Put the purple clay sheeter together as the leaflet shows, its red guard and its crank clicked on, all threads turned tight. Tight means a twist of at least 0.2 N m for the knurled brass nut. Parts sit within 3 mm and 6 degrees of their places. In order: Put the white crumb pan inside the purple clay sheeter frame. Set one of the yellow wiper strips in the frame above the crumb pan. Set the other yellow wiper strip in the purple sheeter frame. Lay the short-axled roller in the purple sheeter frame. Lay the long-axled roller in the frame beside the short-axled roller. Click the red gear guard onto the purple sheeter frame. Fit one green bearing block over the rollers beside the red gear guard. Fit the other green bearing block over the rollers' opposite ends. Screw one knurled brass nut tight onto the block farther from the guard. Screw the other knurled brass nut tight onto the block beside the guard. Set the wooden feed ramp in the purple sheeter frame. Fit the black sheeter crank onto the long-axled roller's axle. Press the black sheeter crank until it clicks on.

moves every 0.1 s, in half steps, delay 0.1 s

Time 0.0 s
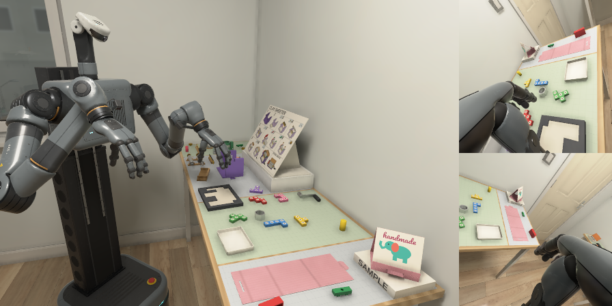C519 R430569424500600500586500448096t517487622i529606624m506607625r482607621e352588418 L485596505501600501414500551096t517513622i529394623m506393625r482393621e428604578

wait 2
Lr501511501
Lr504542495
Lr505563468
Lr504551450
Lr501523457
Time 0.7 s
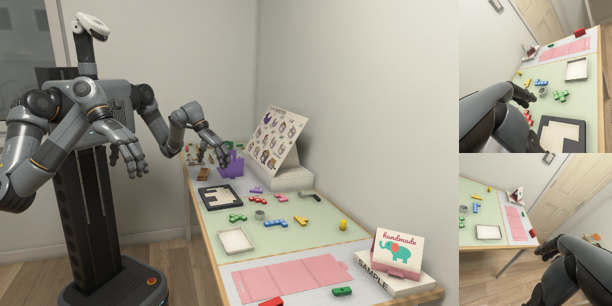C519 R430569424500600500586500448096t517487622i529606624m506607625r482607621e352588418 L485596505501600501414500551096t517513622i529394623m506393625r486437613e428604578

Lr500504479
Lr500501493
Lm500501500r500500495
R500492497e500492493 L500494493t500494502i499506501m500506500r500499496
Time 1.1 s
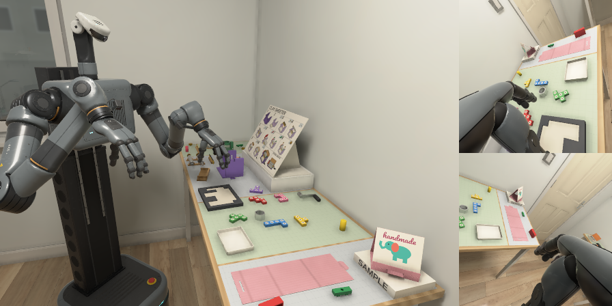C519 R430569424500600500586500448096t517487622i529606624m506607625r482607621e352588418 L485596506501600501414500551096t517513622i529394623m506393625r487461571e428604578

R500482493e500478480 L503484482t500489502i499511501m500512500
R501480471e486466468 L507488456500496500500t500488501i499512501m500512500
R500486443500502500500e464460461 L510500425500488500500t500488500i499512500m500512500
R500502421e441454462 L512512405500480500500t500490500i499512500m500512500
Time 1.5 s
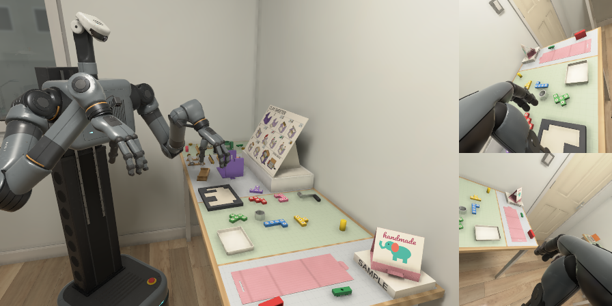C519 R431566422500600500586500448096t517487622i529606624m506607625r482607621e351584414 L486594501501600500413500550082t517503624i528405625m506404625r487460567e431603574

R499518413500504500500e429454468 L512520398500472500500t500488500i499511500m500512500
R498532417500504500500e442474488 L512526402500466500500t500487500i499511500m500512500
R499544430 L510528411498464499500t500489500i499512500m500512500e522476432
R501544454500502500500 L511530417498464499500t500490500i499512500m500512500e536466444
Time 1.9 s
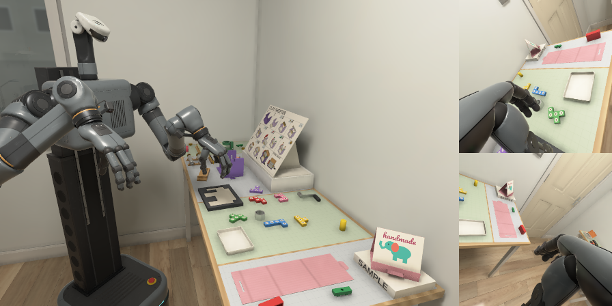C519 R431569404500600500584500446096t517487622i529606623m506607625r482607621e338576408 L489598480500600501405500532053t517489624i527419625m506419625r487460567e437600557

R501536478 L513532421498464499500t500491500i499511500m500511500e540460445
R500524493 L512532422500464500500t500490500i499506500m500505500e540454442
L510532421500464500500t500501500i500502500m500501500e537446438
L510536418498464499500t501489497i499508498m500507498r500500499e527442428
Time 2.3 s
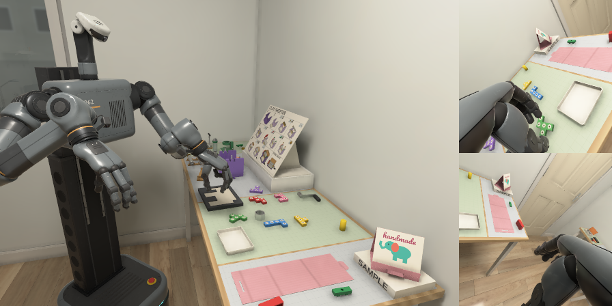C519 R431577397500600500584500446096t517487622i529606623m506607625r482607621e334578410 L491605462500600501400500505028t517477624i525433625m506432625r487460567e445591544

L512540415497464500500t500497500i500501500m500502500r500501500e500444411
R500500500 L512546415497466500500t500492498i500504499m500503499r500500499e477448402
L508554417498472499500t501484496i500506498m500507498r500500497e470438399
L506550438498482499500t500502500i500498500m500499500r500500501e475444422
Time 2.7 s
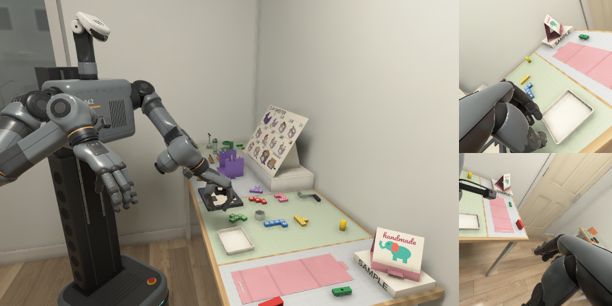C519 R431577398500600500584500446096t517487622i529606623m506607625r482607621e334578410 L494614444500600501403500478019t517471623i525436624m506435624r487460566e446579525

L504540464498492499500t499506502m500497501e486460455
L503526485497496500500r500500502e494480481
L501510496
hold
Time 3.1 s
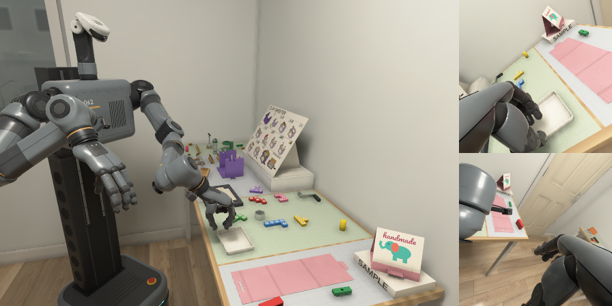C519 R431577397500600500584500446096t517487622i529606623m506607625r482607621e334578410 L496623435500600501405501468020t517471623i525435624m506435624r487460567e442569513

hold
L500502500
L502514501500502500500
L502530504e506500505
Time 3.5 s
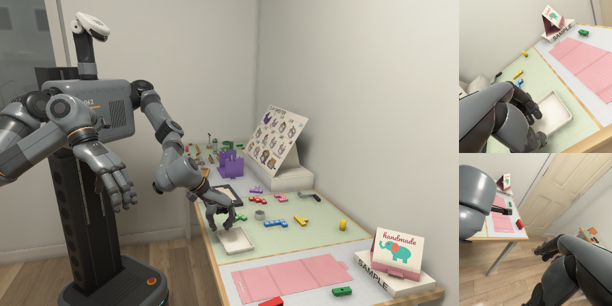C519 R431577397500600500584500446096t517487622i529606623m506607625r482607621e334578410 L496624435500600500405500469022t517472624i525434624m506434624r487460567e442569513

L502544504e505498504
L504550505e497498498
L500544503e492498494
L500532500498500499500e494498495
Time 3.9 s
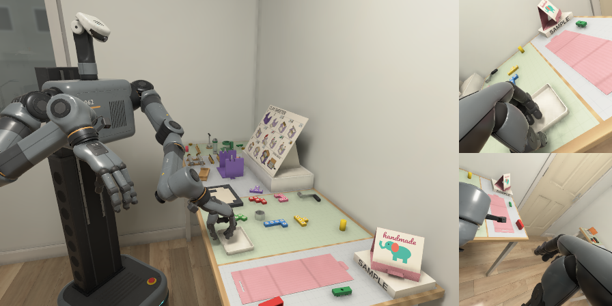C519 R431577397500600500584500446096t517487622i529606623m506607625r482607621e334578410 L496633436500600500405500469022t517472624i525434624m506434624r487460567e442569513

L500518500e497498498
hold
L500500500
Lt500496500i500502500m500502500
Lt500494500i500504500m500504500
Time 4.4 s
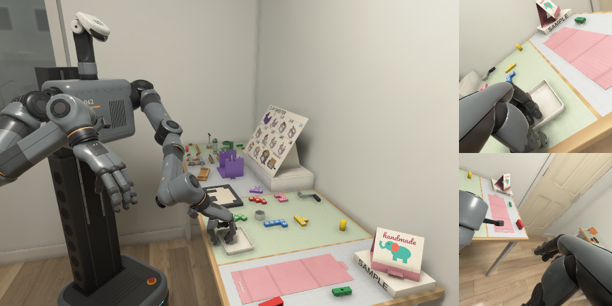C519 R431577397500600500584500446096t517487622i529606623m506607625r482607621e334578410 L496637436501600499405500469022t517472624i525434624m506434624r487460567e441569512

Lt500494500m500504500
Lt500495500i500504500m500504500
Lt500495500i500504500m500504500
Lt500495500i500504500m500504500
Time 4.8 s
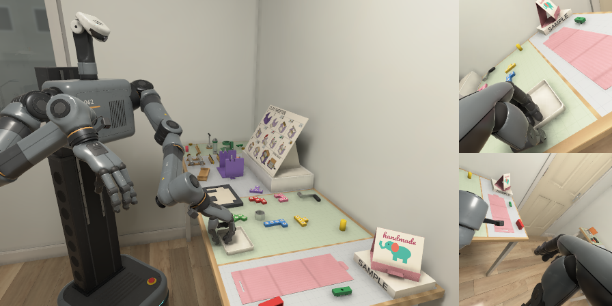C519 R431577397500600500584500446096t517487622i529606623m506607625r482607621e334578410 L496637435500600499405500469011t517466624i525438624m506438624r487460567e441569512

Lt500495500i500504500m500505500
Lt500495500i500504500m500505500
Lt500496500i500504500m500505500
Lt500500499i500505500m500499500
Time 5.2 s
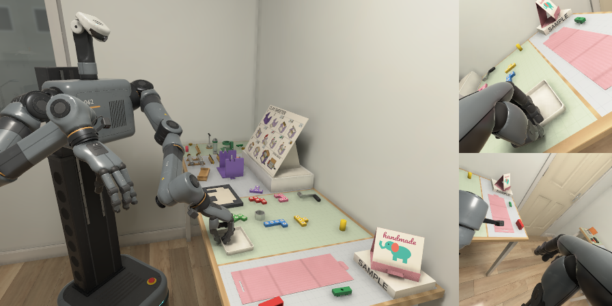C519 R431577397500600500584500446096t517487622i529606623m506607625r482607621e334578410 L496637435501600499405500469001t517461624i524443625m506444625r487460567e441569512

Lt501492497i500503499m500503498r500500499
Lt502484494i500505497m500506496r500500497
Lt503478491i499508496m500509495
Lt503480492m500509496r500500497
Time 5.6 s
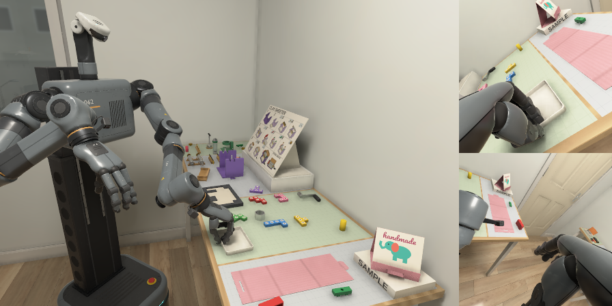C519 R431577397500600500584500446096t517487622i529606623m506607625r482607621e334578410 L496637435500600499405500469000t516460624i524445625m506445624r487460566e441569512

Lr500500497
Lr500500497
Lr500500497
L500498500
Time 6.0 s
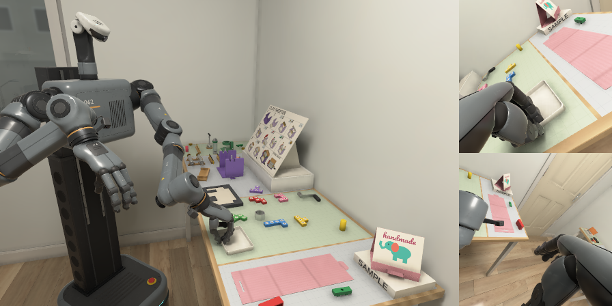C519 R431577397500600500584500446096t517487622i529606623m506607625r482607621e334578410 L496637435501600499405500469000t516459623i524444624m506445624r487460562e441569512

L500486500r500499497
L502472501499500502500e527488514
L503456507e541486525
L502442514500502500500i499510496r500499499
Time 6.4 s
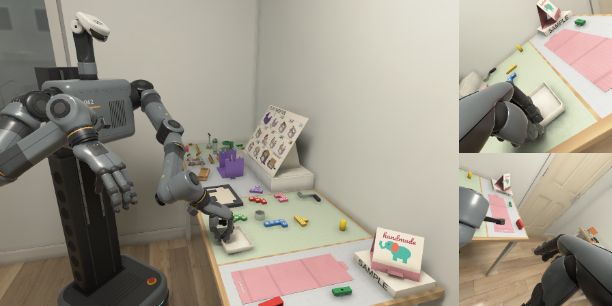C519 R431577397500600500584500446096t517487622i529606623m506607625r482607621e333578410 L496634435500600499405500469000t517459623i524444624m506445624r487459558e444568513

L501428526496506499500
L501418540492508497500
L502416551490510497500r500499499
L503420554490512497500e550496584
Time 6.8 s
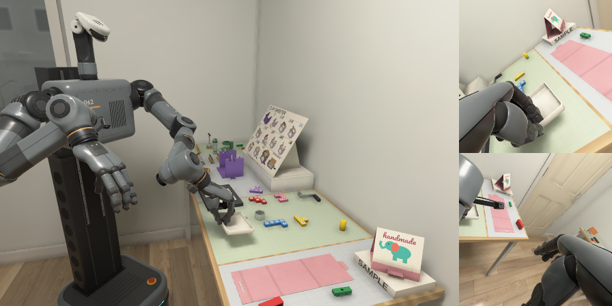C519 R431577397500600500584500446096t517487622i529606623m506607625r482607621e334578410 L497619440501600496404500473000t517459623i524444624m506445624r487458557e455567526

L501426553492510497500e541492577
L501438550494508498500e530494564
L501464536496506499500
L501490523
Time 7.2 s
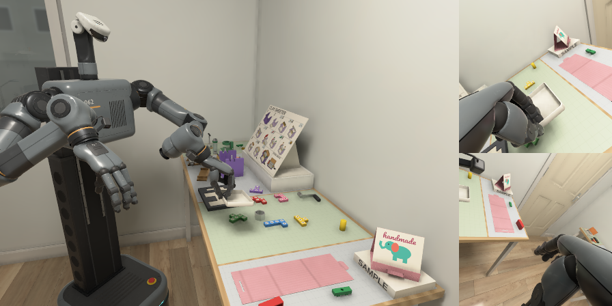C519 R431577398500600500584500446096t517487622i529606623m506607625r482607621e334578410 L497603452503599488402501480000t517459623i524444624m506445624r486457556e464567542

L500502510
L500502503
hold
hold
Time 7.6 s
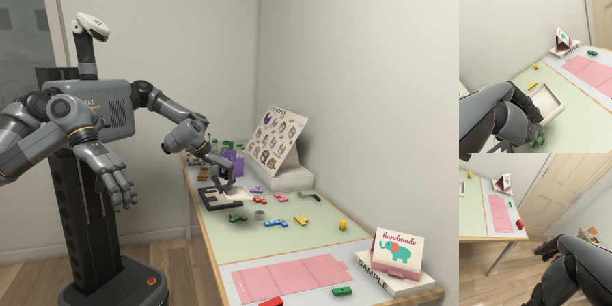C519 R431577397500600500584500446096t517487622i529606623m506607625r482607621e334578410 L497602455503599488402501481000t517459623i524444624m506445624r486457556e465567546

B500500501
B497500508
B491500522
L499498504 B485499540
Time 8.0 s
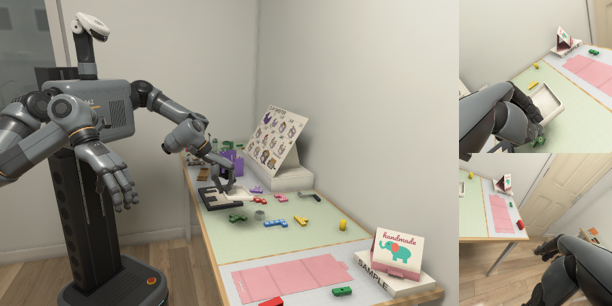C519 R432578398500600500585500447096t517487622i529606623m506607625r482607621e334578410 L497602457503599488402501480000t517459623i524444624m506445624r486457556e465567546

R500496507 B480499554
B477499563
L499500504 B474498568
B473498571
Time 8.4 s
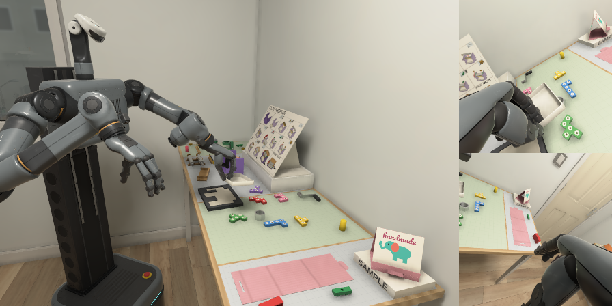C519 R446577421500600500593500464096t517487622i529606623m506607625r482607621e348578413 L499602490505599489408501462000t517459623i524444624m506445624r486457556e449567573

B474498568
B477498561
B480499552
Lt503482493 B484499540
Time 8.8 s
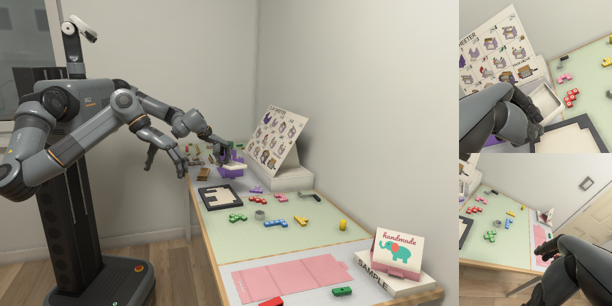C519 R454577442500600500598500481096t517487622i529606623m506607625r482607621e358578417 L494602520507599490416501446000t517459623i524444624m506445624r486457556e433567591

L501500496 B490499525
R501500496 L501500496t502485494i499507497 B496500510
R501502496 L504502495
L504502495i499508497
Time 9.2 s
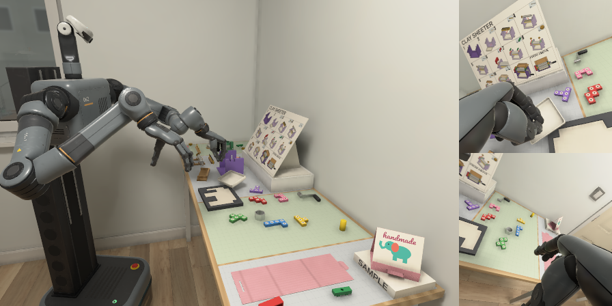C519 R456577450500600500599500487096t517487622i529606623m506607625r482607621e364578420 L491601531508599490419501441000t517454622i524445624m506448623r486457556e423567599

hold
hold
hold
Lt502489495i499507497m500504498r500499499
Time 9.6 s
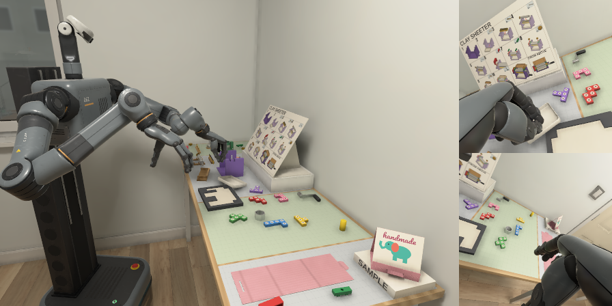C519 R456577450500600500599500487096t517487622i529606623m506607625r482607621e363578420 L491602530508599490419501441000t517454622i524445624m506448623r486457556e424567598

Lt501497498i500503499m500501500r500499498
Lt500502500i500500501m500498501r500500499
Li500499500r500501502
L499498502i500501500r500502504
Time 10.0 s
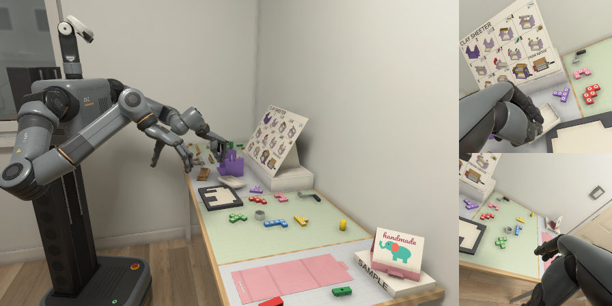C519 R456577450500600500599500487096t517487622i529606623m506607625r482607621e363578420 L491602530508599490419501441000t517456622i524444625m506447624r486457555e424567598

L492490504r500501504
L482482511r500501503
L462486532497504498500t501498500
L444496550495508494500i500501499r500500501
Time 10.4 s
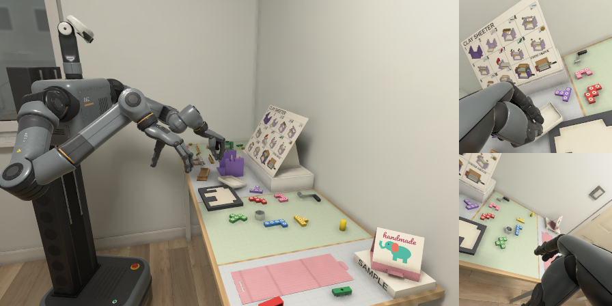C519 R456577449500600500599500487096t517487622i529606623m506607625r482607621e363578420 L487599533509599489419501442000t517457622i524445625m506446624r487459560e422568603

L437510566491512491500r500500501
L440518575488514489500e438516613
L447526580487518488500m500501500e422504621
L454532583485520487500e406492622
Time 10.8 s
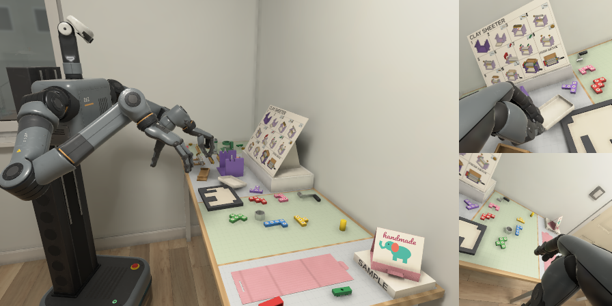C519 R456577450500600500599500487096t517487622i529606623m506607625r482607621e363578420 L474602548515597480413504451000t517456623i524444624m506446624r487459561e409572627

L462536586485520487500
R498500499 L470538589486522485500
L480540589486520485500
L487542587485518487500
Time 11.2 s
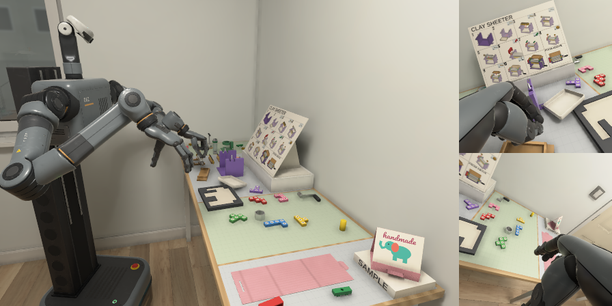C519 R456577450500600500599500487096t517487622i529606623m506607625r482607621e363578420 L468610567522592468407510465000t517456623i524444624m506447624r487459561e385565650

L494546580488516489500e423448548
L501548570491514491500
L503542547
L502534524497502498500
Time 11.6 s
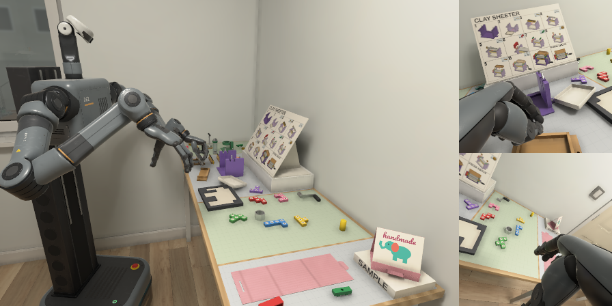C519 R456577450500600500599500487096t517487622i529606623m506607625r482607621e363578420 L467619580523589460405513473000t517456623i524444624m506447624r487459561e374558656

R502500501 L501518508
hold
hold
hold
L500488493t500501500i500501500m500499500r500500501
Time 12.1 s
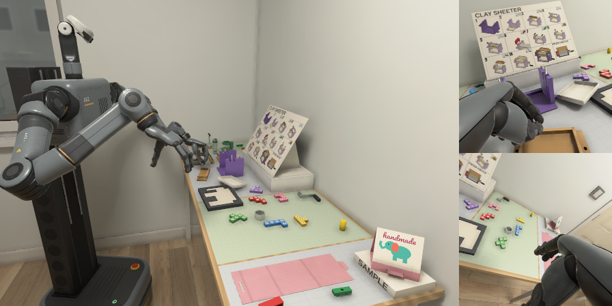C519 R456577450500600500599500487096t517487622i529606623m506607625r482607621e363578420 L467622582524588459405514473000t517456623i524444624m506447624r487459561e371559656

L502474480502498501500t500507500i500496500m500494500r500501503
L510466453504494508500t500514501i501491500m500489500r500501505
L517468429508490516500t500515501i501490500m500489500r500501505
L527474418512486521500
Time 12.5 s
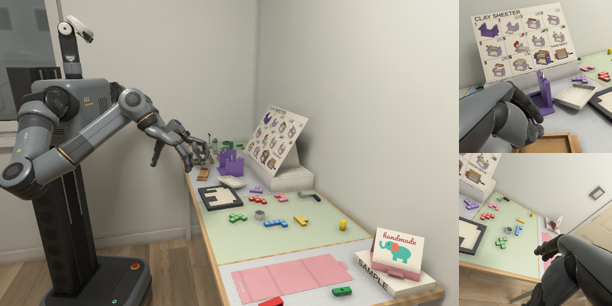C519 R456577450500600500599500487096t517487622i529606623m506607625r482607621e363578420 L468618577523589460405512471005t517462623i525441624m506441624r487460564e375560655

L532482422514482525500r500500501e605542430
L536486430516480526500e606532419
L540490438517480525500e599522411
L544494443517482525500
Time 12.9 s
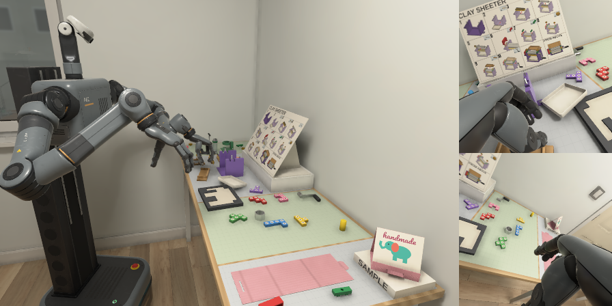C519 R456577450500600500599500487096t517487622i529606623m506607625r482607621e363578420 L475614561511595471409499459022t517472624i525434624m506434624r487460567e397568641

L550496448514482525500
L558500451514480525500
L564504453515480523500
L572512458515482523500
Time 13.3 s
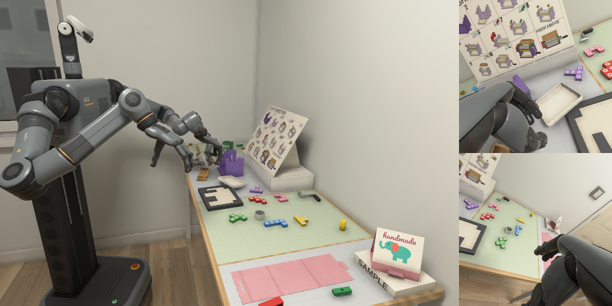C519 R456577450500600500599500487096t517487622i529606623m506607625r482607621e363578420 L485613550496598482417487446022t517473624i525434624m506434624r487460567e415570620

L572520466513484519500
L553526482507490510500
L529526494503496502500
L513516502500498500500
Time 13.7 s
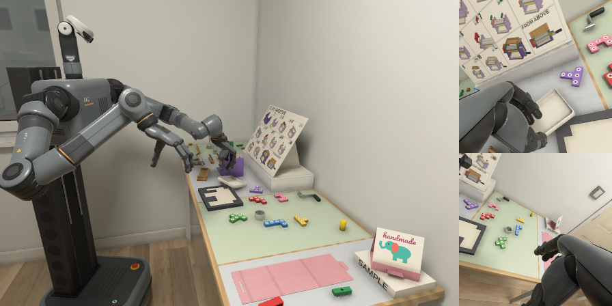C519 R456578449500600500599500487096t517487622i529606623m506607625r482607621e363578420 L499617542483598490426480436022t517473624i525434624m506434624r487460567e425566597

hold
hold
L500502500
hold
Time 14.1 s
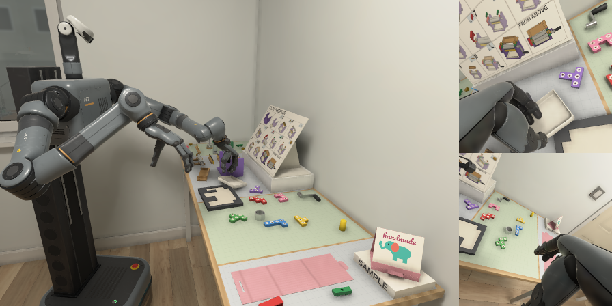C519 R456577450500600500599500487096t517487622i529606623m506607625r482607621e363578420 L500619543482598490427480435022t517473624i525434624m506434624r487460567e425566595

hold
L497514500
L494528501500500497500
L493542500e495512504
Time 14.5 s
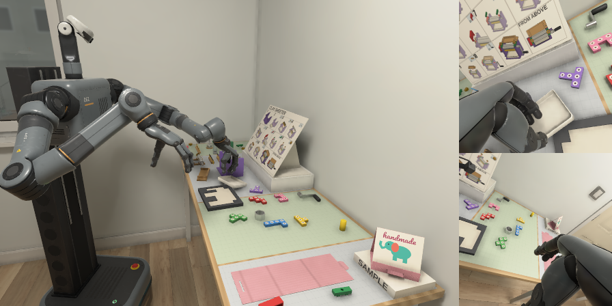C519 R456577450500600500599500487096t517487622i529606623m506607625r482607621e363578420 L500621543483598490427480435022t517473624i525434624m506434624r487460567e425566595

L494548498500500497500
L495544496
L495534496
L496518499
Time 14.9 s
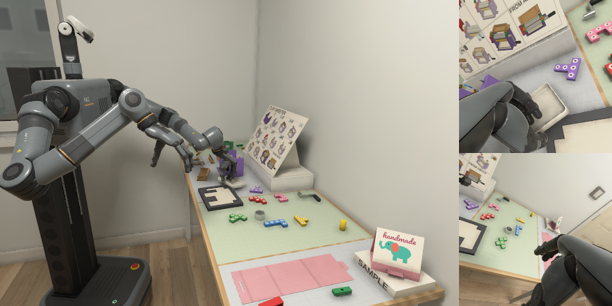C519 R456577450500600500599500487096t517487622i529606623m506607625r482607621e363578420 L499631542484598490426481435022t517473624i525434624m506434624r487460567e423570595

hold
Lm500500501
R500500500 Lt500497500i500501501m500502501
Lt500494500i500504501m500504501
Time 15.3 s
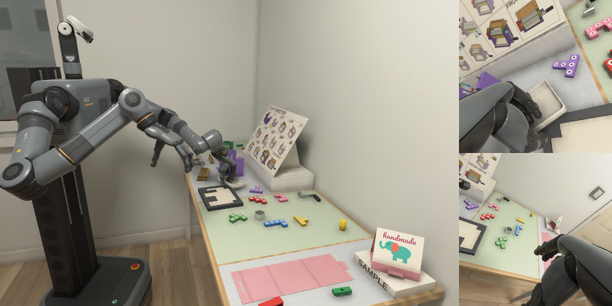C519 R456577450500600500599500487096t517487622i529606623m506607625r482607621e363578420 L499632542485598490426482435022t517473624i525434624m506434624r487460567e423570595

Li500504500m500505500
Lt500495500i499507500m500506500
Lt500495500i499507500m500506500
Lt500495500i499506500m500505500
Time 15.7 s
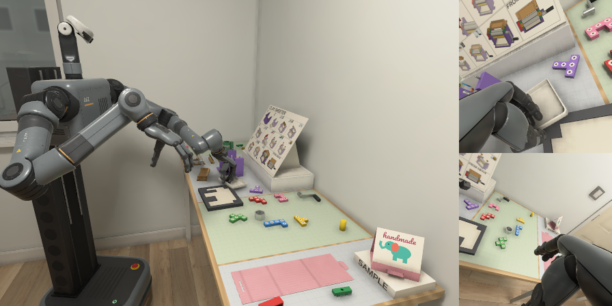C519 R456577450500600500599500487096t517487622i529606623m506607625r482607621e363578420 L499632542485598490426482435012t517467624i525438625m506439625r487460567e423570595

Lt500495500i499507500m500506500
Lt500501500i499506500m500506500
Lt501493497i500503498m500503498r500500499
Lt502486495i500504497m500505496r500500497
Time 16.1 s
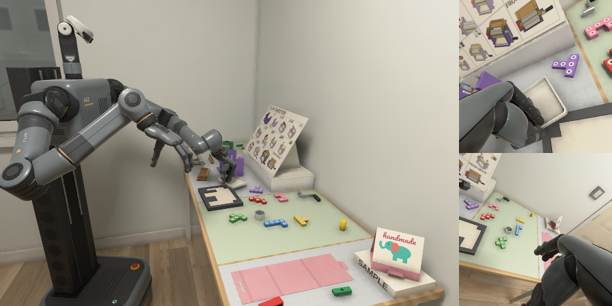C519 R456577450500600500599500487096t517487622i529606623m506607625r482607621e363578420 L499632542485598490426482435002t517464624i524446625m506446625r487460567e423570595

Lt502479492i500506496m500506495
Lt502481493r500500497
Li499508497m500507496r500500497
Lr500500497
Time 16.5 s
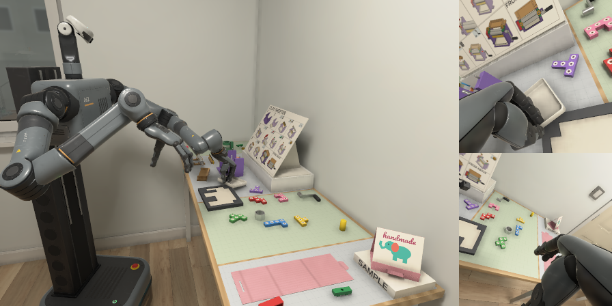C519 R456577450500600500599500487096t517487622i529606623m506607625r482607621e363578420 L499632542485598490426482435000t517461623i524446624m506446624r487460564e423570595

Lr500500497
hold
L502488501r500499497
L497472500
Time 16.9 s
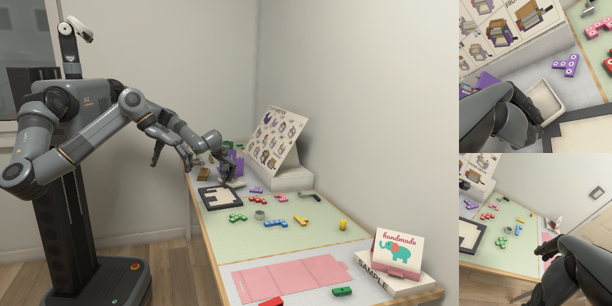C519 R456577450500600500599500487096t517487622i529606623m506607625r482607621e363578420 L499632542484598490426482435000t517461623i524446624m506446624r487460560e423570595

L479462495
L458460489t502484494i499509496r500499499
L433464483496504495500
L411472483494510488500e477518560
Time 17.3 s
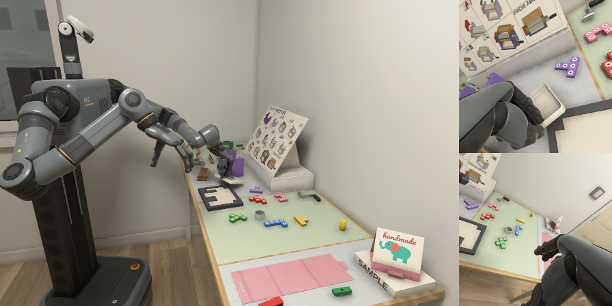C519 R456577450500600500599500487096t517487622i529606623m506607625r482607621e363578420 L494625541485598490426482435000t517460623i524446624m506446624r487459558e423570598

L399478489492514484500e468520568
L396482496490514483500e460522572
L397486512487516481500e451518581
L403488528486520478500
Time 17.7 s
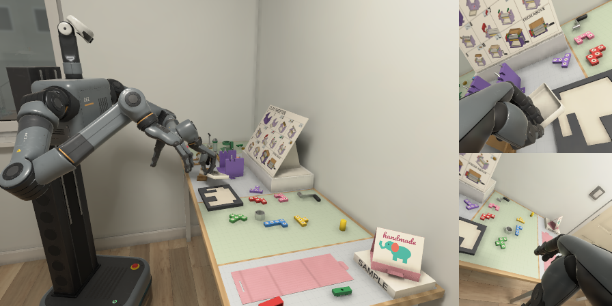C519 R456577450500600500599500487096t517487622i529606623m506607625r482607621e363578420 L474620538495599485419487443000t517460623i524445624m506446624r487458557e416574612

L420492556486520478500
L442496579485520477500
L473500594485520477500e405448621
L499502600488518476500e407426608
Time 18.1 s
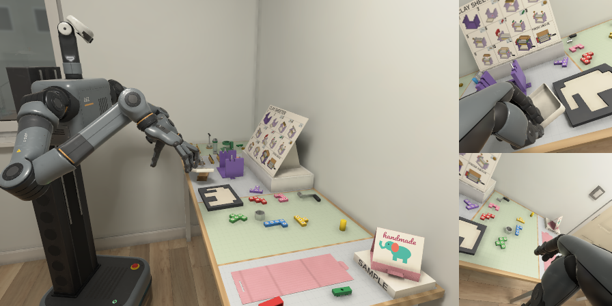C519 R456577450500600500599500487096t517487622i529606623m506607625r482607621e363578420 L458618549510596474410497456000t517460623i524445624m506446624r487458557e400574635

L519506600486518478500e412420584
L531510597488516479500e424426561
R500502497 L539516590490514483500e446442537
L540520578492512487500e462464522
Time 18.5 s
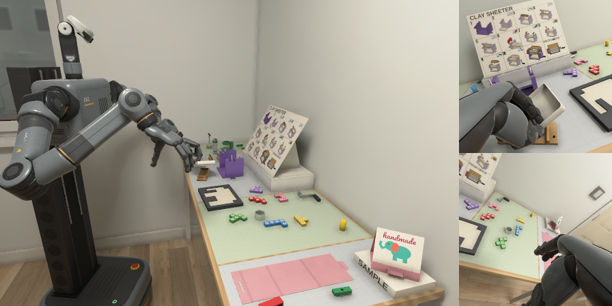C519 R456577450500600500599500487096t517487622i529606623m506607625r482607621e363578420 L461619570521591464406510468000t517460623i524445624m506446624r487458557e381558654

R500500500 L532522555e479488509
L519522531e490502503
L508512513e498504499
L502504504e500502500
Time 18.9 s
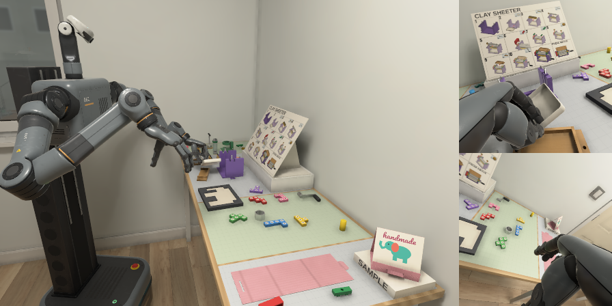C519 R456577450500600500599500487096t517487622i529606623m506607625r482607621e363578420 L467623582524588459405514473000t517460623i524445624m506446624r487458557e376553657

hold
hold
hold
hold
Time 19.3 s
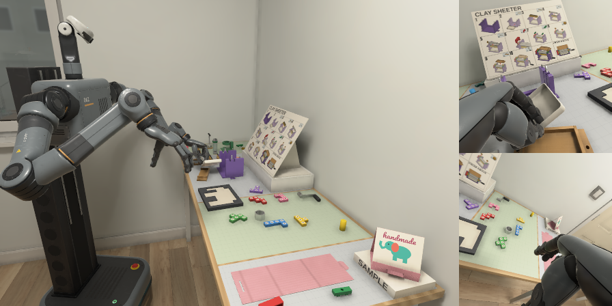C519 R456577450500600500599500487096t517487622i529606623m506607625r482607621e363578420 L467623583524588459405514473000t517460623i524445624m506446624r487458557e376553657

hold
L500498497t501485495i499511496r500499499
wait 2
L500500500
hold
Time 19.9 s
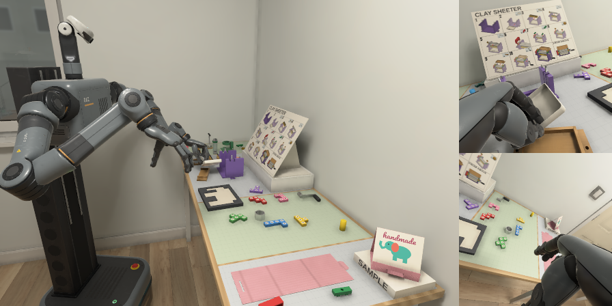C519 R456577450500600500599500487096t517487622i529606623m506607625r482607621e363578420 L468623582524588459405514473000t517460623i524446625m506446624r486457556e376553657

L501498498
L505494496499502502500
L510492497499502504500
L514494501
L520498502
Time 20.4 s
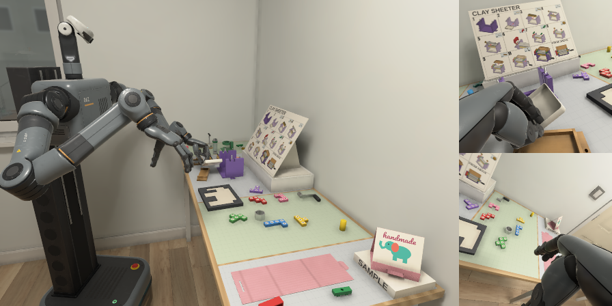C519 R456577450500600500599500487096t517487622i529606623m506607625r482607621e363578420 L469622582522588459404512474000t517460623i524446625m506446624r486457556e377553657

L524502505
L527502507504500501500
L524504505509500501500
L524508500516500505500
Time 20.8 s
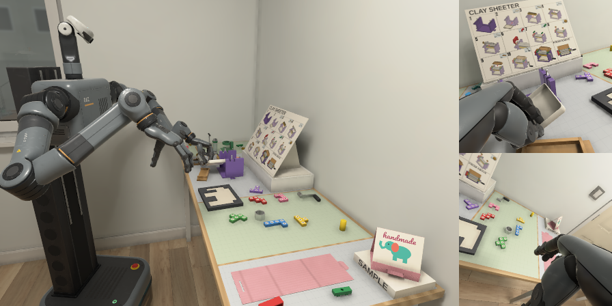C519 R456577450500600500599500487096t517487622i529606623m506607625r482607621e363578420 L474623583522589461404512474000t517460623i524446625m506446624r486457556e380553656

R500500500 L524510498527500507500
L524514498533500509500
L524516498536500509500e552506473
L522516496534502507500
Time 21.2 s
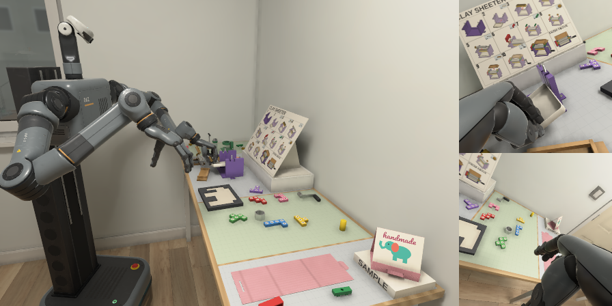C519 R456577450500600500599500487096t517487622i529606623m506607625r482607621e363578420 L479626584516596479403511477000t517460623i524446625m506446624r486457556e388555652

L522514496531502508500
L523516499527500507500
L529514501516500505500
L531516505508500503500
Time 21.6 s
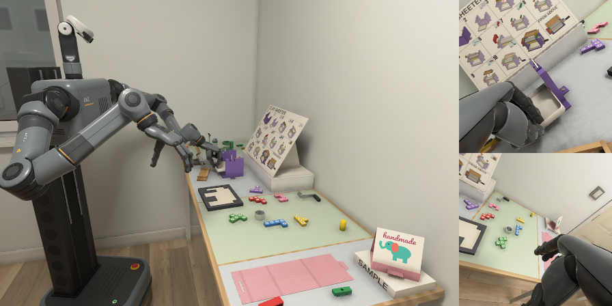C519 R456577450500600500599500487096t517487622i529606623m506607625r482607621e363578420 L484629584511599500403511480000t517460623i524445625m506446624r486457556e398558646

L531516508
L524520505
L513522502
L504516501
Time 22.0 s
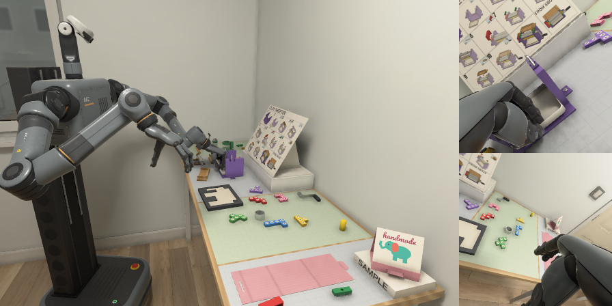C519 R456577450500600500599500487096t517487622i529606623m506607625r482607621e363578420 L490634586510599502403510480000t516460623i524446625m506446624r486457556e401560642

hold
L500504500t502485494i499511495m500507497
hold
hold
L500500500
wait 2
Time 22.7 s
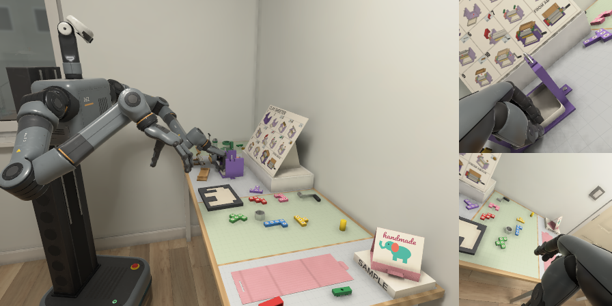C519 R456577450500600500599500487096t517487622i529606623m506607625r482607621e363578420 L491635586510599502403510480000t517460623i524446624m506446624r486457556e401561641

hold
L500500500
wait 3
Lt501489496i499508497m500505498
Lt500497499i500502499m500501499
Lt500501500i500499500m500499500
Lt500501500i500499500m500499500
Lt500502500i500498500m500498500
Lt500502500i500498500m500498500
Lt500507500i501494500m500494500r500501502
Lt500507500i501493500m500493500r500502506
Lr500503507
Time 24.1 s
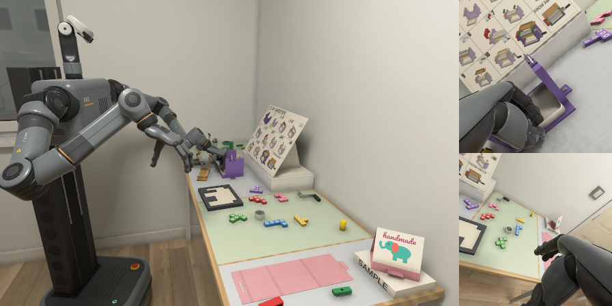C519 R456577450500600500599500487096t517487622i529606623m506607625r482607621e363578420 L491635586510599502403510480006t516464623i525441625m506442624r486457557e401561641

Lr500502506
L500496500r500500504
L498486499r500500503
L497470498
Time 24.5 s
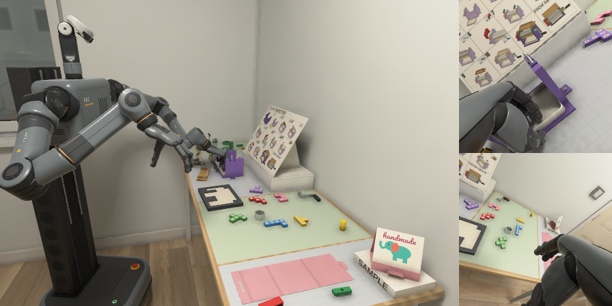C519 R456577450500600500599500487096t517487622i529606623m506607625r482607621e363578420 L491634586510599502403510480017t516470623i525436625m506437624r487460565e401561642

L496450499
L496432502
L495418506
L498408513e496444519
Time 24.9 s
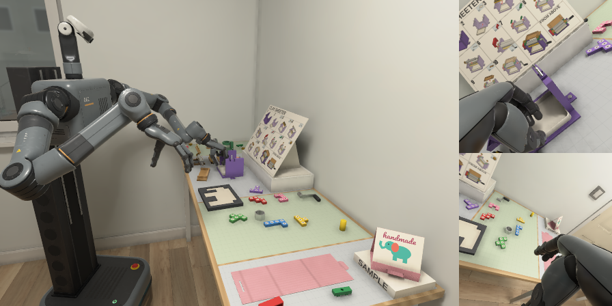C519 R456577450500600500599500487096t517487622i529606623m506607625r482607621e363578420 L490624586510599502403511480017t516470623i525436625m506437624r487460566e400557644

L500404524500498503500i500501500
L500406534499498504500
L499416549499498504500
L499428563499498504500
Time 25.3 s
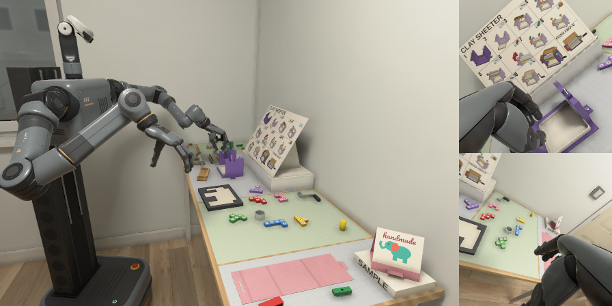C519 R456577450500600500599500487096t517487622i529606623m506607625r482607621e363578420 L490604590509600502403509479017t516470623i525436625m506436624r487460566e398544649

L498444580499498504500
L499462590499498504500
L498486595498498506500
L497508596498498506500
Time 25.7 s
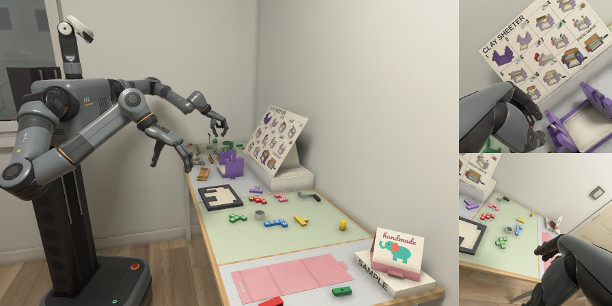C519 R456577450500600500599500487096t517487622i529606623m506607625r482607621e363578420 L489592607506600502403506477017t516470623i525437625m506436624r487460566e389533654

L497532592499498504500
L497554582499498504500
L499572566499498504500
L499582549500498503500e506518499
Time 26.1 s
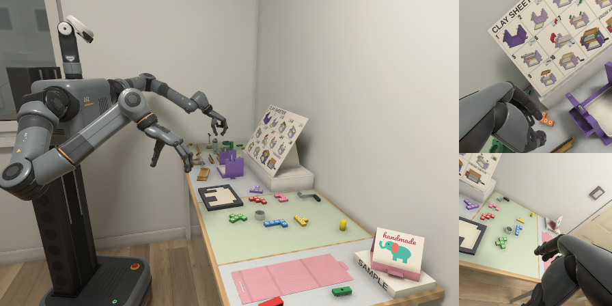C519 R456577450500600500599500487096t517487622i529606623m506607625r482607621e363578420 L488598626502600500403502476017t516470623i525437625m506436624r487460566e382529656

L498588530500498503500e511530498
L500582517e514540495
L499564509e510534497
L499540502e507522497
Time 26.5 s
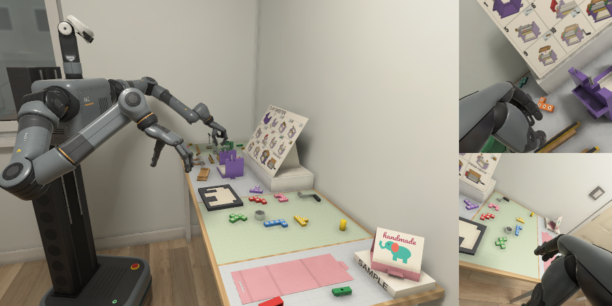C519 R456577450500600500599500487096t517487622i529606623m506607625r482607621e363578420 L488616634499600500403499475017t516470623i525437625m506436624r487460566e384536656

L498518499
hold
L500500500
hold
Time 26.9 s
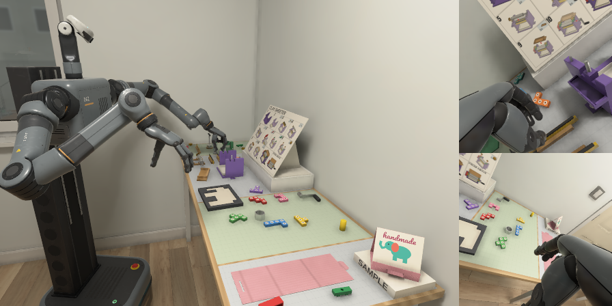C519 R456577450500600500599500487096t517487622i529606623m506607625r482607621e363578420 L488621634500600500403500475017t516470623i525437625m506436624r487460566e385539656

hold
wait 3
L500512503
L500526503
L499540502
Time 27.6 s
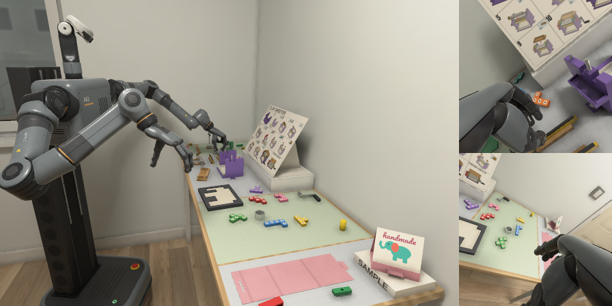C519 R456577450500600500599500487096t517487622i529606623m506607625r482607621e363578420 L488623635500600500403500475017t516470623i525437625m506436624r487460566e385539656

L500546503
L499542502
L500532500500498500500
L500516500
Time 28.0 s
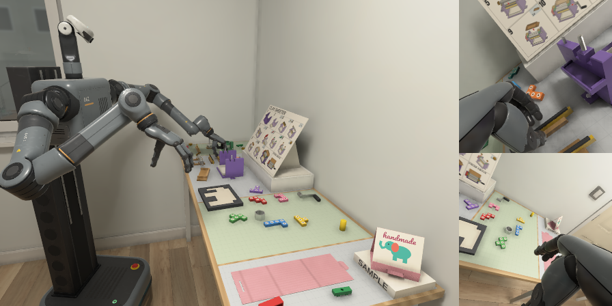C519 R456577450500600500599500487096t517487622i529606623m506607625r482607621e363578420 L488632635499600500403500475017t516470623i525437625m506436624r487460566e386545655

hold
L500500500
Lt500499500i500503500m500502500
Lt500496500i500505500m500504500
Li500505500m500504500
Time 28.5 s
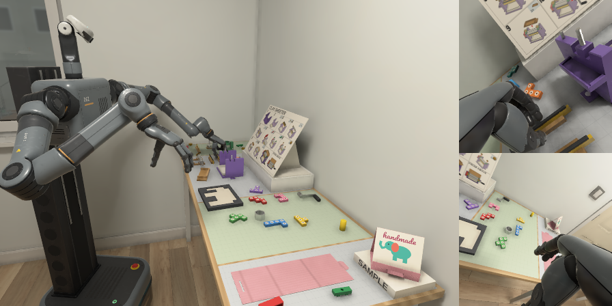C519 R456577450500600500599500487096t517487622i529606623m506607625r482607621e363578420 L488633635500600500403500474015t516469623i525438625m506437624r487460566e387546654

Li500505500m500504500
Lt500497500i500505500m500504500
Lt500497501i499505500m500504501
Lt500497500i500505499m500504500
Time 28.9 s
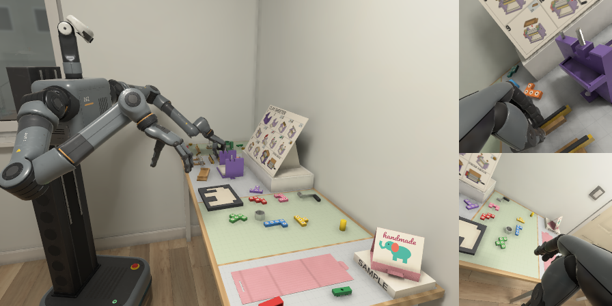C519 R456577450500600500599500487096t517487622i529606623m506607625r482607621e363578420 L488633635500600500403500474005t516465623i524444625m506443624r487460566e387546654

Lt500496500i500502500m500505500
Lt501492497i500505498m500504498
Lt504475489i499514494m500511493r500499498
Lt506461478i498522489m500518488r500500497
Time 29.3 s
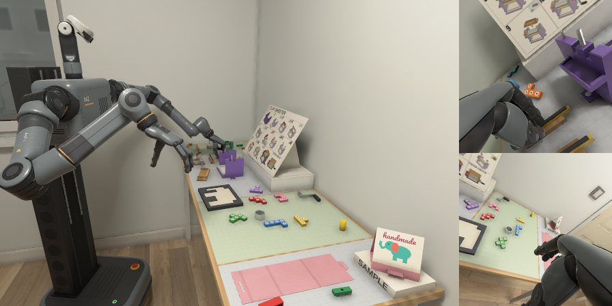C519 R456577450500600500599500487096t517487622i529606623m506607625r482607621e363578420 L488633635500600500403500474000t516463623i524446625m506446625r487460566e387546654

Lt507458474i498525487m500520487r500500497
Lr500500497
Lm500521487r500500497
Li498525486r500500497
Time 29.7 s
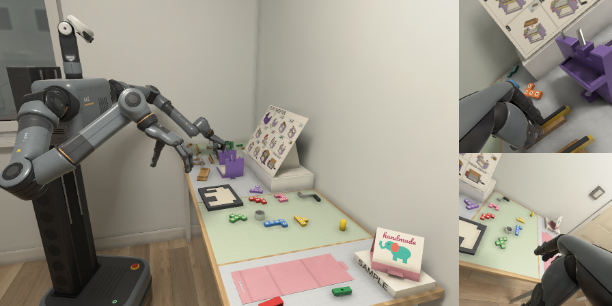C519 R456577450500600500599500487096t517487622i529606623m506607625r482607621e363578420 L488633635500600500403500474000t515460622i524447625m506446624r487460562e387546654

Lr500500497
hold
L497496500t509460475r500499498
L497484500500502500500
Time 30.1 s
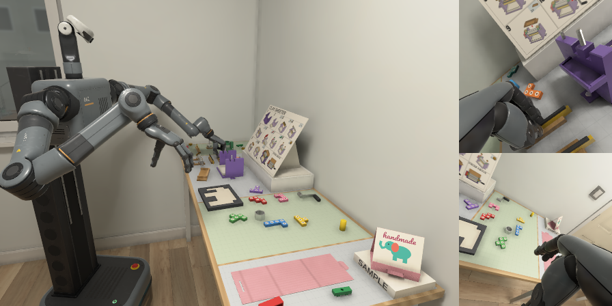C519 R456577450500600500599500487096t517487622i529606623m506607625r482607621e363578420 L488633635500600500403500474000t515460622i524447625m506446624r487460559e387546654

L497466498
L498438496r500499498
L502414497
L507402497
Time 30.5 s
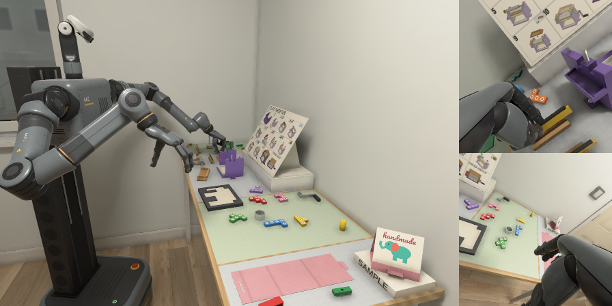C519 R456577450500600500599500487096t517487622i529606623m506607625r482607621e363578420 L488621635500600500403500475000t516460622i524447625m506447624r487458557e384539656

L510400493500500500500
L515400489501502498500
L521400485
L525404479500500497500
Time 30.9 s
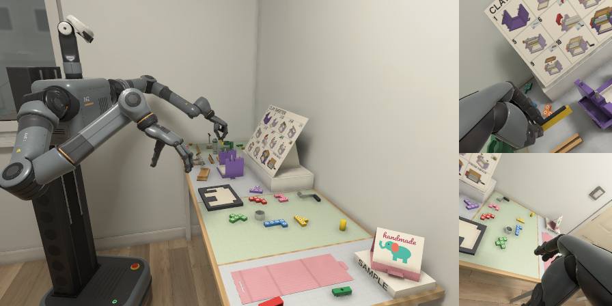C519 R456577450500600500599500487096t517487622i529606623m506607625r482607621e363578420 L490602633501600501403501476000t516460622i524447625m506447624r487458556e383532656

L530406470500500497500e516478492
L535414459501500498500
L539422449502502497500
L540440435
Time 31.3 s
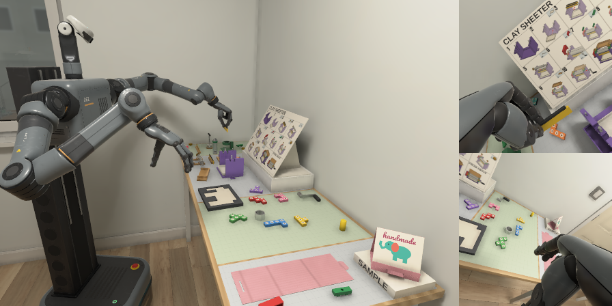C519 R456577450500600500599500487096t517487622i529606623m506607625r482607621e363578420 L497583626503600501403503476000t516460622i524447625m506447624r487458556e387528654

L539458422501500496500
L530486411
L518514407502500497500
L507542411
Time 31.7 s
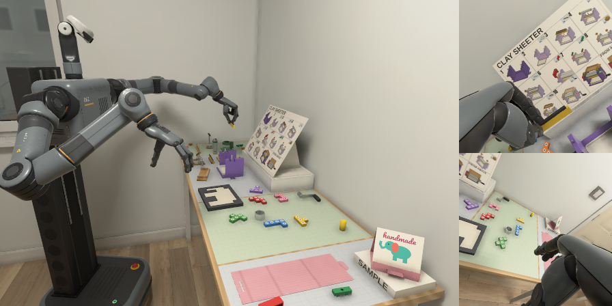C519 R456577450500600500599500487096t517487622i529606623m506607625r482607621e363578420 L505576608505600502403506476000t516460622i524447625m506447624r487458556e398532649

L499562423501502496500
L492580440e520536482
L490590456500500497500e512536487
L491592471500500497500
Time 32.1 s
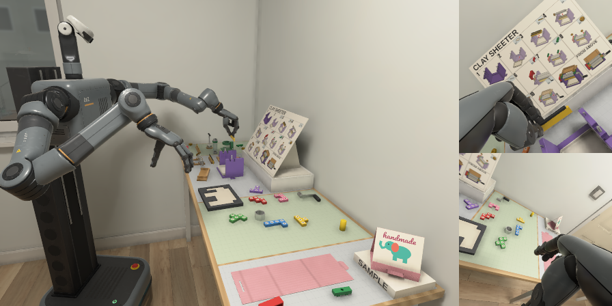C519 R456577450500600500599500487096t517487622i529606623m506607625r482607621e363578420 L505591593507600503403508477000t516460622i524447625m506447624r487458556e405540644

L493588483
L496568492
L498544496
L499520502
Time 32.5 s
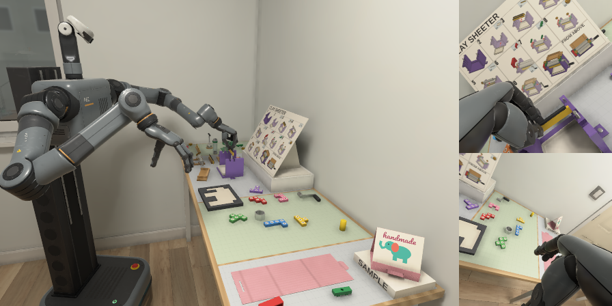C519 R456577450500600500599500487096t517487622i529606623m506607625r482607621e363578420 L504607590508600503403509477000t516460622i524447625m506447624r487458556e407548641

L499506502
L500498500
hold
L500500500
L500502500503496500500
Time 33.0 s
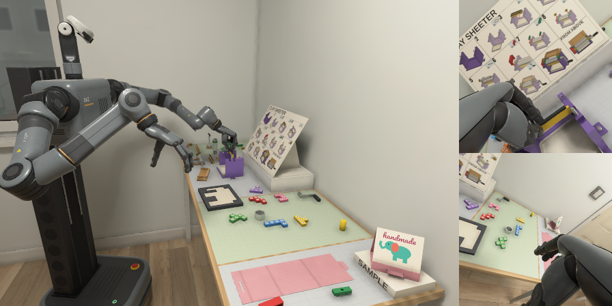C519 R456577450500600500599500487096t517487622i529606623m506607625r482607621e363578420 L504609590508600502403509477000t516460622i524447625m506447624r487458556e407550641

L502506501506492499500t509460476i498526486r500499500
L502510501507492500500
L502514501506496502500
L503514500504498501500
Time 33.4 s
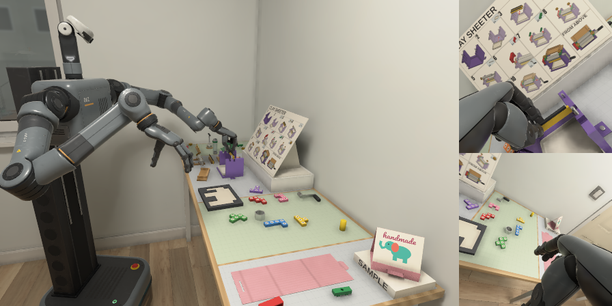C519 R456577450500600500599500487096t517487622i529606623m506607625r482607621e363578420 L504611590508599507404509473000t516460622i524447625m506447624r486457556e408551639

L500510500504498501500
L497506500503502500500
L496502499500506500500
L496502499500506500500
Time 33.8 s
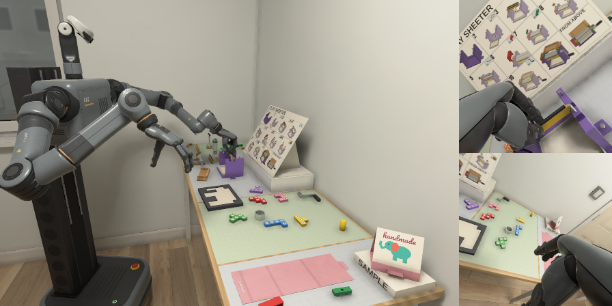C519 R456577450500600500599500487096t517487622i529606623m506607625r482607621e363578420 L504613590508599509404510474000t516460622i524447625m506447624r486457556e409552638

L496500499500504500500
L497502500
L502502501499496502500
L504502501500494500500
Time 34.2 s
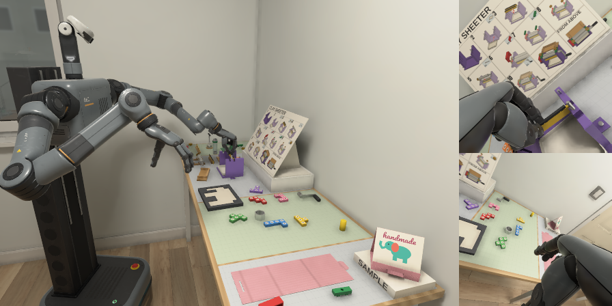C519 R456577450500600500599500487096t517487622i529606623m506607625r482607621e363578420 L504613590508599509403510476000t516460622i524447625m506447624r486457556e408552639

L504502501500494500500
L504504498498500499500
L502504494496506499500
L501504498494506498500
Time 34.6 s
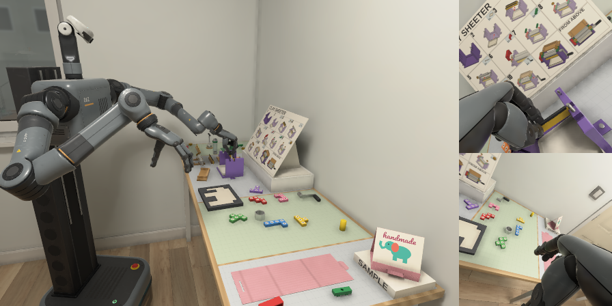C519 R456577450500600500599500487096t517487622i529606623m506607625r482607621e363578420 L504614590508599508404510474000t516460622i524447625m506447624r486457556e409553638

L501504498494504498500
L498504499496500499500
L497502498498496499500
L495502496500496500500
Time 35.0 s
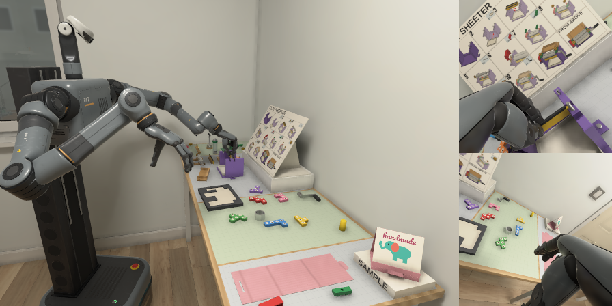C519 R456577450500600500599500487096t517487622i529606623m506607625r482607621e363578420 L504614590509600504404510475000t516460622i524447625m506447624r486457556e407553639

L495500496500496500500
L495500496500496500500e503492500
L494500495500496500500e503494500
L495500496
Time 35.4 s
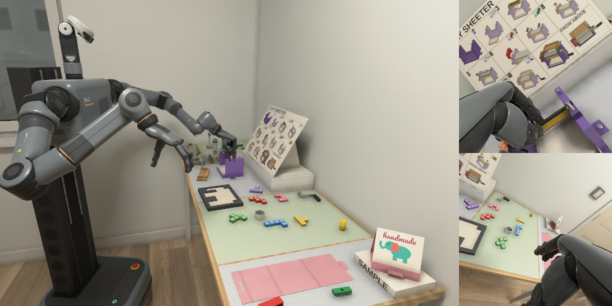C519 R456577450500600500599500487096t517487622i529606623m506607625r482607621e363578420 L504614590509599505404510472000t516460622i524447625m506446624r486457556e408553639

L500502497499502502500
L502502497499504502500t510461476i498527485
L502500497500506500500
L504500498500506500500
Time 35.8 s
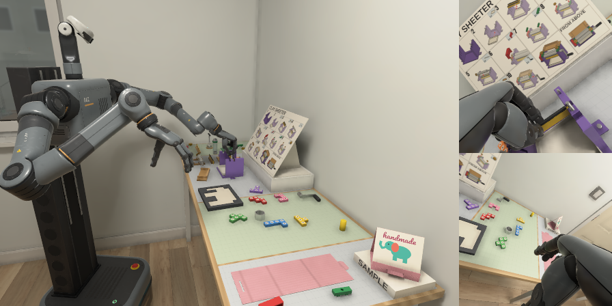C519 R456577450500600500599500487096t517487622i529606623m506607625r482607621e363578420 L504615590509600504404510473000t516460622i524447625m506447624r486457556e408553639

L506502499497504500500
L500504500496500499500
L494506501494496498500
L496506499
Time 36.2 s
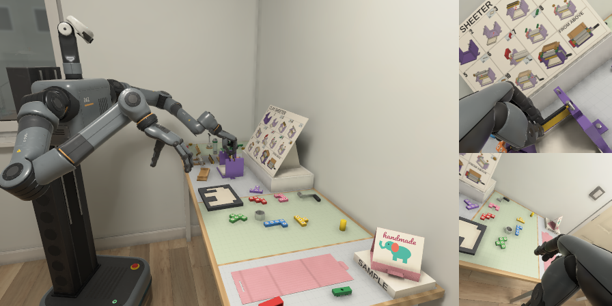C519 R456577450500600500599500487096t517487622i529606623m506607625r482607621e363578420 L504615590509600502404510475000t517460622i524447625m506447624r486457556e407552640

hold
L498502499
hold
L498502499
L498508499
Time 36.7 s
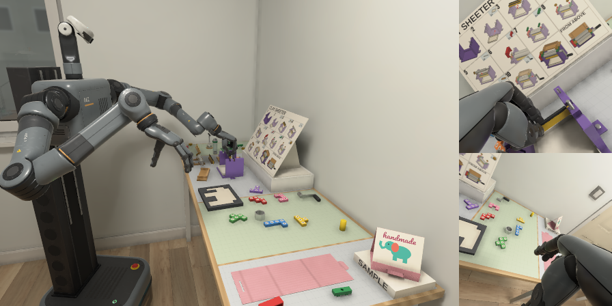C519 R456577450500600500599500487096t517487622i529606623m506607625r482607621e363578420 L504616590510600501404510474000t517460622i524447625m506447624r486457556e406553640

L500514500
L500518500
L500520503
L500520503
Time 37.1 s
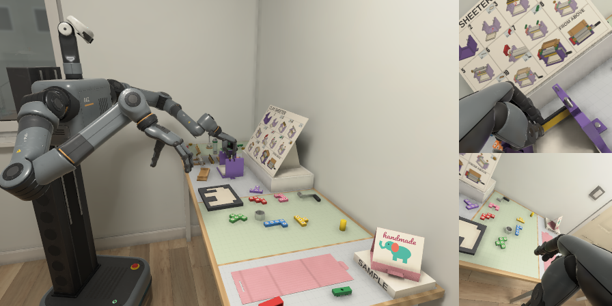C519 R456577450500600500599500487096t517487622i529606623m506607625r482607621e363578420 L504618590510600501404510474000t517461622i524447625m506447624r486457556e407554640

L500516503t506469484i498521489m500515490
Lt502489496i499507497m500506497
L502502501t500501500i500499500m500499500
Lt500501500i500499500m500499500
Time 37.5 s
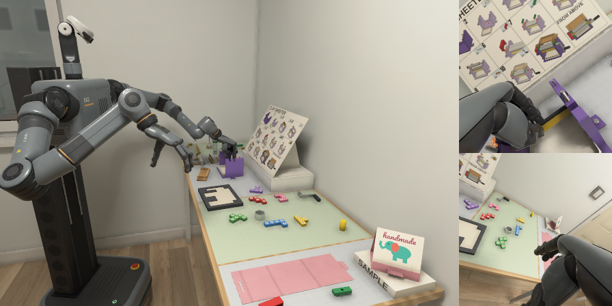C519 R456577450500600500599500487096t517487622i529606623m506607625r482607621e363578420 L504621591510600501404510474000t517462623i524447625m506446624r486457556e406556639

Lt500501500i500498500m500498500
Lt500501500i500498500m500498500
Lt500505500i501493500m500494500r500501502
Lt501506500r500501505
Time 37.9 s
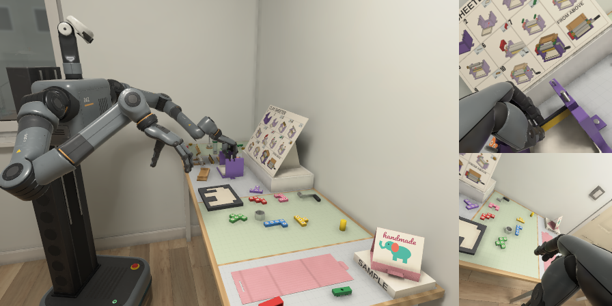C519 R456577450500600500599500487096t517487622i529606623m506607625r482607621e363578420 L504621591510600501404510474003t516464623i524445625m506444624r486457556e406556639

Lr500501505
Lt500501500r500501505
L498496499r500501505
L498484499r500501504
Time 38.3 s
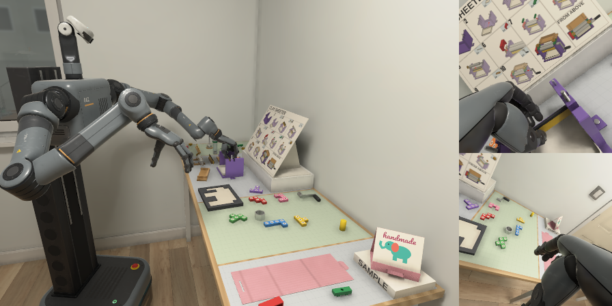C519 R456577450500600500599500487096t517487622i529606623m506607625r482607621e363578420 L504621591510600501404510474014t517469623i525438625m506439624r487458562e406556639

L497470500r500501503
L494454501
L492442504t500501500i500498499m500498500
L485436517e486458522
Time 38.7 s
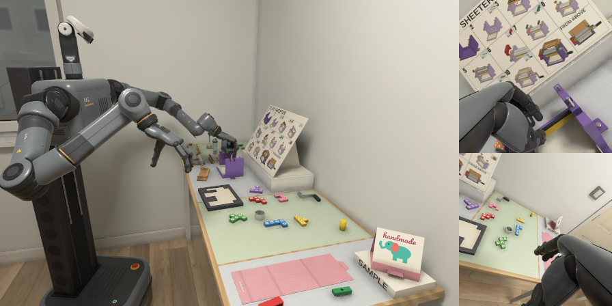C519 R456577450500600500599500487096t517487622i529606623m506607625r482607621e363578420 L504615591510600501404510474014t517469623i525438625m506439624r487460566e406553641

L476438537500500503500i500499500m500498500
L463452557
L452470574499500504500
L448486581498500506500
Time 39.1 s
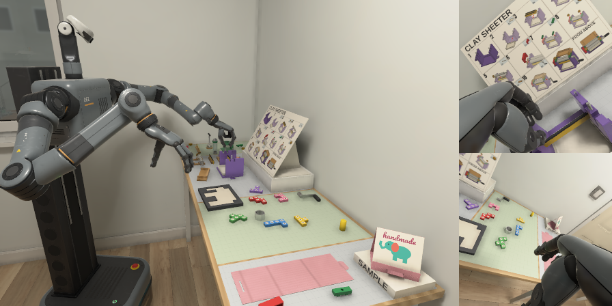C519 R456577450500600500599500487096t517487622i529606623m506607625r482607621e363578420 L498603598509600501404509474016t517469623i525437625m506437624r487460566e400544647

L448496581498500506500
L448510581500500507500
L450520580500500507500
L452534576500500507500
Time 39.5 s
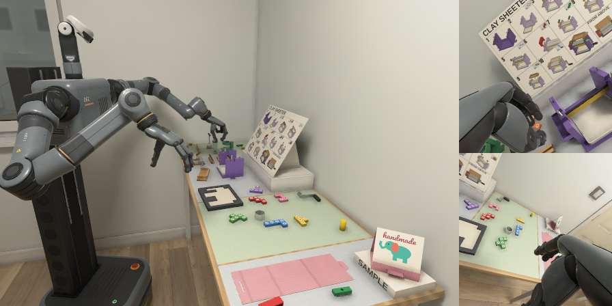C519 R456577450500600500599500487096t517487622i529606623m506607625r482607621e363578420 L487602615505600501404505474016t517469623i525437625m506436624r487460566e385533655

L455548569501500506500
L467564553499500504500
L479570536
L490560517500500503500
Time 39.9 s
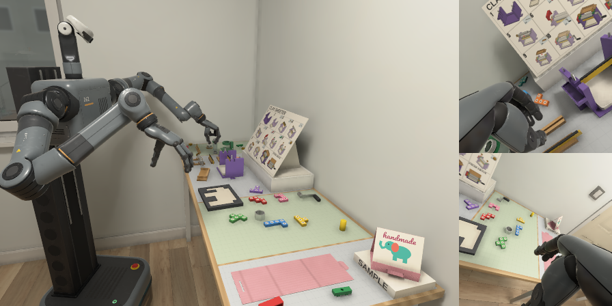C519 R456577450500600500599500487096t517487622i529606623m506607625r482607621e363578420 L477612630501600500403501474016t517469623i525437625m506436624r487460566e377528658

L495540506
L498520499
hold
hold
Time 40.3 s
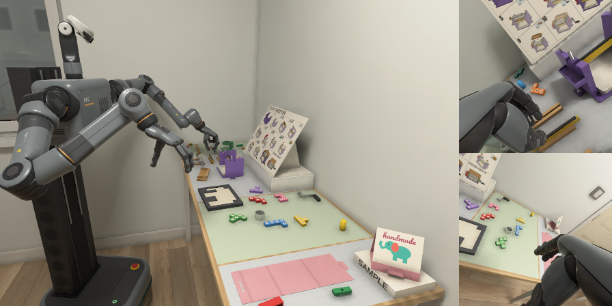C519 R456577450500600500599500487096t517487622i529606623m506607625r482607621e363578420 L476621632500600500403500474016t517469623i525437625m506436624r487460566e378532658

hold
L500512500
L500528500e510514497
L500542500e510520500
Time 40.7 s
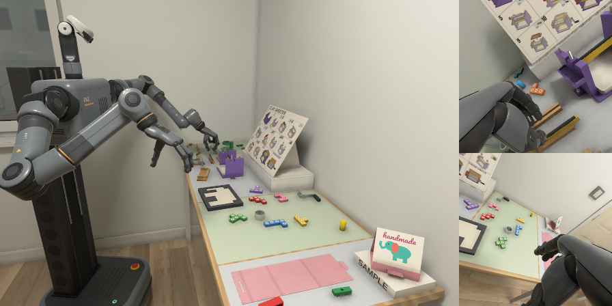C519 R456577450500600500599500487096t517487622i529606623m506607625r482607621e363578420 L476622632500600501403500474016t517469623i525437625m506436624r487460566e378533658

L503546500
L501542498498502499500
L498532499
L499518502
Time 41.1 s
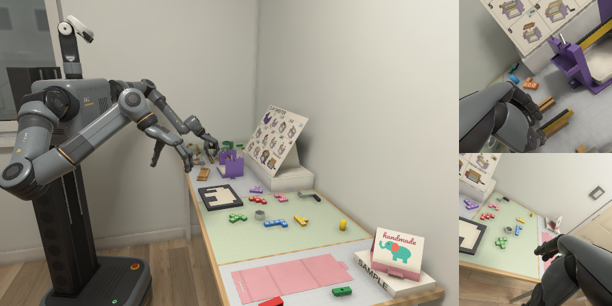C519 R456577450500600500599500487096t517487622i529606623m506607625r482607621e363578420 L476631632500600500403500475016t517469623i525437625m506436624r487460566e380539657

hold
hold
Lt500499501i500503500m500503500
Lt500496501i500505500m500505500
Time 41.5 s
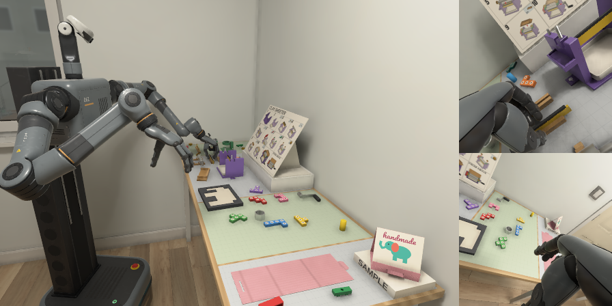C519 R456577450500600500599500487096t517487622i529606623m506607625r482607621e363578420 L476634632500600500403500475016t517469623i525437625m506437624r487460566e380540657

Li500505500
Lt500494500i499505500m500505500
Lt500494500i499505500m500505500
Lt500494500i499506500m500505500
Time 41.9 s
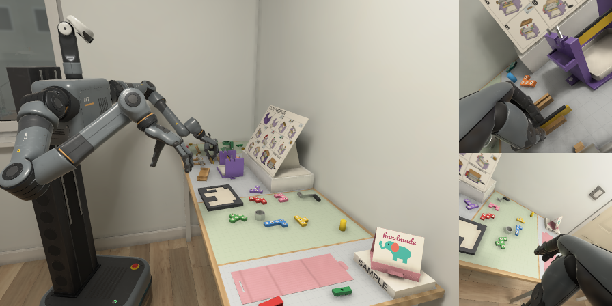C519 R456577450500600500599500487096t517487622i529606623m506607625r482607621e363578420 L476634632500600500403500475005t517464624i524443625m506443625r487460566e380540657

Lt500494500m500505500
Lt501490497i500505498m500504498
Lt504472487i499513494m500511493r500500498
Lt507458474i498521488m500519487r500500497
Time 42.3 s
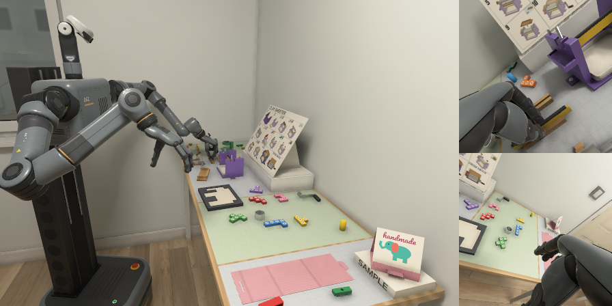C519 R456577450500600500599500487096t517487622i529606623m506607625r482607621e363578420 L476634632500600500403500475000t516462624i524446625m506445625r487460566e380540657

Lt508457471i498524487m500521486
L500496500t508457472i498525487m500522486r500500497
L498482499502500501500r500500497
L498464496t509458473
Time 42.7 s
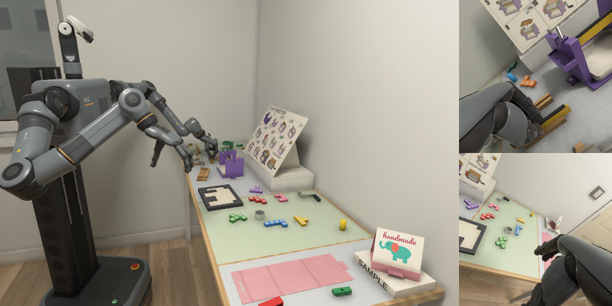C519 R456577450500600500599500487096t517487622i529606623m506607625r482607621e363578420 L476633632500600500403500475000t515459623i524445625m506445624r487460562e380540657

L497438490501500498500i498526487r500500497
L497414483
L496408465501500498500
L496412448502500497500r500499498
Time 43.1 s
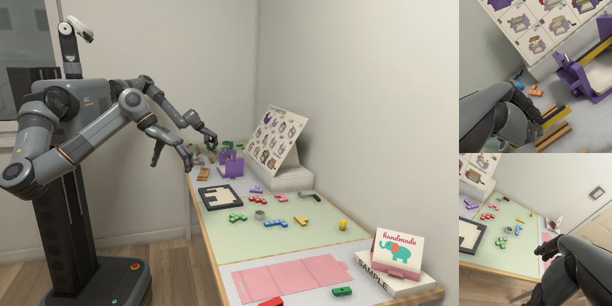C519 R456577450500600500599500487096t517487622i529606623m506607625r482607621e363578420 L475618629501600501403501475000t515459623i524446625m506446624r487460559e378532658

L502426430501502496500
L511440417501502496500
L524458409501502496500i498526486r500499499
L538472407502502494500e560546482
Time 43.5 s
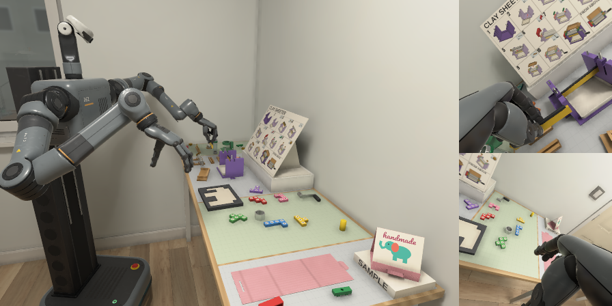C519 R456577450500600500599500487096t517487622i529606623m506607625r482607621e363578420 L477603613505600502403505476000t515459623i524446625m506446624r487459557e379529657

L552488412e576554471
L563500417501500496500e581560460
L568516431501500496500e576558454
L567528445501502496500
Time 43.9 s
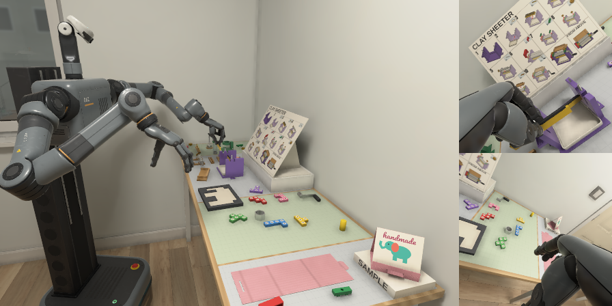C519 R456577450500600500599500487096t517487622i529606623m506607625r482607621e363578420 L489602595508600503403508476000t515459623i524446625m506446624r487458557e394540651

L549532466
L525532486501500498500
L508520499
hold
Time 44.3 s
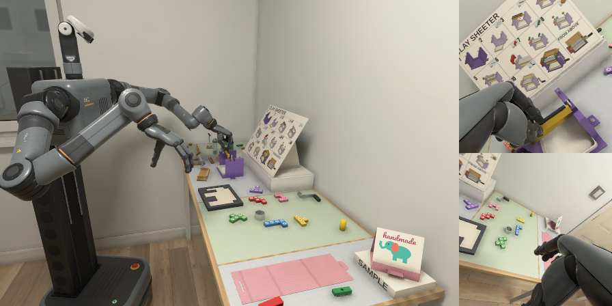C519 R456577450500600500599500487096t517487622i529606623m506607625r482607621e363578420 L498608588509600504403509477000t515459623i524446625m506446624r487458557e404549643

hold
hold
L500506500500496497500t511458473r500499499
L502512501501494496500
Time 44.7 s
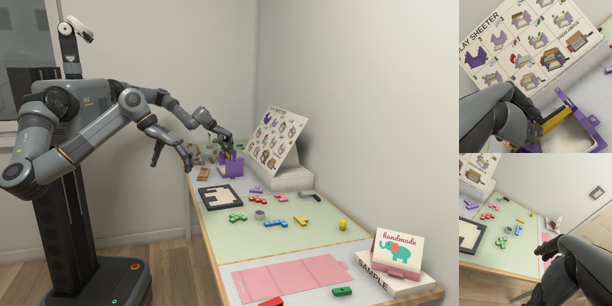C519 R456577450500600500599500487096t517487622i529606623m506607625r482607621e363578420 L498609589510599503404511476000t516459623i524446625m506446624r487458557e404550643

L502516501504496498500
L500518500504496501500
L503516500504498501500
L503510500504498501500
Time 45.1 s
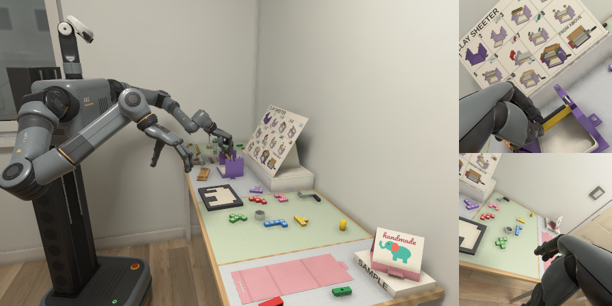C519 R456577450500600500599500487096t517487622i529606623m506607625r482607621e363578420 L498612589510599506404512473000t517459623i524446625m506446624r486457556e405552642

L498504499503502500500
L496502499500504500500
L494502501500506500500
L496502499500506500500
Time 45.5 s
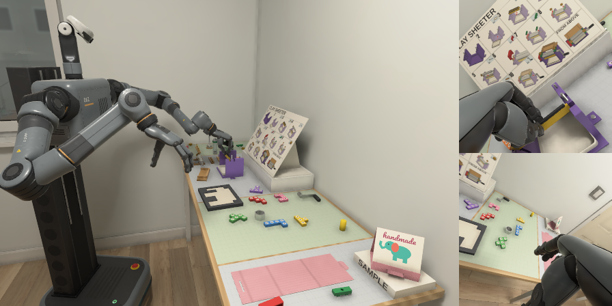C519 R456577450500600500599500487096t517487622i529606623m506607625r482607621e363578420 L498613589511599507404512475000t517459623i524446625m506446624r486457556e405552642

L500502500500500500500
L503502500500496500500
L504500501500494500500
L506500502500494500500
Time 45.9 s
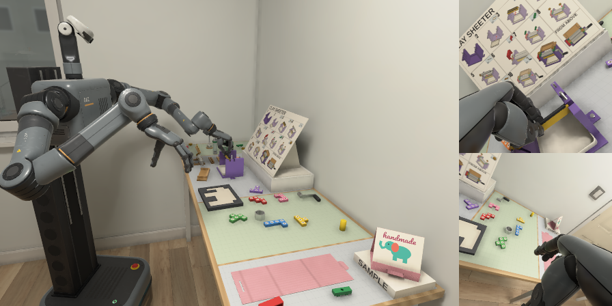C519 R456577450500600500599500487096t517487622i529606623m506607625r482607621e363578420 L498614589510599507404512475000t517460623i524446625m506446624r486457556e405553642

L506502499498500499500
L504504495496506499500
L501504498494506498500
L501504498494502498500
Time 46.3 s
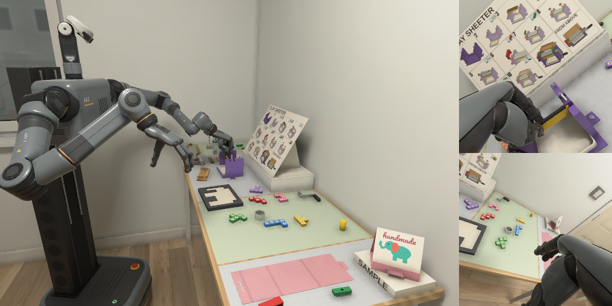C519 R456577450500600500599500487096t517487622i529606623m506607625r482607621e363578420 L499614588511599505404512476000t516460623i524446625m506446624r486457556e405553642

L500504497
L497504498498496499500
L497504498
L495504496500496500500
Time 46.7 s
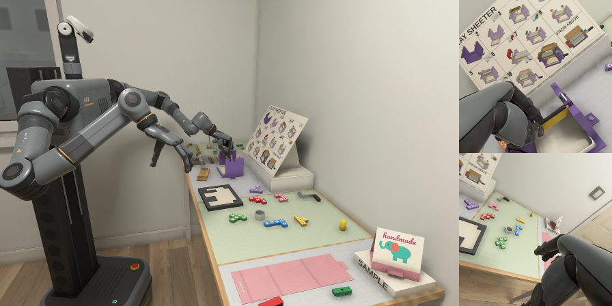C519 R456577450500600500599500487096t517487622i529606623m506607625r482607621e363578420 L498615588512599503404512475000t517460623i524446625m506446624r486457556e404554642

L495502496499494502500
L495502496
hold
L500502497500502500500
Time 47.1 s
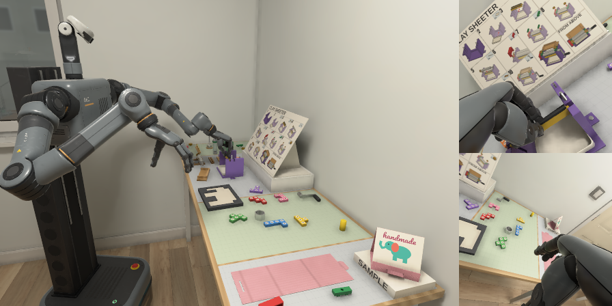C519 R456577450500600500599500487096t517487622i529606623m506607625r482607621e363578420 L498615588512599503405512472000t516459623i524446625m506446624r486457556e404554642

L502502497500504500500
L504502498500506500500
L506502499
L506502499498504499500
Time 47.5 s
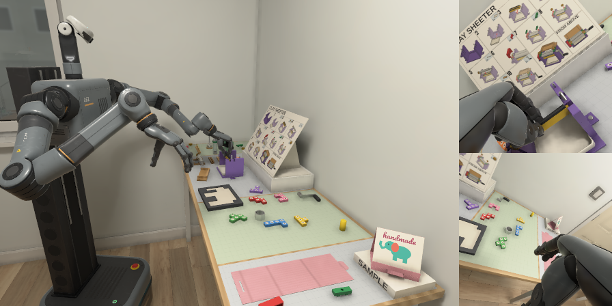C519 R456577450500600500599500487096t517487622i529606623m506607625r482607621e363578420 L498615589512599503404512475000t516460623i524446625m506446624r486457556e404554642

L502506501496500499500
L496508502494496498500
L497508500496496499500
Le503494500
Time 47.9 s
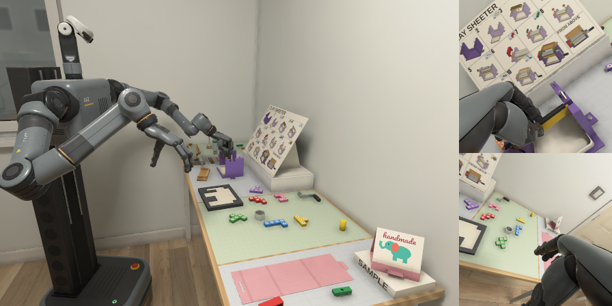C519 R456577450500600500599500487096t517487622i529606623m506607625r482607621e363578420 L498616589513599500404512474000t517460623i524446625m506446624r486457556e403554643

hold
Lt509458473i498527485
L500500500
L500506500
L500512500
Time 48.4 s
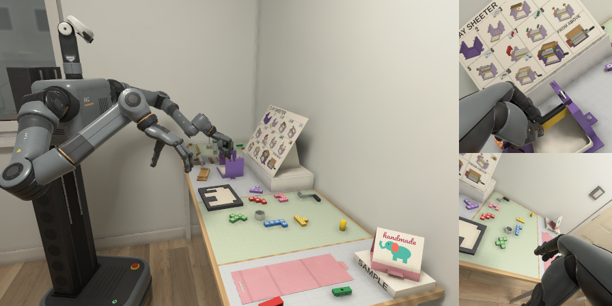C519 R456577450500600500599500487096t517487622i529606623m506607625r482607621e363578420 L498616589512599500404512474000t516460623i524446625m506446624r486457556e403553643

L500518500
L500522500t507467483i498521490m500517491
L497518500t502488496i499507497m500506497
L497512500t500501500i500499500m500499500
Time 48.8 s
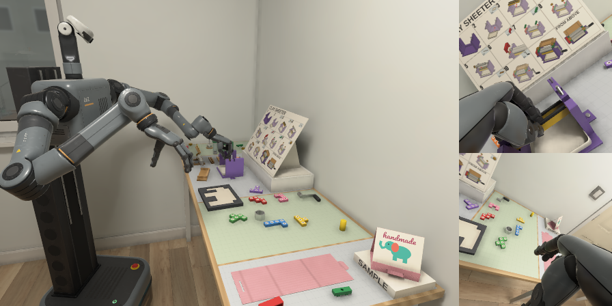C519 R456577450500600500599500487096t517487622i529606623m506607625r482607621e363578420 L498620589512599500404512474000t516460623i524446625m506446624r486457556e403555642

L496508499t500501500i500499500
L493508500t500499500i500501500m500501500
Lt500500499i500501500m500500499
Lt500503499i500498499m500498499
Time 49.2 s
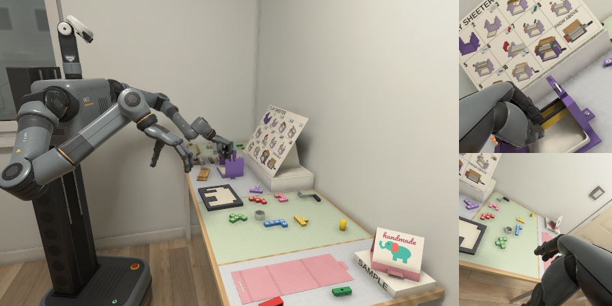C519 R456577450500600500599500487096t517487622i529606623m506607625r482607621e363578420 L498621589513599500404513474002t516461624i524443626m506443625r486457556e403556643

Lt500508500i501493499m500493499r500502504
Lt500507501i501493498m500492500r500501505
Lt500504501m500492501r500500506
L502502501i500499500r500501506
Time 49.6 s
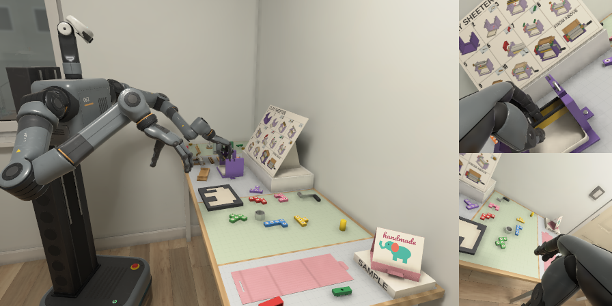C519 R456577450500600500599500487096t517487622i529606623m506607625r482607621e363578420 L497621588513599500404513474012t516467623i525438625m506440623r487459559e402556643

L500490503i500502501m500494502r500501505
L499472502m500494502r500501504
L496452502
L491438506t501503500i500497500m500499500
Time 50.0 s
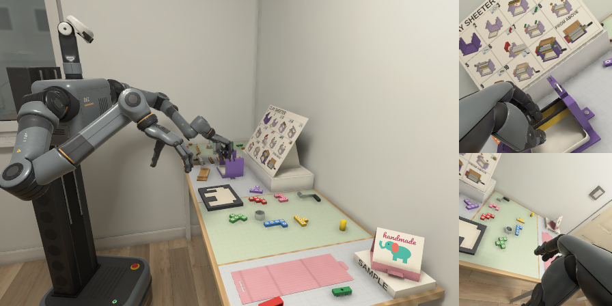C519 R456577450500600500599500487096t517487622i529606623m506607625r482607621e363578420 L497619589513599500404512474016t516468624i525438625m506434625r487459566e402555643

L484434525t501509500i501491500m500495500
L475440548t500509500i501491500e464442536
L461456568500500503500
L448470578501500506500
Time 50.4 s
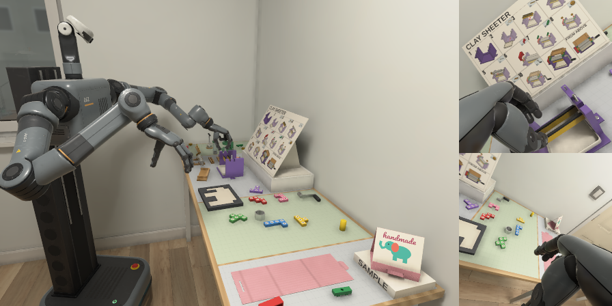C519 R456577450500600500599500487096t517487622i529606623m506607625r482607621e363578420 L493605594513599500404512474029t517475624i526431625m506430625r487459567e397545649

L436484577501500506500
L430492573501500506500
L426500565500500507500
L420506558500500507500
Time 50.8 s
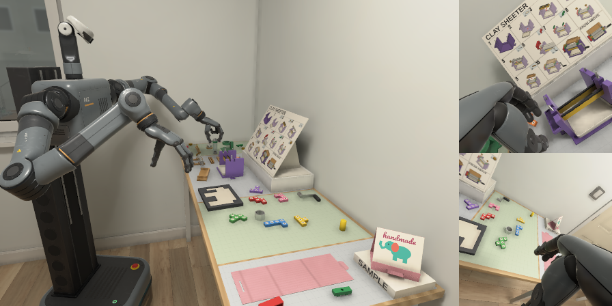C519 R456577450500600500599500487096t517487622i529606623m506607625r482607621e363578420 L480601610509600500404509474033t517478624i526429625m506428625r487459567e382531657

L415516552500500507500
L413524545500500507500
L415536535500500507500
L420548526501500506500
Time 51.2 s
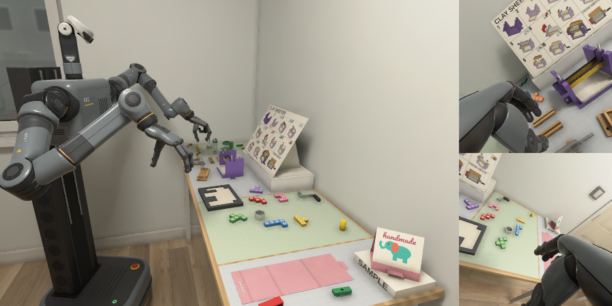C519 R456577450500600500599500487096t517487622i529606623m506607625r482607621e363578420 L462604621505600500403504474033t517478624i526429625m506428625r487459567e367515657

L434564516501502506500
L451572509
L472562504
L489542502
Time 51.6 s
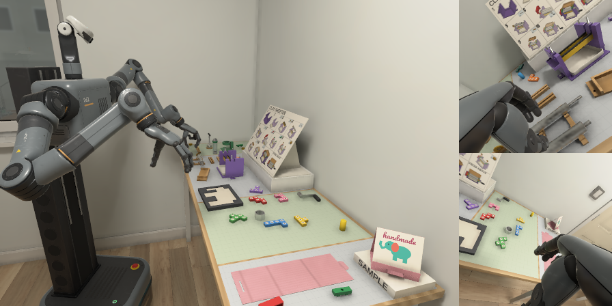C519 R456577450500600500599500487096t517487622i529606623m506607625r482607621e363578420 L447617625501600501403501475033t517478624i526429625m506428625r487459567e364512656

L497520500499498502500
L498506499
hold
hold
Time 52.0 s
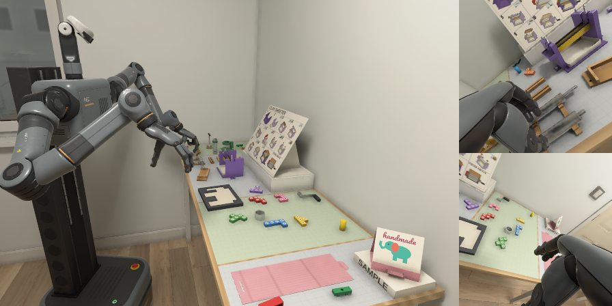C519 R456577450500600500599500487096t517487622i529606623m506607625r482607621e363578420 L445622626500600500403500474033t517478624i526429625m506428625r487459567e365515657

L502512501
L502528501500502500500
L500542500
L500546500
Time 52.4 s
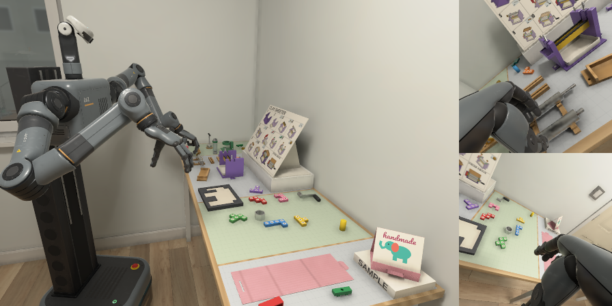C519 R456577450500600500599500487096t517487622i529606623m506607625r482607621e363578420 L445625625500600500403500475033t517478624i526429625m506428625r487459567e366518658

L500542500
L500532500502500501500
L500518500
hold
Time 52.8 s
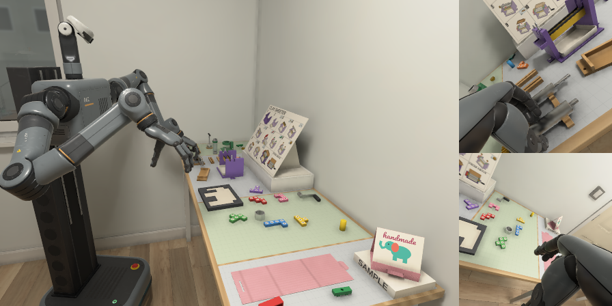C519 R456577450500600500599500487096t517487622i529606623m506607625r482607621e363578420 L445634626500600501403500475033t517478624i526429625m506428625r487459567e369526659

hold
Lt500496500i500503500m500503500
Lt500493500i499506500m500506500
hold
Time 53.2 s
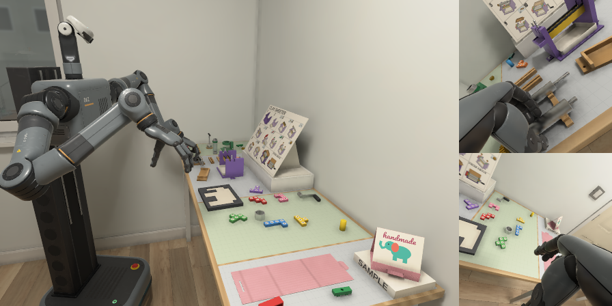C519 R456577450500600500599500487096t517487622i529606623m506607625r482607621e363578420 L445635626500600501403500475029t517476624i526430625m506430625r487459567e369526659

Lt500495500i499506500m500506500
Lt500495500i499506500m500506500
Lt500500499i499506500m500506500
Lt501490497i500505498m500504498
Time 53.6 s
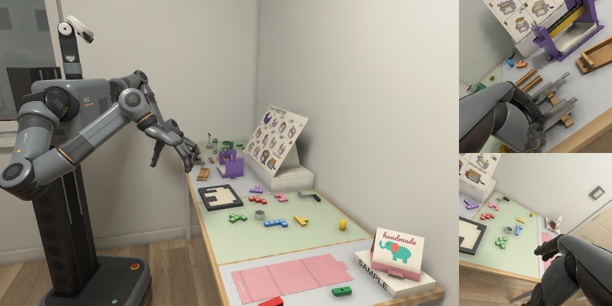C519 R456577450500600500599500487096t517487622i529606623m506607625r482607621e363578420 L446635626500600501403500475019t516471624i525436625m506436626r487459567e369526659

Lt503472489i499513494m500512493r500500497
Lt506457479i498520491m500519489
Lt507455475i498523490m500521488r500500497
Lm500521489r500500497
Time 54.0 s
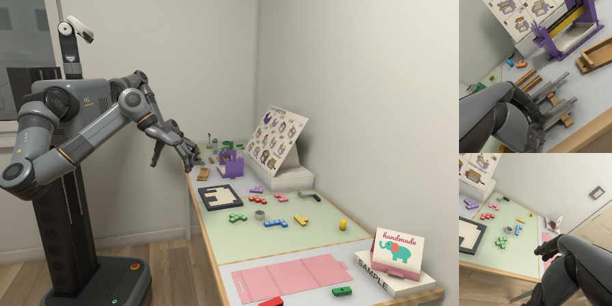C519 R456577450500600500599500487096t517487622i529606623m506607625r482607621e363578420 L445635626500600501403500475015t516469623i525437624m506437624r487459564e369526659

Lr500500497
Lt508457476r500500497
Lr500500497
hold
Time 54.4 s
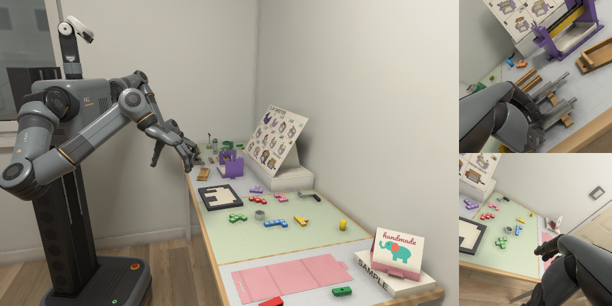C519 R456577450500600500599500487096t517487622i529606623m506607625r482607621e363578420 L445635626500600501403500475015t516468623i525437624m506437624r487459560e369526659

L500496500r500499497
L500482497
L501462496498500499500
L506434495r500499499
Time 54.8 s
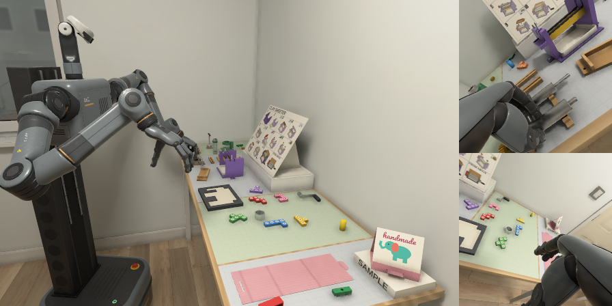C519 R456577450500600500599500487096t517487622i529606623m506607625r482607621e363578420 L446632625500600501403500475015t516468623i525437624m506437624r487458557e369525659

L517412490
L534404480
L548412471
L564426463
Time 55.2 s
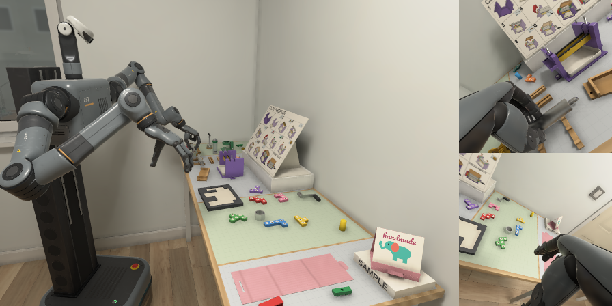C519 R456577450500600500599500487096t517487622i529606623m506607625r482607621e363578420 L452612621500600500403500475015t516468623i525437624m506437624r486458556e366514657

L576442454
L584458450
L589468446e573568498
L592478445e585570485
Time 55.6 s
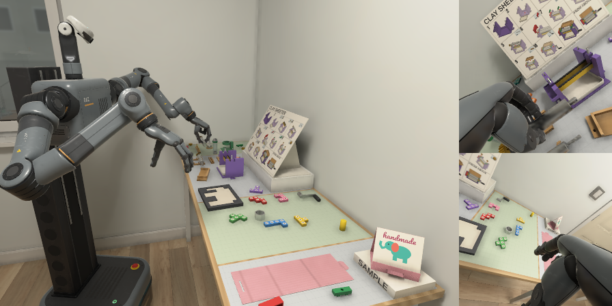C519 R456577450500600500599500487096t517487622i529606623m506607625r482607621e363578420 L468603612500600500403500475015t516468623i525437624m506437624r486458556e373522658

L593486444e586568476
L593496444e590564464
L592504445
L588514447
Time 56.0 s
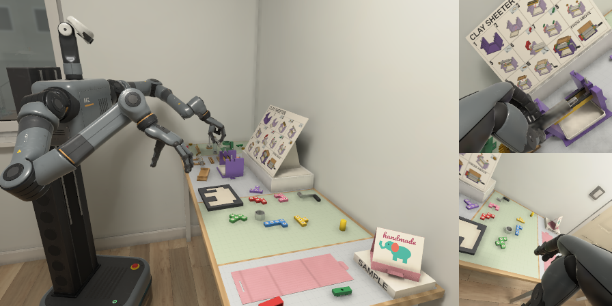C519 R456577450500600500599500487096t517487622i529606623m506607625r482607621e363579420 L488601600500600500403500475015t516468623i525437624m506437624r486458556e392537653

L577524452
L554528467
L529528484
L510518497
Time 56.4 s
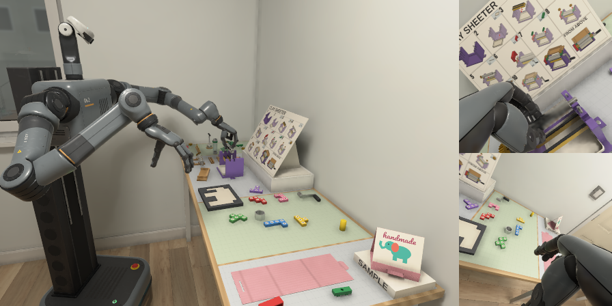C519 R456577450500600500599500487096t517487622i529606623m506607625r482607621e363579420 L503606591499600500403499475015t516468623i525437624m506437624r486458556e407547642

hold
L499500502
hold
hold
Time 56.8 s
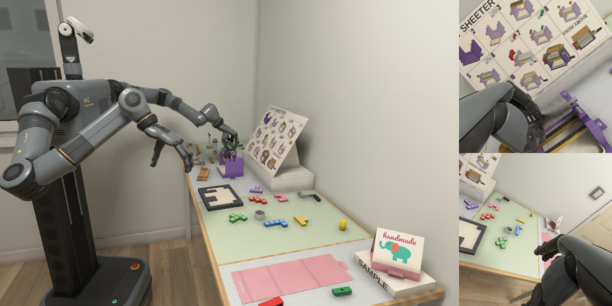C519 R456577450500600500599500487096t517487622i529606623m506607625r482607621e363579420 L503608591500600500403500475015t516468623i525437624m506437624r486458556e407549641

L500504503504500501500
L499510504507498500500
L499516502507498500500
L499518502
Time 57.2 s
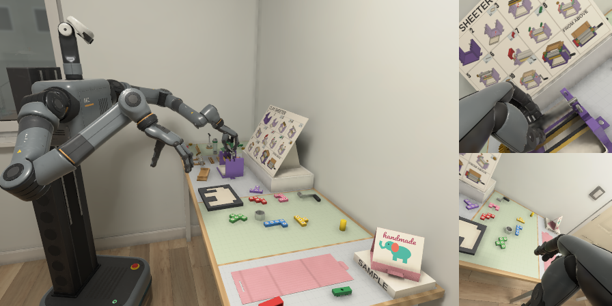C519 R456577450500600500599500487096t517487622i529606623m506607625r482607621e363579420 L503610592500600503403501474015t516468623i525437624m506437624r486458556e408549640

L501514498503500502500
L501506496502500501500
L501504496497500498500
L498506499492500497500
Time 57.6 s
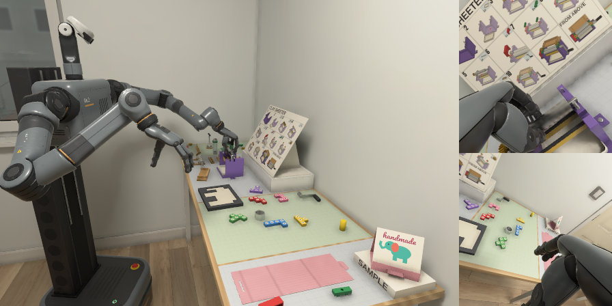C519 R456577450500600500599500487096t517487622i529606623m506607625r482607621e363579420 L504613592499600505403501474015t516468623i525437624m506437624r486458556e409551639

L498510503491500499500t509457476i498524490m500522488
L498514503494500498500
L499510502
hold
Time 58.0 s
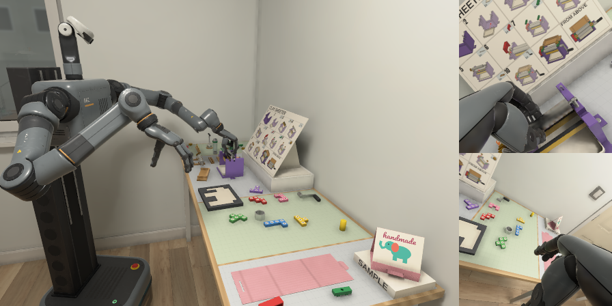C519 R456577450500600500599500487096t517487622i529606623m506607625r482607621e363579420 L503615592501600500403501474015t516468623i525437624m506437624r486458556e407552640

hold
hold
L499504502
L499508502
L500510500
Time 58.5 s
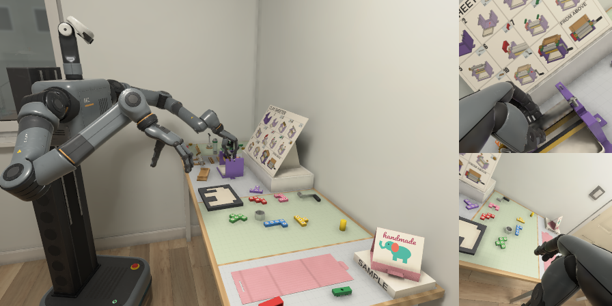C519 R456577450500600500599500487096t517487622i529606623m506607625r482607621e363579420 L503616592501600500403501474015t516468623i525437624m506437624r486458556e407552640

L500508500t507466485i498518493m500517492
L500504500t502488497i499506498m500506498
Lt500501500i500499500m500499500
Li500499500m500499500
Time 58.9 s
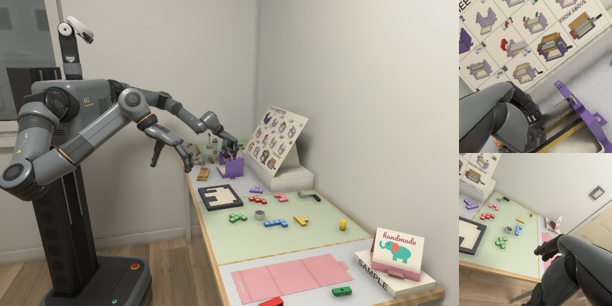C519 R456577450500600500599500487096t517487622i529606623m506607625r482607621e363579420 L504617592501600500403501474017t516470623i525437625m506437624r486458556e407553640

Lt500501500i500498500m500498500
Lt500501500i500498500m500498500
Lt500506500i501494500m500495500r500501502
Lt501507500m500494500r500501505
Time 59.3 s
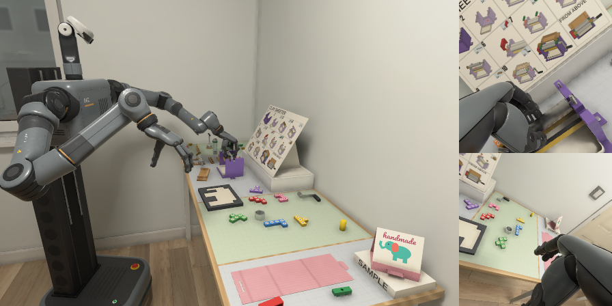C519 R456577450500600500599500487096t517487622i529606623m506607625r482607621e363579420 L503618592501600500403501474022t516472623i525434625m506434625r486458557e407553639

L500500500t501504500i500497500m500497500r500501505
Lr500501506
L500498500r500501505
L500484500r500501504e502486501
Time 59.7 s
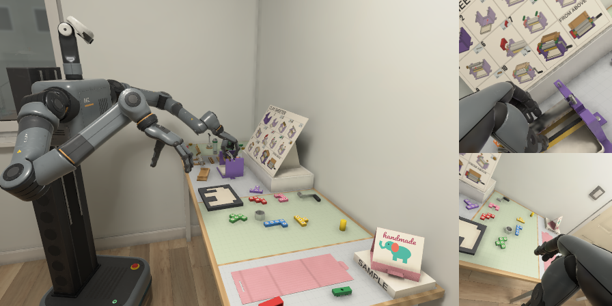C519 R456577450500600500599500487096t517487622i529606623m506607625r482607621e363579420 L503618592501600500404501474031t517477623i526430625m506430625r487459563e407553639

L497468500t500501500i500499500m500499500
L494450505r500500501
L486440512
L466442530m500499500
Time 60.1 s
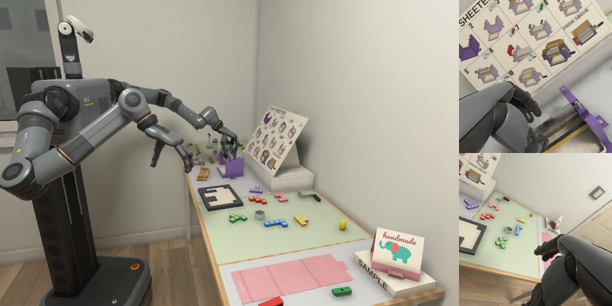C519 R456577450500600500599500487096t517487622i529606623m506607625r482607621e363578420 L503610593501600500404501474032t517478623i526429625m506429625r487460566e407550641

L442456549
L428472562499500502500
L424484564
L424496564e423438538
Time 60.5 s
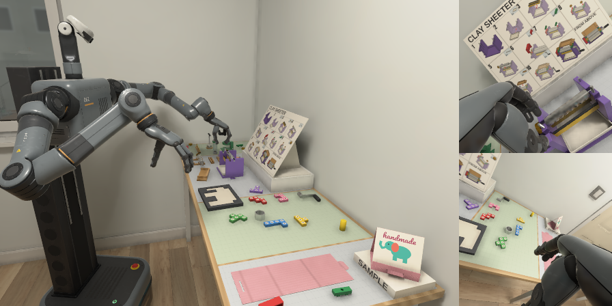C519 R456577450500600500599500487096t517487622i529606623m506607625r482607621e363578420 L490601603501600500403501474033t517478623i526429625m506428625r487460566e396541650

L424504564500500503500e420432531
L424514564e423432521
L424524564
L429536560
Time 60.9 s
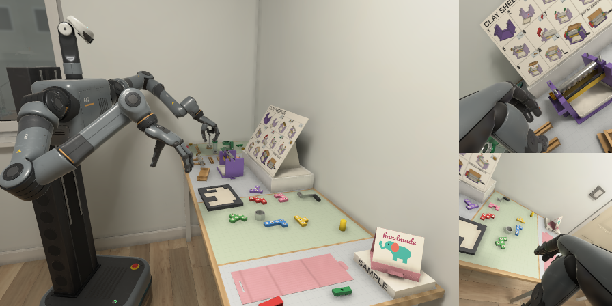C519 R456577450500600500599500487096t517487622i529606623m506607625r482607621e363578420 L471604618500600500403500474033t517478623i526429625m506428625r487460566e375523657

L437550553
L451566541
L467572528
L484562515
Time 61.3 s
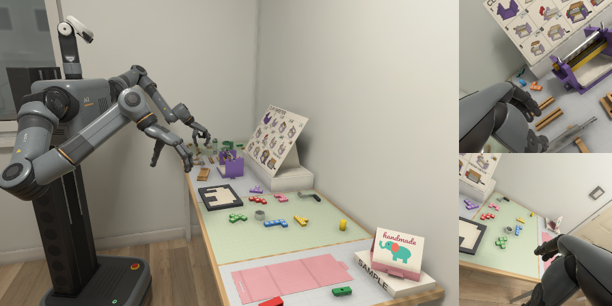C519 R456577450500600500599500487096t517487622i529606623m506607625r482607621e363578420 L460616628500600500403500474033t517478623i526429625m506428625r487460566e369520658

L494544505
L499520502502502501500
hold
L500500500500500500500
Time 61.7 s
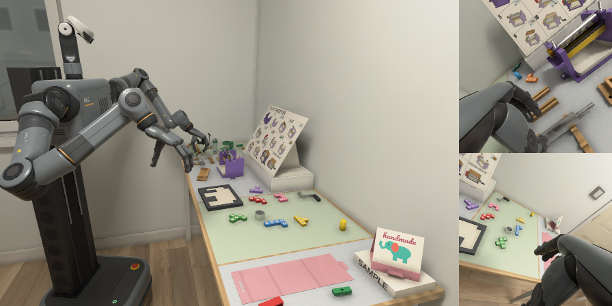C519 R456577450500600500599500487096t517487622i529606623m506607625r482607621e363578420 L459622628499600500403499475033t517478623i526429625m506428625r487460566e370523658

L500500500
hold
L500502500
L500512500
L500526500
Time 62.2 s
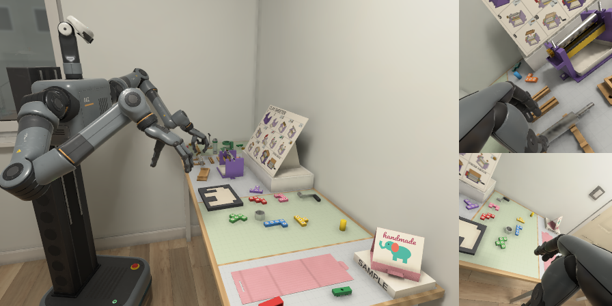C519 R456577450500600500599500487096t517487622i529606623m506607625r482607621e363578420 L459623628499600500403500475033t517478623i526429625m506428625r487460566e371524659

L500540500500498500500
L499546502501498498500
L497542500
L498532499
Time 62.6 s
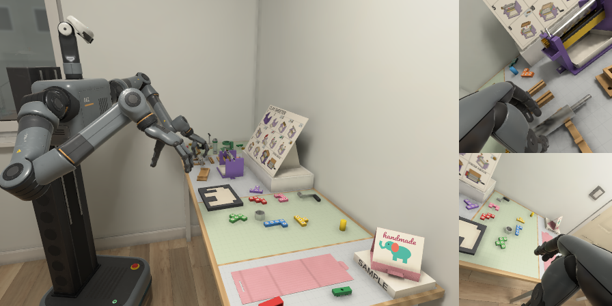C519 R456577450500600500599500487096t517487622i529606623m506607625r482607621e363578420 L459632629500600501403500474033t517478623i526429625m506428625r487460566e373531659

L501518498
hold
hold
Lt500497500i500503500m500503500
Lt500495500i500505500m500505500
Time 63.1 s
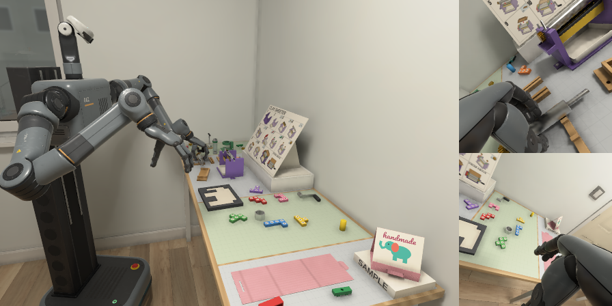C519 R456577450500600500599500487096t517487622i529606623m506607625r482607621e363578420 L459635628500600501403500474033t517478623i526429625m506428625r487460566e373533659

Li500505500m500505500
Lt500496500i500505500m500505500
Lt500496500i500505500m500505500
Li499505500m500505500
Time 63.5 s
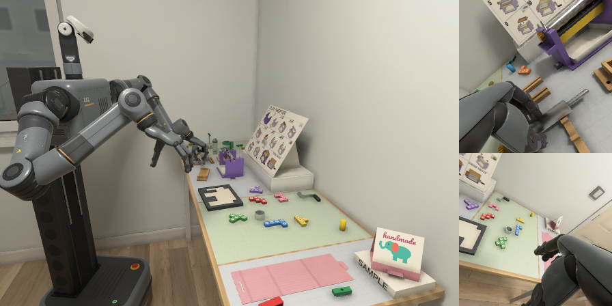C519 R456577450500600500599500487096t517487622i529606623m506607625r482607621e363578420 L459635628500600501403500474022t517473623i525434625m506434625r487460566e373533659

Lt500501500i500501500m500501500
Lt502483495i499508497m500508496r500500499
Lt504465485i499516493m500515492r500500497
Lt506455476i498523490m500521489
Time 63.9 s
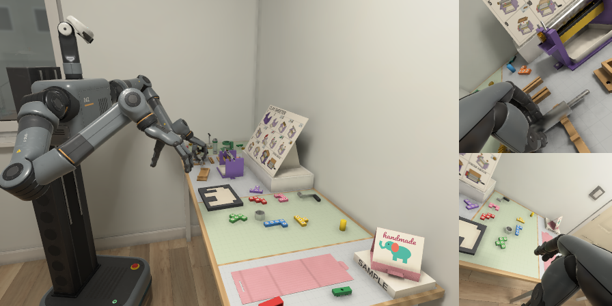C519 R456577450500600500599500487096t517487622i529606623m506607625r482607621e363578420 L459635628500600501403500474018t517472623i525437625m506437625r487460566e373533659

Lt506457477r500500497
Li498524490m500522489r500500497
hold
Lr500500497
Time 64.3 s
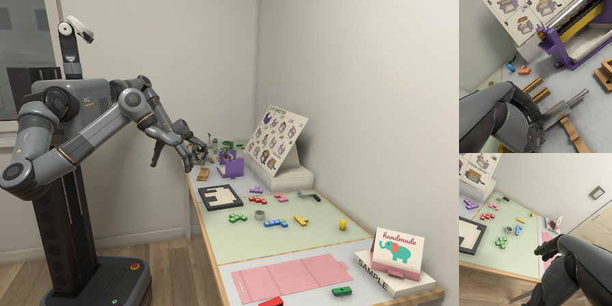C519 R456577450500600500599500487096t517487622i529606623m506607625r482607621e363578420 L459635628500600501403500474015t516468623i525437624m506437624r487460562e373533659

hold
L500496500m500523488r500499497
L498484499
L500468493500502500500
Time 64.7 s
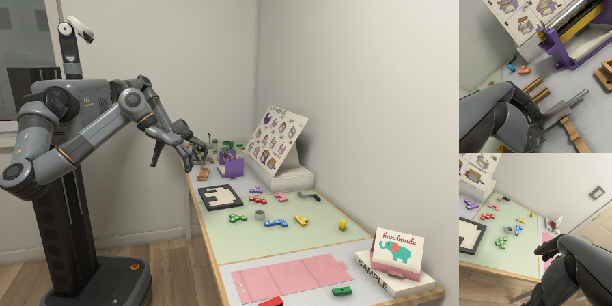C519 R456577450500600500599500487096t517487622i529606623m506607625r482607621e363578420 L459634628500600501403500474015t516468623i525437625m506437625r487459558e373533659

L506452472502502494500r500499499
L509442450504500488500
L516444437506500477500
L521452436507500470500
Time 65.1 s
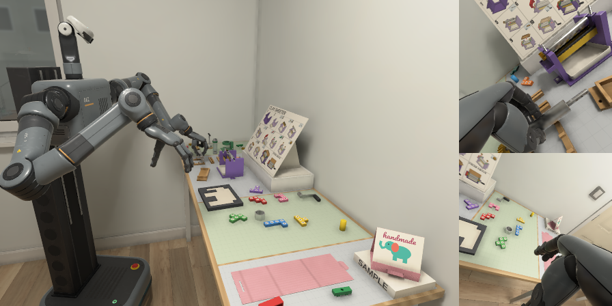C519 R456577450500600500599500487096t517487622i529606623m506607625r482607621e363578420 L461624621507600503404507475015t516468623i525437625m506437625r487458557e373529659

L522462442506500467500
L523468448507500466500
L525474452507500466500
L528474454509500467500e526552492
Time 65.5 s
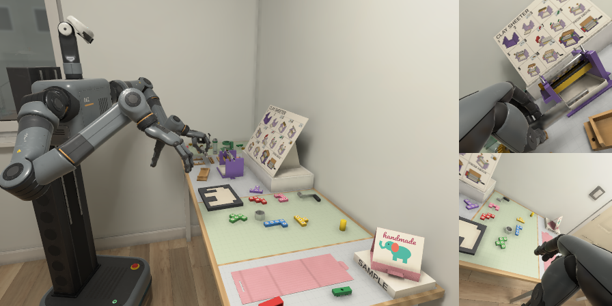C519 R456577450500600500599500487096t517487622i529606623m506607625r482607621e363578420 L467616609531595508408532476015t516468623i525437625m506437625r487458557e375536659

L531476458509500467500e525554489
L532478459507500466500e527560483
L535480461507500466500e530558480
L540480462509500467500
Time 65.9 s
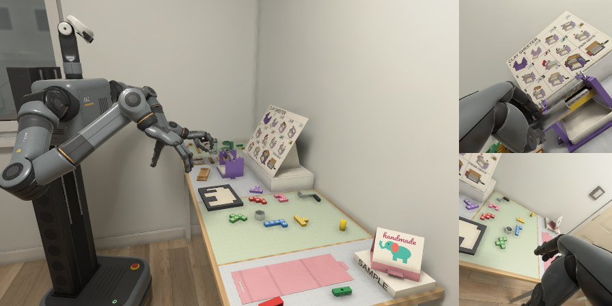C519 R456577450500600500599500487096t517487622i529606623m506607625r482607621e363578420 L476610599556581515421558479015t516468623i525437625m506437624r487458557e382551655

L546482464509500467500
L553484464507502466500
L563488467508502469500
L566496471507500473500
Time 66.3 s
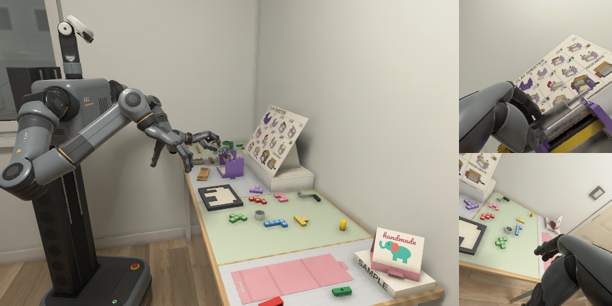C519 R456577450500600500599500487096t517487622i529606623m506607625r482607621e363578420 L486607592572566519436575483015t516468623i525437625m506437624r487458557e388561650

L551506480504500481500e533530465
L530516492
L511512498
hold
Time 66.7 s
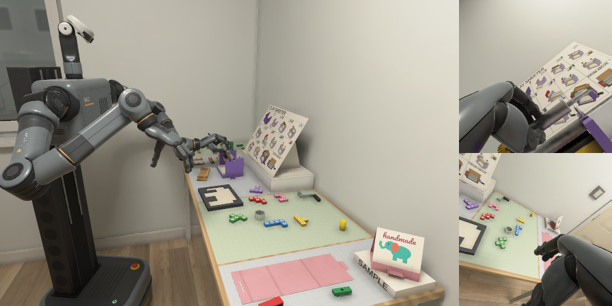C519 R456577450500600500599500487096t517487622i529606623m506607625r482607621e363578420 L497608589579557521445582486015t516468623i525437625m506437624r487458557e395568642

Lt508459478i498525489r500499499
hold
L500500500
L500506500504498501500
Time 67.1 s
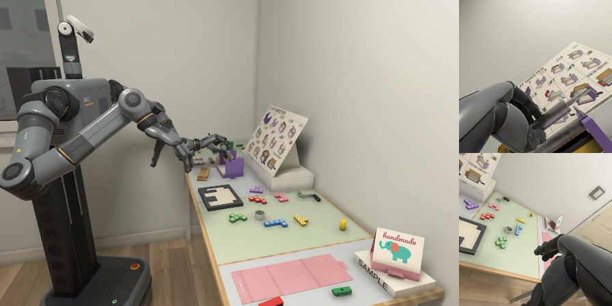C519 R456577450500600500599500487096t517487622i529606623m506607625r482607621e363578420 L496608589579557521444582486015t517469623i525437625m506437624r486457556e395568642

L500514500509498501500
L500518500506498502500
L500518500504500501500
L500512497
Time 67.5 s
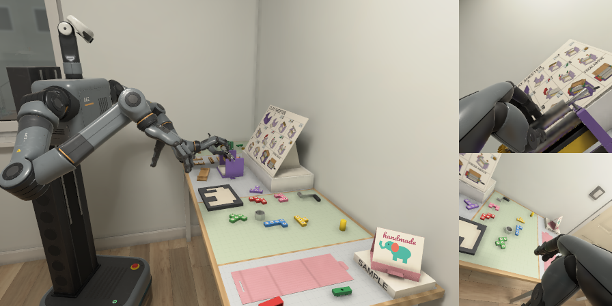C519 R456577450500600500599500487096t517487622i529606623m506607625r482607621e363578420 L497611589578557524444582488015t517469623i525437625m506437624r486457556e396570641

L499506494500500500500
L499504494496500499500
L500508500493500500500
L499512502493500500500
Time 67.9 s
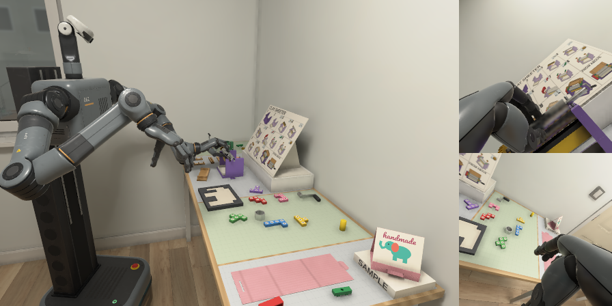C519 R456577450500600500599500487096t517487622i529606623m506607625r482607621e363578420 L497613589579557523444582487015t517469623i525437625m506437624r486457556e396571640

L498516503496500499500
L499514502
hold
hold
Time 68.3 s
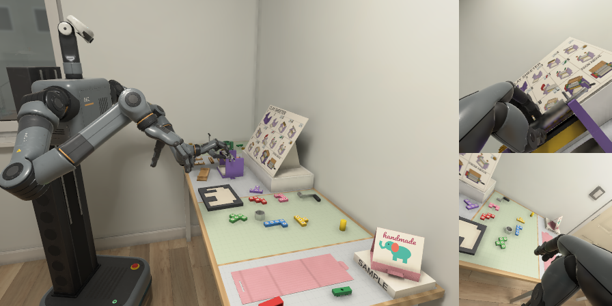C519 R456577450500600500599500487096t517487622i529606623m506607625r482607621e363578420 L497616589579558522444582485015t517469623i525437625m506437625r486457556e395572639

hold
L498500499
L500504500
L500508500
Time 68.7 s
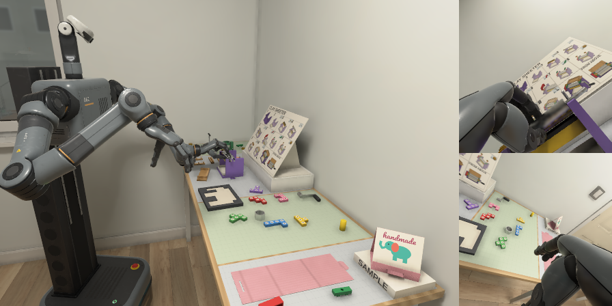C519 R456577450500600500599500487096t517487622i529606623m506607625r482607621e363578420 L497616589579557522444582485015t517469623i525437625m506437625r486457556e395573639

L500508500t505467485i498519492m500517491
Lt501488497i499507498m500506498
Lt500501500i500499500m500499500
Lt500501500m500499500
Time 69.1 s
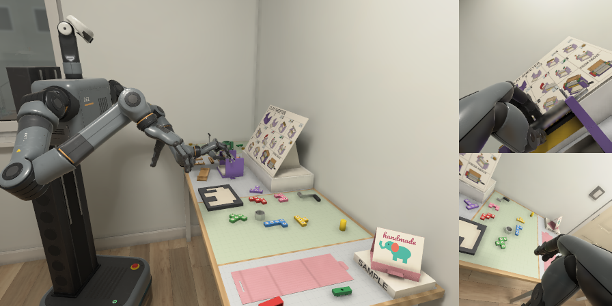C519 R456577450500600500599500487096t517487622i529606623m506607625r482607621e363578420 L497618589579557522444582485017t517470623i525437625m506437625r486457556e395573639

Lt500500499i500498500m500498500
Lt500501499i500497500m500498500
Lt500504500i501494500m500494500r500501502
Lt500506500m500494500r500501505
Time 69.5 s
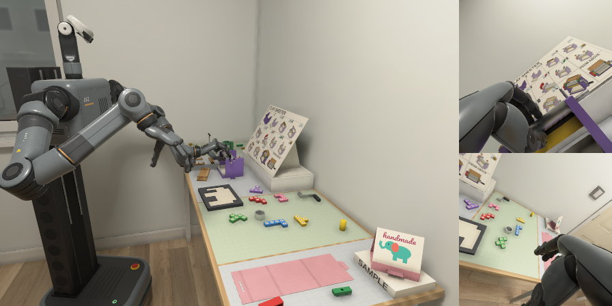C519 R456577450500600500599500487096t517487622i529606623m506607625r482607621e363578420 L497618589579558522444582485022t517473623i525434625m506435625r486457556e395573639

Lt500504501m500496500r500501505
Li500499500r500501505
R500498497 L497500500t500500501r500501505
R495492486 L487492498t500499500r500501505
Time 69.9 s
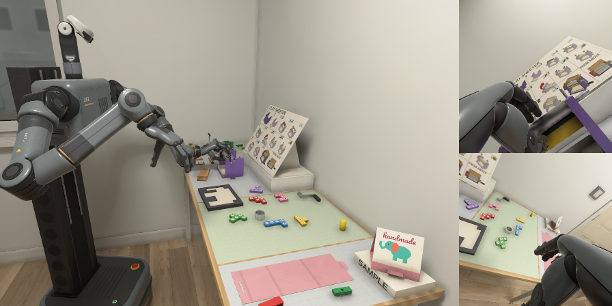C519 R456577450500600500599500487096t517487622i529606623m506607625r482607621e363578420 L497618589579558522444582485031t517477624i526430625m506430625r487459562e395573639

R488486472 L475480494e493488513
R473490446 L464466491e491482519
R462498420 L460452493e487476525
R451508408 L470430508498500506500e480458538
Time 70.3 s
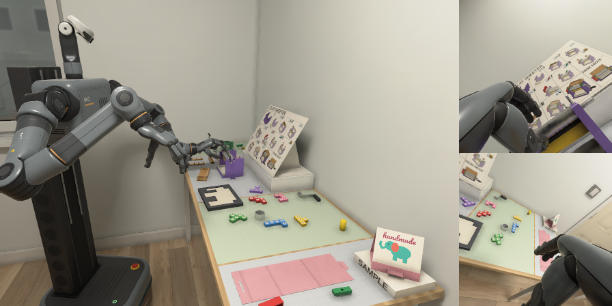C519 R452576441500600500599500487096t517487622i529606623m506607625r482607621e359578418 L491613588579558521444582485030t517476624i526430625m506430625r487460567e394571641

R448514405500502500500 L485410524498502513500e479432546
R445520408 L493404534498506523500e475406551
R443522412 L494408535495508531500
R442524413499502502500 L492416531495510534500
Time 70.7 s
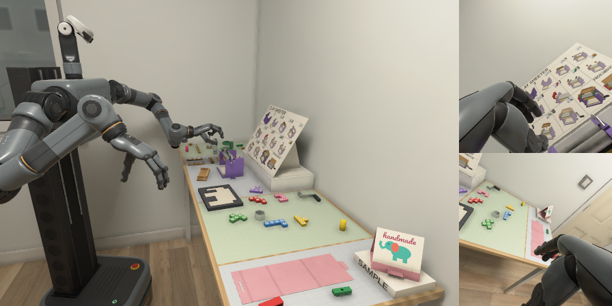C519 R441579421500600500599500486096t517487622i529606623m506607625r482607621e344581419 L487594593571568518434573485030t517476623i526430625m506430625r487460567e389557651

R439524414 L490422530497510535500
R438526415500502500500 L493426530496508536500
R436526419500502500500 L495432531494508535500
R433528419499502502500 L495434531495508534500
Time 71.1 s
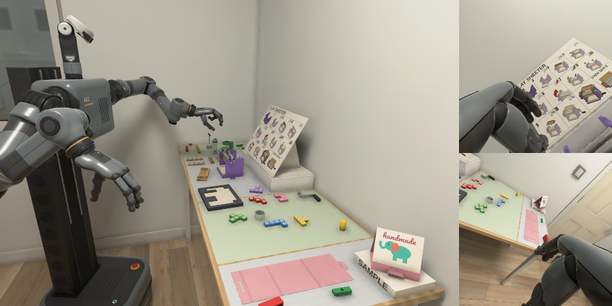C519 R427584402500600500599500485096t517487622i529606623m506607625r482607621e331584423 L485578599552585511416553489030t517476623i526430625m506430625r487460567e381534657

R430528422499502502500 L495434531497508535500
R429530424 L494434533496508536500
R428532426500502500500 L494432533494508535500
R426532429500504500500 L491428536494508535500
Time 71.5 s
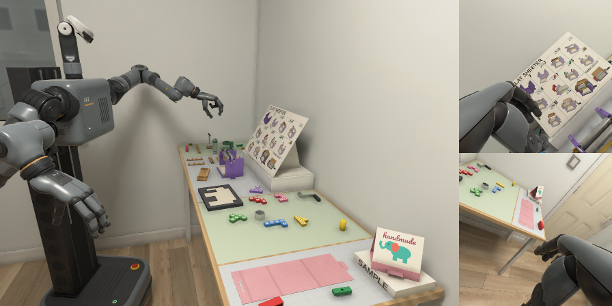C519 R412591385500600500599500484096t517487622i529606623m506607625r482607621e322585427 L483564606529596506405529493030t517476623i526430625m506430625r487460567e374518656

R425532430 L490426537496508536500
R424536435 L489424542495508534500
R423538436 L488430541496508529500
R423540442499502502500 L489456532498506516500
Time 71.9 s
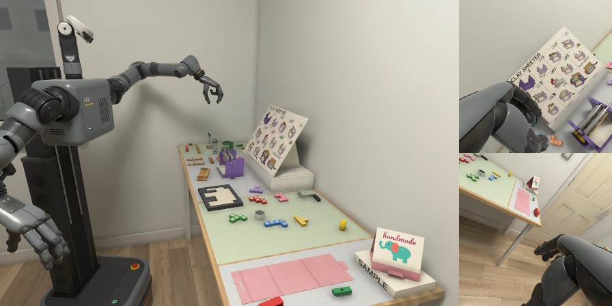C519 R395598370500600500599500483096t517487622i529606623m506607625r482607621e315585431 L480547614505600501400505498030t517476623i526430625m506430625r487460567e373513655

R430542449 L490484520500502507500
R449540465 L495498511500500503500
R470530480
R487518493
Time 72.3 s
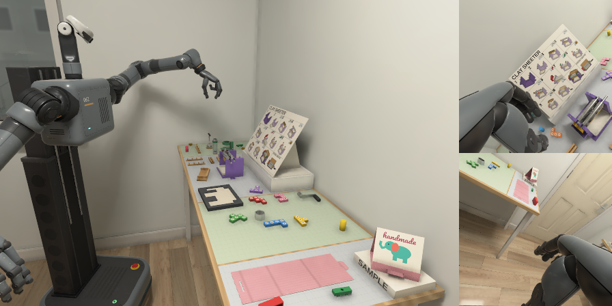C519 R382607360500600500598500482096t517487622i529606623m506607625r482607621e311585433 L478543618500600500400500500030t517476623i526430625m506430625r487460567e373512655

R498506499
hold
hold
hold
B506500500
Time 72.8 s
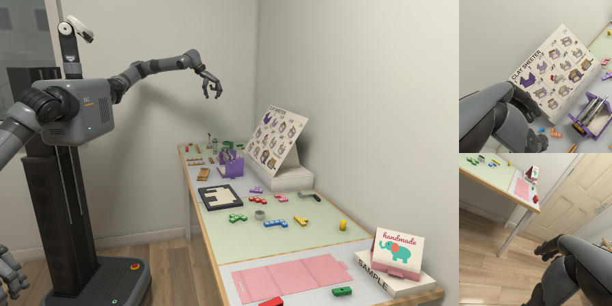C519 R381609360500600500598500482096t517487622i529606623m506607625r482607621e311585433 L478543618500600500400500500030t517476623i526430625m506430625r487460567e373512655

B517500500
B529500500
B539500500
B548500499
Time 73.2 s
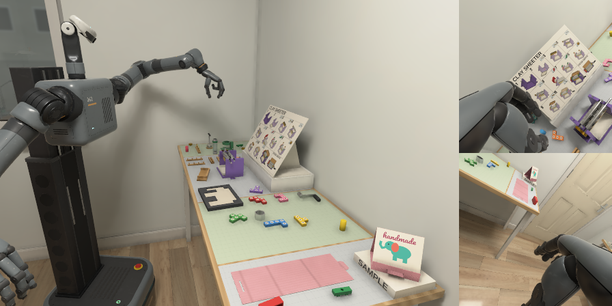C519 R387608359500600500598500482096t517487622i529606623m506607625r482607621e318585433 L484543618500600500400500499030t517476623i526430625m506430625r487460567e379512655

B556500499
B562500499
B565500500
B565500500
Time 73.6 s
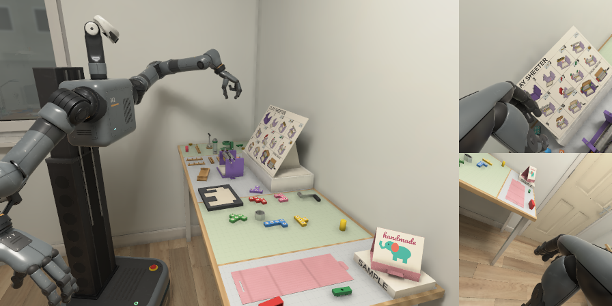C519 R415608357500600500598500482096t517487622i529606623m506607625r482607621e348585430 L511543615500600500400500499030t517476623i526430625m506430625r487460567e410512652

B564500500
B561500500
B555500500
B547500500
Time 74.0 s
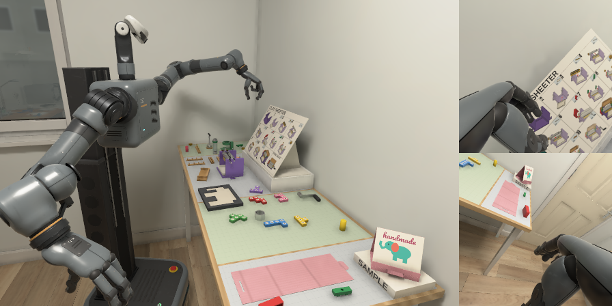C519 R440609355500600500598500482096t517487622i529606623m506607625r482607621e369585428 L536544613500600500400500499030t517476623i526430625m506430625r487460567e430512650

B538500500
B527500500
B516500500
B505500502
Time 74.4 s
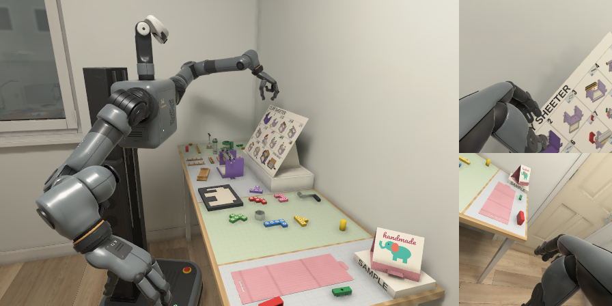C519 R458609353499600500598501482096t517487622i529606623m506607625r482607621e387585426 L555544611499600500400499500030t517476623i526430625m506430625r487460567e449512648

B500500511
B499500526
L498500503 B500500543
R508500503 B500500556
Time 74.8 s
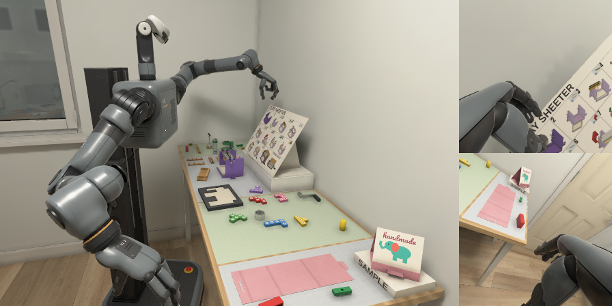C519 R465609355500600500599500486096t517487622i529606623m506607625r482607621e394585425 L550543618500600500400500495030t517476623i526430625m506430625r487460567e441512651

L501504506 B500500564
B500500570
R497498500 L496498502 B500500572
B500500573
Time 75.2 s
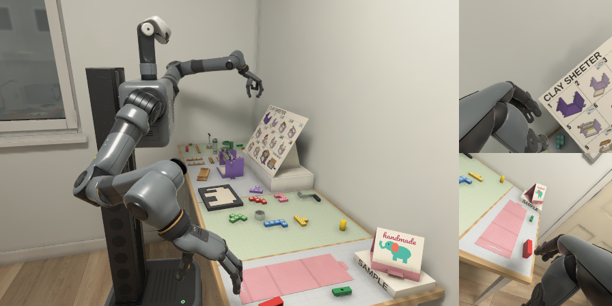C519 R494609368500600500600500503096t517487622i529606623m506607625r482607621e409585424 L533544641500600500402500478030t517476623i526430625m506430625r487460567e422512654

B500500569
B500500563
B500500553
L500498497 B500500541
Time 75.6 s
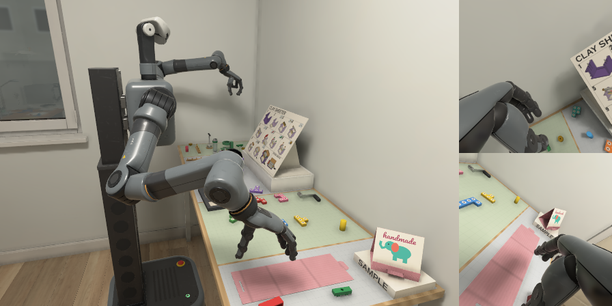C519 R525608389500600500597500524096t517487622i529606623m506607625r482607621e431585427 L507544665500600500409500459030t517476623i526430625m506430625r487460567e395512654

B500500527
R498500496 L502500497 B500500512
L505500496
hold
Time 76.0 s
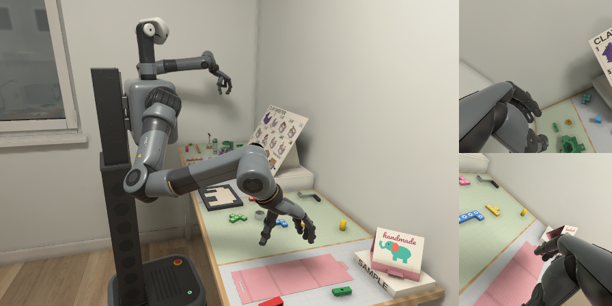C519 R538608400500600500594500533096t517487622i529606623m506607625r482607621e440585429 L494543673500600500413500450030t517476623i526430625m506430625r487460567e384512652

R498502499
hold
hold
hold
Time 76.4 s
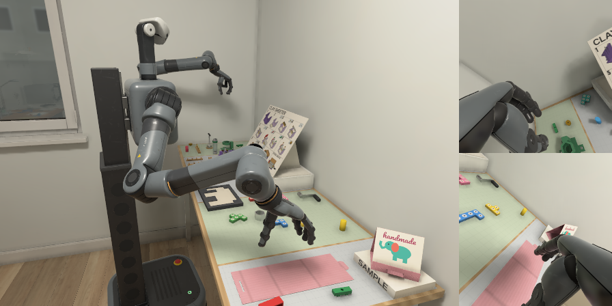C519 R537609399500600500595500532096t517487622i529606623m506607625r482607621e440585429 L495543672500600500413500451030t517476623i526430625m506430625r487460567e385512653

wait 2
Rm500487500r500495501
Rm500461491r502473499
Ri500499500m500444469r505441478
Rm500454455r504442453
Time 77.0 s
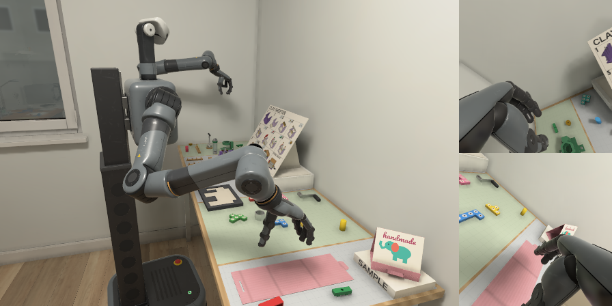C519 R537609399500600500595500532094t517487622i529606623m506590624r483597622e440585429 L495543672500600500413500451030t517476623i526430625m506430625r487460567e385512653

Rm500477462r502466449
Rm500494480
Rm500499493r500499491
Rr500500497
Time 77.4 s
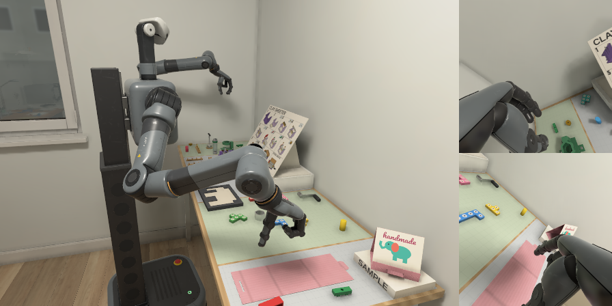C519 R537609399500600500595500532071t517487622i529605624m506544577r487540570e440585429 L495543672500600500413500451030t517476623i526430625m506430625r487460567e385512653

R500494497t500504501i499491501
R499484492t500510502i499490502
R493480475t500510501i499492501
R484488447500502500500t500507500i500494500
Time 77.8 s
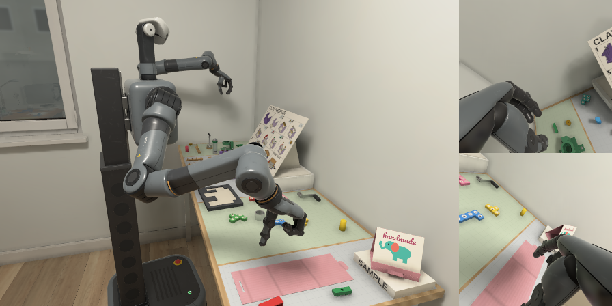C519 R537607399500600500595500532063t517492623i528597625m506544575r487540567e440585428 L495543672500600500413500451030t517476623i526430625m506430625r487460567e385512653

R479504423500504500500t500505500
R477526412500504500500i500497500
R478542415500504500500t500514501i499488501m500500498r500500498
R481552424500506500500t500502500i500499500m500500499r500500499
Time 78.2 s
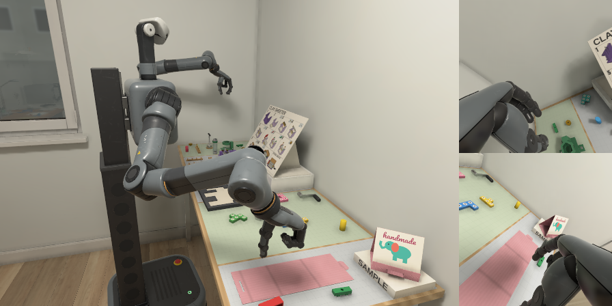C519 R533608384500600500595500531051t517500623i528591625m506544575r487540567e442581425 L495543672500600500413500451030t517476623i526430625m506430625r487460567e385512653

R485554442m500500501
R491546469m500500501r500500501
R497530488
R498514496
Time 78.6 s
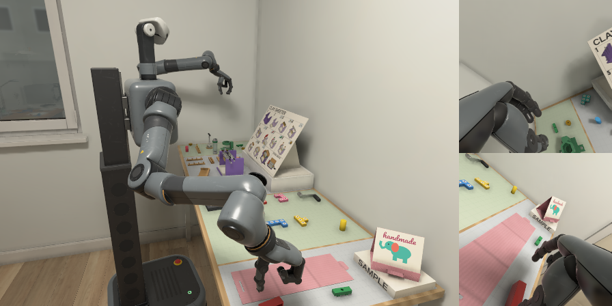C519 R530619372500600501596500528048t517503624i527590625m506544575r487540566e445580424 L495543672500600500413500451030t517476623i526430625m506430625r487460567e385512653

hold
R500500500
hold
R498504499
R494514495498502499500
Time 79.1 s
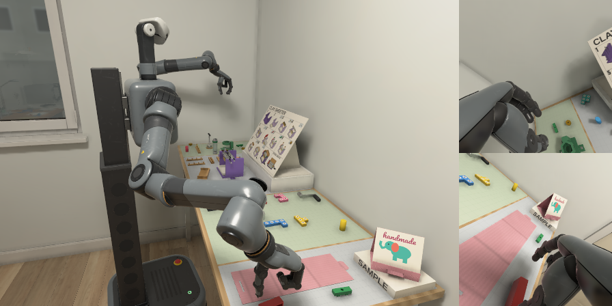C519 R529621371500600500596500528049t517502624i528590625m506544575r487540567e446580424 L495543672500600500413500451030t517476623i526430625m506430625r487460567e385512653

R489526492
R485538489500502497500
R489542492500502497500
R495538496
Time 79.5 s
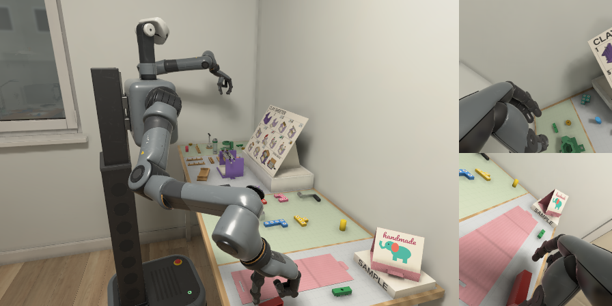C519 R527626369501600500596499527049t517502624i528590625m506544575r487540567e445581426 L495543672500600500413500451030t517476623i526430625m506430625r487460567e385512653

R500526500
R500512500
hold
hold
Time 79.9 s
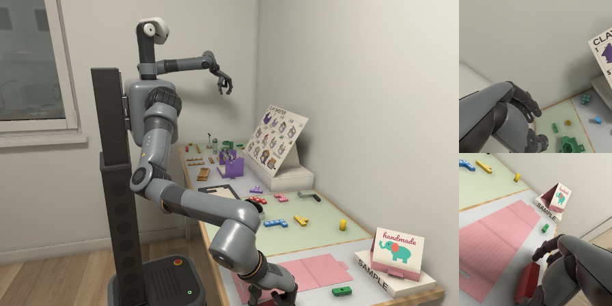C519 R527632369502600500596499526049t517502624i528590625m506544575r487540567e446583427 L495543672500600500413500451030t517476623i526430625m506430625r487460567e385512653

Rt500504500i500495500
R500500500t500510500i499489500
Rt500512500i499487500
Rt500511500i499489500
Rt500501500i500497500
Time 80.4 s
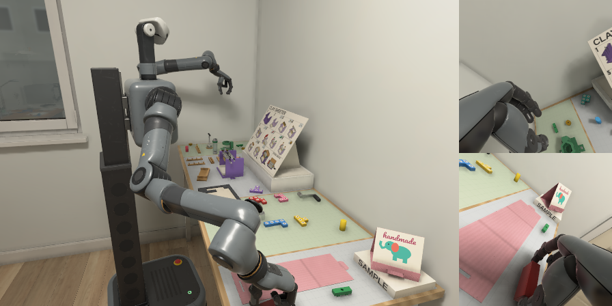C519 R527632369502600499596499526035t517511624i527580625m506544575r487540567e445583427 L495543672500600500413500451030t517476623i526430625m506430625r487460567e385512653

Rt501519498i498481496m500500498r500500498
Rt503536492i497465489m500500497r500500497
Rt504544487i496458484m500500497
Rt506543487m500500497r500500497
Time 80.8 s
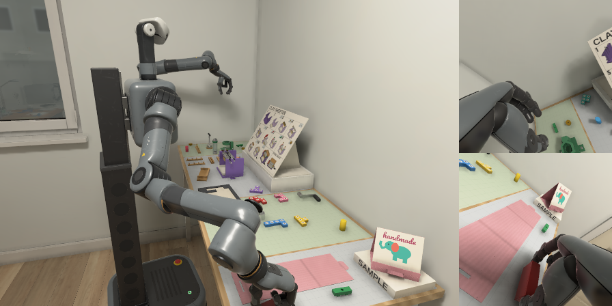C519 R527632369502600499596499526033t515512624i526578625m506544573r487540565e445583427 L495543672500600500413500451030t517476623i526430625m506430625r487460567e385512653

Rt509545485i496456482m500500497r500500497
Rt510543486i496457483m500500497r500500497
Rt511540489i497459486m500500497r500500497
Rt511535491i497463488m500500497r500500497
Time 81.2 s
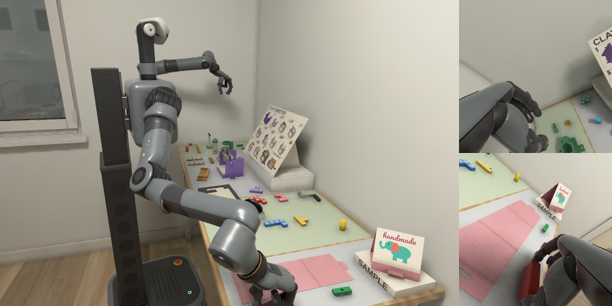C519 R527632369502600499596499526031t512514623i526579625m506544569r487540561e445583427 L495543672500600500413500451030t517476623i526430625m506430625r487460567e385512653

R500494500t510529494i498470492m500500497
R502478501t508525496i498474494m500500497r500501498
R506456509t506523497i498475495m500500497
R516436529t504523496i498476495m500501498
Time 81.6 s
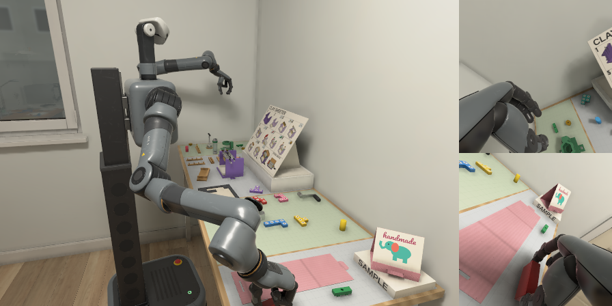C519 R527630369502600499596499526033t517513624i526579625m506544566r487540558e445582426 L495543672500600500413500451030t517476623i526430625m506430625r487460567e385512653

R528428550t504527495i498473494r500501499
R537432569t504534493i497468491
R543444581t505541489i497461486r500501499
R547456588t506542488i497460485
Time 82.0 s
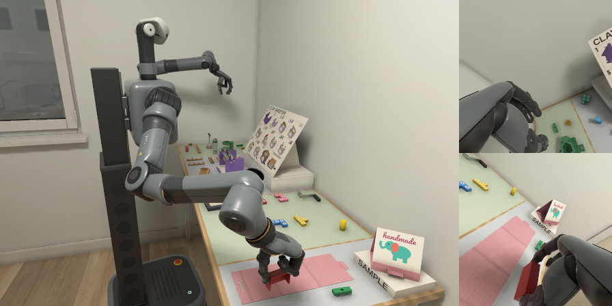C519 R532616379502600499597499526033t517512624i526578625m506545564r487542557e442583427 L495543672500600500413500451030t517476623i526430625m506430625r487460567e385512653

R547466591
R548476594503502500500t508540489i497461486
R547484596t507538490i497463487
R546490600500502500500t507535492i497465489
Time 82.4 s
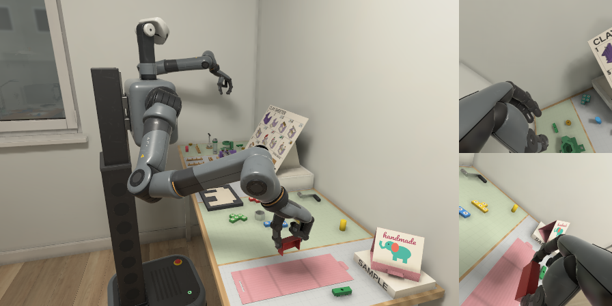C519 R542608398501600499597499525033t515513623i526578625m506545564r486542556e443586429 L495543672500600500413500451030t517476623i526430625m506430625r487460567e385512653

R543494601500502500500t506532493i497468491
R540500601t506530494i497470492
R535504602501502498500t506529494i498471492
R531506604t505528495i497472493
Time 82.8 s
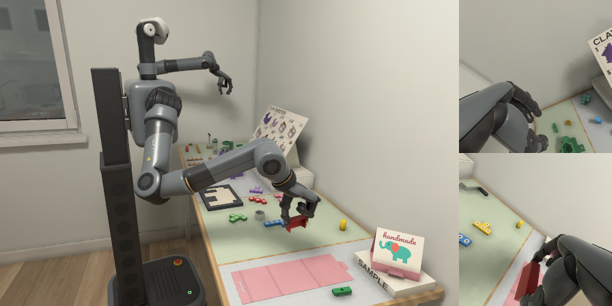C519 R553607423501600499597499524033t516512624i526578625m506545564r486542556e448590433 L495543672500600500413500451030t517476623i526430625m506430625r487460567e385512653

R525508605
R520512606500502500500t505530494i498470492
R511516607
R506518608501502498500t505534492i497467490
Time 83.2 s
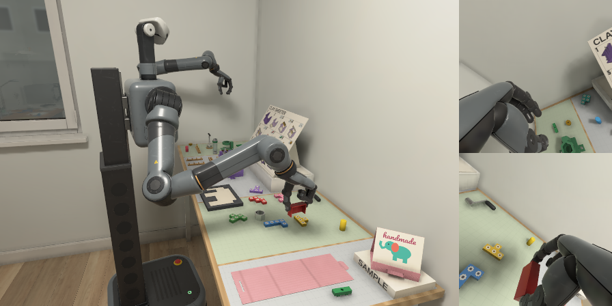C519 R558609443501600499597499522033t517512624i526578625m506545564r486542556e450593437 L495543672500600500413500451030t517476623i526430625m506430625r487460567e385512653

R497518606t505535492i497466489
R485520605503502500500i497465489
R476522604
R470522602500502500500i497466489
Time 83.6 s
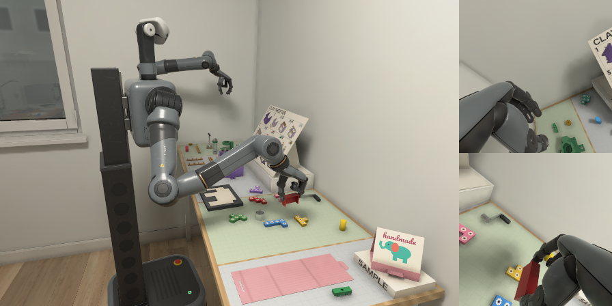C519 R557613467502600500598498521033t516512624i526578625m506545564r486542556e451598443 L495543672500600500413500451030t517476623i526430625m506430625r487460567e385512653

R466520599
R459518597502502501500
R457518597
R454516598
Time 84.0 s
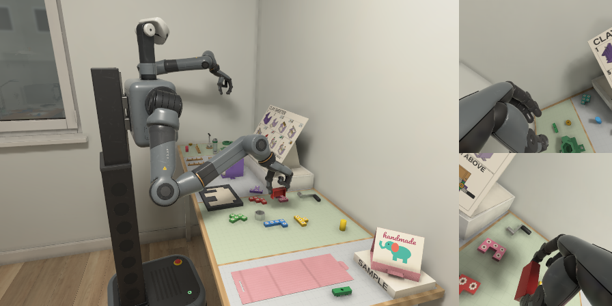C519 R550617488502600500598498519033t516512624i526578625m506545564r486542556e448602450 L495543672500600500413500451030t517476623i526430625m506430625r487460567e385512653

R454512598500502500500
R454506598
R457500600502502501500
R462494601
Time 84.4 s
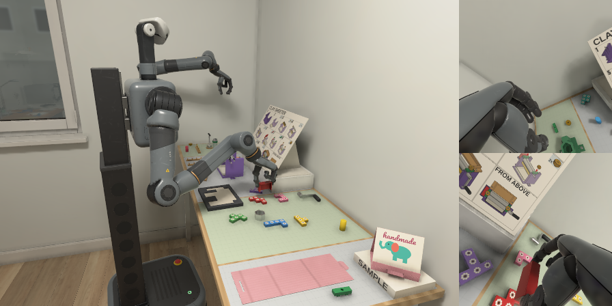C519 R540620510502600500598498518033t516512624i526578625m506545564r486542556e446606458 L495543672500600500413500451030t517476623i526430625m506430625r487460567e385512653

R469486601
R476476601500502500500
R484466600e557508564
R493458599e579500558
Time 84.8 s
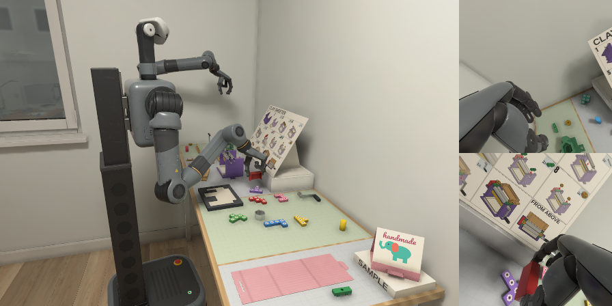C519 R533617532502600500599498516033t516512624i526578625m506545564r486542556e451609470 L495543672500600500413500451030t517476623i526430625m506430625r487460567e385512653

R499452596502502501500e590490560
R503448594e592482564
R505444592e597470563
R505442592500500500500e604456558
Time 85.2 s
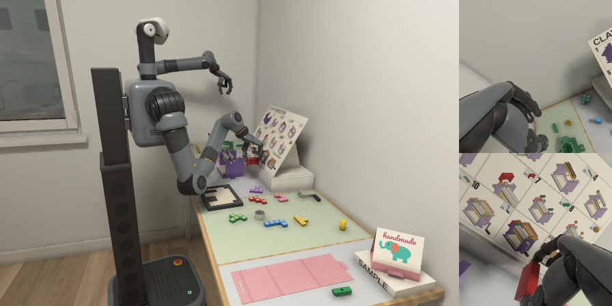C519 R532607553501600500599499515033t516512624i526578625m506545564r486542556e469608483 L495543672500600500413500451030t517476623i526430625m506430625r487460567e385512653

R503444591500502500500e601444558
R496448591e590438560
R484454590e577436561
R468466585500502500500e558440557
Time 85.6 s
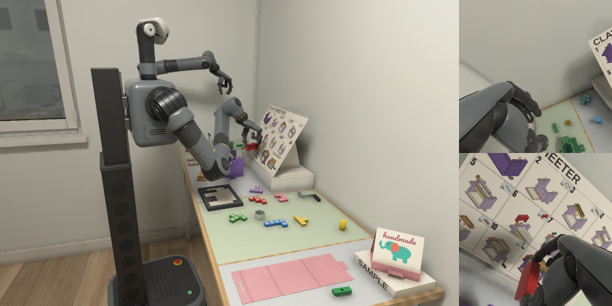C519 R532594576501600500599499513033t516512624i526578625m506545564r486542556e495593499 L495544672500600500413500451030t517476623i526430625m506430625r487460567e385512653

R451478581e571420542
R436494575e578404532
R427508566502502501500e553414539
R419520560500502503500t507534492i497467490e522438551
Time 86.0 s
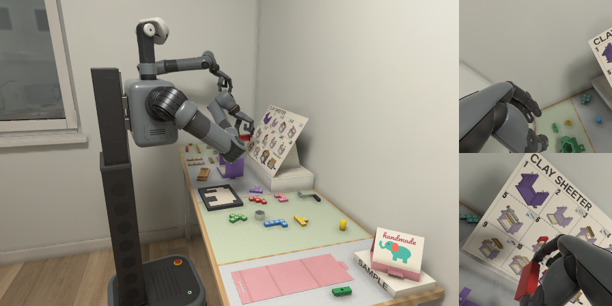C519 R522590592502600499599498512033t516512624i526578625m506545564r486542556e506579506 L495544672500600500413500451030t517476623i526430625m506430625r487460567e385513653

R413528555e504456555
R413538548502500501500e498460553
R420542538e497462545
R445540524e497468535
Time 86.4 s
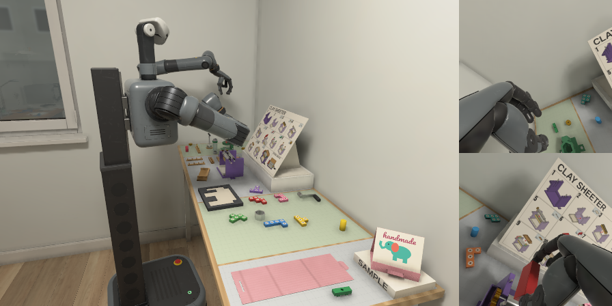C519 R504596604501600499599499511033t518512624i526578625m506545564r486542556e509568518 L495544672500600500413500451030t517476623i526430625m506430625r487460567e385512653

R469534512e500478520
R488520503e501488508
R497506500500500500500
R500498500
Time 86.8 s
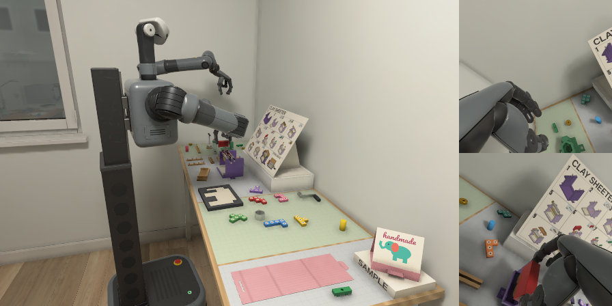C519 R496603608501600500599499511033t518512624i526578625m506545564r486542556e508563523 L495544672500600500413500451030t517476623i526430625m506430625r487460567e385513653

hold
hold
hold
R503502500
R506504499e504490501
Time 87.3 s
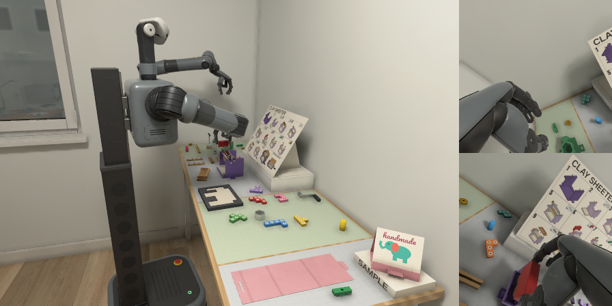C519 R496603608502600500599498511033t518512624i526578625m506545564r486542556e508562523 L495544672500600500413500451030t517476623i526430625m506430625r487460567e385512653

R507506500499502502500e507484500
R507506500t504535492i497466490e506482502
R506508499e506484502
R503508500498500499500e506484502
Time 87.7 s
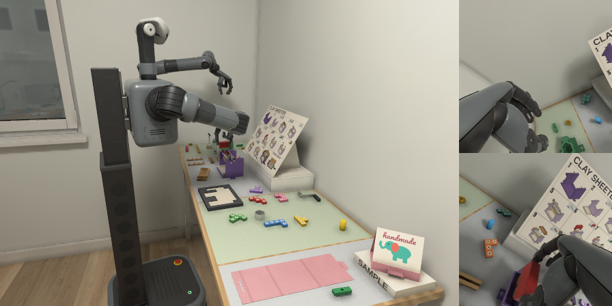C519 R498605608501600499600499510033t516512624i526578625m506545564r486542556e510559523 L495544672500600500413500451030t517476623i526430625m506430625r487460567e385512653

R501508498e504488501
R500508500t506533493i497467490e504486501
R500510500e504486501
R500510500e504486501
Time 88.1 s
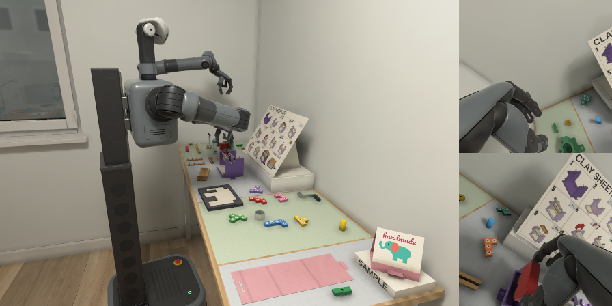C519 R498607608501600499600499510033t516512624i526578625m506545564r486542556e511556524 L495543672500600500413500451030t517476623i526430625m506430625r487460567e385512653

R500508500t506532493i497468491e504486501
R500510497e503486502
R500512497e504484501
R501510498e503484502
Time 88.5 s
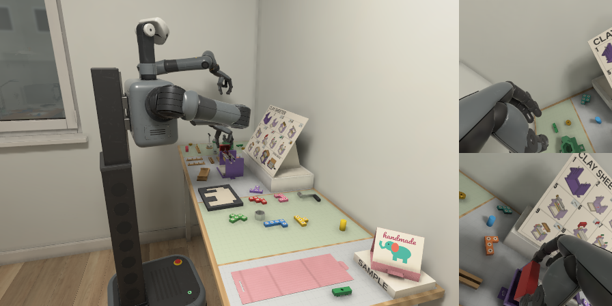C519 R498609608501600499600499510033t517512624i526578625m506545564r486542556e511553525 L495543672500600500413500451030t517476623i526430625m506430625r487460567e385512653

R501510498e502486504
R502510497e503490500
R501510496e503490500
R500510497t505533492i497467490
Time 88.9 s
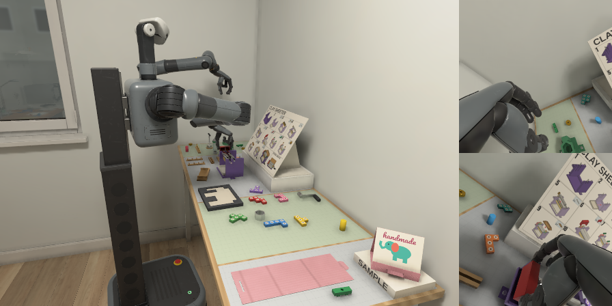C519 R498611608501600499600499510033t518512624i526578625m506545564r486542556e512551525 L495543672500600500413500451030t517476623i526430625m506430625r487460567e385512653

R500512497
R501512498
R501510498
R501510498
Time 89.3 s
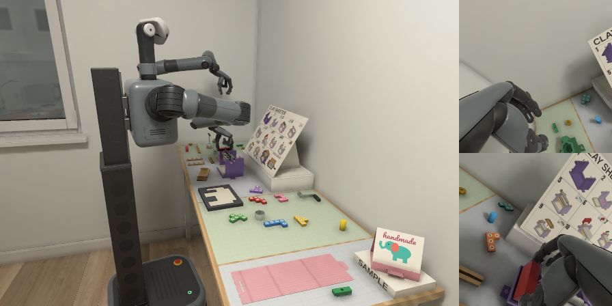C519 R498613608501600499600499510033t518512623i526578625m506545564r486542556e512551525 L495544672500600500413500451030t517476623i526430625m506430625r487460567e385512653

R500508497
hold
R501504498
hold
R500500500
R501500498
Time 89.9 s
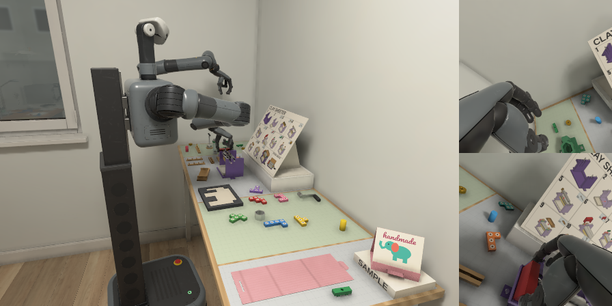C519 R498614608502600499600499510033t518512623i526578625m506545564r486542556e511551525 L495543672500600500413500451030t517476623i526430625m506430625r487460567e385512653

hold
Rt503533493
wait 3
R500504497i497468491
R500510497
R501514496
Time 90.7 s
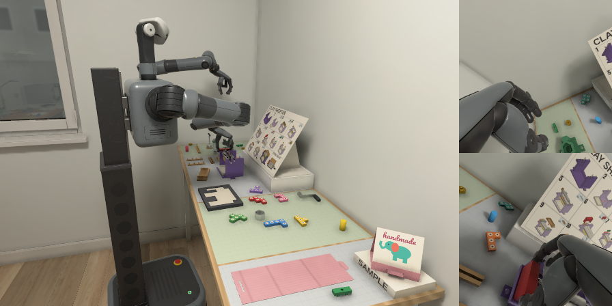C519 R498614608502600499600499510033t517512623i526578625m506545564r486542556e511551525 L495543672500600500413500451030t517476623i526430625m506430625r487460567e385512653

R501518496
R502520497
R502522497t504534493i497467490
Rt502534493
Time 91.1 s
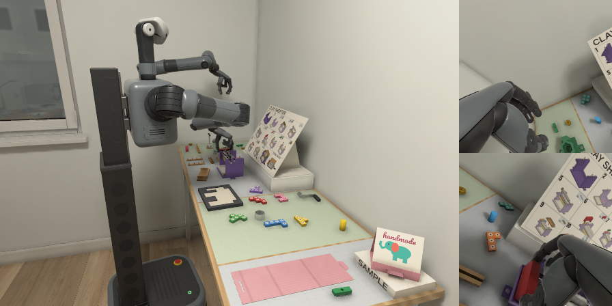C519 R498615608502600500600498509033t517512623i526578625m506545564r486542556e511552525 L494543672500600500413500451030t517476623i526430625m506430625r487460567e385512653

R501520496
R501522496
Rt503535492i497466489
Rt503536492i497465489
Rt504537491i497464488
R502502501500500500500
hold
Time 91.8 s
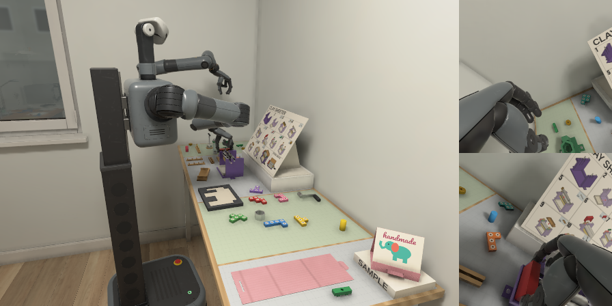C519 R498615608502600500600498509033t516512623i526578625m506545564r486542556e511552525 L494543672500600500413500451030t517476623i526430625m506430625r487460567e385512653

R501504498497498500500
R500496497t504537491i497466489
R498488499t503536492
R500486500
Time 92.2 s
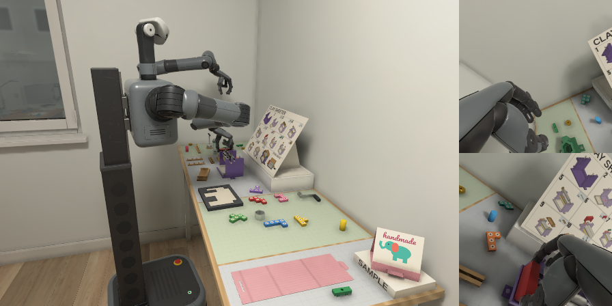C519 R498614608501600499600499509033t516512623i526578625m506545564r486542556e511552525 L495543672500600500413500451030t517476623i526430625m506430625r487460567e385513653

Rt503534492i497468490
Rt503533493i497469491
Rt503531494i497471492
R498498499500500500500
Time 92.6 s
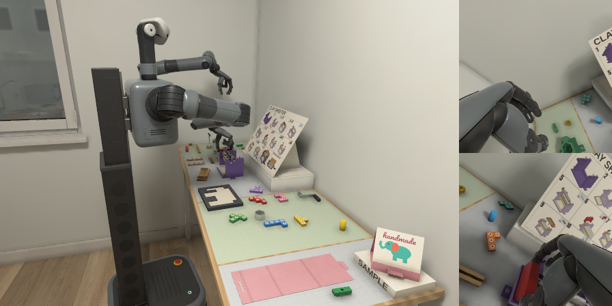C519 R498614608501600498600499509033t516512624i526578625m506545564r486542556e511552525 L495544673500600500413500451030t517476623i526430625m506430625r487460567e385513653

hold
hold
hold
hold
R500500500500500500500
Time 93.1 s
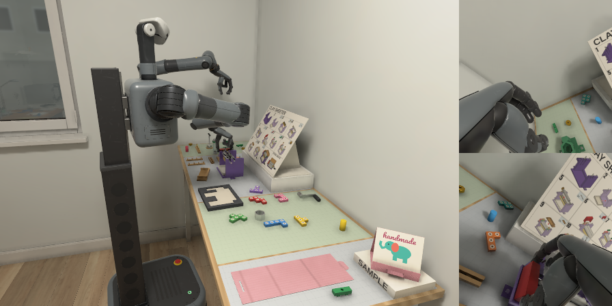C519 R498614608501600498600499508033t516512623i526578625m506545564r486542556e511552526 L495544672500600500413500451030t517476623i526430625m506430625r487460567e385512653

hold
hold
hold
R500500500500500500500
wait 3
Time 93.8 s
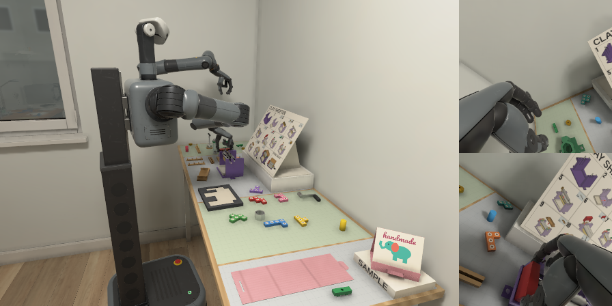C519 R498614608501600498600499507034t515511623i526578625m506545564r486542556e510552526 L495543672500600500413500451030t517476623i526430625m506430625r487460567e385512653

Rt503522497i498479496
Rt501506500i500494500
Rt500499500i500501500
Rt500499500i500501500
Rt500499500i500502500
Rt500498500i500502500
Rt501494500i501506500m500499502r500499502
Rt501494500i501507500m500499506r500499505
Rt501497500i500505500m500500506r500498506
Rt501500500m500500506r500499506
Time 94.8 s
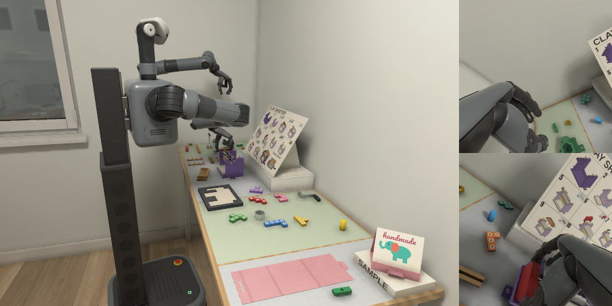C519 R498614609501600498600499508044t516505624i527585625m506544566r487541559e511552526 L495544672500600500413500451030t517476623i526430625m506430625r487460567e385512653

R500494500m500500505r500499505
R500474500501496498500m500499504r500500504
R501452498t500501500m500500503e512458497
R511434488e520440490
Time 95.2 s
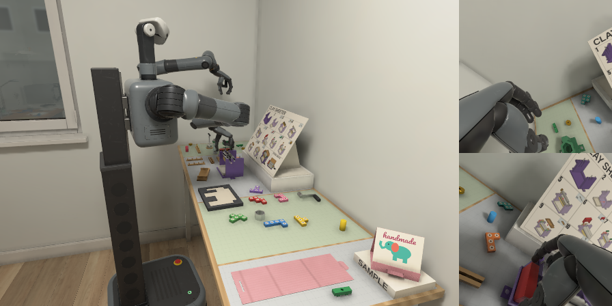C519 R498612609502600499600499509045t517505624i527587625m506544573r487540566e511551526 L495544672500600500413500451030t517476623i526430625m506430625r487460567e385512653

R525424476t500502500i500498500e527448470
R539426459t501504500i500496500e533458447
R553434444499500502500t501515500i499486499m500500497r500500498e534464436
R560442435t500503500i500497500m500499500r500499500e534470419
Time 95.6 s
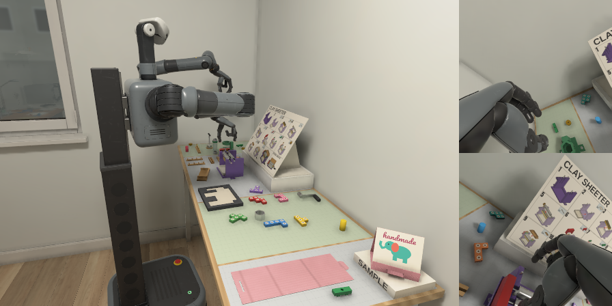C519 R503597604502600499599498510042t517506624i527585625m506544575r487540567e517540520 L495544672500600500413500451030t517476623i526430625m506430625r487460567e385512653

R562450429t499497500i500504500m500500501r500500501e529472415
R561460426500502500500r500500501
R562470421t500496500
R562480419
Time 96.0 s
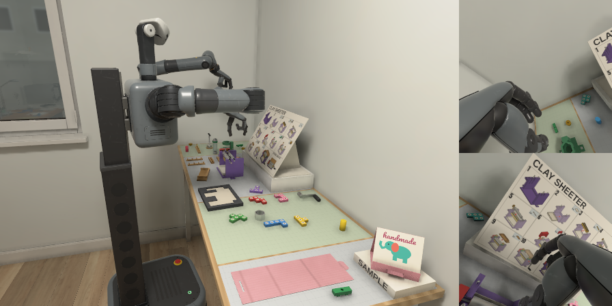C519 R516585589501600500600499509039t517509624i527584625m506544575r487540567e523534501 L495543672500600500413500451030t517476623i526430625m506430625r487460567e385513653

R561484416e501482400
R559490412499502502500e494482396
R557492411e484482399
R555498411500502500500
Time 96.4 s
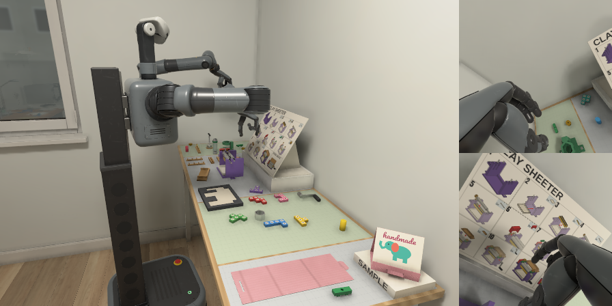C519 R529582570501600500600499509041t517508624i527585625m506544575r487540567e524531478 L495543672500600500413500451030t517476623i526430625m506430625r487460567e385512653

R553498410
R548500406
R547500405500502500500
R544502406
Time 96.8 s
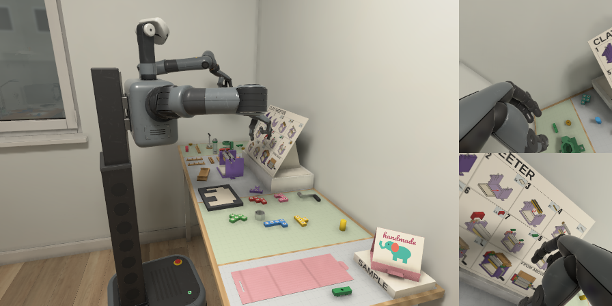C519 R541581550501600500600499508041t517508624i527585625m506544575r487540567e517528456 L495544672500600500413500451030t517476623i526430625m506430625r487460567e385512653

R541502403e439470421
R537502401500502500500e431462425
R534502401
R531502399
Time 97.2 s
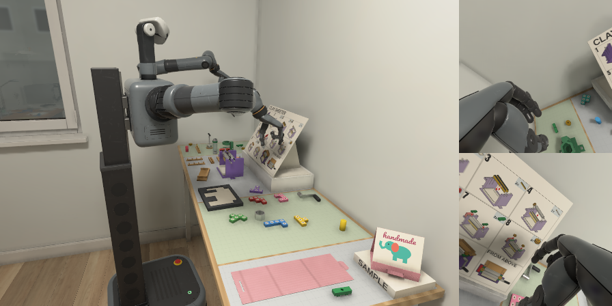C519 R551582526502600500600498507041t517508624i527585625m506544575r487540567e500521435 L495544672500600500413500451030t517476623i526430625m506430625r487460567e385513653

R530502398500502500500
R527502398
R525504397
R524506396500502500500
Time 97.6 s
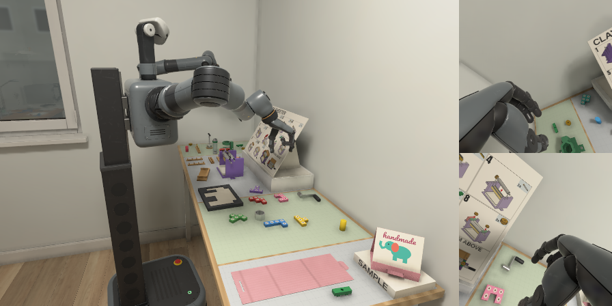C519 R557582507502600500600498506041t517508624i527585625m506544575r487540567e487515427 L495543672500600500413500451030t517476623i526430625m506430625r487460567e385513653

R521506396
R521506396
R518506397500502500500
R516508396
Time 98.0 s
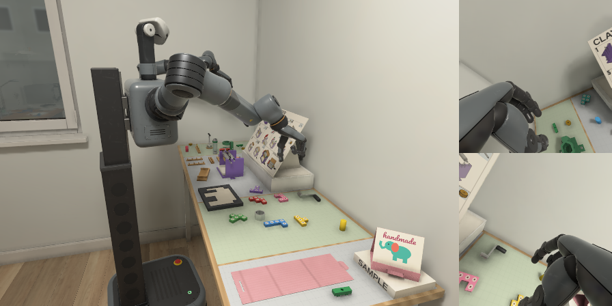C519 R562583484502600500600498506041t517508624i527585625m506544575r487540567e472509423 L495543672500600500413500451030t517476623i526430625m506430625r487460567e385513653

R515510395500502500500
R514512396e468492496
R512514398
R511516397500502500500
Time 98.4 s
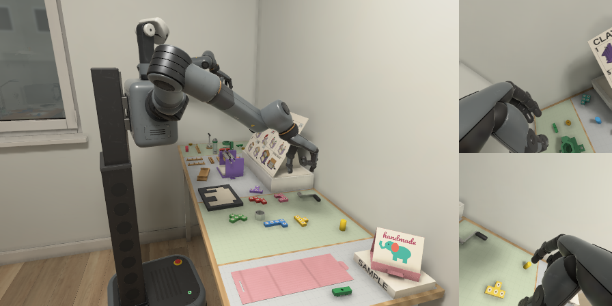C519 R565585461502600500600498504041t517508624i527585625m506544575r487540567e464506422 L495543672500600500413500451030t517476623i526430625m506430625r487460567e385513653

R509518395
R509518395
R508520397500502500500
R508524397
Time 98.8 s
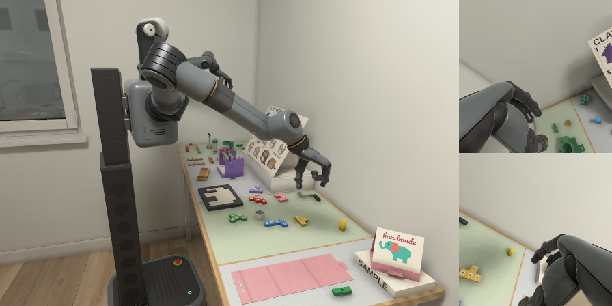C519 R567590435502600500600498503041t517508624i527585625m506544575r487540567e462504422 L495543672500600500413500451030t517476623i526430625m506430625r487460567e385513653

R508528397
R508532400
R507536401
R509540403500502500500
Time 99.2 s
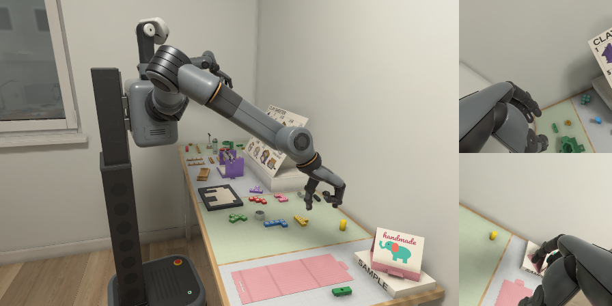C519 R569595416502600501600498503041t517508624i527585625m506544575r487540567e465507422 L495543672500600500413500451030t517476623i526430625m506430625r487460567e385513653

R509548405
R509556413
R511558424
R509542450
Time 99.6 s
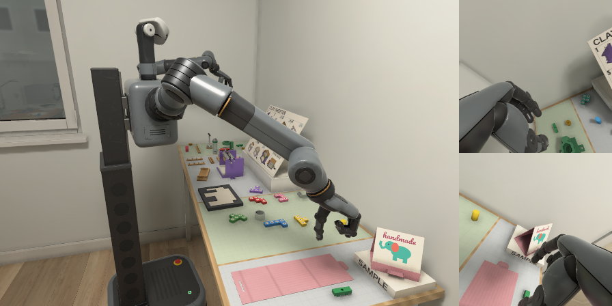C519 R571606396502600501600498502041t517508624i527585625m506544575r487540567e475514422 L495543672500600500413500451030t517476623i526430625m506430625r487460567e385513653

R506524475
R501516486497502500500
R500516490
R504516491
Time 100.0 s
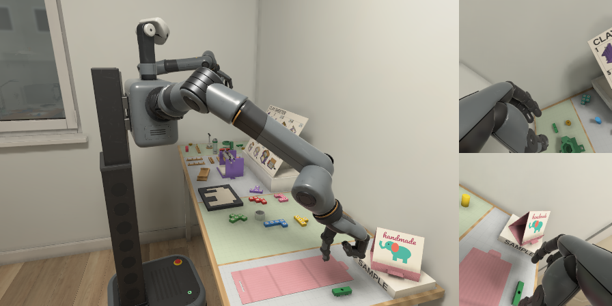C519 R573613388502600501600498502041t517508624i527585625m506544575r487540567e484519424 L495544672500600500413500451030t517476623i526430625m506430625r487460567e385513653

R505518489
R504520491
R501520488
R498518489
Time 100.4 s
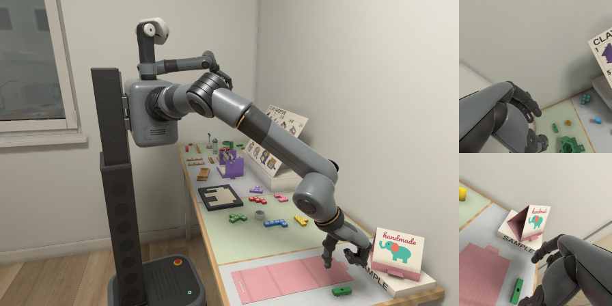C519 R574617386502600500600498501041t517508624i527585625m506544575r487540567e488522425 L495544672500600500413500451030t517476623i526430625m506430625r487460567e385513653

R500524490
R503532492501500498500
R501526496
R500510497
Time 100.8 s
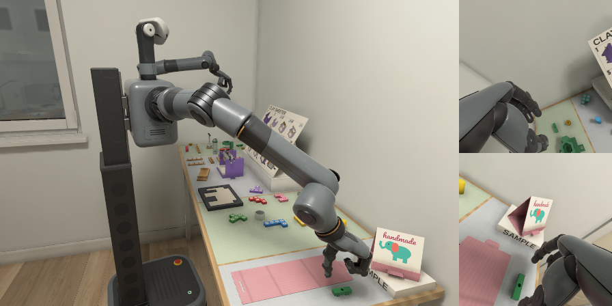C519 R574622384502600501600498501041t517508624i527585625m506544575r487540567e488529424 L495543672500600500413500451030t517476623i526430625m506430625r487460567e385513653

hold
hold
hold
hold
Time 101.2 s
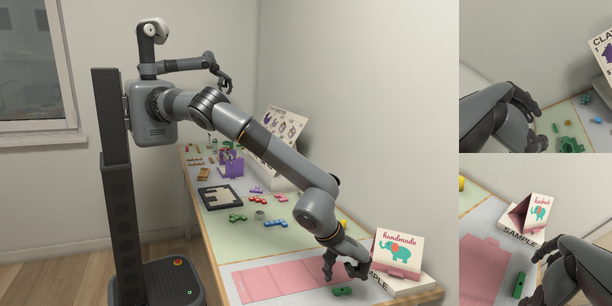C519 R574624384502600501600498501041t517508624i527585625m506544575r487540567e488530424 L495543672500600500413500451030t517476623i526430625m506430625r487460567e385513653

R503512500
R506524499
R506538499498500499500
R506544499
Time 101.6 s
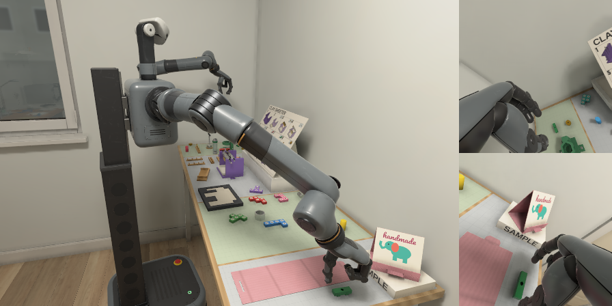C519 R574626384502600501600498501041t517508624i527585625m506544575r487540567e489532425 L495543672500600500413500451030t517476623i526430625m506430625r487460567e385513653

R503542500
R503530500
R500516500
hold
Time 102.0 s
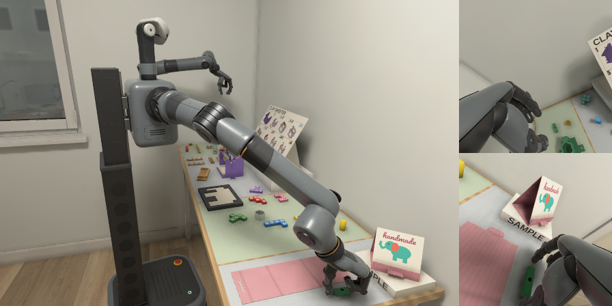C519 R575635384502600500600498501041t517508624i527585625m506544575r487540567e491541426 L495543672500600500413500451030t517476623i526430625m506430625r487460567e385513653

hold
Rt500503500i500498500
Rt500508500i499492500
Rt500512500i499488500
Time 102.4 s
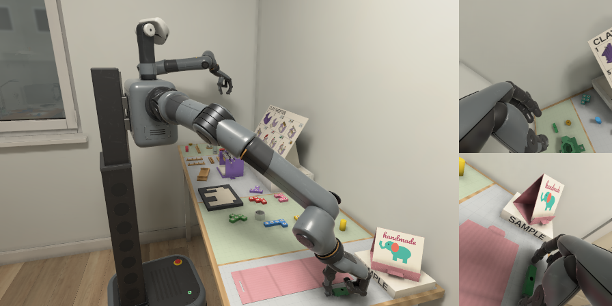C519 R575635384503600500600497501039t517509624i527584625m506544575r487540567e491541426 L495543672500600500413500451030t517476623i526430625m506430625r487460567e385513653

Rt500510500i499490500
Rt500502500i500496500m500500499
Rt501508499i499491498m500500497r500500498
Rt502516497i499484496r500500497
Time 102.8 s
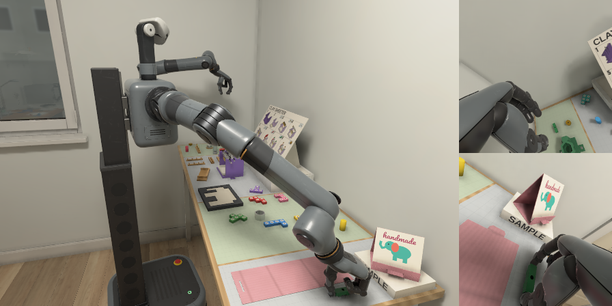C519 R575635384503600500600497501028t516516624i526576625m506544574r487540567e491541426 L495543672500600500413500451030t517476623i526430625m506430625r487460567e385513653

Rt502518497i499483496m500500497r500500497
Rt502521496i498480496m500500497r500500497
Rm500500497r500500497
Ri498480495m500500497r500500497
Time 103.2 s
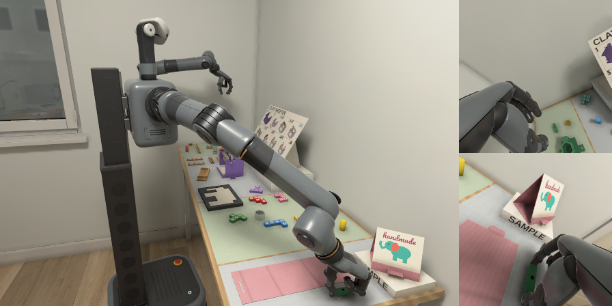C519 R575635384503600500600497501026t515517623i526575625m506544570r487540563e491541426 L495543672500600500413500451030t517476623i526430625m506430625r487460567e385513653

Rt504520496m500500497r500500497
hold
R500498500m500500497r500501497
R500484500e487484491
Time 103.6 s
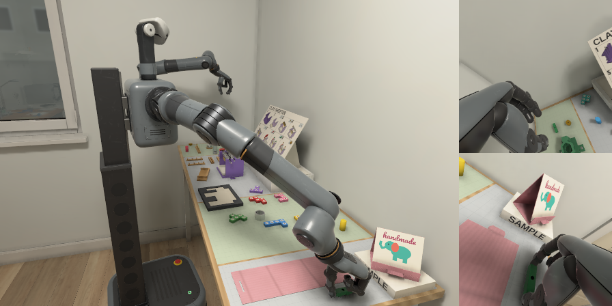C519 R575635384503600500600497501026t515517623i526574625m506544567r487540559e491541426 L495543672500600500413500451030t517476623i526430625m506430625r487460567e385513653

R498464506t505520496m500500497
R494440525m500501498r500501499
R489426549500502500500
R484426570
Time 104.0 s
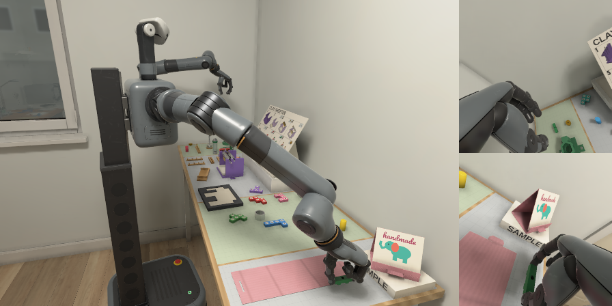C519 R575626387503600500600497501026t516517623i526574625m506545564r487542557e488533424 L495543672500600500413500451030t517476623i526430625m506430625r487460567e385513653

R482434583
R484448587
R485460585
R490474572
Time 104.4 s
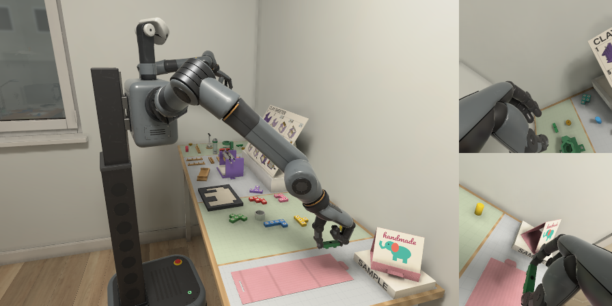C519 R571612404503600499600497500027t516517623i526574625m506545563r487542557e478513423 L495544672500600500413500451030t517476623i526430625m506430625r487460567e385513653

R495484551
R497490538500500500500
R497494535e490490500
R493494537e480502490
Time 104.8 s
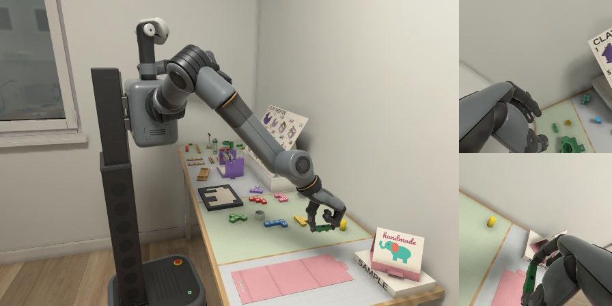C519 R570608415502600499600498501027t516517623i526574625m506545563r487542557e476506426 L495544672500600500413500451030t517476623i526430625m506430625r487460567e385513653

R493494544503498500500e478504489
R494492545
R491486567
R489482593
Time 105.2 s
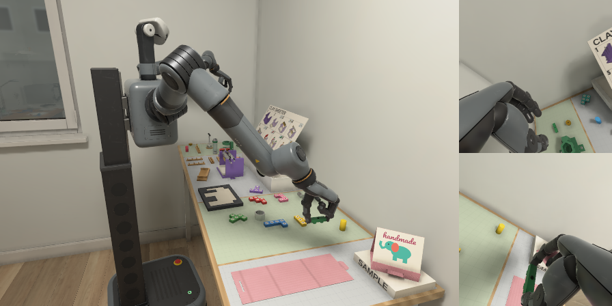C519 R568607424502600499600498501027t516517623i526574625m506545564r487542557e472506424 L495543672500600500413500451030t517476623i526430625m506430625r487460567e385513653

R487482607
R486484608500498500500
R486486608
R486488608
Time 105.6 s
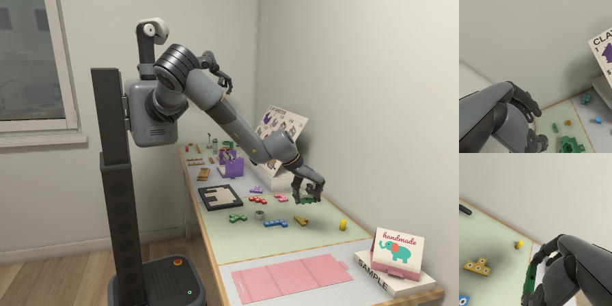C519 R565603447503600499600497502027t516517623i526574625m506545563r487542557e469505423 L495543672500600500413500451030t517476623i526430625m506430625r487460567e385513653

R486492608502498501500
R484490607
R481492608
R481492608500498500500
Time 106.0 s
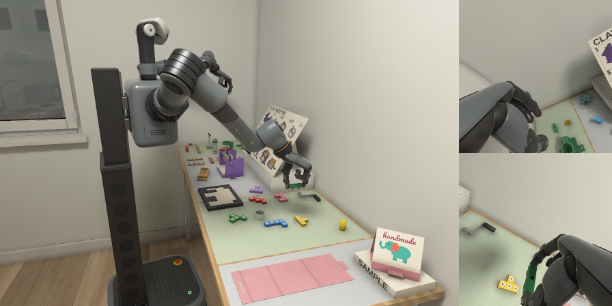C519 R562601470502600500600498503027t516517623i526574625m506545563r487542557e472508423 L495543672500600500413500451030t517476623i526430625m506430625r487460567e385513653

R481490608
R480490606
R478490605
R475490606500498500500
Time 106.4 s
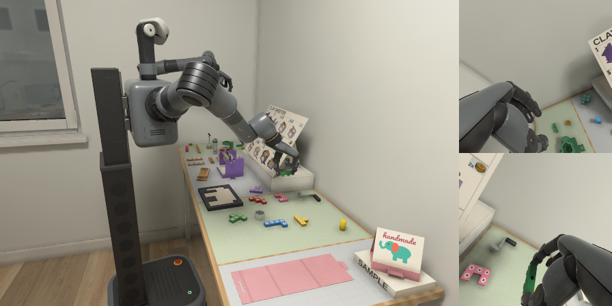C519 R557599494502600500600498503027t516517623i526574625m506545563r487542557e481515424 L495543672500600500413500451030t517476623i526430625m506430625r487460567e385513653

R474490604e566546528
R471488605e571544539
R468484603500498500500
R463484602
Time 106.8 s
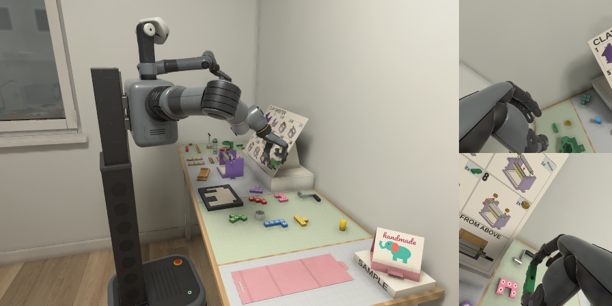C519 R551597517502600500600498504027t516517623i526574625m506545563r487542557e495525430 L495543672500600500413500451030t517476623i526430625m506430625r487460567e385512653

R460484599
R457482597
R452480596500498500500e560532583
R449478594e554522589
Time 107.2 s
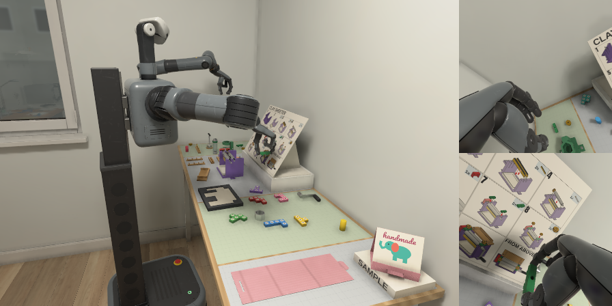C519 R542593538502600500600498504027t516517623i526574625m506545563r487542557e510535444 L495543672500600500413500451030t517476623i526430625m506430625r487460567e385512653

R446478592e548516594
R443480589e542504599
R441480588500498500500
R439484587
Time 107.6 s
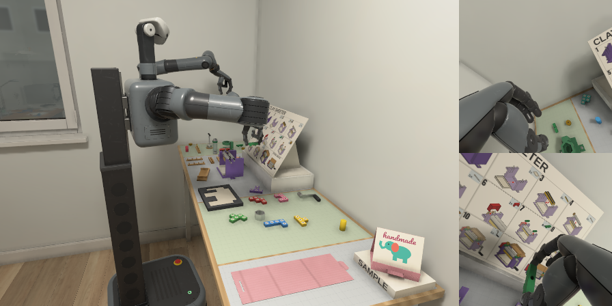C519 R530588558502600500600498505027t516517623i526574625m506545563r487542557e520538464 L495543672500600500413500451030t517476623i526430625m506430625r487460567e385512653

R437490587e516506611
R437496587e509474613
R438508586500498500500e502450613
R439518584e489450611 Le498496499
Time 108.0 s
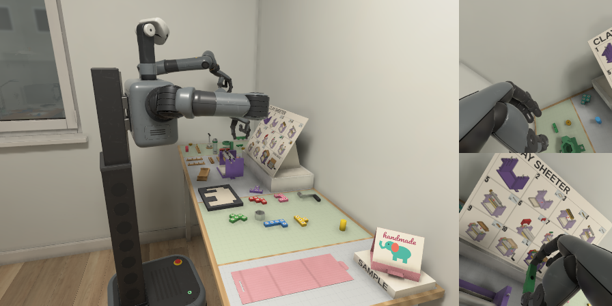C519 R516587578502600500600498506027t516517623i526574625m506545563r487542557e524538488 L495544672500600500413500451030t517476623i526430625m506430625r487460567e385513653

R442530584e478480608
R445542579e476514598
R452552574e469528586
R460558562
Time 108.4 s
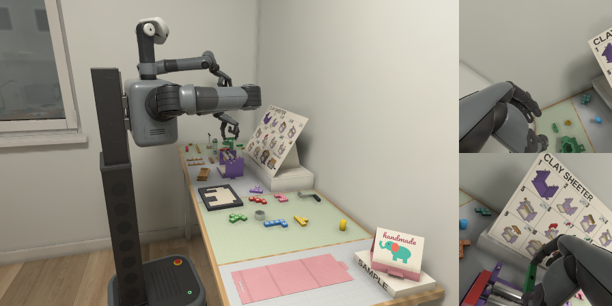C519 R503595596501600499600499506027t516517623i526574625m506545563r487542557e520533512 L495544672500600500413500451030t517476623i526430625m506430625r487460567e385512653

R475550541
R488538521t505521496r500501499
R495520506
hold
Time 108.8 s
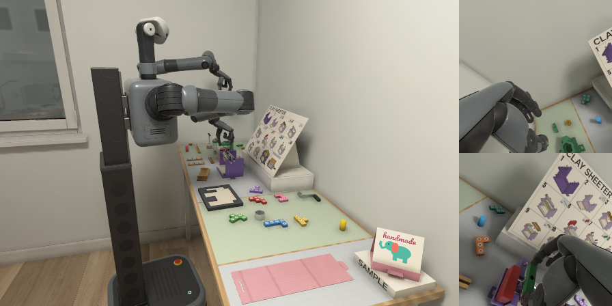C519 R498604604501600499600499506027t517517624i526574625m506545564r486543556e515539523 L495544672500600500413500451030t517476623i526430625m506430625r487460567e385512652

hold
hold
hold
R497502500502498501500
R497506500503498502500
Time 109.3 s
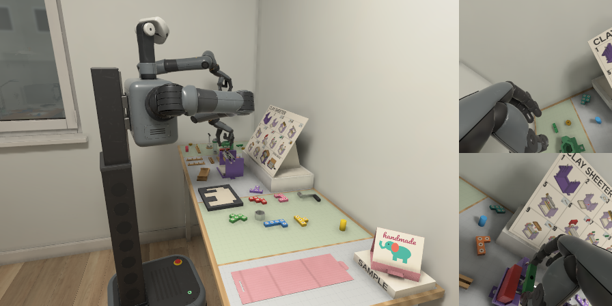C519 R498605604501600500600499507027t518517624i526574625m506545563r486543556e515540523 L495544672500600500413500451030t517476623i526430625m506430625r487460567e385512652

R500510500
R500510500
R500510500
R500510500t502521496
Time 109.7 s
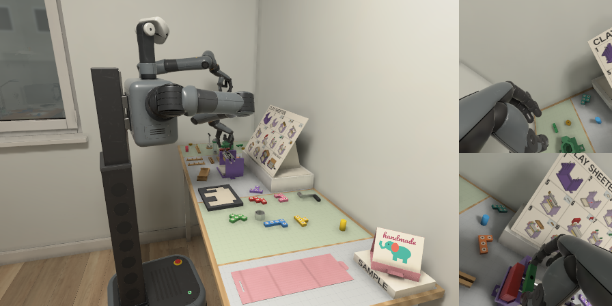C519 R498607604500600501600500507027t518517624i526574625m506545563r486543556e515541523 L495543672500600500413500451030t517476623i526430625m506430625r487460567e385512652

R498508499
R498508496
R499510494
R499512494
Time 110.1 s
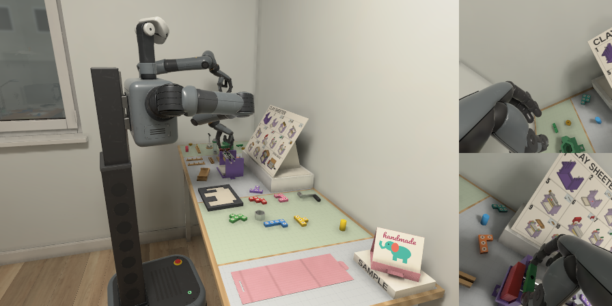C519 R498608604500600501600499507027t516517623i526575625m506545563r486543556e515541523 L495543672500600500413500451030t517476623i526430625m506430625r487460567e385512652

R500508497
R498508499
R498510499
R500508497
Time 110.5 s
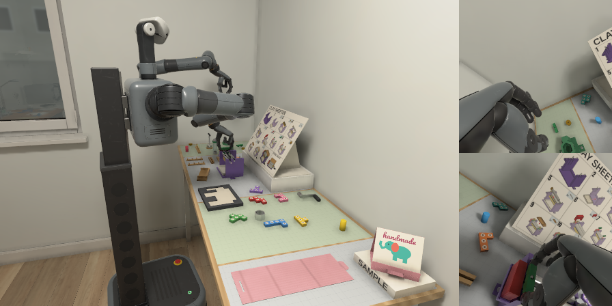C519 R498610604500600501600500507027t517517623i526575625m506545563r486543556e515542523 L495544672500600500413500451030t517476623i526430625m506430625r487460567e385512652

R498506499
R498502499
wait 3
Lt500505501i501494501m500505497
Lt500516502i502482502m500517485
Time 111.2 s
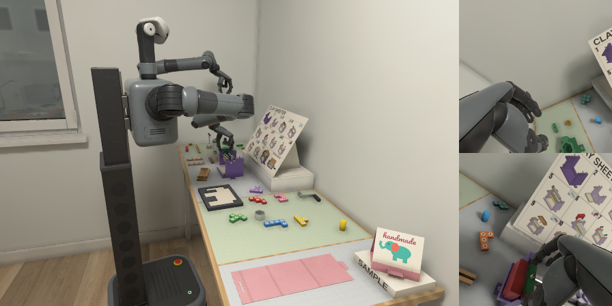C519 R498611604500600501600500507027t517517623i526575625m506545563r486543556e515543523 L495544672500600500413500451030t517477624i526430625m506430625r487460567e385512652

Lt500528500i503473500m500523469
Lt500530498i502473498m500519461
Lt500521496i502482497m500509468
Li501492498m500503486
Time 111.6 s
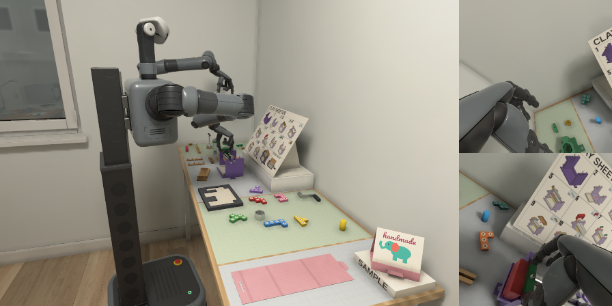C519 R498611604500600501600500507027t517517623i526575625m506545563r486543556e515543523 L495544672500600500413500451058t517502624i528403626m506454593r487460567e385512652

Lm500501494
Lm500500496
Lt500501500m500500497
hold
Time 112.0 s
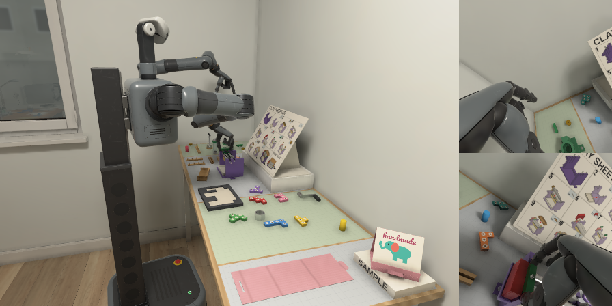C519 R498611604500600501600500507027t517517623i526575625m506545563r486543556e515543523 L495544672500600500413500451070t517512622i529395624m506456576r487460567e385512652

hold
hold
Rt503514498i499486497
R497498500t501504500i500496500
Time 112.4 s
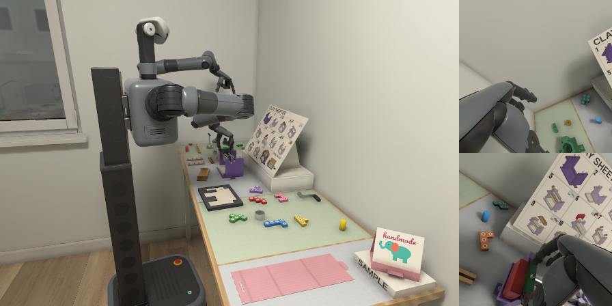C519 R498611604500600501600500507027t517517623i526575625m506545563r486543556e515543523 L495544672500600500413500451071t517513622i529395624m506456575r487460567e385512652

Rt500499500i500501500
Rt500498500i500501500
R499500502t500498500i500501500
Rt500497500i500501500
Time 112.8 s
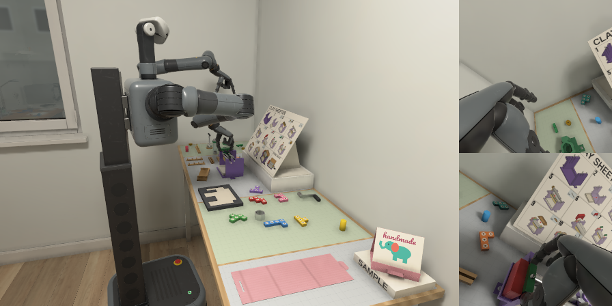C519 R498611604500600501600500507030t517515624i526578625m506545563r486543556e514543523 L495544672500600500413500451071t517513622i529395624m506456575r487460567e385512652

Rt500495500i501504500m500499502r500499502
Ri501505500m500499506r500498506
Rm500498507r500498508
Ri500505500m500499507r500498506
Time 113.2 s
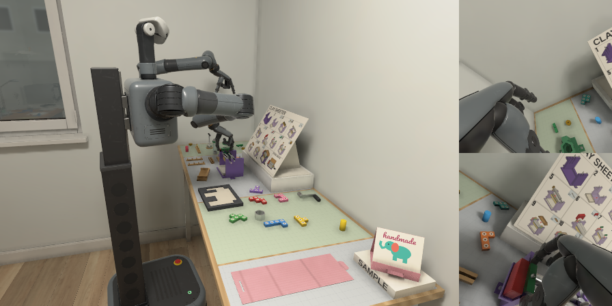C519 R498611604500600501600500508034t517511624i527580625m506544567r487541560e514543523 L495543672500600500413500451071t517513622i529395624m506456575r487460567e385512652

Rm500500505r500499505
R503498500i500505499m500501504r500500503 L502500501t500498501i499507502
R503484500i501506499 L507500507t500492501i499513501
R504466498e506476495 L513506517t500489502i498515501
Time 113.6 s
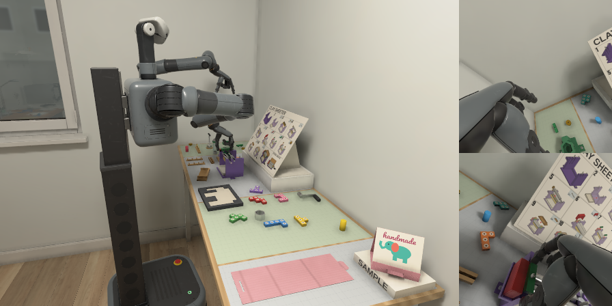C519 R498610604500600501600500508036t517510624i527581625m506544574r487540566e514543523 L495543673500600500413500451067t517511622i529399625m506456575r487460567e385512653

R509448494 L522530528t500489501i499510500
R517434487i500498501 L528558540t500488500i500504500
R533430472499496502500i500497501 L531578542500498500500i500504500
R552430456499492502500 L533584544t500491501i499511500m500500499r500500499
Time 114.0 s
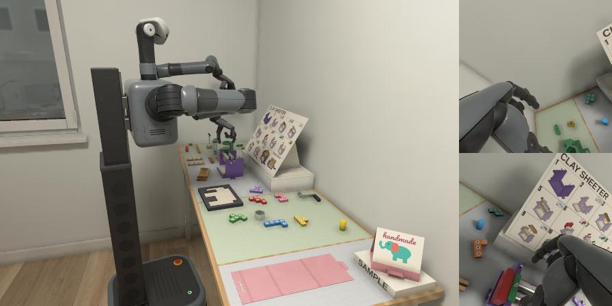C519 R501598602500600502600500508038t517510624i527585625m506544575r487540566e516537520 L500552680500600500413499450046t517496624i527412625m506456575r487460567e389516655

R562434446500490500500i500498500 L532586541501496498500t500499500i500501500r500501500
R563438444498486499500e522458415 L531586540t500491500i499507500r500500499
R564440443497484500500e516460410 L529586541501496498500t500501499i500496499r500500501
R566442444499484502500e510464401 L528588540i500497500m500500501
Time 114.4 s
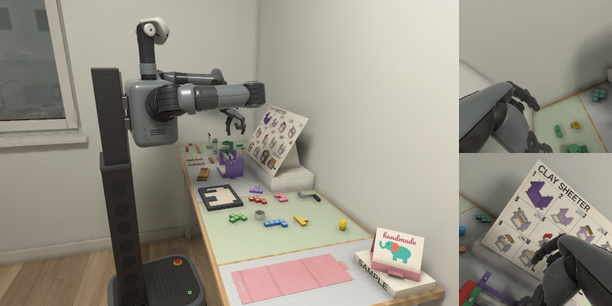C519 R514584590500600501599500517037t517510624i527582625m506544575r487540566e522529503 L507571689500600500414500449035t517489624i527419625m506456574r487460566e396524658

R567444445499482502500 L528590540502496501500
R568446443500482500500 L527590537502496501500
R568448441498482499500 L529588536501496498500
R569450439497482500500 L526590536
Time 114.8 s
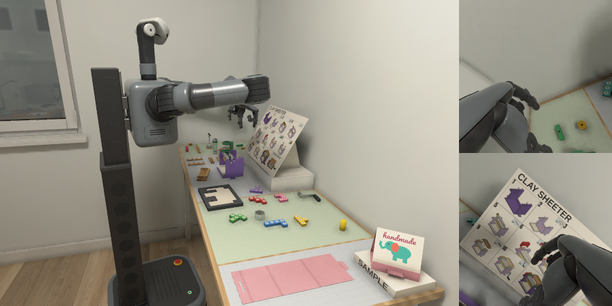C519 R529572578500600501595500530036t517510624i527582625m506544575r487540566e523523482 L513590698499600500416499446041t517492623i527414625m506456575r487460567e405534660

R571450440499484502500 L524590535501496498500
R571454440500486500500e474480424 L522592531
R571460440500488500500e472482433 L520590527
R566470444500490500500e474486447 L516584522503498500500
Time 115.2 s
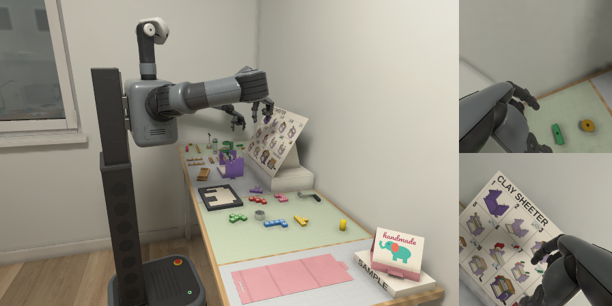C519 R544561564500600500591500541036t517510624i527582625m506544575r487540566e519519464 L518610705499600500417499445041t517493623i527414625m506456575r487460567e414545659

R548488458500494500500 L511564513
R529506474 L504542505
R513510489 L500520503
hold
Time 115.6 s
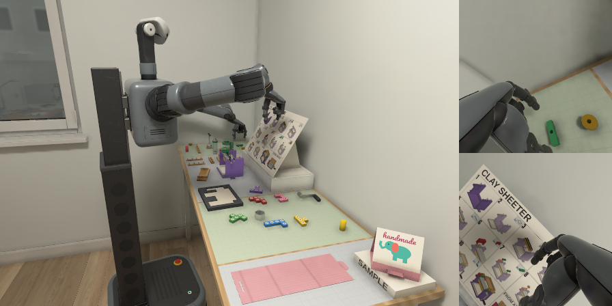C519 R553560556500600500589500545036t517510624i527582625m506544575r487540566e515517455 L519623707499600501417500444041t517493623i527414625m506456575r487460567e420553656

L500500500
hold
L500502500
L502512501
L502528504
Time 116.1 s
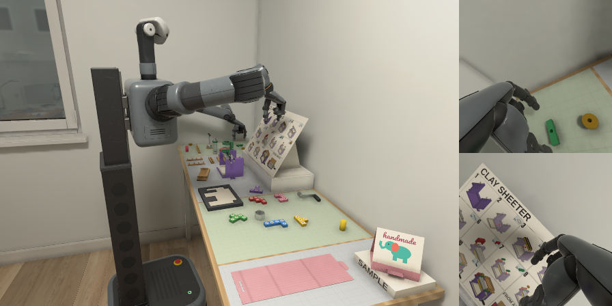C519 R553560556500600500589500545036t517510624i527582625m506544575r487540566e515517455 L519623707500600501417500444041t517493623i527414625m506456575r487460567e420553656

L504542505
L504550505500502497500
L502546504
L500536503500500500500
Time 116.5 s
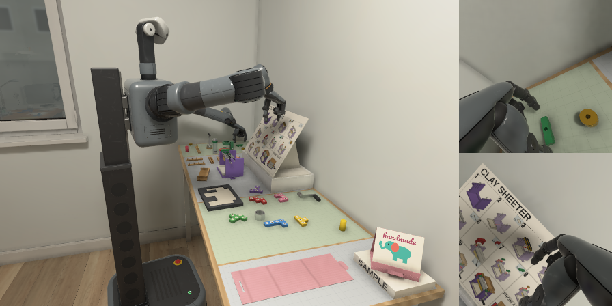C519 R553560557500600500589500545036t517510624i527582625m506544575r487540566e515517455 L520631708500600500417500445041t517493623i527414625m506456575r487460567e424558654

L500518500
hold
hold
Lt500496500i500501499
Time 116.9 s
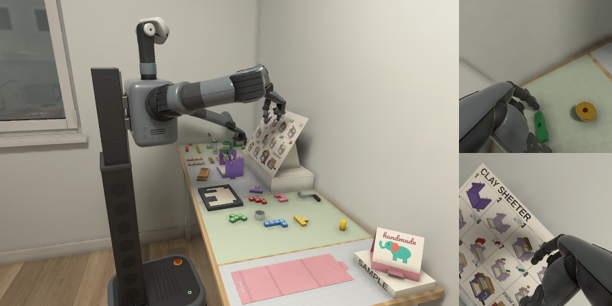C519 R553560556500600500589500545036t517510624i527582625m506544575r487540566e515517455 L520636709500600500417500445041t517493623i527414625m506456575r487460567e426560653

L500500500t500491500i499507499
Lt500488501i499511500
Lt500501500i500502500
Lt501497500i500505500m500500499r500500499
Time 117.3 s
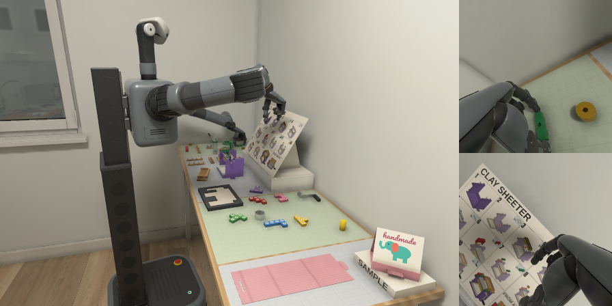C519 R553560557500600500589500545036t517510624i527582625m506544575r487540566e515517455 L520636709500600500417500445028t517484624i526422625m506456575r487460567e426560653

Lt501490498i499511498m500500497r500500497
Lt501480497i498519497
Li499518497m500500497r500500497
Lt502480497i498520496m500500497r500500497
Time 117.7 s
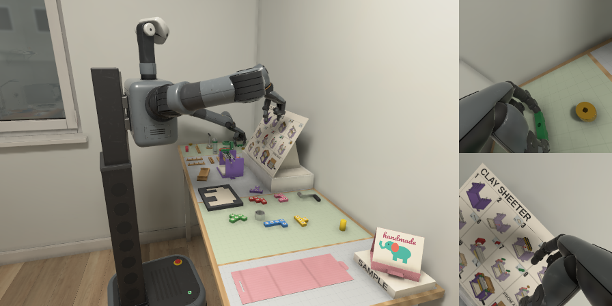C519 R553560557500600500589500545036t517510624i527582625m506544575r487540566e515517455 L520636709500600500417500445026t516483623i526424625m506456573r487460564e426560653

Lm500500497r500500497
Lt504480496m500500497r500500497
Lm500500497r500500497
hold
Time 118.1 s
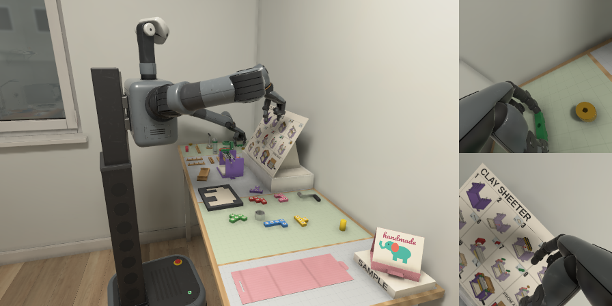C519 R553560556500600500589500545036t517510624i527582625m506544575r487540566e515517455 L520636709500600500417500445025t515482623i526425625m506456569r487460561e426560653

L500498500t505480496m500500497r500499497
L501484498
L501464498m500500497
L500436493502502501500m500499498r500499499
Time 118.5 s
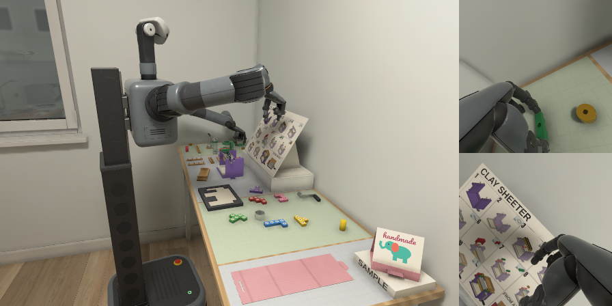C519 R553560557500600500589500545036t517510624i527582625m506544575r487540566e515517455 L521634708500600500417500445026t516482623i526425625m506456566r487459557e425560653

L502414484
L504406468e468450521
L504408454
L506416438500502500500
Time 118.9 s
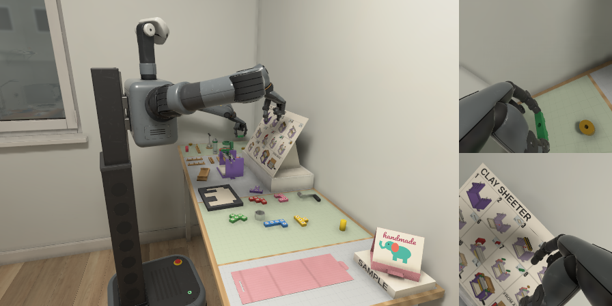C519 R553560557500600500589500545036t517510624i527582625m506544575r487540566e515518455 L521616704500600502416501445026t516482624i526425625m506455564r487458557e419552657

L507426426
L504438416497504500500
L504446409
L503456404499504502500
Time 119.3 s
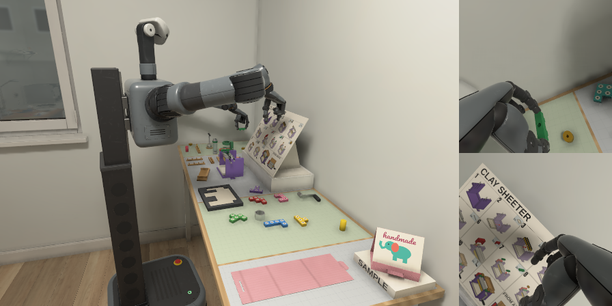C519 R553560557500600500589500545036t517510624i527582625m506544575r487540566e515518455 L522600687500600501415501447026t516482624i526425625m506455564r487458557e413544659

L502462402
L498470400499504502500e499484502
L495474398499504502500
L494478396500504500500
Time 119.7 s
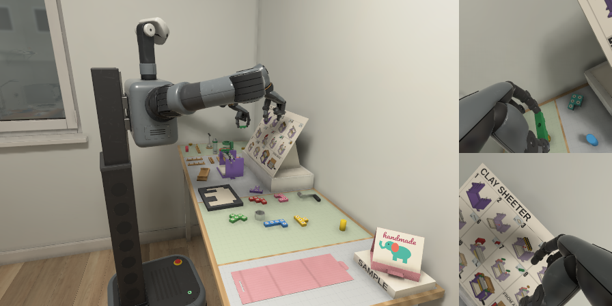C519 R553560556500600500589500545036t517510624i527582625m506544575r487540566e515518455 L523593665500600501414500449026t516482624i526425625m506455564r487458557e411541659

L494482396500504500500
L492488395499506502500
L489490396
L486492396497504500500
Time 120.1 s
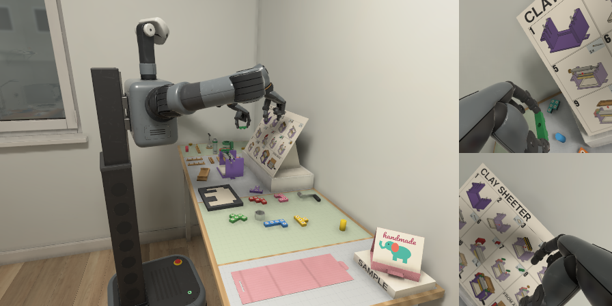C519 R553560556500600500589500545036t517510624i527582625m506544575r487540566e515518455 L521589643500600501412500452026t516482624i526425625m506455564r487458557e412541659

L485496395499504502500e528510496
L482498395500504500500e535510493
L482500395500504500500
L479504396499504502500
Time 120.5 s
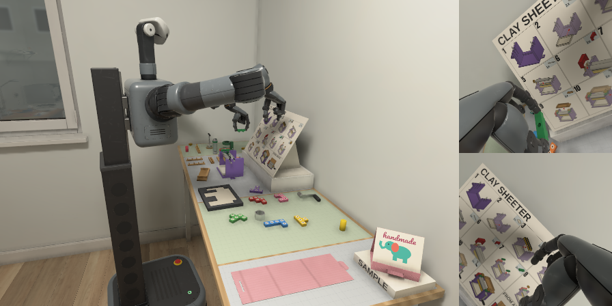C519 R553560556500600500589500545036t517510624i527582625m506544575r487540566e515518455 L518589620500600501411500454026t516482624i526425625m506455564r487458557e418544658

L478508398499504502500
L474512400500504500500
L472514398500504500500
L471520400499504502500
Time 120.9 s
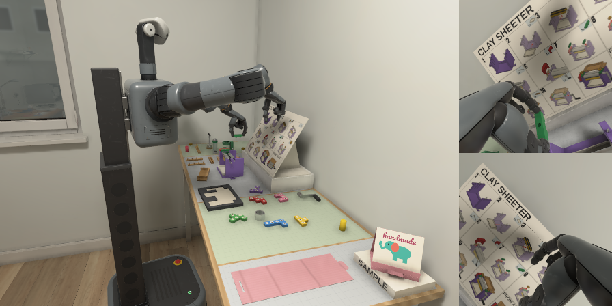C519 R553560557500600500589500545036t517510624i527582625m506544575r487540566e515518455 L513591597500600501410500457026t516482624i526425625m506455564r487458557e428550655

L469526403e556530467
L469538413
L472546426500502500500
L481546451
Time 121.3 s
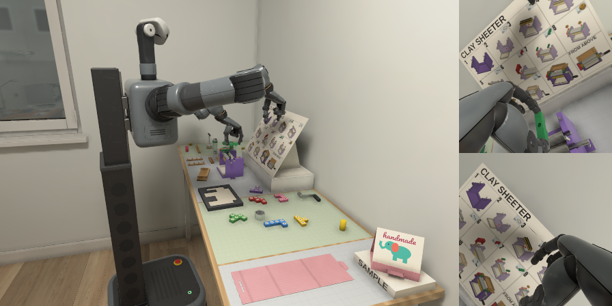C519 R553560556500600500589500545036t517510624i527582625m506544575r487540566e515518455 L506598577499600501409500458026t516482624i526425625m506455564r487458557e440557648

L491538479
L496522495
hold
hold
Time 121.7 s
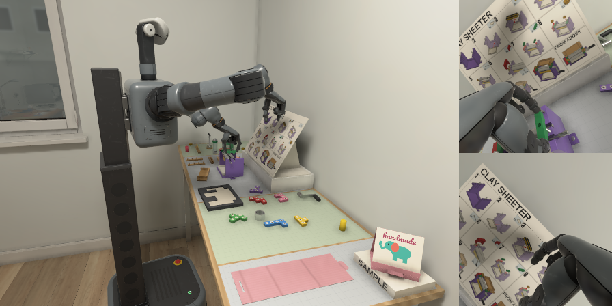C519 R553560557500600500589500545036t517510624i527582625m506544575r487540566e515518455 L504604573499600500409500458026t516482624i526425625m506455564r487458557e443563644

hold
L500500500
L500504503t505480496i498520495r500499500
L501508506501498498500
L501510506501496496500
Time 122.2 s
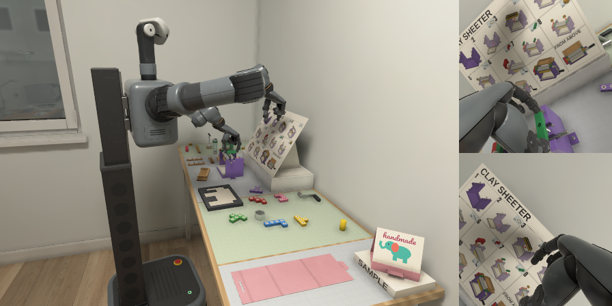C519 R553560556500600500589500545036t517510624i527582625m506544575r487540566e515518455 L504605573499600501409500458026t517483624i526425625m506455564r486457557e442563644

L500510503501496496500
L500510503
L500510500
L500510500
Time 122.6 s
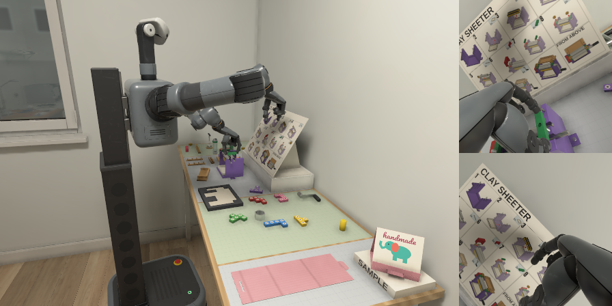C519 R553560556500600500589500545036t517510624i527582625m506544575r487540566e515518455 L505607574501600501410502456026t518483624i526425625m506455564r486457557e442564644

L500510500
L500510500
L500512500
L500510500
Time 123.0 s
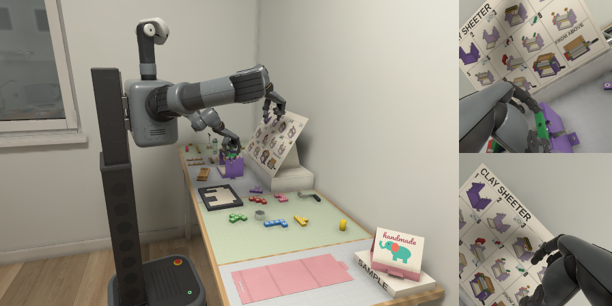C519 R553560556500600500589500545036t517510624i527582625m506544575r487540566e515518455 L505609574501600501410502456026t518483624i526425625m506455564r486457557e441565644

L498508499
L498508499
L500510500
Lt502480496
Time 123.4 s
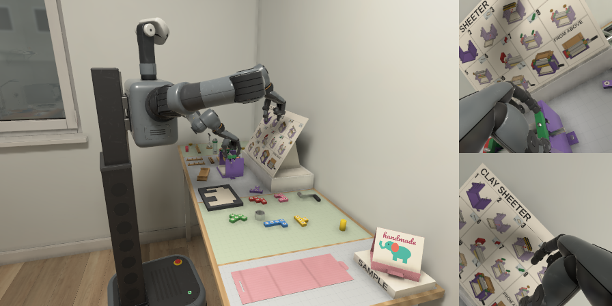C519 R553560557500600500589500545036t517510624i527582625m506544575r487540566e515518455 L505611574501600501410502456026t518483624i526425625m506455564r486457557e441566644

hold
hold
L498500499t502490498i499510498
Lt501500500i500501500
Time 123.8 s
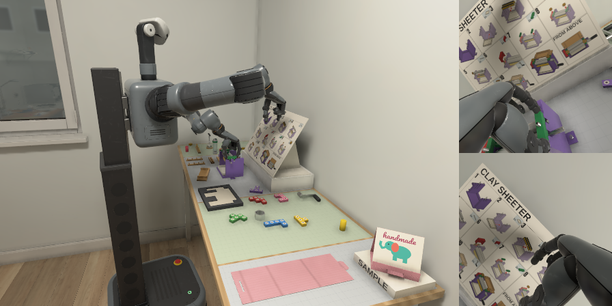C519 R553560556500600500589500545036t517510624i527582625m506544575r487540566e515518455 L505612574501600501410502456026t517482624i526425625m506455564r486457557e441566644

L497498500t501501500i500499500
L497498500t501502500i500499500
L498500499t500502500i500499500
Lt500503500i500499500e504492501
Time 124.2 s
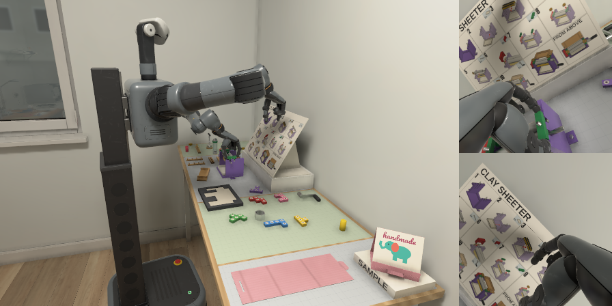C519 R553560556500600500589500545036t517510624i527582625m506544575r487540566e515518455 L504612574501600501410502456030t518484623i526422625m506455564r486457557e440566644

Lt500505500i501495500m500501504r500501504
Lm500501507r500502506
Li500498500m500501507r500502507
L500498500t499501500i500498500m500500506r500501505
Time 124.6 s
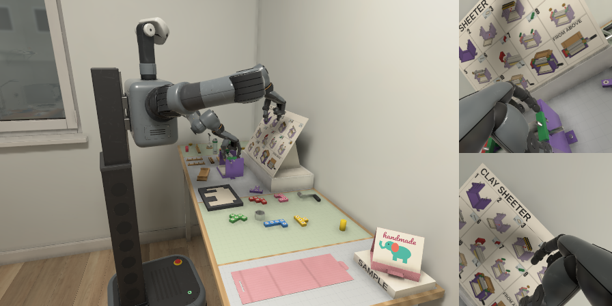C519 R553560556500600500589500545036t517510624i527582625m506544575r487540566e515518455 L504612574501600501410502456035t517489623i527419625m506456569r487459561e441565644

L500486500m500500504r500501504
L500472500m500500503
L500466500
L500466500i500501500
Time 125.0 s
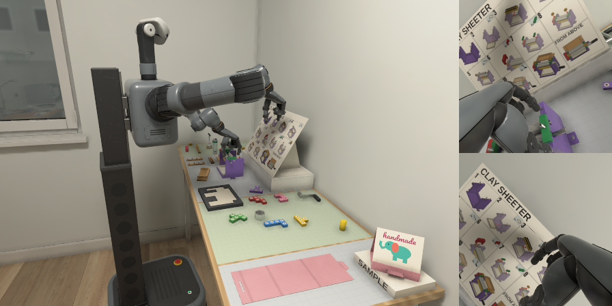C519 R553560556500600500589500545036t517510624i527582625m506544575r487540566e515518455 L504608574502600501410502456036t517490623i527417625m506457574r487460566e441564644

L498480499
L500492500
hold
L500500500
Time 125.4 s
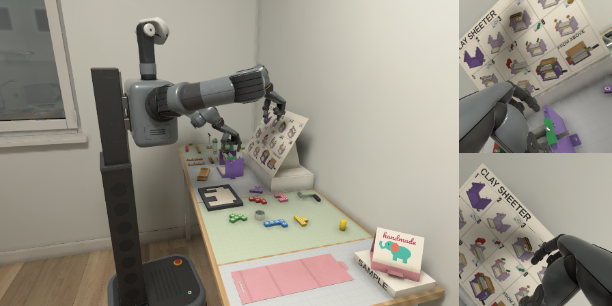C519 R553560556500600500589500545036t517510624i527582625m506544575r487540566e515518455 L504604574501600501410502456036t517490623i527418625m506457575r487460566e442563644

hold
Lt500502500i500496500m500500504
Lt500509501i501488501m500494523
Lt500518500i502484500m500470543
Lt500520498i502481498m500445543
Lm500448524
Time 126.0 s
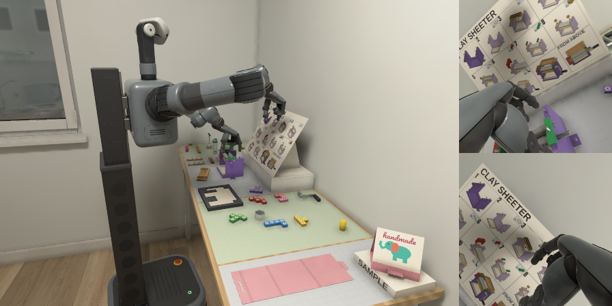C519 R553560556500600500589500545036t517510624i527582625m506544575r487540566e515518455 L504604574501600501410502456054t516499624i528407626m506450600r487460566e442563644

Lm500464506
hold
Lm500493500
hold
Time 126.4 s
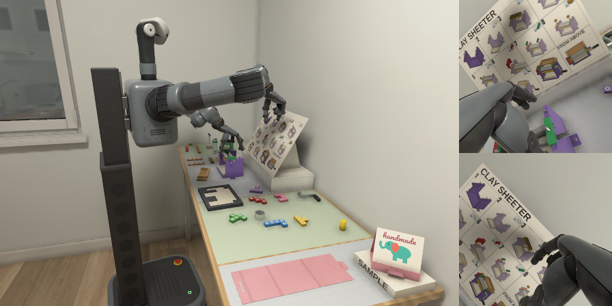C519 R553560556500600500589500545036t517510624i527582625m506544575r487540566e515518455 L504604574501600501410502456096t516512622i529394624m506395625r487460566e442563644

hold
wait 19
L503484502
L511466508t500491502i500502501m500503500
L528450526t500486502i499508501m500508500
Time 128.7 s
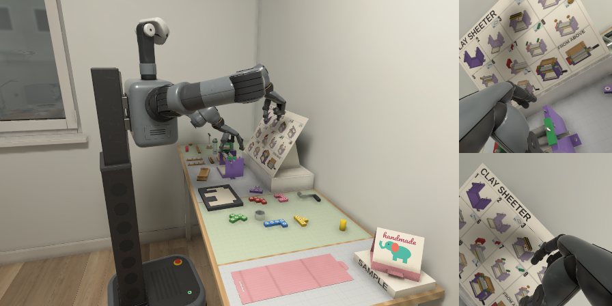C519 R553560556500600500589500545036t517510624i527582625m506544575r487540566e515518455 L505603574501600501410502456096t516512622i529394624m506393625r487460566e442563644

L543442543t500484501i499511501m500512500e497460518
L546442563500502500500t500488500i499512500m500511500e483452527
L538448577500504500500t500490500i499511500m500511500
L526454590500506500500t500488500i499512500m500512500
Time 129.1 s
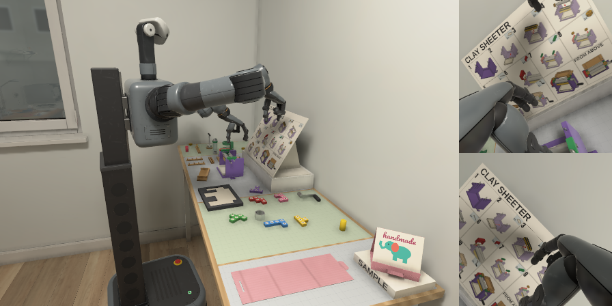C519 R553560556500600500589500545036t517510624i527582625m506544575r487540566e515518455 L513590585501600501410502457071t517494624i528408625m506406625r487460566e439553650

L513462598500506500500t500489500i499512500m500512500
L502474603500504500500t500494500i499511500m500512500
L496484604500504500500t500497500i499506500m500511500
L498490605500504500500t500498500i500505500m500505500e422464522
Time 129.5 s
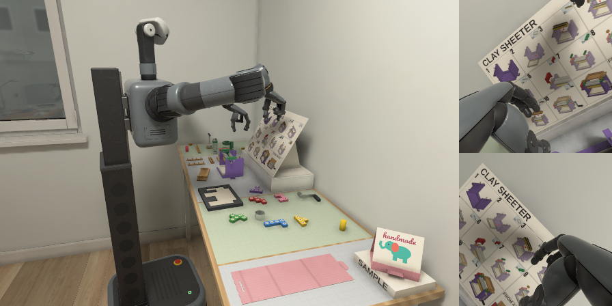C519 R553560556500600500589500545036t517510624i527582625m506544575r487540566e515518455 L516583603501600501408501461047t517484624i526421625m506419625r487460566e427547656

L501496604500504500500t500498500i500504500m500504500e432462515
L502506606500504500500t500497500e439468510
L504514604500504500500t500496499i500503499m500504499
L506520604500504500500t500499500i500501500m500501500
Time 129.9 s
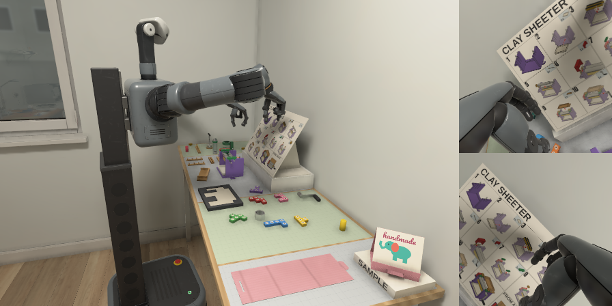C519 R553560556500600500589500545036t517510624i527582625m506544575r487540566e515518455 L516583626501600501407501464039t517482624i526426625m506426625r487460566e412540659

L510526601500504500500t500499500
L514532599500504500500
L517538596500504500500
L516544593500504500500
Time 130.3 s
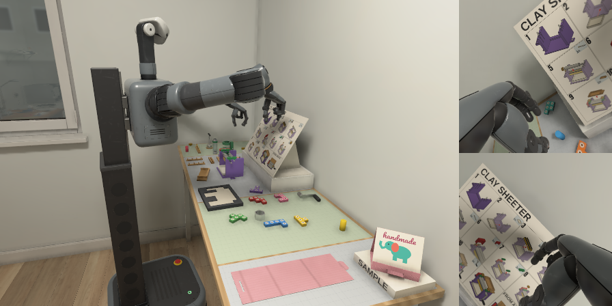C519 R553560556500600500589500545036t517510624i527582625m506544575r487540566e515518455 L518588648500600500406500467036t517480624i526427625m506427625r487460566e406538660

L517548592501504498500
L517554589503504500500
L518558585502504501500
L520564579500504500500
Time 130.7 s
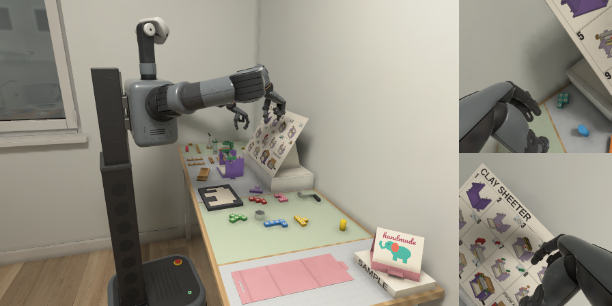C519 R553560556500600500589500545036t517510624i527582625m506544575r487540566e515517455 L522600671500600501404500471036t517479624i526427625m506427625r487460566e410544659

L519570573501504498500e539530494
L515578561501504498500e540530492
L513576547501504498500
L507564527
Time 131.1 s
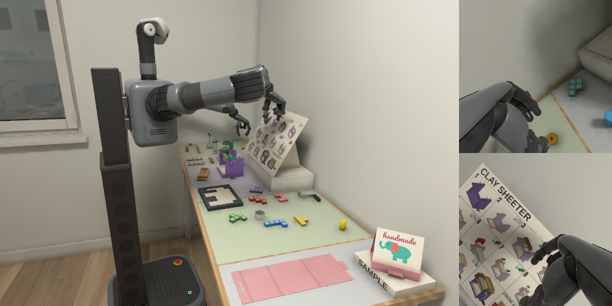C519 R553560557500600500589500545036t517510624i527582625m506544575r487540566e515518455 L525616686500600500403500474036t517479624i526427625m506427625r487460566e418551657

L505544511
L502522501
hold
L500500500500500500500
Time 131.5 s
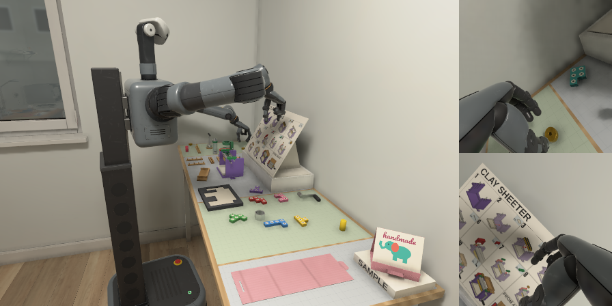C519 R553560557500600500589500545036t517510624i527582625m506544575r487540566e515518455 L526624689500600501403500475036t517479624i526427625m506427625r487460566e420554656

hold
hold
hold
hold
L501512498
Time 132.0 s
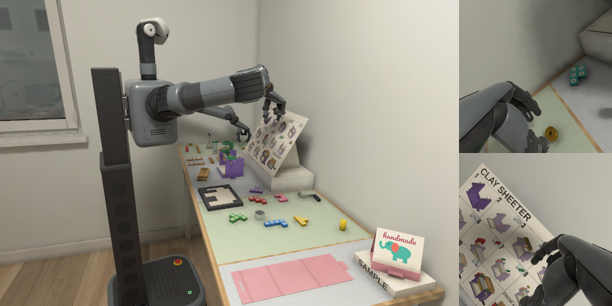C519 R553560557500600500589500545036t517510624i527582625m506544575r487540566e515518455 L526624689500600501403500475036t517479624i526427625m506427625r487460566e420554656

L501528498
L500542500499500502500
L499548502
L501544498
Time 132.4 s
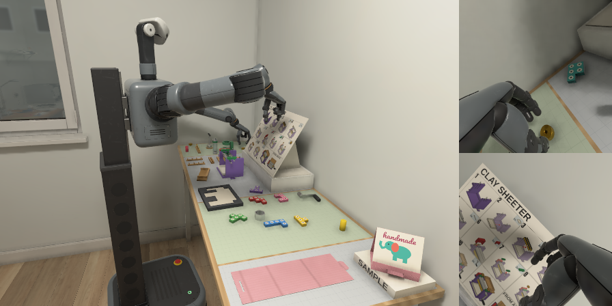C519 R553560557500600500589500545036t517510624i527582625m506544575r487540566e515518455 L526630689499600500403500475036t517479624i526427625m506427625r487460566e422558654

L500534500
L499518502
hold
hold
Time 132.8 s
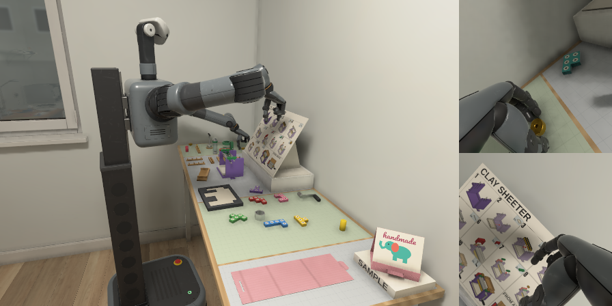C519 R553560557500600500589500545036t517510624i527582625m506544575r487540566e515518455 L526637689499600500403499474036t517479624i526427625m506427625r487460566e424560653

Lt500497500i500503500m500503500
Lt500495500i499505500m500506500
Lt500495500i499506500
Lt500495500i499506500m500506500
Lt500496500i499506500m500506500
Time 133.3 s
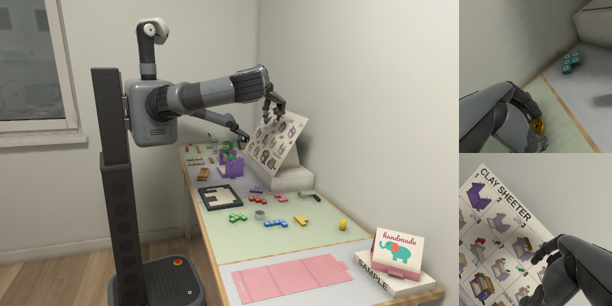C519 R553560556500600500589500545036t517510624i527582625m506544575r487540566e515518455 L526637689499600500403500474026t517475624i525433625m506433625r487460566e424560653

Lt500496500i499506500m500506500
Lt500501500i500501500m500506500
Lt501494499i500503499m500502499
Lt501487497i500505498m500504498r500500498
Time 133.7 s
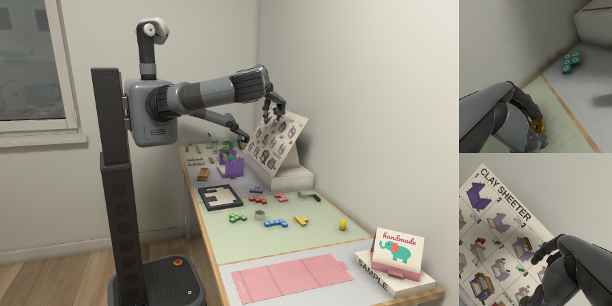C519 R553560556500600500589500545036t517510624i527582625m506544575r487540566e515518455 L526636689499600500403500474021t517474624i525437625m506438626r487460566e424560653

Lt501484496i500506498m500504497r500500497
Li499506498m500505497
Lt502485496i499508498m500508497r500500497
Li499509498r500500497
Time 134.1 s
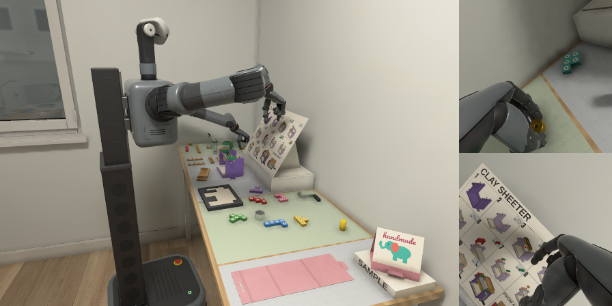C519 R553560557500600500589500545036t517510624i527582625m506544575r487540566e515518455 L526637689499600500403500474018t516472623i525437625m506437625r487460564e424560653

hold
Lt502485496r500500497
R501498498 L500498500t502484496
R502488497 L498484499i499509497r500499497
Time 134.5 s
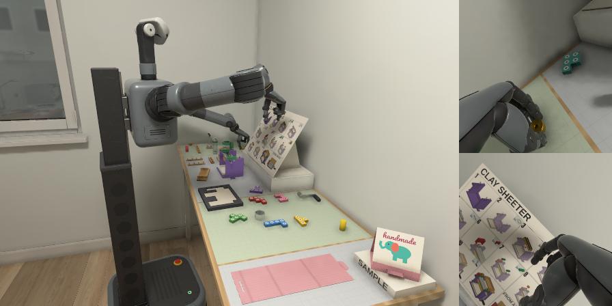C519 R553560556500600500589500545036t517510624i527582625m506544575r487540566e515518455 L526637689499600500403500474018t516472624i525437625m506438625r487460560e424560653

R507474490 L500464497
R520460475 L496438492
R535450459500502500500 L493416483t503483495r500499499
R547450445500504500500 L487408466
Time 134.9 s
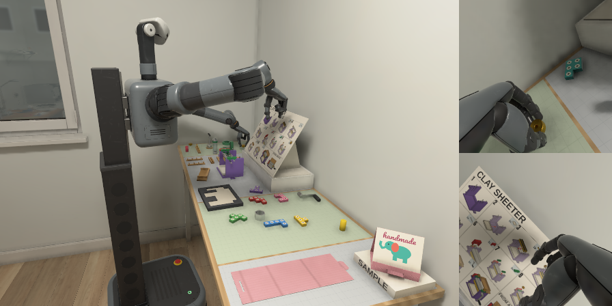C519 R555555554500600500589500545036t517510624i527582625m506544575r487540566e513516454 L526629688500600500403500474018t516472624i525438625m506438625r487459558e421557655

R555456438500504500500 L484412451e460450518
R559460436500504500500 L481422437499498502500
R560464435500506500500 L482430425
R561470433498506499500e484492481 L484440417500498500500
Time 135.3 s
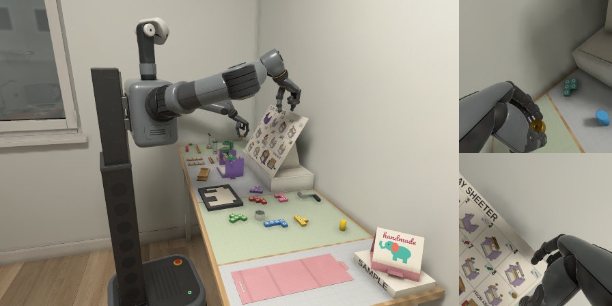C519 R567545541500600500591500542036t517510624i527582625m506544575r487540566e509514448 L523611678499600501404500474018t516472624i525437625m506438625r487458557e412547659

R561476433498506499500e486490485 L485448412500496500500
R559486436500506500500 L488456407
R553496440 L491460404497498500500
R537512460 L496466400497498500500
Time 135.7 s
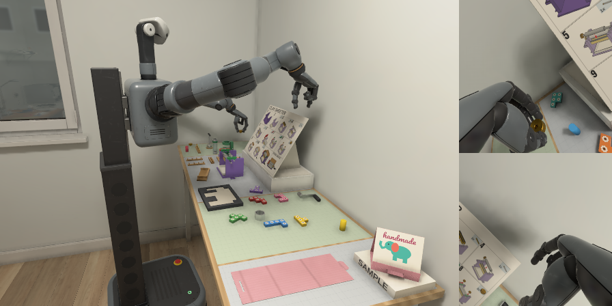C519 R580539527500600500592500538036t517510624i527582625m506544575r487540566e506513445 L520599659500600501404500472018t516472624i525437625m506438625r487458557e407542660

R518520479 L498470400499496502500
R506514492 L503474401
L506478400500498500500
R499500502 L510482398500498500500
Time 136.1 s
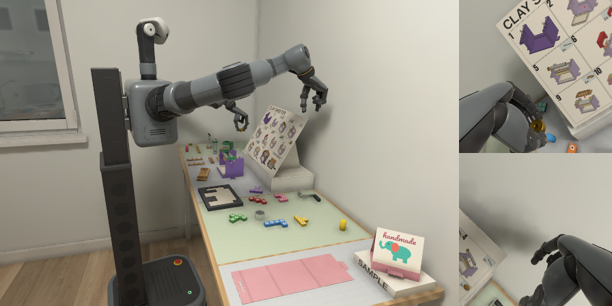C519 R585542521500600500593500538036t517510624i527582625m506544575r487540566e506514443 L520592637499600500405500469018t516472624i525437625m506438625r487458557e410543659

L515484397500498500500e563518489
L520490398500498500500
L524494399499498502500
L528500404
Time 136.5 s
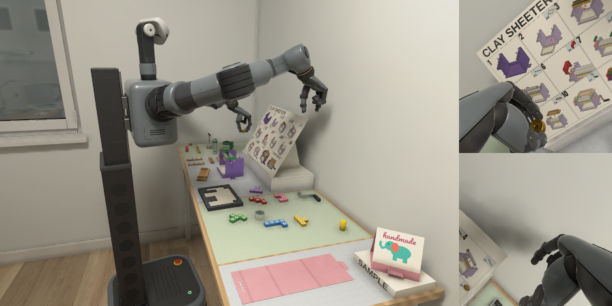C519 R585542521500600500593500538036t517510624i527582625m506544575r487540566e506514443 L523589615500600500405500467018t516472624i525437625m506438625r487458557e423548657

L528506414500498500500
L520516438
L513520465
L505514486
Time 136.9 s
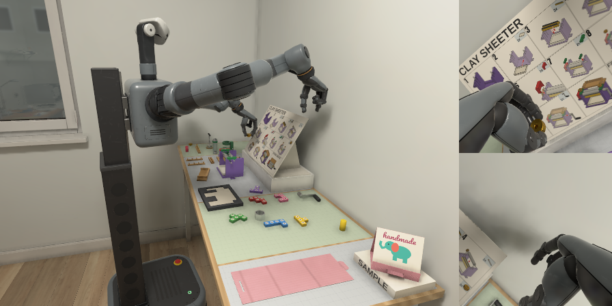C519 R585542521500600500593500538036t517510624i527582625m506544575r487540566e506514443 L528591597499600500406499466018t516472624i525437625m506438625r487458557e438553650

hold
hold
hold
B499500501
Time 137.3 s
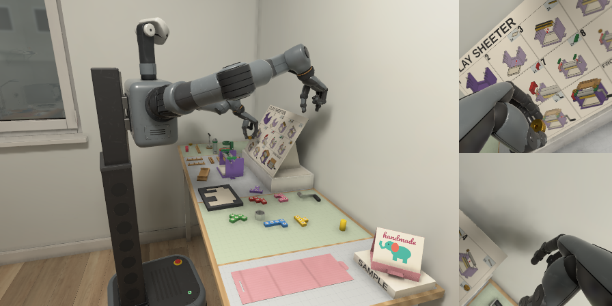C519 R585542521500600500593500538036t517510624i527582625m506544575r487540566e506514443 L529592596499600500406499466018t516472624i525437625m506438625r487458557e439555649

B491500507
B476500519
R493496500 L493496500 B461499532
R484490498 B451498541
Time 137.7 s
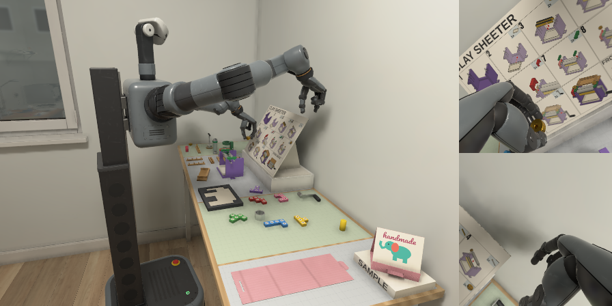C519 R583544523499600500592501540036t517510624i527582625m506544575r487540566e503514443 L525593597498600500407498464018t516472624i525437625m506438625r487458557e433555648

R481488499 B448498542
B452498537
B463499528
R514510501 B479500515
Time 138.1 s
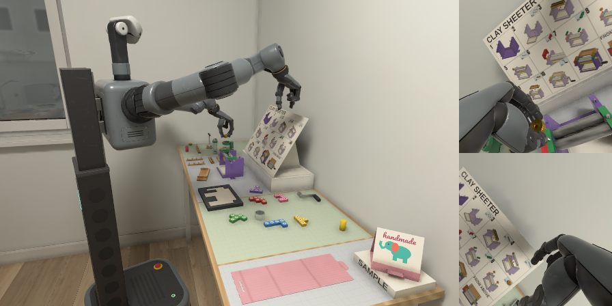C519 R559541535500600500586500551036t517510624i527582625m506544575r487540566e494514446 L494592600500600500412500453018t516472624i525437625m506438625r487458557e399555640

R514510501
hold
hold
hold
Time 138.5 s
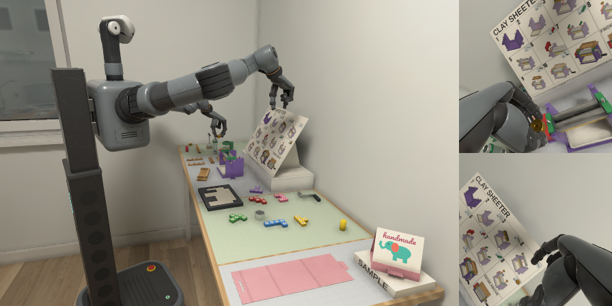C519 R556543536500600500585500553036t517510624i527582625m506544575r487540566e492514446 L489592600499600500413499451018t516472624i525437625m506438625r487458557e391555637

L497496498
hold
R500500500
hold
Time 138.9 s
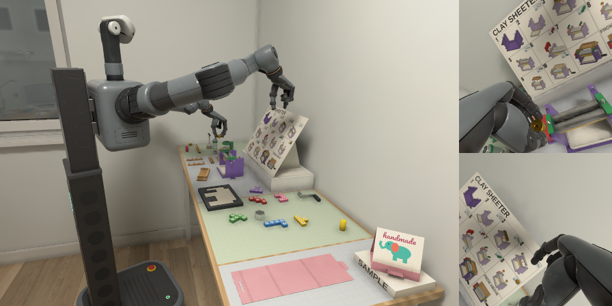C519 R556542536500600500585500553036t517510624i527582625m506544575r487540566e492514446 L489592600499600500413499451018t516472624i525437625m506438625r487458557e391555637

L500500500
hold
L500492497
L504480491
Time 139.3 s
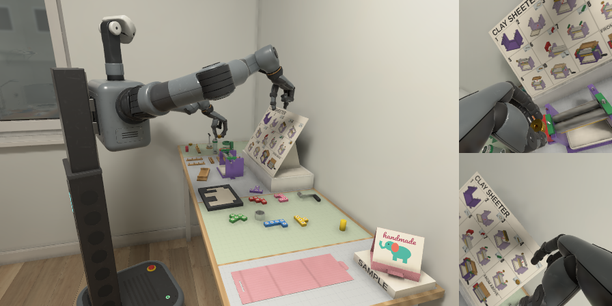C519 R556542536500600500585500553036t517510624i527582625m506544575r487540566e492514446 L489592600499600500413499451018t516472624i525437625m506438625r487458557e391555637

L514478473500498500500
L530488445500496500500
L542504425500494500500
L548520414501492498500
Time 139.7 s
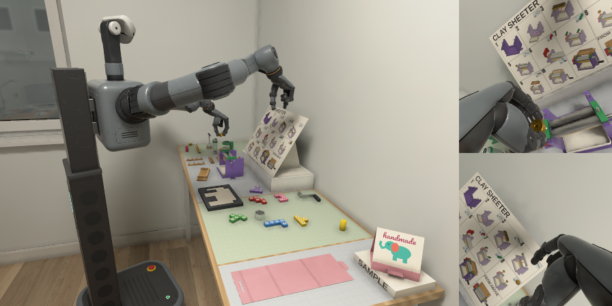C519 R556542536500600500585500553036t517510624i527582625m506544575r487540566e492514446 L492589594499600500414499449018t516472624i525437625m506438625r487458557e398555635

L546536417501492498500e573516447
L538548427498492499500e559516449
L528550444498494499500
L516544467
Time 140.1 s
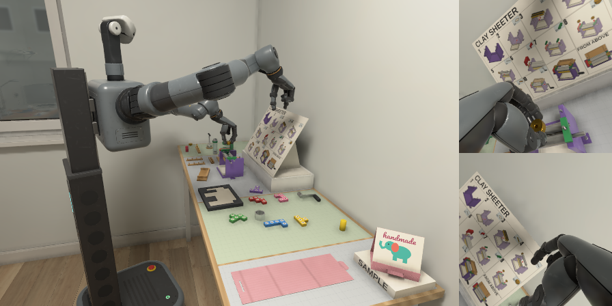C519 R557542536500600500585500553036t517510624i527582625m506544575r487540566e492514446 L502596577500600500417499444018t516472624i525437625m506438625r487458557e414558624

L507532487
hold
hold
hold
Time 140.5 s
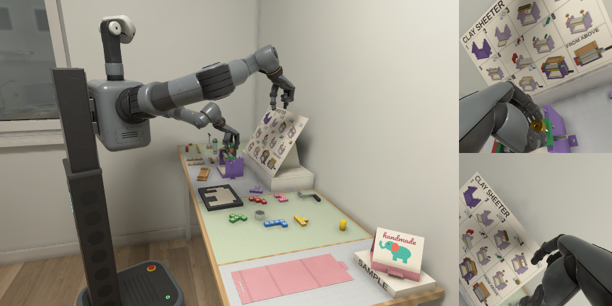C519 R556542536500600500585500553036t517510624i527582625m506544575r487540566e492514446 L505603572500600499418500443018t516472624i525437625m506438625r487458557e417561620

hold
L500500500
L502504501501498498500
L503508502
L503508502502500501500
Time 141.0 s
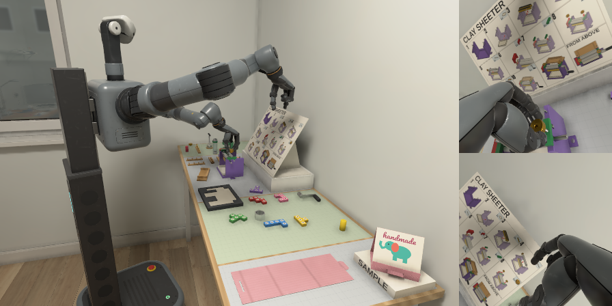C519 R556542536500600500585500553036t517510624i527582625m506544575r487540566e492514446 L505604572501600500418500443018t516472624i525437625m506438625r487458557e416561620

L503508500502500501500
L501508498
L500510500
L499510502
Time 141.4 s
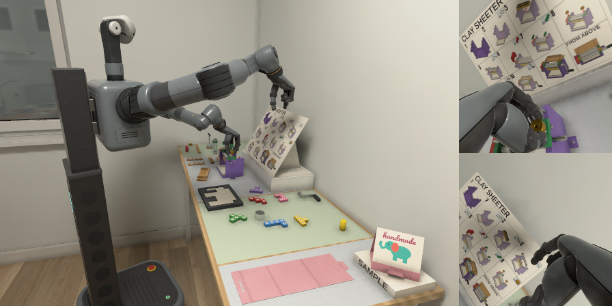C519 R556542536500600500585500553036t517510624i527582625m506544575r487540566e492514446 L505606572500600500418500443018t516472624i525437625m506438625r487458557e417562619

L500510500t504484495r500499499
L500510500
L498510499
hold
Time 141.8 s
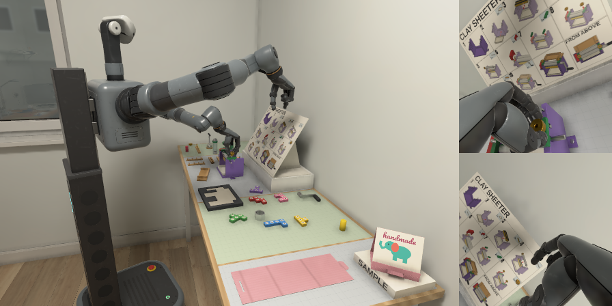C519 R556542536500600500585500553036t517510624i527582625m506544575r487540566e492514446 L505608573500600501418501443018t518471623i525437625m506438625r486457556e417563619

hold
hold
L500500497500542500500
L500500497499586502500t501485496i499510497m500508496e458472551
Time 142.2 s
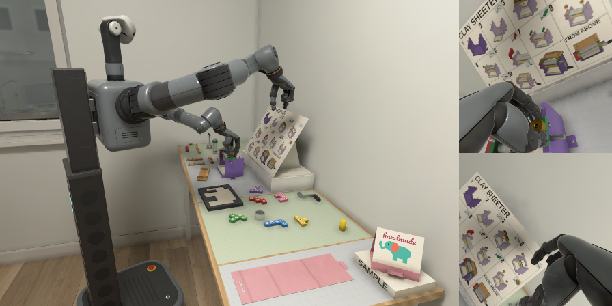C519 R556542536500600500585500553036t517510624i527582625m506544575r487540566e492514446 L505609573500600501418501443017t518471623i525437625m506437625r486457556e416563619

L498500499499602502500
L500500497500602500500
L500500497500598500500e484452528
L498500499499594502500
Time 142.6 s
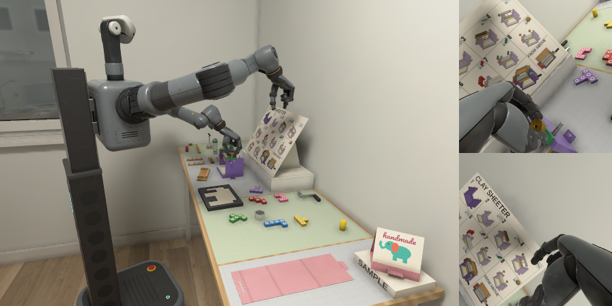C519 R556542537500600500585500553036t517510624i527582625m506544575r487540566e492514446 L505609573500600501400500508018t518472623i525437625m506438624r486457556e408557628

L499500502499590502500
L500500500499588502500
L498500499500570500500t501491498i500505499m500504499
L500500497498536499500t500499500i500501500m500501500
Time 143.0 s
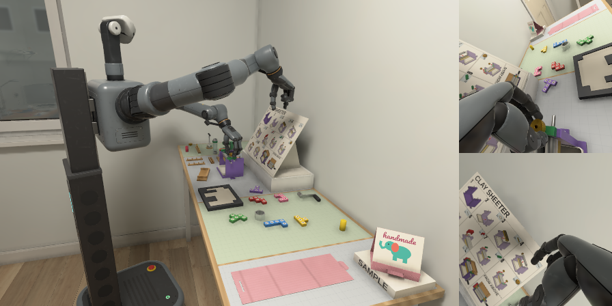C519 R556542536500600500585500553036t517510624i527582625m506544575r487540566e491514446 L505609573499600501428499569018t518472624i525438625m506438624r486457556e411547629

Lt500501500i500499500m500499500
Li500498500m500498500
Lt500501500i500497500m500497500
Lt500501500i500497500m500497500
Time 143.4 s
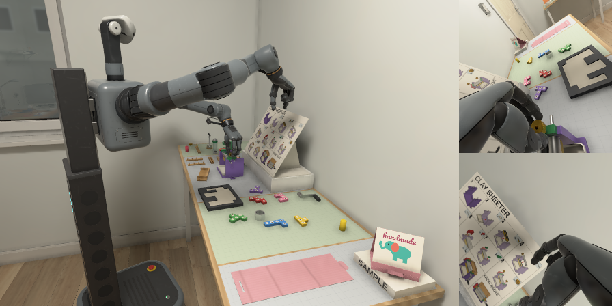C519 R556542536500600500585500553036t517510624i527582625m506544575r487540566e492514446 L505608573500600500439500580022t518475624i525437625m506437625r486457556e412547628

Lt500505500i501493500m500493500r500501503
Lt499505499r500501505
Lt499503500r500501505
Lt500499500r500501505
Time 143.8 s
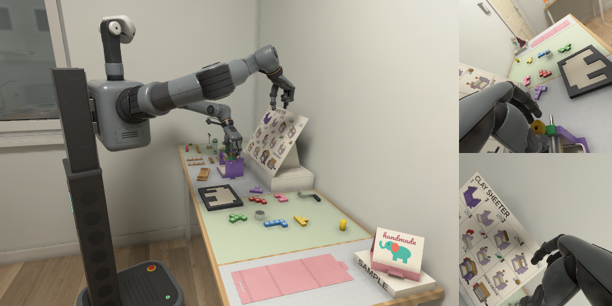C519 R556542536500600500585500553036t517510624i527582625m506544575r487540566e492514446 L505609572500600500439500580032t517479624i526430625m506431625r487458559e412548628

L495500496500502500500t500498500r500501505
L484502488r500501505
L480502480499500502500
L487502473499496502500
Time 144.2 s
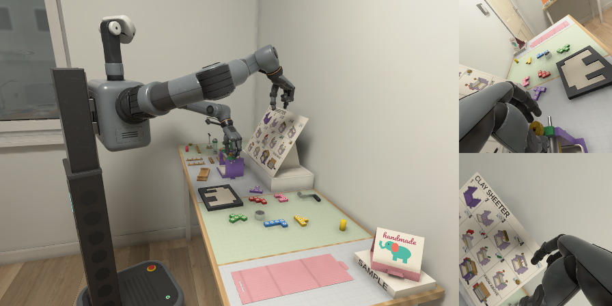C519 R556542536500600500585500553036t517510624i527582625m506544575r487540566e492514446 L504609571500600500440500580033t517478624i526429625m506429625r487459565e412548629

L506500482500494500500
L530500502500492500500
L548500520500492500500
L549498531500492500500
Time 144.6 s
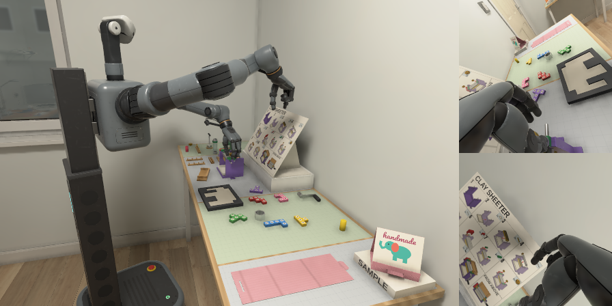C519 R556542536500600500585500553036t517510624i527582625m506544575r487540566e492514446 L505609568499600500437499578033t518479624i526429625m506429625r487460567e413548627

L538498543500494497500t494493499
L507500545500494497500t495489499e488490513
R502502497 L473502534500492500500t499496500e466488530
L449496502500492500500
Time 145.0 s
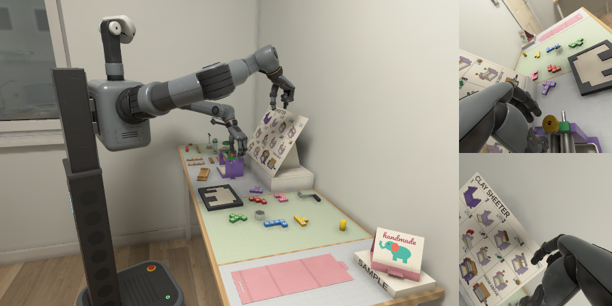C519 R557543536500600500585500553036t517510624i527582625m506544575r487540566e492514446 L511609576499600500433500574032t516478624i526429625m506429625r487460567e414548626

R494496501 L439498475500492500500t501501500
L440500464500492500500i500503499
L461504462502494501500i499506499
L505504459502494501500i500502499m500509498
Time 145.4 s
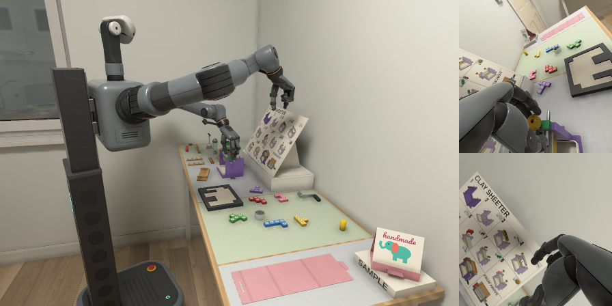C519 R557543536500600500585500553036t517510624i527582625m506544575r487540566e491514446 L501609573500600500428501570036t516477624i526428625m506421626r487460567e407547632

L543500472500492500500m500507498
L554500500499492502500i500499500m500501500
R503502500 L551500525500494500500
L543498539501494498500
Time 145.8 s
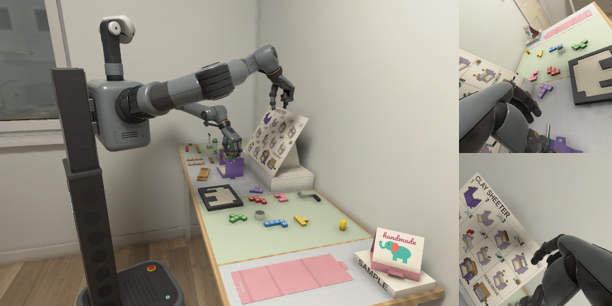C519 R556542536500600500585500553036t517510624i527582625m506544575r487540566e492514446 L506609568499600500424499565032t518478624i526429624m506431624r487460567e412548628

L531498550500492497500t494493499m500499500
R504502501 L500500547498492499500t495489499
L468502531500494500500t499496499e462490529
L450498494501494498500t500499500
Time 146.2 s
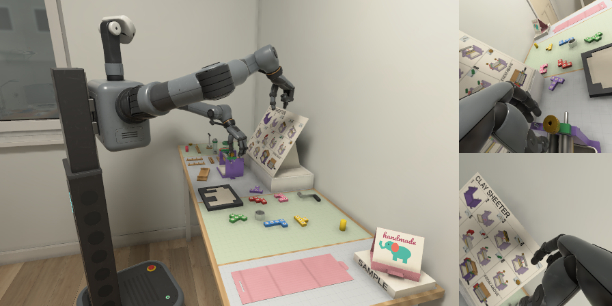C519 R557543536500600500585500553036t517510624i527582625m506544575r487540566e491514446 L511609578499600500421500561032t516478624i526429624m506429624r487460567e412548628

L445496463501492498500t501501500
L445500450499492502500
R499500502 L469502455500492503500i499506500
L511504461500494503500m500509498
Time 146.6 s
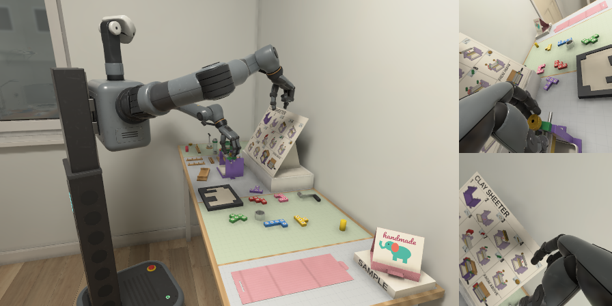C519 R557543536500600500585500553036t517510624i527582625m506544575r487540566e491514446 L500609571500600500417500556036t516477623i526428625m506422626r487460567e406548633

L547500480500494500500i500501500m500506499
L555500510500492500500m500501500
L545500533500492500500
R500500500 L535498547501492498500i500499500
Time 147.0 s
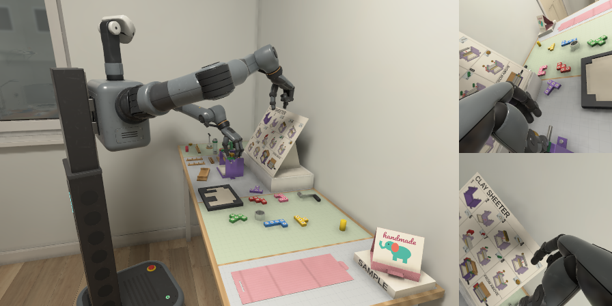C519 R556542536500600500585500553036t517510624i527582625m506544575r487540566e492514446 L508609569499600500414499551035t521481624i526430625m506430624r487460567e412549628

L522500558501492498500t494494499
L492500551498494499500t493488499e472490522
L464502526500494500500t498495500
L452498485501492498500t500499500
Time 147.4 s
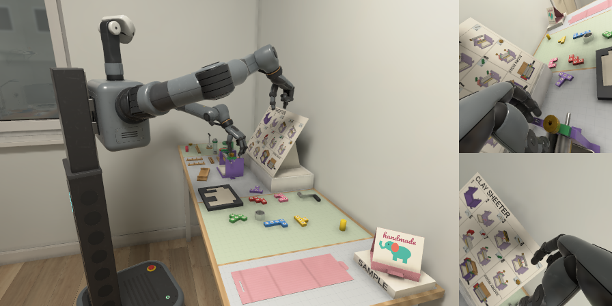C519 R557543537500600500585501553036t517510624i527582625m506544575r487540566e492514446 L509609579499600500411499546031t516477623i526429625m506429624r487460567e407548632

R495496496 L451498452500492500500
L455500440500494500500t501501500
L477502446500494500500i499507499
L518504461499494502500m500509498
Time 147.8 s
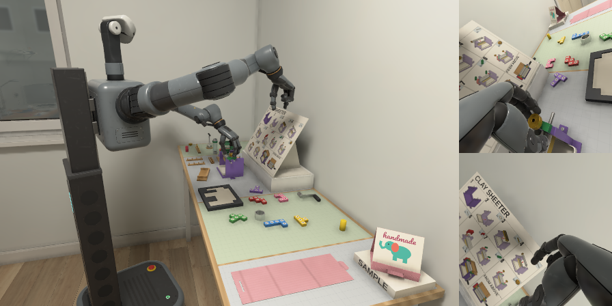C519 R557543536500600500585500553036t517510624i527582625m506544575r487540566e492514446 L500609570500600500409500541036t517477623i526428625m506422626r487460567e405551632

L550500489500492500500i500501500m500506499
L550498519500492500500m500501500
R502502501 L537500541500492500500
L528498553500494500500m500499500
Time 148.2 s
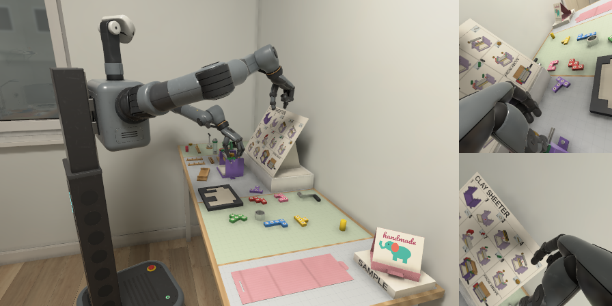C519 R556542536500600500585500553036t517510624i527582625m506544575r487540566e491514446 L508609569499600499407500536035t521481624i526429625m506430624r487460567e411551628

L514500559501492498500t494494499e489488512
L484500550501492498500t494488499
L459502519500494500500t498495499
L455498477500494500500t500499500
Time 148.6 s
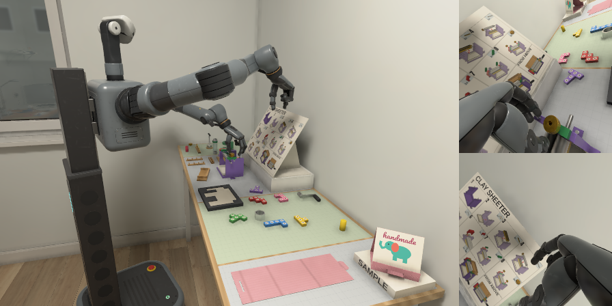C519 R556543536500600500585500553036t517510624i527582625m506544575r487540566e492514446 L509609579500600500405500531032t516478624i526429625m506429624r487460567e408550631

L460498446500492500500t501501500
R498498496 L466500431500494500500
L472502443500496500500i499508499
L477502466499498502500m500508498
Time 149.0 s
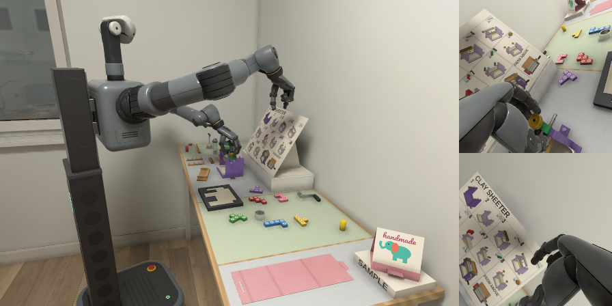C519 R557543536500600500585500553036t517510624i527582625m506544575r487540566e492514446 L501609572501600500403500525036t516477623i526427625m506421626r487460567e405553632

R496496502 L490500493i500501500m500508498
Li500499500
Lm500502500
R503502500
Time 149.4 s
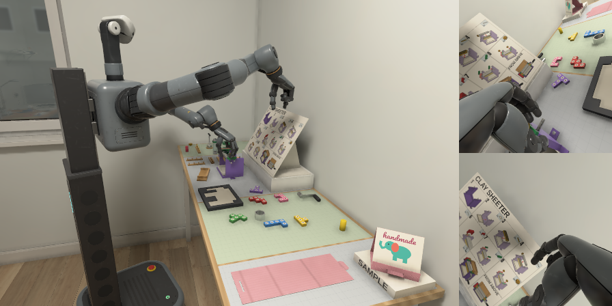C519 R556542536500600500585500553036t517510624i527582625m506544575r487540566e492514446 L499609567500600500403500525031t517477623i526430625m506430624r487460567e405554631

L503500500
L527500500500496500500
L556500498500494500500m500499500
L557500517500494500500m500498501
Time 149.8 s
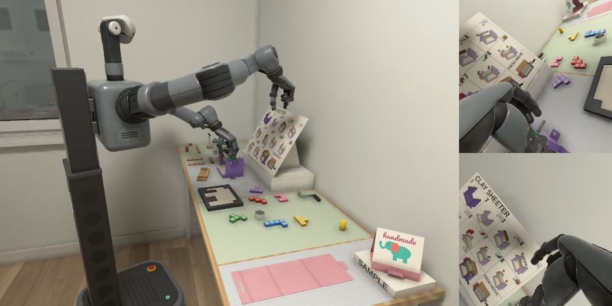C519 R556542536500600500585500553036t517510624i527582625m506544575r487540566e492514446 L501609567500600500403500524031t517477623i526429625m506431624r487460567e407554630

L537500537500492500500e510488497
L521498552500492500500m500499500
L513498564501492498500
L490500557501492498500t493490499
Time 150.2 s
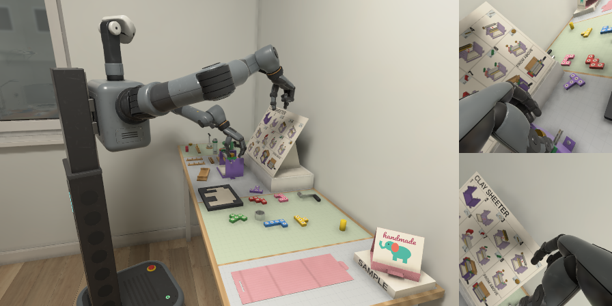C519 R556542535500600500585500553036t517510624i527582625m506544575r487540566e491514446 L509609574499600500402499518041t521487624i526429625m506429625r487460567e410552629

L462504529500492500500t497491499
L457502488500492500500t500498500
L465498453500494500500
R496498495 L475498432500494500500
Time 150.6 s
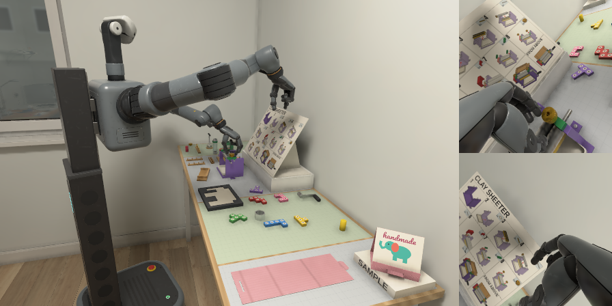C519 R557543537500600500585501553036t517510624i527582625m506544575r487540566e492514446 L504609579500600499401500512031t516476623i526429625m506429624r487460567e404553632

L481500427500494500500
L511502451499494502500i499506499
L543502485502494501500i500502500m500509499
R499498502 L548498522500494500500m500503500e526490484
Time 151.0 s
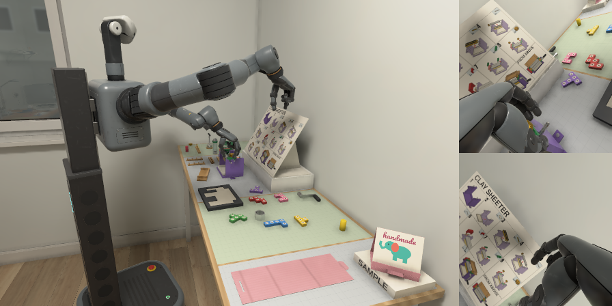C519 R557543536500600500585500553036t517510624i527582625m506544575r487540566e491514446 L503609567500600500400500507033t517477624i526429625m506427625r487460567e409557628

L531500545500492500500i500499500m500501500e499488504
R500500503 L513502557500492500500m500499500e485492514
L503500564501492498500e480494518
L483502557501492498500t493492499
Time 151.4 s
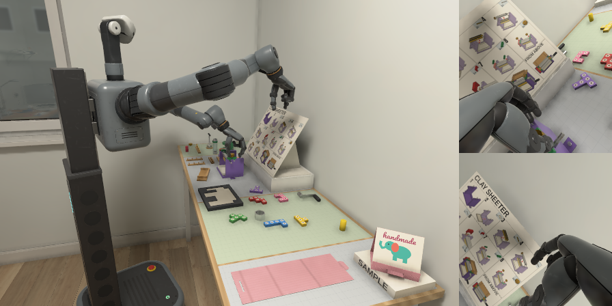C519 R556542535500600500585500553036t517510624i527582625m506544575r487540566e491514446 L509609572499600499400499502038t523484624i526429625m506430625r487460567e412555626

L460502528500492500500t495490499
L457502484500492500500t499497500
L474498447500494500500t501500500
L487498429500494500500
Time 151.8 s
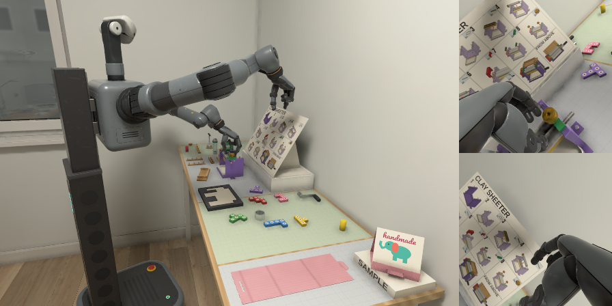C519 R557543537500600500585501553036t517510624i527582625m506544575r487540566e492514446 L503609579500600500400500495031t515476624i526429625m506429625r487460567e405556631

R501500496 L494500424500494500500t501501500i500505500
L516502450499494502500i499506499
L542500486499494502500i500502500m500509498e537494473
L540498527500494500500m500503499
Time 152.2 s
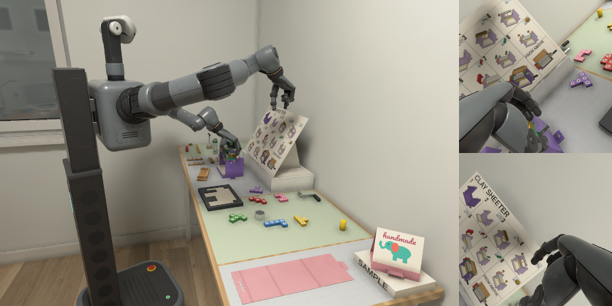C519 R557543536500600500585500553036t517510624i527582625m506544575r487540566e491514446 L504609566500600500401500490033t517477624i526429625m506427625r487460567e412559625

R499500504 L522500555500492500500i500499500
L505500568500492500500m500499500
L497500569501492498500
R500500503 L476500550501492498500t495491499
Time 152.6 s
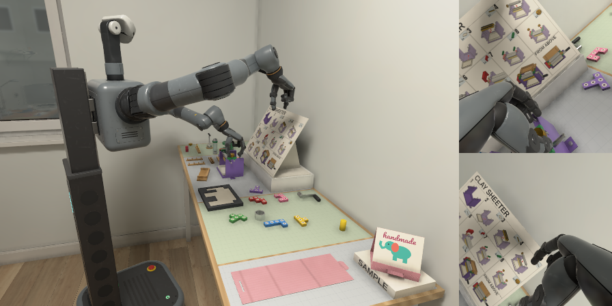C519 R556542536500600500585500553036t517510624i527582625m506544575r487540566e491514446 L509609574499600499401499485039t521485625i526429625m506430624r487460567e412557625

L456502510500492500500
L462500470500492500500t500498499
L482498443500494500500e522506484
R499498494 L500498428502494501500t501501500e540506469
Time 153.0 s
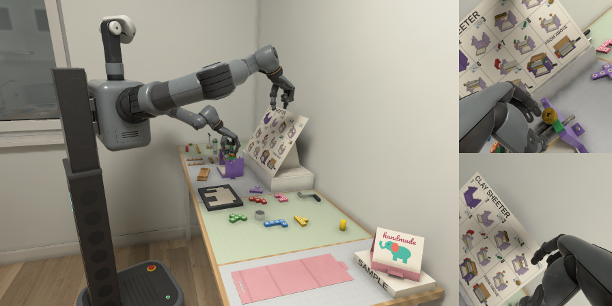C519 R556542537500600500585500553036t517510624i527582625m506544575r487540566e492514446 L502609578500600499402500478031t516476623i526429624m506429624r487460567e406559629

L508500424500494500500e545508461
R500500497 L524502453499494502500i499506500
L542500496499494502500i500502500m500508499
L536498536500494500500m500503500
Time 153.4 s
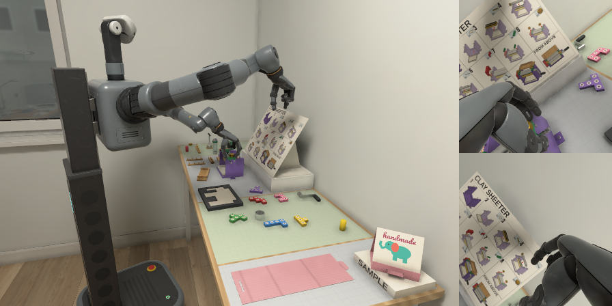C519 R557543536500600500585500553036t517510624i527582625m506544575r487540566e492514446 L505609566500600500404500473033t517477623i526429625m506427625r487460567e415560622

R499500504 L512500558500492500500i500499500m500501500
L493500567500492500500m500499500
L486500567501492498500t497498500
L470500545501492498500t495492499
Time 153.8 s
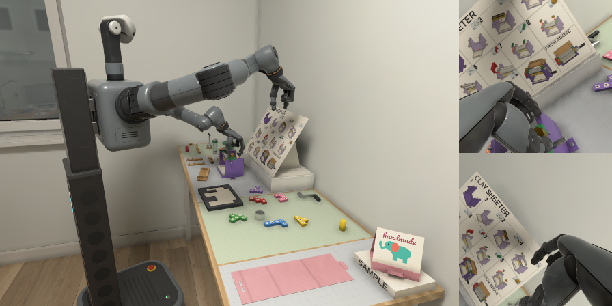C519 R556542536500600500585500553036t517510624i527582625m506544575r487540566e491514446 L508609575499600499405499468039t521485624i526429625m506430625r487460567e413559623

L453502503500494500500t497493499e473500520
L469500465500492500500t500498500
L493498438500492500500
L512498429500494500500t501501500
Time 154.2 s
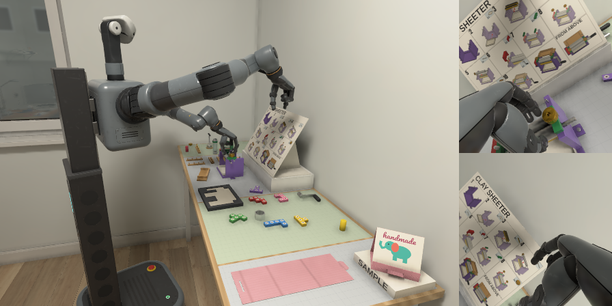C519 R556542537500600500585500553036t517510624i527582625m506544575r487540566e492514446 L501609576500600499408500461032t516477624i526427625m506429625r487460567e410560625

R502500497 L519500430500494500500i500505499
L532500459499494502500i500505499
R498498496 L542500501500494500500i500501500m500508498e529490477
L528498540500494500500m500503499
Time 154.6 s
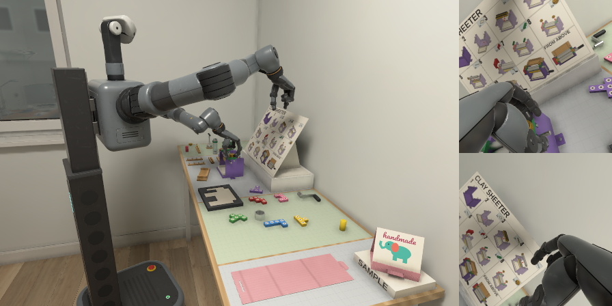C519 R557543536500600500585500553036t517510624i527582625m506544575r487540566e492514446 L506609566500600499410500457033t517478623i526429624m506427625r487460567e417562618

L504500560500494500500m500501500
R498500506 L483502567500492500500
L473500564500490500500m500499500
L462502542502490501500t493494499
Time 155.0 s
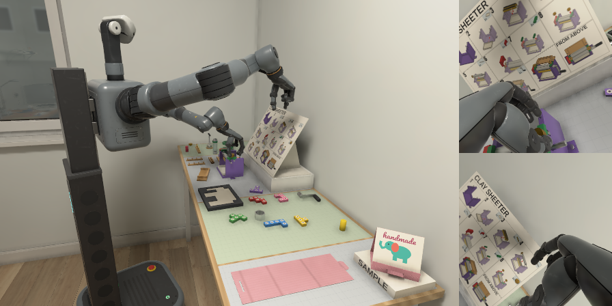C519 R556542535500600500585500553036t517510624i527582625m506544575r487540566e491514446 L508609574500600499412499453037t524483624i526429625m506429624r487460567e415560621

R500500507 L454500502500492500500t496492499
L473500463500494500500t499497500e506506492
R501500496 L503500438500494500500t500499500e537500470
L523500430502494501500t501501500e551504453
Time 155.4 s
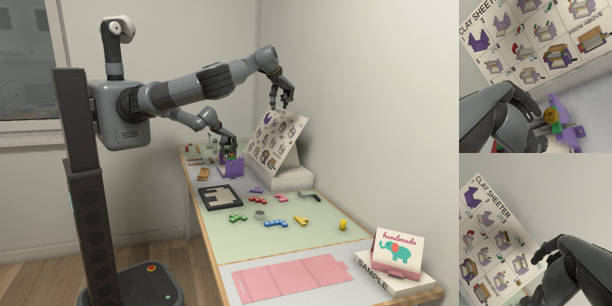C519 R556542537500600500585500553036t517510624i527582625m506544575r487540566e492514446 L501609577500600499415499447031t516477623i526429625m506429624r487460567e411562624

R502500494 L527500428500494500500e550506448
L518498449i500505499
R498498496 Li500501500m500508499
Lm500505500
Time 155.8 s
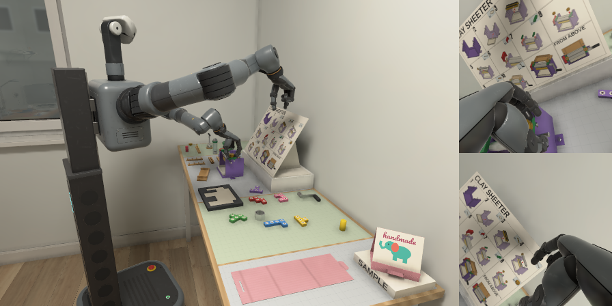C519 R557543536500600500585500553036t517510624i527582625m506544575r487540566e492514446 L506609565500600500418500443034t517477623i526429625m506426625r487460567e420562615

R498500503 Lm500501500
R500500507 L499502504
L500502503m500499500
R500500500 L500500510
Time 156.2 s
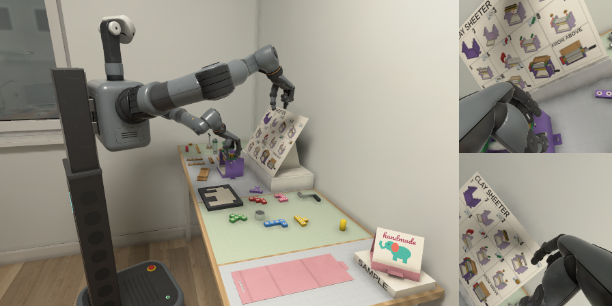C519 R556542536500600500585500553036t517510624i527582625m506544575r487540566e491514446 L506609564500600499418500443032t517478623i526429625m506430624r487460567e420562615

L498502526
L496504539m500498501
L495504548m500499500
L493504540m500502499
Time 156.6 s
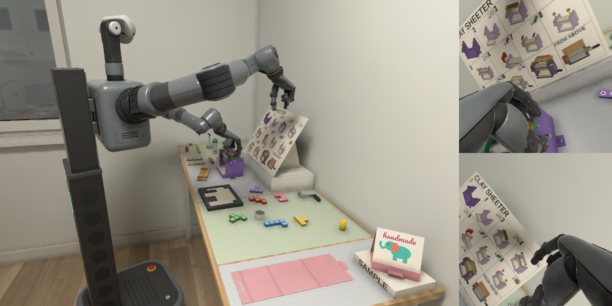C519 R557543535500600500585500553036t517510624i527582625m506544575r487540566e491514446 L506609568500600500417500444033t517478623i526429625m506426625r487460567e418562617

L497500518
Lm500501500
hold
R501500496
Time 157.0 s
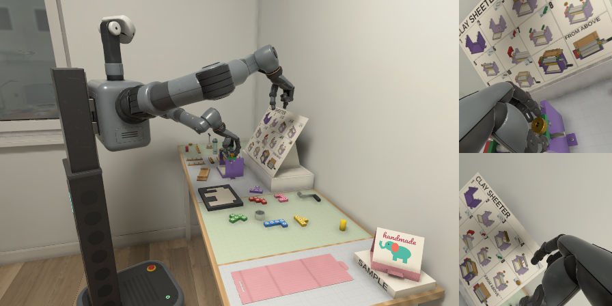C519 R556542537500600500585500553036t517510624i527582625m506544575r487540566e492514446 L505610573500600499418500443032t517478623i526429625m506428624r487460567e416562620

hold
hold
hold
R500500500 L500500500500498500500t500498501i500504500m500503500
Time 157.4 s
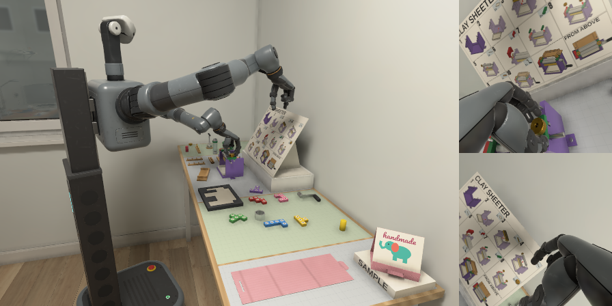C519 R556542536500600500585500553036t517510624i527582625m506544575r487540566e491514446 L505610573500600499418500443032t517478623i526429625m506429625r487460567e416562620

Lt500496501i499506500m500505500
Lt500496500i499506500m500505500
R499498502 L499498502t500494500i499506500m500505500
Lt500495500i499506500m500505500
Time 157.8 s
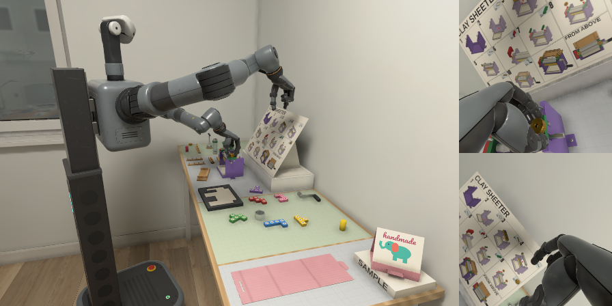C519 R556542536500600500585500553036t517510624i527582625m506544575r487540566e492514446 L505610573500600499418500443023t517474624i525435625m506434625r487460567e416562620

Lt500498500i500501500m500505500
R500500500 Lt500500499i500501499m500505500
Lt500496499i500505499m500501500
Lt502479494i499514496m500507496r500500499
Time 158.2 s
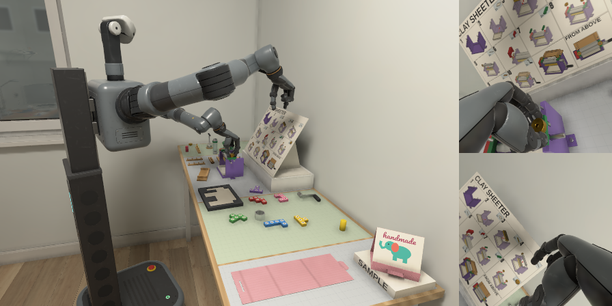C519 R556542536500600500585500553036t517510624i527582625m506544575r487540566e492514446 L505610573500600499418500443020t517473624i525435625m506438625r487460567e416562620

Lt504467488i498520494m500514493r500500497
L498500499500504500500t504465486i498520493m500515493
L499500502500520500500t504465485i498520492r500500497
L499500502500538500500i498521492m500515493r500500497
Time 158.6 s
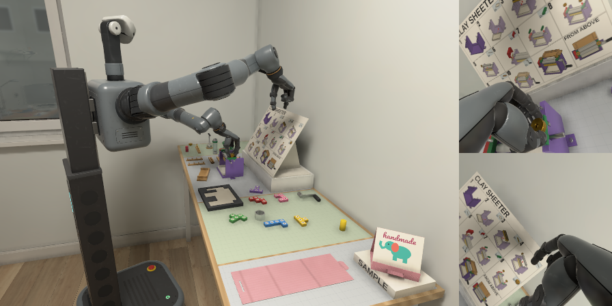C519 R556542536500600500585500553036t517510624i527582625m506544575r487540566e492514446 L505610573500600500416500445016t517470624i525437626m506439624r487460564e416562620

L499500502500548500500t505461481i498523490m500516491r500500497
L499500502500550500500t505458478i498526489m500518490r500500497e480476528
L500500500500548500500t505457477i498527488m500519490r500500497
L500500500500550500500
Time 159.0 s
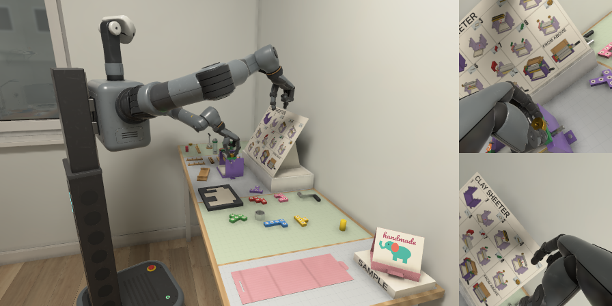C519 R556542536500600500585500553036t517510624i527582625m506544575r487540566e492514446 L505610573500600500403500477015t518470624i525436626m506440624r487459560e411559625

L500500500500550500500r500499498
L500500500500550500500m500518490r500499498
L500500500499550502500
L500500500499550502500
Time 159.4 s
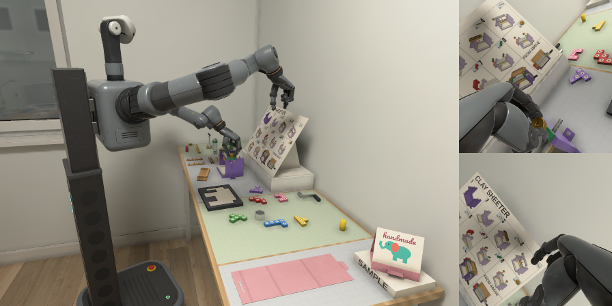C519 R556542536500600500585500553036t517510624i527582625m506544575r487540566e492514446 L505610574500600500401500513015t521469623i525435626m506441624r487459557e408555629

L500500497500550500500t500458478m500517491r500499499
R500500497 L497498493500548500500i497530487m500514493
L499498492500530500500
L499498492500512500500
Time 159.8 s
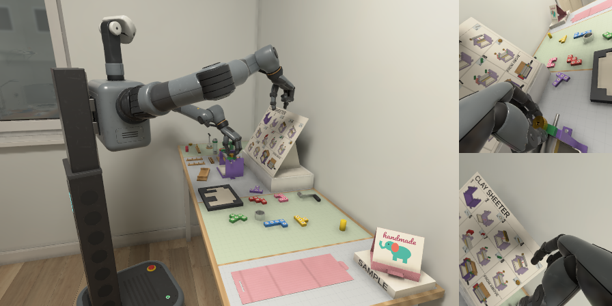C519 R557543536500600500585500553036t517510624i527582625m506544575r487540566e492514446 L506610575500600500410500544011t515467623i525434626m506446622r486458556e408550631

Lt511462480i497535485m500507497
Lt514466482i497533485m500510494
L497498498500500500500
Lt515464481i497534485m500511494
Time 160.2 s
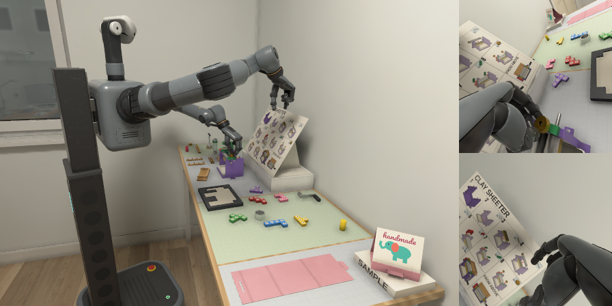C519 R557543536500600500585501553036t517510624i527582625m506544575r487540566e492514446 L506610575500600500411500546002t509462621i525436626m506451620r486458556e408549631

hold
L487500491t511466480i498527488m500514493
R492494501 L483500493t511466480i498526488
L482500494m500515492
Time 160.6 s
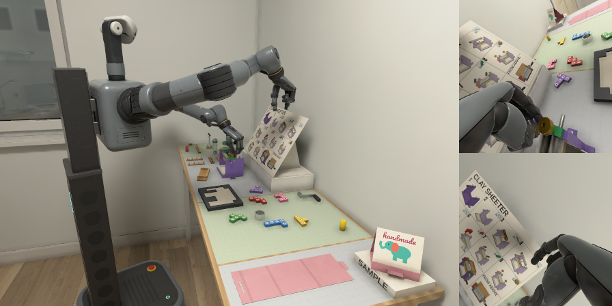C519 R557543536499600500585501553036t517510624i527582625m506544575r487540566e491514446 L508609575501600500411501546000t511456620i524442625m506448622r486458556e408549631

Lt512467480
Li498527487
Lt510473482i498525488m500516491
Lt508488492i499514494m500506497r500501503
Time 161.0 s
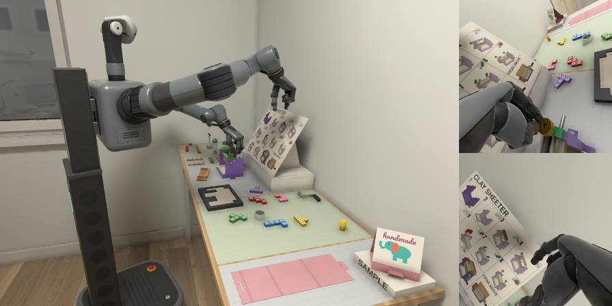C519 R557543536499600500585501553036t517510624i527582625m506544575r487540566e492514446 L508609575501600500411501546000t512452619i524443625m506445622r486458556e408549631

Lt504515502i500495499m500490502r500502508
Lt502531505i501487499m500482503r500501507
Lt504535506i501486499m500483503r500501506
L485506494t503536506i501489499m500490501r500500504
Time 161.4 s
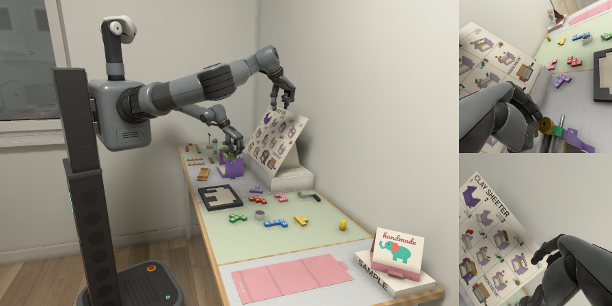C519 R557543536500600500585501553036t517510624i527582625m506544575r487540566e492514446 L507608575501600500411501547011t513460618i525434625m506432625r487459563e408549631

R498500496 L495506496t506524503i500496500
Lt501503501m500500499
R503502500 Lt500493501i500501501m500501500
R500498500 L501500498t499490500m500501500
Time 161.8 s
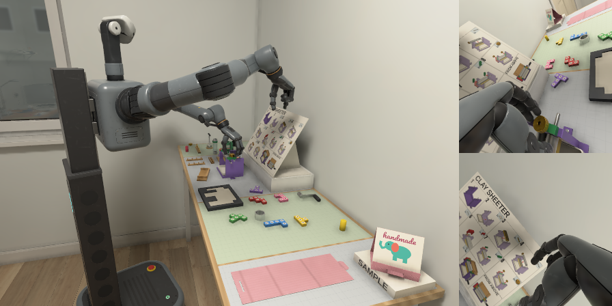C519 R556543536500600500585500553036t517510624i527582625m506544575r487540566e491514446 L506609575500600500411500546044t518487623i526427624m506426625r487459567e407549631

Lt499494500i500501500m500501500
R497498500 Lt499497500
L497500500500498500500
L495500496500494500500t500498500m500501499
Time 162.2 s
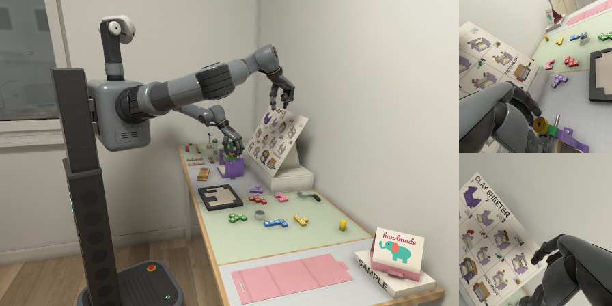C519 R556542536500600500585500553036t517510624i527582625m506544575r487540566e491514446 L506609574500600500411500546035t517479623i526429625m506427625r487459567e408549631

L495502494502486501500
L496502495500476503500
L498500496499468502500
R500500500 L500500497500464500500
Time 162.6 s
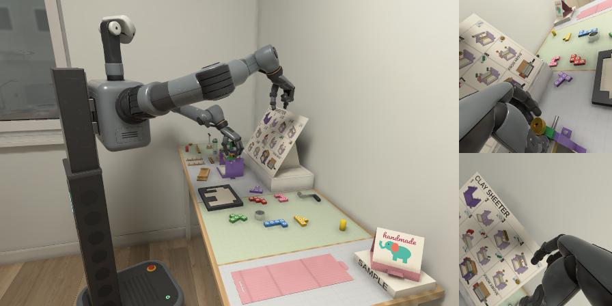C519 R556542536500600500585500553036t517510624i527582625m506544575r487540566e491514446 L505610573499600500405499531033t517478623i526429625m506428624r487459567e408552630

L501500498500462500500
L500500500500462500500
L498500499500462500500
L498498499500464500500
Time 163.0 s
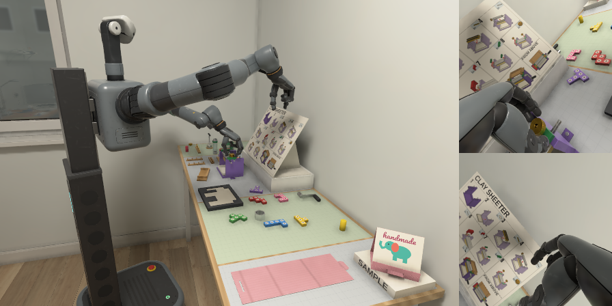C519 R556542536500600500585500553036t517510624i527582625m506544575r487540566e491514446 L505610573499600499400499506033t517478623i526429625m506428624r487459567e408555629

L500500497500464500500
L500500500500462500500e516508485
L501500498500462500500
L500500500502462501500
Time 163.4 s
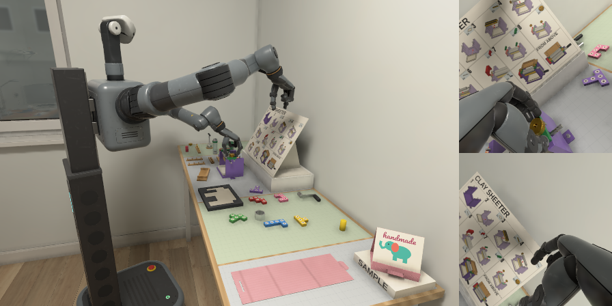C519 R556542536500600500585500553036t517510624i527582625m506544575r487540566e491514446 L505609573499600499403499474033t517478623i526429625m506428624r487459567e411559625

L498500499502464501500
L501498498501464498500
L501500498500468500500
L500500500500476500500
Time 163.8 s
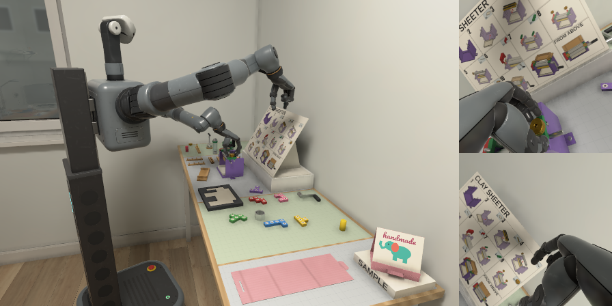C519 R556542536500600500585500553036t517510624i527582625m506544575r487540566e491514446 L505610573500600499412499452033t517478623i526429625m506428624r487459567e414561622

L498500499500484500500
hold
hold
L500500503502500501500
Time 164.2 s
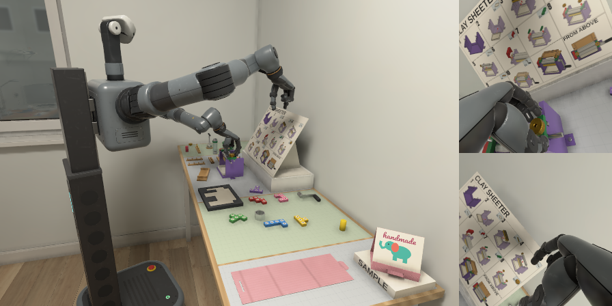C519 R556542536500600500585500553036t517510624i527582625m506544575r487540566e491514446 L505610573500600499417499444033t517478623i526429625m506428624r487459567e416563619

L500500503502498501500t500498500i500503500m500502500
Lt500496500i500505500m500505500
hold
L500500500t500496500i500505500m500505500
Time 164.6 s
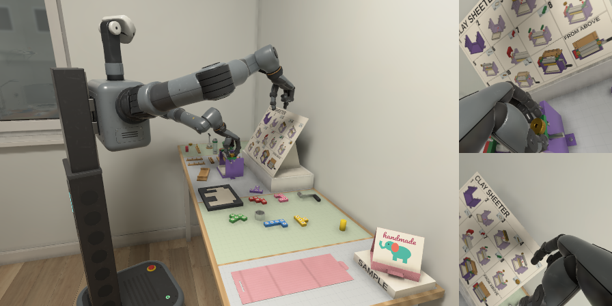C519 R556542536500600500585500553036t517510624i527582625m506544575r487540566e491514446 L505610573499600499418499443027t517475623i525432625m506431624r487459567e416563619

Lt500497500i500505500m500505500
Lt500497500i500505500m500505500
Lt500497500i500500499m500505500
Lt499500500i500502500m500501500
Lt501483495i499510497m500507497r500500499
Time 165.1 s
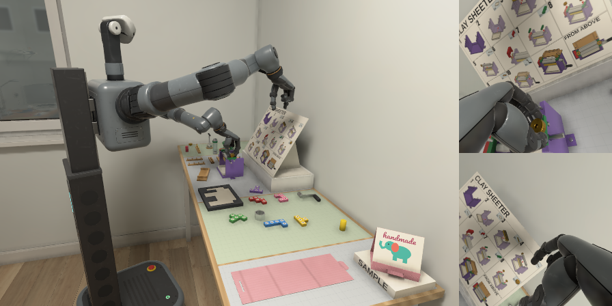C519 R556542536500600500585500553036t517510624i527582625m506544575r487540566e491514446 L505610573499600499418499443020t517473624i525435625m506437625r487459567e416563619

Lt503469488i499517494m500514493r500500497
L500500500500504500500t504468486i499518493m500515492
L500500500501520498500t504468487i498518494m500516493r500500497e491488516
L500498500501538498500t505466485i498519493m500516492r500500497
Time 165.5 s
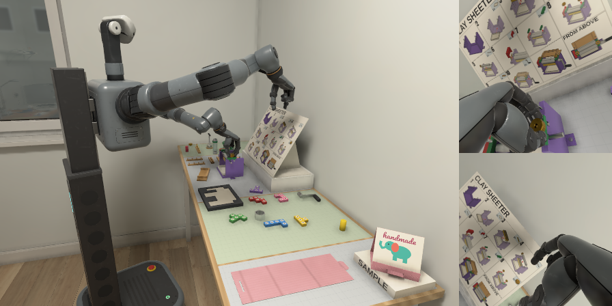C519 R556542536500600500585500553036t517510624i527582625m506544575r487540566e491514446 L505610573499600500416499445016t517470623i525437624m506438624r487459564e416562619

L500498500500548500500t505463482i498522491m500518491r500500497
L500500500499550502500t504459479i498525490m500519490r500500497
L500500497498550499500t502457477i498526489m500519490r500500497
L500500497498550499500
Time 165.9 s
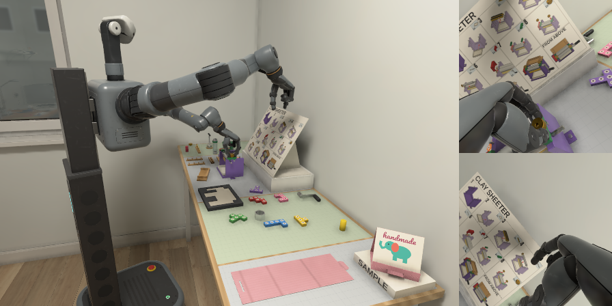C519 R556542536500600500585500553036t517510624i527582625m506544575r487540566e492514446 L505610573499600500403499477015t523470623i525436625m506441623r487459560e412559625

L500498497500550500500t499458477r500499498e486476519
L500498497500548500500
L499498494500530500500t500458477i498528487m500515491r500499498
L500498493
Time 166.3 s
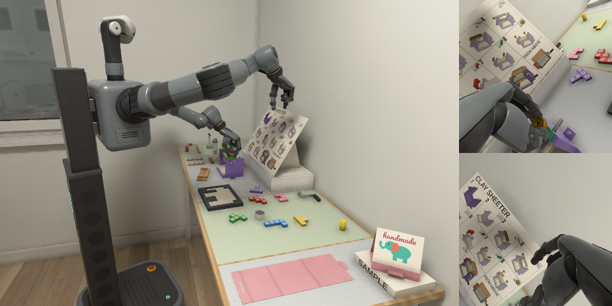C519 R556542536500600500585500553036t517510624i527582625m506544575r487540566e492514446 L505610574500600500400500510013t522469623i525435625m506443623r487458558e408555629

hold
hold
L500500497500500500500t498458478m500513493r500499500
hold
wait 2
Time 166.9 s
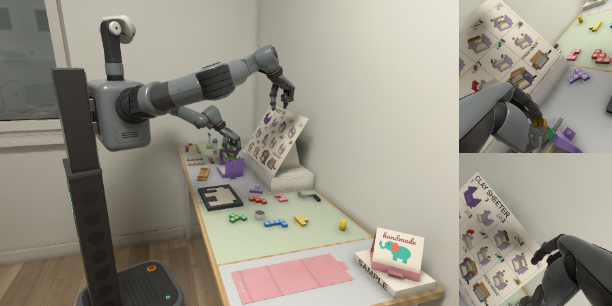C519 R556542536500600500585500553036t517510624i527582625m506544575r487540566e491514446 L505610574500600500401500511014t521469623i525435625m506443623r486457557e407555629

L500500500500500500500
hold
Lt498458477
hold
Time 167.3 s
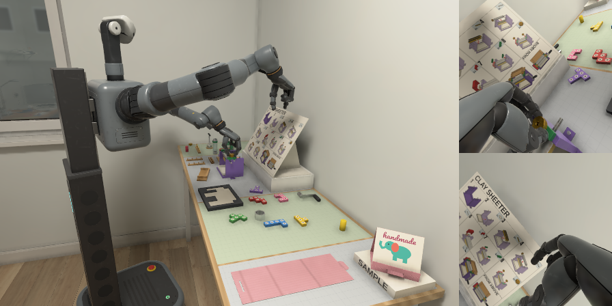C519 R556542536500600500585500553036t517510624i527582625m506544575r487540566e491514446 L505610574500600500401500510014t521469623i525435625m506443623r486457557e407555630

L500500500500500500500
Lt509461480i497533486m500513494
Lt514476486i498528489m500516492
Lt513480488m500519490
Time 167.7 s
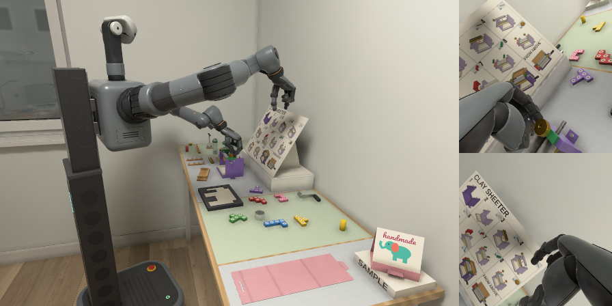C519 R557543536499600500585501553036t517510624i527582625m506544575r487540566e491514446 L507610574501600500400501510000t508447614i525442624m506442624r486457557e408555629

Lt513481487i498524489m500522488
R490494503 Li498525488
L484502498t512481486
Lt511482487i498525488m500521489
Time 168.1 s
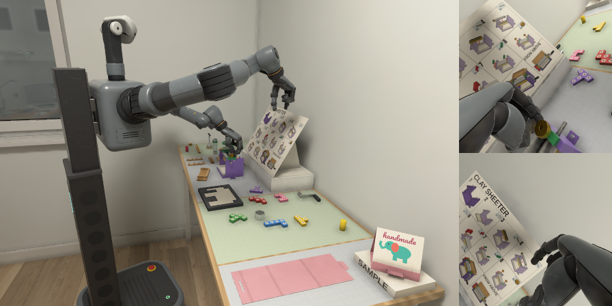C519 R557543536499600500585501553036t517510624i527582625m506544575r487540566e491514446 L507609575501600500401501510000t510447614i524443625m506442624r486457557e408555629

L482502497t509493495i499516493m500513494r500501502
R493494500 Lt505515504i500498499m500496500r500501505
R494494498 L482502497t502531507i501486500m500484502r500502509
Lt508535508i501484500m500483502r500502507
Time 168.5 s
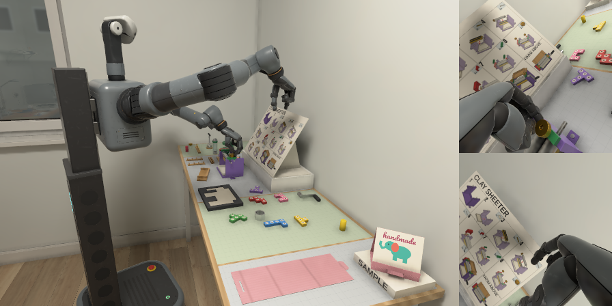C519 R557543536499600500585501553036t517510624i527582625m506544575r487540566e492514446 L507609575501600500400501510000t511448613i525440625m506439625r487458560e408555629

Lt508540509i501486500m500488501r500501505
R498500496 L493510493t509531505i500495500m500496500
R504502495 Lt502508502m500500499
L503498500t499495500
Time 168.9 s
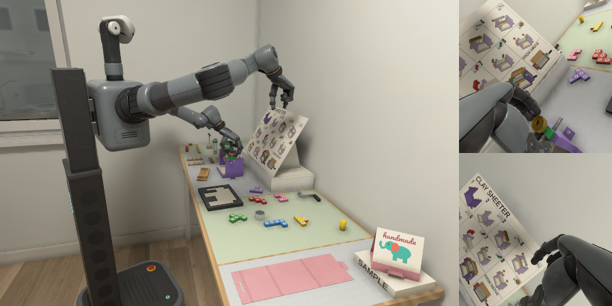C519 R556542536500600500585500553036t517510624i527582625m506544575r487540566e492514446 L505610574500600500401500510048t519490623i526426625m506425626r487460566e407555630

L500482500499504502500t498490500i500501500m500501499
L496464499499506502500t498493500
R497500500 L485454511
L471456523t499499501i500501500m500502500
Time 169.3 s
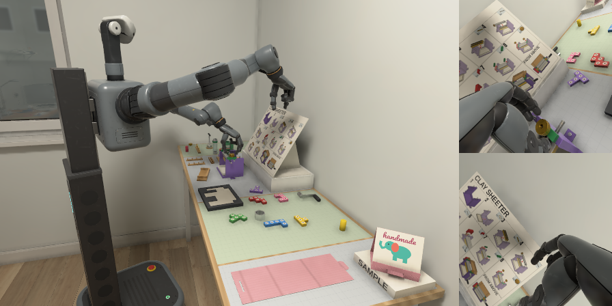C519 R556542536500600500585500553036t517510624i527582625m506544575r487540566e491514446 L504605574500600500401500513039t517481623i526427625m506426625r487460567e407553630

R499500502 L445468544502498501500t500499500i500502500m500502499
R499498504 L425482562t501490499i499506499m500507498r500500498
L418494572503498500500t500499500i500501500m500501500r500500501e406476541
L419498574504496501500t500492499i500504499m500504499r500500499e404470534
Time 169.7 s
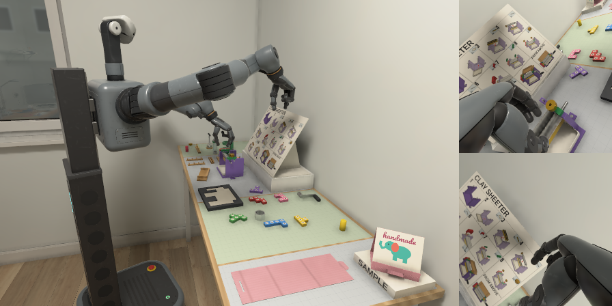C519 R557542536500600500585500553036t517510624i527582625m506544575r487540566e491514446 L492599584500600501401500512029t517476623i526431624m506430624r487460566e396549637

R498500499 L422502577506494502500t499503501i500497501m500497501r500500501e405468525
L428504579508492503500
L430506583509492501500
L433506585509492501500t500502500i500499500
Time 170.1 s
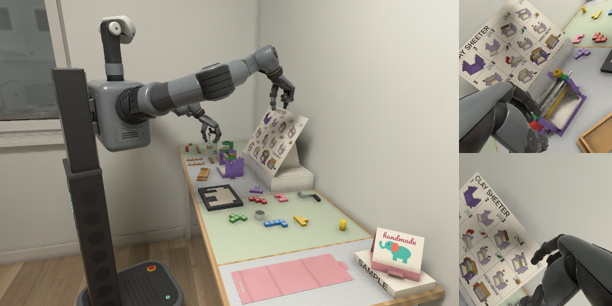C519 R556542536500600500585500553036t517510624i527582625m506544575r487540566e491514446 L475599601499600506400499507033t516478624i526428625m506428625r487460567e375542643

L435508586509492501500
L438508589510490503500
L443510589510490503500
L446512592512490501500
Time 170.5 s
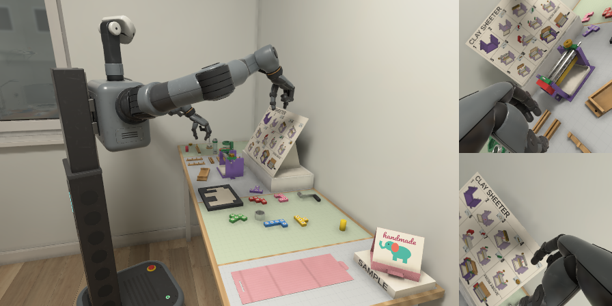C519 R556542536500600500585500553036t517510624i527582625m506544575r487540566e492514446 L461601621498599513400498500034t516479624i526428625m506428625r487460567e356535642

L449512594512490501500
L452512596512490501500
L457514597512490501500
L458516598510490503500
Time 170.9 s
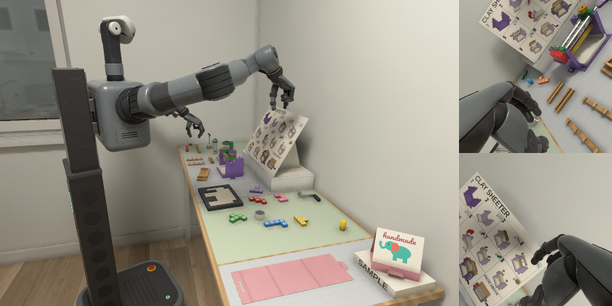C519 R556542536500600500585500553036t517510624i527582625m506544575r487540566e491514446 L449604644496597522400498492034t516479624i526428625m506428625r487460567e342526638

L461516598510490503500
L466516599512490501500
L469520601510492500500
L472522603510492500500e502498501
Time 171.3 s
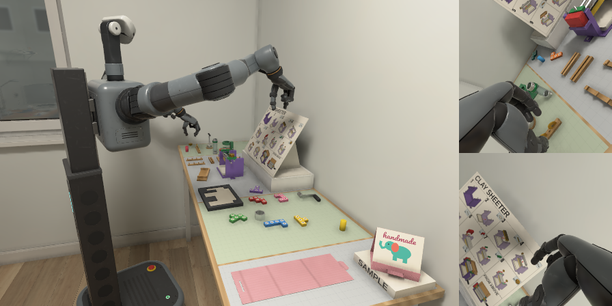C519 R556542536500600500585500553036t517510624i527582625m506544575r487540566e491514446 L441607666493595529401497485034t516479624i526428625m506428625r487460567e339525636

L476524601510492500500
L482522600510492500500
L483530601509492501500
L489534601507494500500
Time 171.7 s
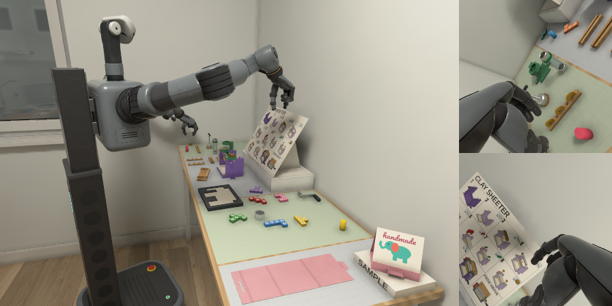C519 R556542536500600500585500553036t517510624i527582625m506544575r487540566e491514446 L436612686491594534402498479034t516479624i526428625m506428625r487460567e341527637

L493542594506496499500
L497546582504496501500
L500544554
L502536528
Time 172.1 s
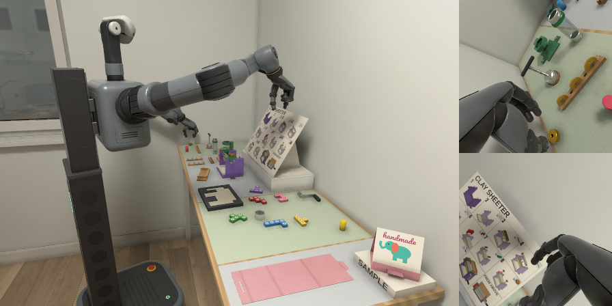C519 R556542536500600500585500553036t517510624i527582625m506544575r487540566e491514446 L435621705489592537403498476034t516479624i526428625m506428625r487460567e348534640

L500520510
hold
L501500498
hold
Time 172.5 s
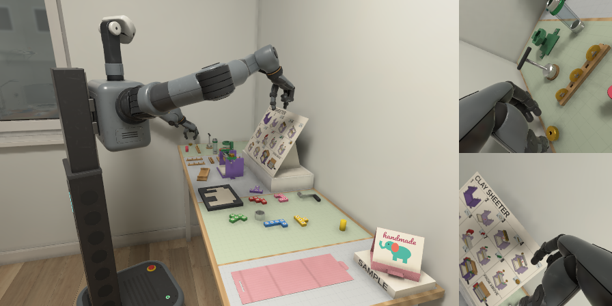C519 R556542536500600500585500553036t517510624i527582625m506544575r487540566e491514446 L435625707489592537403498476034t516479624i526428625m506428625r487460567e351538641

L500502500
L499512504501500498500
L499526509501498498500
L496540512
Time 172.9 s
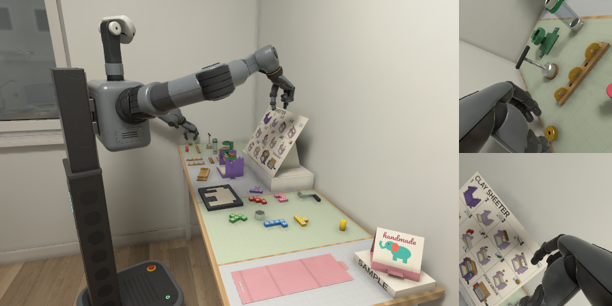C519 R556542536500600500585500553036t517510624i527582625m506544575r487540566e491514446 L435627708490592538403499476034t516479624i526428625m506428625r487460567e351539641

L497546515
L497540515503500500500
L497530510
L498514506
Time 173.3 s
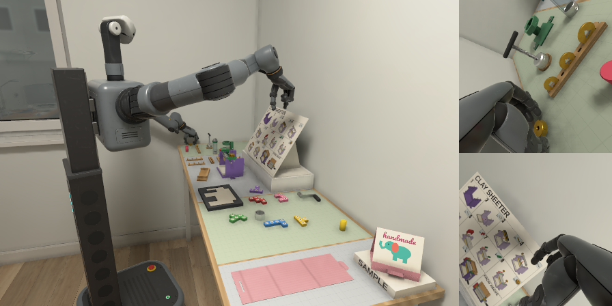C519 R556542536500600500585500553036t517510624i527582625m506544575r487540566e491514446 L434636711490592538403499475034t516479624i526428625m506428625r487460567e354546641

hold
L497506500i500499500
Lt500497500i500503500m500503500
Lt500495500i500505500m500505500
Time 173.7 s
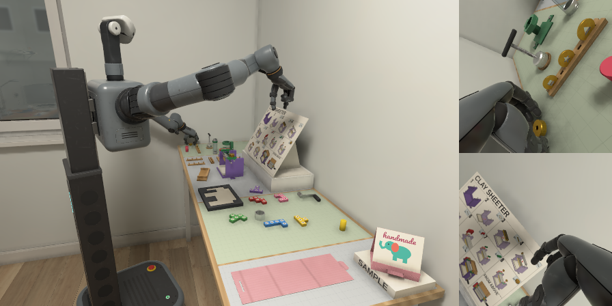C519 R556542536500600500585500553036t517510624i527582625m506544575r487540566e491514446 L434636711490592539403500475034t516479624i526429625m506428625r487460567e354547641

Lt500495500m500505500
Lt500495500i499506500m500505500
Lt500496500i499506500m500505500
Lt500496500i499506500m500505500
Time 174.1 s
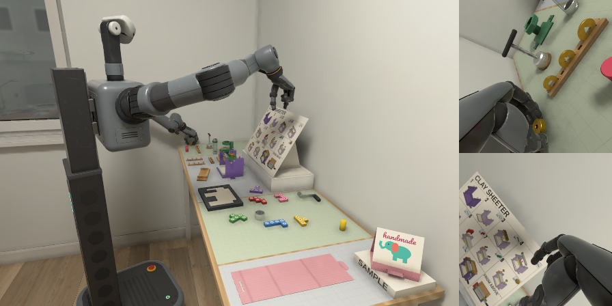C519 R556542536500600500585500553036t517510624i527582625m506544575r487540566e491514446 L434636711490592539403500475023t517473624i525433625m506434625r487460567e354547641

Lt500501500i499507500m500501500
Lt500498499i500503499m500502499
Lt501492498i500504498m500503498r500500499
Lt502487497i500505498m500505498r500500497
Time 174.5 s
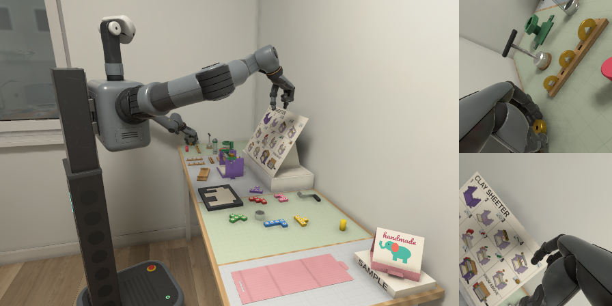C519 R556542536500600500585500553036t517510624i527582625m506544575r487540566e491514446 L434636711490592539403500475021t516473624i525436625m506437625r487460567e354547641

Lt502486497i499506498m500505498
L491502491t501488497r500500497
L485498479i499507498r500500497
L480498463m500506498r500500497
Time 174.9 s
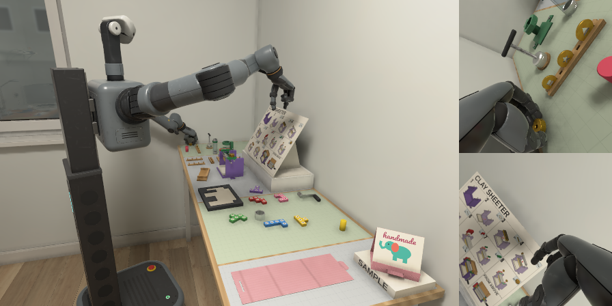C519 R556542536500600500585500553036t517510624i527582625m506544575r487540566e491514446 L433636710490592539403500475019t516471623i525436625m506437624r487460563e354547641

L475498452t501491498i500506499m500505499r500500497
L480502456t501493498i500505499m500504499r500500497
L487506471t501494499i500504499m500503499
R501500498 L495506486t500498499i500501499m500501499r500500501
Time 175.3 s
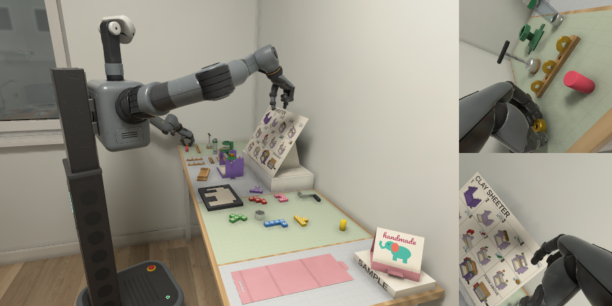C519 R556542536500600500585500553036t517510624i527582625m506544575r487540566e492514446 L429636702490592539403500475019t516471623i525436625m506437625r487460559e345546639

Lt501500500i500499500m500499500r500500502
Lt500501500i500498500m500498500
L500504497t500501500i500497500m500497500
Lt500502500i500496500m500497500
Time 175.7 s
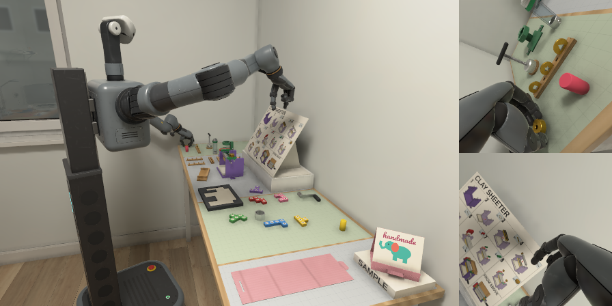C519 R556542536500600500585500553036t517510624i527582625m506544575r487540566e491514446 L429636701490592539403500475022t516474624i525435624m506435624r487460561e344546639

Lt500505500i501493500m500494500r500500501
Li501492501m500494500r500500503
R500500503 L498504499t501503500i501491501r500500504
Li501492501r500500504
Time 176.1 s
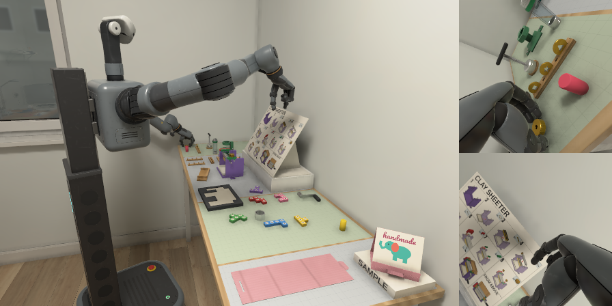C519 R556542536500600500585500553036t517510624i527582625m506544575r487540566e491514446 L429636700490592539403500475031t516478624i526431624m506429624r487460563e344546639

L500504500497498500500
L502504501496496499500r500500502
L502504501492494497500
L500502503487488493500
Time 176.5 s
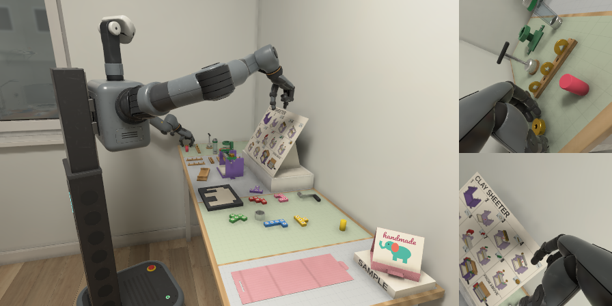C519 R556542536500600500585500553036t517510624i527582625m506544575r487540566e492514446 L428636700490593536404500472034t517478624i526427624m506428624r487460567e344545639

L501502506483484490500
L501500506481480489500
L499498504478478489500
L499498504477478491500i500501500
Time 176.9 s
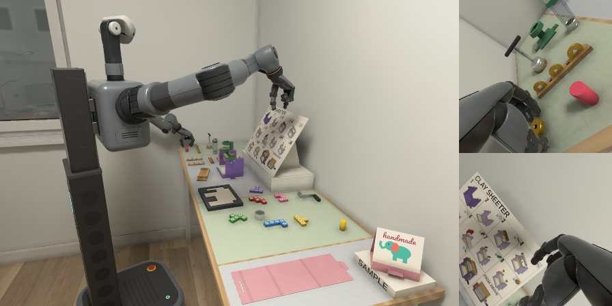C519 R556542536500600500585500553036t517510624i527582625m506544575r487540566e492514446 L428636701493597523408503461036t517478624i526424625m506428624r487460567e345545639

L501498506479478492500i500503500
L499500504480478493500i500504500
L499502502482480494500
L499502502486484495500
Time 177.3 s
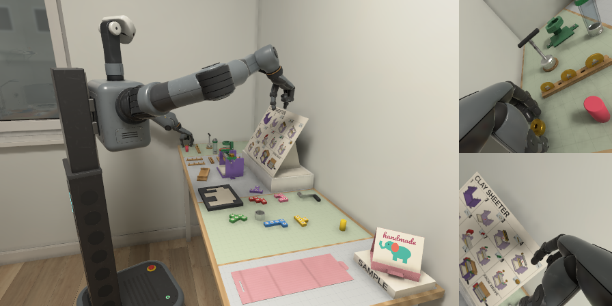C519 R556542536500600500585500553036t517510624i527582625m506544575r487540566e492514446 L428636701497600507416501446034t517478624i526427625m506428624r487460567e347543640

L500500503491490496500e508494503
hold
hold
hold
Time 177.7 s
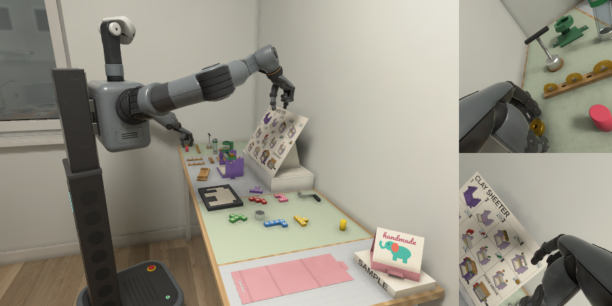C519 R556542536500600500585500553036t517510624i527582625m506544575r487540566e492515446 L429637701499600501420500441034t517478624i526428625m506428624r487460567e349542640

hold
L499500502497498500500t500495500i499506500m500505500
L498502503
Li499506500m500505500
Lt500496500i499506500m500505500
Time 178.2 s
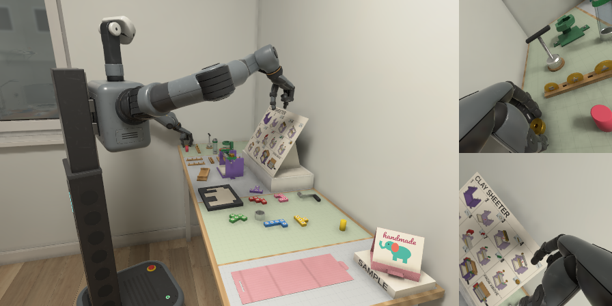C519 R556542536500600500585500553036t517510624i527582625m506544575r487540566e492515446 L428637702499600499420499440027t517475624i525432625m506432624r487460567e349542641

L500500500t500496500i499506500m500505500
Lt500501500i500502499m500505500
Lm500505500
Lt500495499i500505499m500501500
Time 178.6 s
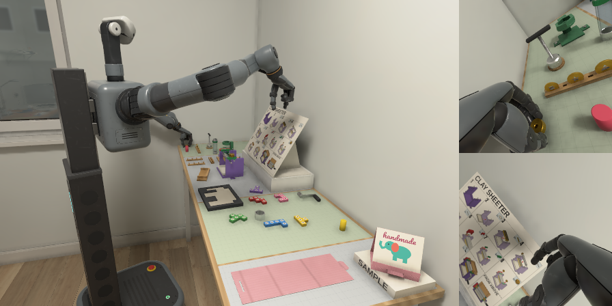C519 R556542536500600500585500553036t517510624i527582625m506544575r487540566e492515446 L428637702499600500420499440021t517474624i525436625m506437625r487460567e349542641

L500498500t501488498i499507499m500501499r500500498
L500486500498502499500t501487498r500500497
L503472500t502487497i499507498m500503498
L505448496i499509498m500505498r500500497
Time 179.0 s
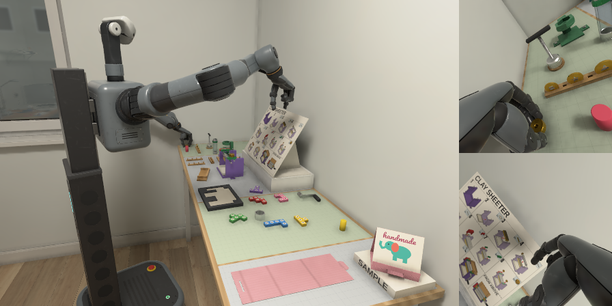C519 R556542536500600500585500553036t517510624i527582625m506544575r487540566e492515446 L428636702499600499420499440019t516472624i525437625m506437625r487460565e349541641

L508428489i499509497r500500497
L517416473r500500497
L528416458t501488496r500500497
L537426445t502485496i499509497r500500497
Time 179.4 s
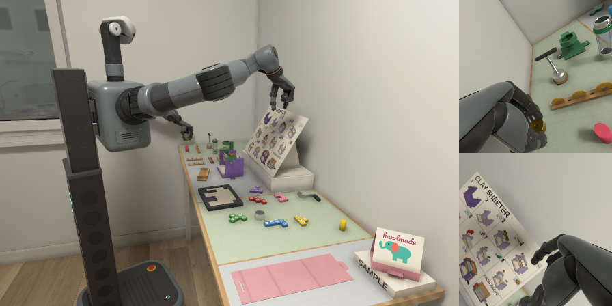C519 R556542536500600500585500553036t517510624i527582625m506544575r487540566e492515446 L431622699500600499420499440018t516472624i525437625m506438624r487460561e345534639

L547436435500502500500t502484496i499510497m500505498
L550450428t502484496r500499498
L555458424
L558464421i499511497r500499499e514494505
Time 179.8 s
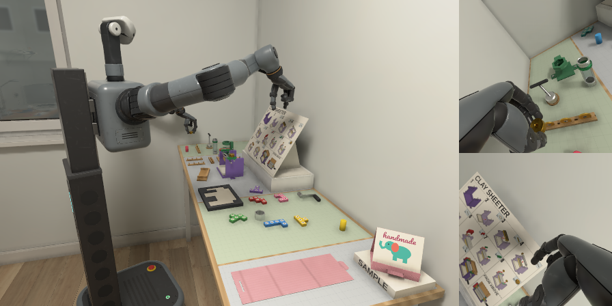C519 R556542536500600500585500553036t517510624i527582625m506544575r487540566e492515446 L440608685500600499419499441018t516472623i525437625m506438624r487459558e343528638

L557470418
L558476416500502500500r500499499
L558482416
L558484416498502499500
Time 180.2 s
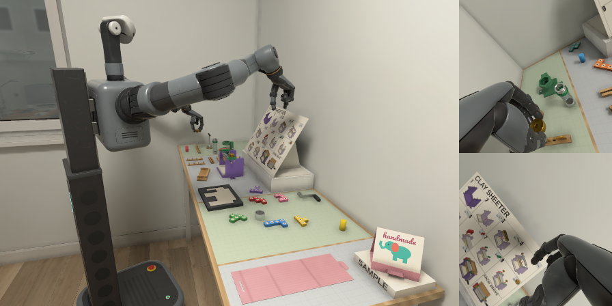C519 R556542536500600500585500553036t517510624i527582625m506544575r487540566e492514446 L453601668500600499419499441018t516472623i525437625m506438624r487458557e347529640

L558486416
L558488416
L558492416500502500500
L559494415e566524508
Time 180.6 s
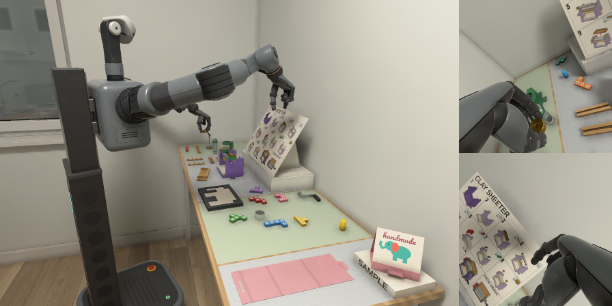C519 R556542536500600500585500553036t517510624i527582625m506544575r487540566e492514446 L465598650500600499419499442018t516472623i525437625m506438624r486458557e356535642

L559496415
L559498415
L557500415
L558502416500502500500
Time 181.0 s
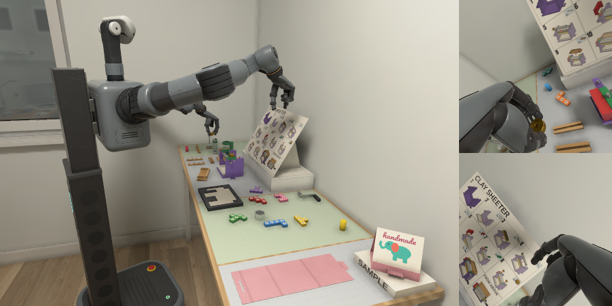C519 R556542536500600500585500553036t517510624i527582625m506544575r487540566e492514446 L479598631500600499418499443018t516472623i525437625m506438624r486458557e371541643

L558506416
L556512420e581526477
L550518425e572518476
L536520447
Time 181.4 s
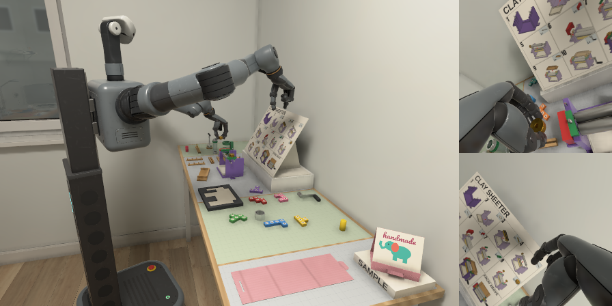C519 R556542536500600500585500553036t517510624i527582625m506544575r487540566e492514446 L493600611500600499418499443018t516472623i525437625m506438624r486458557e393548638

L520522470t503484496r500499500
L507514487
hold
hold
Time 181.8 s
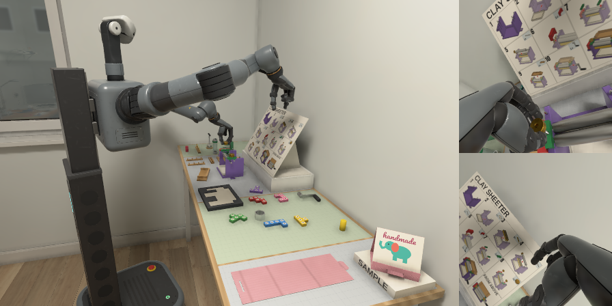C519 R556542536500600500585500553036t517510624i527582625m506544575r487540566e492514446 L497603605500600499418499443018t516472624i525437625m506438624r486457557e397551636

hold
L500500500
L499504502
L499508502503500500500
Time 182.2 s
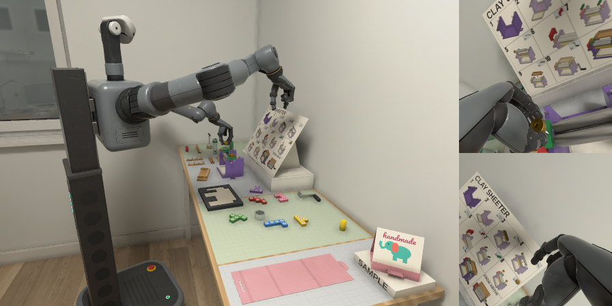C519 R556542536500600500585500553036t517510624i527582625m506544575r487540566e492514446 L497604605500600499418499443018t517472624i525437625m506438624r486457557e397551636

L497510500
L498510499
L498510499
L500510500
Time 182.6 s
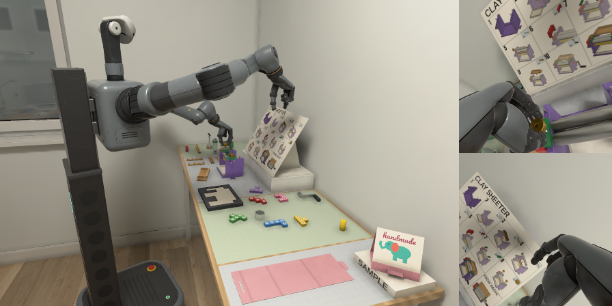C519 R556542536500600500585500553036t517510624i527582625m506544575r487540566e492514446 L497606605500600500418500443018t517472624i525437625m506438624r486457557e396552636

L500510500
L498510499
L498510499
L498510499
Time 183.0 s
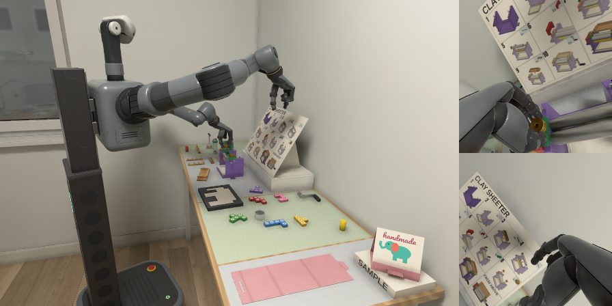C519 R556542536500600500585500553036t517510624i527582625m506544575r487540566e492514446 L497608605500600500418500443018t517472624i525437625m506438624r486457557e397553636

L500506500
L498502499
hold
hold
L498502499500542500500
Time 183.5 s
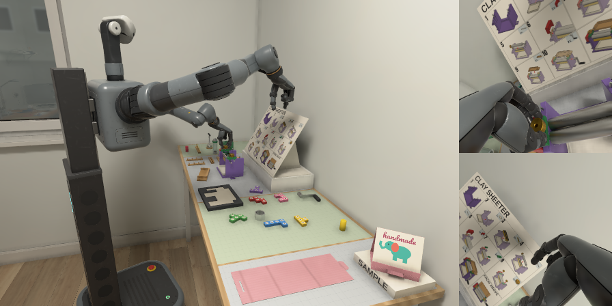C519 R556542536500600500585500553036t517510624i527582625m506544575r487540566e492514446 L497609606500600500418500443018t517472624i525437625m506438624r486457557e396554636

L498502499502584501500e458466524
L498502499500600500500
L498502499499598502500
L497502500500590500500e503442507
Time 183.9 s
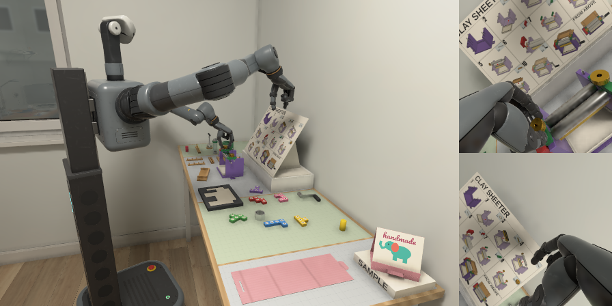C519 R556542536500600500585500553036t517510624i527582625m506544575r487540566e492514446 L497609605500600501401500488017t517471624i525437625m506438624r486457557e391548639

L497504500500580500500
L499502502500574500500
L499502502499574502500
L498502499499576502500e533532485
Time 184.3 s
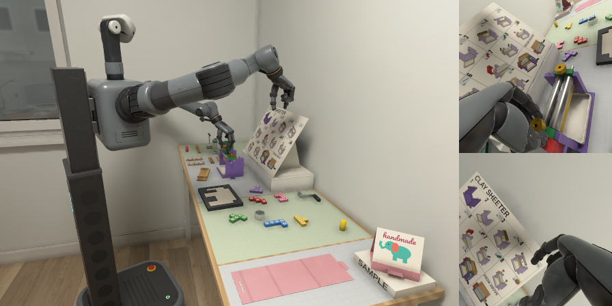C519 R556542536500600500585500553036t517510624i527582625m506544575r487540566e491514446 L497609606500600501416500554017t517471624i525437625m506438624r486457557e395539639

L498502499498564499500t501492498i499507498m500503499
L498502499498534499500t500499500i500501500m500501500
Lt500501500i500499500m500499500
Lt500501500i500498500m500498500
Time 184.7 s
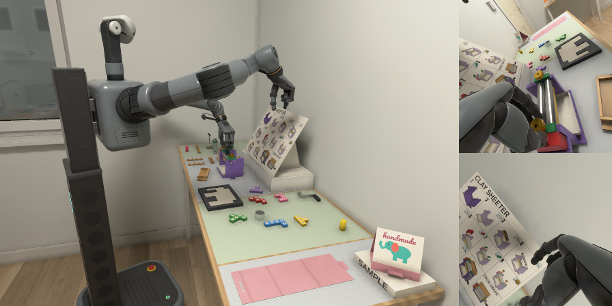C519 R556542536500600500585500553036t517510624i527582625m506544575r487540566e492514446 L497609605501600500440501580019t517473624i525436626m506438624r486457557e398544637

Lt500501500i500497500m500498500
Lt500502500i500497500m500497500
Lt500506500i501492500m500493500r500501503
L500498500t500505500i501494499r500501505
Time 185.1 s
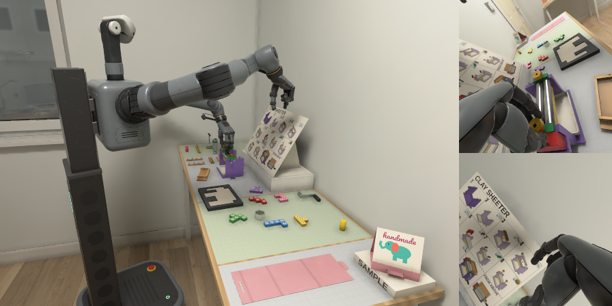C519 R556542536500600500585500553036t517510624i527582625m506544575r487540566e492514446 L496609605501600500440500580024t517474624i525433626m506435624r486457557e398544637

Lt500502500i500497499m500496500r500501505
Lr500501505
L496498495r500501504
L489500485r500501504
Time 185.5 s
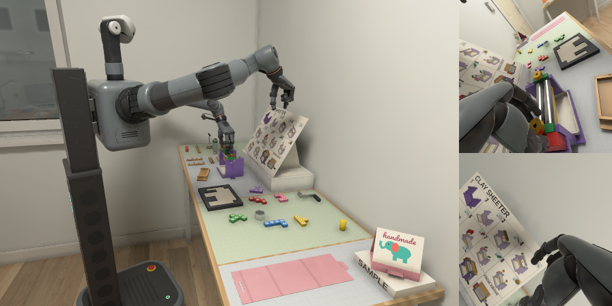C519 R556542536500600500585500553036t517510624i527582625m506544575r487540566e492514446 L496609605501600500440500580033t517478624i526428625m506429624r487458562e398544637

L483500475500498503500r500501503
L488500472500494503500
L505500479500492500500
L529500501500492500500
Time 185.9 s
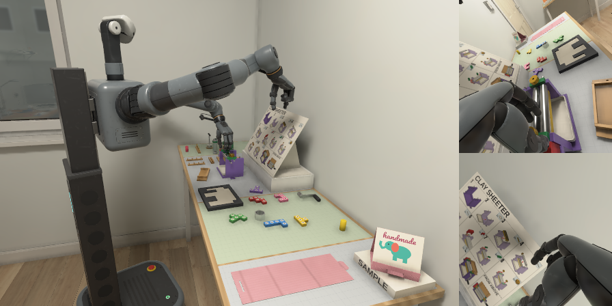C519 R556542536500600500585500553036t517510624i527582625m506544575r487540566e492514446 L494609601500600501438499579033t517478624i526428625m506429624r487460567e397543638

L548500520500494500500e531500485
L551500532498494499500
L540498544500492497500t493494499
R506504499 L510500544501494498500t493489498
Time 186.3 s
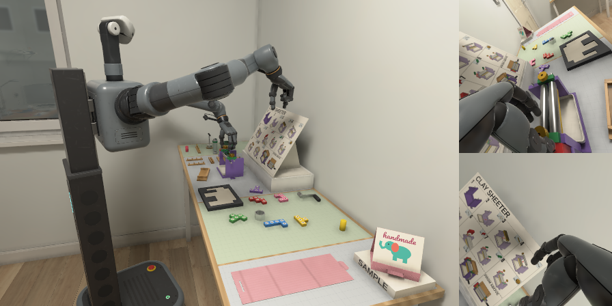C519 R556542536500600500585500553036t517510624i527582625m506544575r487540566e492515446 L501609604499600500434499575042t522487625i526428625m506429624r487460567e402544635

L474500533501494498500t498495499
L449498502500492500500t500499500
R493494503 L436498476500492500500
L437500464500492500500t501501500i500501500e448476521
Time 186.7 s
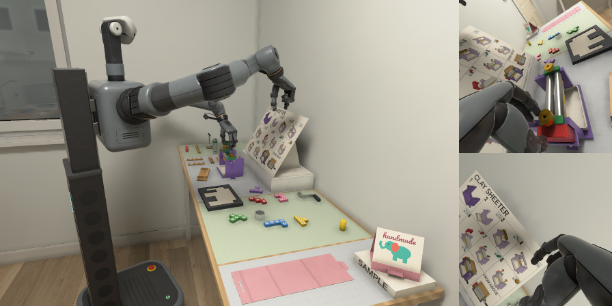C519 R557543535500600500585500553036t517510624i527582625m506544575r487540566e491515446 L498609609500600500430500571032t516477623i526428625m506428625r487460567e397543638

L464502461500492500500i500504500
L509502460499494502500m500508498
L544500473499494502500m500505499
L554500500500492500500m500501500
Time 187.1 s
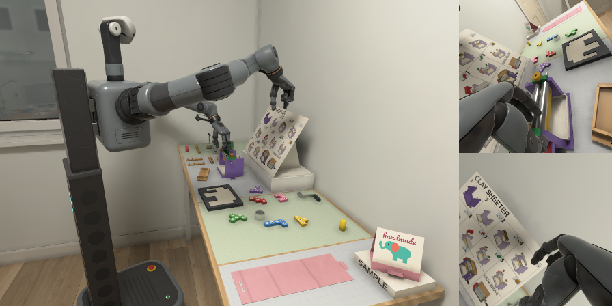C519 R556542536500600500585500553036t517510624i527582625m506544575r487540566e492515446 L492609601500600500426500567032t517477623i526429625m506428624r487460567e392540640

L550500524500492500500
L543498539501492498500i500499500
L531500550501492498500t494493499
R504504501 L502502548498494499500t494488499
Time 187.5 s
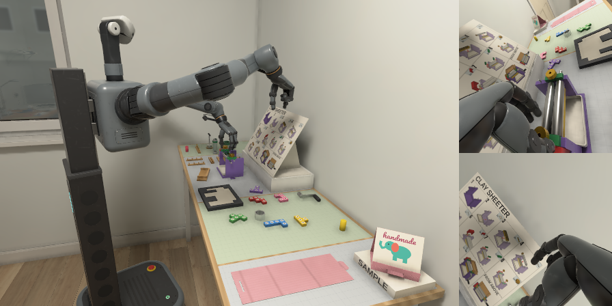C519 R556542536500600500585500553036t517510624i527582625m506544575r487540566e492515446 L501609605499600501422499562041t521487624i526429625m506430624r487460567e399542637

R505504496 L469502529500494500500t498495500
L450496491501494498500t500499500e454482519
R493494500 L441500465500492500500t501501500e455478517
R495496504 L443500456500492500500
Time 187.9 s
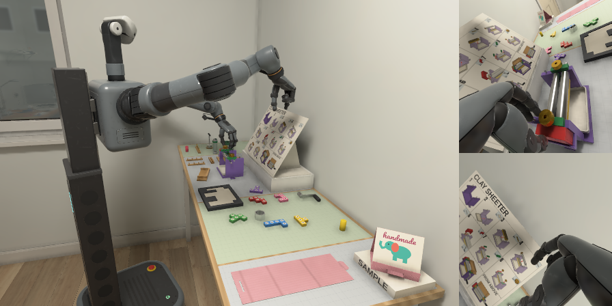C519 R557543535500600500585501553036t517510624i527582625m506544575r487540566e491514445 L497609609500600500419500559032t516476623i526428625m506428625r487460567e394541639

R500502503 L469504458502492501500i500503499
L515504462500494503500m500508498
L550500479500494500500m500506499
L553498509500492500500m500501500
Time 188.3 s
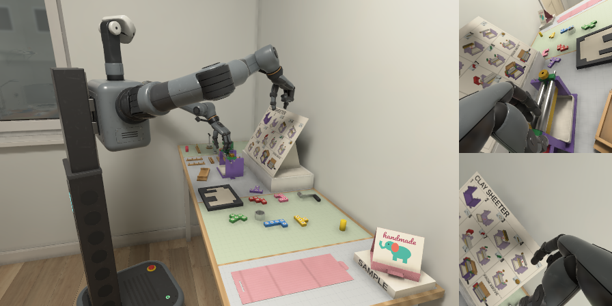C519 R556542536500600500585500553036t517510624i527582625m506544575r487540566e492514446 L492609600500600501416499554032t516477623i526429624m506428625r487460567e391539640

L544498535500492500500
L538498547500492497500m500499500
L522498555500492497500
R505504504 L493502547500494500500t494488499e479488509
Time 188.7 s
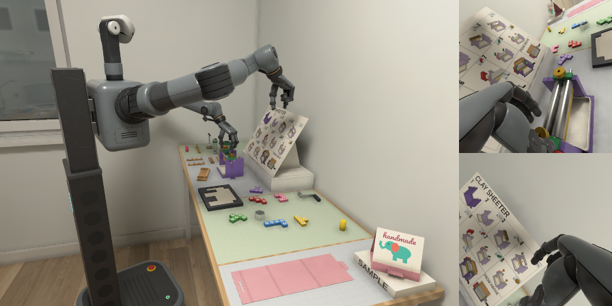C519 R556542536500600500585500553036t517510624i527582625m506544575r487540566e492514446 L502609607500600500412500548039t519485624i526429624m506429624r487460567e397541638

L465502524500494500500
L453496483501494498500t500499500
L451496455501492498500
L454500444500492500500i500501500
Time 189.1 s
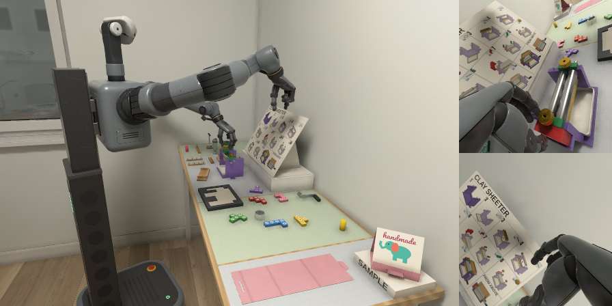C519 R557543536500600500585501553036t517510624i527582625m506544575r487540566e492515446 L497609610500600500410500544031t515476623i526428624m506429624r487460567e391539640

L476504451499492502500
L520504465499492502500m500507499
R499498502 L550500489500494500500m500504499
L551500518500494500500m500501500
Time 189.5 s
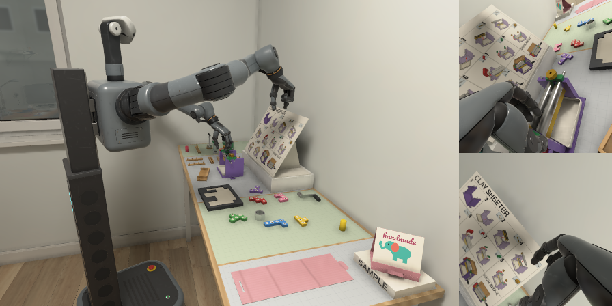C519 R556542536500600500585500553036t517510624i527582625m506544575r487540566e491515446 L494609600500600500408500538032t516477623i526429624m506428625r487460567e390540640

L538500540500492500500
L528498553500492500500
L513500561501492498500
R504504505 L485502551501494498500t493487499e473490510
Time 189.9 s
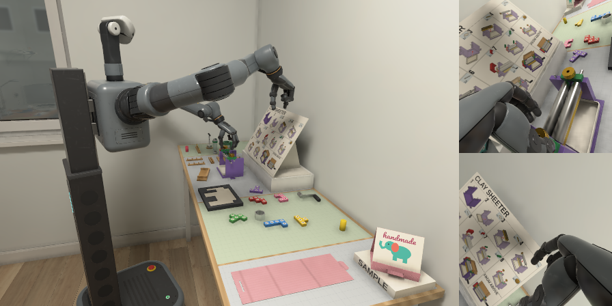C519 R556542535500600500585500553036t517510624i527582625m506544575r487540566e492515446 L501609605499600500406499533042t522488624i526429624m506429625r487460567e396541638

L460504518500494500500t498494499e457486515
L456498475501494498500t500499500
R495496494 L460498446500492500500
L467498434500492500500t501501500
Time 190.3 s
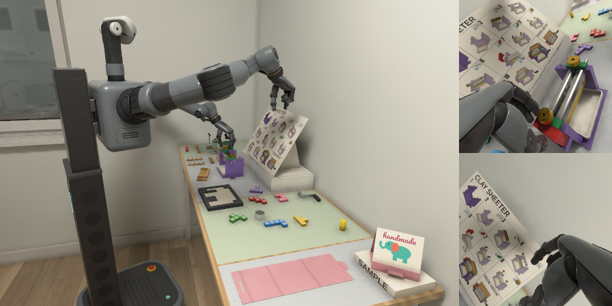C519 R557543536500600500585501553036t517510624i527582625m506544575r487540566e492515446 L496609610500600500404500528032t516476623i526427625m506429625r487460567e389540641

L472502447t501501500i500505500m500501500
R499500502 L481502471499498502500
Lm500505498
Lm500503499
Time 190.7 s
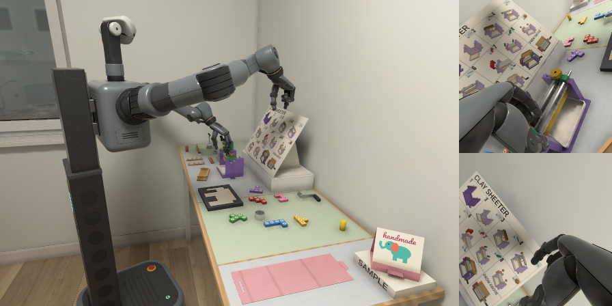C519 R557542535500600500585500553036t517510624i527582625m506544575r487540566e491515446 L491609599500600500403500524032t517477623i526429625m506428625r487460567e387541641

hold
Li500499500
L503500500
L527500497500496500500
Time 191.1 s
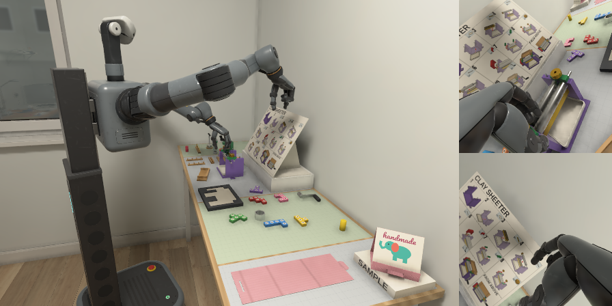C519 R557542536500600500585500553036t517510624i527582625m506544575r487540566e492515446 L490609599500600500403500524031t517478623i526429625m506430624r487460567e387541641

L556500498500494500500
L557500517500494500500m500499500
L539500538500492500500m500498500
L521500550501492498500
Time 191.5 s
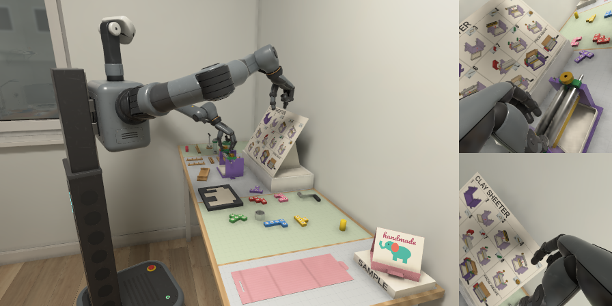C519 R556542536500600500585500553036t517510624i527582625m506544575r487540566e492515446 L499609601499600500402499521031t517478623i526429625m506431624r487460567e394543639

L510500561503492500500t495496500
L489500559501492498500t493490499
L465502534498494499500t494487499
L457502491500494500500t499496499e462494512
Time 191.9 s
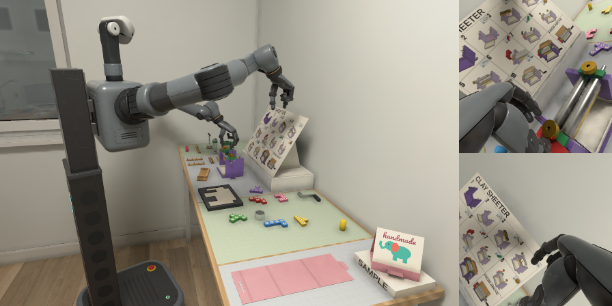C519 R556542536500600500585500553036t517510624i527582625m506544575r487540566e491515446 L500609611500600500401500514035t517480624i526429625m506429624r487460567e392542639

L465496453501492498500t500501500e485500504
L473498431503492500500t501502500e498512499
R500500497 L482502430500494503500i500505499
L514504453499494502500
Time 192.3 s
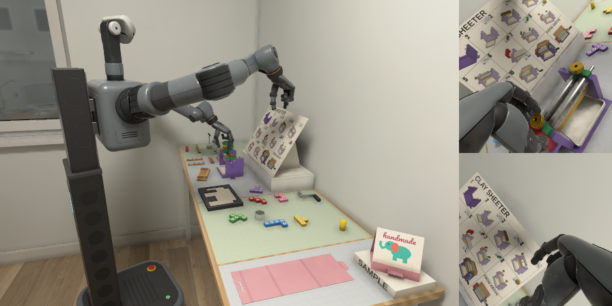C519 R556542536500600500585500553036t517510624i527582625m506544575r487540566e492514446 L493609605501600501400501508036t516477623i526426625m506424625r487460567e388543641

L546502491500492500500i500501500m500508499
L548500522500492500500m500502500
L530500544499494502500
L514498555498494499500m500499500
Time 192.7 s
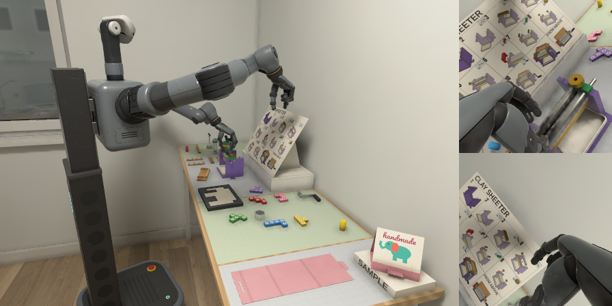C519 R556542536500600500585500553036t517510624i527582625m506544575r487540566e491514446 L500609601500600501400500503031t516477623i526429625m506430624r487460567e395546638

L503498564501492498500
L480500558503492500500t493492499
L460502528500494500500t494488499
L459504485500492500500t499496499e469500509
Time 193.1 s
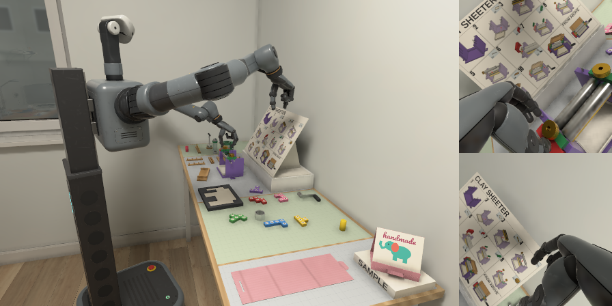C519 R556542535500600500585500553036t517510624i527582625m506544575r487540566e491514446 L499609611500600500400500498035t517480624i526429625m506429624r487460567e391544639

L474498447501492498500t501500500e494504501
L487496429500494500500t501501500
R501500496 L494500426499494502500
L518502451499494502500t500501500i500504499
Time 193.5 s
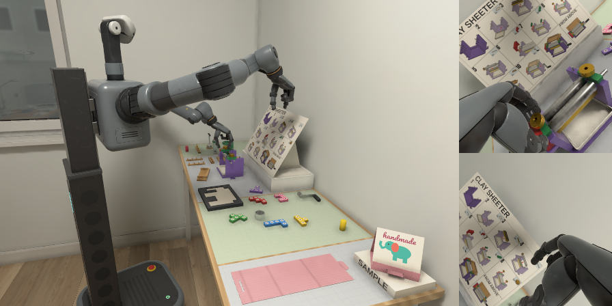C519 R556542536500600500585500553036t517510624i527582625m506544575r487540566e492514446 L494609604500600501400500492035t517477623i526426625m506424625r487460567e388545640

L543502489500494500500m500508498
L542498528500492500500i500500499m500502500
R499500504 L522500555500492500500i500499500
L505500565500492500500
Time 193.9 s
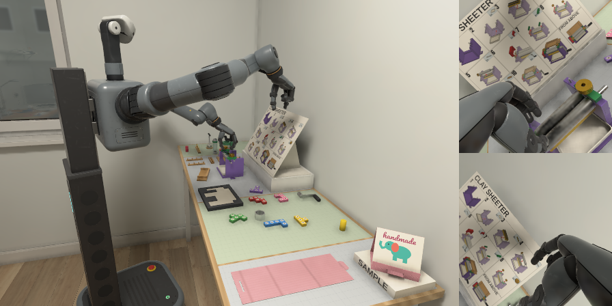C519 R556542535500600500585500553036t517510624i527582625m506544575r487540566e491514445 L500609600499600500401499486031t517477623i526430624m506430624r487460567e396548637

L494500570501492498500
L474500553501492498500t493492499
L457502515500494500500t496490499e461492513
L463502473500492500500t499497500e481498506
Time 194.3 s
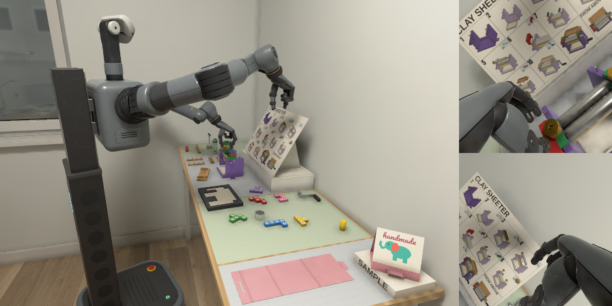C519 R556542536500600500585500553036t517510624i527582625m506544575r487540566e491514446 L498609612500600500402500481034t517480624i526429625m506429625r487460567e390547639

L483498441500492500500t501500500
R500500493 L501498427500494500500
L510500425500496500500i500505499
L526502454499494502500i500505499
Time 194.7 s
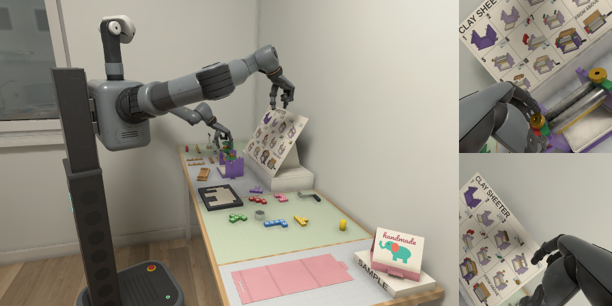C519 R556542536500600500585500553036t517510624i527582625m506544575r487540566e492514446 L494609604500600500403500474036t516477623i526425625m506425626r487460567e390548639

L542500496499492502500i500501500m500507498
L534498535500492500500m500502499
R499500504 L512500558500494500500
L493500567500492500500m500499500e475484514
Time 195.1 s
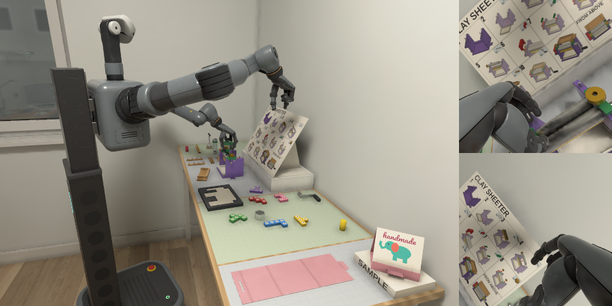C519 R556542535500600500585500553036t517510624i527582625m506544575r487540566e491514445 L501609601499600500405499470031t517477623i526429624m506430624r487460567e398550636

L483500567501492498500
L469500546501492498500t494492499
L455502504500492500500t497491499
L469502465502492501500t499498500
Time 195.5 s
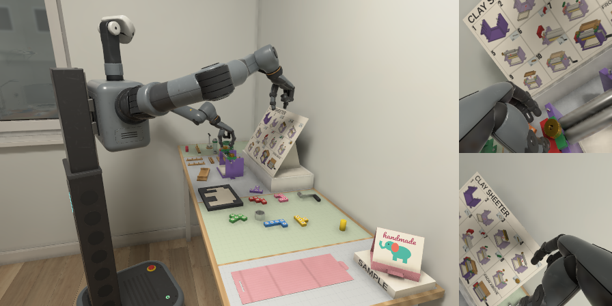C519 R556542536500600500585500553036t517510624i527582625m506544575r487540566e491514446 L497609612500600500407500464034t517479623i526429625m506429624r487460567e391548639

L493498438500494500500t501500500
L512498429500494500500
R501500496 L520500428500494500500
L532502459499494502500i500505499e548508478
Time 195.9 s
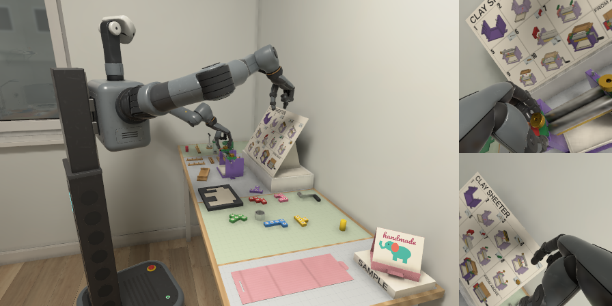C519 R556542536500600500585500553036t517510624i527582625m506544575r487540566e492514446 L494609603500600500409500458036t517477623i526426625m506425625r487460567e393551638

L544500505499494502500i500501500m500508499e539496484
L529498541500494500500m500502500e512492497
R501500506 L501502560500492500500e483492510
L483500564500492500500
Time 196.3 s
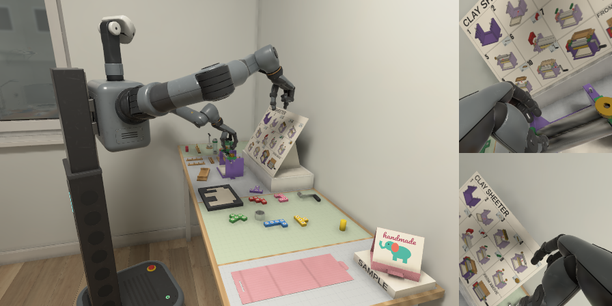C519 R556542535500600500585500553036t517510624i527582625m506544575r487540566e491515445 L502609602499600500411499454031t517477623i526429625m506430624r487460567e400551635

L474498563501492498500
L462500539501492498500t494492499
L455502497500492500500t496491499
L474502461500492500500t499497500
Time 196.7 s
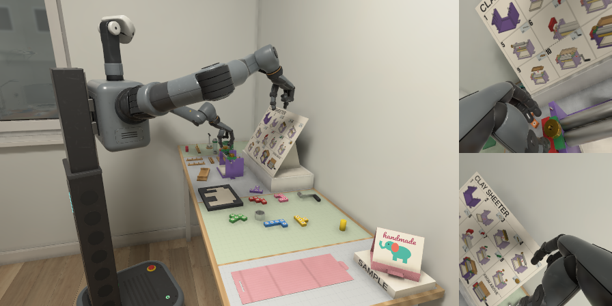C519 R556542536500600500585500553036t517510624i527582625m506544575r487540566e491514446 L496609612500600500414500449034t517479623i526429625m506429624r487460567e393550638

L503498441500492500500t501500500
R499500494 L523498430502494501500e554510477
R501500496 L529500430502496501500e560508472
L519500450499498502500i500504499
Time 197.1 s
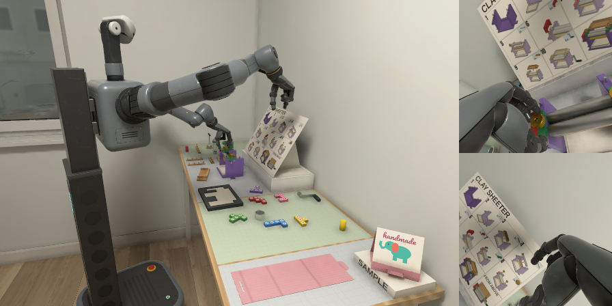C519 R556542536500600500585500553036t517510624i527582625m506544575r487540566e492515446 L495609603500600500418500443035t517477623i526426625m506425625r487460567e397552636

L505500476i500501500m500508498
hold
L498500503m500501500
R499500504 L500502507m500499500
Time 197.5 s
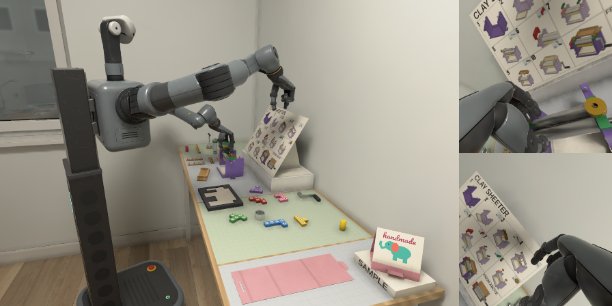C519 R556542535500600500585500553036t517510624i527582625m506544575r487540566e491514445 L497609596499600500418500443031t517477623i526429625m506430624r487460567e402553633

L500502517
L498502530
L497502542m500499501
L494504550
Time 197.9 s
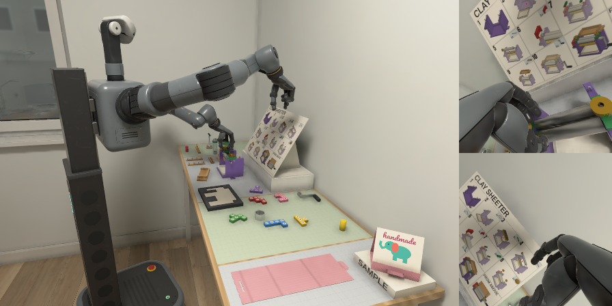C519 R557543535500600500585500553036t517510624i527582625m506544575r487540566e491514446 L498609598500600500417499444032t517477623i526429625m506429624r487460567e400553634

L494502533
hold
hold
L502500497
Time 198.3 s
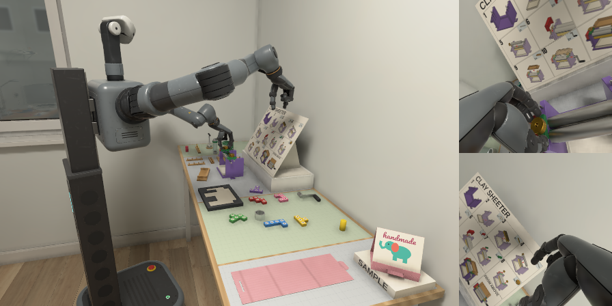C519 R556542537500600500585500553036t517510624i527582625m506544575r487540566e492514446 L496610606499600500418499443032t517477623i526429625m506428625r487460567e397552636

R501500498 L501500498
L500500500
hold
L500500500
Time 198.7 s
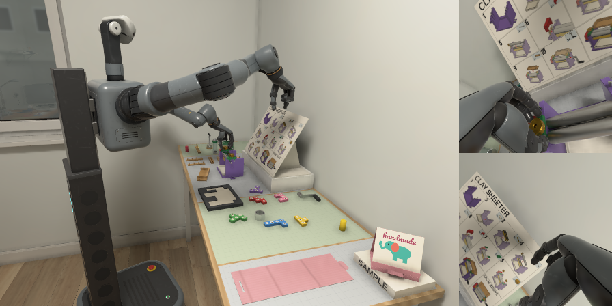C519 R556542536500600500585500553036t517510624i527582625m506544575r487540566e492514446 L497610605499600500418499443032t517477623i526429625m506428625r487460567e397552636

L500500500501500498500t500496501i500505500m500506500
hold
Lt500496500i499505500m500506500
R499500502 L498500503t500494500i499506500m500506500
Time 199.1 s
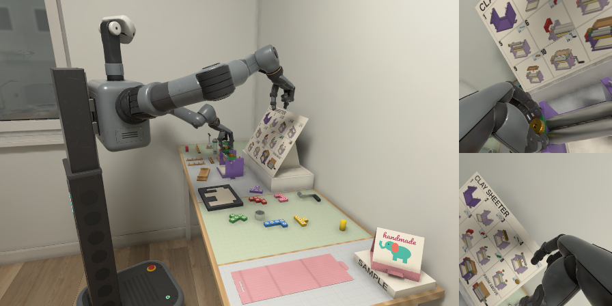C519 R557542536500600500585500553036t517510624i527582625m506544575r487540566e492514446 L497610605500600500418500443026t517475624i525433625m506433625r487460567e397552636

R499500502 Lt500494500m500506500
Lt500500499i500501500m500506500
Lt501484495i499508497m500507496r500500499
Lt503468487i499516494m500514492r500500497
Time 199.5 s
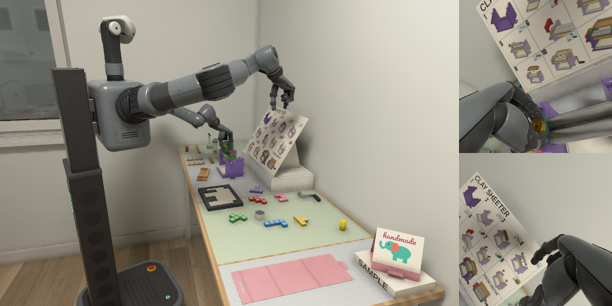C519 R556542536500600500585500553036t517510624i527582625m506544575r487540566e492514446 L497610606500600500418500443020t517473624i525436625m506438626r487460567e397552636

Lt504462484i498519493m500516491
L498500499t504468487i499516494m500514493r500500497
L500500500500510500500r500500497
L500500500500528500500r500500497
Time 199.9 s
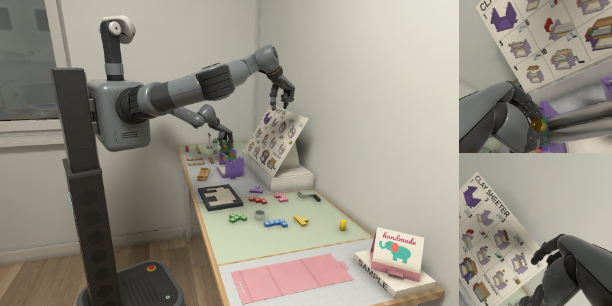C519 R556542536500600500585500553036t517510624i527582625m506544575r487540566e492514446 L497610605500600501417500444016t516471623i525437624m506439624r487460563e397553636

L500500500500542500500r500500497e478480514
L500500500500548500500
L500500500500550500500t504465484i498519493m500516492r500499497
L500500500500550500500t504462482i498521492m500518491
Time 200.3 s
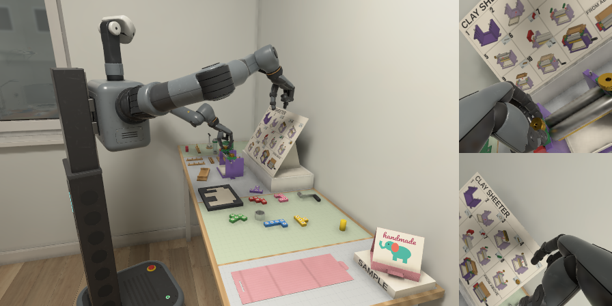C519 R556542536500600500585500553036t517510624i527582625m506544575r487540566e492514446 L496610605500600501404500472016t518470623i525437624m506439624r487460560e393549638

L500500500500548500500t504460480i498522491m500519490r500499498
R501500498 L501500498500548500500t504459478i498523490r500499498
L501500498499550502500
L501500498500550500500t503459479r500499499
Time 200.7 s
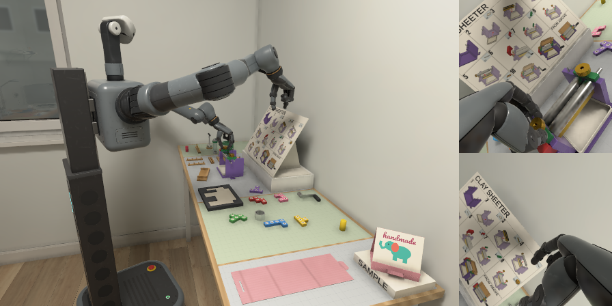C519 R556542536500600500585500553036t517510624i527582625m506544575r487540566e492514446 L496610606500600500400500508015t519469623i525437625m506439624r487458557e390545640

L501500498500550500500e507468500
L500500500500550500500
L501500498500540500500
L501500498500520500500
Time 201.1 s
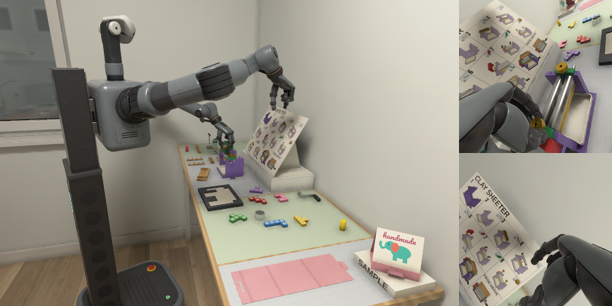C519 R556542536500600500585500553036t517510624i527582625m506544575r487540566e492514446 L497610606500600500409500542015t519470623i525437624m506439624r486457556e392539640

hold
R500500500 L500500500
R500500500
L500500500502510501500
L500500500500526500500
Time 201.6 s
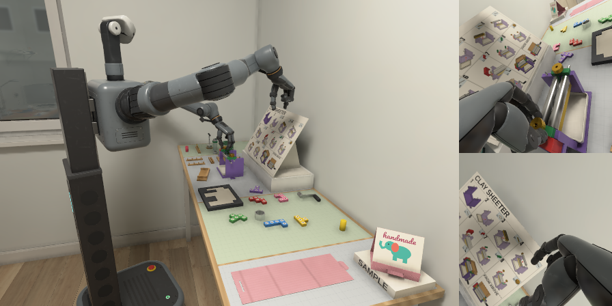C519 R556542536500600500585500553036t517510624i527582625m506544575r487540566e492514446 L497610606500600500411500546015t519470623i525437624m506439624r486457556e393539640

L500500500500538500500
L500500497500542500500
L500500497499536502500t501459479
hold
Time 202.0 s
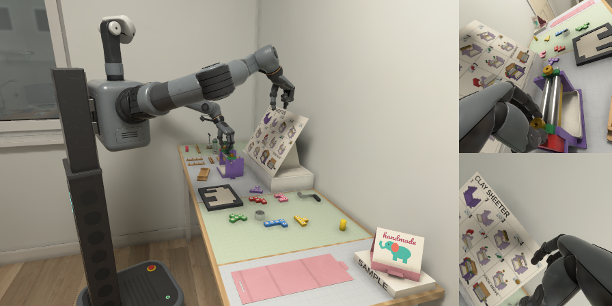C519 R556542536500600500585500553036t517510624i527582625m506544575r487540566e492514446 L497610606501600500425500566015t520470623i525437624m506439624r486457556e395541639

L500498497500506500500
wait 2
Lt499476491i499513495m500511495
Lt500498500i500501500m500501500
Lt500501500i500499500m500499500
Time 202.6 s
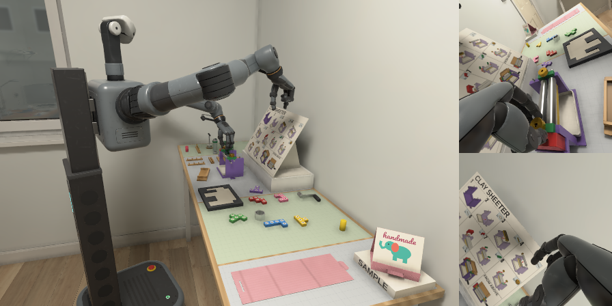C519 R556542536500600500585500553036t517510624i527582625m506544575r487540566e492514446 L497610606500600499430501572015t520470623i525437625m506439624r486457556e397542638

Lt500501500i500499500m500498500
L498500499t499501499i500498499m500498499
Lt499501500i500497500m500498500
Lt499506499i501492500m500492500r500501503
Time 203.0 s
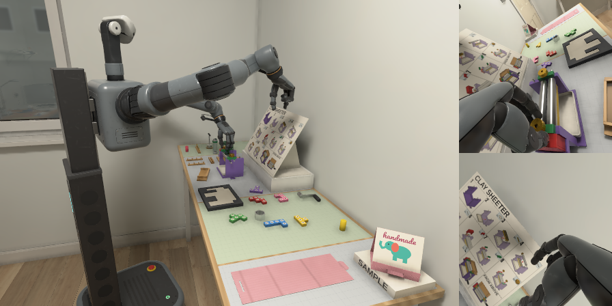C519 R556542536500600500585500553036t517510624i527582625m506544575r487540566e492514446 L497610605500600500431501572021t520473623i525435624m506437624r486457556e397542638

Lt498509500m500488500r500502506
Lt498506500m500492500r500503507
Lt498502500m500497500r500501506
L499494502t499499500r500500504
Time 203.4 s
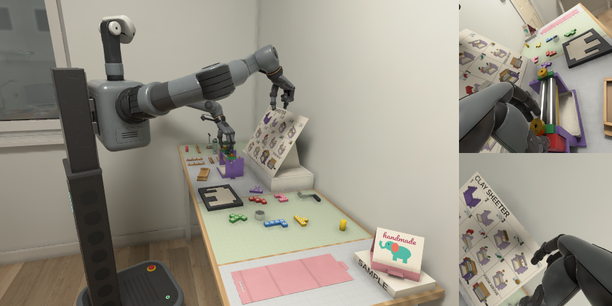C519 R556542536500600500585500553036t517510624i527582625m506544575r487540566e492514446 L497610605500600500431501572037t518481623i526427624m506426624r487460562e397542638

L499480502r500500503
L497464500t500495500i500504500m500504500r500500502e498476503
L495448496
L484446481502494501500t500496500i500504500m500504500
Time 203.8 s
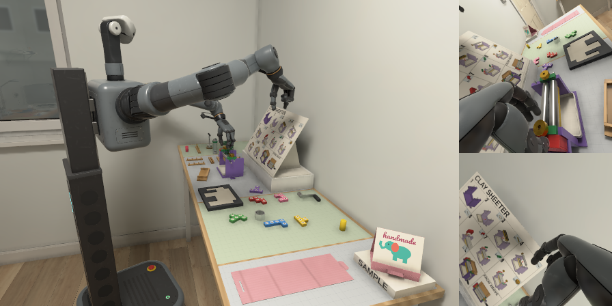C519 R556542536500600500585500553036t517510624i527582625m506544575r487540566e492514446 L496606606500600500431501572035t517479623i526428624m506427624r487460566e396539638

L466460458502484501500t500497500i500504500m500504500
L452480443500474500500t500497500i500504500m500504500
L451496442500468500500t500497500i500504500m500504500
L456510445500466500500t500497500
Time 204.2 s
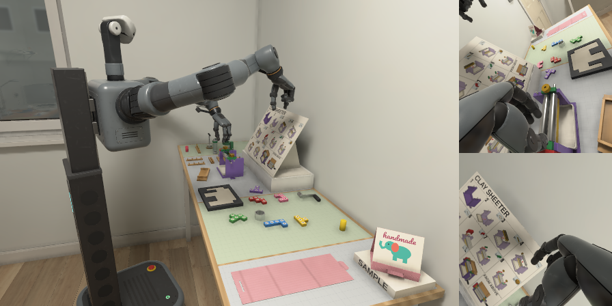C519 R556542536500600500585500553036t517510624i527582625m506544575r487540566e492514446 L490597598500600500423500564025t517474623i525433624m506433624r487460567e390532641

L462518450499466502500
L466526455499466502500t501487497i500506499m500506498r500500498
L468532459500466500500t499500500i500499500m500500501r500499500
L470540463500466500500t500492498i500504499m500504499r500500499
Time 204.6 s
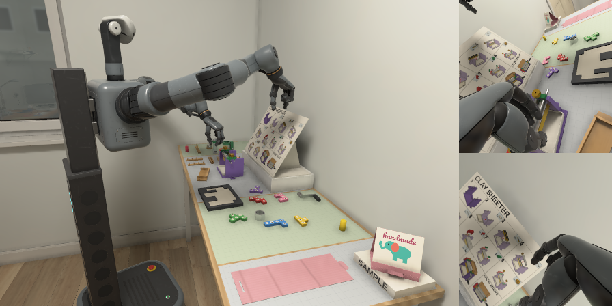C519 R556542536500600500585500553036t517510624i527582625m506544575r487540566e492514446 L481601587499600500410499543016t517469623i525437624m506437624r487460566e384533642

L475548467500466500500t499505502i500498501m500498501r500500501
L482558474500466500500
L487568481500468500500
L491566489500476500500t500502500i500499500
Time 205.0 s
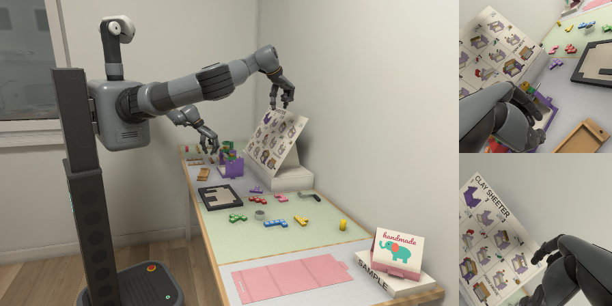C519 R556542536500600500585500553036t517510624i527582625m506544575r487540566e492514446 L476611580499600500402499518015t517469623i525437625m506437624r487460566e384546641

L495552494501486498500e501538491
L497532498
L498514499
hold
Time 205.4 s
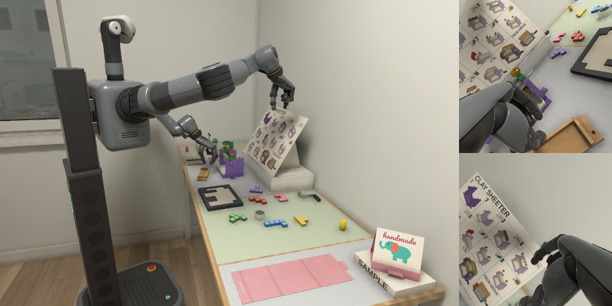C519 R556542536500600500585500553036t517510624i527582625m506544575r487540566e492514446 L474623578499600501400499506018t517470623i525436625m506436624r487460567e385555639

hold
hold
hold
L502512501498500499500
L502528501
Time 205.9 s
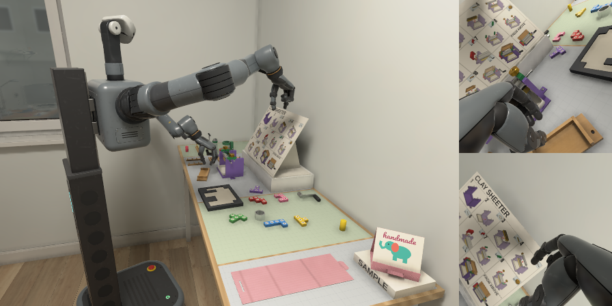C519 R556542536500600500585500553036t517510624i527582625m506544575r487540566e492514446 L474623578499600501400499506018t517470623i525436625m506436624r487460567e385555639

L500542500
L498548499498498499500
L500542500
L500532500
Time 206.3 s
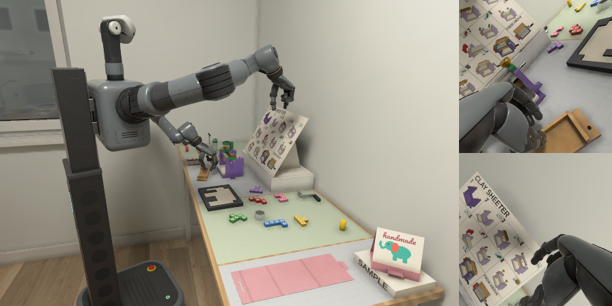C519 R556542536500600500585500553036t517510624i527582625m506544575r487540566e492514446 L475632578500600499400500505018t517470623i525436625m506436624r487460567e384561637

L499518502
hold
L500500500
Lt500497500i500503500m500503500
Lt500495500i500505500m500505500
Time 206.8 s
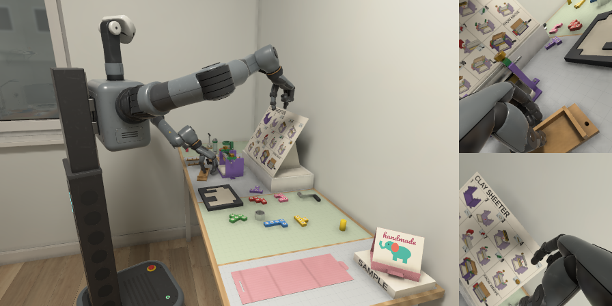C519 R556542536500600500585500553036t517510624i527582625m506544575r487540566e492514446 L475635578500600499400500506018t517470623i525436625m506436624r487460567e384563636

Li500505500m500505500
Lt500496500i499506500m500505500
Lt500496500i499506500m500505500
Lt500496500i499506500m500505500
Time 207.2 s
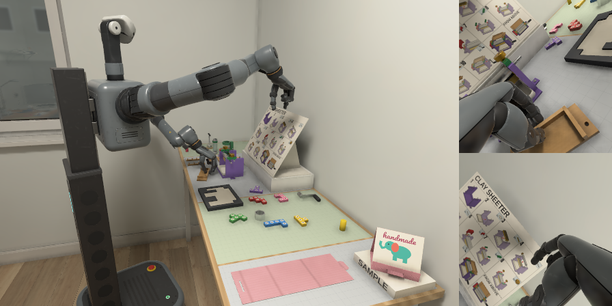C519 R556542536500600500585500553036t517510624i527582625m506544575r487540566e492514446 L475635578500600499400500505006t517465624i524443625m506443625r487460567e384563636

Lt500497500i500505500m500505500
Lt501494498i500503498m500502498
Lt502484494i499507496m500506496r500500497
Lt503475489i499511494m500509494
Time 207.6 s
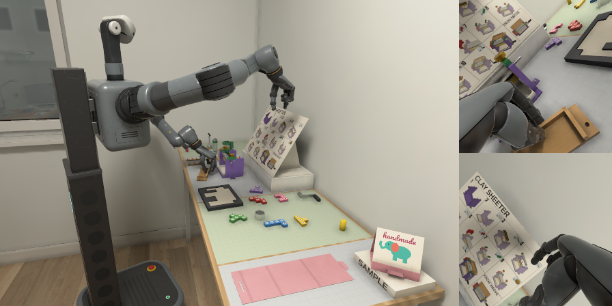C519 R556542536500600500585500553036t517510624i527582625m506544575r487540566e492514446 L475635578500600499400500505002t517464623i524445625m506445624r487460566e384563636

Lt503475489i499513494m500511494r500500497
Li499514494r500500497
Lr500500497
Lr500500497
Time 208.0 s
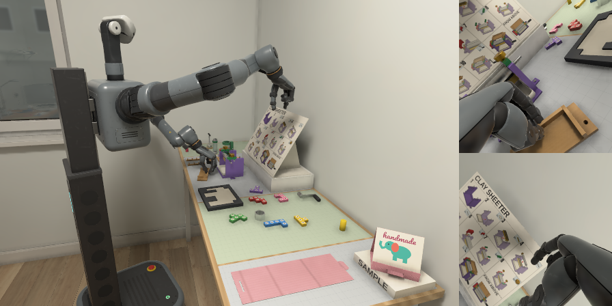C519 R556542536500600500585500553036t517510624i527582625m506544575r487540566e492514446 L475635578500600499400500506000t516462623i524445624m506445624r487460562e384563636

Lr500500497
L500496500
L498482499502500501500r500499497
L498462499
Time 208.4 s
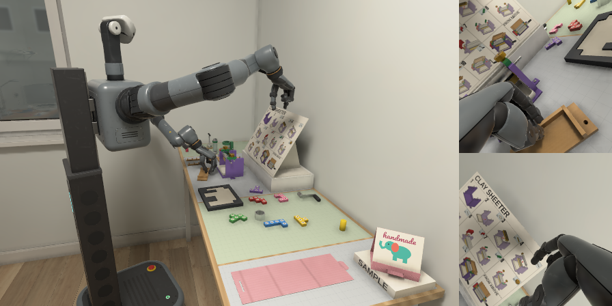C519 R556542536500600500585500553036t517510624i527582625m506544575r487540566e492514446 L475634578500600500400500506000t516462623i524445624m506445624r487459558e384563637

L503434500e508458513
L506412502500496500500r500499499e510442517
L512398504500492500500e512442514
L520396507502490501500
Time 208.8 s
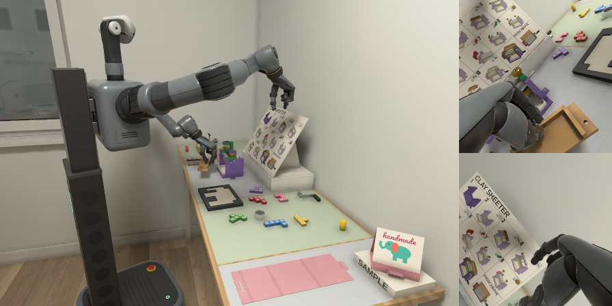C519 R556542536500600500585500553036t517510624i527582625m506544575r487540566e492514446 L476616578500600500400500503000t516462623i524445624m506445624r487458557e386552640

L533398512502488501500
L545404516500486500500
L561416522499486502500
L574430527500486500500e548458488
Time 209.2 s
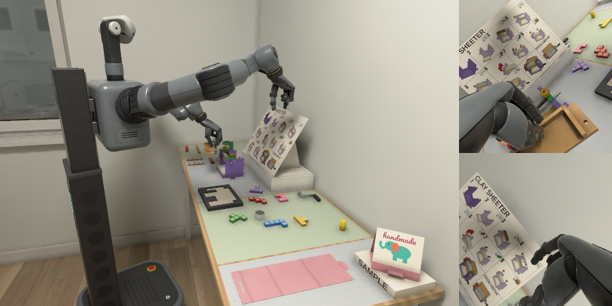C519 R556542536500600500585500553036t517510624i527582625m506544575r487540566e492514446 L484598581500600500400500494000t516462623i524445624m506445624r486458556e390545640

L586452531500484500500
L595472532500484500500
L599498534500486500500
L596522535501486498500
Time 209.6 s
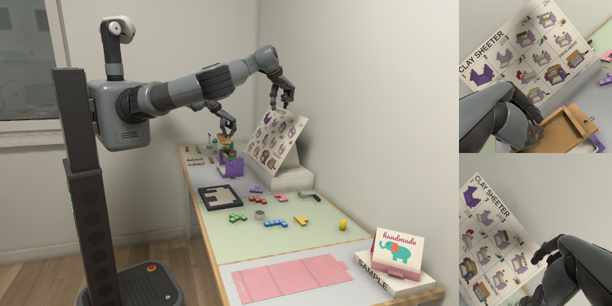C519 R556542536500600500585500553036t517510624i527582625m506544575r487540566e492515446 L503589588499600500402499483000t516462623i524445624m506445624r486458556e402539636

L578550529501488498500
L559568521501492498500e537530470
L532564514501496498500
L513548507501498498500
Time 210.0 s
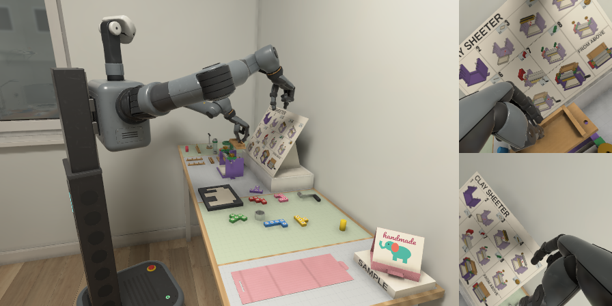C519 R557542536500600500585500553036t517510624i527582625m506544575r487540566e492514446 L519599594499600500403499475000t516462623i524445624m506445624r486458556e413543628

L502528501
hold
hold
hold
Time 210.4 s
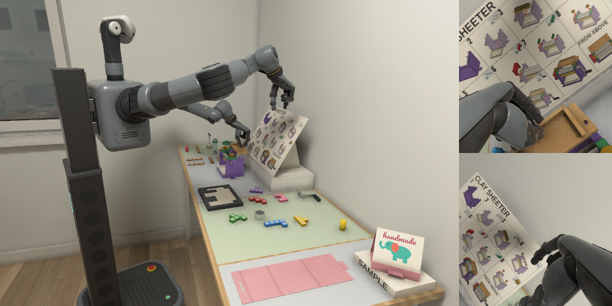C519 R556542536500600500585500553036t517510624i527582625m506544575r487540566e492514446 L519604594499600500403499475000t516462623i524445624m506445624r486458556e414547627

L499502502
L499506502
L499508502498502499500
L499508502
L499508502500502497500
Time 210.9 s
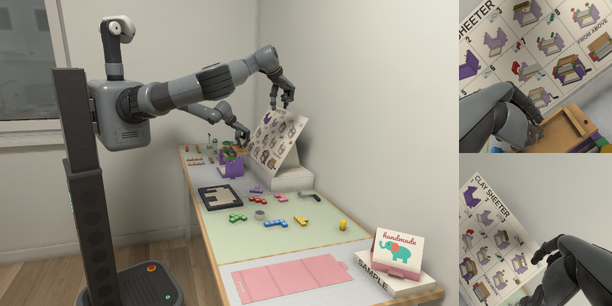C519 R556542536500600500585500553036t517510624i527582625m506544575r487540566e492514446 L519606594500600500403500476000t516462623i524445624m506445624r486458556e413548627

L499510502
L498510499
L498510499
L500510500
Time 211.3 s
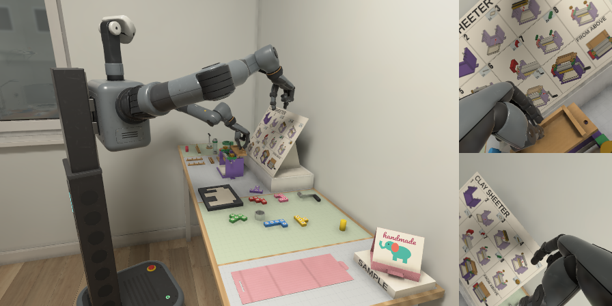C519 R556542536500600500585500553036t517510624i527582625m506544575r487540566e492514446 L519608594501600500403501476000t516462623i524445624m506445624r486458556e413549627

L500510500
L500510500
L500510500
L500508500
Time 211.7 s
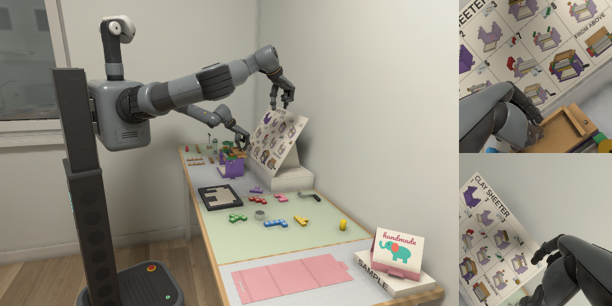C519 R556542536500600500585500553036t517510624i527582625m506544575r487540566e492514446 L519610594501600500403501476000t516462623i524445624m506445624r486458556e413550627

hold
hold
hold
Ri500501500m500500501
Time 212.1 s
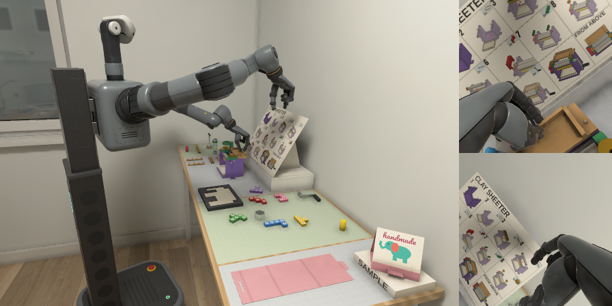C519 R556542536500600500585500553036t517510624i527582625m506544575r487540566e492514446 L519611595501600500403501476000t516462623i524445624m506445624r486458556e413551627

Rt500495501i501507501m500501512
Rt500486500i501515500m500513533
Rt500481499i502520499m500544546
Rt500483497i501514498m500557535
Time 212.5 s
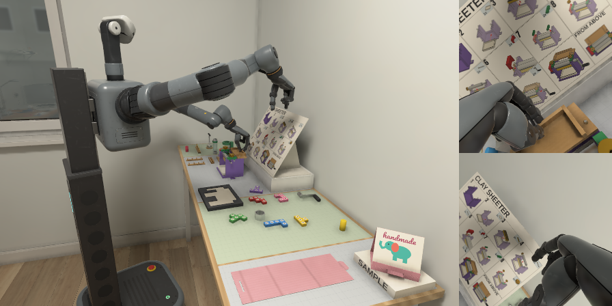C519 R556542536500600500585500553054t517501624i528593626m506549599r487540566e492514446 L519611595501600500403501476000t516462623i524445624m506445624r486458556e413551627

Ri501509498m500547515
Rt500495499m500526501
Rm500510499
hold
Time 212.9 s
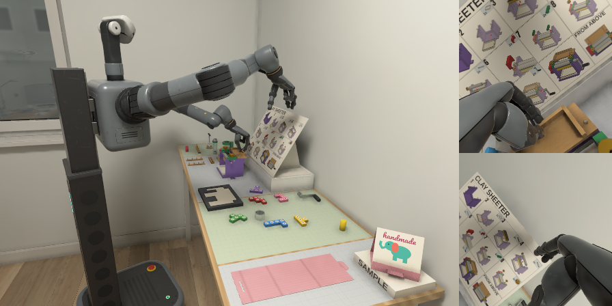C519 R556542536500600500585500553096t516487622i529605624m506605625r487540566e492514446 L519611595501600500403501476000t516462623i524445624m506445624r486458556e413550627

hold
Lt502488496i499507497m500506497
Lt499500500i500501500m500501500
Lt500501500i500499500m500499500
Lt500502500i500499500m500499500
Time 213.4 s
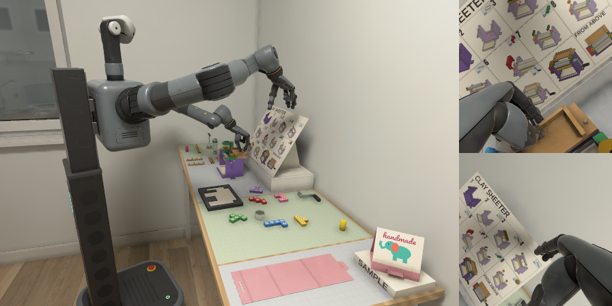C519 R556542536500600500585500553096t516487622i529606623m506607624r487540566e492514446 L519610595501600500403501476002t516463623i524444625m506444625r486458556e413550627

Lt500502500i500498500m500498500
Lt500503500i500497500m500497500
Lt500507500i501494499m500494499r500501504
Lt501508501i500495500m500495500r500501505
Lt501508501r500501505
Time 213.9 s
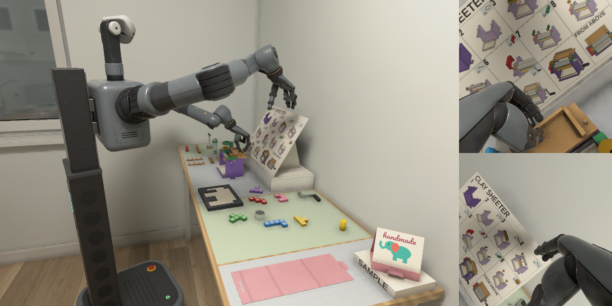C519 R556542536500600500585500553096t516487622i529606623m506607624r487540566e492514446 L519611595501600500403501476010t516466622i525439624m506439624r487458559e413551627

Lt501507501r500501506
R502500494t500512502i499495501m500494500 L498494499t500507501r500501505
R506502485t500517502i499489501m500488500 L496480499
R516518472t500516501i499488501m500488500 L498458503t500501501
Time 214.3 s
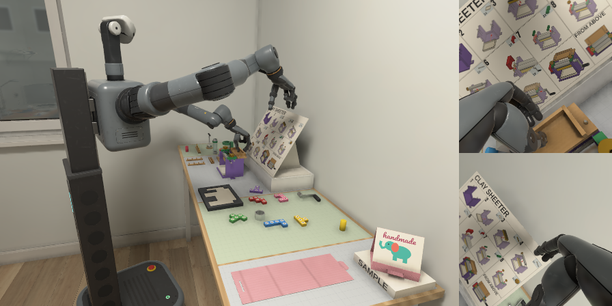C519 R557542535500600500585500553093t517493623i529603624m506604624r487540566e491514446 L519610595501600499403501476020t517473623i525437625m506437625r487460565e413550627

R525546456500504500500t500511500i499488500m500488500 L496438512t500496500r500500501e496462512
R533572447500508500500t500511500i499488500m500488500 L493428527500496500500
R538584451500510500500t500514500i499489500m500488500 L488424548500488503500
R541588458501512498500t500515500i499488500m500488500 L483428567500482503500t500498500
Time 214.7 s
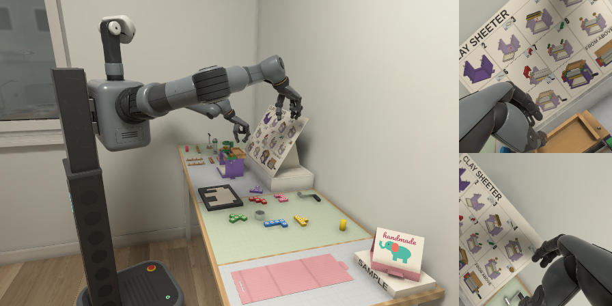C519 R563554526500600500587500549060t517510624i527586625m506587624r487540566e489516441 L518596599501600500403501474017t517471624i525437625m506437625r487460567e411544630

R541588463501514498500i499488500m500488500 L481434578500480500500
R542590466501516498500t500502500i499489500m500488500 L480440579500478500500
R544592470501516498500t500502500i499495500m500495500 L480442582500476503500e475462517
R547592472500518500500t500499500i500499500 L479450584500478503500
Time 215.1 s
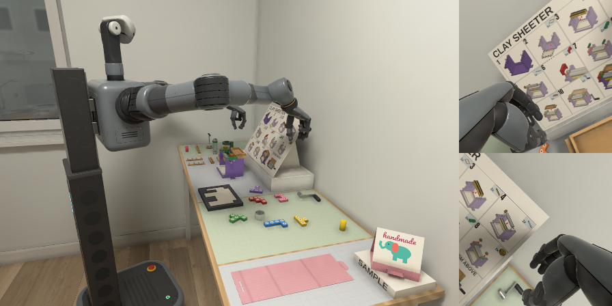C519 R572573518500600500592500540035t517521624i526572625m506572625r487540566e489521439 L513582615501600500409500459016t517469624i525437625m506437625r487460567e405537634

R549592476498518499500t501505499i500497499m500499499e521528525 L480460582500482500500
R549592484500518497500t500502500i500498500m500498500 L482482569500488500500
R550588489500518497500t500505499i500497500m500498500 L488504543500494500500
R550592489501516498500t501511498i500494499m500494499r500500497 L495514521
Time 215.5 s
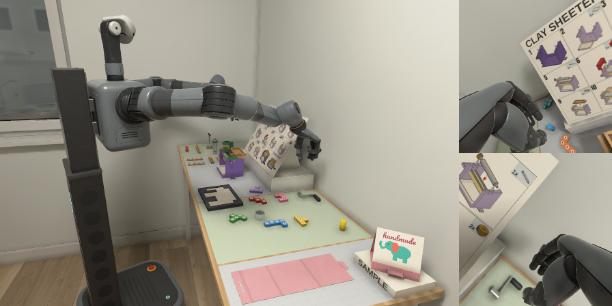C519 R583593513500600500596500527030t517524623i526570625m506571624r487540566e493528444 L509575631500600500414500448016t517469624i525437625m506437625r487460567e399532637

R552592493501514498500t500499500i500501500m500499500r500500501 L500508507
R551592498500512497500r500500501
R548588502500510497500
R536574504501508498500i500501500
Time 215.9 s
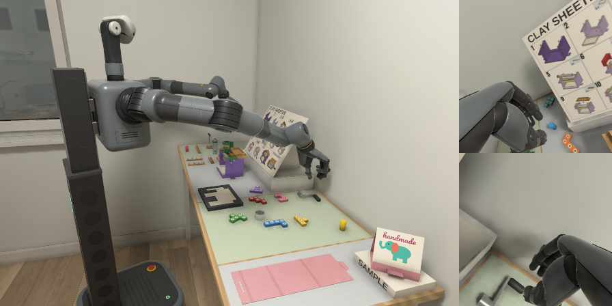C519 R594614512501600500598499518028t517525623i526570625m506569624r487540567e498540454 L509577633500600500414500448016t517469624i525437625m506437625r487460567e398533638

R522552504
R510530503 L498500499
hold
hold
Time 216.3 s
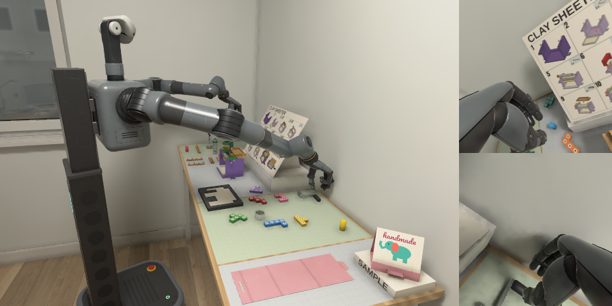C519 R599624512501600501599499515030t517524623i526570624m506570624r487540567e500548463 L509577633500600500414500448016t517469624i525437625m506437625r487460567e398533638

R500498503
hold
hold
R500510497e500498503
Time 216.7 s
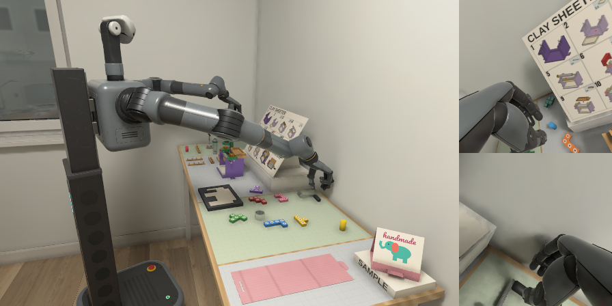C519 R599624513501600501599499515030t517524623i526570624m506570624r487540567e500549463 L509577633500600500414500448016t517469624i525437625m506437625r487460567e398533638

R499524494
R499538494
R498546496498498499500
R498542499
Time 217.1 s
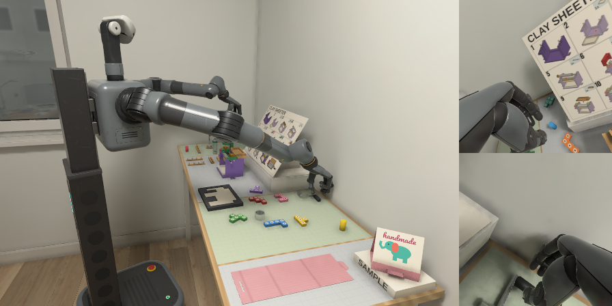C519 R599630512501600500599499515030t517524623i526570624m506570624r487540567e500551465 L509577633500600500414500448016t517469624i525437625m506437625r487460567e398533638

R500530500
R500516500
hold
hold
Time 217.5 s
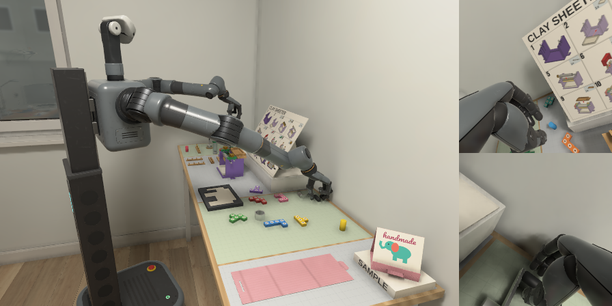C519 R599635512502600500599498516030t517524623i526570624m506570624r487540567e500555468 L509577633500600500414500448016t517469624i525437625m506437625r487460567e398533638

Rt500503500i500498500m500498500
Rt500505500i500496500m500496500
Ri500496500m500496500
Rt500505500i500496500m500496500
Rt500504500i500496500m500496500
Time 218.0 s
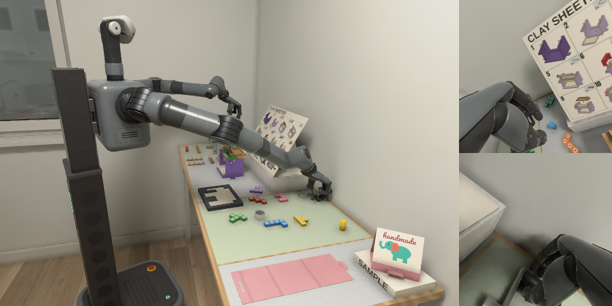C519 R599635512502600500599499516023t517527624i525567624m506566624r487540567e500555467 L509577633500600500414500448016t517469624i525437625m506437625r487460567e398533638

Rt500504500i500496500m500496500
Rt500505500i500496500m500496500
Rt500505500i500496500m500495500
Rt500500499i500495500m500501500
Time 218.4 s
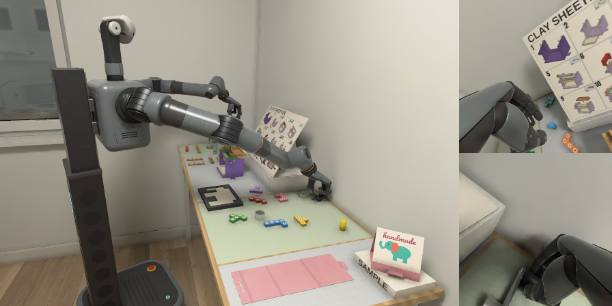C519 R599635512502600500599499516016t517530624i525562625m506562625r487540567e500555467 L509577633500600500414500448016t517469624i525437625m506437625r487460567e398533638

Rt501515495i500494498m500495497r500500499
Rt503529489i499488495m500488494r500500497
Rt505538482i499483492m500483491
Rr500500497
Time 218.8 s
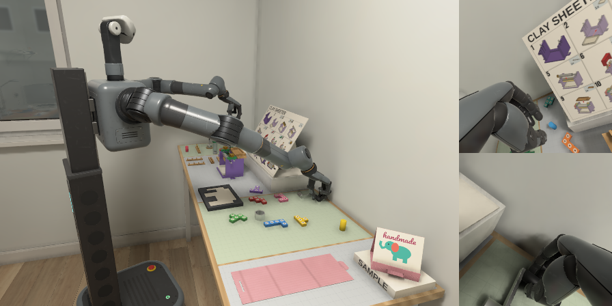C519 R599635512502600500599498516012t516532623i525560624m506561624r487540565e500555467 L509577633500600500414500448016t517469624i525437625m506437625r487460567e398533638

Rt506536483i499482493m500482492r500500497
Rr500500497
Rr500500497
hold
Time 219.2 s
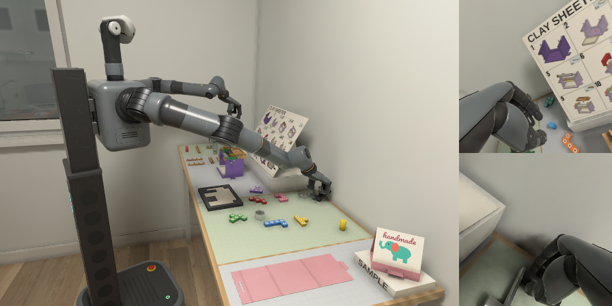C519 R599635512502600500599498516011t516533623i525561624m506561624r487540562e500555467 L509577633500600500414500448016t517469624i525437625m506437625r487460567e398533638

R498500499i499481492m500482491r500501497
R498488496502500501500
R491474491
R465464480502500501500r500501498
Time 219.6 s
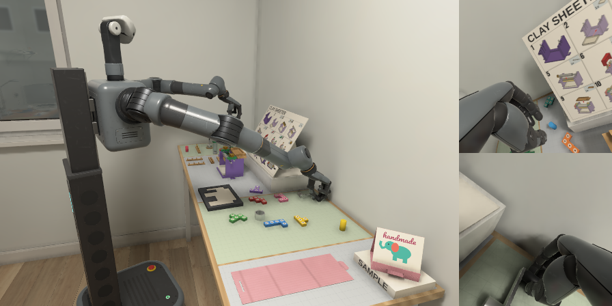C519 R598635511501600500599499516011t516533623i525561624m506561624r487541558e500554466 L509577633500600500414500448016t517469624i525437625m506437625r487460567e398533638

R436464466
R418466460e472448403
R410468464e468442415
R404474472500498503500e464450424
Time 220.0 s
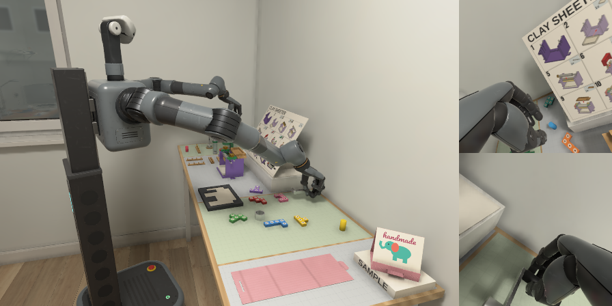C519 R587627505502600501599498516011t516533623i525561624m506561624r486542556e496545449 L509577633500600500414500448016t517469624i525437625m506437625r487460567e398533638

R401476480e459454433
R399476489500498503500
R401474497502496501500
R401478510
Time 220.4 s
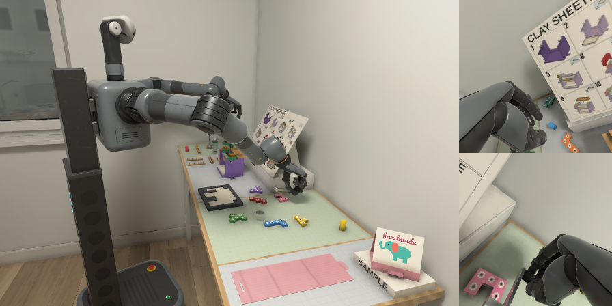C519 R566622501502600501599498517011t516533623i525561624m506561624r486542556e487535434 L509577633500600500414500448016t517469624i525437625m506437625r487460567e398533638

R405476525
R411478541499496502500
R416482555
R426482568502496501500
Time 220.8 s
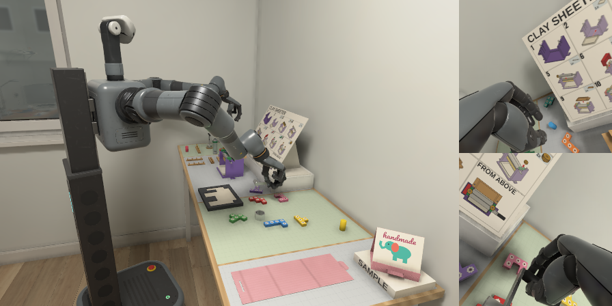C519 R546617506502600501598498520011t516533623i525561624m506561624r486542556e482529429 L509577633500600500414500448016t517469624i525437625m506437625r487460567e398533638

R436484577502496501500
R449488584e535528540
R457492590499496502500
R465494596
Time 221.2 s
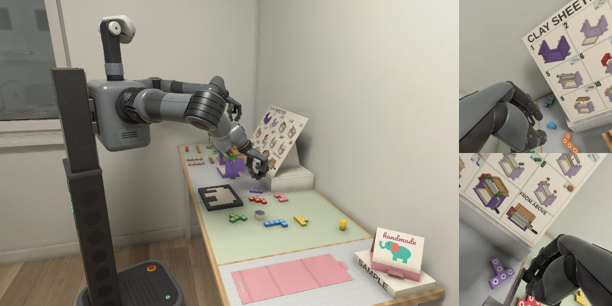C519 R532614522501600501598498522011t516533623i525561624m506561624r486542556e486533433 L509577633500600500414500448016t517469624i525437625m506437625r487460567e398533638

R474498597500498500500
R483502594500498500500
R489508586500498500500
R493514564
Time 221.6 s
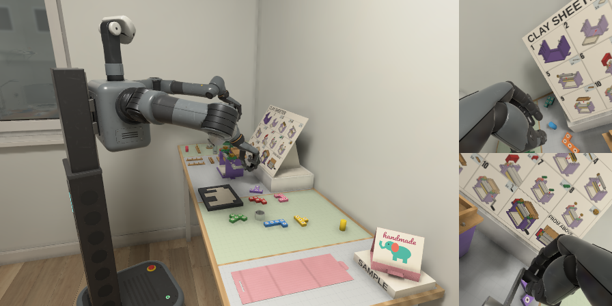C519 R526614542501600501597499523011t516533623i525561624m506561624r486542556e495543448 L509577633500600500414500448016t517469624i525437625m506437625r487460567e398533638

R497516538
R499510514t507535483r500501500
hold
hold
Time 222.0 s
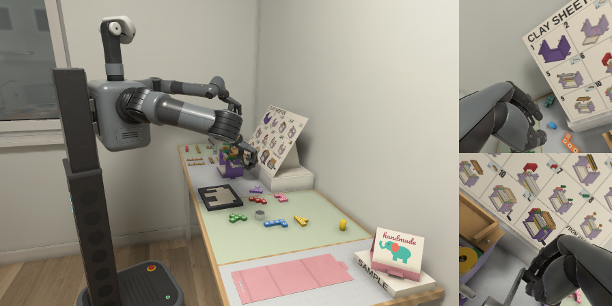C519 R525616552501600500597499524011t516533623i525561624m506561624r486542556e498549456 L509577633500600500414500448016t517469624i525437625m506437625r487460567e398533638

hold
R497498510500496500500
R496496519497496500500e507494517
R497494518
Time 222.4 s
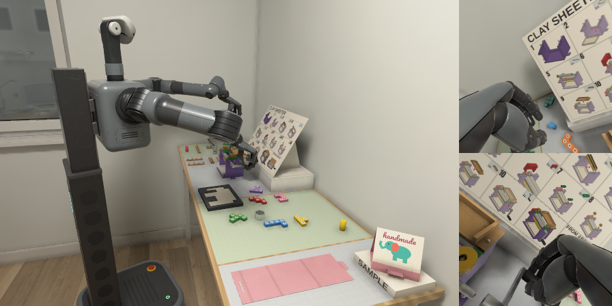C519 R525616553501600501597499525011t517533623i525561624m506560624r486543556e498549457 L509577633500600500414500448016t517469624i525437625m506437625r487460567e398533638

R497498510500498500500
R498500506
R498502503500500500500
R500502503
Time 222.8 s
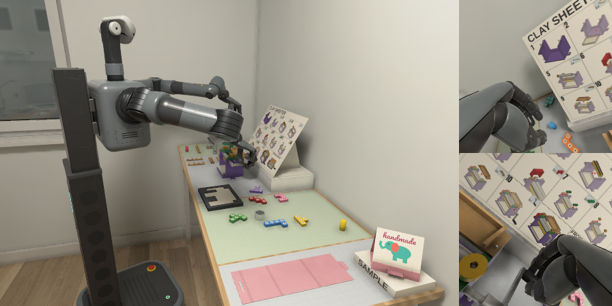C519 R524616556501600500596499526011t517533623i525561624m506560624r486543556e499548459 L509577633500600500414500448016t517469624i525437625m506437625r487460567e398533638

R502502504
R502496504
R502492504
R499494502
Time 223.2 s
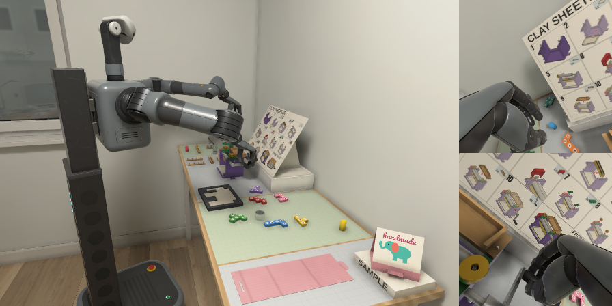C519 R524616556501600500597500526011t517533623i525560624m506560624r486543556e499549460 L509577633500600500414500448016t517469624i525437625m506437625r487460567e398533638

R494498501
R494502501
R498506503
R503504502
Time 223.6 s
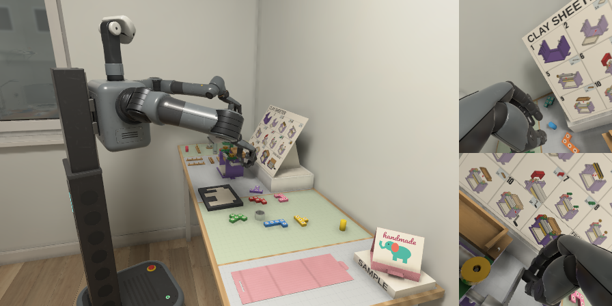C519 R524616557501600500597499526011t517533623i525560624m506560624r486543556e499549460 L509577633500600500414500448016t517469624i525437625m506437625r487460567e398533638

R505500504
R503496507
R500496507
R496498509
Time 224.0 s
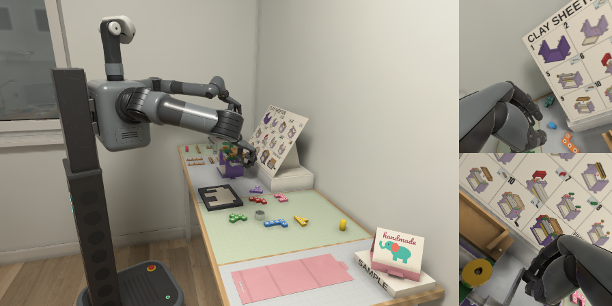C519 R524616558501600500596500526011t517533623i525560624m506560624r486543556e500549462 L509577633500600500414500448016t517469624i525437625m506437625r487460567e398533638

R495500511
R495500511
R497500508
R498498503
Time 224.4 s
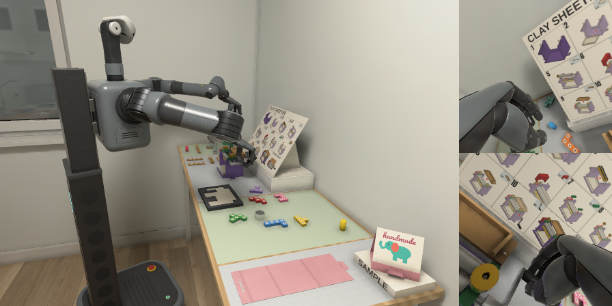C519 R523616560501600500597499526011t517533623i525560624m506560624r486543556e500550463 L509577633500600500414500448016t517469624i525437625m506437625r487460567e398533638

hold
hold
R500500500
R500502500t505533484i499482492m500484491
R497512500t505531487i499483493m500485492
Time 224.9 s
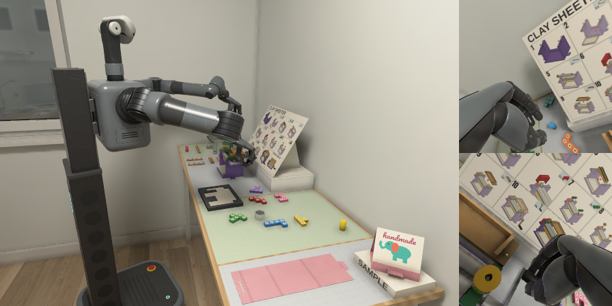C519 R523616560501600500597499526011t517533623i525560624m506560624r486543556e500550464 L509577633500600500414500448016t517469624i525437625m506437625r487460567e398533638

R496524499t504529488i499484494m500486493
R490538497t504527489i499485494
R484546495t504526490m500486493
R475546494t504524491
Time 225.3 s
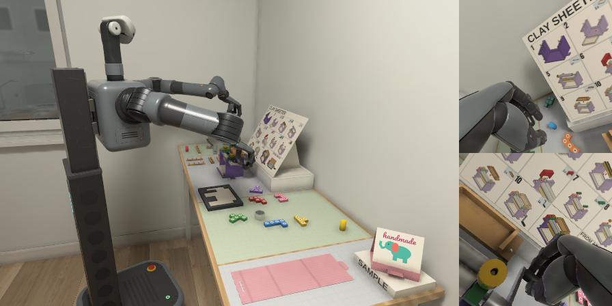C519 R522620560500600500597500526011t517534623i525562625m506561625r486543556e500553464 L509577633500600500414500448016t517469624i525437625m506437625r487460567e398533638

R467544491t504521492e494518501
R460534491
R454522492i499485494
R456510493t502519493m500487494
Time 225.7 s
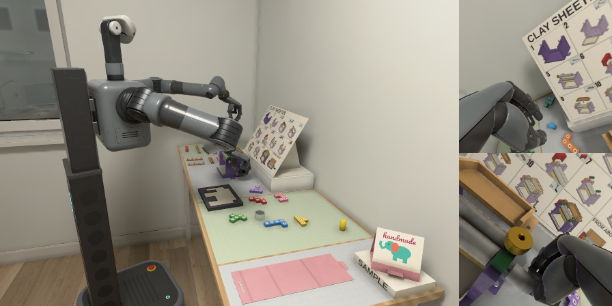C519 R515631558500600499597500526007t518536622i525560624m506560624r486543556e498558464 L509577633500600500414500448016t517469624i525437625m506437625r487460567e398533638

R464500496t501514495i499489496m500490495
R478492499t500504499i500497499m500497499
R489488502t500498500i500501500m500501500
Rt500497500i500501500m500502500
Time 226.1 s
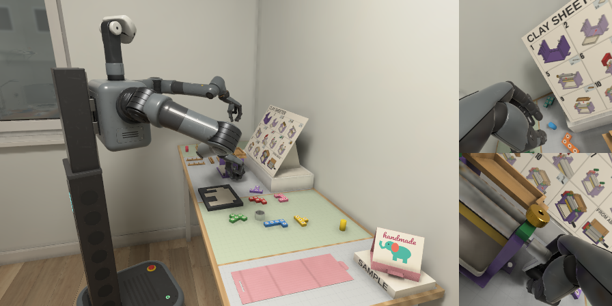C519 R510633556500600499597500526007t518537622i525562624m506560624r486543556e497560463 L509577633500600500414500448016t517469624i525437625m506437625r487460567e398533638

Rt500496500i500501499m500502499
Rt500497500i500501499m500501499
Rt500495500i500504499m500505499r500499502
Rt500491501i501507500m500508500r500499505
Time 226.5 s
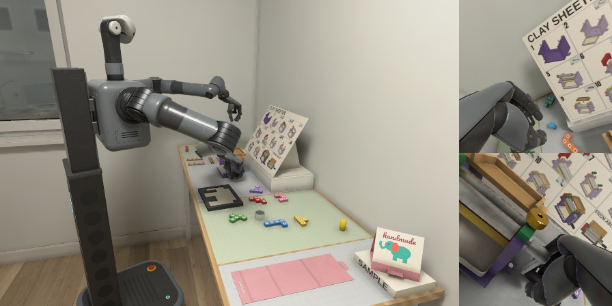C519 R509632557501600500597500526015t517532622i525564624m506564624r486543556e497559463 L509577633500600500414500448016t517469624i525437625m506437625r487460567e398533638

Rt500491501r500499505
Rt500495501i500503501m500503501r500499505
R501498498r500499505 L501500498
R501488498i500499500m500499500r500499504
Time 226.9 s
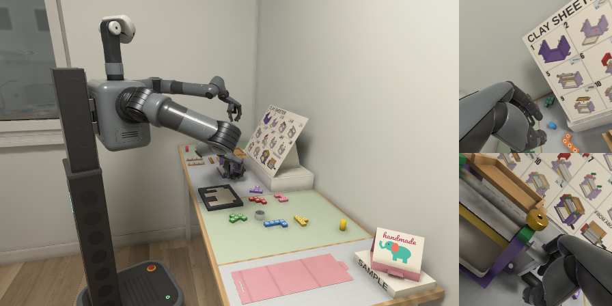C519 R509631557501600500597499526031t517524623i526571624m506571624r487542562e497559463 L509577633500600500414500448016t517469624i525437625m506437625r487460567e398533638

R500474497t500504500i500498500m500497500r500499503
R501464496504500501500t500505500i500495500m500495500
R500460493509500501500m500495500
R497470493515500503500t500504500i500495500m500495500e498478469 L497498500
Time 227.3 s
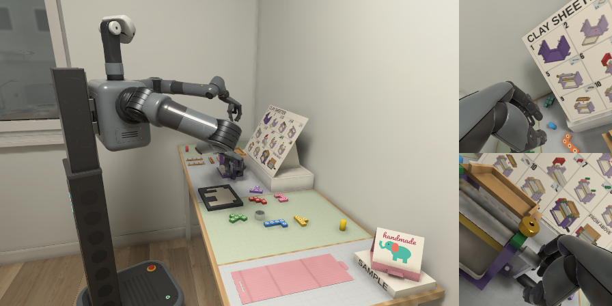C519 R509627557501600501597499526026t517526624i525569625m506568625r487540566e498557461 L509577633500600500414500448016t517469624i525437625m506437625r487460567e398533638

R496482492520500507500t500503500i500495500m500495500
R497486493523502506500t500504500i500495500m500495500
R496486492524502508500t500504500i499495500m500494500 L500500500
R496488492524502508500t499504500i499495500m500494500
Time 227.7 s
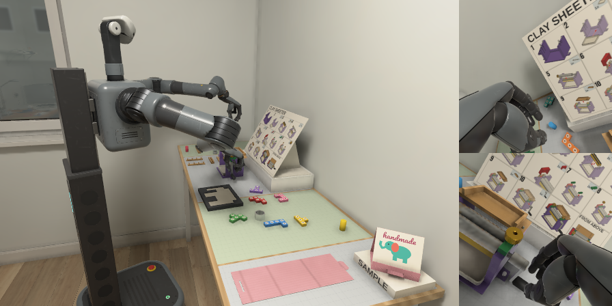C519 R509621555497599515597499526015t517531624i525562625m506562625r487540566e496553454 L509577633500600500414500448016t517469624i525437625m506437625r487460567e398533638

R496488492524500505500t499504500i499494500m500494500
R496488492524500505500t500504500i499494500m500494500
R497488493523502506500t500504500i499494500m500495500
R498490496518502506500t500505500
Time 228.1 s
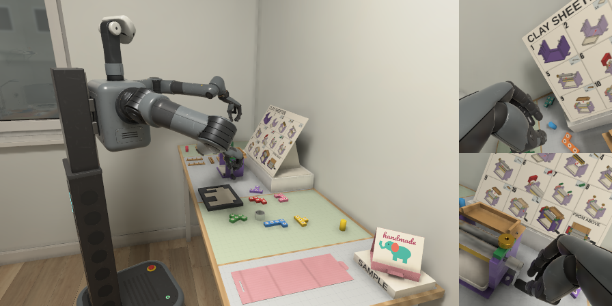C519 R508619554493594532597499525003t517535624i524556625m506554625r487540566e492552445 L509577633500600500414500448016t517469624i525437625m506437625r487460567e398533638

R498494496512500504500t500505500
R498498499507500500500i500498499
Rt501506498i500495498m500497498
R500500500500500500500t502512495i499492497m500494496r500500498
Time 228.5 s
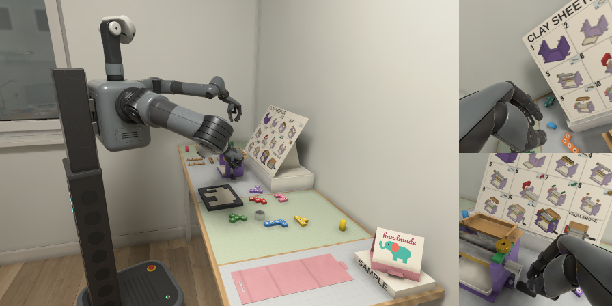C519 R507617554491591541597499524000t517540624i524552625m506551625r487540566e490551440 L509577633500600500414500448016t517469624i525437625m506437625r487460567e398533638

Rt501507497i500495498m500496498r500500497
Rt500502499i500498499m500499500r500500497
Rr500500497
R498500506r500500497
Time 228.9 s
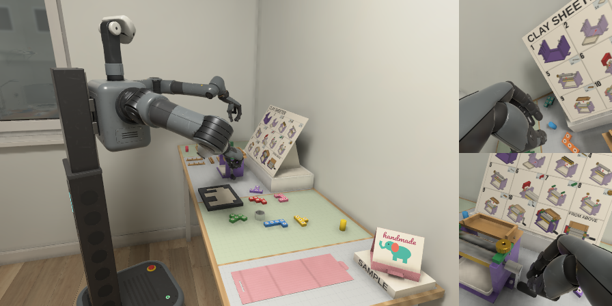C519 R507617554491591541597499524000t517541623i524551625m506550624r487540564e490551440 L509577633500600500414500448016t517469624i525437625m506437625r487460567e398533638

R496500512r500501498
R495500516
R495500521
R495498521e510504520
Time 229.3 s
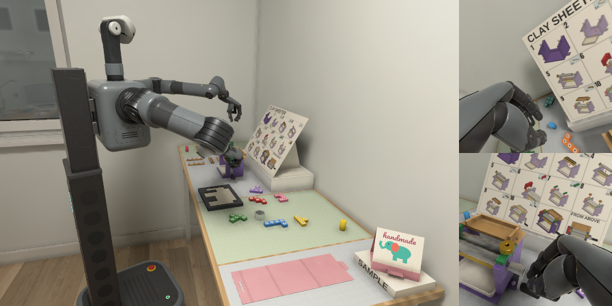C519 R507617556491591541597499524000t516540623i524552624m506550624r487541561e491552442 L509577633500600500414500448016t517469624i525437625m506437625r487460567e398533638

R495498521
R491498526
R489498529
R489498529 L497502508
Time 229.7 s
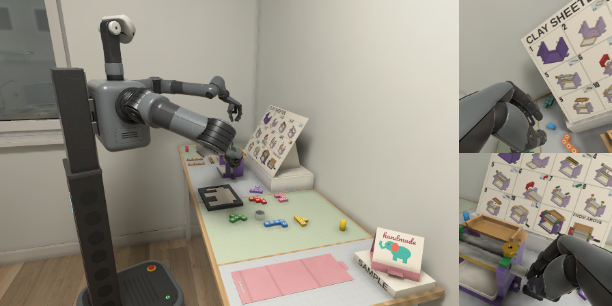C519 R507617558492591541597499523000t516539623i524549624m506550624r487541561e492553445 L509577631500600500414500448016t517469624i525437625m506437625r487460567e399533638

Ri500501501 L496502509499498502500
R486498527t501504499i500502501 L497502510
Rt501504499 L497502510
R487498525t501504499
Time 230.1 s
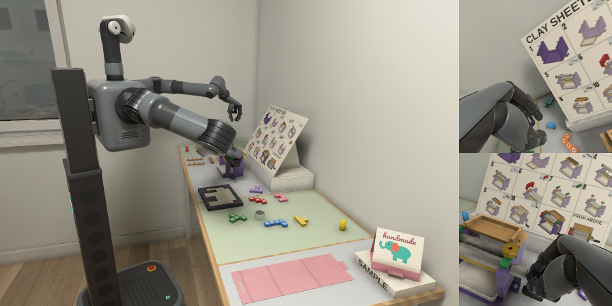C519 R507617558492591540597499522000t516538623i524548623m506549624r487541561e492554446 L509577631499600500415500448016t517469624i525437625m506437625r487460567e399533637

R488496513503494502500t501503499i500503501
R490494497506494502500m500501500
R493488483506494502500t500496500i501508502m500507501r500500502 L499502504
R495480469t500484500i502519502m500518501r500499504
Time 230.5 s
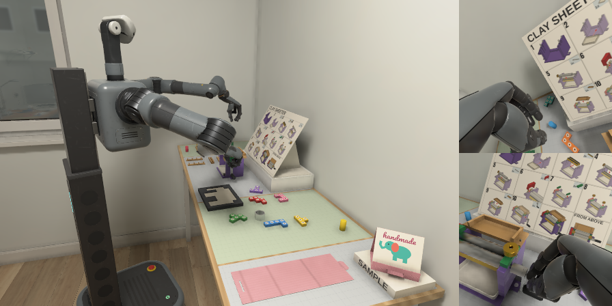C519 R506617557490590542597499525000t516539623i524552625m506550624r487541561e491551442 L508577633499600500415499447016t517469624i525437625m506437625r487460567e398533638

R494462464t500477501i502522501m500525501r500499505 L502498494
R490448466t500481500i502519499m500520500 L504498491501502498500
R489456477r500500502 L505500494
R493474490
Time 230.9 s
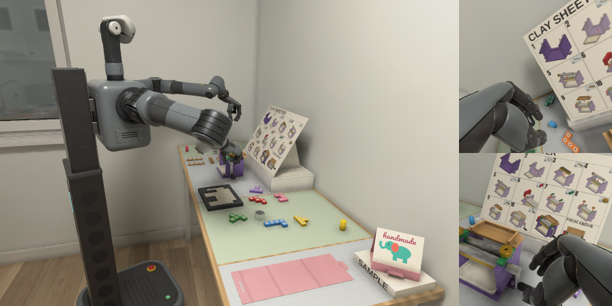C519 R505609551489590543596499527037t516520624i526573626m506573625r487540566e489544437 L509577633500600500415500448016t517469624i525437625m506437625r487460567e398533638

R496484495
R496484495t501500500 L500500503
R494482495t501501500 L499498502
R490484500 L497498500
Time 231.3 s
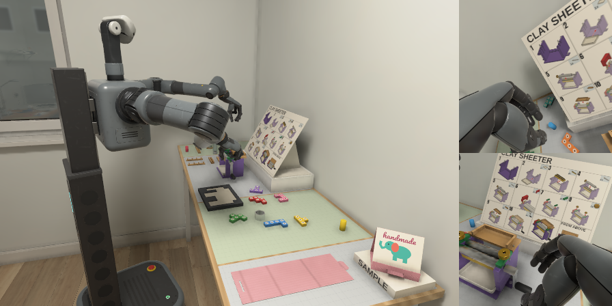C519 R503604549489590542596499527045t517516623i526577625m506577625r487540566e487539434 L509577632500600500415500448016t517469624i525437625m506437625r487460567e399533637

R482484511500496500500e490548493 L497500500
R486482509e470604480 L498500503
R499480494501500498500e443638476
R501478496502500497500e422670498
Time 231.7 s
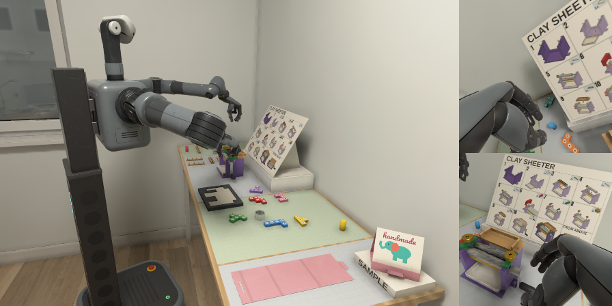C519 R500601550488590542596499529044t517516623i526577625m506577625r487540566e484550432 L509577633500600500414500448016t517469624i525437625m506437625r487460567e398533638

R504480488501502498500e397690526
R505484486500504500500e393666548
R503486490500504500500e404626564
R499490494e436580555
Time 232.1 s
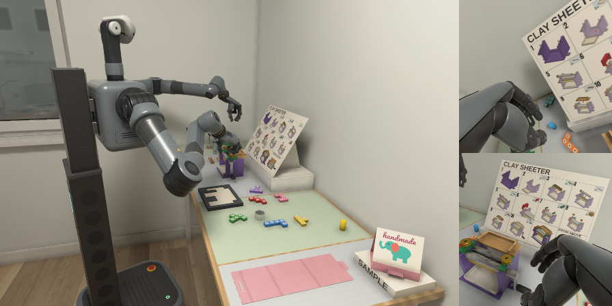C519 R501597547488590543596499528044t517517623i526577625m506577625r487540566e464586436 L509577632500600500414500448016t517469624i525437625m506437625r487460567e398533638

Re473534527
hold
hold
hold
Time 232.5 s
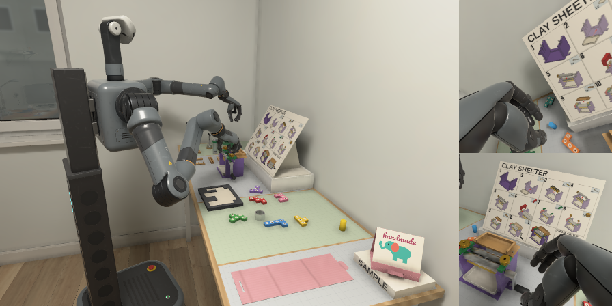C519 R501596546489590543596499527044t517517623i526577625m506577625r487540566e456596443 L509577633500600500414500448016t517469624i525437625m506437625r487460567e398533638

hold
hold
hold
hold
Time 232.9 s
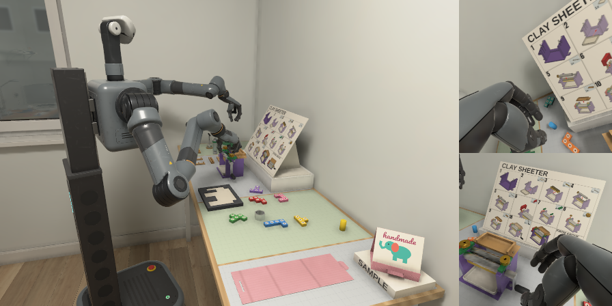C519 R501596547489590543596499527044t517517623i526577625m506577625r487540566e456596443 L509577633500600500414500448016t517469624i525437625m506437625r487460567e398533638

hold
hold
hold
hold
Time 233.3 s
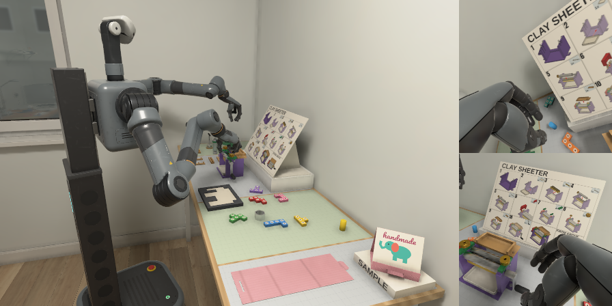C519 R501596547489590543596499527044t517517623i526577625m506577625r487540566e456596443 L509577633500600500414500448016t517469624i525437625m506437625r487460567e398533638

hold
hold
hold
hold
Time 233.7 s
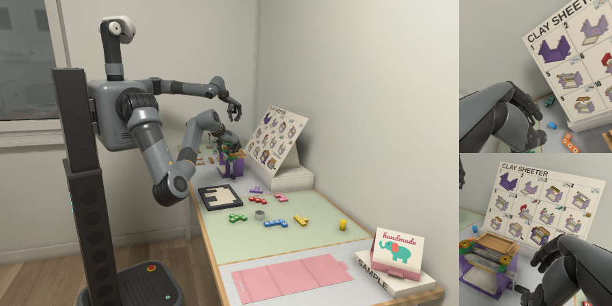C519 R501596547489590543596499527044t517517623i526577625m506577625r487540566e456596443 L509577633500600500414500448016t517469624i525437625m506437625r487460567e398533638

done
